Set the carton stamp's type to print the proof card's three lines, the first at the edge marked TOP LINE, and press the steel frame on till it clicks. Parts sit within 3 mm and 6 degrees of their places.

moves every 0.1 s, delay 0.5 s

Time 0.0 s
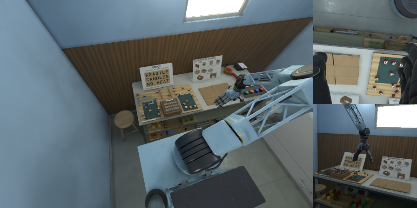C556 R661723406499600500404499472152t500408676i530590678m500590678r470590678e643572326

hold
Ri500503499r500503499
Ri500513494r500513494
Ri500520490r500520490
Ri500528483r500528483
Ri500522485r500522485
Ri500512490r500512490
Ri500506494r500506494
Ri500504496r500504496
Ri500503497r500503497
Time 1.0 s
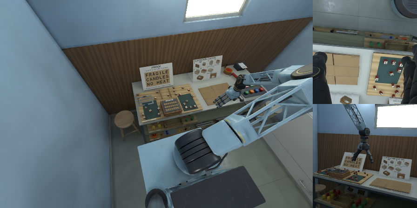C556 R661723406499600500404499472152t500407676i530615665m500590678r470615665e643572326

Ri500503497r500503497 B502500496
B509500486
R500500500i500503497r500503497 B517500472
R501500500i500503497r500503497 B526499457
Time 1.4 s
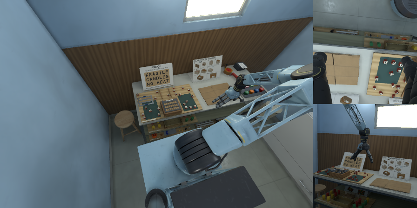C556 R661723406499600500404499472152t500407676i530619662m500590678r470619662e643572326

B533498445
R502500498 B539498436
Ri500506495r500506495 B543497431
Ri500506495r500506495 B545497427
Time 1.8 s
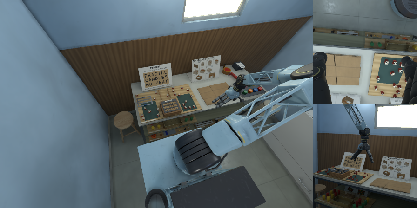C556 R661723406500600500404500472152t500407676i530617664m500590678r470617664e642572326

R501500500 B545497426
Ri500505496r500505496 B543497431
Ri500505496r500505496 B539498437
Ri500505496r500505496 B533498447
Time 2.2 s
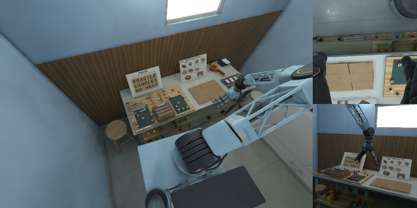C556 R661723405499600500404499471152t500407676i530616665m500590678r470616665e643572326

Ri500504496r500504496 B525499458
R499499499 B517499472
R498499500i500503497r500503497 B508500487
R498500501i500503497r500503497
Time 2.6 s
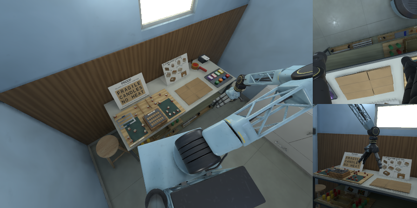C556 R661723405499600500404499472152t500407676i530621660m500590678r470621660e642572325

hold
hold
hold
Ri500503497r500503497
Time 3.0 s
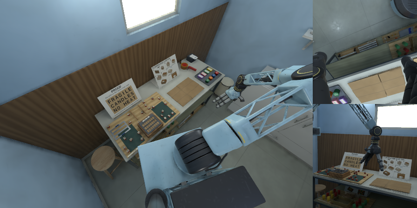C556 R661723405499600500404499472152t500407676i530621660m500590678r470621660e643572325

hold
hold
R493499499500497500500t500501500i500505495m500499500r500505495
R483498498500493500500t500505500m500495500
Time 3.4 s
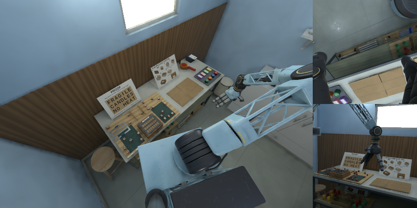C556 R661723406499600500404499472152t500407676i530620661m500590678r470620661e643572326

R463496497500484500500t500508500m500492500
R445495495500475500500t500510500m500490500
R431496494499469501500t500511499m500490499
R427497494499467501500t500509499m500490499
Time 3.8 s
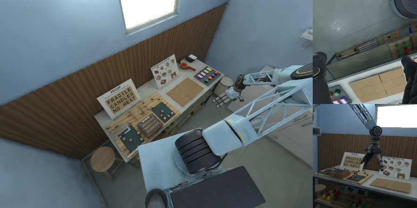C556 R659723405499600500405499469152t500408676i530619662m500589678r470619662e642571326

R425500493499467501500t500507500m500490500
R425502493499467501500t500506500m500490500
R424505493499467501500t500506500m500489500
R425506494499466501500t500507500m500489500e483499526
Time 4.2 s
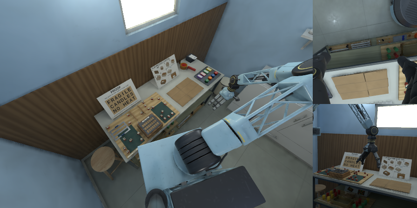C556 R637721403499600500422499438133t500420676i530619662m500576678r470619662e639565327

R425510493498466501500t500508500m500489500e481504531
R426513493498467500500t500508500m500488500e479507535
R425516494499467500500t500509500m500488500
R424517494499467500500t500509500m500488500
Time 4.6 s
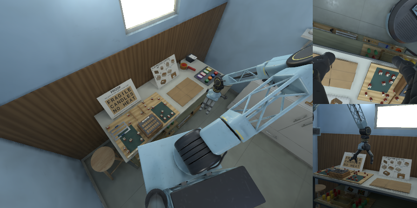C556 R610722401499600499453499412116t500427676i530619662m500566678r470619662e631560335

R424520493499467501500t500509500m500488500
R425523493499467501500t500509500m500488500e465524547
R426526493499467500500t500509500m500488500e462529548
R425528493500467500500t500509500m500488500e457532548
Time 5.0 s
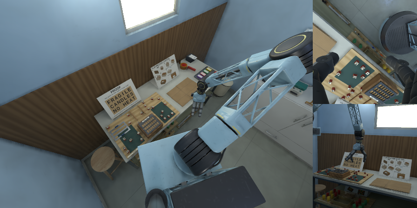C556 R580727398501600497500497400093t500435676i530619662m500552678r470619662e621562350

R424529493500467500500t500509500m500489500e448534548
R424529493500466500500t500510500m500495500e444535545
R425530493500466500500t500512500m500496500e441536541
R425530493500467500500t500512500e435537537
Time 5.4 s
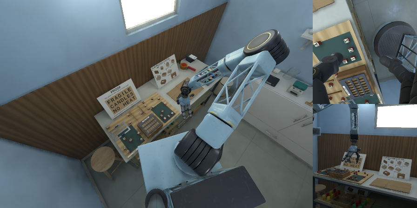C556 R550736395502600496545496411070t500445676i530619662m500538678r470619662e607571369

R425529493500467499500t500512499e431536532
R424528493500467499500t500512499e429534526
R425527492500467500500t500508498i500504496m500487496r500504496e428533520
R425525493500467500500t500501500i500505495m500499500r500505495e428530515
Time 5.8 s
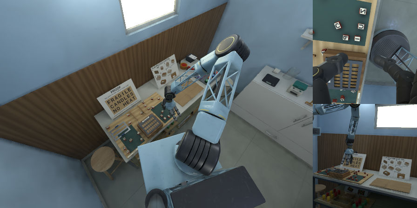C556 R519748392504600497581495442050t500455676i530619662m500529678r470619662e585585387

R425523493501466500500t500501500e427528509
R425521493501466500500t500503500m500499500e427526503
R425518492501467500500t500515496i500503498m500480493r500503498e432523499
R425514493501467500500t500501501i500506495m500503501r500506495e435522495
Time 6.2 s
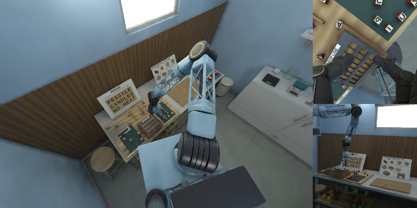C556 R489759390506600499599494485033t500468676i530619662m500525677r470619662e556599398

R427512493501468500500t500499501i500505496m500508502r500505496
R431510493500470500500i500504496r500504496
R444505495501475500500i500502498r500502498
R461503496501482501500
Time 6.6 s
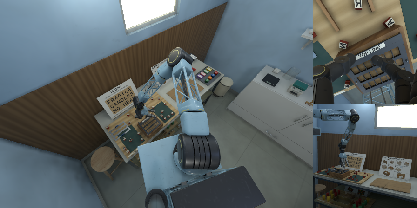C556 R459768387507600502594493533023t500472675i530619662m500519676r470619662e526610400

R480501498501491501500
R493501500500497501500
hold
hold
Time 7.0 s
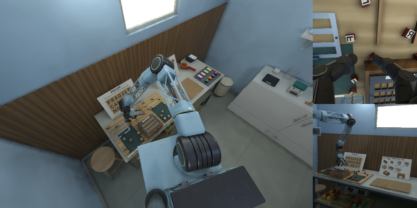C556 R430773384506600505570492571031t500472676i530624657m500526678r470624657e503618396

hold
hold
R500502500
R500505500
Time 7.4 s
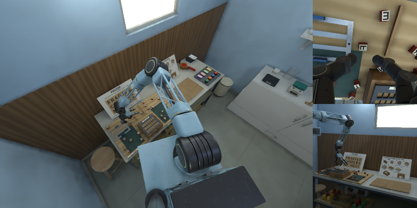C556 R426774384505600505566492574031t500472676i530625657m500526678r470625657e499619395

R500512499
R499519500
R499525500500501501500
R499528501
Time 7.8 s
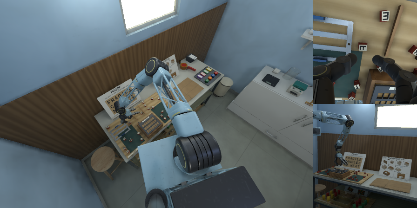C556 R426774384505600506567493574031t500472676i530625657m500526678r470625657e499620395

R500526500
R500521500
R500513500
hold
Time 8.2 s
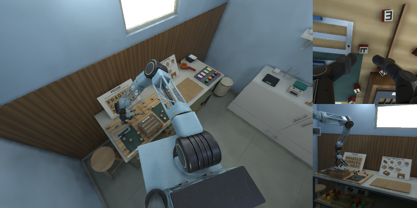C556 R426781384505600505567493574031t500472676i530625657m500526678r470625657e498625395

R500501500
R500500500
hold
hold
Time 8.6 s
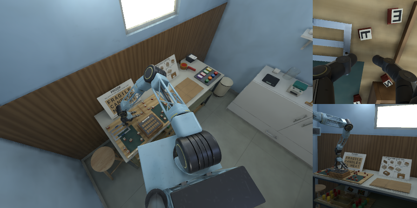C556 R426790384504600505567493574031t500472676i530625657m500526678r470625657e496632393

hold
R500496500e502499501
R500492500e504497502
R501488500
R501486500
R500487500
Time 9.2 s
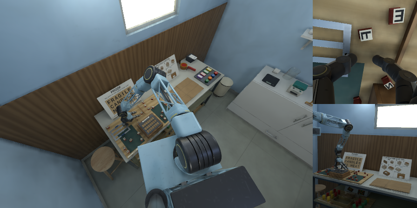C556 R425790384504600505567493574031t500472676i530625657m500526678r470625657e496633393

R500490500
hold
hold
R500500500
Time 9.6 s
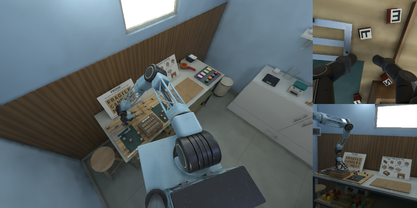C556 R426786384504600506567493574031t500472676i530625657m500526678r470625657e497629394

hold
hold
R500499500500496500500
R498499501500490500500
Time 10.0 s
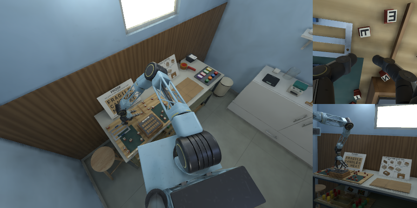C556 R426783384504600505567493574031t500472676i530625657m500526678r470625657e498627395

R496499503500478500500
R494499506500468499500
R493499507500461499500
R492499507500458500500e491492497
R492500507500457500500e486487495
R492499507501458500500e487488495
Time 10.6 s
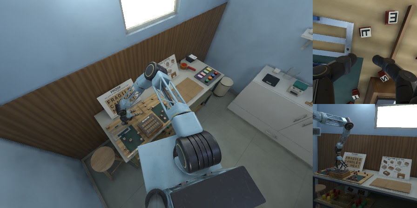C556 R425783384504600506560493580031t500472676i530625657m500526678r470625657e497627394

R493500507501460500500
R493499508500461500500
R494501507500461500500
R493500506500462500500
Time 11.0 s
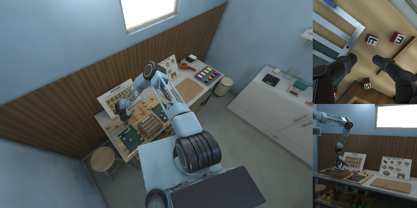C556 R421783387500600507501493600031t500472676i530625657m500526678r470625657e493623393

R493500506500464500500
R495501505500471500500
R497501504500479500500
R498500502500488500500
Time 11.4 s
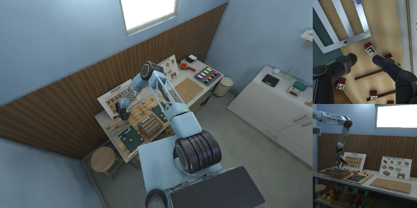C556 R418784390496600506448493585031t500471676i530625657m500526678r470625657e492624392

hold
hold
R500500500
R500501500t500502500m500498500
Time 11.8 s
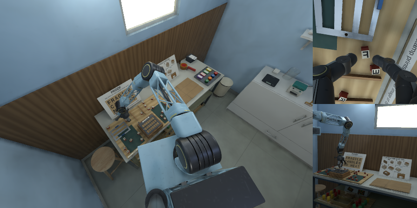C556 R416784392494600504417493556031t500471676i530625657m500526678r470625657e493626393

R500503500500499501500t500507498i500496504m500489497r500496504
R501508501t500502500i500499500m500498500r500499500
R501512501499499500500t500500501i500500499m500501501r500500499
R501514500t500498501i500502498m500505502r500502498
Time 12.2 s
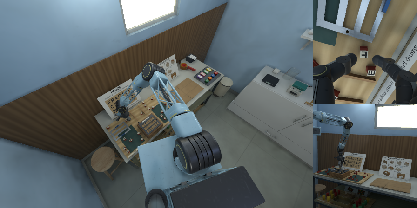C556 R416784392494600504415493552031t500471676i530625657m500526678r470625657e494626393

R500513500
R500508500t500499500
R500504500
hold
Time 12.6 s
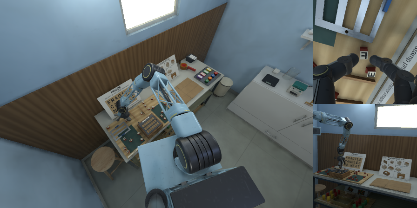C556 R416787393493600503415492551024t500474675i530622658m500522677r470622658e494628393

hold
hold
Rt500502500m500498500
Rt500505500m500495500
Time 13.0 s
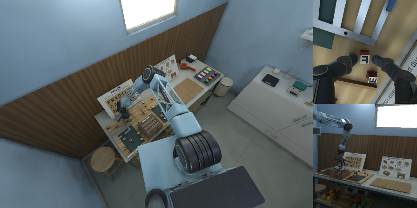C556 R416791393493600503414493551028t500473676i530625657m500525678r470625657e494632393

Rm500494500
Rt500505500m500494500
Rt500505500m500494500
Rt500505500m500494500
Rt500502499m500496498
Rt500506497i500495504m500489495r500495504
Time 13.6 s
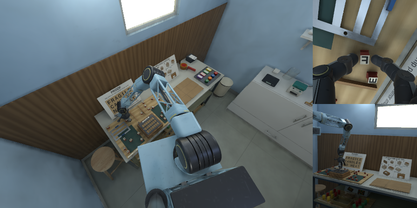C556 R416791393493600503414493551020t500477676i530625657m500520678r470625657e494632393

Rt500511495i500493506m500483492r500493506
Rt500513495i500493506m500482492r500493506
Ri500492506m500482492r500492506
R501497500500501501500i500492506r500492506
R504492500500503501500i500492506r500492506
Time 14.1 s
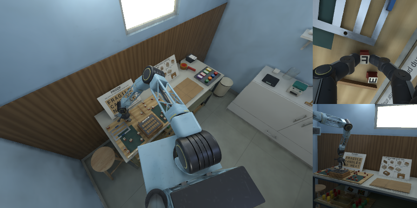C556 R416791393493600503414493551016t500479676i530625657m500517679r470625657e493632393

R517485500500512500500i500492505r500492505
R530480499500521500500i500492505r500492505
R540478500500528500500i500492505r500492505e529474511
R544478500500531500500i500492505r500492505
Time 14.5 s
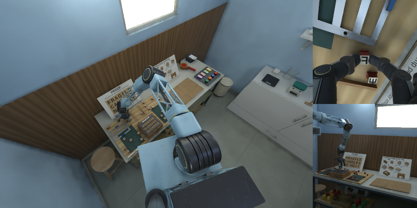C556 R416791393493600503414493551013t500480675i530616664m500516678r470616664e494632393

R546479500500533499500i500492504m500482493r500492504e537480510
R547478500499535499500
R549478499499536500500
R552478500500538500500i500497501r500497501
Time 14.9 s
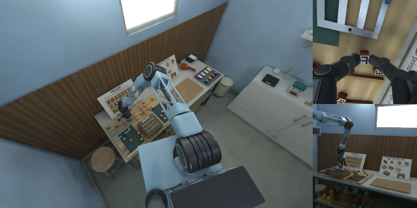C556 R424785393493600505427492568013t500480675i530606671m500516678r470606671e500622396

R556479499500540499500e549481505
R560481500499543499500
R563486500499546499500
R562492500499545500500e556495499
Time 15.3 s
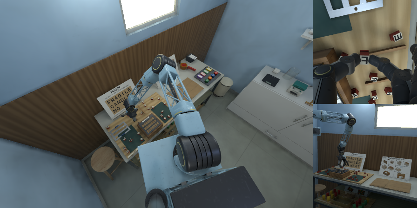C556 R445774392496600507472492596013t500480675i530597675m500516678r470597675e516612399

R556499500499541499500e553503498
R545504500499533499500
R529508500500522499500
R515508499500511500500
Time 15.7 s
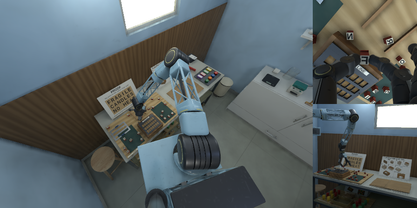C556 R469766392501600508531492595013t500480675i530595676m500516678r470595676e537605401

R505506499
R501503500
R500501500500500499500
hold
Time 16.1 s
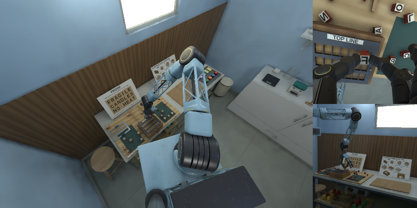C556 R486766392505600505569493572013t500480675i530595676m500516678r470595676e554607400

hold
hold
R500501500500500501500
R500503499499501501500
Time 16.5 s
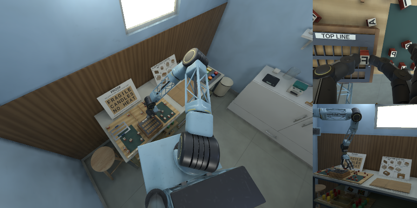C556 R489768392505600505573493568013t500480675i530595676m500516678r470595676e556608400

R500505499
R500506499
R500506500
R500506500
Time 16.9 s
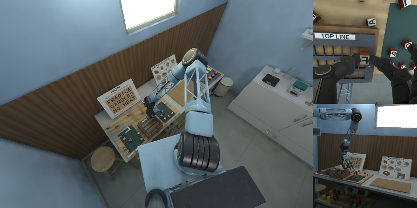C556 R489768392506600505573492568013t500480675i530595676m500516678r470595676e556608400

R501506500
R500506500
R500506500
R500506500
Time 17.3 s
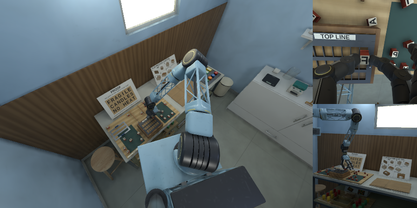C556 R489770392505600504574494567013t500480675i530595676m500516678r470595676e556610400

R501505499
R500504500e504506500
R500502500e504503500
hold
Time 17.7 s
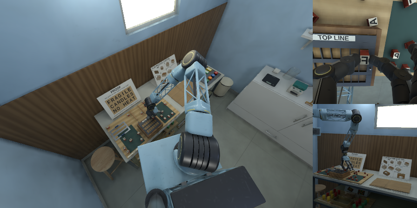C556 R489773392505600504574493567013t500480675i530595676m500516678r470595676e555612400

hold
hold
Rt500508497m500488495
Rt500502499m500497499
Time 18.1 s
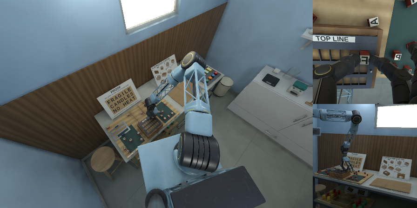C556 R489775392505600504574494567013t500480675i530595676m500516678r470595676e556615400

R500499500t500499500m500501500
hold
Rt500499500
Rt500499500m500500499
Rt500497500m500502500
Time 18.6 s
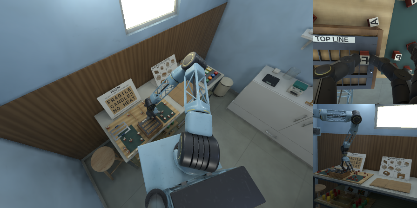C556 R489775392505600504574494567014t500480675i530595676m500517678r470595676e556615400

hold
Rm500502500
Ri500512494m500502500r500512494
Ri500520489m500502500r500520489
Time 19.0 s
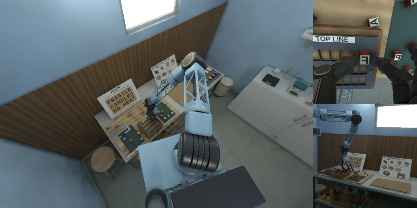C556 R489775392505600504574493567017t500478676i530595676m500519678r470595676e556614400

Ri500520488r500520488
R500498500i500516489r500516489
R500492500i500511491r500511491
R498488503500500498500i500508493r500508493
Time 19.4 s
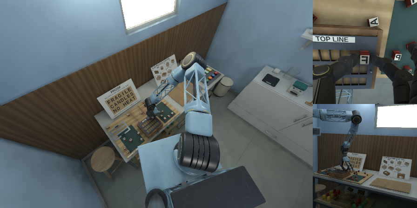C556 R489775392505600504574493567022t500476676i530595676m500520678r470595676e556614400

R494486511498500494500i500505496r500505496
R488489519496500489500
R483494529495501483500i500501499r500501499e450501503
R480498532495501480500e445516503
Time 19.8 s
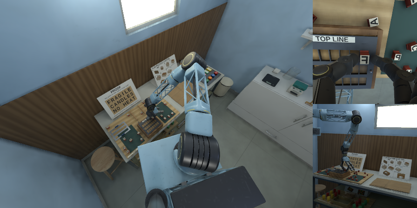C556 R489774392505600504574493567023t500475676i530618663m500522678r470618663e556613400

R481501531495500480500e445522501
R484504526496500483500i500504496r500504496
R490514516497500488500i500505496r500505496
R495521508
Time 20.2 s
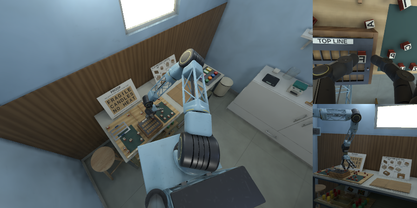C556 R486769397515599501573488567023t500475676i530625657m500522678r470625657e543610401

R499528503500500498500
R500529501i500501499r500501499
R499522500
R500513500
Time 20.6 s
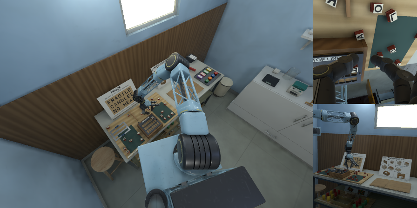C556 R480771409540591494568474568023t500475676i530622660m500522678r470622660e525619401

hold
hold
hold
hold
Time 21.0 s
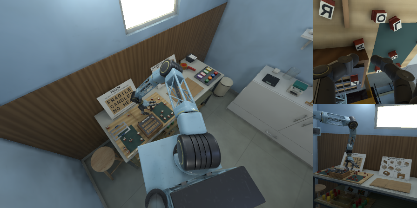C556 R479782410542590493568473568023t500475676i530625657m500522678r470625657e521629400

R500501500t500497500m500503500
R500504500t500495500m500505500
R500508499
R501512499499501501500
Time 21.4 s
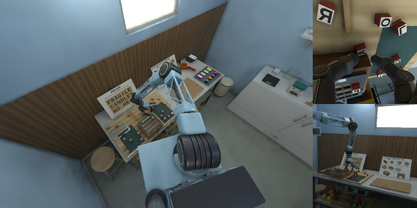C556 R479783410542591494568473568023t500475676i530625657m500522678r470625657e521630400

R501514499
R501513500
R500508500
R499504499
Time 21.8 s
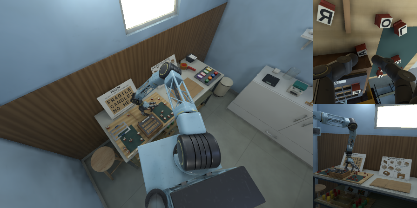C556 R479786410542591494568473568032t500471676i530625657m500526678r470625657e521631400

hold
R500501500
hold
Rt500499501
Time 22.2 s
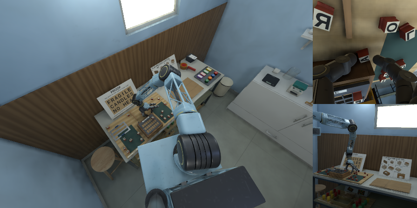C556 R480790409541591493569474568033t500471676i530625657m500527678r470625657e521635399

hold
Rt500502501m500497500
Rt500504500m500495500
Rt500505500
Rt500505500m500495500
Rt500505500m500495500
Rt500505500m500495500
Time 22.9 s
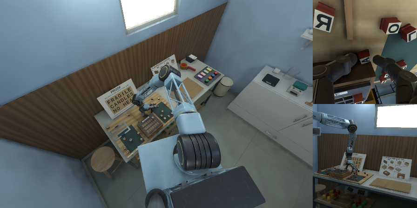C556 R479790409541591493569475568031t500472676i530625657m500526678r470625657e521636400

Rt500502499i500499501m500496498r500499501
Rt500506497i500496504m500489495r500496504
Rt500510495i500493506m500482492r500493506
Rt500512496i500491507m500482493r500491507
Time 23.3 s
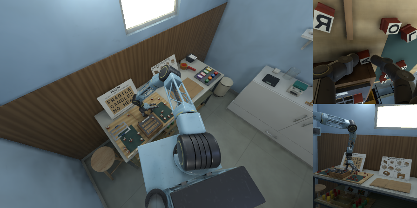C556 R479790409541591493569475568022t500476676i530625657m500522678r470625657e521636399

R500496500i500490508r500490508
R500488500t500511496i500493505r500493505
R500477500i500497502r500497502
R500468500i500498501r500498501
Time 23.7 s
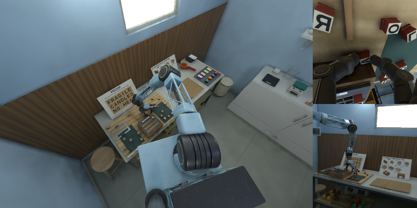C556 R480790409541591493569474568018t500478675i530621660m500519677r470621660e520636399

R501467500i500497502r500497502
R501473500i500496502r500496502
R501484501500502499500
R502493504500505499500i500497502r500497502
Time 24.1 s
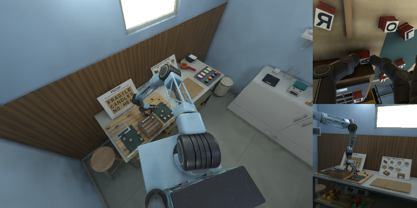C556 R479784409541591493569474568018t500478675i530609669m500519677r470609669e521632400

R507499511500512499500i500495502r500495502
R514501520500522499500
R519507526500529499500
R521516528500531500500i500495502r500495502
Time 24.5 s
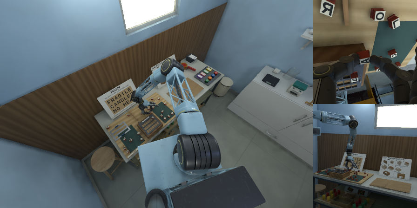C556 R480775410541591493569474567018t500478675i530605672m500519677r470605672e524623401

R516524523500526500500
R511529514500517500500
R504527506500508500500
R501519502
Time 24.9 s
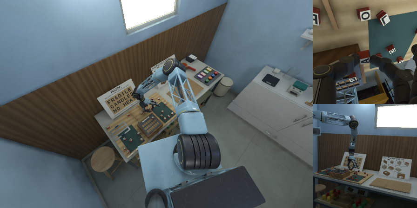C556 R484775416539590483584473546018t500478675i530600674m500519677r470600674e529626401

R500510501501500500500
hold
hold
hold
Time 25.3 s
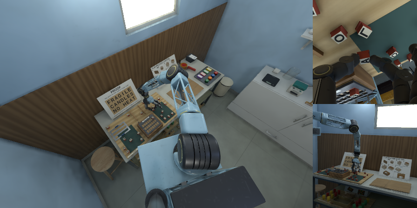C556 R489786422533590472594473522018t500478675i530596676m500519677r470596676e533639400

hold
R500500500
R500502500
R500504500
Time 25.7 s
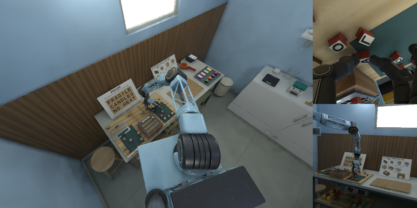C556 R489789423533590472594472522018t500478675i530596676m500519677r470596676e532641400

R500506500
R500506500
R500505499
R500499499
hold
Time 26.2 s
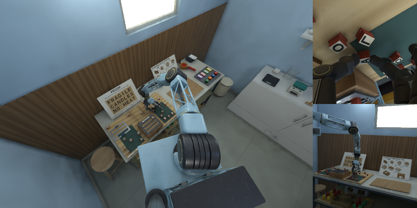C556 R489789423533590472594472522018t500478675i530596676m500519677r470596676e532642400

hold
hold
hold
hold
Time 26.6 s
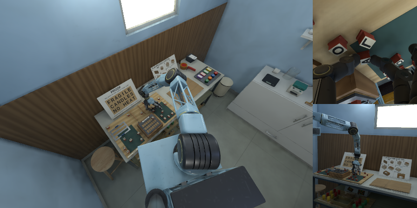C556 R489790423533590473594472522018t500479674i530596676m500520677r470596676e532643400

Rt500505498m500490497
Rt500501500m500499500
Rt500499500m500501500
hold
Rt500499500m500500499
Rt500499500m500500499
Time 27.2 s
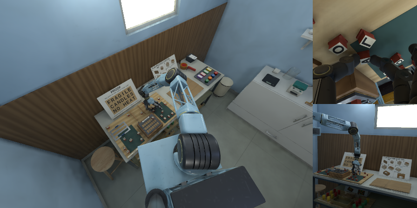C556 R489790423533590473594472522018t500479675i530596676m500520677r470596676e532642400

Rt500499500m500501500
Rt500499500m500501500
R500499500
Ri500504498r500504498
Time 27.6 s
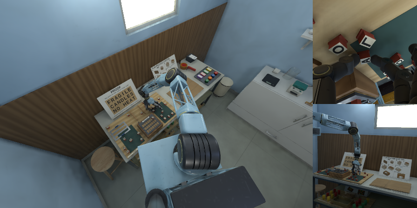C556 R489790423533590473594472522021t500477675i530596676m500522678r470596676e532642400

R500498500501499501500t500498500i500515492m500501500r500515492
R500496499503497503500i500517490r500517490
R502491499507493507500t500498501i500516490r500516490
R503488498511487512500i500515489r500515489
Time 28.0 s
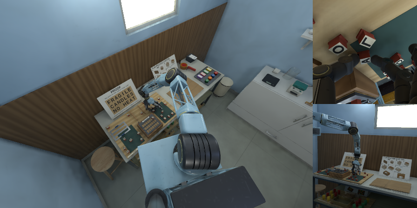C556 R489790423533590473594472522023t500476675i530596676m500523677r470596676e532642400

R504486496514483516500t500499501
R503488495514483517500t500499500i500508494r500508494
R503490495511486516500i500504496r500504496
R502495497506491511500
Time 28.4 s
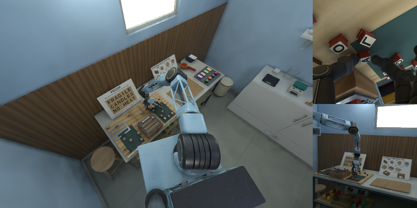C556 R489789423531592476594474524025t500475675i530610668m500524678r470610668e535638400

R501498499503496506500
Ri500505496r500505496
Ri500505496r500505496
hold
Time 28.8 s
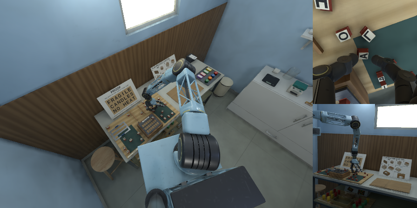C556 R490784422514599499590487541027t500474676i530624658m500524678r470624658e547622402

hold
hold
R500501500500502500500t500498500m500503500
R501503500500505500500
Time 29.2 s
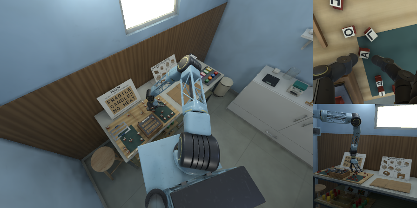C556 R490783422507600504589492546027t500473676i530621660m500524678r470621660e550620401

R501508499500508500500
R501511499500509501500
R500513499500506501500
R501512500501503500500
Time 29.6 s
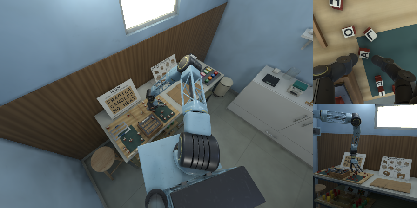C556 R490783422507600504589492545027t500473676i530625657m500524678r470625657e550620401

R500509500
hold
hold
R500500500
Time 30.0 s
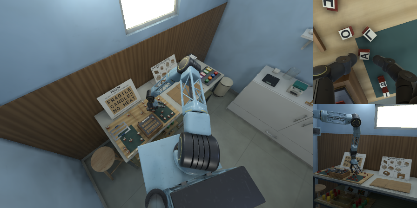C556 R490787421506600503593493535032t500471676i530625657m500527678r470625657e550624401

hold
hold
hold
Rt500503500m500498500
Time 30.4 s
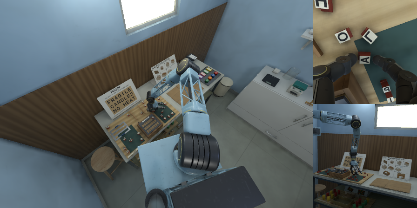C556 R490790421507600503594493534032t500471676i530625657m500527678r470625657e549626401

Rt500505500m500496500
hold
Rt500505500m500496500
Rt500505500m500496500
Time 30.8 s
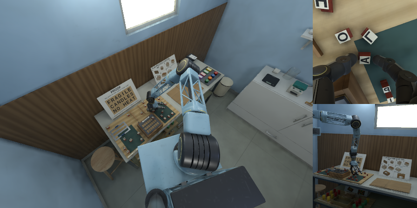C556 R490790422507600504594493534032t500472676i530625657m500527678r470625657e549626401

Rt500505500m500496500
Rt500505500m500496500
Rt500502499m500497499
Rt500506497i500497503m500489496r500497503
Rt500510495i500493506m500482493r500493506
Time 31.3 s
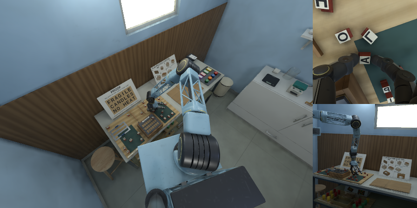C556 R490790422507600504594493534020t500478676i530625657m500522678r470625657e549626401

R500496500t500511495i500492506m500482493r500492506
R500488500t500512496i500492506m500482493r500492506
R499477497500503500500i500492506r500492506
R498467492499508500500i500492505r500492505
R496463482499516500500i500492505r500492505
R493465472500525500500i500492505r500492505
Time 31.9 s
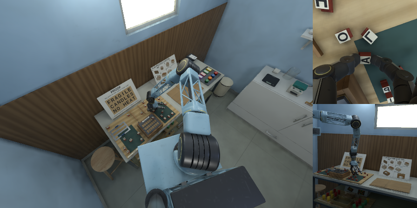C556 R490790421507600503594493535017t500480675i530619662m500520677r470619662e549625401

R490469464500532500500i500492505r500492505e502475498
R489476462499535500500i500492505r500492505
R491484462499535500500i500492504r500492504
R490490462499535500500e506501499
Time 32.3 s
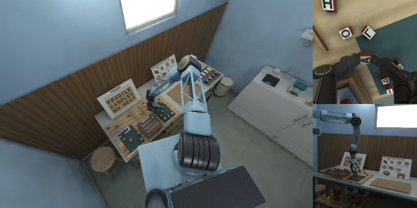C556 R490780419507600503596493528016t500480675i530610668m500520677r470610668e551615401

R489493462499535500500e508507500
R491497462499535500500i500497501r500497501e507510500
R492499465499532500500
R494505474499523500500
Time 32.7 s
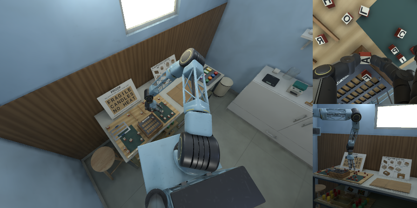C556 R486768406507600500598493483016t500480675i530601674m500520677r470601674e551607400

R495505486500513500500
R498507494500506500500
R500506498
hold
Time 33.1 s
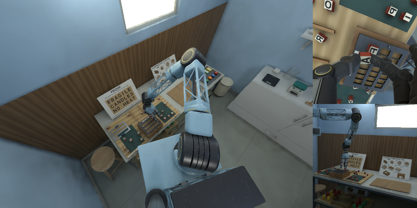C556 R482765390506600496579493439016t500480675i530596676m500520677r470596676e553609400

hold
hold
hold
R500502500499500500500
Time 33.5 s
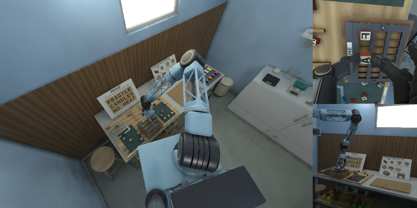C556 R480767385505600495567493426016t500480675i530595676m500520677r470595676e553611400

R499504500
R500506500
R500506500
R500506501
R500506501
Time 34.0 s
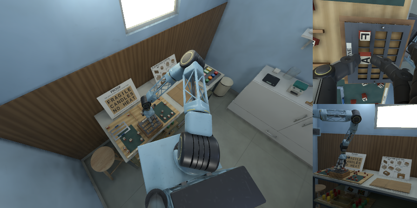C556 R481768385505600494567492426016t500480675i530595676m500520677r470595676e553612401

R500506500
R500506499
R500506500
R501506500
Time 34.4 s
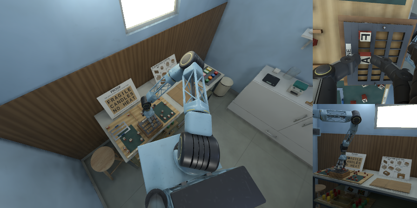C556 R480770385505600494567492426016t500480675i530595676m500520677r470595676e552614401

R500505500
R500503500
hold
R500501500
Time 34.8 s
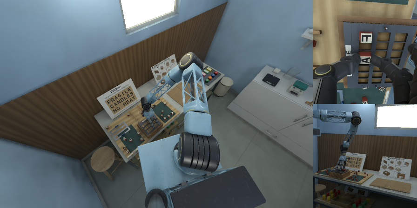C556 R480773385505600494567492426016t500480675i530595676m500520677r470595676e551616401

hold
hold
R500500500
hold
hold
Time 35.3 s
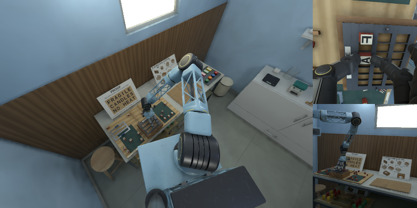C556 R481774385505600494567492426016t500480675i530595676m500520677r470595676e551617401

hold
Rt500508497m500486495
Rt500503499m500495499
Rt500499500m500501500
hold
Rt500499500
Rt500498500m500500499
Rt500497500m500501499
Rt500497500
Rt500497500m500501500
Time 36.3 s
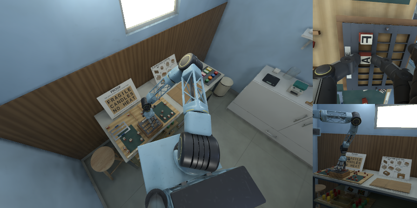C556 R480774385505600494567492426019t500480675i530595676m500522678r470595676e551617401

Rt500497500
R500499500m500499500
R499494501500496500500
R497487504500490500500t500498500i500505497m500499500r500505497
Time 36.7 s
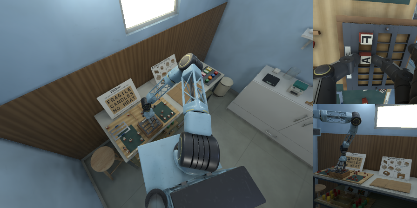C556 R480774385505600494567492426022t500478675i530595676m500523677r470595676e551617401

R492483508500478500500i500515492m500500501r500515492
R489484512500467499500t500499501i500520488r500520488
R487490515500460499500i500518489m500501501r500518489e479487500
R486496516500458500500i500513491r500513491e480493500
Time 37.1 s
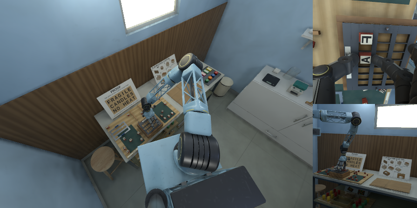C556 R480773385505600494568492427024t500476675i530595676m500523677r470595676e551616401

R486499516500457500500i500509493r500509493e481496500
R486499517500455500500i500507494r500507494e481495500
R486501516500455500500i500505496r500505496e484499500
R486503517500455500500
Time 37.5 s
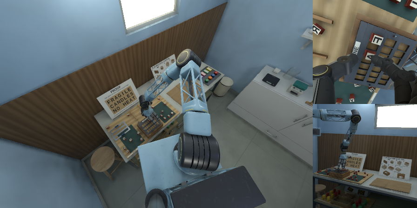C556 R476767390508600497594492467026t500474676i530615664m500523678r470615664e545609401

R487507516500456500500i500502499r500502499
R487509517500456500500
R486512516500457500500
R487514516500457500500e468496497
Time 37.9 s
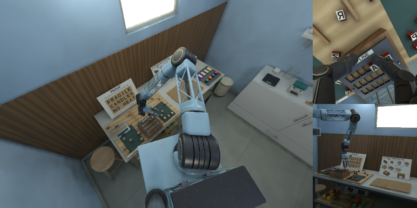C556 R471767396508600502597492522026t500474676i530623658m500524678r470623658e538608401

R488515516501458500500e455489494
R486514516501459500500e465495495
R487515514500461500500
R490514515500463500500
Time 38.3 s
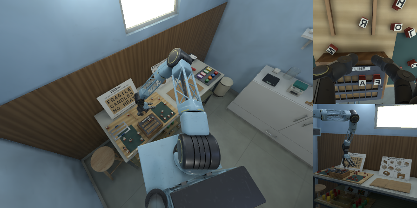C556 R465772404505600506561493579026t500474676i530625657m500524678r470625657e531609401

R492512515500466500500
R491510511500471500500
R492508508500478501500
R496505505500487501500
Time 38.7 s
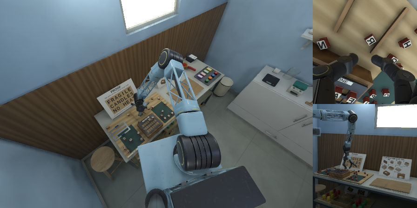C556 R460777409502600507515492599026t500474676i530625657m500524678r470625657e519609400

R499503502
R500500501501499500500
hold
hold
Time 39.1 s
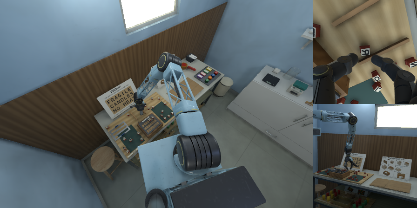C556 R456782414498600507471493595026t500474676i530625657m500524678r470625657e518614400

hold
hold
R500502499t500497500m500503500
R500504499
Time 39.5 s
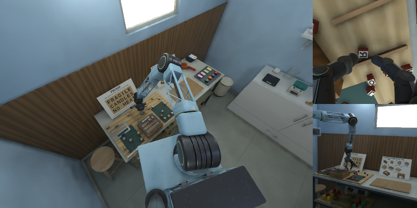C556 R456782415498600507468492595026t500474676i530625657m500524678r470625657e518615400

R501508499499499501500
R501511499
R502514499
R501513499
R500509500
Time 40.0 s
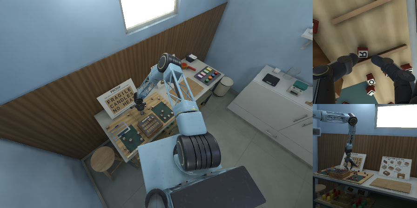C556 R456783415498600507469492595028t500473676i530625657m500525678r470625657e518615400

R500504500
hold
R500500500
hold
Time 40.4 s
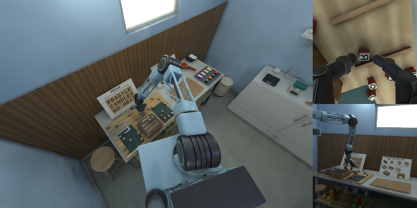C556 R457788414497600506468493594032t500471676i530625657m500526678r470625657e518620400

hold
hold
Rt500504500m500496500
Rt500506500m500494500
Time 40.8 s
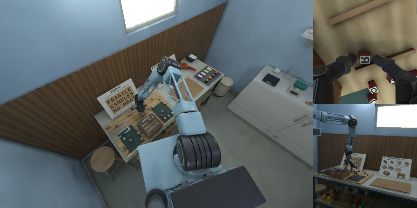C556 R456789414497600507468493594032t500471676i530625657m500526678r470625657e518621400

hold
Rt500506500m500494500
Rt500506500m500494500
Rt500503500m500494500
Rt500504498i500499501m500493497r500499501
Rt500509496i500495504m500486494r500495504
Rt500513495i500491507m500480491r500491507
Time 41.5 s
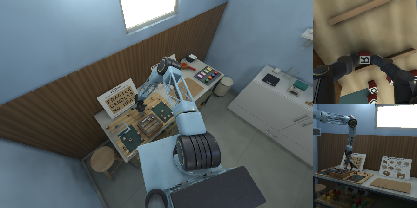C556 R456789414497600507468493594021t500477676i530625657m500521678r470625657e518621400

Rt500513495i500492507m500481492r500492507
R500496499t500513495i500492506m500481492r500492506
R501489499i500492506r500492506
R506477495500497500500i500492505r500492506
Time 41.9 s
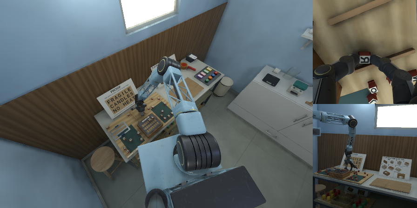C556 R456789414497600507468493594017t500478676i530623658m500519678r470623658e518621400

R515466488500494500500i500492505r500492505
R525459478500490500500i500492505r500494504
R534458469500487500500i500492505r500498501
R538464464500485499500i500493504r500497502e522454495
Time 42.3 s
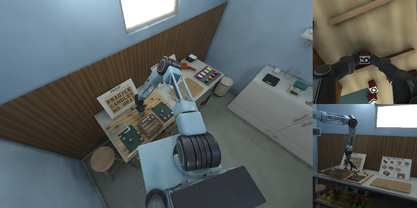C556 R457787414497600507468493594016t500479676i530613667m500518678r470613667e518619400

R540473462500484499500e526466496
R539485464500484499500e525479497
R536494468499486499500e524490499
R527501475499489499500i500498500r500500499
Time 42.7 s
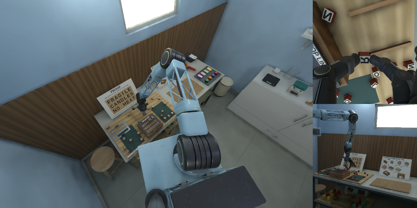C556 R465772406495600507456492589016t500479676i530603673m500518678r470606672e524602399

R516505486500493499500
R507508493i500498501r500499500
R502507497i500497501r500495502
R500504499499500500500
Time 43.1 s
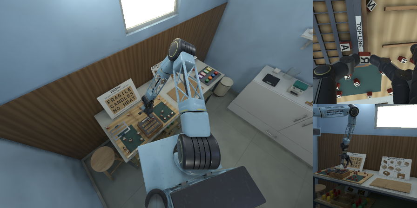C556 R482764391494600507436491577016t500479676i530599675m500518678r470603673e535592398

Rr500495502
Rr500496502
R500500500
hold
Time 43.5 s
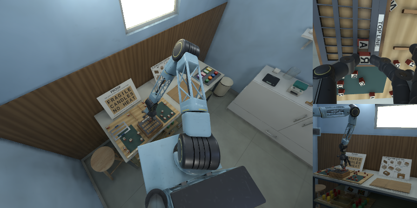C556 R485767388495600507433491574016t500479676i530597676m500518678r470601673e538594399

hold
R500502500
R500503500
R500505500
R500505500
R501506500
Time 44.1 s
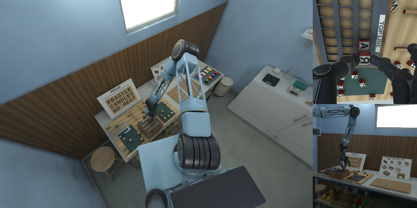C556 R485767388494600506433492574016t500479676i530594676m500518678r470595676e538595399

R501506500
R500506500
R500506500
R500506500
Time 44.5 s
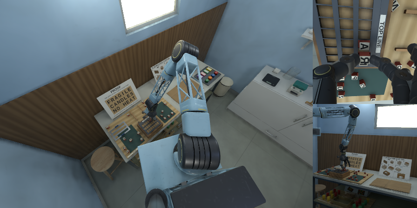C556 R485769388494600506433492574016t500479676i530594676m500518678r470595676e538596399

R500506499
R500505500
R500504500e506507501
Re507504501
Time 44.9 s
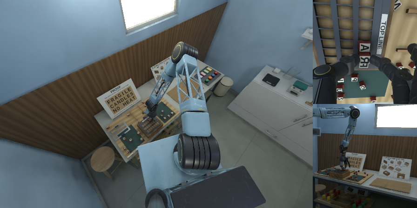C556 R485771388494600506433492574016t500479676i530594676m500518678r470595676e538599400

hold
R500500500
hold
hold
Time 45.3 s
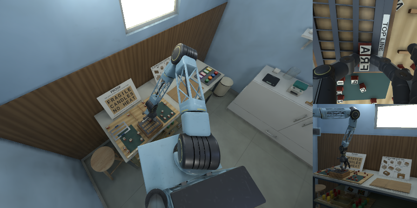C556 R485774388494600506433492574016t500479676i530594676m500518678r470595676e538601400

hold
hold
hold
Rt500506498m500490496
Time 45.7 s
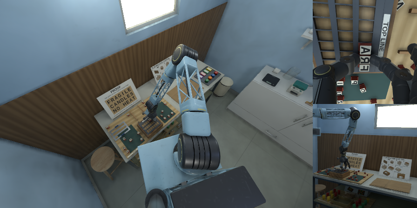C556 R485774388495600506433492574016t500479675i530594676m500518678r470595676e539602400

Rt500501500m500499500
R500499500t500499500m500501500
hold
Rt500499500
Rt500499500m500500499
Rt500496500m500503500
hold
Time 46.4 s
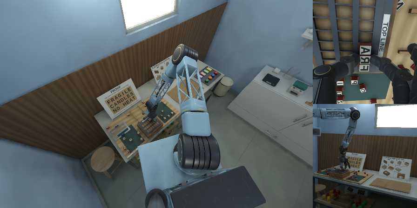C556 R485774388494600506433492574018t500479676i530594676m500520679r470595676e539601400

Ri500502499r500502499
Rt500499500i500515492r500515492
Ri500520489r500519489
Ri500517490r500519488
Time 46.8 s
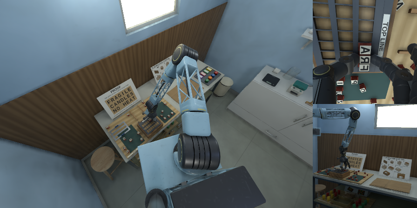C556 R485774388494600506433492574021t500477676i530594676m500521678r470595676e539601400

R500496500i500514490r500516489
R499489500i500511491r500512491
R489483499500498500500i500509493
R474479496500495500500r500503497
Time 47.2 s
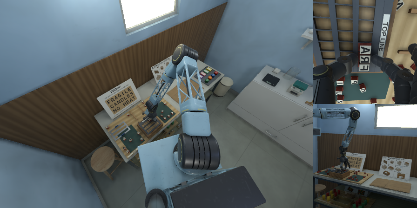C556 R485774388494600506433492574026t500474676i530602673m500523678r470603673e539601400

R456482493500491500500i500503498
R440489491500487500500i500502499r500501499e440488491
R431497489500485500500e433497489
R428500489500485500500r500501499e432501486
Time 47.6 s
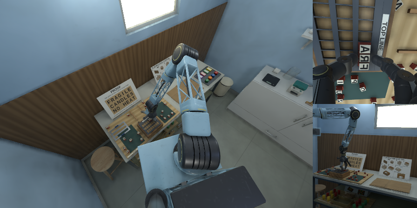C556 R485771388494600506433492574026t500474676i530620660m500523678r470622659e537597399

R428502489500485500500e436504484
R429504489500485500500e445510485
R429507489500485500500e451518486
R429510490500485500500e458525488
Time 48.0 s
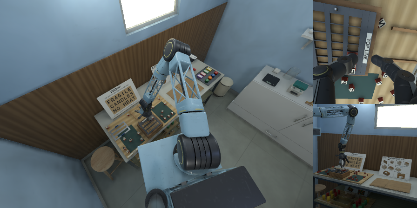C556 R462765385493600505421491561026t500474676i530625657m500523678r470624657e516592396

R429514490501485500500e462534489
R429517489501484501500e465540489
R429519489500484501500e464542486
R428519490500485501500e466544484
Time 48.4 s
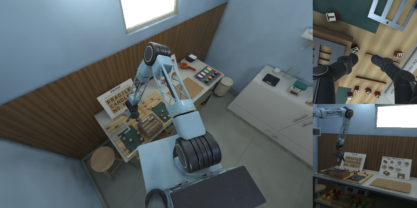C556 R437766381493600504411492546026t500474676i530625657m500524678r470625657e492596390

R429518490501485501500
R431517490501486501500
R440514491501487501500
R454510494501490501500
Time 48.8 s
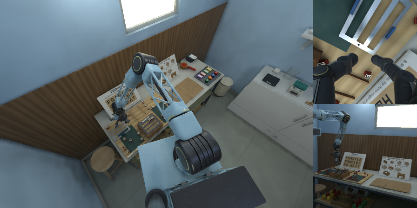C556 R404773376493600501403493523026t500474676i530625657m500524678r470625657e477611385

R472506497501494502500
R487503500
R497502500501499501500
hold
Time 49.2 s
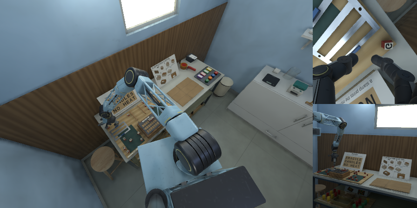C556 R379780372493600499400493505026t500474676i530625657m500524678r470625657e464631377

hold
R500499501
hold
hold
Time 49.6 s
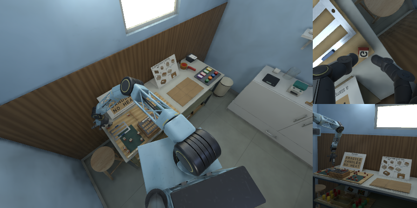C556 R369782370492600499400492497026t500474676i530625657m500524678r470625657e461636373

hold
R501501500t500497500m500503500
R501504500e504508502
R502509500499500500500t500498500e513521506
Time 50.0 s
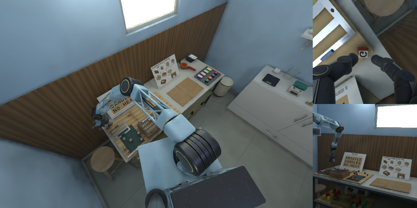C556 R369783370492600500400492497026t500474676i530625657m500524678r470625657e460636373

R502512500e519534508
R501514500e521540506
R501513500e521540504
R501510500e516530502
R500505501e509517501
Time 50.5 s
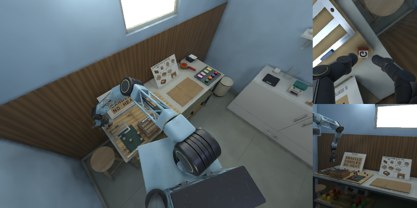C556 R369783371492600500400492497031t500472676i530625657m500526678r470625657e463639374

hold
R500500499500501500500
R501500500
hold
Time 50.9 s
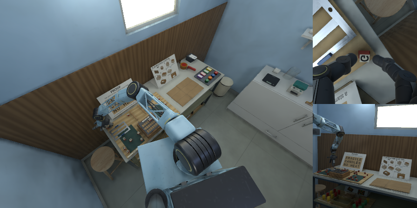C556 R370789371493600499400492497032t500472676i530625657m500526678r470625657e470655376

hold
Rt500504500m500496500
Rt500505500m500494500
Rt500505500
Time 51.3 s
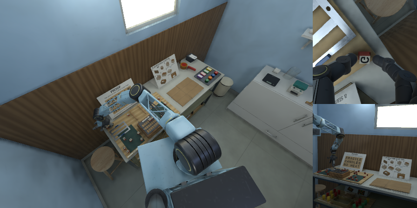C556 R370789371492600499400492498032t500472676i530625657m500526678r470625657e471656376

Rt500505500m500494500
Rt500505500m500494500
Rt500505500m500494500
Rt500504498i500499501m500493497r500498502
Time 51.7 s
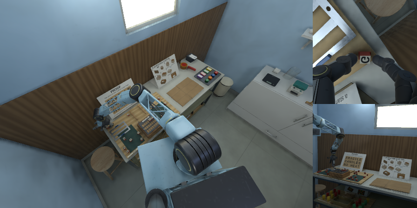C556 R370789371492600499400492498026t500474676i530625657m500524679r470625657e471656376

Rt500508496i500495504m500486493r500493506
Rt500512495i500491507m500480491r500493506
Ri500492507m500481492r500492506
R501498500t500513496i500492506r500492506
R501495500i500492506r500492506
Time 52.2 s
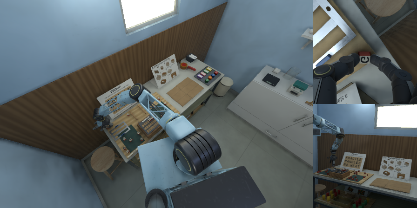C556 R370789371492600499400492498018t500478676i530625657m500519679r470625657e471656376

R510489501500502500500i500492506r500492505
R525482502500506500500i500492505r500492505
R544476505500510500500r500492505
R559472506500513500500t500512495i500497502r500492505
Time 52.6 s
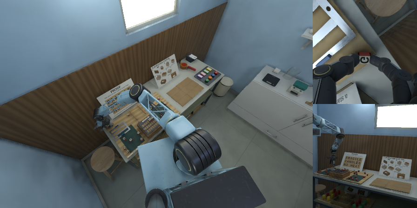C556 R370789371492600499400492498016t500478676i530616664m500518678r470615664e471656376

R568471507499515500500i500496502r500492505e557465534
R571470506499516500500e562464531
R572471507499517499500i500498501r500496502e563466526
R572474506499517499500i500497501e559470520
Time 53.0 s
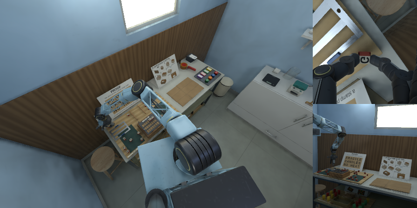C556 R379783371492600500400492505016t500479676i530606671m500518678r470606671e479648383

R572479506499516499500e561474516
R572485506499516499500e561479512
R572491507499516498500i500496502r500499500e560486508
R572496507500517498500i500495502e561488505
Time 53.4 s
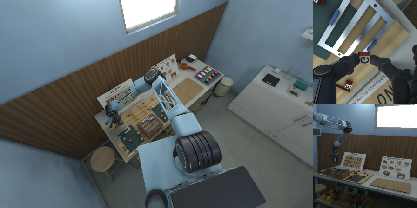C556 R406771374491600502404491527016t500479675i530602673m500518678r470598675e503633396

R571500507500517499500e561491502
R571501507500516499500r500498500e562492499
R567502506499515499500e560496495
R560504505500514499500e554497494
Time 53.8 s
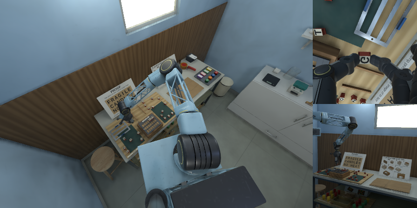C556 R439764377492600504414491550016t500479675i530598675m500518678r470596676e528624401

R546507503500511499500e539503493
R528508502500506499500
R512507502500503499500
R504505501
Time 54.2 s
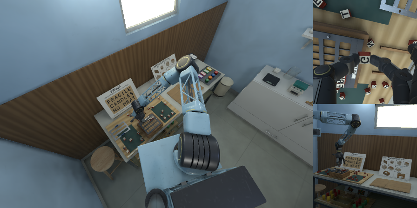C556 R463764380493600506426491566016t500479675i530594676m500518678r470594676e554621401

R500502500
hold
hold
R500500500
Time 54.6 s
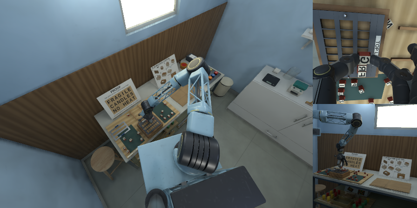C556 R477767381495600506433492574016t500479675i530594676m500518678r470594676e565623399

hold
hold
R500502500500499500500
R499504501
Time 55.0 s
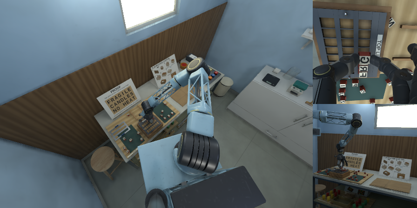C556 R477768381495600506433492574016t500479675i530594676m500518678r470594676e565623399

R499505501
R500505500
R500506499
R500506500
R500506500
R500506500e500505500
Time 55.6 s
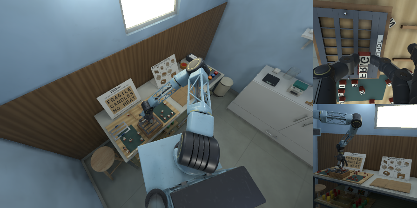C556 R477769381495600506433492574016t500479675i530594676m500518678r470594676e564624399

R501506500e501508499
R501505500
R500504500
R500503500
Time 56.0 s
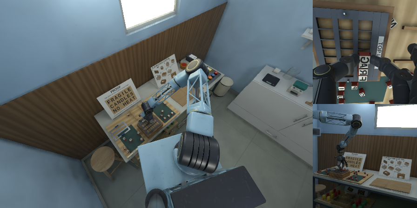C556 R477771381495600506433492574016t500479675i530594676m500518678r470594676e564626399

hold
R500500500
hold
hold
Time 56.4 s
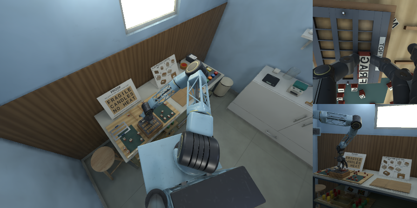C556 R477774381495600506433492574016t500479675i530594676m500518678r470594676e564629399

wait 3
Rt500508497m500488496
Rt500502499m500497499
Rt500499500m500501500
hold
Rt500499500
Rt500498500m500500499
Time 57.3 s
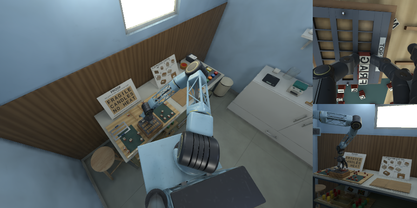C556 R477774381495600506433492574016t500479675i530594676m500518678r470594676e564629399

Rt500496500i500504498m500503499r500504498
hold
Rt500496500
hold
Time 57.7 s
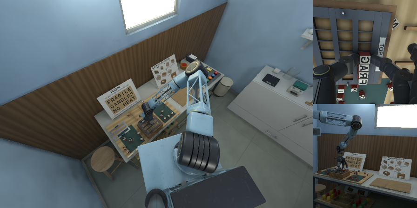C556 R477774381495600506433492574020t500477675i530594676m500521678r470594676e564629399

R500499500t500500501i500512493r500511494
Ri500519489m500500501r500515492
R500497500i500520488r500520488
R501492500i500515489r500513492
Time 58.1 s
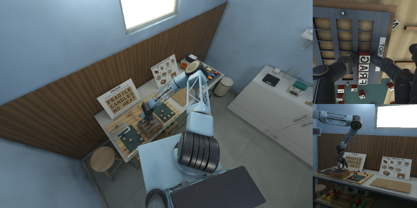C556 R477774381495600506433492574026t500474675i530598675m500523677r470597674e564629399

R507487502i500509493r500511492
R522484507i500504496r500508494
R540486514501500501500i500505496e540479490
R559493520502500503500e557479483
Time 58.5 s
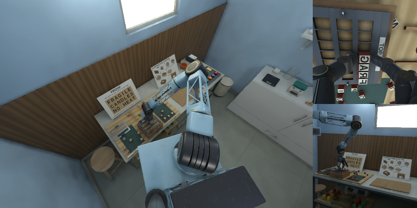C556 R477774381495600506433492574027t500474676i530615665m500524678r470612667e564628399

R571503523503500503500e566486477
R573515524503500503500e561494475
R567524523502500503500e554503475
R554531518502500502500
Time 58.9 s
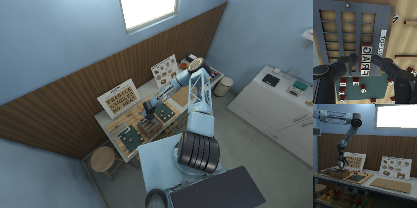C556 R485768384495600507433491573026t500474676i530623659m500523678r470624658e572621397

R537529512
R518522505501501501500
R506513502
hold
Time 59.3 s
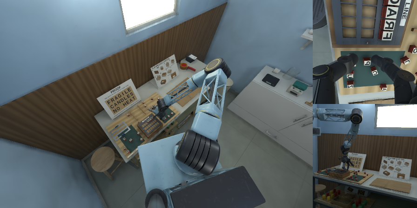C556 R515774394489599511433485573026t500474676i530624657m500523678r470625657e596617388

R500501501
Re501503499
hold
hold
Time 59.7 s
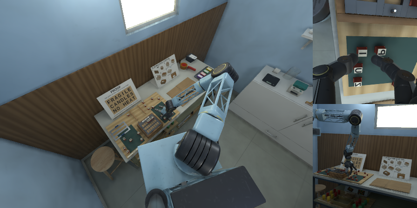C556 R523782396488599512434483573026t500474676i530624657m500523678r470624657e602623384

hold
hold
hold
hold
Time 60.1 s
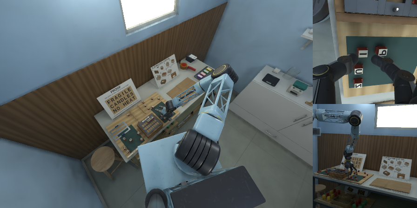C556 R523784397488599512434483573026t500474676i530625657m500523678r470624657e602625384

R500499500
hold
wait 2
R499502499t500498500m500502500
R499503499t500497500m500503500
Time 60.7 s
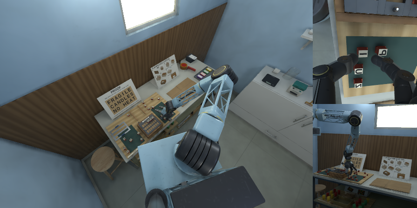C556 R522784397488599512434483573026t500474676i530624657m500523678r470624657e602625384

R500507499499500501500
R500510500498500501500
R500513500e498510501
R500512500
R500508499
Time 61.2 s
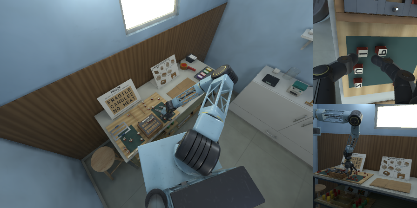C556 R522784396488599512434483573027t500474676i530624657m500524678r470624657e602625384

R500503500
hold
hold
hold
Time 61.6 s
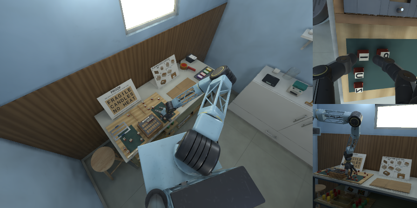C556 R522787396488599510434484574032t500471676i530624657m500526678r470624657e602628385

hold
hold
Rt500505500m500496500
Rt500506500m500494500
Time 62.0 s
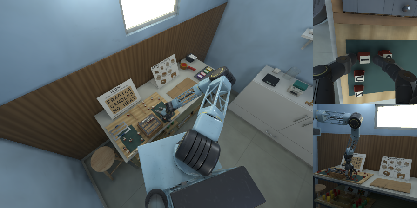C556 R522789396487599510434484574032t500471676i530625657m500526678r470624657e601628385

Rt500506500
Rt500506500m500494500
Rt500506500m500494500
Rt500502499m500498499
Rt500505497i500498502m500491496r500499501
Rt500510496i500494505m500484493r500495504
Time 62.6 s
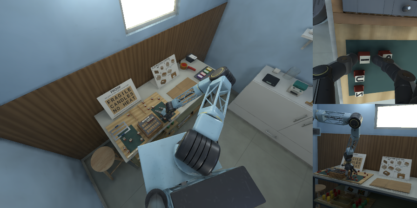C556 R522789396487599510434484574024t500475676i530625657m500522678r470624657e601628385

Rt500513495i500493506m500480492r500492507
Ri500492506r500492506
R500496500i500492506r500492506
R499488499i500492506r500492506
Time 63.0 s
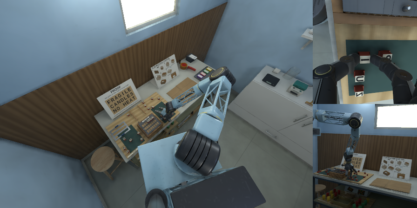C556 R522789396487599510434484574019t500478676i530624657m500520678r470624657e601628385

R492477497i500492505r500492505e500482501
R480467492i500492505r500492505e495478504
R467460487i500492505r500493505
R455459482i500492505m500482493r500492505e480480511
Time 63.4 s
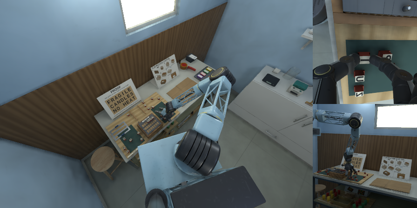C556 R522789396488599510434484574017t500479676i530616664m500518678r470616664e601628385

R447464480i500493504r500495503e472489514
R445473478501499499500r500501499e467500516
R445484479r500501499e463510517
R445494479i500498501r500499500e459518517
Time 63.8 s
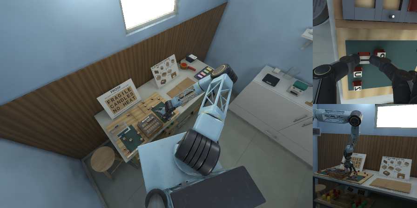C556 R517778394487599511434484574016t500479676i530607670m500518678r470607670e599620386

R448500480
R454504481i500498501r500496502e462523512
R464504486e471522507
R479507490r500496502e482517504
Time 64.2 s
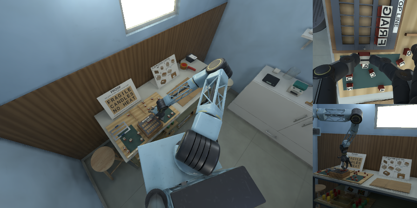C556 R494764385488599512434484573016t500479676i530599675m500518678r470603673e587619392

R490507496
hold
R499501500
hold
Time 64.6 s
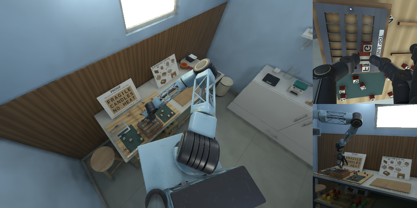C556 R476766378489599511433484573016t500479676i530598676m500518678r470599675e572628397

hold
hold
R500501500
R500502501
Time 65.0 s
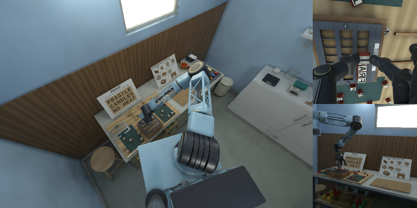C556 R473767377488599511433484573016t500479676i530597676m500518678r470597676e569629398

R499504501499499499500
R499505500
R500506500
R501506500
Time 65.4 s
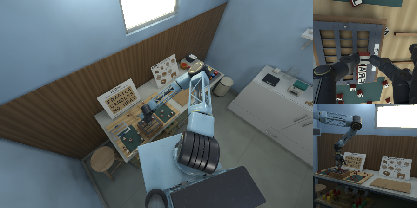C556 R473767377488599511433484573016t500479676i530597676m500518678r470597676e569630398

R501506500
R500506500
R500507500
R500506500e502507499
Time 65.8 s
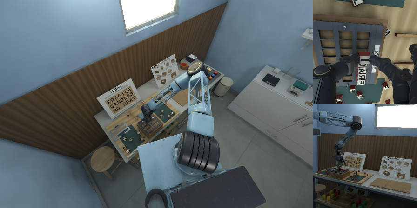C556 R473769377489599510433485572016t500479676i530597676m500518678r470597676e567630398

R500505500
R500504500
hold
hold
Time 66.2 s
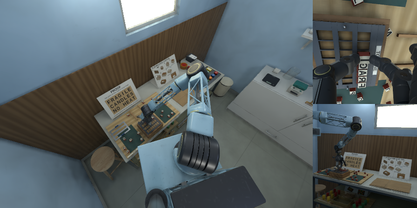C556 R473772377489599510433485572016t500479676i530597676m500518678r470597676e567632398

R500500500
hold
hold
hold
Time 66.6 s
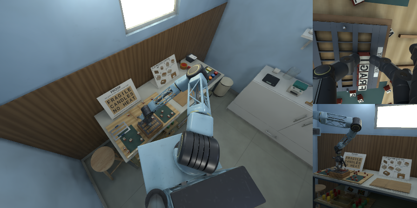C556 R473774377489599510433485572016t500479676i530597676m500519678r470597676e567634398

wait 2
Re496497501
Re486486504
Re476475507
Re471472507
R499500500e469472506
hold
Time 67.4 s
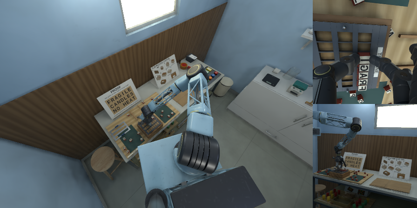C556 R473774377489599510433485572016t500479676i530597676m500519678r470597676e566634398

Re467475503
Re464470503
Re462473501
Re470477500
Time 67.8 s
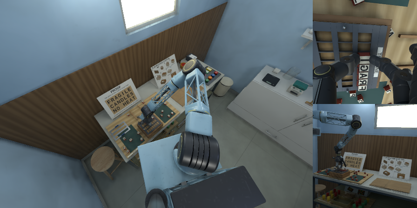C556 R473774377489599511433485572016t500479676i530597676m500519678r470597676e556624400

Re469479499
Re470481498
Re470481497
Re470483496
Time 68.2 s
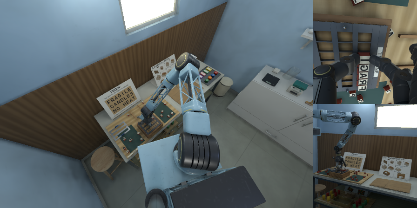C556 R473774377489599511433485572016t500479675i530597676m500519678r470597676e544614401

Re469484495
Re472486495
R499499500e472487494
Rt500511496i500499500m500484494r500499500e474488494
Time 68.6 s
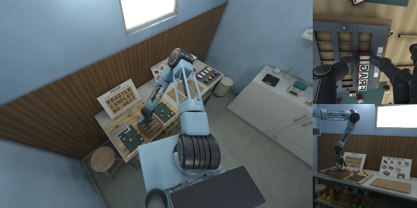C556 R473774377489599510433485572016t500479676i530597676m500519678r470597676e532606401

Rt500505498m500493497e476489494
Rt500499500i500501500m500500501r500501500e482494495
Ri500501500m500501500r500501500e490497497
hold
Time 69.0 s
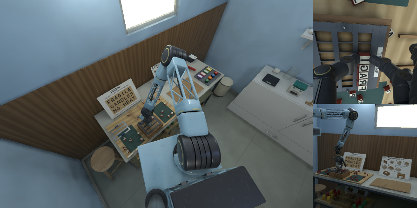C556 R473774377489599510433485572016t500479676i530597676m500519678r470597676e520601399

Rt500499500m500500499
Rt500498500m500501500
Rt500497500m500502500
hold
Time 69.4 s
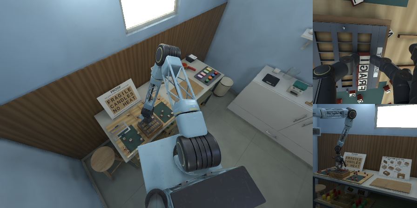C556 R472774377489599510433485572020t500477676i530598676m500521678r470597676e513597397

Ri500503498r500503498
hold
hold
R500499500
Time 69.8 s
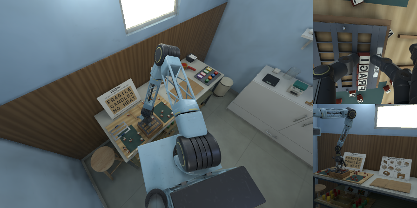C556 R473774377489599510433485572023t500475676i530598676m500522678r470597676e513597397

R501494501
R501488502i500507496r500507496
R505481512500499500500i500515491m500501500r500515491
R509478524500497500500i500516490r500516490
R515483541499495500500i500515489r500515489
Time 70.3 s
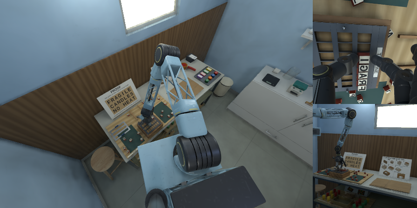C556 R473774377489599510433485572025t500475676i530600674m500523678r470600674e513597397

R520493554499493499500i500510492r500511491
R523501562499492498500i500507494r500508493
R524505564499492498500i500504496r500505496
R524508563499492498500
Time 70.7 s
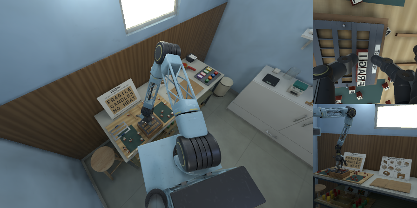C556 R474767382489599511431485571026t500474676i530613667m500523678r470612667e514589395

R524512563499492499500i500502498
R524515563500492499500
R524518564500492498500
R524519563500493498500
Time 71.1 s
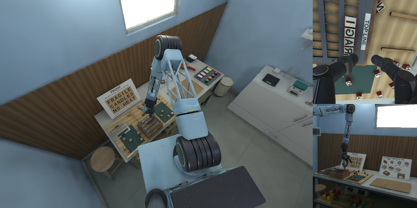C556 R482766401489599508425487565026t500474676i530623659m500524678r470623658e510583392

R523519563500493498500e498540508
R524518562500493499500e504541508
R523517560501492499500e506542507
R520513550501494499500
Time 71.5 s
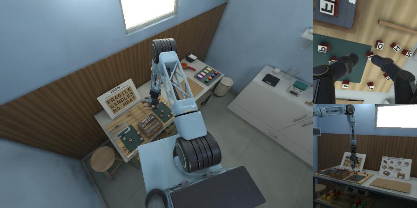C556 R492771427490599505418489556026t500474676i530625657m500524678r470625657e507592394

R514510537501495499500
R508506522
R504504510
hold
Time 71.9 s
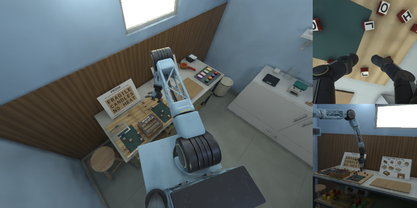C556 R501779452492600503412491547026t500474676i530625656m500524678r470624657e507609397

hold
hold
hold
hold
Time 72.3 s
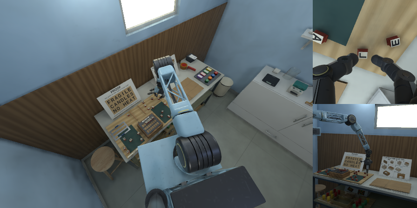C556 R506783466493600502409492541026t500474676i530625656m500524678r470624657e510618398

hold
R501500500
hold
hold
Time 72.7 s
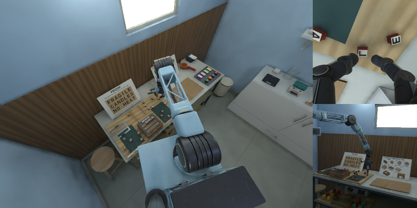C556 R506783466493600503409492542026t500474676i530625656m500524678r470624657e510618398

hold
R500502499t500498500m500502500
R501504499t500497500m500503500
R501509499499500500500
R501512499
R501514499499500501500
R501513499
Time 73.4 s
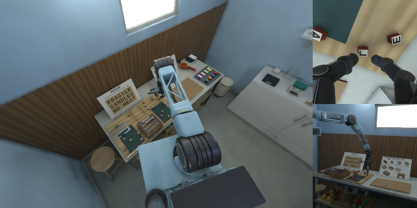C556 R507783466493600503409492542027t500474676i530625656m500524678r470624657e510618398

R501509500
R500505500
hold
hold
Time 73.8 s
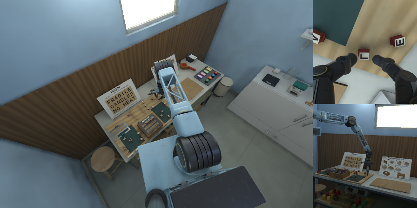C556 R507788465492600502409492542032t500472676i530625656m500526678r470624657e511623398

hold
Rt500502500m500498500
Rt500505500m500494500
hold
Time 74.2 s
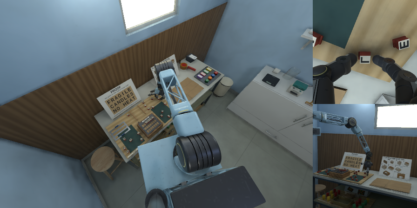C556 R507790466492600502410492542032t500472676i530625656m500526678r470624657e512626399

Rt500505500m500494500
Rt500505500m500494500
Rt500505500m500494500
Rt500502499i500499501m500496498
R500500500t500506497i500495504m500489495r500495504
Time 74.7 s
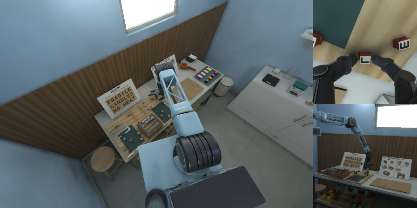C556 R507790465492600502410492542024t500475676i530625656m500522678r470624657e512626399

Rt500510495i500493506m500483492r500493506
Rt500512495i500492506m500481492r500493506
R500499500t500512496i500492506m500482493r500492506
R500492499i500492506r500492506
R498483496500501500500i500492505r500492506
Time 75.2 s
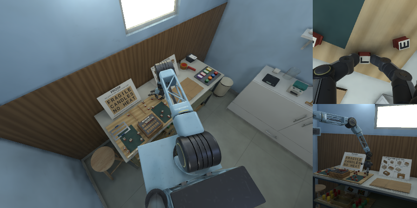C556 R507790466492600502410492542019t500477676i530625657m500519679r470624657e512625399

R493471483500502500500i500492505r500492505
R486463467500504500500i500492505r500492505
R479458452500506500500i500492505r500492505
R475459441500508499500i500492504r500492504e477438485
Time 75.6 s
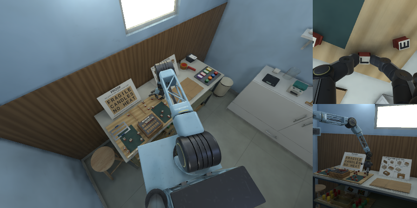C556 R507790465492600502410492542016t500478675i530615664m500518677r470615665e512625399

R472466434499508499500i500492504e476444482
R471474430499508500500i500493504r500496502e479454482
R471485429499509500500i500495503r500495502e483466485
R472494429499509500500
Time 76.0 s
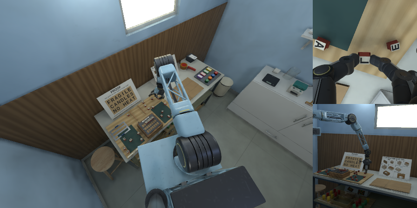C556 R502776454492600503412491546016t500478675i530604671m500518677r470605672e508605397

R470500429499509500500
R471501430499508500500
R471500430499508500500
R472500430499508500500
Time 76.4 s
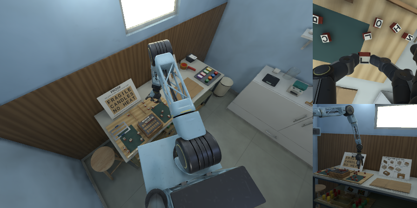C556 R492765431492600505417491555016t500478675i530597675m500518677r470599675e502584390

R473503435499508500500e492507499
R476505443499507500500e495512502
R483507460499505500500
R491507477
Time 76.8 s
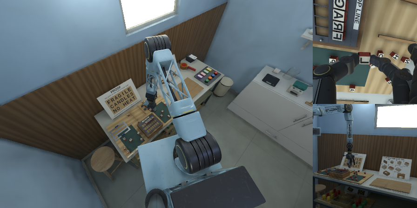C556 R479765399493600505426491566016t500478675i530595676m500518677r470595676e498581388

R497507491
R499504497
R500502500
hold
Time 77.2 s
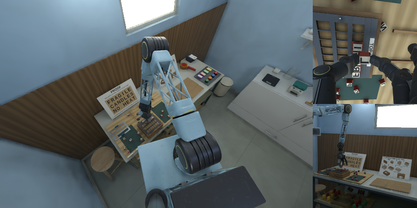C556 R470765377494600506432492573016t500478675i530595676m500518677r470595676e496584388

R500500500500501500500
hold
hold
R501501500
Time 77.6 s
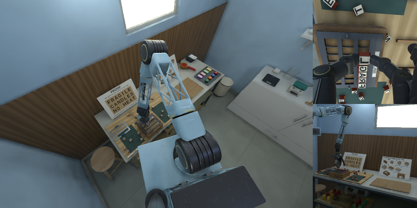C556 R469768373494600505433492574016t500478675i530595676m500518677r470595676e495587389

R501503501
R500505501500500499500
R500505500
R499505500
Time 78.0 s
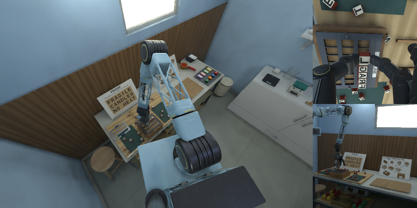C556 R469768373494600505433492574016t500478675i530595676m500518677r470595676e495587389

R500506500
R501506500
R500506499
R500506500
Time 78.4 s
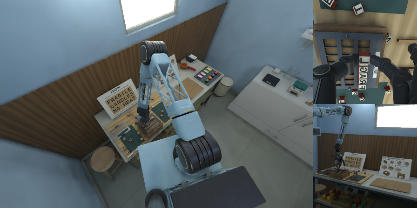C556 R469770373495600505433493574016t500478675i530595676m500518677r470595676e494588388

R500506500
R500506500
R500504500
R500503500
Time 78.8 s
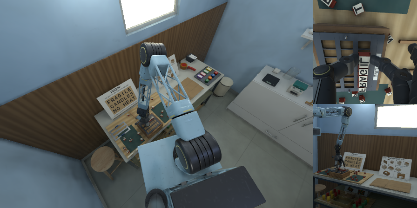C556 R469772373495600505433493574016t500478675i530595676m500518677r470595676e494591389

hold
R500500500
hold
hold
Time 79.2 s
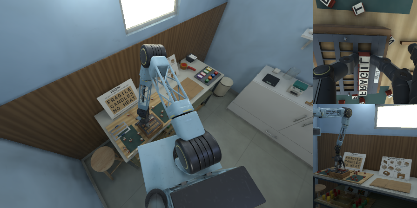C556 R469774373495600505433493574016t500478675i530595676m500518677r470595676e494593390

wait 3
Rm500483494
Rt500505498m500492497
Rt500499500m500499500
R500499501m500501500
Rt500499500
R500500500t500499500
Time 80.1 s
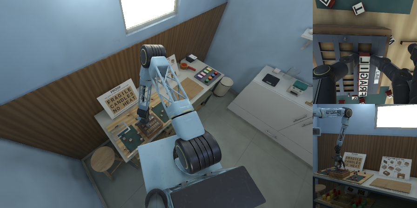C556 R469774373495600505433493574016t500478675i530595676m500518678r470595676e494593390

Rt500498500m500501499
Rt500498500m500502499
Rt500497500
Rm500501500
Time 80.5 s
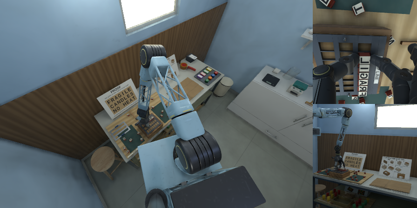C556 R469774374495600505433493574020t500477675i530595676m500520678r470595676e494593390

Rt500499500i500505497m500501501r500505497
Ri500516491m500501501r500516491
R500499500i500520489m500501500r500517491
R501495500500499500500i500519488m500501500r500521487
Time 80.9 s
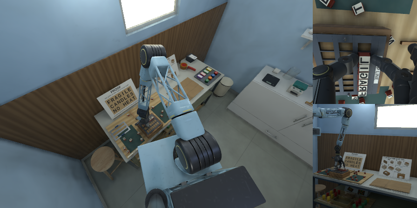C556 R469774373495600505433493574022t500475675i530595676m500521677r470595676e494593390

R501488501i500514489r500516489
R506482506502493499500i500509492r500511491
R515479513504483497500i500507494r500506495
R525483522508471495500
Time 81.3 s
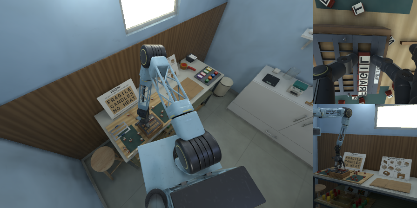C556 R469774373495600505433493574026t500474675i530608669m500523678r470607669e494593390

R534491531511462495500r500504496
R538498534513458496500r500502498e528501511
R540501535514458498500e541507517
R538501533514461501500r500503497
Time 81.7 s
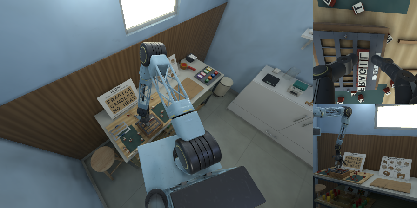C556 R470769375495600507428492569026t500474675i530622659m500523678r470622659e493586387

R534500529512463503500
R531500528511466504500
R530501527510469505500
R527503524508473505500e572512510
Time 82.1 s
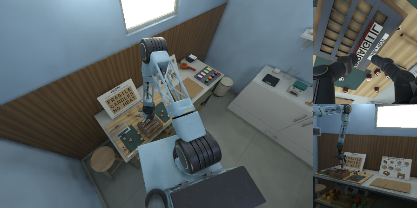C556 R486766389493597521402489514026t500474675i530624657m500523678r470622659e501584390

R525504521506475506500e575513506
R523505521506477506500e575514502
R519506517505481505500e564515500
R514508513503486504500e554516498
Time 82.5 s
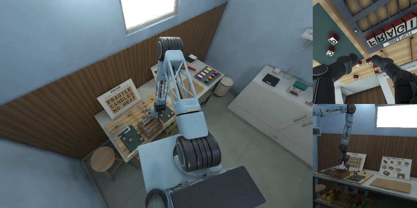C556 R498766401476593529408487464026t500474675i530624657m500523678r470622659e525587396

R511509510502488504500e550517496
R511509510501489504500e549519494
R511508509501489504500e554520491
R511508510501489504500e557524488
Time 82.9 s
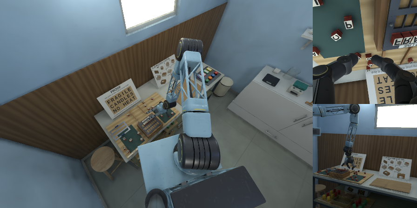C556 R506767408462589526423486437026t500474675i530624657m500523678r470622659e551592397

R511509509502489504500e563529483
R510508509502491503500e559530481
R508509507501493503500e547527483
R506509506501494502500e526521490
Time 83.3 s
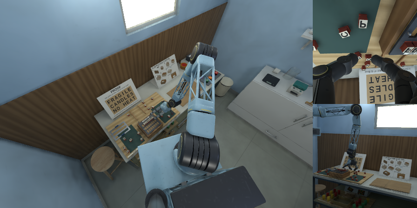C556 R510771413453586520438484423026t500474675i530624657m500523678r470622659e570599395

R505511506501494502500e504512499
R505510506501495502500e488504506
R504509505500495502500e481501509
R505509505500494501500e483504508
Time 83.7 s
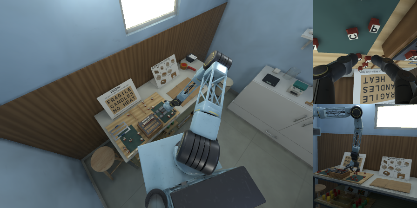C556 R514774416447583516448483416026t500474675i530624657m500523678r470622659e592610389

R504510503500495501500e485507507
R503510501500497501500e486505506
R501508501e488504505
hold
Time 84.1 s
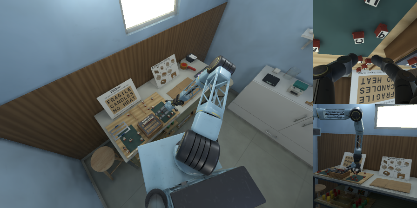C556 R516778419443582512456483412026t500474675i530624657m500523678r470622659e590613390

hold
hold
hold
R500501500t500498500m500502500
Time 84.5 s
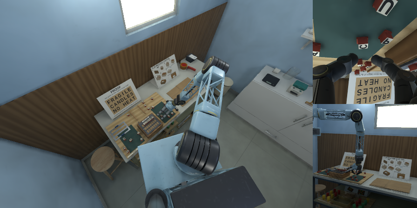C556 R517782419442581509461482410026t500474675i530624657m500523678r470622659e584615393

R500503500500499500500t500497500m500503500
R500507499
R500511499
R500513499
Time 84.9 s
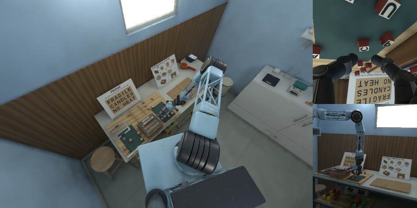C556 R518783420442581509461482410026t500474675i530624657m500523678r470622659e583615393

R501512500
R500508500
R500504500
hold
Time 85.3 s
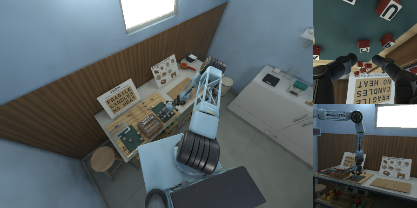C556 R518785419442581509462482409031t500471675i530624657m500526678r470622659e583618394

hold
hold
Rt500503500m500497500r500502498
Rt500504500m500495500
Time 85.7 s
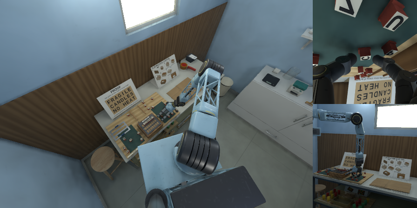C556 R518789419442581509462482409032t500471675i530624657m500526678r470622659e582621394

hold
Rt500504500m500495500r500503497
Rt500504500m500495500
Rt500504500m500495500
Rt500504500m500495500
Rt500502499m500496498
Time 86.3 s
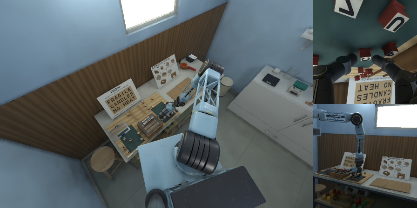C556 R518789419442581509462482409025t500474675i530624657m500522678r470621660e582621394

Rt500506497i500494505m500489495r500501499
Rt500511496i500493506m500482492r500496503
R500496500i500492506r500493505
R500488499t500511496i500492506m500483493r500493505
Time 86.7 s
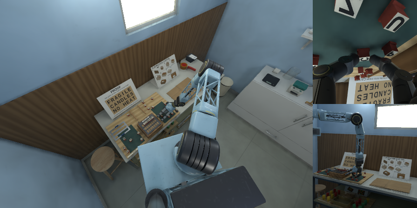C556 R518789419442581509462482409019t500477676i530624657m500519679r470621661e582621394

R499477498500502500500t500511496i500492506r500496503
R497467495500506500500i500492505r500499500
R497468494500509500500i500492505r500501499
R497478494500508500500i500492505r500501499
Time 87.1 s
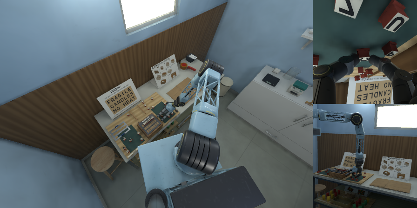C556 R518788419442581509462482409016t500478675i530617663m500518677r470612668e582621394

R497489494499507501500i500492505e528502486
R495493495499506501500i500492505e509498495
R496493494500507501500i500492504r500504497e495491502
R497493494500507500500e484486507
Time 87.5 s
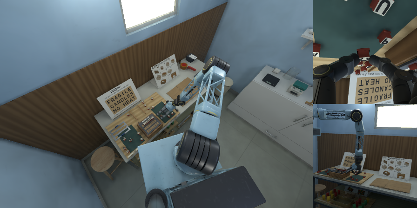C556 R517777418443581513455483412016t500478675i530608669m500518677r470605672e592612390

R497493495500507500500e477483510
R497494496500507500500i500497501e473484511
R497493496501507500500e476485509
R497493496501507500500
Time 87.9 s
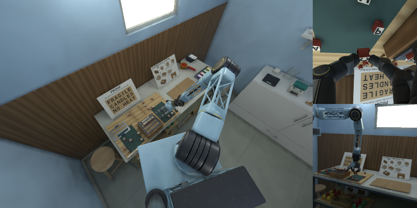C556 R516773416444581519446482418016t500478675i530598675m500518677r470603674e597611387

R497493495500507500500
R497493495500507500500
R495493492500511500500
R491492488500517500500
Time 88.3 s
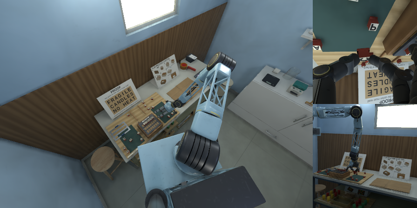C556 R515771414446581524439482423016t500478675i530595676m500518677r470602674e588605390

R490492485500522499500
R489492484500524499500
R488495482501526499500e462503510
R487497481501530500500
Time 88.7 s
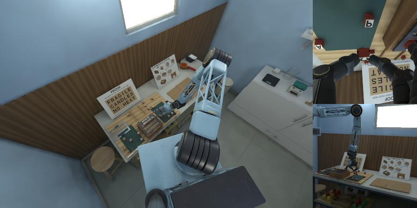C556 R513768412450581531428481433016t500478675i530594676m500518677r470602674e580601393

R486500478500533500500
R484501478500534499500
R483501477500536499500e462526508
R482500476500537499500e466530506
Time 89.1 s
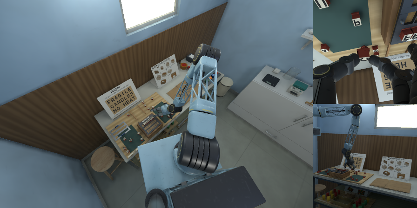C556 R510765407461581544412482457016t500478675i530594676m500518677r470602674e565598397

R482500475501539499500e470536505
R481501475501539499500
R481502476500539499500
R482504478500537500500e468528500
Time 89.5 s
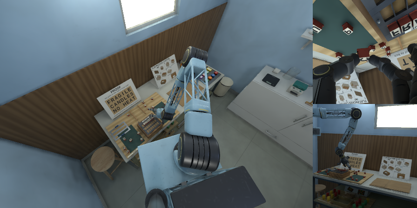C556 R504765397490581557402482508016t500478675i530594676m500518677r470601674e550606400

R486505483500529500500e477524499
R491506490500518500500
R496505497500508500500
R499505499
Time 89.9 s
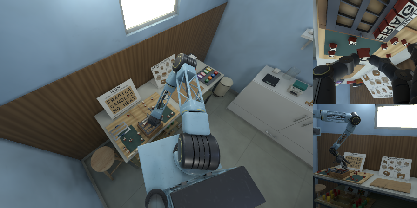C556 R499765388518581556416483551016t500478675i530594676m500518677r470601674e539620402

hold
hold
hold
hold
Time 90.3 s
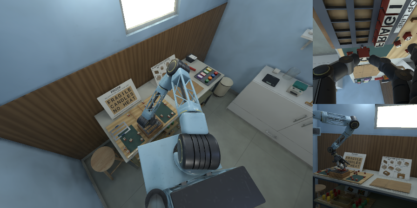C556 R495768383533581548434483573016t500478675i530594676m500518677r470601674e533627401

R500501500
R499502501
R498504501
R499506501
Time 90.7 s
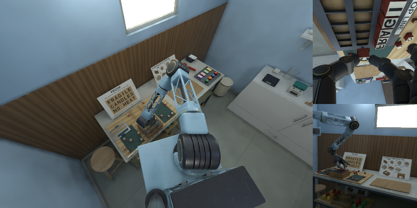C556 R495768383533581548434483573016t500478675i530594676m500518677r470601674e533628401

R500506500
R500506500
R500506500
R500506500
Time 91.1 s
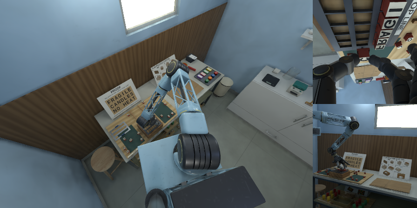C556 R495769384533581548434483573016t500478675i530594676m500518677r470601674e532628401

R500506500
R500506500
R500505500
R500504500e503505500
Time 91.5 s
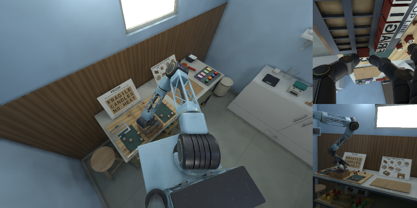C556 R495772384533581548434483573016t500478675i530594676m500518677r470601674e532630401

R500503500
hold
R500500500
hold
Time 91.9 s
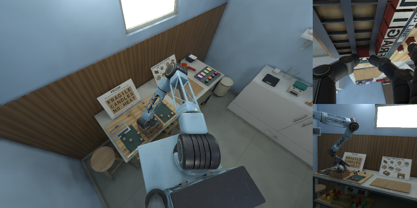C556 R495774384533581548434483573016t500478675i530594676m500518677r470601674e531632401

hold
hold
hold
hold
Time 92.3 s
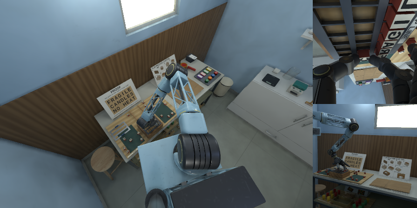C556 R495774384533581548434484573016t500478675i530594676m500518677r470601674e532632401

Rt500507498m500489497r500504498
Rt500501500m500498500r500501500
R500499500t500499500m500501500
hold
Rt500499499m500501499
Rt500499500
Rt500498500i500506497m500503500r500506497
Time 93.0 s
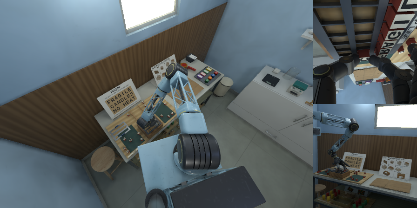C556 R495774384533581548434483573017t500478675i530594676m500518678r470603674e532632401

Rm500504500
Ri500505498
Rt500501500m500504501r500502499
R500499501r500499501
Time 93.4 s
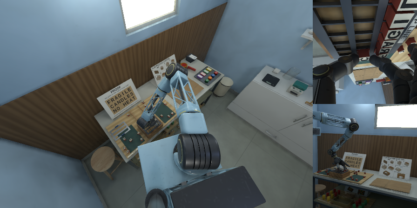C556 R495774384533581548434483573020t500476675i530594676m500519677r470600675e532632401

R499496501m500504501r500499501
R501492503m500504501r500501500
R504488507498500502500r500501499
R510486519496500504500m500499500
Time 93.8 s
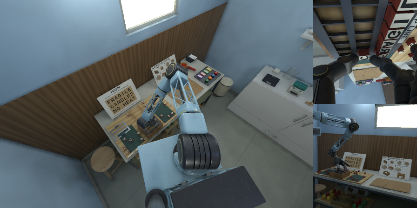C556 R495774384533581548434483573023t500475675i530600674m500521677r470605672e532632401

R520487537493499507500t500499500i500510494m500499500r500509494
R528493554491499510500i500516490r500516489e568461496
R533500564489498513500i500518488r500514490e579464491
R536507568488498515500t500499501i500514490r500507495e573471487
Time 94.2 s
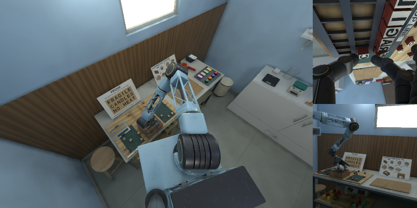C556 R495771385532582547434483573025t500476675i530600674m500524678r470605672e534629401

R537513571487498516500i500510492r500505496e561479486
R534518566488499515500r500505496e545491488
R527515554491499512500r500506495e524495493
R520513540493499510500i500502498r500506494e510499497
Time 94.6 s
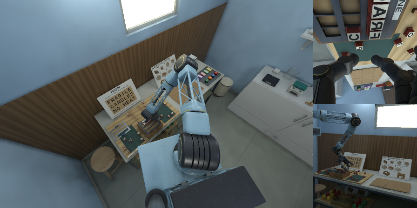C556 R504768403521590538435484574025t500475675i530614665m500523678r470614666e556614400

R516511533494499508500r500505495e504501499
R516512531495499507500r500504496e502506500
R516512531496499507500
R514512528496500507500e521522495
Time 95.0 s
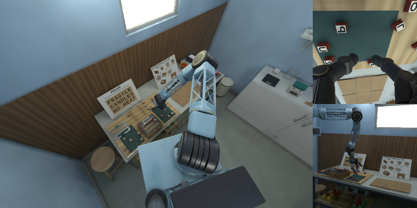C556 R515774426505597525437484576026t500474676i530623658m500523678r470619662e573609396

R510510519e529527494
R505507508499500502500e523522493
Rr500505496e510510498
hold
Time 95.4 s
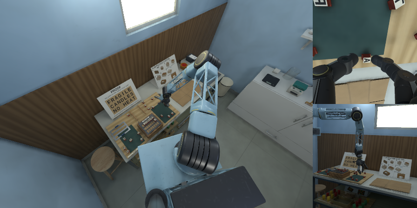C556 R522780441493599516437483576026t500474676i530624657m500523678r470620661e574611396

R499499501
R501501500r500501499
hold
Rt500497500m500503501
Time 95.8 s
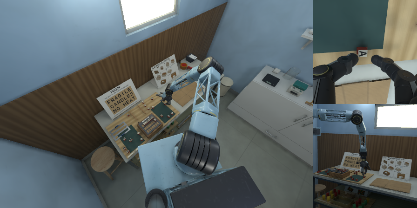C556 R525783446489599513438483576026t500474676i530625657m500523678r470621660e582619394

R500502499
R500505499499500501500m500503500
R500509498
R500512498499499501500
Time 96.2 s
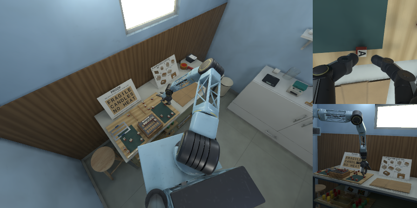C556 R525783446489598513438483576026t500474676i530625657m500523678r470625657e582620394

R500513499
R501511500
R501507500
R500503500
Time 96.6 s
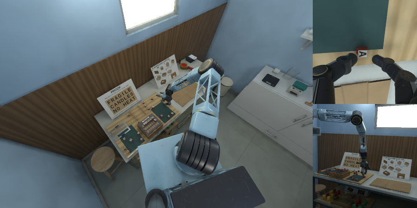C556 R525785446488599513438483577031t500472676i530625657m500526678r470625657e583622393

hold
hold
hold
Rt500503500m500498500
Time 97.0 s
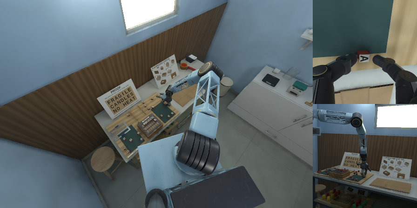C556 R525790446488599512437483576032t500471676i530625657m500527678r470625657e583626393

Rt500506500m500495500
hold
Rt500505500m500495500
Rt500505500m500495500
Rt500505500m500495500
Rt500502499m500498499
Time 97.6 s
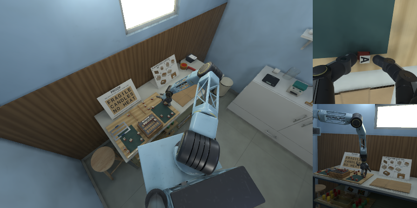C556 R525790446488599512437483576030t500472676i530625657m500526678r470625657e583627394

Rt500506497i500497503m500491496r500497503
Rt500510495i500494505m500484493r500493506
Rt500512495i500493506m500481493r500493506
R500499499i500492506r500492506
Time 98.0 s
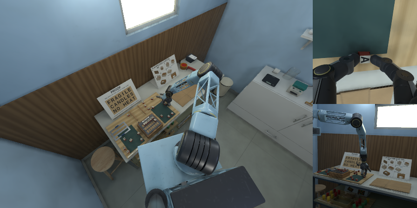C556 R525790446488599512437483576019t500479676i530625657m500521679r470625657e583627394

R500495499i500492506r500492506
R497490494i500492506r500492506
R491483482i500492505r500492505
R483478467i500492505r500492505
R475473454500499500500i500492505r500492505
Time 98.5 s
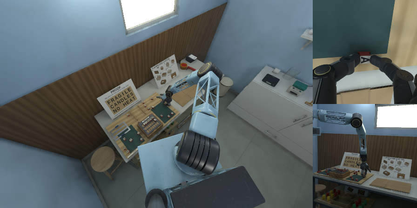C556 R525790446488599512437483576017t500479675i530618662m500519677r470618663e583626393

R472472445i500492505r500492505e494469500
R470471441499499500500i500492504r500493504e505477496
R471472440499499500500i500492504r500496502e509486495
R471474441e508491496
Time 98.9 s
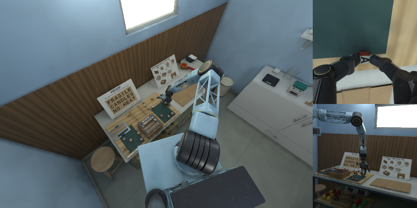C556 R523785441488598512437483576017t500479675i530609668m500519677r470609669e581618394

R469479441499498499500i500496502r500498500e503499499
R469485441e500508501
R471493443r500497501e497517503
R474500449500499500500e495524504
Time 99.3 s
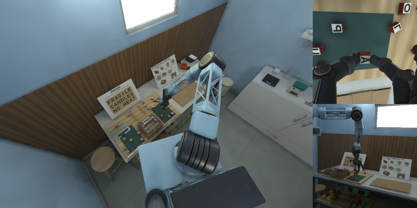C556 R510771416488598513436482575017t500479675i530599674m500519677r470600675e581607393

R479505460
R486508474
R493508487
R498506495
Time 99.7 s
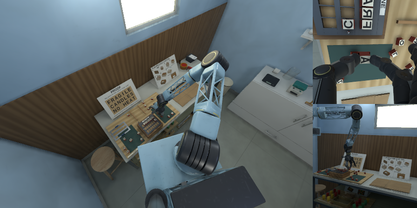C556 R500765396488599512435483574017t500479675i530595676m500519677r470597675e583610393

R500503499
hold
hold
hold
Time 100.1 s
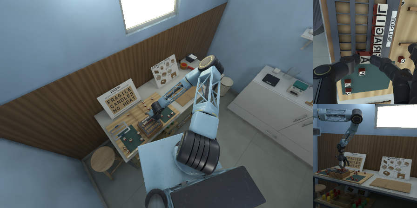C556 R492767381488599512434483574017t500479675i530595676m500519677r470596676e580618395

R500501500
R499502500499499500500
R498504501
R499505501
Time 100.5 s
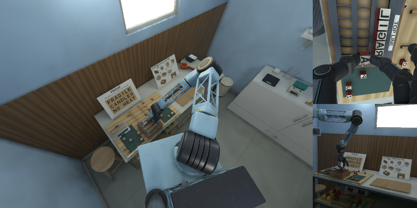C556 R492768381488599512434483574017t500479675i530595676m500519677r470596676e580618395

R500506500
R500506499e500507501
R500506499e500508500
R500506500e500507501
R500506500e499507501
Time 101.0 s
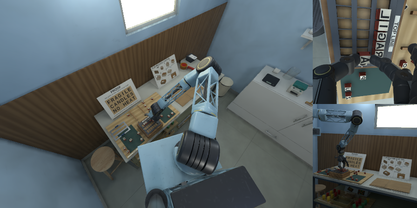C556 R492769381488599511434484573017t500479675i530595676m500519677r470596676e579619395

R500506500e499506500
R500505500e500505500
R500504500e500506501
R500504500e500504500
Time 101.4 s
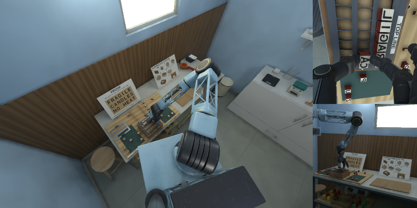C556 R492772381488599511434484573017t500479675i530595676m500519677r470596676e579622395

Re501501500
R500500500
hold
hold
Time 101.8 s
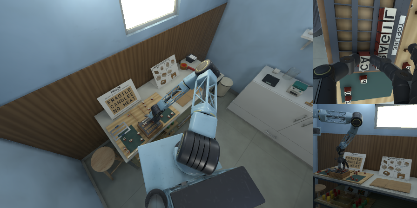C556 R492774381488599511434484573016t500479675i530595676m500519677r470596676e578624395

hold
hold
hold
Rt500506498m500491497r500499500
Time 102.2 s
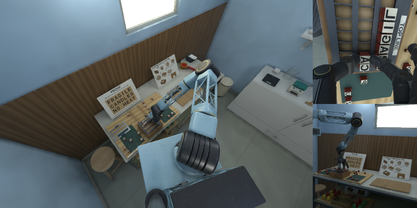C556 R492774381488599511434484573016t500479675i530595676m500519677r470596676e579623395

Rt500499500m500499500r500499500
Rm500501500r500501500
R499500501r500501500
Rt500499500m500501500
Rm500502500
Rt500499499m500504500
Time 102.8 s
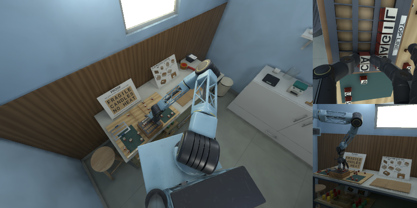C556 R492774381488599511434484573018t500478675i530595676m500519677r470595676e578623395

hold
R500500500m500505501
Rt500499500
R500497500500500499500m500505502
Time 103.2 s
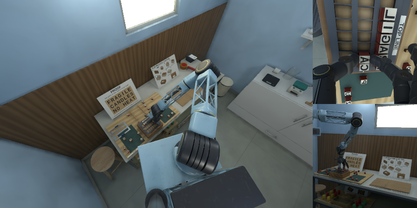C556 R491774381488599511434484573019t500476676i530595676m500519677r470596676e578623395

R499491499t500500501m500505502
R492487495500498499500
R482485489501494497500i500502499m500499500r500502499e478490507
R470488480502491495500t500499500i500515492r500515492
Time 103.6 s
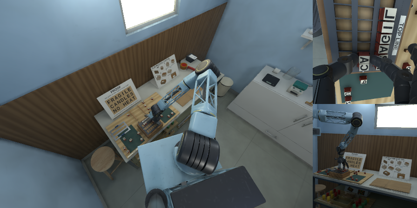C556 R492773381488599511434484573022t500476675i530595676m500521676r470596676e578623395

R459494472503488494500i500517491m500499500r500519489
R452499468504486493500i500516490r500518489e426508514
R450500467505485492500i500516489r500514490e420512509
R451501467505485493500i500513490r500510492e421512504
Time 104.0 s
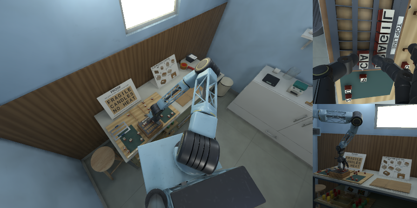C556 R488769379490599511431485571026t500475676i530595676m500525678r470596676e574620397

R453502468505486493500r500507494e420510499
R459508471505488494500i500503497e430516495
R468517478504490496500i500504496r500504497
R481526487502494498500
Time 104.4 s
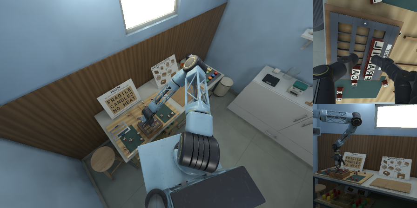C556 R471768367496599515418488556026t500474676i530615665m500524678r470617663e547622401

R492531494501497499500e480526494
R498528498i500503497r500501499e493525496
R500519499
R501510500
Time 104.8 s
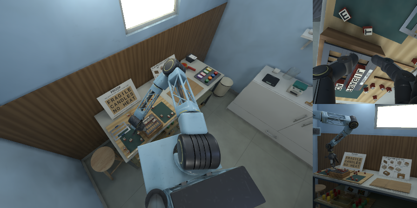C556 R455771356501598521409492540026t500474676i530621661m500524678r470623658e520628400

R500503501i500503497
hold
Ri500503497
Ri500503497
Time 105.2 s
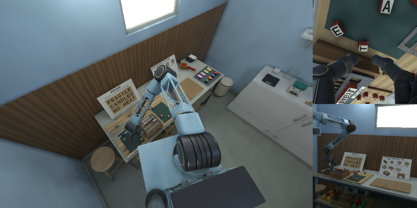C556 R452781354502597522408493538026t500474676i530620661m500524678r470625657e513637398

Rt500498500i500506494m500502500
R501501500t500497500m500503500
R501503500
R501507499499500501500
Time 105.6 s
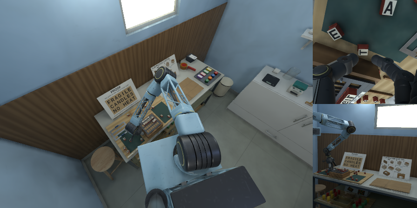C556 R452783354502597522408493538026t500474676i530618663m500524678r470625657e513638398

R501511499
R501512499
R501511500e502510499
R500508500
hold
R500501500
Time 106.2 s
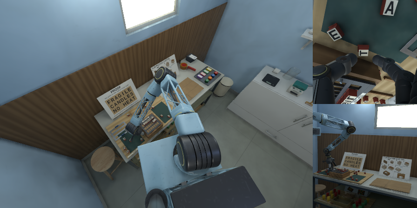C556 R453785354501598521408493538032t500471676i530619662m500527678r470625657e514640398

hold
hold
hold
Rt500503500m500496500
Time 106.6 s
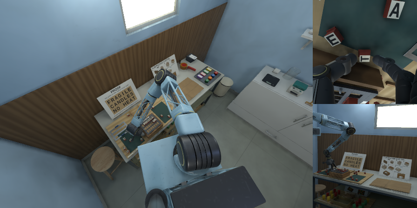C556 R453789354501598521408493538032t500471676i530619662m500527678r470625657e514643397

Rt500505500m500495500
Rm500495500
Rt500505500m500495500
Rt500505500m500495500
Rt500505500m500495500
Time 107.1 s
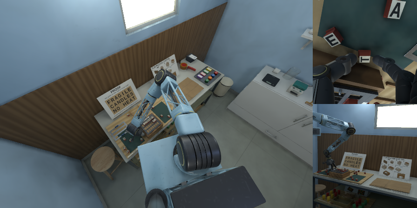C556 R453789354501598521408492538030t500472676i530619662m500525678r470625657e514643397

Rt500501500m500497499
Rt500505498i500503497m500490496r500495504
Rt500510496i500499501m500483493r500493506
Rt500512495i500496503m500481492r500493506
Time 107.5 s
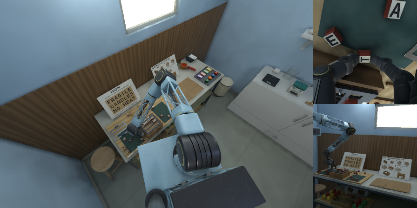C556 R453789354501598521408492538019t500477676i530619662m500520679r470625657e514643397

R500496500499499500500t500513495i500494504m500481492r500492506
R500488500i500494505r500492506
R502477500500493500500i500492505r500492506e503477504
R506467500500482500500i500492505m500481493r500492505e503462505
R511461500500469500500i500493504r500492505e502445505
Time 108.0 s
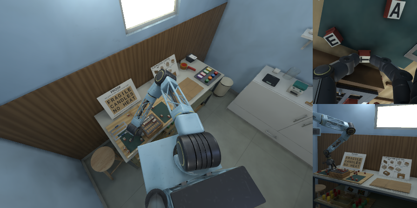C556 R453789354501598521408492538017t500478676i530617664m500518678r470620661e514643397

R515461501500458500500i500493504r500492505e500436502
R518469502501452499500i500494503r500492505e498438499
R518481502500450499500i500494503r500492504e498446497
R518491502500450499500e495456495
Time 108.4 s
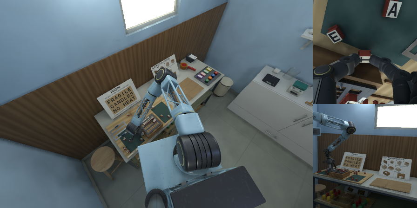C556 R453783354499598521405493531016t500479675i530609669m500518678r470611668e515634399

R518496502500449500500i500496502e493462494
R518499502500449500500i500496501r500497501e488467492
R517500503500449500500e485471491
R516500503500450499500e484474491
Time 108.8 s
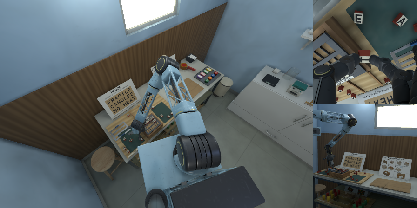C556 R459769354487598518404493473016t500479675i530601674m500518678r470602673e515610399

R516500503500450499500
R516500503500452499500
R515500502499454500500
R513501502499457500500
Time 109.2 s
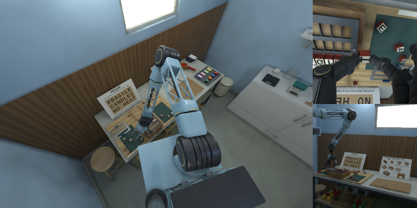C556 R467767355478597504454493412016t500479675i530595676m500518678r470596676e511597396

R512503502500460499500
R510504502500465499500
R506506501500476499500
R504507501500487500500
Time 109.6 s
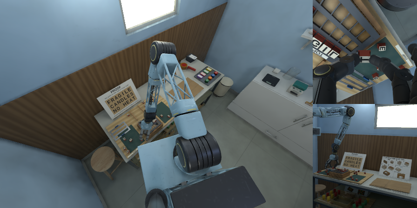C556 R473767355480597489520493402016t500479675i530595676m500518678r470595676e504589392

R502505500500495500500
R501503499
hold
hold
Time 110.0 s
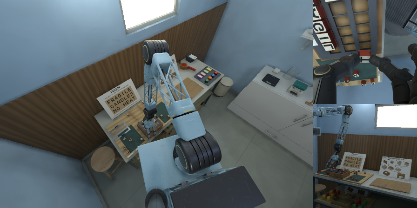C556 R478768356488597481562493422016t500479675i530595676m500518678r470595676e496587389

hold
R500500500
R500502500
R501504501e495504499
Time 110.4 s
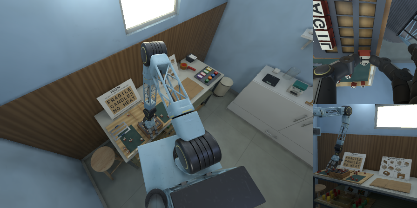C556 R478770355489597480567493426016t500479675i530595676m500518678r470595676e495589389

R501505501e495505499
R500506500
R500506499
R500505500
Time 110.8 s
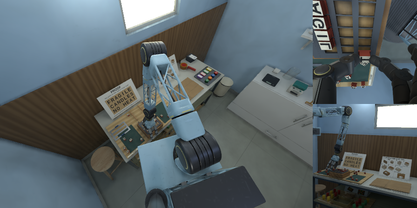C556 R478771355489597480567493426016t500479675i530595676m500518678r470595676e494589389

R500504500
hold
R500501500
hold
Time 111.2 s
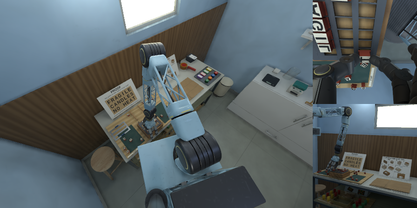C556 R478773356489597480567493426016t500479675i530595676m500518678r470595676e493591389

hold
Rt500507498m500490497
Rt500501500m500499500e495499498
R500499500t500499500m500501500
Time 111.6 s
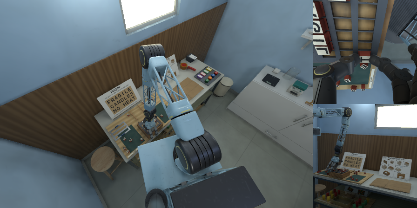C556 R478774356489597480567493426016t500479675i530595676m500518678r470595676e492593389

Rt500499500
Rm500500499
Rt500499500
Rt500497500i500502499m500503500r500502499
Rt500496500m500503500
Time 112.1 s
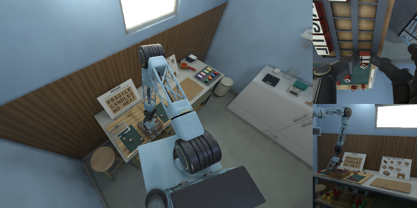C556 R478774356489597480567493426019t500478676i530595676m500520679r470595676e491592389

R500500500
Rt500499500i500513494r500513493
Ri500520489r500517490
Ri500516490r500516490
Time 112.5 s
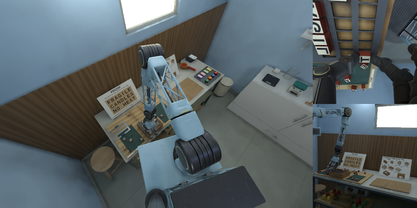C556 R478774356489597480567493426022t500476676i530595676m500521678r470595676e491592389

R500496500i500515489r500514490
R500490500i500511491r500510493e497489496
R497485503501504499500r500508494e488482490
R491482507503512496500i500505496r500506495e474477481
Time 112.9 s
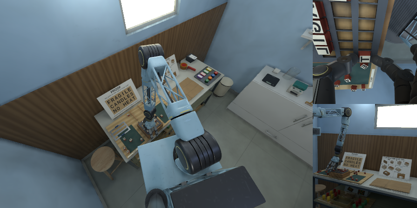C556 R478774356489597480567493426027t500474676i530610668m500524678r470609669e491592389

R484484513505522493500e462477473
R479491519506530490500r500503498
R475497523506535488500
R474499525505537486500
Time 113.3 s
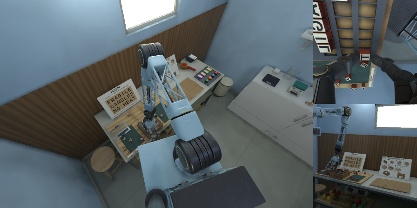C556 R478770357489598482564493424027t500474676i530623658m500524678r470621660e489589387

R473499526504538485500
R473500526502538485500
R473502526500537485500
R473504527498537485500e477519488
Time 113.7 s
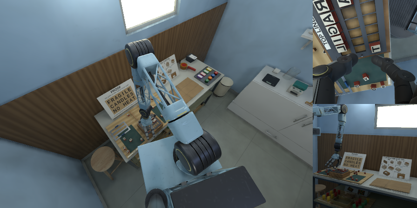C556 R470766365498600492525493403027t500474676i530625657m500524678r470625656e474582376

R475511526496535487500e482530496
R478522523495532489500
R484531518495525491500
R490535512497516495500
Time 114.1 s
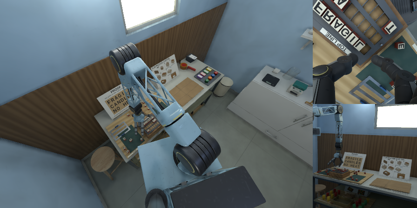C556 R461767374513599491477494403027t500474676i530625657m500524678r470625657e461583367

R495530506499508498500
R499521501
R500511500
hold
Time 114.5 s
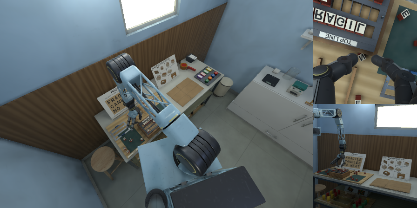C556 R452775383522595477436496423027t500474676i530625657m500524678r470625657e456599367

hold
hold
R501501500t500497500m500503500
R501504500t500494500m500506500
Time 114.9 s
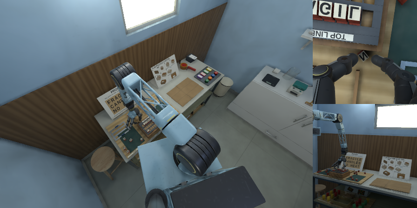C556 R450784384523594474431497428027t500474676i530625657m500524678r470625657e455609369

R502508500499499500500
R502512500
R501514500
R500513500
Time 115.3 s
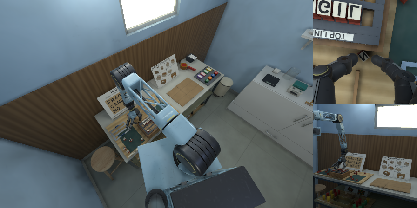C556 R450784384522594474431497428029t500473676i530625657m500525678r470625657e456609369

R500509500
R501505500
hold
R500500500
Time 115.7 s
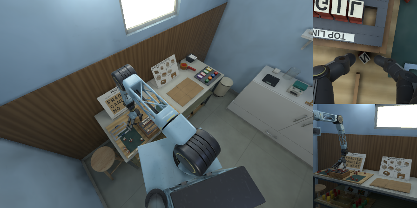C556 R451789384522594474432496427038t500468676i530625657m500529678r470625657e456614370

hold
hold
hold
Rt500504500m500496500
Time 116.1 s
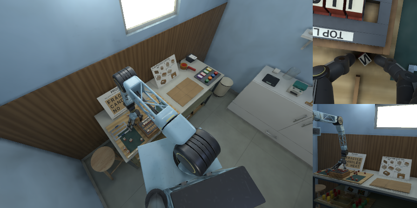C556 R451791384522594474432496427038t500468676i530625657m500530678r470625657e456616370

Rt500505500m500495500
Rt500505500m500495500
Rt500505500m500495500
Rt500505500m500495500
Rt500505500m500495500
Rt500502499m500496499
Rt500507498i500496504m500490497r500497502
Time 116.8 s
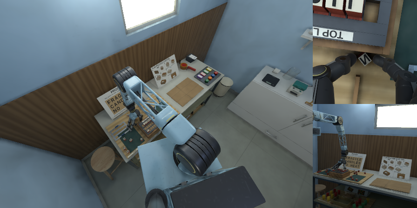C556 R451791384522594474432496427030t500472676i530625657m500525678r470625657e456616370

Rt500501500i500501500m500499500r500500499
Rr500501499
Rt500503499i500500499m500495498r500501500
Rt500508497i500496504m500487495r500495504
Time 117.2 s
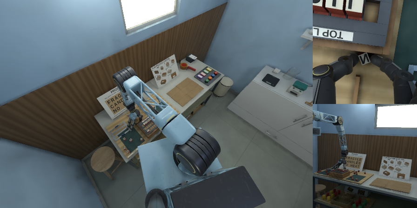C556 R451791384522594474432496427020t500477676i530625657m500520678r470625657e456616370

Rt500511496i500492507m500482493r500493506
Rt500511496i500491507m500484494r500489509
R500497500t500512496i500491507r500493505
R500492501i500493505r500495504
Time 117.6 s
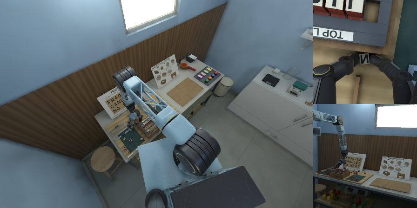C556 R451791384522594474432496427018t500478676i530624658m500518678r470625657e456616370

R501489510500503500500i500495504r500497502
R502490525500508500500t500511496m500484494
R503493542500513500500e517507515
R504497554500517500500r500499501
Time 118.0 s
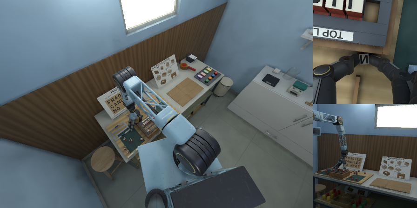C556 R451790384522594474432496427014t500479675i530613667m500516677r470610669e456616370

R503501549500516500500
R503504535501511500500
R501506517501506500500
R500505506
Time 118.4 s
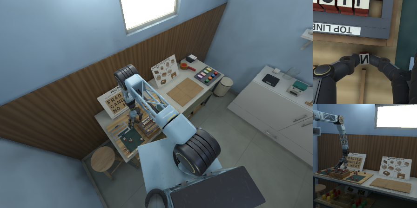C556 R451787393520594472425496434014t500479675i530607671m500516677r470608670e460615374

hold
R501502500
hold
hold
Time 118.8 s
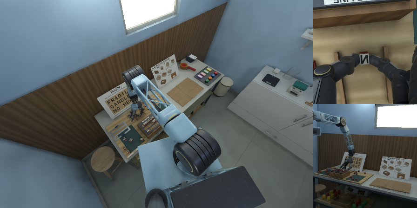C556 R452788408515594469415497448014t500479675i530606671m500516677r470606671e466622378

hold
hold
R500502500
R500504500
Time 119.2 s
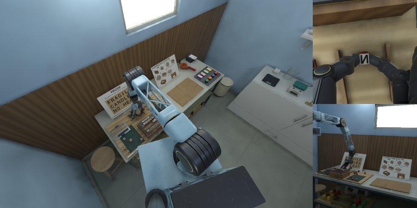C556 R452789408515594470415497448014t500479675i530606671m500516677r470606672e467623379

R500506500
R500506500
R500504500
R500502500
R500500500
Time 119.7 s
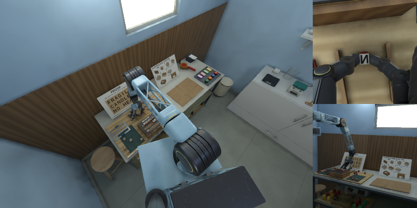C556 R452790408515594470415497448014t500479675i530606671m500516677r470606672e467624379

hold
hold
hold
hold
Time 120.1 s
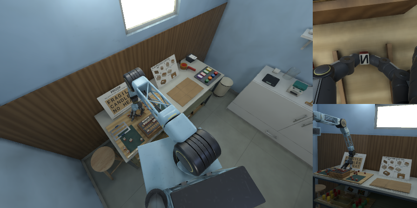C556 R452792408515594470415497448014t500479675i530606671m500516677r470606672e467625379

hold
Rt500507498i500501499m500490497
Rt500501500i500501500m500498500r500501500
Rt500499500i500501500m500501500
R500500500
Rt500499499m500501499r500500501
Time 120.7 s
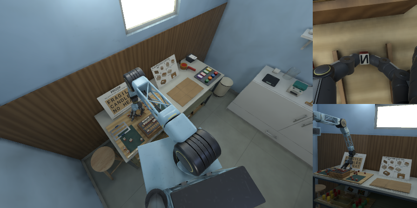C556 R452791408515594470415497448014t500479675i530605672m500517677r470606672e467625379

Rt500499500r500500501
Rt500496500m500504500r500499501
Rt500492500i500509494m500508500r500508494
Rt500493501i500511492m500507501r500514490
Rt500496501i500509493m500505501r500514490
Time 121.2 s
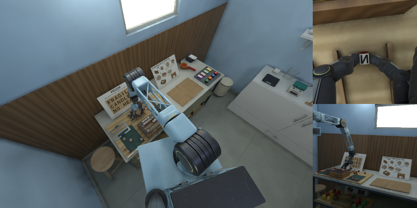C556 R452791408515594470415497448017t500478675i530606672m500518677r470607671e467625379

Ri500512491r500510492
R501499500i500511491r500506494
R501496500500502501500i500510492m500501500
R501490500501506502500i500508493r500505496
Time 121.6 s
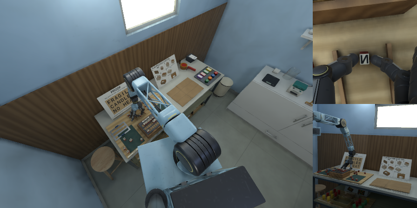C556 R452792408515594470415497448031t500471676i530612668m500525678r470615665e467625379

R502484500504514505500i500505496
R503480498508528508500i500503497
R504481497512538510500r500505496
R504487497514541510500
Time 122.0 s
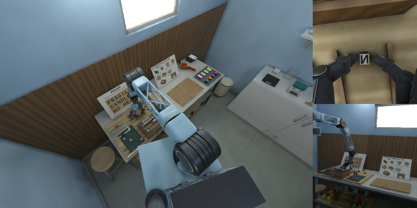C556 R452791408515594470414497449033t500470676i530620662m500526678r470618662e467624379

R503495496515539508500r500502498
R502499496513533506500
R501499497511526504500
R502500498507516502500
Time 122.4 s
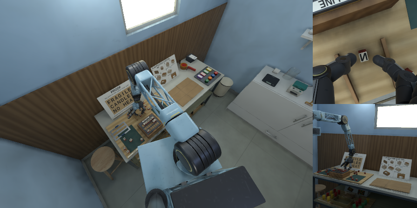C556 R452784408497597478402492480033t500470676i530624658m500527678r470623659e476610384

R501500499503507501500
R499501499501502500500
hold
R500500499
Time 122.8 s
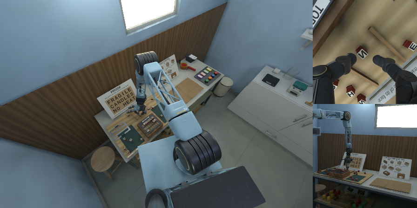C556 R453783408483599501404484524033t500470676i530624657m500527678r470624657e487602389

hold
hold
R500500500500504500500
R500500499500511500500
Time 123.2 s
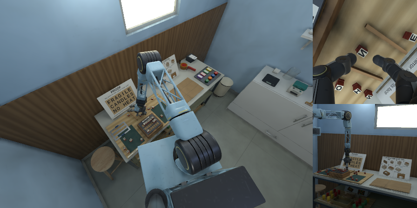C556 R453783407483598505406483530033t500470676i530624657m500527678r470625657e488602389

R500500498500524500500
R500500498500535500500
R499500498500536500500e498500499
R500500498500531500500e500500500
R502500499500519500500e498500499
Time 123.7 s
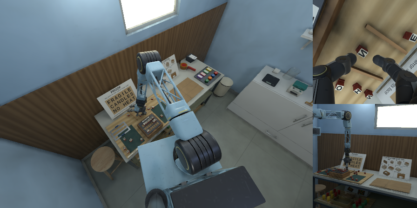C556 R453783407484598506408483534033t500470676i530624657m500527678r470625657e487602389

R500499499501508500500
hold
R500500500500500500500
hold
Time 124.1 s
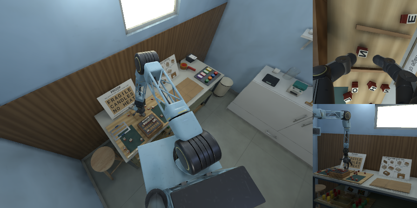C556 R453783407488598512431483571033t500470676i530624657m500527678r470625657e486602389

hold
hold
R499501500t500501500
R500504500
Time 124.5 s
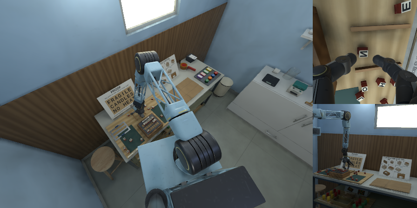C556 R453783407489598514440482578033t500470676i530624657m500527678r470625657e485602388

R500508500499500501500
R500512500
R500513501
R500513501
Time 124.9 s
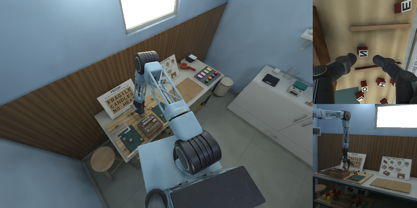C556 R453783407489598514440482578033t500470676i530624657m500527678r470625657e485602388

R500509500
R500505499
hold
R500500500
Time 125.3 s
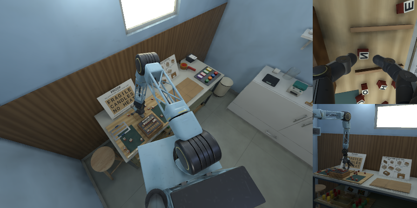C556 R453787407489599513441483579032t500471676i530624657m500527678r470625657e486606389

hold
hold
Rt500504500m500497500
Rt500506500m500495500
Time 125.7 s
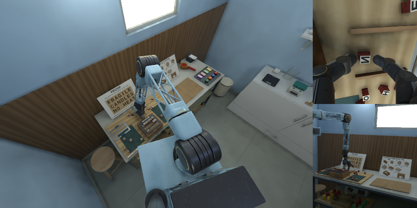C556 R453790407489598513441483579032t500471676i530624657m500527678r470625657e486609389

hold
Rt500506500m500495500
Rt500506500m500495500
Rt500506500m500495500
Rt500503499m500496499
Rt500506497i500495504m500489496r500495504
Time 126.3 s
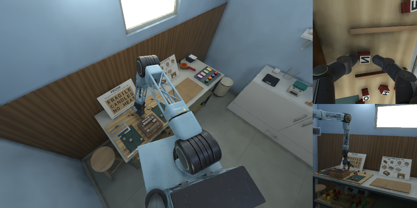C556 R453790407489598513441483579026t500475676i530624657m500524678r470625657e486609389

Rt500511495i500493506m500481492r500493506
Rt500512495i500492506m500481492r500493506
R501496500t500513495i500492506m500480492r500492506
R502488499i500492506r500492506
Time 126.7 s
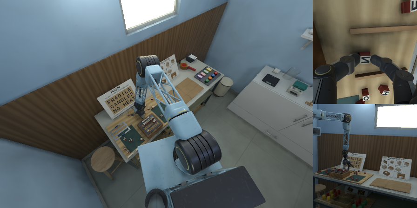C556 R453790407489598513441483578019t500479677i530624657m500521679r470625657e486609389

R507477494i500492505m500481493r500492506
R517467485499499500500i500492505r500492505
R531460474500498500500i500492505r500492505
R542458465500497500500i500492505r500493504
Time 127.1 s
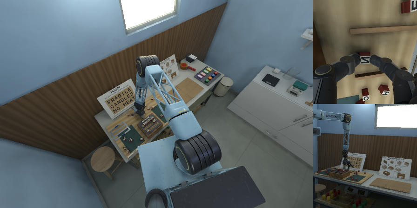C556 R453789407489598513441483578017t500480676i530615665m500520678r470615665e486608389

R549463459500496500500i500492505r500492504e558468510
R550472457499496499500i500492504e557479509
R546484458499497499500i500494503r500494503
R542493464499497499500i500496502r500494502
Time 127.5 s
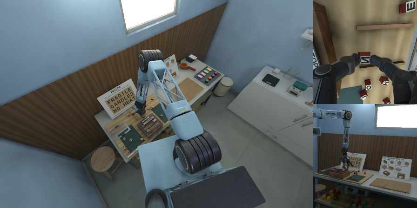C556 R462775400488598513439482577017t500480676i530605671m500520678r470606671e496596391

R533501472
R520506482
R508508491
R503507497
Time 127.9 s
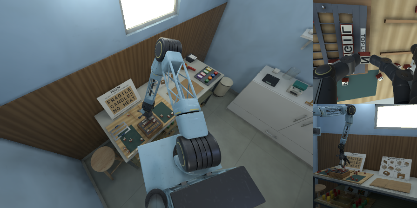C556 R478765385488598513436482575016t500480676i530597675m500520678r470599674e519588396

R501505500500499500500
hold
hold
hold
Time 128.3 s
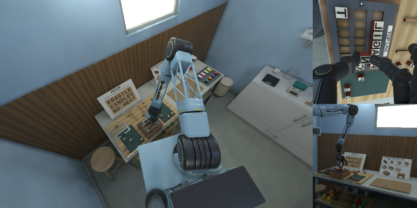C556 R487767377488599512434483573016t500480676i530596676m500520678r470594676e528591397

hold
R500502499
R501504499
R501506499500499500500
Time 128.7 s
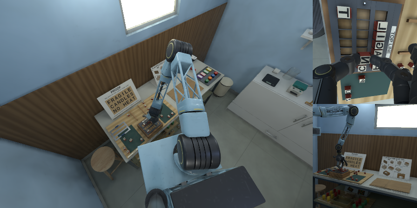C556 R488768377488599512434483573016t500480676i530596676m500520678r470594676e529593398

R501506500
R500506500
R500506500
R500506500
R500506500
R500506500
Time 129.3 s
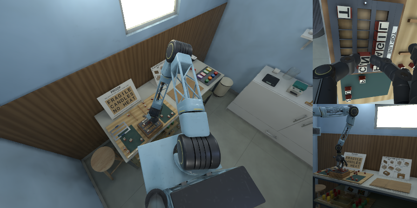C556 R488770377488599512433483572016t500480676i530596676m500520678r470594676e529595398

R500506500
R500505500
R500504500e502505501
R500503500e503504501
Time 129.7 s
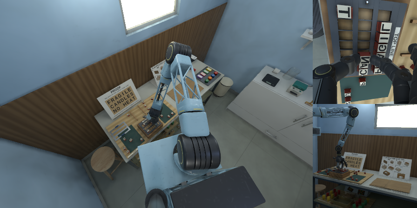C556 R488773377488599512433483572016t500480676i530596676m500520678r470594676e529597399

R500500500
hold
hold
hold
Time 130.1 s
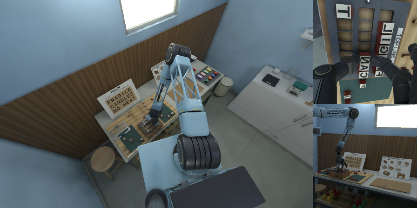C556 R488774377488599512433483572016t500480676i530596676m500520678r470594676e529599399

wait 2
Rt500510496i500499500m500484494
Rt500504499m500493498
Rt500499500i500501500m500500501
Ri500501500m500501500
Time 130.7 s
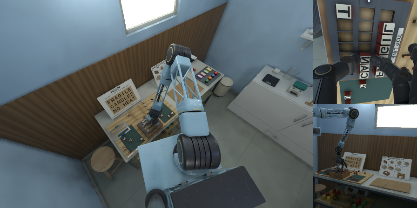C556 R488774376488599512433483572016t500480676i530595676m500520678r470594676e529599399

R500500501t500499500
Rm500501500
Rt500497500i500503498m500503500r500504498
R500500500t500496499m500504500
Rm500505500
hold
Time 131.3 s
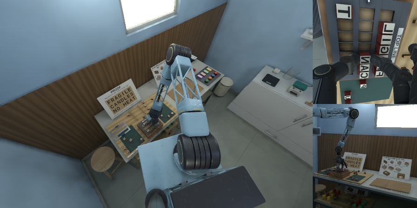C556 R488774377488599512433483572019t500478676i530596676m500521678r470594676e529599399

Rt500499500i500501500m500505501
Rt500501500m500505501
R500500500
R499495500m500505501
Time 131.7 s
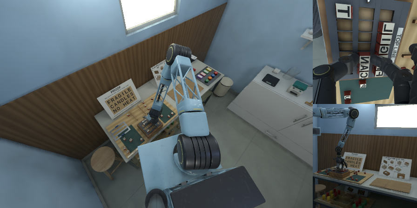C556 R488774377488599512433483572024t500475675i530598675m500522677r470597674e529599399

R498489499500499499500m500505502
R492484489498493498500m500502501
R484482477496485496500t500499500i500510494m500498500r500510495
R475487466495476493500t500499501i500516490m500496500r500517490e435478483
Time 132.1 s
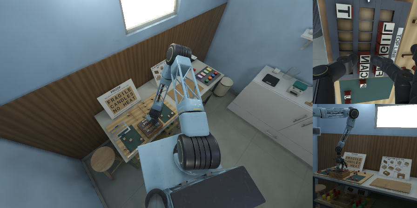C556 R488774377488598512433483572025t500474675i530600674m500523677r470598674e529599399

R468494458495471491500i500519487r500516490e430488481
R466501454495469490500i500515489m500498500r500516489e426497478
R467503455496470490500i500510492r500512492e424500473
R468506456497471491500i500506495r500509494e427505470
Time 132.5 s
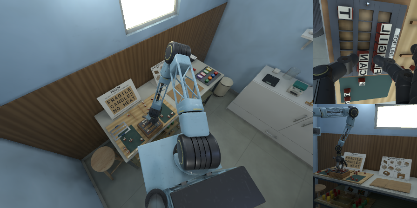C556 R486769374488599510428485568029t500475675i530600674m500527679r470598674e520592397

R470515458498472491500e435518472
R474525462499474491500i500502498r500501499e442529475
R482532473500482494500e452534478
R489531485500490497500e468531485
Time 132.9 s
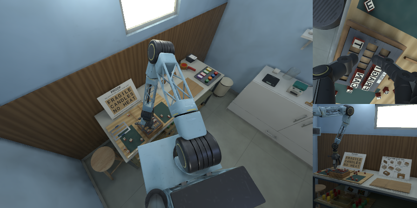C556 R472768355500600500405499530027t500474676i530621660m500524678r470621660e493589388

R496523495r500502498
R500513499500499500500
R501505501
Rr500503497
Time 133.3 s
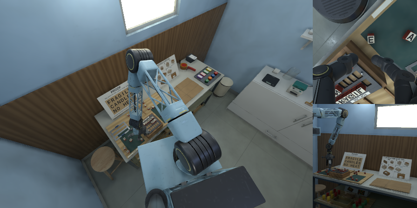C556 R463775341510599500401510498027t500474676i530624658m500524678r470623658e469599378

R500500500
hold
hold
R500501500t500499500m500501500
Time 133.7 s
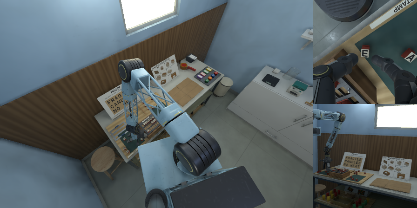C556 R461783339512599501401512493027t500474676i530624657m500524678r470623659e465606376

R501502500
R502505500499500500500
R502509500
R501512500499500500500
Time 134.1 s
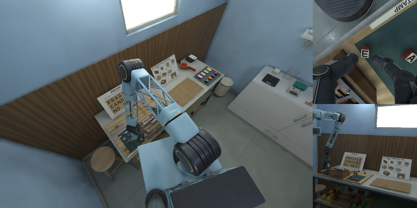C556 R461783339511599501401511493027t500474676i530624657m500524678r470622659e465606376

R500513500
R500510500
R501506499
R500502500500500500500
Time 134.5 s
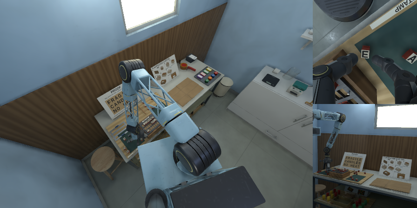C556 R462785339512599500401512493028t500473676i530624657m500525678r470622659e465608377

hold
hold
hold
Rt500503500m500497500r500502498
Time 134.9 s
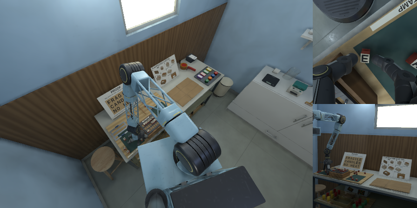C556 R462789339512599500401512492028t500473676i530624657m500525678r470622659e465612377

Rt500506500m500494500
hold
Rt500506500m500494500r500503497
Rt500506500m500494500
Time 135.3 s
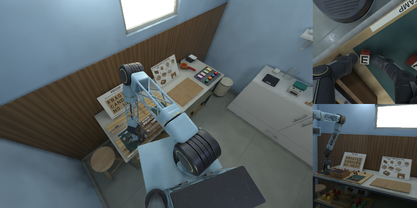C556 R462790339512599499401512492028t500474676i530624657m500524678r470622659e464612377

Rt500501499m500498499
Rt500505498i500497503m500491496r500502498
Rt500510496i500494505m500484493r500498502
R501498500t500512495i500493506m500480492r500494505
R501491500t500512495i500492506m500481492r500492506e503493501
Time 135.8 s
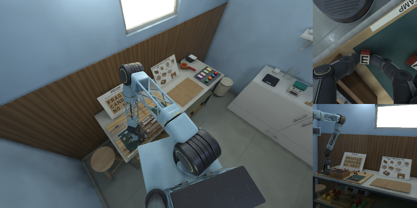C556 R462790339512599499401512492017t500479676i530624657m500519679r470621660e465612377

R501482501t500512495i500492506m500481492r500492506e503482500
R502470504500497500500i500492506r500494504e502468497
R505462510500492500500t500511496i500492505m500480492r500494504e500457492
R510459522500484500500i500492505r500495503e499448488
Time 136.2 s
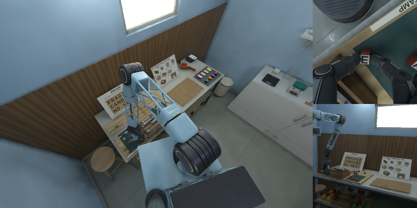C556 R462790339512599499401512492014t500480676i530621660m500518678r470619662e465612377

R516462533500477500500i500492505r500494503e500450486
R520471541501472500500i500492505r500495503e503460489
R522482542501471499500i500492504r500495503e505473494
R520491539501473499500i500494503r500494503
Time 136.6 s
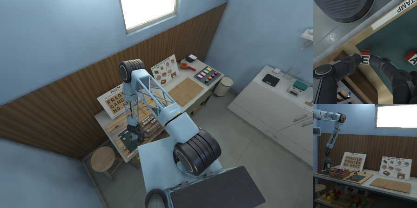C556 R463781340511599500401511490013t500481675i530612667m500518678r470610669e466600376

R516497533501477500500i500495502r500496502
R511503522501485500500i500496502
R506506513501492500500r500497501
R502506504
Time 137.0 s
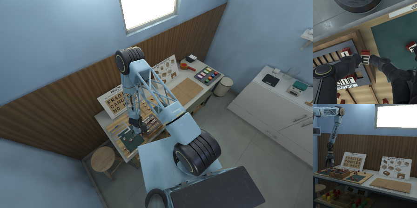C556 R470767356510599505412511453013t500481675i530601674m500518678r470603673e468584373

R501505501
Rr500498501
R500501500
hold
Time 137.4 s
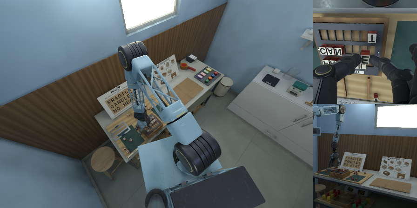C556 R475767365508599507425511435013t500481675i530596676m500518678r470599675e471583375

hold
hold
R501501500499500500500
R502503501498501502500
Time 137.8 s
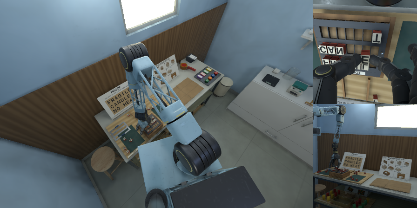C556 R475768366508599508426511434013t500481675i530595676m500518678r470595676e472585375

R502505501498502502500
R503505502
R501506500
R499506500
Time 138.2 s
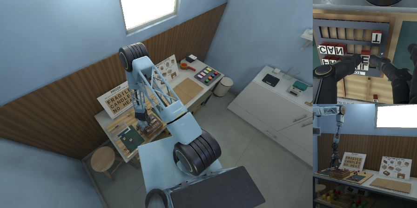C556 R475769366508599508426511434013t500481675i530595676m500518678r470595676e472585375

R500506500
R501506501
R501506500
R500506499
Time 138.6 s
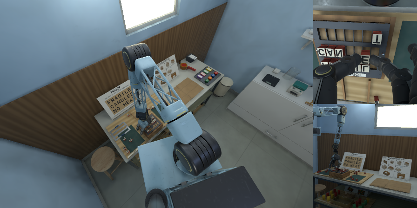C556 R475770366507600506425509435013t500481675i530595676m500518678r470595676e475587378

R500505499
R500504500
R500503500
hold
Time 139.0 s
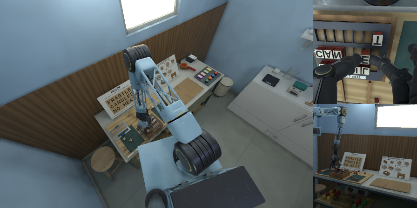C556 R476773366507600506425509435013t500481675i530595676m500518678r470595676e475590379

R501502500
hold
R500500500
R500500500
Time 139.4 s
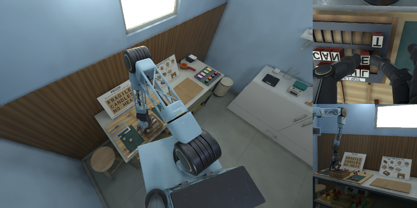C556 R475775366506600506425509435013t500481675i530595676m500517678r470595676e474591380

hold
hold
hold
hold
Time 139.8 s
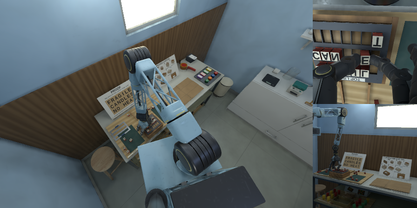C556 R475775366506600506425509435013t500481675i530595676m500517678r470595676e474591380

Rt500509497m500483493
R501500500t500504499m500493498
Rt500499500m500500501
Rm500501500
Rt500499500
Rt500499500m500500499
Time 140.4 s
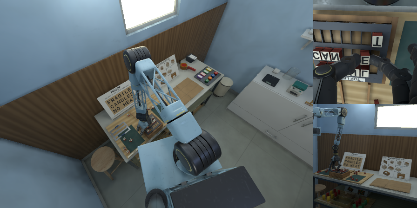C556 R475775366507600506425509435013t500481675i530595676m500517678r470595676e474591379

Rt500497500m500501499
Rt500497500m500502500
Rm500502500
Ri500507497r500507497
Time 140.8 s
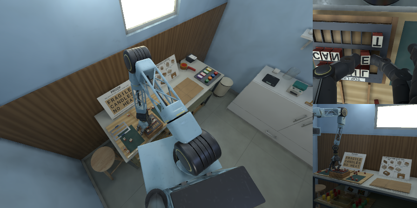C556 R476775366506600506425509435017t500479676i530595676m500520679r470595676e475591380

Ri500517491r500517491
Ri500517490r500521487
R500499500t500499500i500516490r500519487
R500494500i500514490
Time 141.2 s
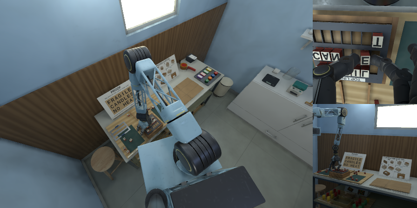C556 R476775366506600506425509435021t500477676i530595676m500521678r470595676e475591380

R498488499499499500500i500512491r500509493
R489485490498493501500i500507494r500505495
R478486479498485502500
R464495467497476503500i500502498r500503497
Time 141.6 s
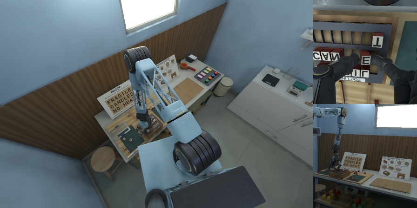C556 R476775366506600506425509435022t500476676i530612667m500522678r470615665e475591380

R454504459495470504500e467504478
R448512453493466503500r500505496e459513472
R446516452493465503500i500503498r500505496
R446518452493465502500
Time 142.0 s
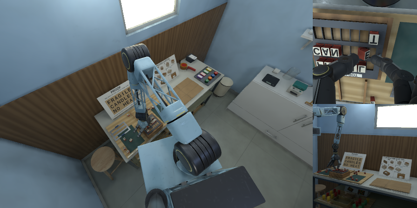C556 R470769361504600504434506425023t500476676i530624658m500522678r470620661e471586376

R446518452493466502500i500502498r500501499
R447517453493467500500r500501499
R450516456493468500500
R458512463494473499500e469514457
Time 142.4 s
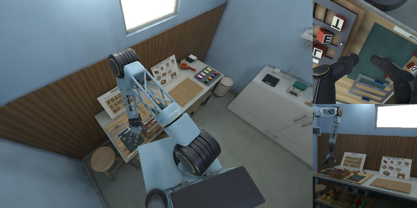C556 R449774342499600496476496403023t500476676i530623658m500522678r470624658e455589364

R470510472496480499500e480514471
R481506484497487500500e489508483
R490504491498494500500e495506493
hold
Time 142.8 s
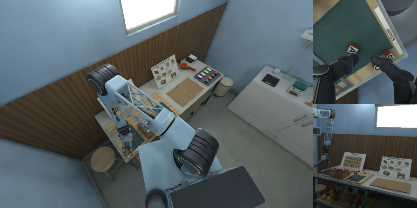C556 R430780326503599487517487402023t500476676i530625657m500522678r470623658e435596342

hold
hold
hold
R500501500m500501500
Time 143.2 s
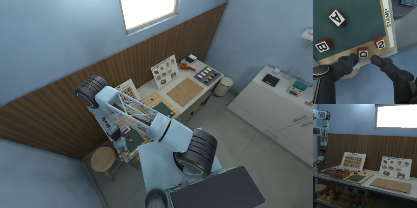C556 R422783317507598483536482408023t500476676i530625657m500522678r470623658e430600334

R501503501t500496500m500504500
R502508501m500505500
R502512501500500499500
R501513500m500502500
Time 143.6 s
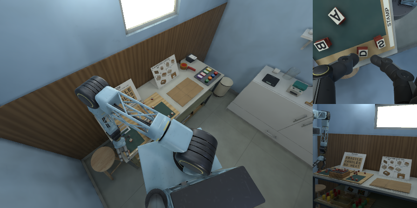C556 R422783317507598483536482408023t500476676i530625657m500522678r470623658e430600334

R501512500
R500509500
hold
R501502500
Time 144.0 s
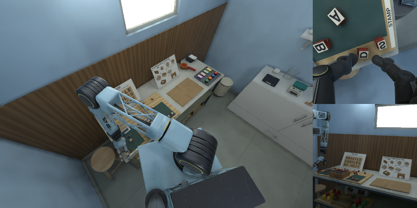C556 R422786318507598483535482408031t500472676i530625657m500526678r470623658e429603334

R501500500
hold
hold
Rt500503500m500496500
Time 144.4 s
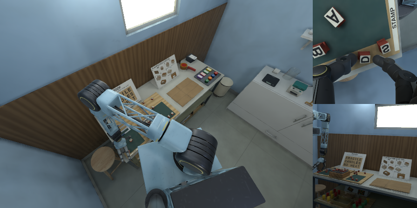C556 R422790318508598483535482408032t500472676i530625657m500527678r470623658e429607334

Rt500505500m500495500
Rm500495500
Rt500505500m500494500
Rt500505500m500494500
Rt500505500m500494500
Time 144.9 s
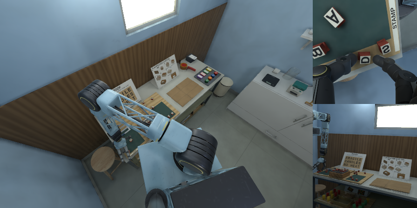C556 R422790318507598483535482408031t500472676i530625657m500526678r470623658e429607334

Rt500502499i500499501m500495498r500501499
Rt500506497i500494505m500488495r500498502
Rt500511496i500493506m500482492r500494505
Rt500512495i500493506m500482492r500491507
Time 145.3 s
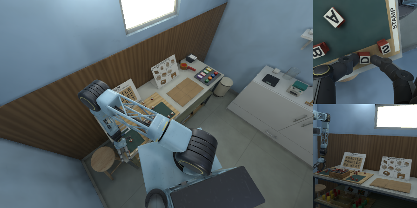C556 R422790318507598483535482408019t500477676i530625657m500520679r470623658e429607334

R500498500t500513496i500492506m500482493r500491507
R501495501t500513495i500492506r500492506
R506489505500507500500i500492506r500492505
R515482513500519500500i500492505r500493505
R524478522500529501500i500492505r500494504
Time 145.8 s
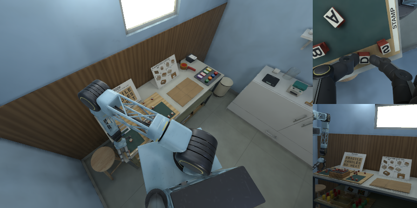C556 R422790318507598483535482408017t500478676i530619662m500518677r470618663e429607334

R530477526500535501500r500494503
R531477528500537500500i500493504r500499500
R532477528499539500500r500499500
R533477529499541500500r500496502e555482552
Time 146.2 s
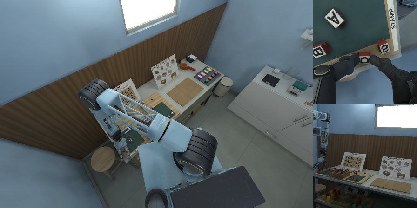C556 R424787319507598483529482406016t500478675i530611668m500518678r470609669e432602338

R536477529499542500500e555482546
R535478530500543500500i500498501r500495503e554482539
R536480530500545500500e555485536
R536485531500546501500e558490535
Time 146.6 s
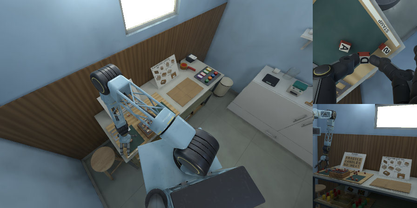C556 R436777331496599483475483405016t500478675i530601674m500518678r470604672e449594359

R536489531500545501500e562495535
R537494531500545500500e567504534
R536497532500545500500e569506532
R537500532500546500500
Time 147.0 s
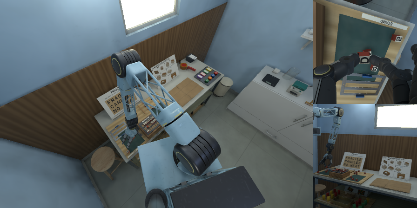C556 R450768343488599488424483437016t500478675i530599675m500518678r470599675e471587376

R537501533500547501500
R537502532500547501500
R535503530500544500500e562514514
R528506524500536500500
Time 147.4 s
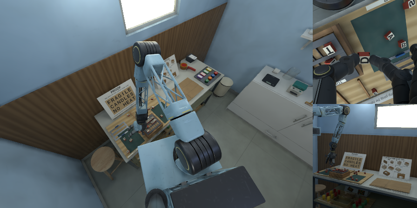C556 R463764354483599497402483487016t500478675i530599675m500518678r470598675e497587389

R517508515500523500500
R509507508501511500500
R502505502501504500500
R500503501
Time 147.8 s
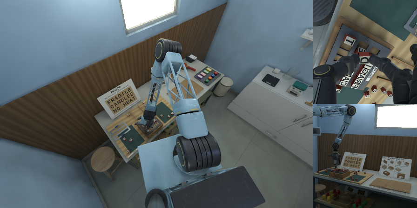C556 R477765367485598508415483550016t500478675i530599675m500518678r470598675e523592397

R500501500
hold
hold
hold
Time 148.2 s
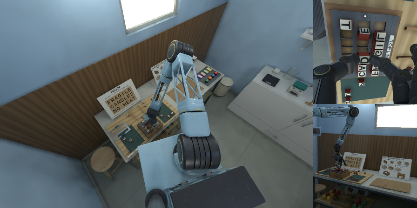C556 R484768373488599512434483573016t500478675i530599675m500518678r470598675e531596399

R500501500
R499503501499499499500
R499505501
R498505500
R500506499
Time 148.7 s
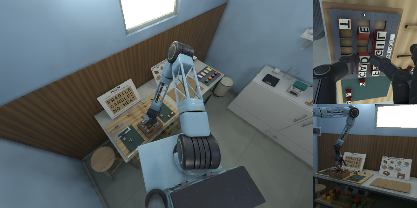C556 R484768373488598513434483573016t500478675i530599675m500518678r470598675e531596399

R501506500
R501506500
R500506500
R500506500
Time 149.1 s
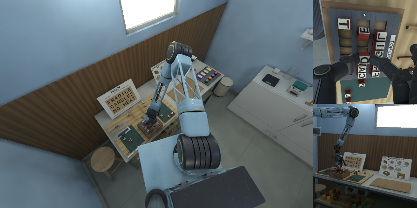C556 R484770373489599512433484573016t500478675i530599675m500518678r470598675e530597399

R500506500
R500505500
R500505500
R500504500
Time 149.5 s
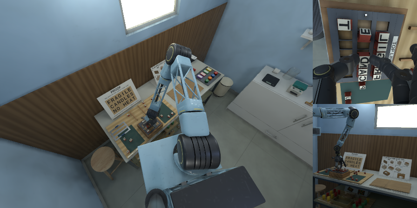C556 R484773373489599512433484573016t500478675i530599675m500518678r470598675e529600399

hold
R500500500
hold
hold
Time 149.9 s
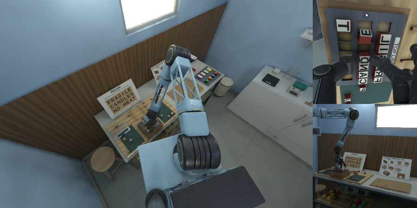C556 R484774373489599512433484573016t500478675i530599675m500518678r470598675e529602400

hold
hold
hold
Rt500506498m500491497
Rt500501500m500499500
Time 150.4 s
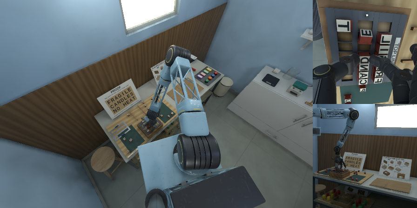C556 R484774373489599512433484573016t500479675i530599675m500518678r470598675e529602400

Rt500499500m500501500
R500500501
R500500501t500499500m500501500
Rt500499500m500502500
Rt500497499m500504500
Rm500505500
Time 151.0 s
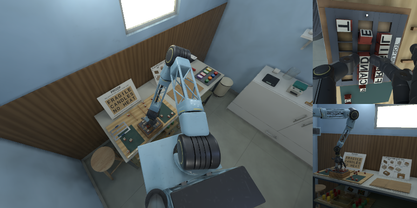C556 R484774373489599512433484573018t500478676i530599675m500519678r470598675e529602400

Rt500497499
Rt500499500m500505501
Rt500501500m500506501
R500500500m500506502
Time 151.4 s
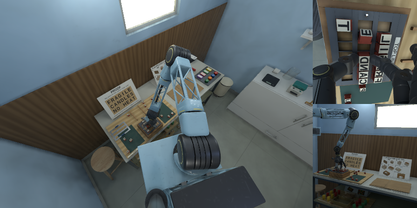C556 R484774373489599512433484573021t500475676i530599675m500520677r470598675e529602400

R500497500
R499491500500499500500m500506502
R496487496500497499500
R490486491500494499500i500507496m500501500r500507496
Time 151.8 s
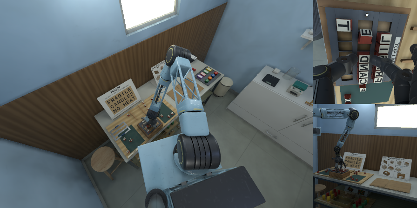C556 R484774373489599512433484573024t500473675i530599675m500521677r470598675e529602400

R484489485499490499500t500499501i500515491m500498500r500515491
R479495481499487499500i500516490r500515490
R481500483499488499500i500515490r500514490
R487502488500492499500i500512490r500512490e481503497
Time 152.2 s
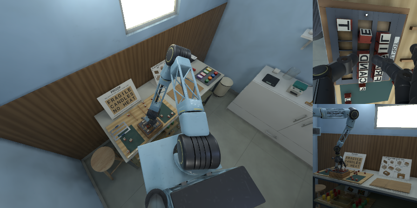C556 R483771373489599512432484571029t500475675i530599675m500526678r470598675e527598399

R494501494500496500500i500509492r500511492
R498500497i500506495
Ri500504497r500504497
hold
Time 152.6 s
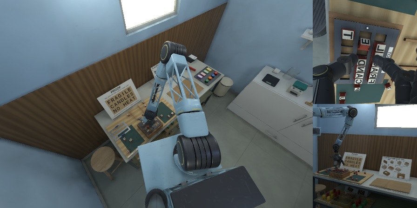C556 R477768367488599509423485561028t500474676i530613667m500525678r470612667e516595397

hold
hold
R501502500
R501504500499500499500
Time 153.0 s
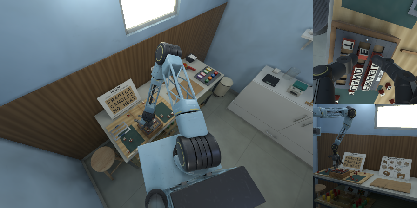C556 R474769364488599509419485557028t500474676i530624657m500525678r470624658e514596396

R501508500
R500510500
R500509500
R500506500
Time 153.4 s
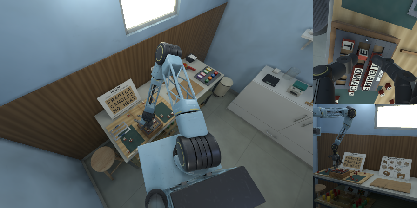C556 R474769365488599509419485557028t500474676i530625657m500525678r470625657e514596397

hold
hold
Rm500501500
hold
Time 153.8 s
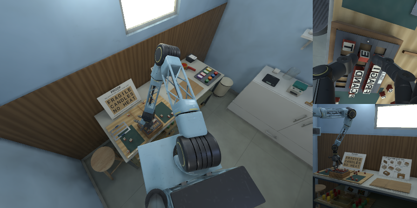C556 R475773364489599508419486557028t500474676i530625657m500525678r470625657e513599397

hold
R500501501
R500504501m500502500
R501505500
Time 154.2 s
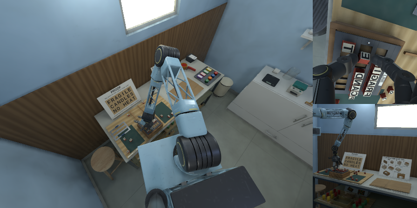C556 R475773364489599508419486557027t500474676i530625657m500524678r470625657e513599397

R500499500
hold
Rm500503501
Rm500501500
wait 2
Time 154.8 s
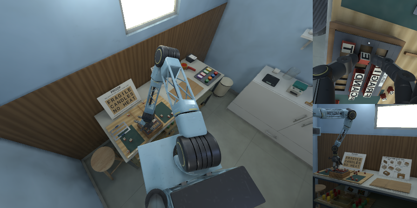C556 R475774364489599508419486557026t500474676i530625657m500523677r470625657e513600397

R501500500t500502500m500497500
R501500500500498500500t500503499m500496499
R501501499t500507498i500497503m500490497r500497503
R500502499t500512496i500493506m500484494r500493506
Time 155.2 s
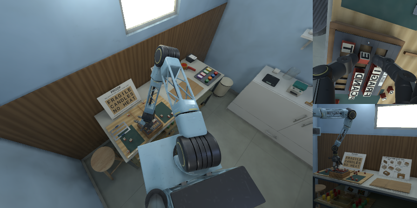C556 R475773364489599508419486557028t500474676i530625657m500525678r470625657e513599397

R500503499t500499501i500500499m500503502r500500499
Rt500500501i500502498m500499500r500502498
Rt500504499i500498501m500491497r500498502
Rt500507497i500492506m500487495r500492506
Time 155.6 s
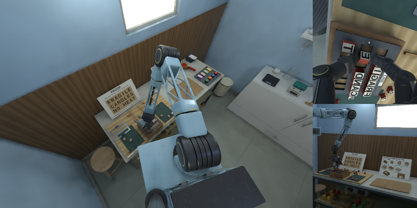C556 R475774364489599508418486556019t500477675i530623658m500520676r470623658e513599397

Rt500504498i500492506m500493498r500492506
Rt500505499i500492506m500492498r500492506
Rt500506498i500492505m500489497r500492505
R501499500t500507498i500492505m500488496r500492505
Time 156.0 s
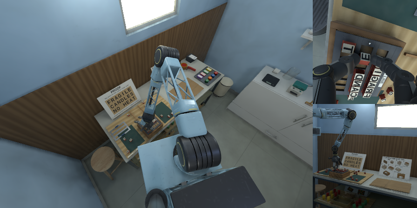C556 R475774364489599508418486556019t500478675i530622659m500520677r470623658e512600397

R501492500i500492505m500487496r500492505
R500485499t500508498i500492505m500487496r500492505
R498479496498501502500i500492504r500492505
R494479491495502504500i500492504m500493498r500491504
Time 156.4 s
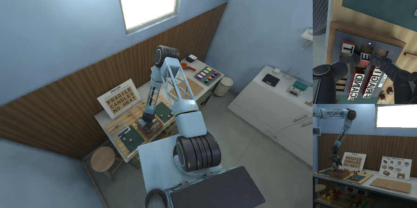C556 R475774364489599508418486556017t500479675i530612667m500520677r470612667e513600397

R489485480489505508500t500504499i500493504m500496499r500495503
R483495471485507512500t500497503i500525484m500507505r500525483
R488501477488506510500t500499503m500504505
Rm500503504
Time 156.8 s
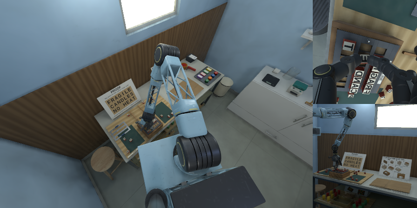C556 R474768363487599506419486557000t500485673i530601673m500508673r470601674e514595396

Rt500503501m500497501
Rt500505500m500495500
Rt500505500m500495500r500501499
Rt500502500i500502498m500499500
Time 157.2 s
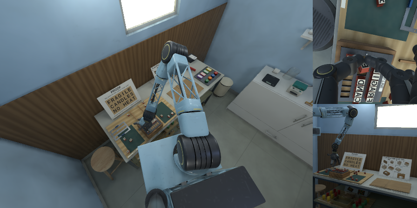C556 R469766355476597493425486565004t500484675i530617663m500512677r470617663e526598399

R500500501501499498500t500499500m500502500
R500500503503497494500t500493500m500508500
R501500506506495490500t500488500i500503497m500512500e447480488
R501500508508494487500t500488500m500512500r500502498e435479482
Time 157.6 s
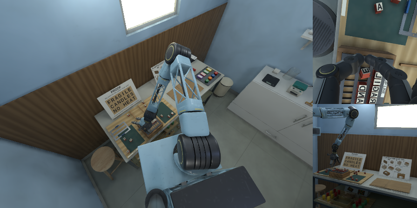C556 R469766354475596492425486565000t500488676i530623659m500509679r470624657e528598399

R503500509509493484500e429481477
R502500510510492483500e429484474
R502502511513490481500e430493472
R504504513516489479500e433506472
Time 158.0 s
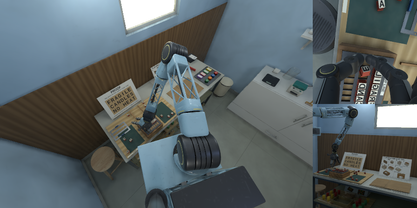C556 R469766355481598495422488562009t500483676i530622659m500515679r470623658e518594397

R505505512516489479500e443513476
R504504508512492484500e453511478
R502504504507496491500e466508482
R500502502504498496500
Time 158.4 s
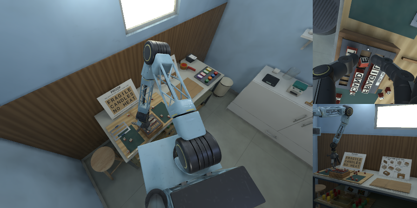C556 R472767361506599511413500550025t500475676i530622659m500523679r470623659e492589388

R501501501
hold
hold
hold
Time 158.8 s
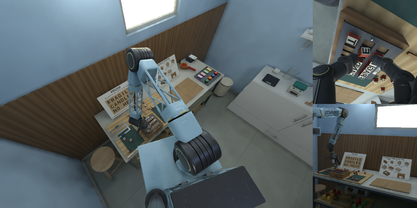C556 R473768364522594525410509543025t500475676i530622659m500523679r470623659e474593380

R500503499500501499500
R500505499
R500509499500501499500
R501511500500501499500
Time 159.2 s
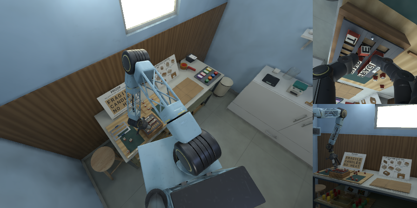C556 R473768364523594526410510542025t500475676i530622659m500523679r470623659e472593379

R501510500
R500506500
R500503500
hold
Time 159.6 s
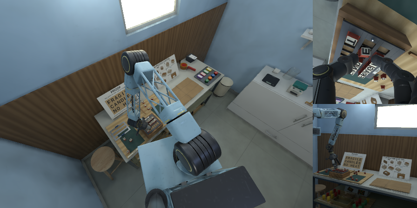C556 R473770364524594526410511543025t500475676i530622659m500523679r470623659e471595378

hold
hold
R500501500
R500503500
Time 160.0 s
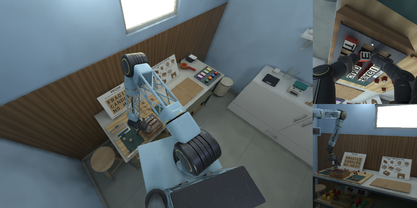C556 R473773364525593526411512544025t500475676i530622659m500523679r470623659e470598379

R500504500
hold
hold
Rm500501500
hold
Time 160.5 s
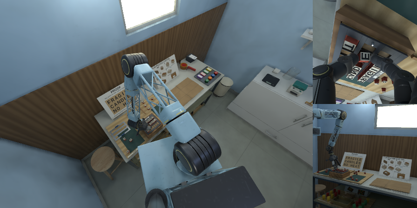C556 R473774364525593526411512544025t500475676i530622659m500523679r470623659e470599379

Rt500502500i500502498m500498500r500502498
Rt500506500m500495500
hold
Rt500506500m500494500
Rt500503498m500495498
Rt500507497i500500499m500488495r500499500
Rt500511495i500496503m500481492r500496504
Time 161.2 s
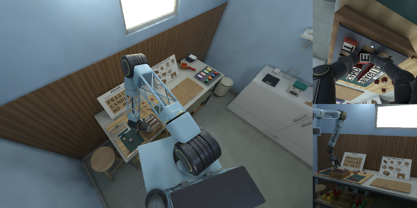C556 R473774364525593526411511544020t500477676i530622660m500521678r470622659e470599379

Rt500509496i500493506m500486494r500492506
Rt500505498i500493505m500492497r500493506
Ri500495503r500492506
Ri500496502r500492505
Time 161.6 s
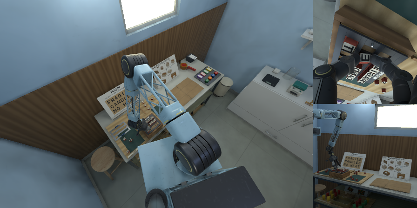C556 R473774364525593526411511544018t500478676i530621661m500520678r470621660e470599379

R501499500i500494504
R501497500i500492505r500497502
R500495500i500492504r500495503
R500493500i500496502
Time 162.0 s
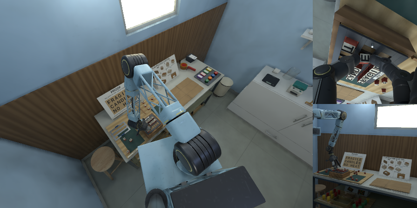C556 R473774364525593526411511544017t500479676i530611668m500519678r470612667e470599379

R500491499i500497501r500497501
R500490499i500496502r500498501
R500489500
R500489500i500496502r500496502e504489500
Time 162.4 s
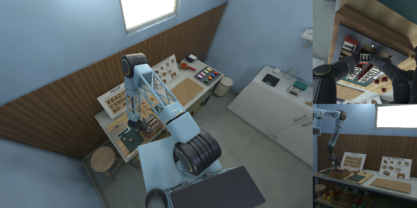C556 R474773364525593526411511544018t500479676i530603673m500519678r470606671e470598378

R500492500i500497501r500497501
hold
Rr500498501
R500500500r500497501
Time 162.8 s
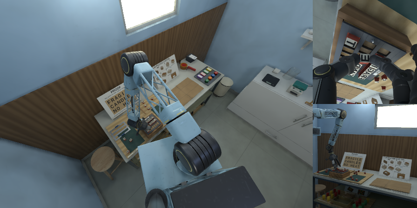C556 R473770364525593526411511544018t500479676i530598675m500519678r470602673e470594378

hold
R500499499499500500500
R498498496497501502500
R495497491493503507500
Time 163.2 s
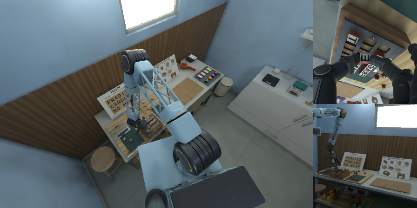C556 R473768364525593526411511544018t500479676i530595676m500519678r470598675e471592378

R491497483487506513500
R489497477482507518500t500506498m500491497e548491524
R487498475481507520500t500507498m500489496e550496524
R487499475482507521500t500509497m500486495e556505526
R489503476483507520500t500510496m500484494e565519529
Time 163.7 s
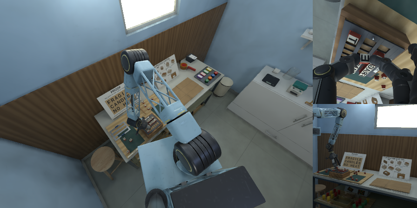C556 R473767363523594523411511544018t500479676i530595676m500519678r470595676e475591379

R491508478484507519500t500511496m500482493r500499500e574533531
R492511480486506518500t500512495i500499500m500481492e579545529
R491514481487506517500e580554524
R490518482489505517500e580561518
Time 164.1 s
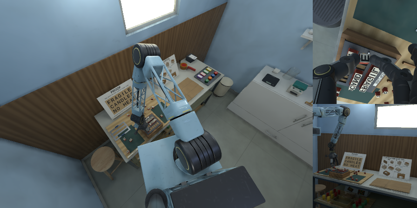C556 R467767353501600500414501551017t500479676i530595676m500519678r470595676e492590388

R491522482489505517500e578569511
R492524482490505516500e576574502
R493527484491505515500e569573495
R493531484492505514500e561574488
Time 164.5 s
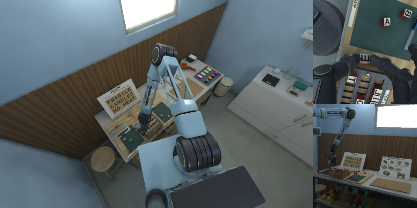C556 R462770343474594480421491560016t500479675i530594676m500519678r470594676e520605399

R495527489495504511500e546558487
R498519494497503506500e528537490
R500510498e513519494
Rt500509497m500484494
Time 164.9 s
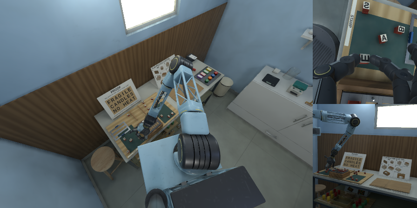C556 R458778337456585471426484566016t500479675i530594676m500519678r470594676e546631401

Rt500506498i500500501m500490496r500499501
Rt500504499m500492497r500500501
hold
Rr500501500
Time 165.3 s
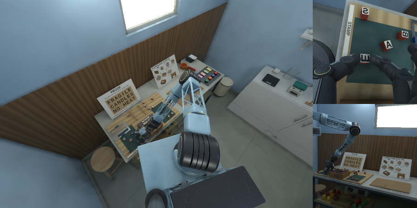C556 R456787333445577468432480570016t500479675i530594676m500519678r470594676e558647397

R500503500t500505498i500500499
R500505500
R500506500
R500506500
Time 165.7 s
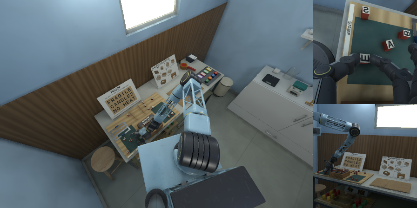C556 R456788333444577468432480570017t500479676i530595677m500519678r470595676e559648397

R500506500
R500498500t500508498i500501500m500489497
R500496500
hold
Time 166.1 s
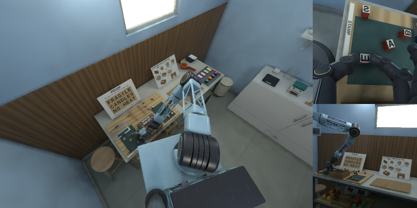C556 R456789333444577468432480570017t500479676i530594676m500519678r470595677e559649397

Ri500499501m500489496
hold
hold
R500501500t500504499m500494498
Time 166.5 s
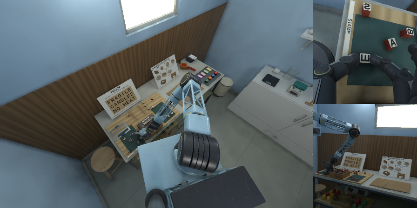C556 R456789333444577468432480570017t500478676i530595676m500519678r470595677e559649397

R500502500t500501500i500501499m500500501
Rt500499500m500501500
R499499499
R499496499502500498500t500499499m500500499
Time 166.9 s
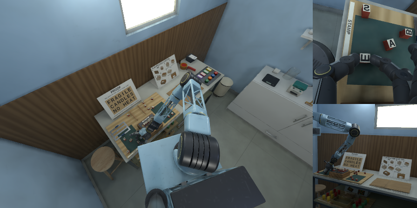C556 R456789333445577468432480570017t500479676i530595676m500519678r470595677e559649397

R499493499505501495500t500499500m500501500
R497491498511502489500t500495500m500504500e455474510
R495490497516503483500m500504500e437471510
R494489496519503479500i500508496r500508496e428478505
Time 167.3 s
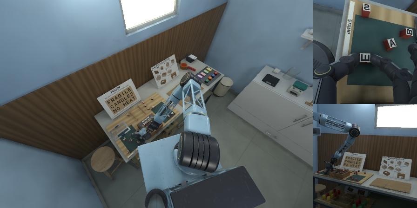C556 R456790333445577468432480570020t500478676i530595676m500521679r470595677e559650397

R496490495519504478500t500499500i500515492m500501500r500517491e431490499
R497491494519503479500i500517490r500518489e436500495
R497493496517503482500i500516490r500515490e439503492
R497495497513502486500i500513491r500512491e444500490
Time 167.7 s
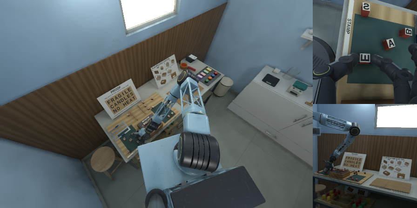C556 R455787333452585477431480570025t500475676i530596676m500523678r470595677e543641400

R498498498508501492500i500511492r500511491e457495492
R499499499504500496500i500507494e472492495
Rr500505496
Ri500501499
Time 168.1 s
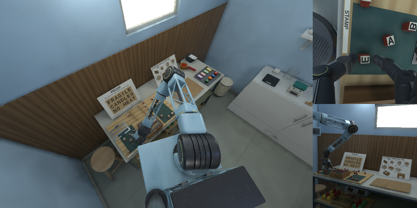C556 R455784332477597502429482568029t500473676i530610668m500525678r470611668e520639399

Ri500504496
hold
Ri500504496
R500501501t500499500i500504496m500502500
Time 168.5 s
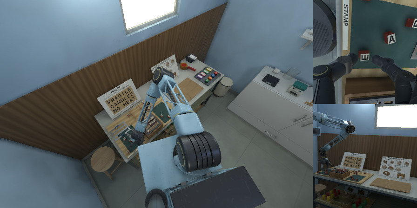C556 R454783331487599512429483568029t500473676i530622659m500525678r470623658e508637397

R501502502499499500500
R501505504499498501500
R502509506499498501500
R502512505499498501500
R501512503
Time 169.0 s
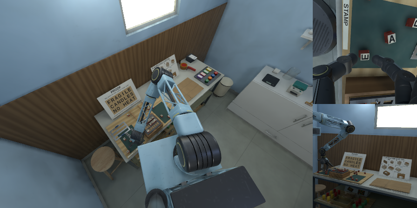C556 R454783332488599512428483568030t500472676i530622660m500526678r470625657e508637397

R500509501
R500505500
hold
hold
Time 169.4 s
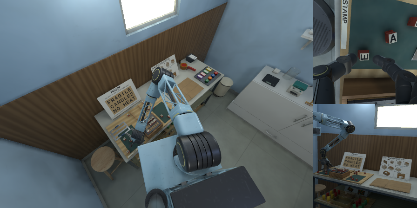C556 R455786333487599510427483566032t500472676i530622660m500527678r470625657e509638397

Rt500502500i500503497m500499500
Rt500505500m500495500
R500501500t500506500m500494500
Rt500506500m500494500
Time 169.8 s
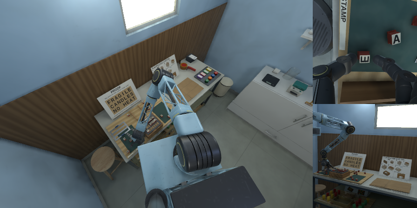C556 R455789334486599510427483566032t500472676i530622660m500527678r470625657e509640397

Rt500506500m500494500
Rt500506500m500494500
Rt500504498i500503497m500495498
Rt500508497i500500499m500487495r500496503
Rt500512494i500496503m500481491r500492506
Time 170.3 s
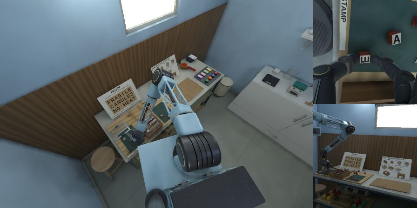C556 R455789334486599510427483566021t500477676i530621660m500521678r470625657e509640397

R501495500i500494505m500480492r500493506
R501487501t500513495i500494504m500480492r500492506
R505476507i500496503r500492506e508476505
R511466517500501500500i500496502r500492506e518462508
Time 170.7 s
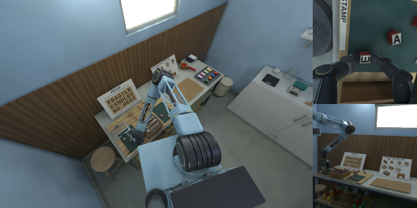C556 R455789334486599510427483566017t500479676i530618662m500520678r470622659e509640397

R519459529500503499500i500495503r500492505
R525458538500504499500r500492505e536443508
R528465543500504499500i500494504r500492505
R529475545500505500500i500494503r500492505
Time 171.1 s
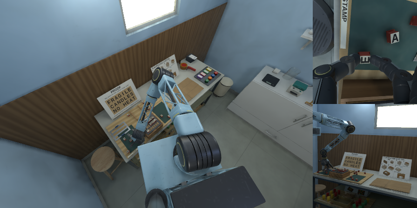C556 R456784335486599510427483566016t500480676i530611668m500519678r470614666e510635398

R528486543500504500500
R524494538500504499500e528477499
R518501528i500496502r500499500e518489499
R511505517500502499500
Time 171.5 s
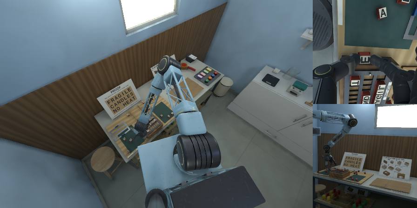C556 R466767351487599511430483569016t500480676i530605672m500519678r470604672e523614400

R505507508501501500500i500495502
R501506502r500498501
R500504500
hold
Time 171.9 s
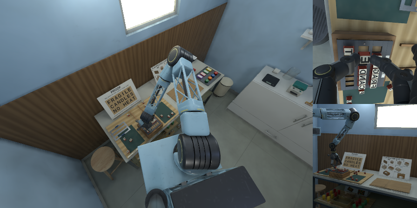C556 R474765363488599511433484573016t500480676i530600674m500519678r470599675e535604400

hold
hold
hold
R500502500499500499500
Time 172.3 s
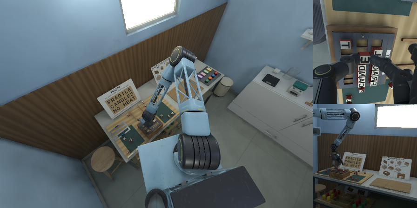C556 R475767366488599512434483573016t500480676i530595676m500519678r470598675e536605401

R500504500
R500505500499500499500
R500506500
R500506500
R500506500
R500506500
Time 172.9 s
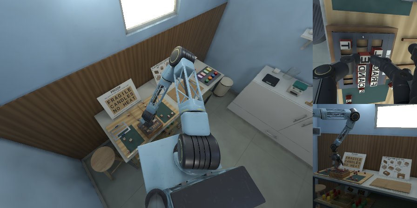C556 R475768366489599511433484573016t500480676i530595676m500519678r470597676e534605401

R500506500
R500506500
R500506500
R500505500
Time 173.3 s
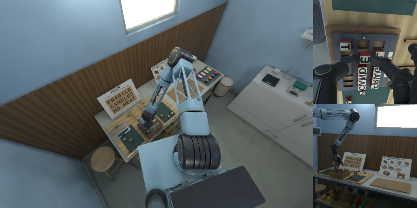C556 R475771366490599511434485573016t500480676i530595676m500519678r470597676e533607401

R501504500
R500503500
R500502500
R500500500
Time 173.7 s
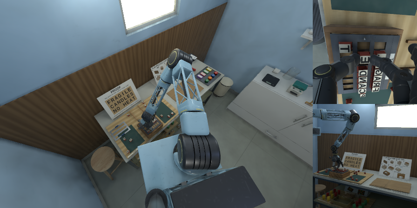C556 R475773366490599511434485573016t500480676i530595676m500519678r470597676e533610401

hold
hold
hold
hold
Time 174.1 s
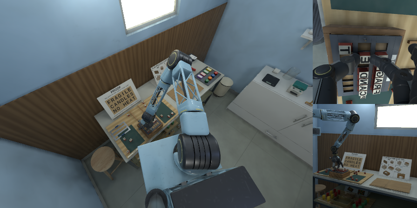C556 R475774366490599511434485573016t500480676i530595676m500519678r470597676e533611401

hold
Rt500512496i500499500m500482494r500499500
Rt500505498m500492497
Rt500499500i500501500m500500501r500501500
Ri500501500m500501500r500501500
hold
Rt500499500m500502500
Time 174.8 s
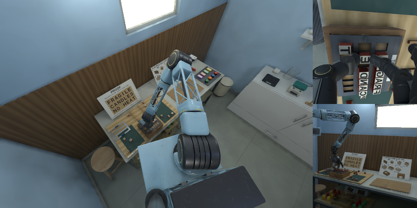C556 R476774366490599511434485573016t500479676i530595676m500519678r470596676e533611401

R499500501t500498500m500503500
Rt500497500m500504500
Rt500497499m500505500
Rm500506500
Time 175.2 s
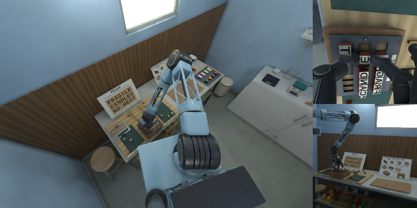C556 R476774366489599511434485573019t500478676i530596676m500520678r470597676e533611401

Rm500506501
Rt500500501m500507502
R500500500t500501500
R500495500
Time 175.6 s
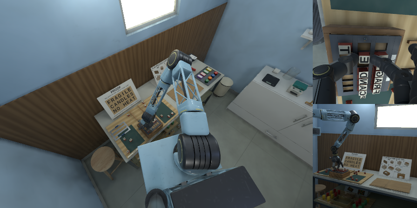C556 R475774366489599511434485573022t500475676i530596676m500520677r470597676e533611401

R500489500m500507502
R497483497500502500500
R494479491500506500500t500499500i500511494m500498500r500510494
R484485479500515500500i500517491r500516491e494507500
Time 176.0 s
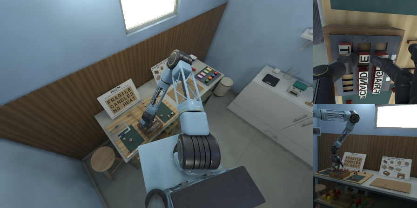C556 R475774366489599511434485573025t500474676i530596676m500522677r470597676e533610401

R473497466500525500500i500517490m500496499r500516490e489533503
R464508455500532500500i500516489m500498500r500514490e480557503
R461512452501535500500i500513490r500511491
R461515451501536500500i500510492r500513489
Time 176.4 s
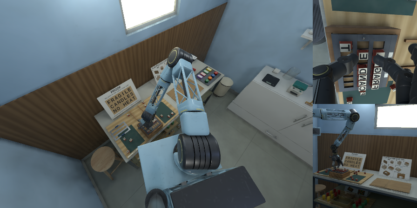C556 R474768364490599512436485575030t500475675i530597675m500528678r470599675e533605400

R462517451501535501500r500511491e464569489
R462518452501535501500r500505496e464569484
R462518452501535500500i500501499r500504496e462567479
R461518451501535500500i500501499e461564474
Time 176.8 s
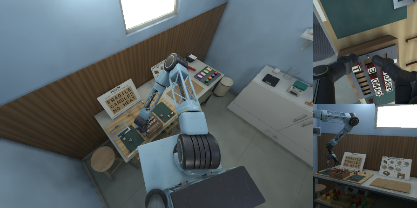C556 R460770346496599515478485596027t500474676i530621660m500524678r470616664e525624401

R461518451501535500500e463561470
R465515456501532501500r500504496e465549470
R473511465501526501500r500503497e465524477
R482508477500517501500e470506485
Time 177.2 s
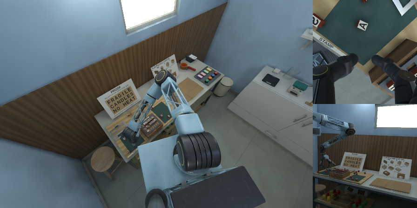C556 R447775329503599516521484596027t500474676i530624658m500524678r470623659e510651395

R490504489500508501500
R496502497
R500500500r500503497
R500500500499500500500
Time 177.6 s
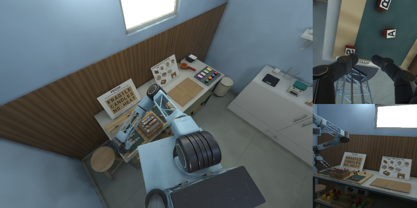C556 R433781312511598514561482577027t500474676i530624657m500524678r470621660e496670383

hold
R500500500500500500500r500503497
R501500500t500499500m500501500
R501501500t500497500m500502500r500503497
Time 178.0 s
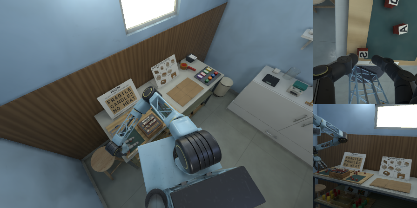C556 R430783309511598513566483573027t500474676i530624657m500524678r470620661e491670381

R500503500501500499500r500507494
R500507500502501498500r500507494e490499496
R500510499502501498500e485496494
R500512499e485494495
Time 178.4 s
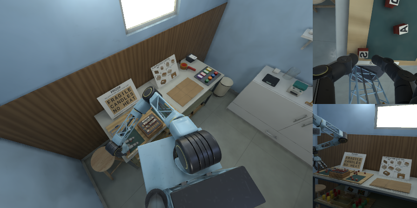C556 R430783309511599513566483573027t500474676i530624657m500524678r470618663e491670381

R500511500501500499500e486494496
R500509501e491497497
R500504500e496498499
hold
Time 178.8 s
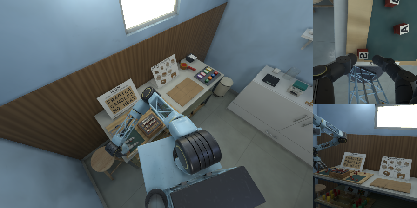C556 R431786309514598515567480572032t500471676i530625657m500526678r470624658e488670380

hold
R500500500
hold
hold
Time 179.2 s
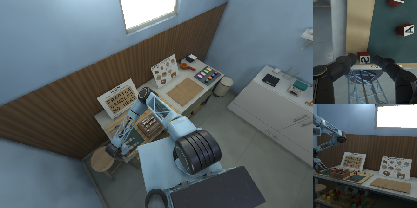C556 R431789309515598516567479571032t500471676i530625657m500526678r470625657e484668379

Rt500502500m500497500
Rt500504500m500494500
hold
Rt500504500m500494499
Rt500504500m500494499
Rt500504500m500495500
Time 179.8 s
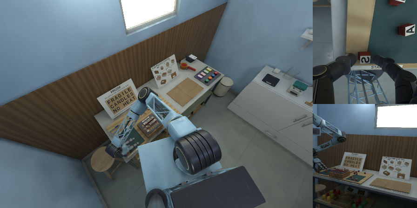C556 R431789309515598515567479572031t500471676i530625657m500526678r470625657e484668379

Rt500501500m500499500
Rt500505498i500497503m500492497r500498502
Rt500509496i500493506m500485493r500494505
Rt500511496m500481492r500490508
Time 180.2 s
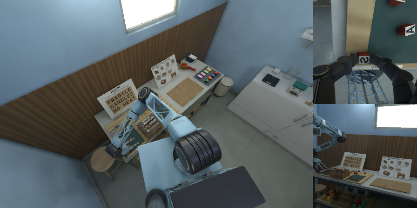C556 R431789309515598515567479572020t500475676i530625657m500519678r470625657e484668379

R500499500t500511496i500492506m500483493
R501495501500501500500t500512496i500492506m500482493r500492506
R505490507500506500500i500492506r500492505
R514484519500516501500i500492505r500492505
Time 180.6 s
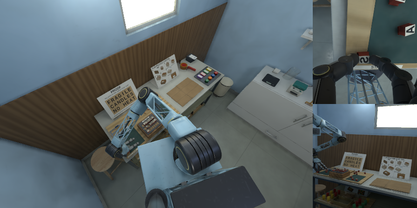C556 R431789309515598515567479572017t500477675i530620661m500517677r470621660e484668379

R523479531499526501500i500492505r500492505
R529477540499533501500i500492505r500492505e562495526
R531478543499536500500i500492505r500492505e568497523
R532480543500537500500i500493504r500493504e571498519
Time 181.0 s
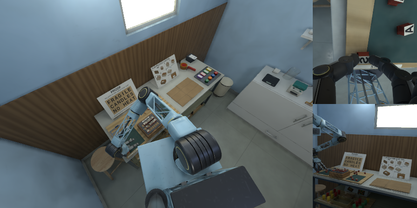C556 R431787310515598515569479570017t500477675i530613667m500517677r470612667e485667380

R532479543500537500500
R533479543500537500500
R533480544500538501500e572492507
R533483544501538501500e572496501
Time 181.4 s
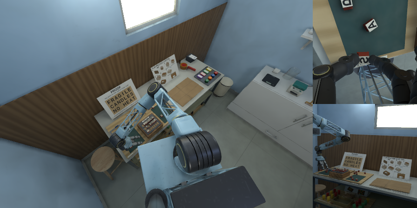C556 R441779323518598507592481535016t500477675i530603673m500517677r470602673e508665390

R534485544500538500500e571498496
R534490545500538500500e567499492
R532495543501537500500e561500489
R523502531501527500500e540498492
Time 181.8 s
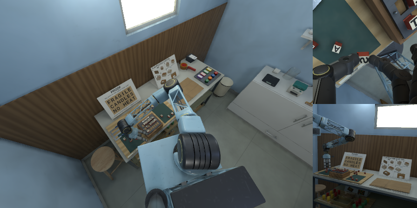C556 R454770341518598497597482484016t500477675i530599675m500517677r470598675e537662395

R513505517500515500500e517493498
R504506506e501488504
R501503502e495488505
R500502500e495492504
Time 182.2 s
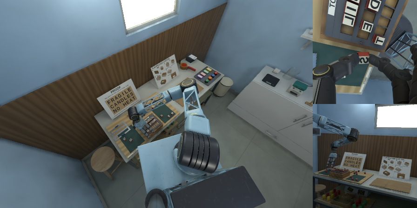C556 R469766360512598488571483432016t500477675i530599675m500517677r470598675e565662392

R500501500501500500500
hold
R500499500
hold
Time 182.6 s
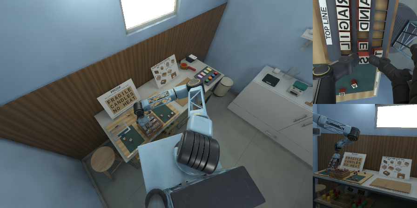C556 R471768363512598487566482427016t500477675i530599675m500517677r470598675e569658392

R500501500
R499503499499500500500
R499505499
R500506499
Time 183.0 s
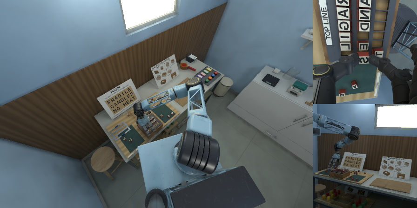C556 R471768363512599488566483426016t500477675i530599675m500517677r470598675e568657393

R500506499
R500506499
R500506500
R500506500
R500506500
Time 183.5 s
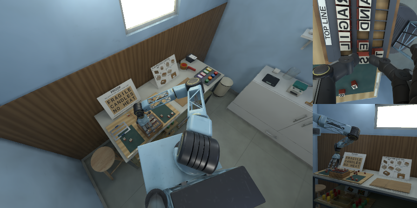C556 R471769363512598487566482427016t500477675i530599675m500517677r470598675e568658392

R500506500
R500505500
R500505500
R500498500
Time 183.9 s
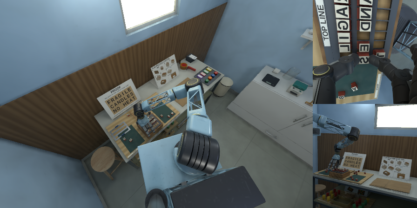C556 R471772363512598487566482427016t500477675i530599675m500517677r470598675e567659392

hold
hold
hold
hold
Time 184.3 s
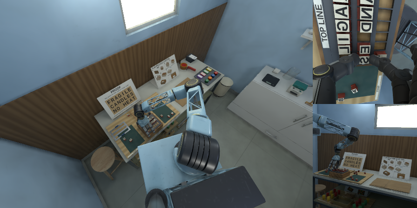C556 R471774363512598487566482427016t500478675i530599675m500518678r470598675e567660392

hold
R500497500
R500494500
R500490500
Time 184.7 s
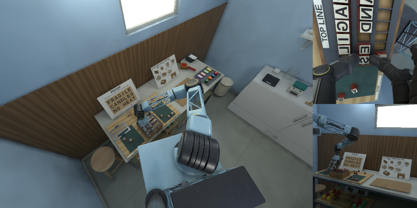C556 R471773363512598487566482427016t500478675i530599675m500517678r470598675e567660392

R500488500
R500488500
R500491500
R500495500
hold
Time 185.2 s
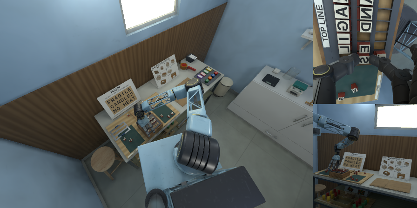C556 R471771363512598487566482427016t500478675i530599675m500517678r470598675e567658393

hold
hold
R500501500
R500503499499499499500
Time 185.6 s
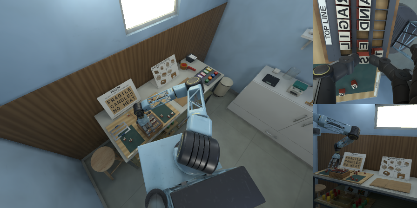C556 R471767363512598487566483427016t500478675i530599675m500517678r470598675e568656393

R500504499
R500505500
R500506500
R501506500
R500506500e501506498
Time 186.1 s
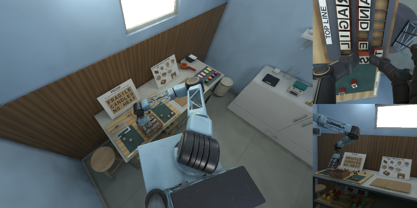C556 R471768363512598486566482427016t500478675i530599675m500517678r470598675e567656393

R500506500
R500506499
R500506500
R500506500
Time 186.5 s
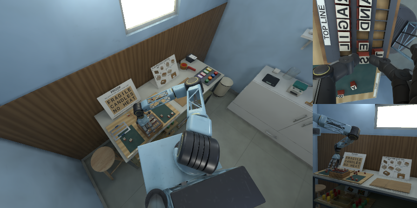C556 R471770363513598486566481427016t500478675i530599675m500517678r470598675e566657393

R500505500
R500504499
hold
hold
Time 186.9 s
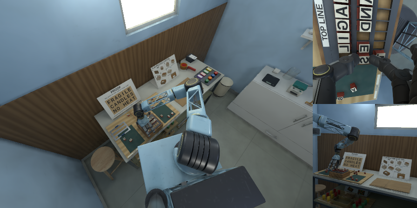C556 R471773363513598486566481427016t500478675i530599675m500517678r470598675e566659393

R500500500
hold
hold
hold
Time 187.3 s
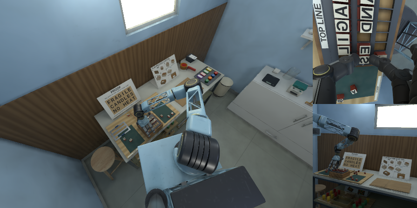C556 R471774363513598486566481427016t500478675i530599675m500517678r470598675e566660392

Rt500507498i500499500m500489496
Rt500501500i500499500m500498500
Rt500499500i500501500m500501500
R500501500i500501500
Rt500499500m500501500
Rt500499500m500501500
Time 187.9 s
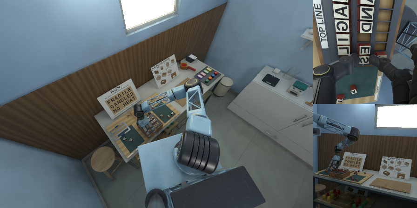C556 R471774363513598486566481427017t500478675i530598675m500518678r470598675e566660392

Rt500497500m500502500
Rm500503500
Rt500497500
Rt500497500m500503500
hold
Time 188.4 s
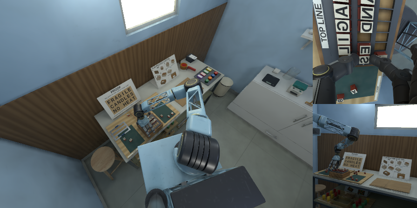C556 R471774363513598486566481427019t500476675i530599675m500519678r470598675e566660392

Rm500504501
R500498500
R499491500t500498501
R494485504500499500500t500500501
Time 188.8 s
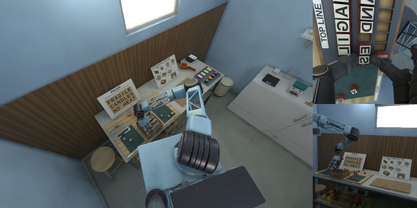C556 R471774363513598486566481427021t500475675i530599675m500519677r470598675e566660392

R484480514500498500500t500501500i500507496m500502500r500508496
R471483525500496500500t500502500i500514491m500501500r500515491e476490508
R458490536500495500500i500515491r500515490e463495508
R450500541500494500500i500515490r500512491e453500507
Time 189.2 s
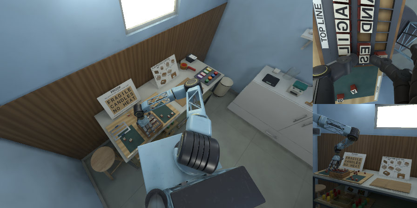C556 R471773363513598486566481427026t500473675i530599675m500522678r470598675e566659393

R447506545501493500500i500512490r500513490e448504504
R447512545501493501500t500500501i500507494r500511492
R447518545501493501500i500505496
R448523545502493501500i500508493r500503497
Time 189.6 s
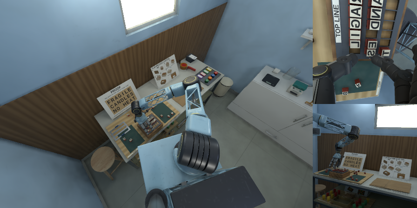C556 R463766370513598486569481430026t500474675i530608670m500524678r470608670e557655396

R448524544502493501500i500505496
R454524539502494501500i500503497r500503497e446516487
R464520531502495501500
R477516521502497501500r500503497
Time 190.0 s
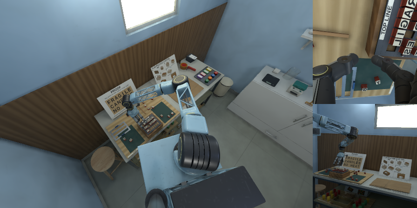C556 R439771390515598487576481438026t500474676i530619662m500524678r470624658e535658396

R488509511r500504496
R496505504
Rr500503497
hold
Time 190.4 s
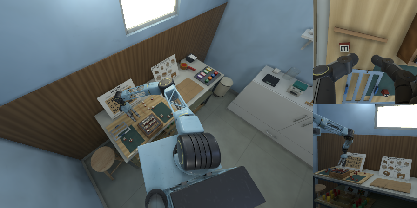C556 R421780405516598488581480445026t500474676i530624657m500524678r470622660e512663391

hold
R501501500t500499500m500501501
R501503500t500497500m500503501r500503497
R501508500500499500500m500503500
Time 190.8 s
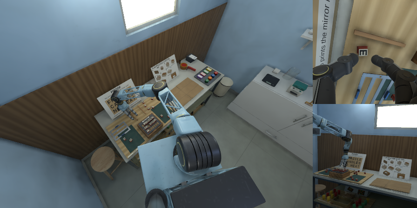C556 R417783408515598490582482445026t500474676i530625657m500524678r470621660e508665390

R500512500
R500514500r500503497
R500513500
R500508500r500506495
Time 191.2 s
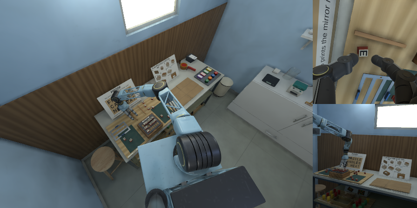C556 R418783408515598490582482445028t500474676i530625657m500525678r470620661e508665390

R500504500r500507494
Rr500508493
Rr500503497
hold
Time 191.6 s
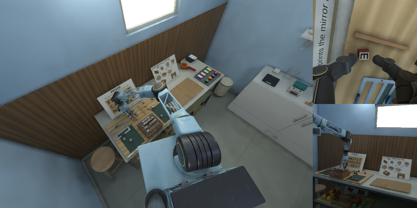C556 R418788408515598490582482446032t500472676i530625657m500527678r470618663e506667388

hold
Rt500504500m500497500
Rt500506500m500495500
hold
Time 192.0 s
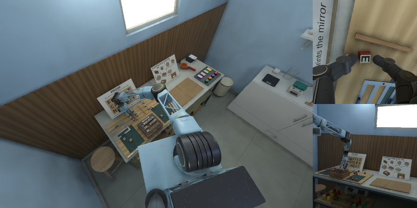C556 R418790408515598490582482446032t500472676i530625657m500527678r470625657e506668388

Rt500506500m500495500
Rt500506500m500495500
Rt500506500m500495500
Rt500503499m500496499
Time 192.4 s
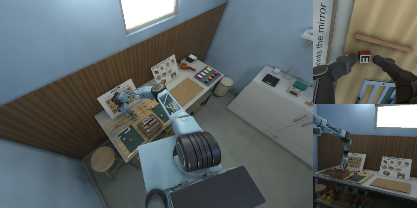C556 R418790408515598490582482446027t500474676i530625657m500525678r470624657e506668388

Rt500506497i500495505m500489496r500495504
Rt500511495i500493506m500482492r500493506
Rt500512495i500493506m500480492r500493506
R501498499t500513495i500492506m500480492r500492506
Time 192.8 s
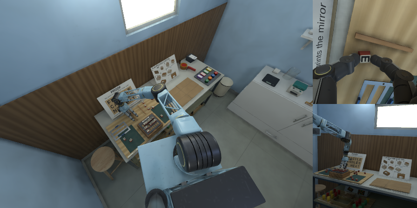C556 R418789408515598490582482446019t500479677i530625657m500521679r470624657e506668388

R501495499i500492506r500492506
R508489494500501501500i500492506r500492506
R518482486500503500500i500492505r500492505
R531477476500505500500i500492505r500492505
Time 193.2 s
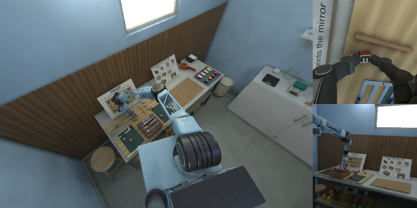C556 R418790408515598490582482446016t500480676i530618662m500520678r470618663e506668388

R540473467499506500500i500492505r500492505e554487514
R547472462499507500500i500492504r500492505e560487512
R551471459499508500500e561487509
R552472458499508499500
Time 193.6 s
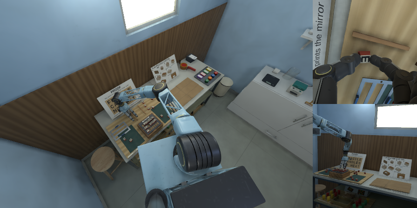C556 R422784404515598491581483444016t500480676i530608670m500520678r470608670e512665390

R551474458498508499500i500495502r500499500
R549480460498507499500e549491499
R544488464498507499500e544496496
R535496471498505499500r500498501e532501495
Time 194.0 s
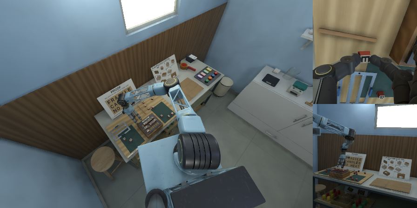C556 R438775391513599490576484437016t500480676i530600674m500520678r470600674e535659396

R521503481498503499500
R510506491
R504505497499501499500
R501502500
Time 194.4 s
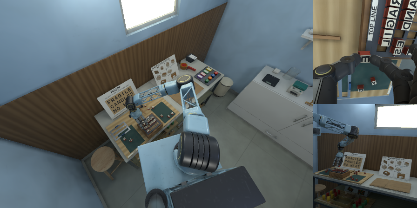C556 R458766375511599488569484429016t500480676i530595676m500520678r470599675e556655396

R500501500
hold
hold
hold
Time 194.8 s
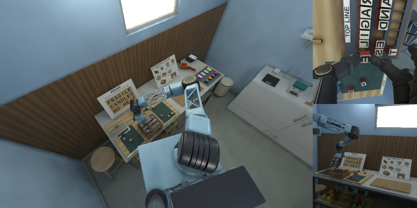C556 R464767370512598487566482427016t500480676i530595676m500520678r470597676e562656395

R500500500
R500502500500500499500
R499505500
R499506500
R500506500
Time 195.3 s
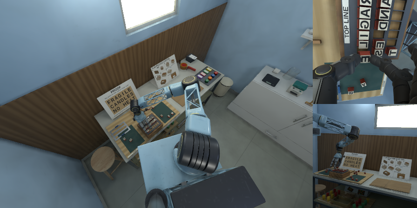C556 R464768370512598486566482427016t500480676i530595676m500520678r470597676e561656395

R501505500
R500506500
R500506500
R500506500
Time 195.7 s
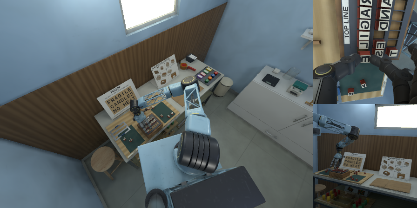C556 R463769370513598486566481427016t500480676i530595676m500520678r470597676e560657395

R501506500
R500505500
R500504500
R500503500
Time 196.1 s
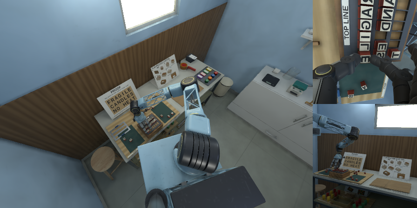C556 R463772370513598486566481427016t500480676i530595676m500520678r470597676e559658394

hold
hold
hold
hold
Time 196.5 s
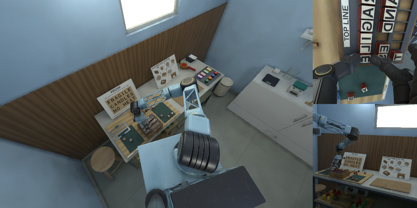C556 R463774370513598486566481427016t500480676i530595676m500520678r470597676e559659394

R500500499t500506498m500490497
Rt500501500m500499500
Rt500499500m500501500
hold
Rt500499500m500501500
Rt500499500m500501500
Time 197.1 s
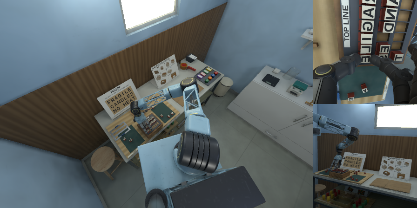C556 R464774370513598487566481427016t500480676i530595676m500520678r470597676e559659394

Rt500496500m500504500
hold
Rt500496500m500505500
hold
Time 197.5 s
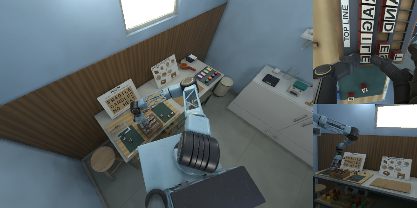C556 R463774370513598486566481427019t500479676i530595676m500521678r470597676e559659394

Rt500497500m500505501
R500500500
R500497500
R501491501m500505501e504498500
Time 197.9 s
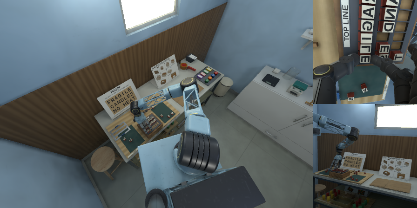C556 R463774370513598486566481427022t500477676i530595676m500522677r470597676e559659394

R504486509500498500500t500501500m500504501
R508485522500495500500t500501500i500508496m500499500r500508496
R514488539500491500500t500500501i500517491m500497500r500516490
R519494552500487500500i500517491m500496500r500516490e512483502
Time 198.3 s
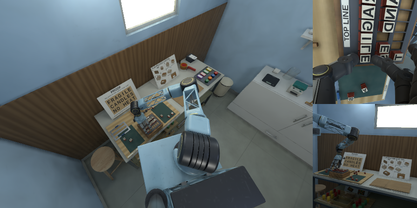C556 R463774370513598486566481427026t500475675i530595676m500524677r470597676e559659394

R522500561500485500500t500499500i500516489r500516489
R523505563500485500500i500514490r500513490
R523510563500485500500i500511491r500510492e507493500
R523516563501485501500r500507495
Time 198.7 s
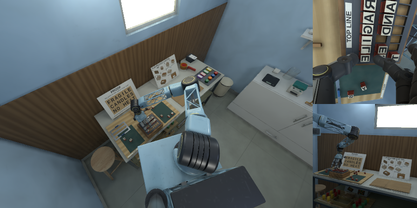C556 R466768378514598487571481432028t500475676i530602673m500526678r470603672e562653395

R523520561501485501500i500503497
R522522561501485500500i500502498
R519522553501487500500e494509499
R514520540502490500500r500501499e495511498
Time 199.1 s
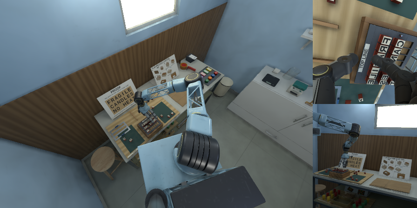C556 R476770403516598490584481449027t500474676i530621660m500524678r470621660e566648396

R509514525502494500500
R504508511
R501504503501499500500
Rr500502498
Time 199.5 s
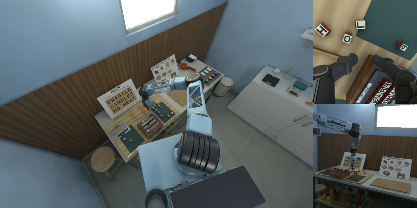C556 R484778427517598493593482467027t500474676i530624657m500524678r470623658e564651395

hold
hold
R499502500t500498500m500502500
R499504500499501499500m500503500
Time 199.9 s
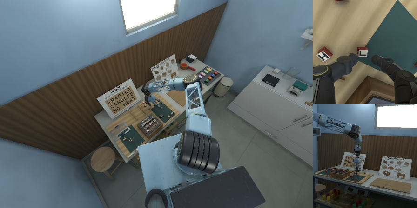C556 R487783434517598495594482472027t500474676i530624657m500524678r470623658e563653395

R499508499497502498500t500498500
R499511499497502497500
R500513499498501498500
R500512500499501499500
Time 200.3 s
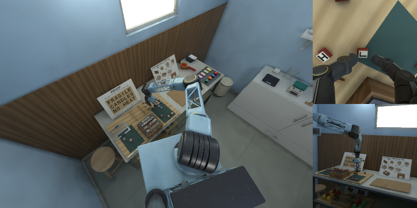C556 R487783434517598495594482472027t500474676i530624657m500524678r470623659e563653395

R500508500
R500504500
hold
hold
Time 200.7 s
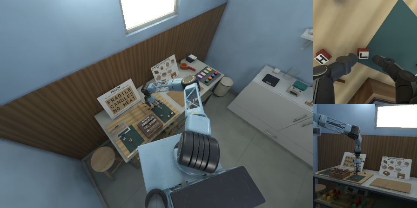C556 R487786434520598491593478471031t500472676i530624657m500526678r470623659e559656395

R500500500
hold
hold
Rt500503500m500496500r500502498
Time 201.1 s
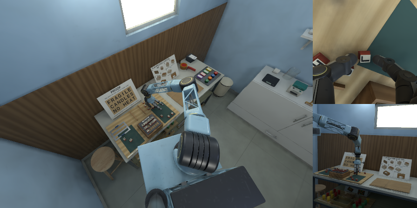C556 R487789434520597491593478471032t500472676i530624657m500526678r470623659e558658395

Rt500505500m500495500
Rm500495500
Rt500505500m500495500
Rt500505500m500495500
Rt500505500m500495500
Rt500501500m500497499
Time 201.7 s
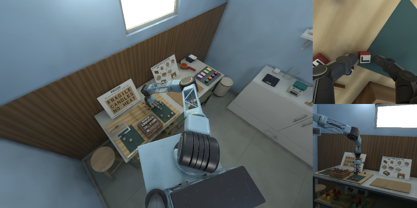C556 R487790434520598491593478471029t500473676i530624657m500525678r470622659e557658395

Rt500505498i500496504m500489496r500500499
Rt500510496i500493506m500482493r500496503
Rt500512495i500493506m500481492r500493506
R500496499500499500500t500513495i500492506m500481492r500493505
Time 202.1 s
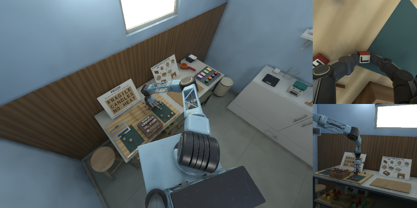C556 R487789434520598491593478471019t500478676i530624657m500520679r470622660e557658395

R500488499i500492506r500495503
R500477494500493500500i500492506r500496503
R498467485500483500500i500492505r500493504
R496460473500470500500i500492505r500493504e517465505
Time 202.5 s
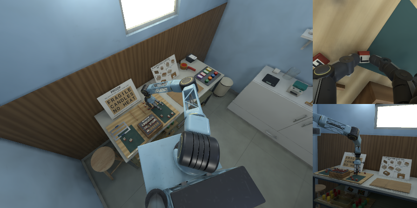C556 R487789434520598491593478471017t500478676i530620661m500518678r470616664e557658395

R496457464500460501500i500492505r500496502e518460505
R496462458500453501500i500492505r500495502e516458504
R496471456499451500500i500493504r500495503e510463503
R495483455499451500500r500494503e505471502
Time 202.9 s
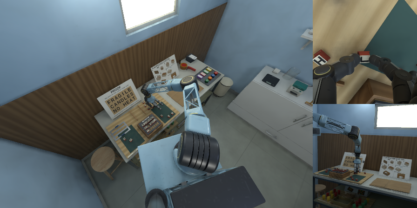C556 R486781431521598493596478481016t500479676i530610668m500518678r470609669e561651396

R495493456499451500500r500494503e504478501
R496499456499451501500i500498501r500497501e502480501
R496500457498451501500r500497501e500481501
R496500457498451500500e495480502
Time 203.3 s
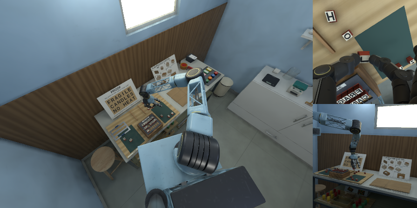C556 R485767418520598506592479532016t500479676i530602674m500518678r470602673e567635398

R496499458498452500500e494480502
R497500458498452500500e491480502
R497500458498451501500e487478502
R497502460498454501500e482478503
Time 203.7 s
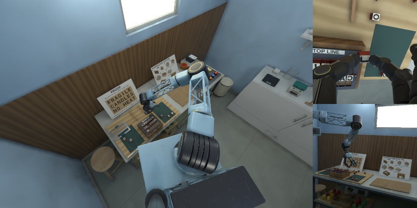C556 R483764401511598517550480584016t500479676i530598675m500518678r470596676e567626398

R496504465498459500500e479483503
R497506474498469500500e482491502
R498507484499481500500e489497502
R500506493499491500500e494500501
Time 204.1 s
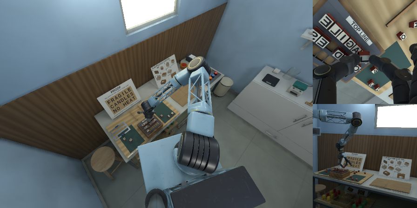C556 R481764384498598518484481597016t500479676i530598676m500518678r470595676e563618399

R500505497e498502501
Re499502500
hold
hold
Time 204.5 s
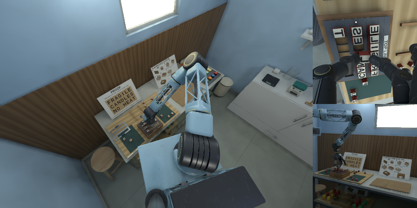C556 R480766370489598513437483576016t500479676i530598676m500518678r470595676e557613400

hold
hold
hold
R499502500
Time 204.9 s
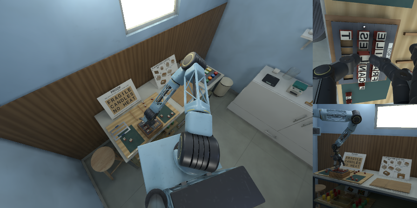C556 R480768369488599512434483573016t500479676i530598676m500518678r470595676e556615400

R499503501501499500500
R499505501
R500506500
R500506499
R500506499
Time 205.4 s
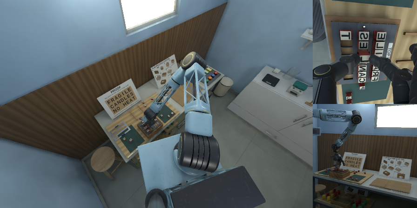C556 R479768369488599512434483573016t500479676i530598676m500518678r470595676e555614400

R500506500
R500506500
R500505500e501507501
R500505500e501506500
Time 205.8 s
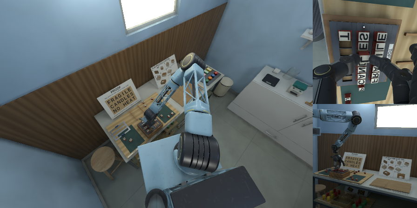C556 R479770369488598513433483572016t500479676i530598676m500518678r470595676e555617401

R500505500e501506501
R500504500e499504500
Re500502500
hold
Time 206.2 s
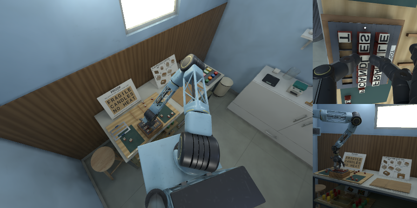C556 R479772369488598513433483572016t500479676i530598676m500518678r470595676e555619401

hold
Rt500508497m500488496
Rt500501500m500498500
Rt500499500m500501500
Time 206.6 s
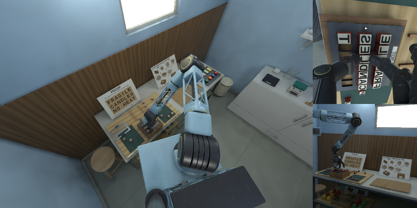C556 R479774369488598513433483572016t500479676i530598676m500518678r470595676e555620401

hold
Rt500499500m500501500
Rm500501500
Rt500497500m500504500
hold
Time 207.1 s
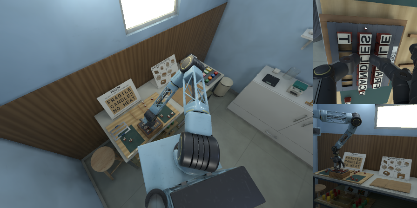C556 R479774369488598513433483572018t500478676i530598676m500519678r470595676e555620401

Rt500497499m500505500
Rt500497499
Rm500505501
R499500500t500501500
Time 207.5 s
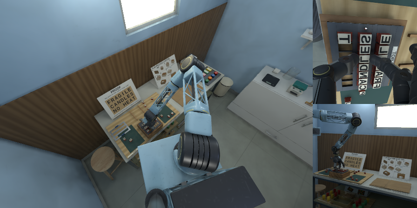C556 R479774369488598513433483572020t500476676i530598676m500520678r470595676e555620401

R499497500m500505501
R500491500
R499484503500501499500m500504501e501484500
R498479508500505499500i500505497m500500501r500505497
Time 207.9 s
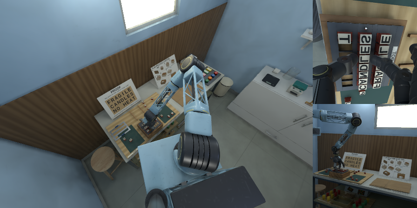C556 R479774369488598513433482572025t500473675i530598676m500521677r470595676e555620401

R494480521499512500500i500515491m500498500r500516491
R489489541499523500500t500500501i500520487r500520488e499490499
R484496559498533499500r500519488e496500500
R482501569498540499500t500499500i500513490r500515489e494509501
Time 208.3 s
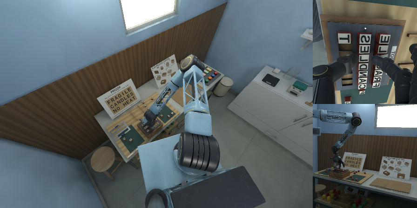C556 R479772369488598513433483572027t500474675i530598676m500525678r470595676e555617400

R480503573498542500500i500509493e491512502
R480509574498542500500r500506495e489523502
R480513573498541501500i500503497e487530503
R482519571499540501500e484537501
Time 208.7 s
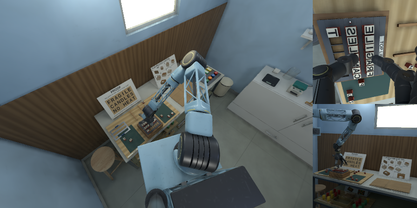C556 R476765381492599514451484586026t500475676i530613666m500524678r470611667e555612401

R483520568500539501500r500501499e479536500
R484523562500536501500i500501499e474539499
R485522558500533501500e475538497
R487518551500528501500
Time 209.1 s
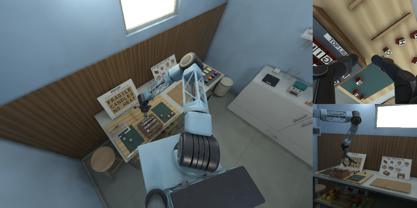C556 R468767410501599512508488599027t500474676i530624658m500524678r470623658e550620401

R490517541501522501500
R493513527502514501500
R496508513502507500500
hold
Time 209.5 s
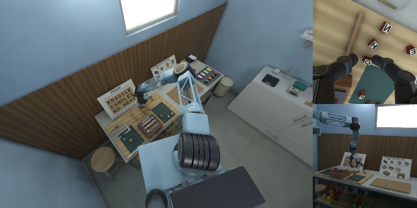C556 R461777440506600506562492578027t500474676i530625657m500524678r470624657e541637401

R500501500
hold
hold
hold
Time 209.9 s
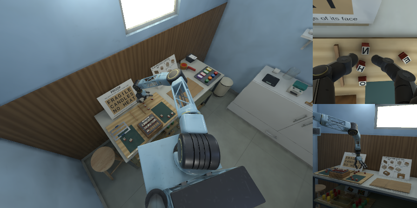C556 R458783452506600504579493561027t500474676i530625657m500524678r470624657e533646399

R501501500t500499500m500501500
R501504500500499501500
R501508499
R501512499
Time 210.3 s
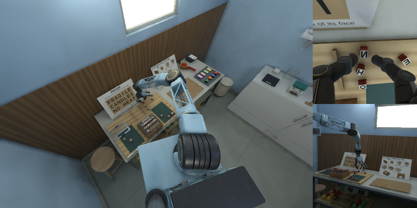C556 R458783452507600505578492561027t500474676i530625657m500524678r470624657e533646399

R501513499
R500513499500499500500
R500509500
R500505500
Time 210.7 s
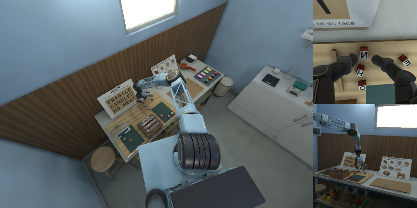C556 R458785452506600505578492562028t500473676i530625657m500525678r470624657e533647399

hold
hold
hold
Rt500503500m500497500
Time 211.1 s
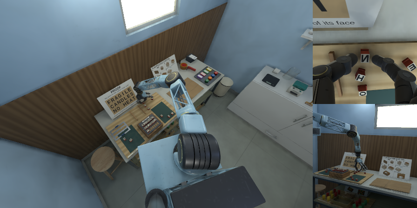C556 R458790451506600505577492563029t500473676i530625657m500525678r470624657e532651398

Rt500504500m500495500
Rt500504500
Rt500504500m500495500
Rt500504500m500495500
Rt500504500m500495500
Rt500501500m500499500
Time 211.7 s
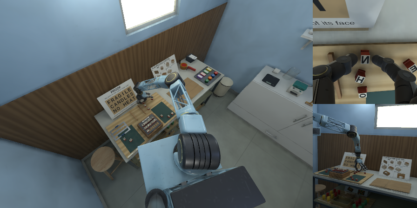C556 R458790451506600505577492563025t500475676i530625657m500523678r470624657e531651398

Rt500503499i500498502m500493497r500499502
Rt500508497i500494505m500486494r500495504
Rt500512495i500493506m500481491r500493506
R501496500i500492506m500483493r500492506
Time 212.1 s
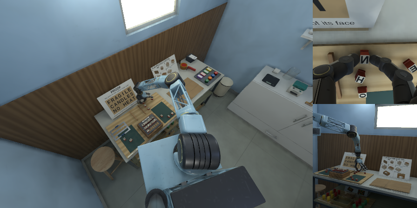C556 R458790451506600505578492563017t500478676i530625657m500518678r470624657e531651398

R501489499i500492506m500483493r500492506
R506477491i500492506r500492506
R514466476i500492505r500492505
R523461462500499500500i500492505r500492505
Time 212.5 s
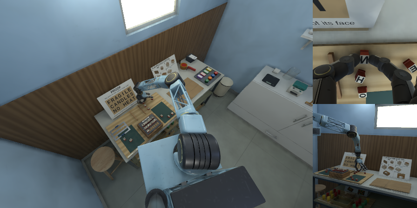C556 R458790451506600505578492563014t500479675i530620661m500516677r470620660e531651398

R529462452i500492505r500492505
R532466447499499500500i500492505r500492505e543459501
R535471441498498499500i500492505r500492505e542462498
R538478436498498499500t500512496i500492504r500492504e540469495
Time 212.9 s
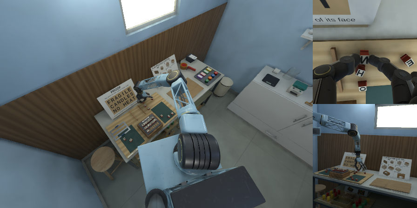C556 R461782447506600506578492563013t500479675i530611667m500516677r470611667e538643400

R540487432e537475494
R540495432499499500500e533482493
R540501431499498499500i500498501r500497501e533492492
R540504433498498499500e531499492
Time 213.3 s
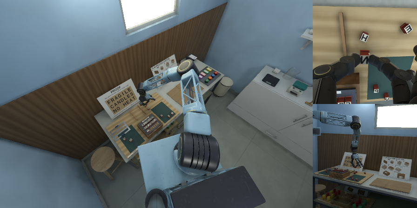C556 R474765424505600507576492564013t500479675i530600674m500516677r470600674e555623401

R536502440e528501492
R531505448499499500500e523505493
R521509464e513511495
R511507481e506506498
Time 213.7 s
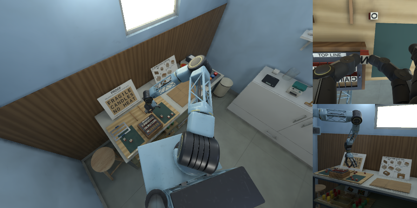C556 R491763396506600507575491566013t500480675i530596676m500516677r470595676e569615398

R504506493499500499500e501505500
R501504498
hold
hold
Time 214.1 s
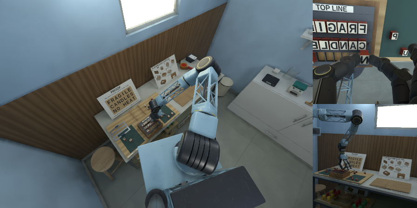C556 R501766379505600506574492567013t500480675i530595676m500516677r470594676e579618395

hold
hold
R500502500499499501500
R500504501498499502500
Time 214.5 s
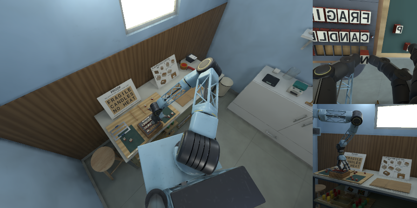C556 R502768377506600506574492567013t500480675i530595676m500516677r470594676e579620395

R501505501
R500505501499500501500
R500506500
R500506500
R500506500
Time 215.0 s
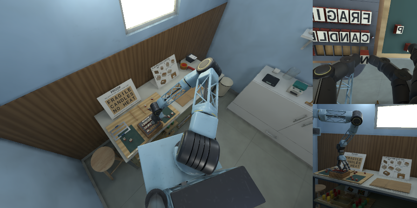C556 R502769377505600504573494568013t500480675i530595676m500516677r470594676e580620395

R500506500
R500506500
R500505500
R500504500
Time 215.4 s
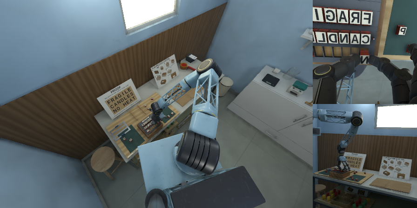C556 R502771377504600503573495568013t500480675i530595676m500516677r470594676e580622395

R500503500
hold
hold
hold
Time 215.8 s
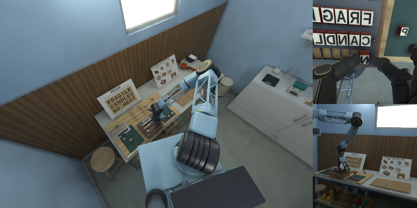C556 R502774377504600503573495568013t500480675i530595676m500516677r470594676e580624395

Rt500508497m500489496
Rt500502499m500497499
R500499500t500499500m500501500
hold
Rt500499500
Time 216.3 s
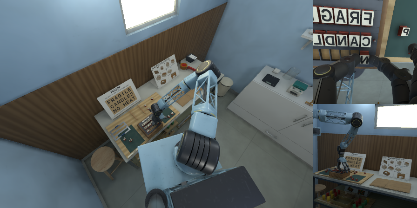C556 R502774377504600503573495568013t500480675i530595676m500516677r470594676e580624395

Rt500499500m500500499
Rt500498500m500501500
Rt500498500
Rm500501500
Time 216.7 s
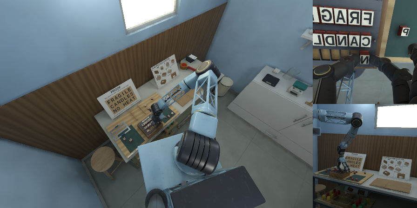C556 R502774377504600504573495568017t500478675i530595676m500519678r470594676e580624395

Ri500510495m500502500r500510495
R500498500i500517491m500502500r500517491e504500499
R500491501i500523486m500502500r500517491e503494499
R497485505i500516489r500516490e499488501
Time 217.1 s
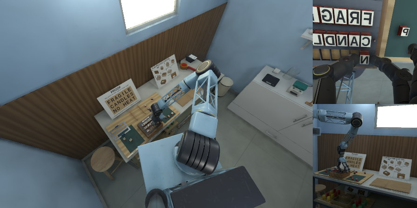C556 R502774377504600504573495568019t500476676i530595676m500519678r470594676e580624395

R490480518501499499500i500511492r500514490e491481503
R482481533502499498500i500507494r500511491e481480506
R474487549502499497500i500506495r500507494e470483509
R470496558502499497500e463492510
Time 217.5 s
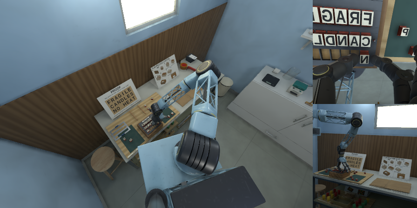C556 R502773377504600504573495568022t500476676i530611668m500521678r470609669e580624394

R467502563503498497500i500502498r500502498e463502509
R467508563504498497500e462511509
R468518561504499497500e461521508
R470525557504499498500i500503497
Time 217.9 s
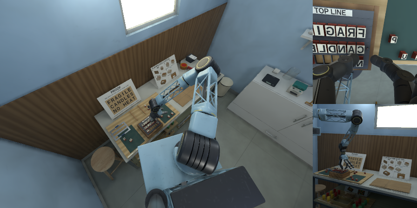C556 R494766393507600506572491569022t500476676i530624658m500522678r470623658e574616397

R477535544503499498500
R484531531
R493523515
R498513505
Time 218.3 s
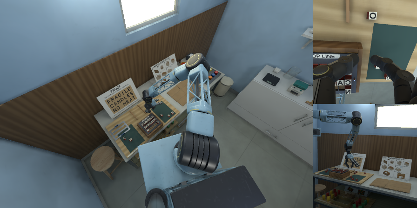C556 R481771418511599510570485569022t500476676i530622660m500522678r470624657e558620400

hold
hold
hold
R501502500t500499500m500502500
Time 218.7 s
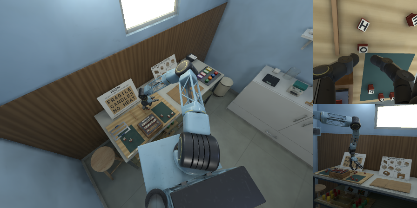C556 R476781429512599511570483570022t500476676i530622659m500522678r470624657e547631401

R501504500t500495500m500505500
R501509499
R501512499e500512499
R501514499
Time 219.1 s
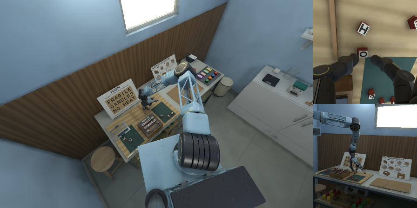C556 R476782429512599512570483570022t500476676i530622659m500522678r470624657e546632401

R500512499
R500508499
R500505500
hold
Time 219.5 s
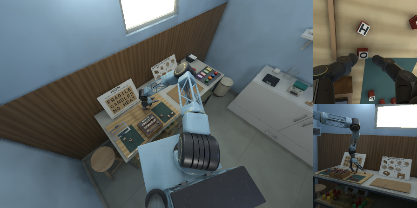C556 R476785429512599512570483570031t500472676i530622659m500526678r470624657e546634401

hold
hold
Rt500501500i500502498m500499500
Rt500504500m500496500
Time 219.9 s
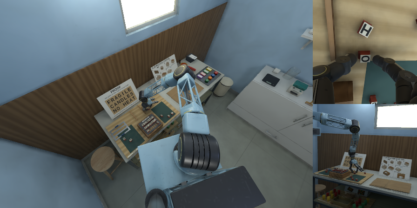C556 R476789428512599512570483570032t500471676i530622659m500526678r470624657e546637400

hold
Rt500504500i500503497m500496500
Rt500504500m500496500
Rt500504500m500496500
Rt500504500m500496500
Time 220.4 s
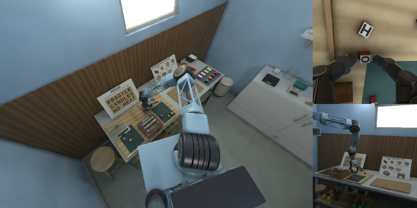C556 R476789428512599512570483570030t500472676i530622660m500525678r470624657e545638400

Rt500504500m500496500
Rt500503499i500503497m500494498r500499501
Rt500507497i500499501m500487495r500494505
R500499500t500511495i500495504m500482492r500493506
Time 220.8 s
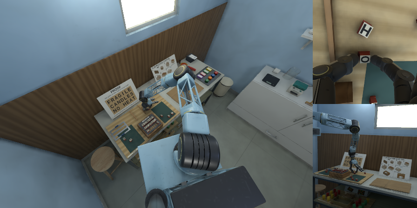C556 R476789428512599512570483570020t500477676i530621660m500520678r470624657e545638400

R500492499500499501500i500493506r500492506
R501483496500497501500t500512496i500492506m500482493r500492506
R506471485500488500500i500493505r500492506
R512463471500478499500i500495503r500492505
R518458457500467499500i500499501r500492505
R523459447499459500500i500501499r500492505e528449496
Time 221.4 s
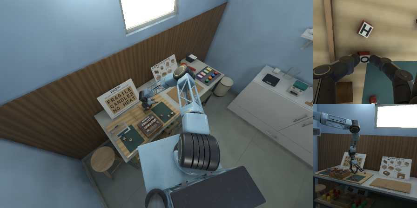C556 R476789428512599512570483570017t500479675i530618663m500518677r470619661e546637400

R525467440499455499500r500492505e528455494
R526476439499453499500r500492505e521460494
R525488438499452499500r500492504e513472494
R524495440499453499500e510478496
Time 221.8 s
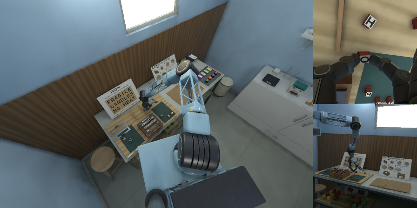C556 R480774418508598516547482586016t500479675i530605672m500518677r470608669e552620401

R524501444498457499500e507487497
R521500452499462499500i500505497r500498501e503490498
R514505466499474499500e501498500
R507508481499486500500
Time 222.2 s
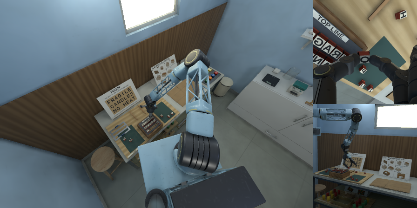C556 R489764394497598518484482597016t500479675i530603673m500518677r470599675e561605399

R502509493499494500500
R501507498
R500504500
hold
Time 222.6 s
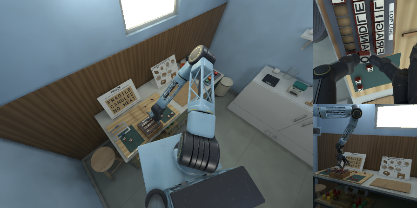C556 R497764376489598514440482578016t500479675i530604673m500518677r470596676e564602398

hold
hold
R500501500
R500502500
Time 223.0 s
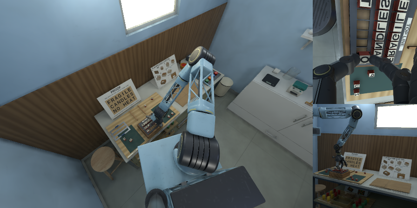C556 R498768373488598513433483572016t500479675i530608671m500518677r470595676e564605398

R500504500500499500500
R500505500
R500506500
R500506500
R500506501
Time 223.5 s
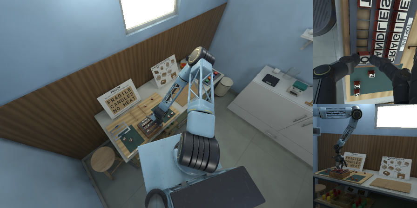C556 R498768373488599513433483573016t500479675i530608671m500518677r470595676e563605398

R500506500
R500506500
R500506499
R500505500
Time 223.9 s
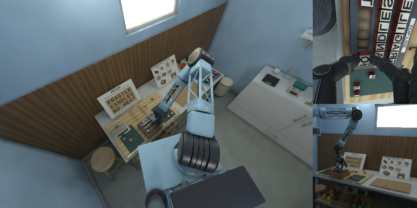C556 R498771373488599512433483572016t500479675i530608671m500518677r470595676e563607398

R500504500
R500500500
hold
hold
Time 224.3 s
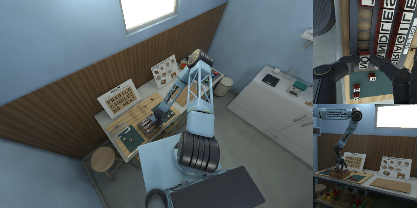C556 R498773373488599513433483572016t500479675i530608671m500518677r470595676e563610399

hold
hold
hold
R500497500
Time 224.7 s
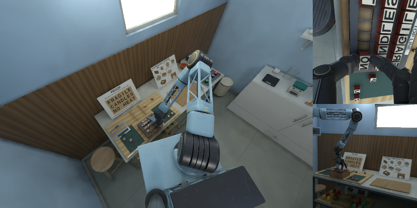C556 R498773373488599513433483572016t500479675i530608671m500519677r470595676e563610399

R500493500
R500489500
R500488500
R500488500
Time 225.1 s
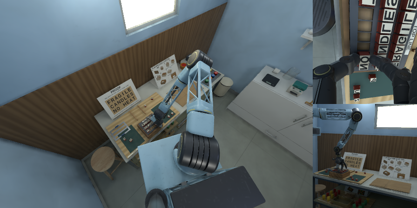C556 R498773373488599513433483572016t500479675i530608671m500519677r470595676e563610399

R500491500
R500495500
hold
hold
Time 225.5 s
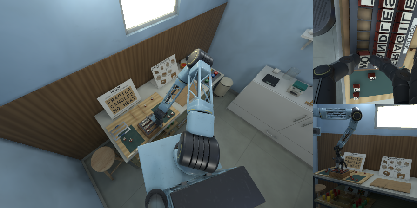C556 R498770373488598513433483572016t500479675i530608671m500519677r470595676e562606398

hold
R500501500
R501502500500501499500
R501504500
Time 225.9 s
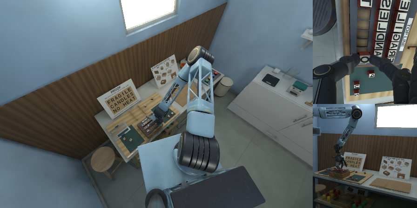C556 R498767373488599513433483572016t500479675i530608671m500519677r470595676e562603398

R500505500
R500506500e501507501
R500506500e503507501
R500507500e503507501
R500506500e501508500
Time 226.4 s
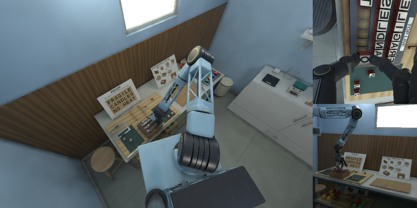C556 R498768373489599513433483573016t500479675i530608671m500519677r470595676e561604398

R500506500
R500505500
R500506500
R500506500
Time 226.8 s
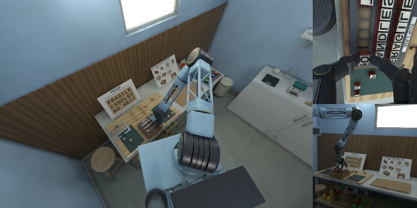C556 R498771373489599512433483573016t500479675i530608671m500519677r470595676e561607399

R500505500
hold
hold
hold
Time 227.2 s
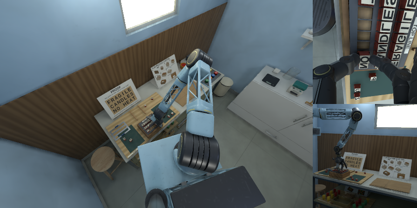C556 R498773373489599513433483573016t500479675i530608671m500519677r470595676e561609399

Rt500507498m500489497
Rt500501500m500498500
Rt500499500m500501500
hold
R500500500t500499499m500501499
Rm500502500
Rt500499499m500503500
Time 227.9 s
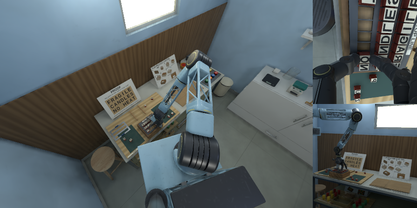C556 R498774373489599513433483573017t500478676i530608671m500519677r470595676e561610399

Rt500499500
Rt500499500
Rm500503501
R500497501
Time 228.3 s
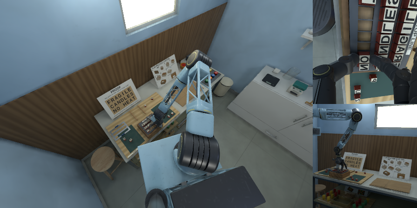C556 R498774373489599513433483573021t500476675i530608671m500520677r470595676e562610399

R500491501
R497484506500501500500m500503501
R491479516500503500500i500503498m500501500r500505497e491475498
R484480529500505500500i500508494r500517491e484471499
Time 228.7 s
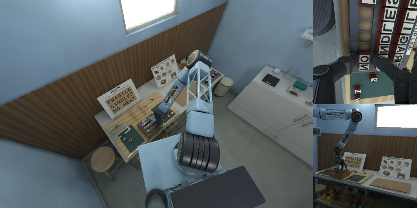C556 R498774373489599513433483573022t500475675i530608671m500521677r470595676e562610399

R478488542499508500500i500511492r500520489e474475500
R474496551499509500500t500499500i500508494r500519488e467482501
R472500554500510500500t500499501r500512491
R472502554501510500500i500505496
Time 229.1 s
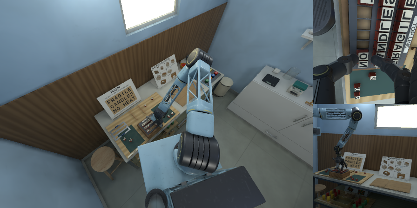C556 R498769375489599513434483573025t500475675i530608671m500523678r470595676e560603399

R473507554501510501500i500505495r500505496e464501502
R473513554500510501500i500505495r500505496e464509502
R474520554500510500500i500505496r500505496e464517502
R472523554501510500500i500505496e466525502
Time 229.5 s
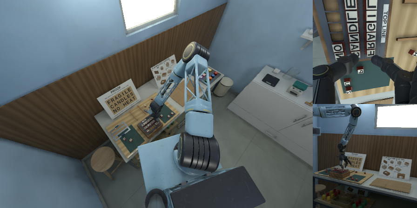C556 R489766392491599513442484580025t500475675i530616664m500523678r470617664e548596399

R473524552501509500500e476533503
R477523547501508500500i500505496e485536503
R483520537501507500500r500501499e494535503
R488515524501505501500e495524501
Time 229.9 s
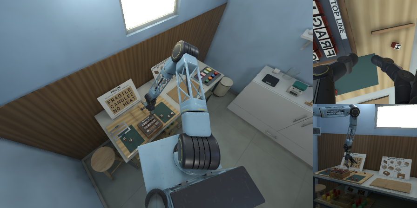C556 R478770414492599514455484588026t500474676i530618663m500523678r470622660e531599399

R495509512e496512500
R498505504e496506500
Re499500500
R501500500501500500500
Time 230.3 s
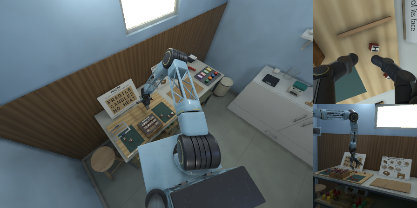C556 R468779434495599515466484593026t500474676i530623658m500523678r470624658e524612400

hold
hold
R501501500t500499500m500501501
R501504500t500497500m500503501
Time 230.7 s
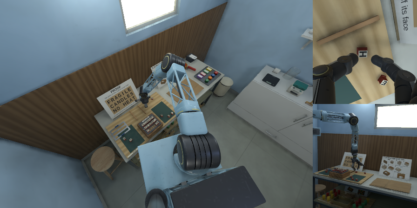C556 R465783439495599516469483594026t500474676i530623658m500523678r470625657e523616401

R501508499499500501500
R501512498m500502500
R502514499
R501513500
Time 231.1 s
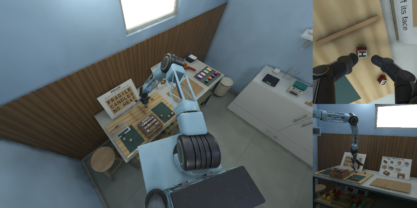C556 R465783439495599516469483594026t500474676i530623658m500523678r470625657e523616401

R500509500
R500505499
R500501500
hold
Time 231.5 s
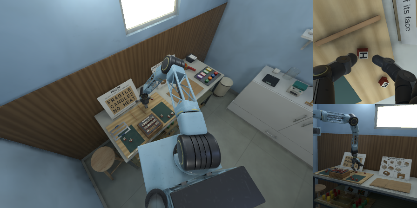C556 R466787438494599515469484594031t500471676i530623658m500526678r470625657e524620401

hold
Rt500504500m500496500
Rt500506500m500494500
hold
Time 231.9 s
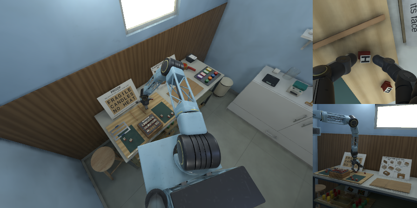C556 R466790439494599515469483594032t500471676i530623658m500526678r470625657e523622401

Rt500506500m500494500
Rt500506500m500494500
Rt500501500m500499500
Rt500505498i500500499m500492497r500498502
Rt500509496i500496503m500485493r500493506
Rt500513494i500493506m500480491
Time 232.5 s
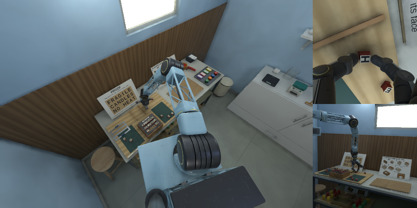C556 R466790439494599515469483594022t500476676i530623658m500521678r470625657e523622401

R500500500t500512495i500493506m500481492r500492506
R500496499t500513495i500494504r500492506
R501489499i500495504m500481493r500492506
R503477491500498500500i500495503r500492505
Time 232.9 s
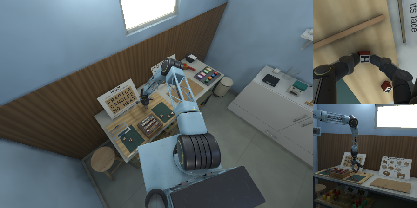C556 R466790439494599515469483594018t500478676i530620661m500519678r470623659e523622401

R508467477500496500500i500494504r500492505
R513459460500493500500i500495503r500492505e505446496
R518457446500491500500i500495503r500492505e512444494
R522461437500490499500e524455495
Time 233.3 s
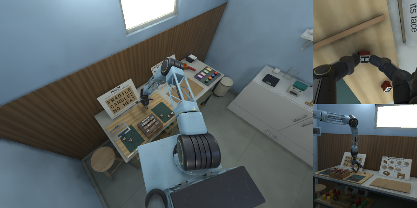C556 R466788438494599516469483594016t500479676i530611668m500519678r470613666e523620401

R524470433499490499500e530468496
R524482433499490499500i500498501r500498501e535485499
R522493433499489500500e532500500
R522499433499489500500e531510501
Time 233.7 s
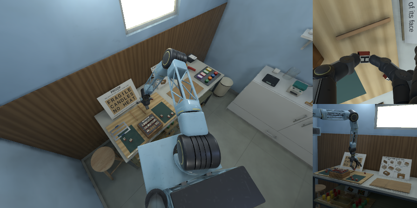C556 R471773425492598516461482590016t500479676i530605672m500519678r470603673e526601399

R522502433499489499500i500498501r500499500e529516502
R521503437499490499500e524520502
R518505444499491500500i500498501r500498500e519522502
R514506457499493500500r500497501e515519502
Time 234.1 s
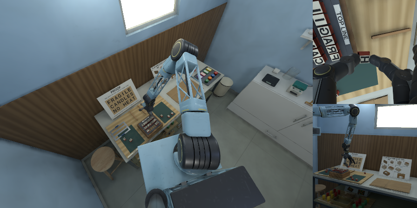C556 R480764398490598515449482584016t500479676i530602673m500519678r470600675e540594399

R509507474499496500500
R504507488500498500500
R501506496
hold
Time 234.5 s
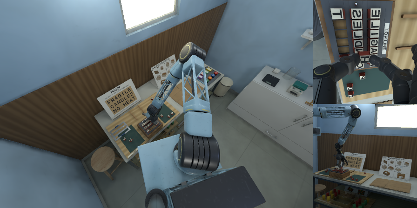C556 R488765373489598513437482576016t500479676i530601674m500519678r470598675e551601400

hold
hold
R500501500
R500503500
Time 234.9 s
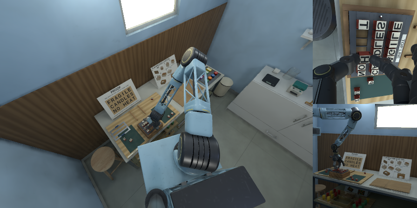C556 R490767365488598513434482573016t500479676i530600674m500519678r470596676e554607400

R501504500
R501505500
R500506500
R500506500
R500506500
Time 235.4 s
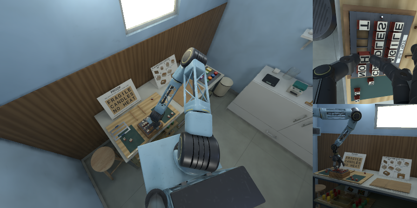C556 R490768366488598513434483573016t500479676i530600674m500519678r470596676e553608400

R500506500500499500500
R500506500
R499506500
R499505500
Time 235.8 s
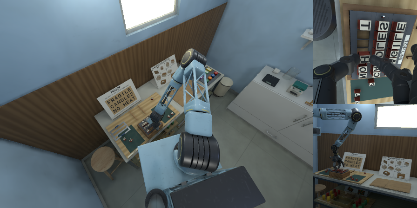C556 R490770366488598513434483573016t500479676i530600674m500519678r470596676e553610400

R500504500
R500503500
hold
hold
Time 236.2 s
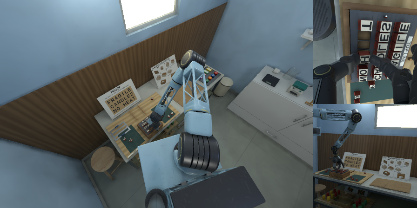C556 R490773366488598512433483572016t500479676i530600674m500519678r470596676e553612401

Rt500512496i500499500m500482493r500499501
Rt500506498m500491497r500499500
Rt500499500i500501500m500499500r500500499
Ri500501500m500501500r500501500
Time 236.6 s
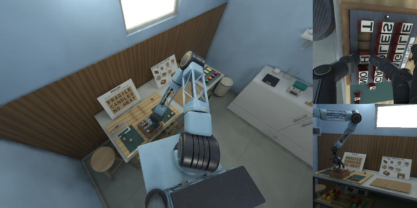C556 R490774366488598513433483572016t500479676i530600674m500519678r470596676e552613401

R500499500t500499500r500501500
Rm500501500
R500500500t500499500m500502500
Rt500497500m500503500
Rm500504500
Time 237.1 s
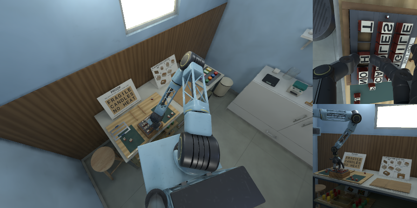C556 R490774366488598513433483572019t500477676i530601674m500519678r470595676e552613401

hold
Rm500504500
hold
R500500500
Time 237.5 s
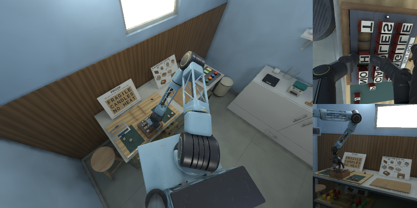C556 R490774366488598513433483572022t500476676i530600675m500521678r470596676e552613401

R500495500e501497499
R500489500t500501499m500503501e500489499
R500482504t500501500m500501501e500480498
R499478511500498500500i500510494m500499501r500512494e496470497
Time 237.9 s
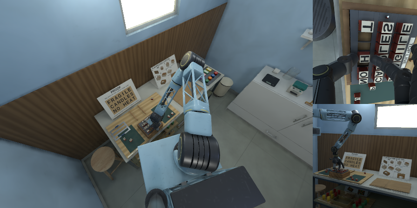C556 R490774366488598513433483572025t500474676i530600675m500522677r470596676e553613401

R499483528499494500500i500514491m500499500r500517491e490462496
R498492549500490499500t500499500i500514491r500520487e479460496
R497500566500486499500i500512491r500517488e467465495
R497504573500485500500i500511491e458469495
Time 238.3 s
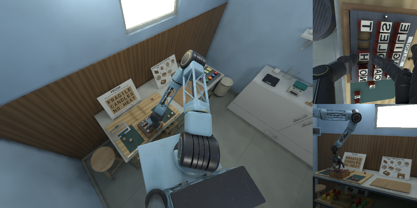C556 R490769367488598513433482572027t500475676i530600675m500525678r470596676e553609400

R496507576500484500500i500509492r500508493e449477495
R496509577500484500500e442489495
R496514577500484500500i500503497r500503497
R496516577500485500500i500502499r500503497
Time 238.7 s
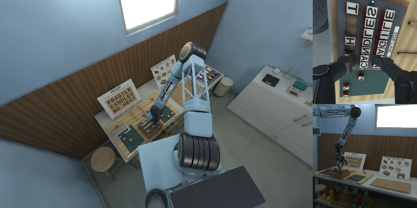C556 R489767387487599511423483561026t500474676i530616664m500524678r470619662e545595399

R497518575500485499500r500503497
R497518574501485499500r500503497e458536498
R497517570501485500500r500503497e471542500
R498515566501486500500r500503497e485544502
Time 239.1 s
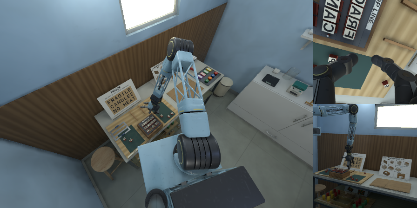C556 R488771414484598507412483545027t500474676i530623658m500524678r470620661e523590397

R498513560501488500500r500503497e493545503
R498511548502491500500r500503497e499539503
R499508534502493500500
R500505518
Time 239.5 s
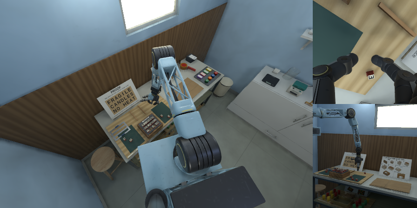C556 R487778444483599503405483525027t500474676i530625657m500524678r470618662e505603396

R501503507
Rr500506495
hold
hold
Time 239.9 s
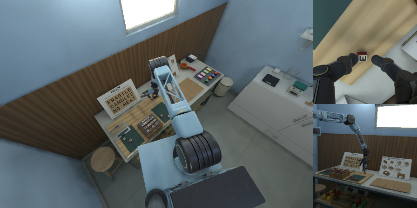C556 R486782465483599501402483509027t500474676i530625657m500524678r470616665e503619396

R500501499t500499500m500501500r500505496
R500504499499500500500t500497500m500503500r500505496
R501509499r500505496
R502513499499500501500t500498500r500504496
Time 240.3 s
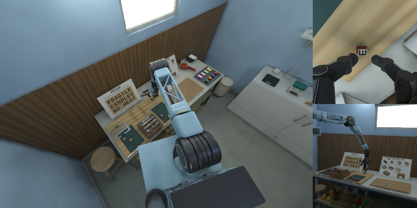C556 R486783466483599502402483509027t500474676i530625657m500524678r470617664e503621396

R502514499r500503497
R501513500
R499509500
R499505499
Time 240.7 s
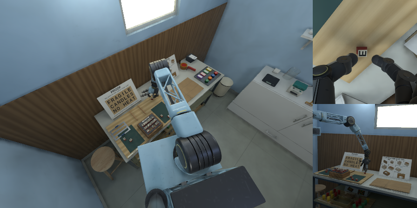C556 R486785466483599501402483509031t500472676i530625657m500526678r470622659e503623396

R500501500
hold
hold
hold
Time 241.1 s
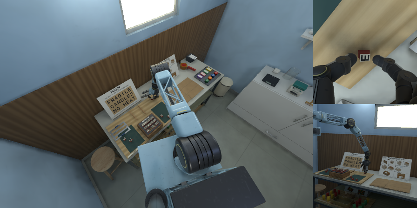C556 R486790465482598500402482510032t500471676i530625657m500527678r470624657e505628397

Rt500502500m500499500
Rt500505500m500495500
hold
Rt500505500m500495500
Rt500505500m500495500
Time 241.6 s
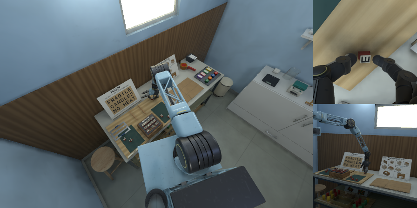C556 R486790466482598501402482510032t500471676i530625657m500527678r470625657e505628397

Rt500505500m500495500
Rt500505500m500495500
Rt500504499i500499501m500494498r500499501
Rt500508497i500495504m500487495r500493506
Rt500511495i500492507m500481492
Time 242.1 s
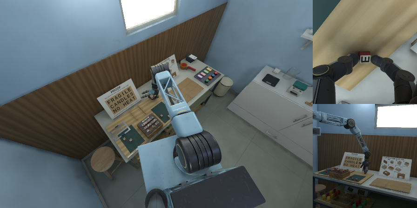C556 R486790466482598501402482510020t500477676i530625657m500521678r470625657e505628397

Rt500511495i500492506r500492506
R500496499500501500500t500513495i500492506m500480492r500492506
R500492496i500492506r500492506
R500485483500503500500i500492505r500492505
R500480468500506500500i500492505r500492505
R500476454500509500500i500492505r500492505e498447497
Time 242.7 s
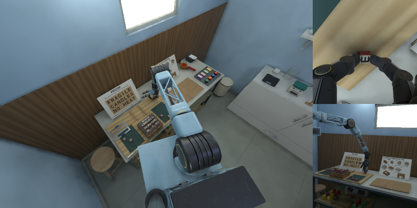C556 R486790466482598501402482510017t500479676i530619662m500519678r470619662e505628397

R500475447500511500500i500492505r500492505
R500474441499512500500i500492504r500492505
R501472436499513500500
R501472432499513500500
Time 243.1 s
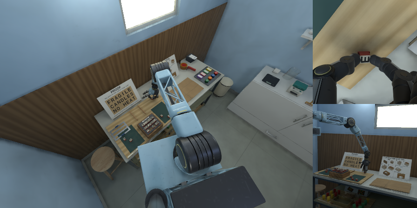C556 R486785459482598502403482514016t500479676i530608670m500519678r470608669e505618397

R501474430499513500500i500496501r500499500
R501479431499514500500
R501485432499514500500e548488503
R501492431499514500500r500498501e553504506
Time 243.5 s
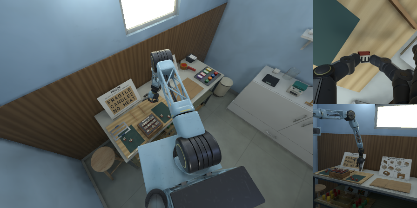C556 R486776440483598505406482528016t500479676i530599674m500519678r470600674e509597396

R500497431499513500500e551517507
R499500431499513500500e545527507
R499501432499513501500
R499503436500513501500
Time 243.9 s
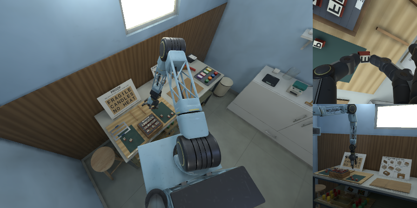C556 R487765408485598509414482548016t500479676i530595676m500519678r470598675e527585396

R500505443500511500500e519540506
R499507458500508500500
R500508474499505500500
R500508488
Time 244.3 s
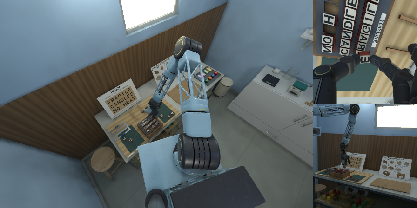C556 R486764384487599511423483562016t500479676i530594676m500519678r470596676e545594398

R501505496
R500503499500500500500
hold
hold
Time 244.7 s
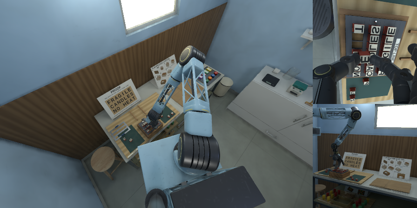C556 R486766364488598513433482572016t500479676i530594676m500519678r470596676e551608400

hold
R500501500
R500503500501500500500
R500505500
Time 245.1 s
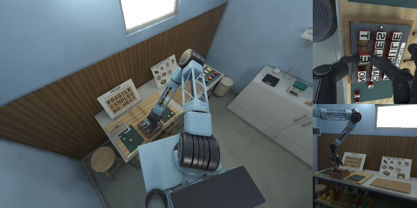C556 R486768362488598513434483573016t500479676i530594676m500519678r470596676e551610401

R500505500
R500506500
R500506500
R500506500
R500506500
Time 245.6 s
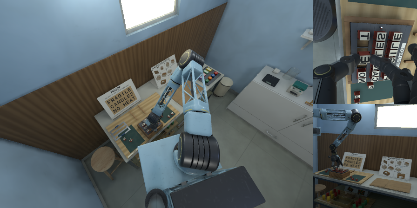C556 R486769362488598513434482573016t500479676i530594676m500519678r470596676e551612401

R500506500
R500506500e505509500
R500505500e506508500
R501504500e502505500
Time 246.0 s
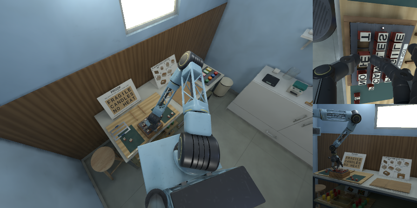C556 R486771362488598513434482573016t500479676i530594676m500519678r470596676e550614401

hold
hold
hold
hold
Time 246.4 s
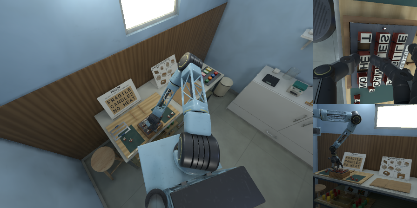C556 R487773362488598513434482573016t500479676i530594676m500519678r470596676e552617401

Rt500506498m500490497
Rt500499500m500499500
Rm500501500
R500499500
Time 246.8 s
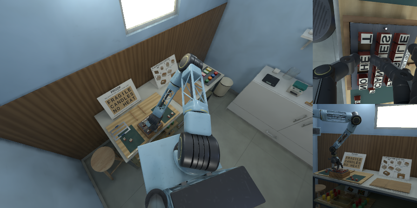C556 R487774362488598513434482573016t500479675i530594676m500519678r470596676e551617401

Rt500499500m500501500
Rt500499500i500502499r500502499
Rt500497500m500503500
hold
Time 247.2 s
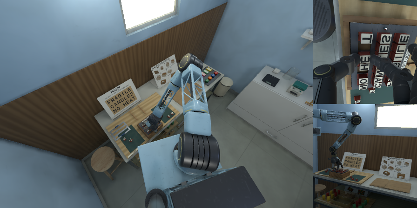C556 R487774362488598513434482573019t500478676i530594676m500520678r470596676e551617401

Rm500503499
Rm500503500
Rm500503500
hold
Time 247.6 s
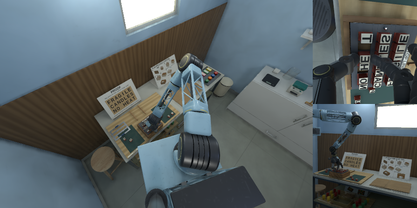C556 R487774362488598513434482573021t500477676i530595675m500521678r470596676e551617401

R499496499500499500500
R499490499
R494483497500493500500i500504498r500504498
R485479493500484500500i500513493m500499501r500515491
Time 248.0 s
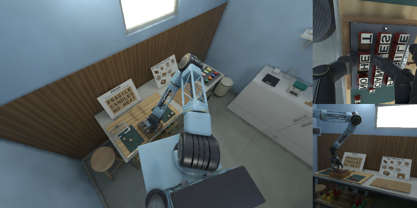C556 R487774362488598513434482573025t500475676i530596675m500523677r470597675e551617401

R475482489500473500500i500521488r500516490e458468499
R467491485500465500500i500519488m500499500r500516489e443472497
R464498483500461499500i500512492r500514490e432476494
R463501483499461499500t500499500i500509493r500511492e427478489
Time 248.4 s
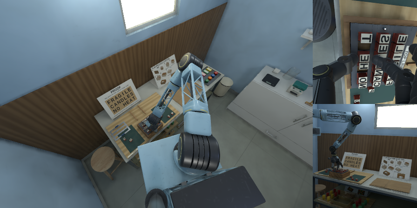C556 R486770361487598513431482570027t500475676i530597675m500525678r470598675e549613401

R464501484499461499500i500507495r500507494e433480486
R466504484499463499500e436486483
R467507484500464500500i500502498r500501498e435490480
R467511485500465500500r500503497e431493475
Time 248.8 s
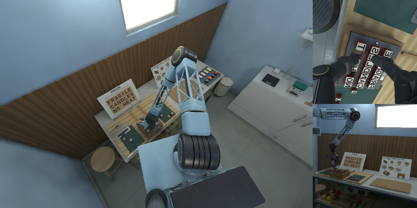C556 R474766356483598507407482533026t500475676i530618662m500524678r470617663e528602400

R467514486500466500500r500503497e431496471
R468517486500467499500r500503497e433500468
R468518485500466499500
R468519485500466499500r500503497
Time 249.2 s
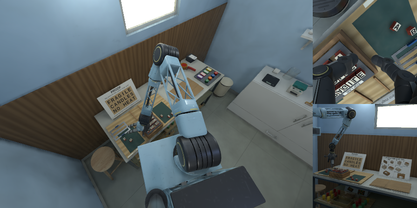C556 R461767350483598498402483487027t500474676i530624657m500524678r470621661e501596393

R469519485500467500500r500506494
R473517488501472500500
R480515491501479500500
R489510495500489500500
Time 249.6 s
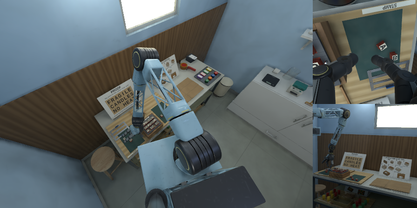C556 R449773344486598490420482443027t500474676i530624657m500524678r470619662e474595381

R496505498500496500500
R500501500
hold
hold
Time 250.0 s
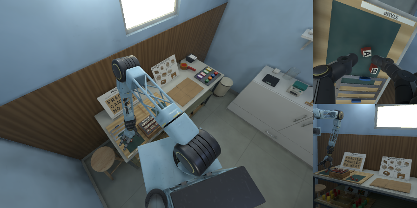C556 R437781338491598485452483414027t500474676i530624657m500524678r470618662e455599367

hold
hold
R501501500t500497500m500503500
R501503500500500499500
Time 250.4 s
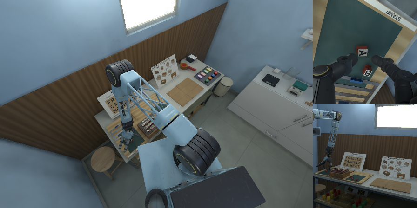C556 R435783337492598484458483411027t500474676i530624657m500524678r470619662e453601365

R501507500t500498500
R501511500499500499500
R502513500499500499500
R502512500
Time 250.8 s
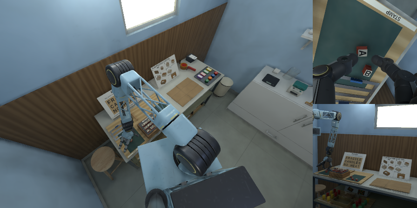C556 R435783337492598485457483411027t500474676i530624657m500524678r470619662e453601365

R500508500
R500504500
hold
R501501500
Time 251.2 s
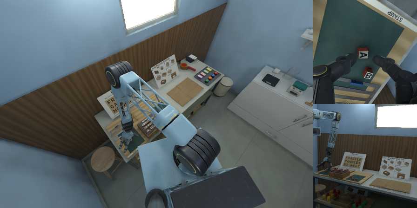C556 R435786337493598484457483411032t500471676i530624657m500527678r470619662e452604365

hold
R500500500
hold
hold
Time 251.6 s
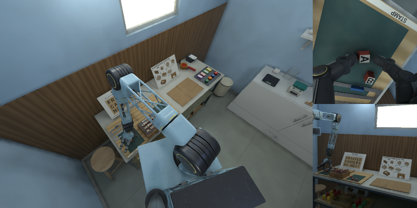C556 R436789337494598484457483411032t500471676i530624657m500527678r470619662e452607365

Rt500502500m500499500
Rt500505500m500495500
Rt500505500
Rt500505500m500495500
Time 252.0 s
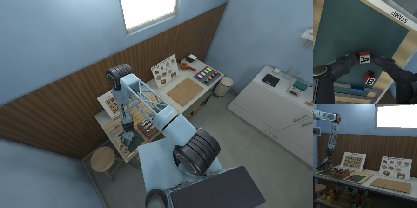C556 R436789337494598484457483411032t500471676i530624657m500527678r470619662e452607365

Rt500505500m500495500
Rt500505500m500495500
Rt500502500m500499500
Rt500504498i500498502m500493497r500505496
Rt500508496i500494505m500486494r500501499
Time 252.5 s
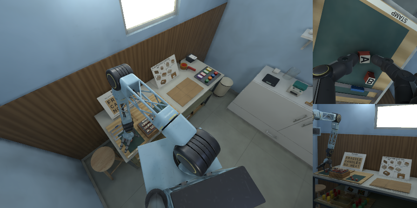C556 R436789337494598484457483411023t500476676i530624657m500522678r470619662e452607365

Rt500512495i500493506m500481492r500496503
R501499500500501500500i500492506r500492506
R504492502500504500500i500492506r500493505
R509483504500510500500i500492506r500497502
R519472508500521500500i500492505r500499500
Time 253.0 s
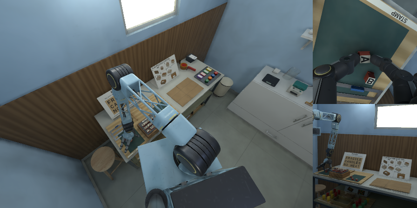C556 R436789337494598484457483411018t500479676i530623659m500520678r470620661e452607365

R528464512500532501500i500492505
R535460515500539501500i500492505e556468535
R537460516499542501500i500492505r500504497e554469528
R536468515499543501500i500492505
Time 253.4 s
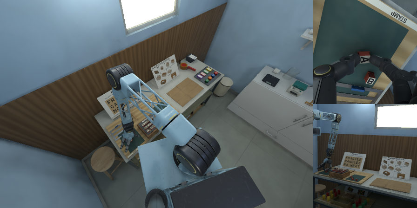C556 R437787337493599484454483413017t500479675i530614665m500519677r470608670e454604367

R535478515500543500500i500493504
R537488516500542500500
R536494516500542500500
R536499515500542501500e570520528
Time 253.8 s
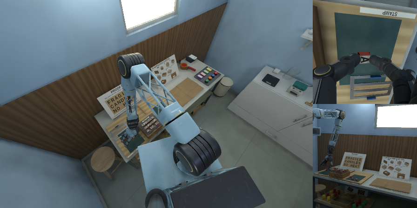C556 R447773342487599489420483442017t500479675i530605671m500519677r470603674e473592379

R537501515500544501500e573524525
R537502515500543501500e571525520
R533503514500539500500e563524514
R525505511501530500500e547521509
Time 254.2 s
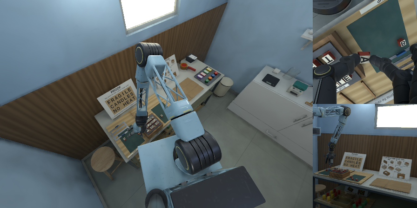C556 R462765349483598499402483498017t500479675i530597676m500519677r470602674e498590391

R515507507501519500500e528518505
R507507503501509500500e513512503
R502505501500503500500
hold
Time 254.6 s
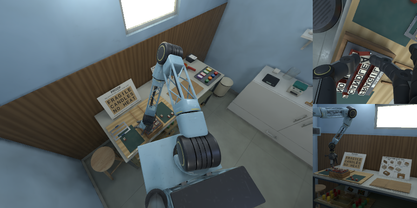C556 R476765355485598509418482555017t500479675i530597676m500519677r470602674e526600399

hold
hold
R500501500
R500502500
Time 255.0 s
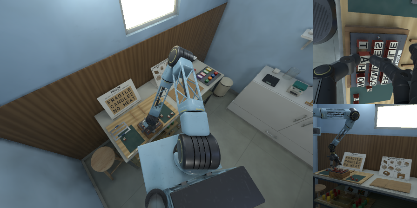C556 R482768358488598513434482573017t500479675i530597676m500519677r470602674e534605400

R500504500500500499500
R500505500
R500506500
R501506500
R501506500
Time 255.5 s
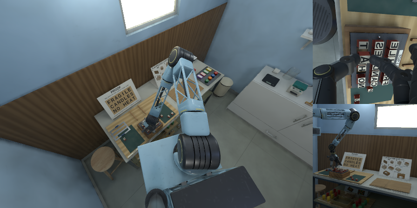C556 R482768358487598513434482573017t500479675i530597676m500519677r470602674e534605401

R500506500
R500506500
R500506500
R500505500
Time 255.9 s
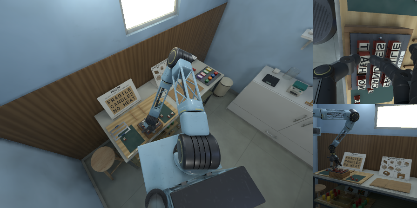C556 R482770358488599513434483573017t500479675i530597676m500519677r470602674e532607401

R500504500
R500503500
hold
hold
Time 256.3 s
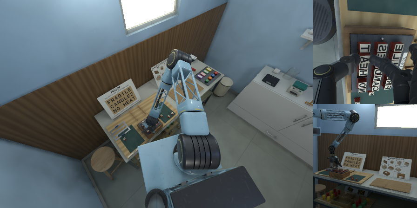C556 R482773358488598513434483573017t500479675i530597676m500519677r470602674e532610401

hold
Rt500506498m500491497r500503498
Rt500499500m500499500r500501500
Rm500501500
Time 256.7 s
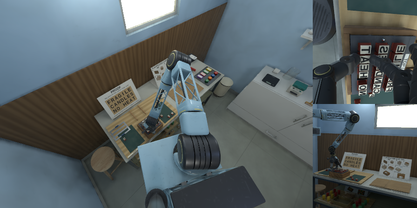C556 R482774358488598513434483573017t500479675i530597676m500519677r470602674e532611401

Rt500499500
Rm500501500
Rt500499500i500502499m500501500
Rt500497500i500505497m500502500r500504498
Rm500503500
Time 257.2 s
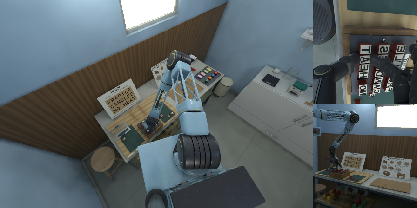C556 R482774358488598513434483573020t500477676i530597676m500520678r470602674e532611401

hold
Rm500503500
hold
R500499500
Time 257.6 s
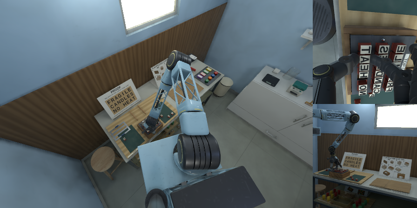C556 R482774358488598513434483573021t500476676i530598675m500521677r470604673e532611401

R500497500m500503501
R500493500t500501500e504494500
R500488500m500500501
R501483500i500504498m500499500r500505496
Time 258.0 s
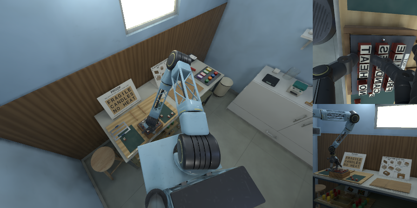C556 R482774358488598513434483573024t500475676i530602673m500522677r470604673e532611401

R500483500t500499500i500513492m500499500r500512492
R499485500i500516489r500510493
R499490499i500515489r500516488
R500495500i500511491
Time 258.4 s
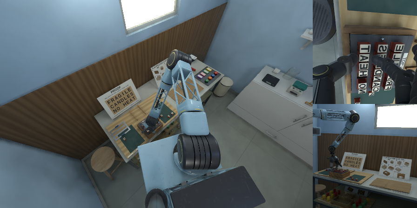C556 R482772358488598513434483573026t500475676i530602673m500524678r470604673e533609401

Ri500507494r500508494
Ri500505496r500505496
Rr500505496
R499500500t500498500m500502500r500505495
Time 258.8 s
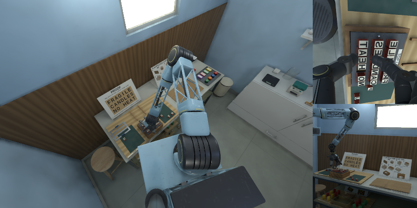C556 R482765358488598513434483573026t500474676i530618662m500524678r470615666e532602400

R494499500t500494500m500506500
R487498500499500500500t500491500m500509500r500504496
R471498502498500499500t500489500m500511500r500503497e470493496
R455500503498500498500t500488500m500512500r500503497e452492493
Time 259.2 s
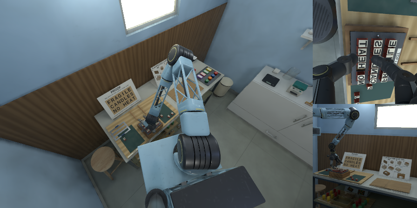C556 R482765358488598513434483573026t500474676i530625657m500524678r470621660e532602400

R443504503498500497500t500488500m500512500r500503497e438494489
R439508503498500497500t500488500m500512500r500503497
R438512504497500498500t500487500m500512500r500503497
R439515504497500498500t500487500m500512500r500503497e437504480
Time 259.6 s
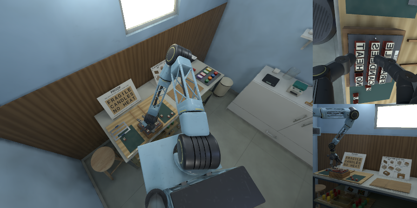C556 R477765358489599512434484573042t500467676i530625657m500532678r470621661e526600399

R438519503498500498500t500487500m500512500r500503497e441510479
R438520503498500498500t500487500m500512500r500503497e444514477
R439521503498500498500t500487500m500512500e448518476
R440519504498500498500t500488500m500511500e459523480
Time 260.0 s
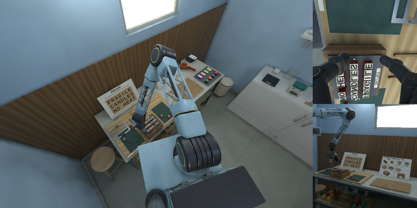C556 R454768360493599508433489574069t500453676i530625657m500546678r470619662e501599394

R441517504498500498500t500488500m500511500e471530486
R444515504498500498500t500487500m500511500r500506495
R455512503498500499500t500487500m500512500
R468508501t500487500m500512500
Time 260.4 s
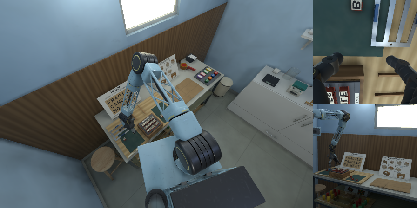C556 R429776361496600505433494574098t500439676i530625657m500560678r470616664e477604384

R483504501500500500500t500490500m500510500r500505496
R493502501r500505496
Rm500502500r500505496
Rr500504496
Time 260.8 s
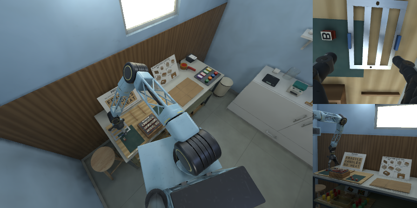C556 R405783362500600501433500574130t500423676i530625657m500576678r470618663e468617379

Rr500503497
hold
hold
R501501500
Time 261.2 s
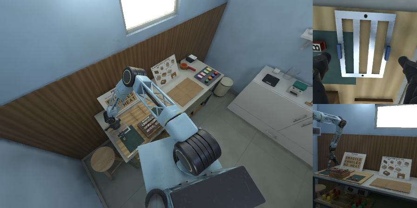C556 R402784363500600501433500574146t500415676i530625657m500584678r470622660e467620379

R501504500
R501509500
R501513500
R500515500
R500514501
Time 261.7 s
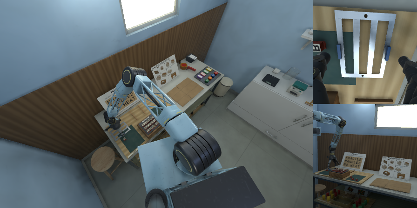C556 R402784363500600501433499574146t500414676i530625657m500584678r470624657e467620379

R500510500
R500505500
hold
hold
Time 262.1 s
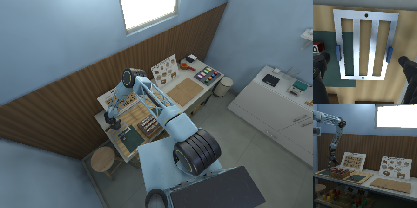C556 R402788363500600501433500574146t500414676i530625657m500584678r470624657e466624378

hold
Rt500503500m500497500
Rt500505500m500495500
hold
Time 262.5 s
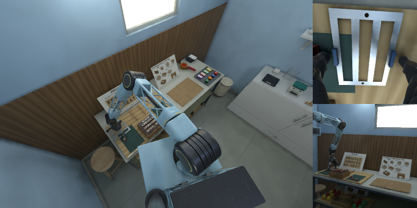C556 R402792363500600501433499574146t500414676i530625657m500584678r470625657e466627378

Rm500496500
Rt500502500m500496500
Rm500496500
Rt500503500m500496500
Rm500496500
Rt500499500m500496500
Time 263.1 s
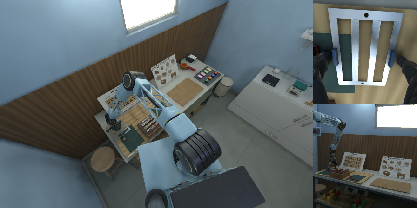C556 R402792363500600501433499574132t500420676i530625657m500575678r470625657e466627378

Rt500505501i500499501m500491501r500499501
Rt500521503i500494505m500468502r500494505
Rt500536502i500493506m500448497r500493506
R501496500t500540501i500492506m500442494r500492506
R502489500t500542500i500492506m500440492r500492506
R508477501i500492506r500492506
R519466502i500492505r500492505
R533458504i500492505r500492505e520451511
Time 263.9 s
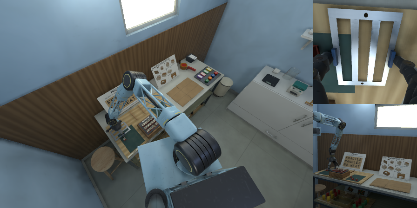C556 R402792363500600501433499574125t500422677i530620661m500571679r470620661e466627378

R545456506t500540500i500492505r500492505e526447512
R551460507i500492505r500492505e531450512
R555469508499500500500i500492505r500492505e532459511
R555481507i500493504r500493504e532470511
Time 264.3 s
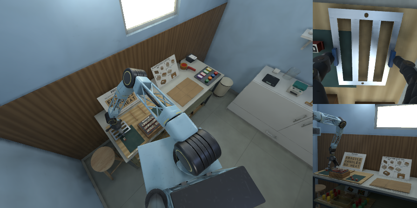C556 R407782363500600501433499574124t500424677i530609668m500571678r470609668e468618380

R555491507
R554498507
R554500507
R554500507e534493512
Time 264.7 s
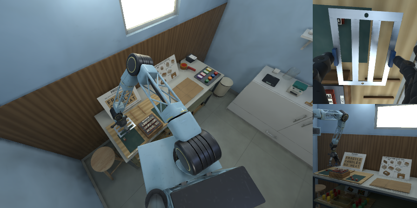C556 R427767366498600501433498574124t500424677i530600674m500571678r470600674e479598384

R554500507e538495513
R554500507e541497513
R554500507e541497511
R551502507e540499510
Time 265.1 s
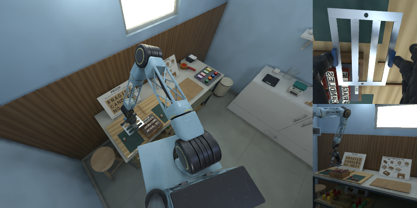C556 R449766369499600501433498574125t500423676i530597676m500571679r470597676e491591388

R546503506e539502509
R534504504
R521506502
R510506501
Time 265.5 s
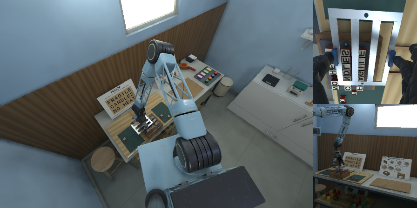C556 R471766372499600501433499574124t500423676i530597676m500571678r470597676e508590394

hold
R501501501
R500500500500499500500
hold
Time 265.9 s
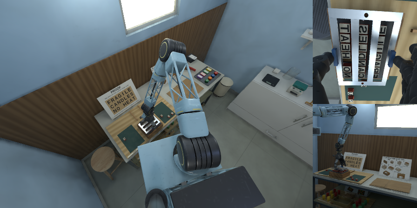C556 R482768373499600501433499574124t500423676i530597676m500571678r470597676e520591397

hold
hold
hold
R500501500501501500500
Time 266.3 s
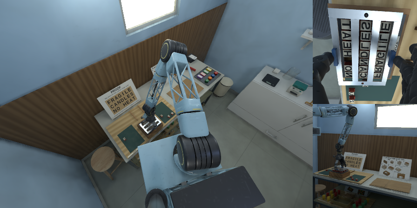C556 R483769373499600501433499574124t500423676i530597676m500571678r470597676e521592397

R500503500502501500500
R500505500
R500506500
R499506500
R499506500
R500506500
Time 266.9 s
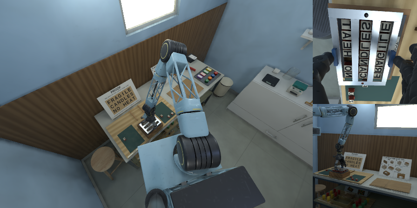C556 R483769374499600501433498574124t500423676i530597676m500571678r470597676e522594397

R501506500
R501505499
R500505499
R500505500
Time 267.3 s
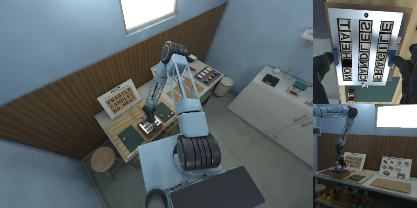C556 R483772374499600502433498574124t500423676i530597676m500571678r470597676e522596398

R500503500
R500501500
R500500500
hold
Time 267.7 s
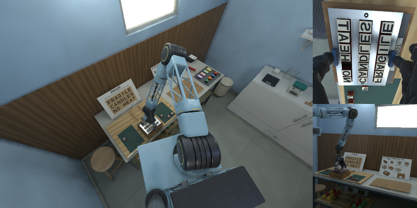C556 R483774373499600502433498574124t500423676i530597676m500571678r470597676e522599398

hold
hold
hold
hold
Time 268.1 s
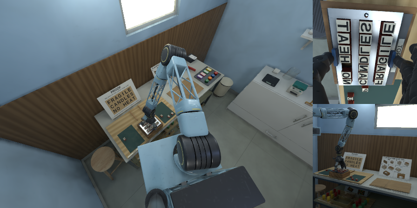C556 R483775374499600502433497574125t500423676i530597676m500571678r470597676e522600399

R500502500
R500504500
R500505500
R500507500
R500508500
R500509500
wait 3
R500505500
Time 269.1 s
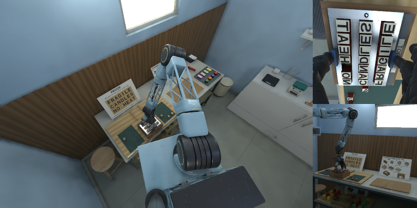C556 R483776374499600502433498574125t500423676i530597676m500571678r470597676e521600399

R500502500
R500500499
R500499499
R500498500
hold
R500498500500500500500
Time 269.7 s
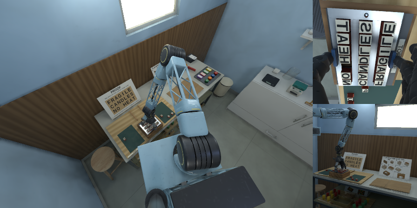C556 R483776374499600502433498574125t500423676i530597676m500571678r470597676e521600399

hold
hold
R500500500t500531502i500499500m500454498
Rt500510502m500484502
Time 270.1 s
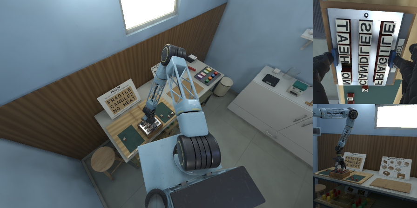C556 R483775374499600503433497574125t500423676i530597676m500571678r470597676e522600399

Rt500499500i500501500m500500501
Ri500501500m500501500
hold
R500498500t500500501m500501500
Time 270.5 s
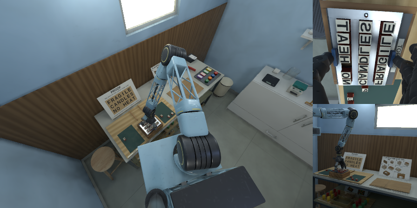C556 R483775374499600503433497574125t500423676i530596676m500571678r470597676e522600399

R500494500t500498501m500502500
R500488500t500493500i500509495m500509500r500509495
R503478496t500489500i500515491m500511500r500516491e507479497
R507469492t500493500i500520487r500516490e511470495
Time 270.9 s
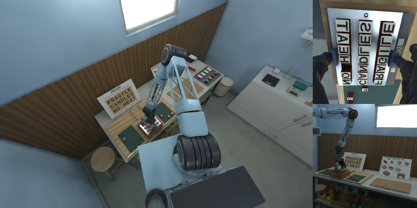C556 R483775374499600503433497574130t500420676i530598676m500573678r470597676e522600399

R510464491t500498500i500517487r500514491
R509464490i500512490
R507464490i500508494r500508493
R508465491r500505496e505463487
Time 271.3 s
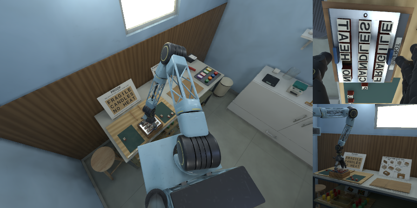C556 R483770373499600503433497574144t500414676i530605672m500582678r470605672e523595398

R509468491r500505496
R509473491i500501499
R505480494r500505496
R501488498r500505495
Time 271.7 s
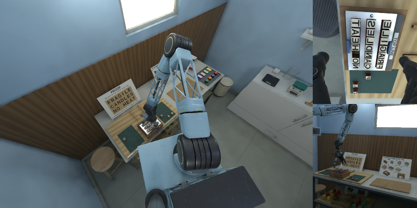C556 R487756370498600503433497574150t500412676i530622659m500585678r470616664e526580394

R500494500
Rr500504496
hold
hold
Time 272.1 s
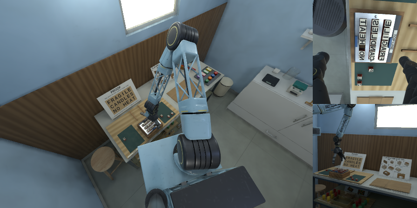C556 R490744366498600503433497574150t500412676i530624657m500585678r470621661e528568389

hold
hold
Rr500505496
hold
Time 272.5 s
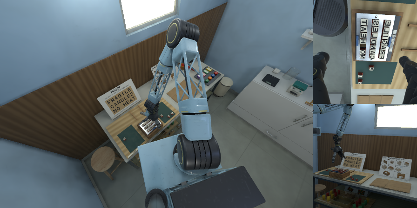C556 R490743366499600502433497574150t500412676i530625657m500585678r470621660e527566388

hold
Rr500501499
hold
hold
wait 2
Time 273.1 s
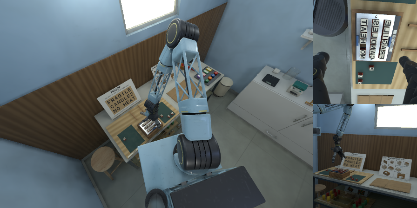C556 R490743366499600502433497574150t500412676i530625657m500585678r470624657e527566388

hold
hold
hold
hold
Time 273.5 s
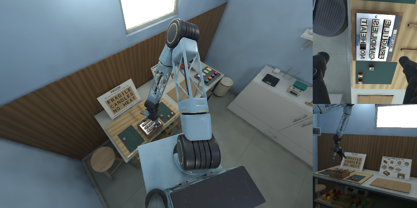C556 R490743366499600502433497574150t500412676i530625657m500585678r470625657e527566388

hold
hold
hold
hold
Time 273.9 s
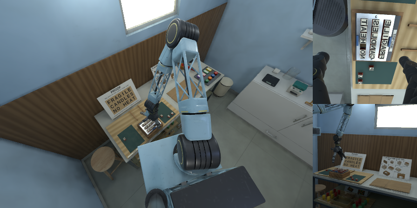C556 R490743366499600502433497574150t500412676i530625657m500585678r470625657e527566388

done
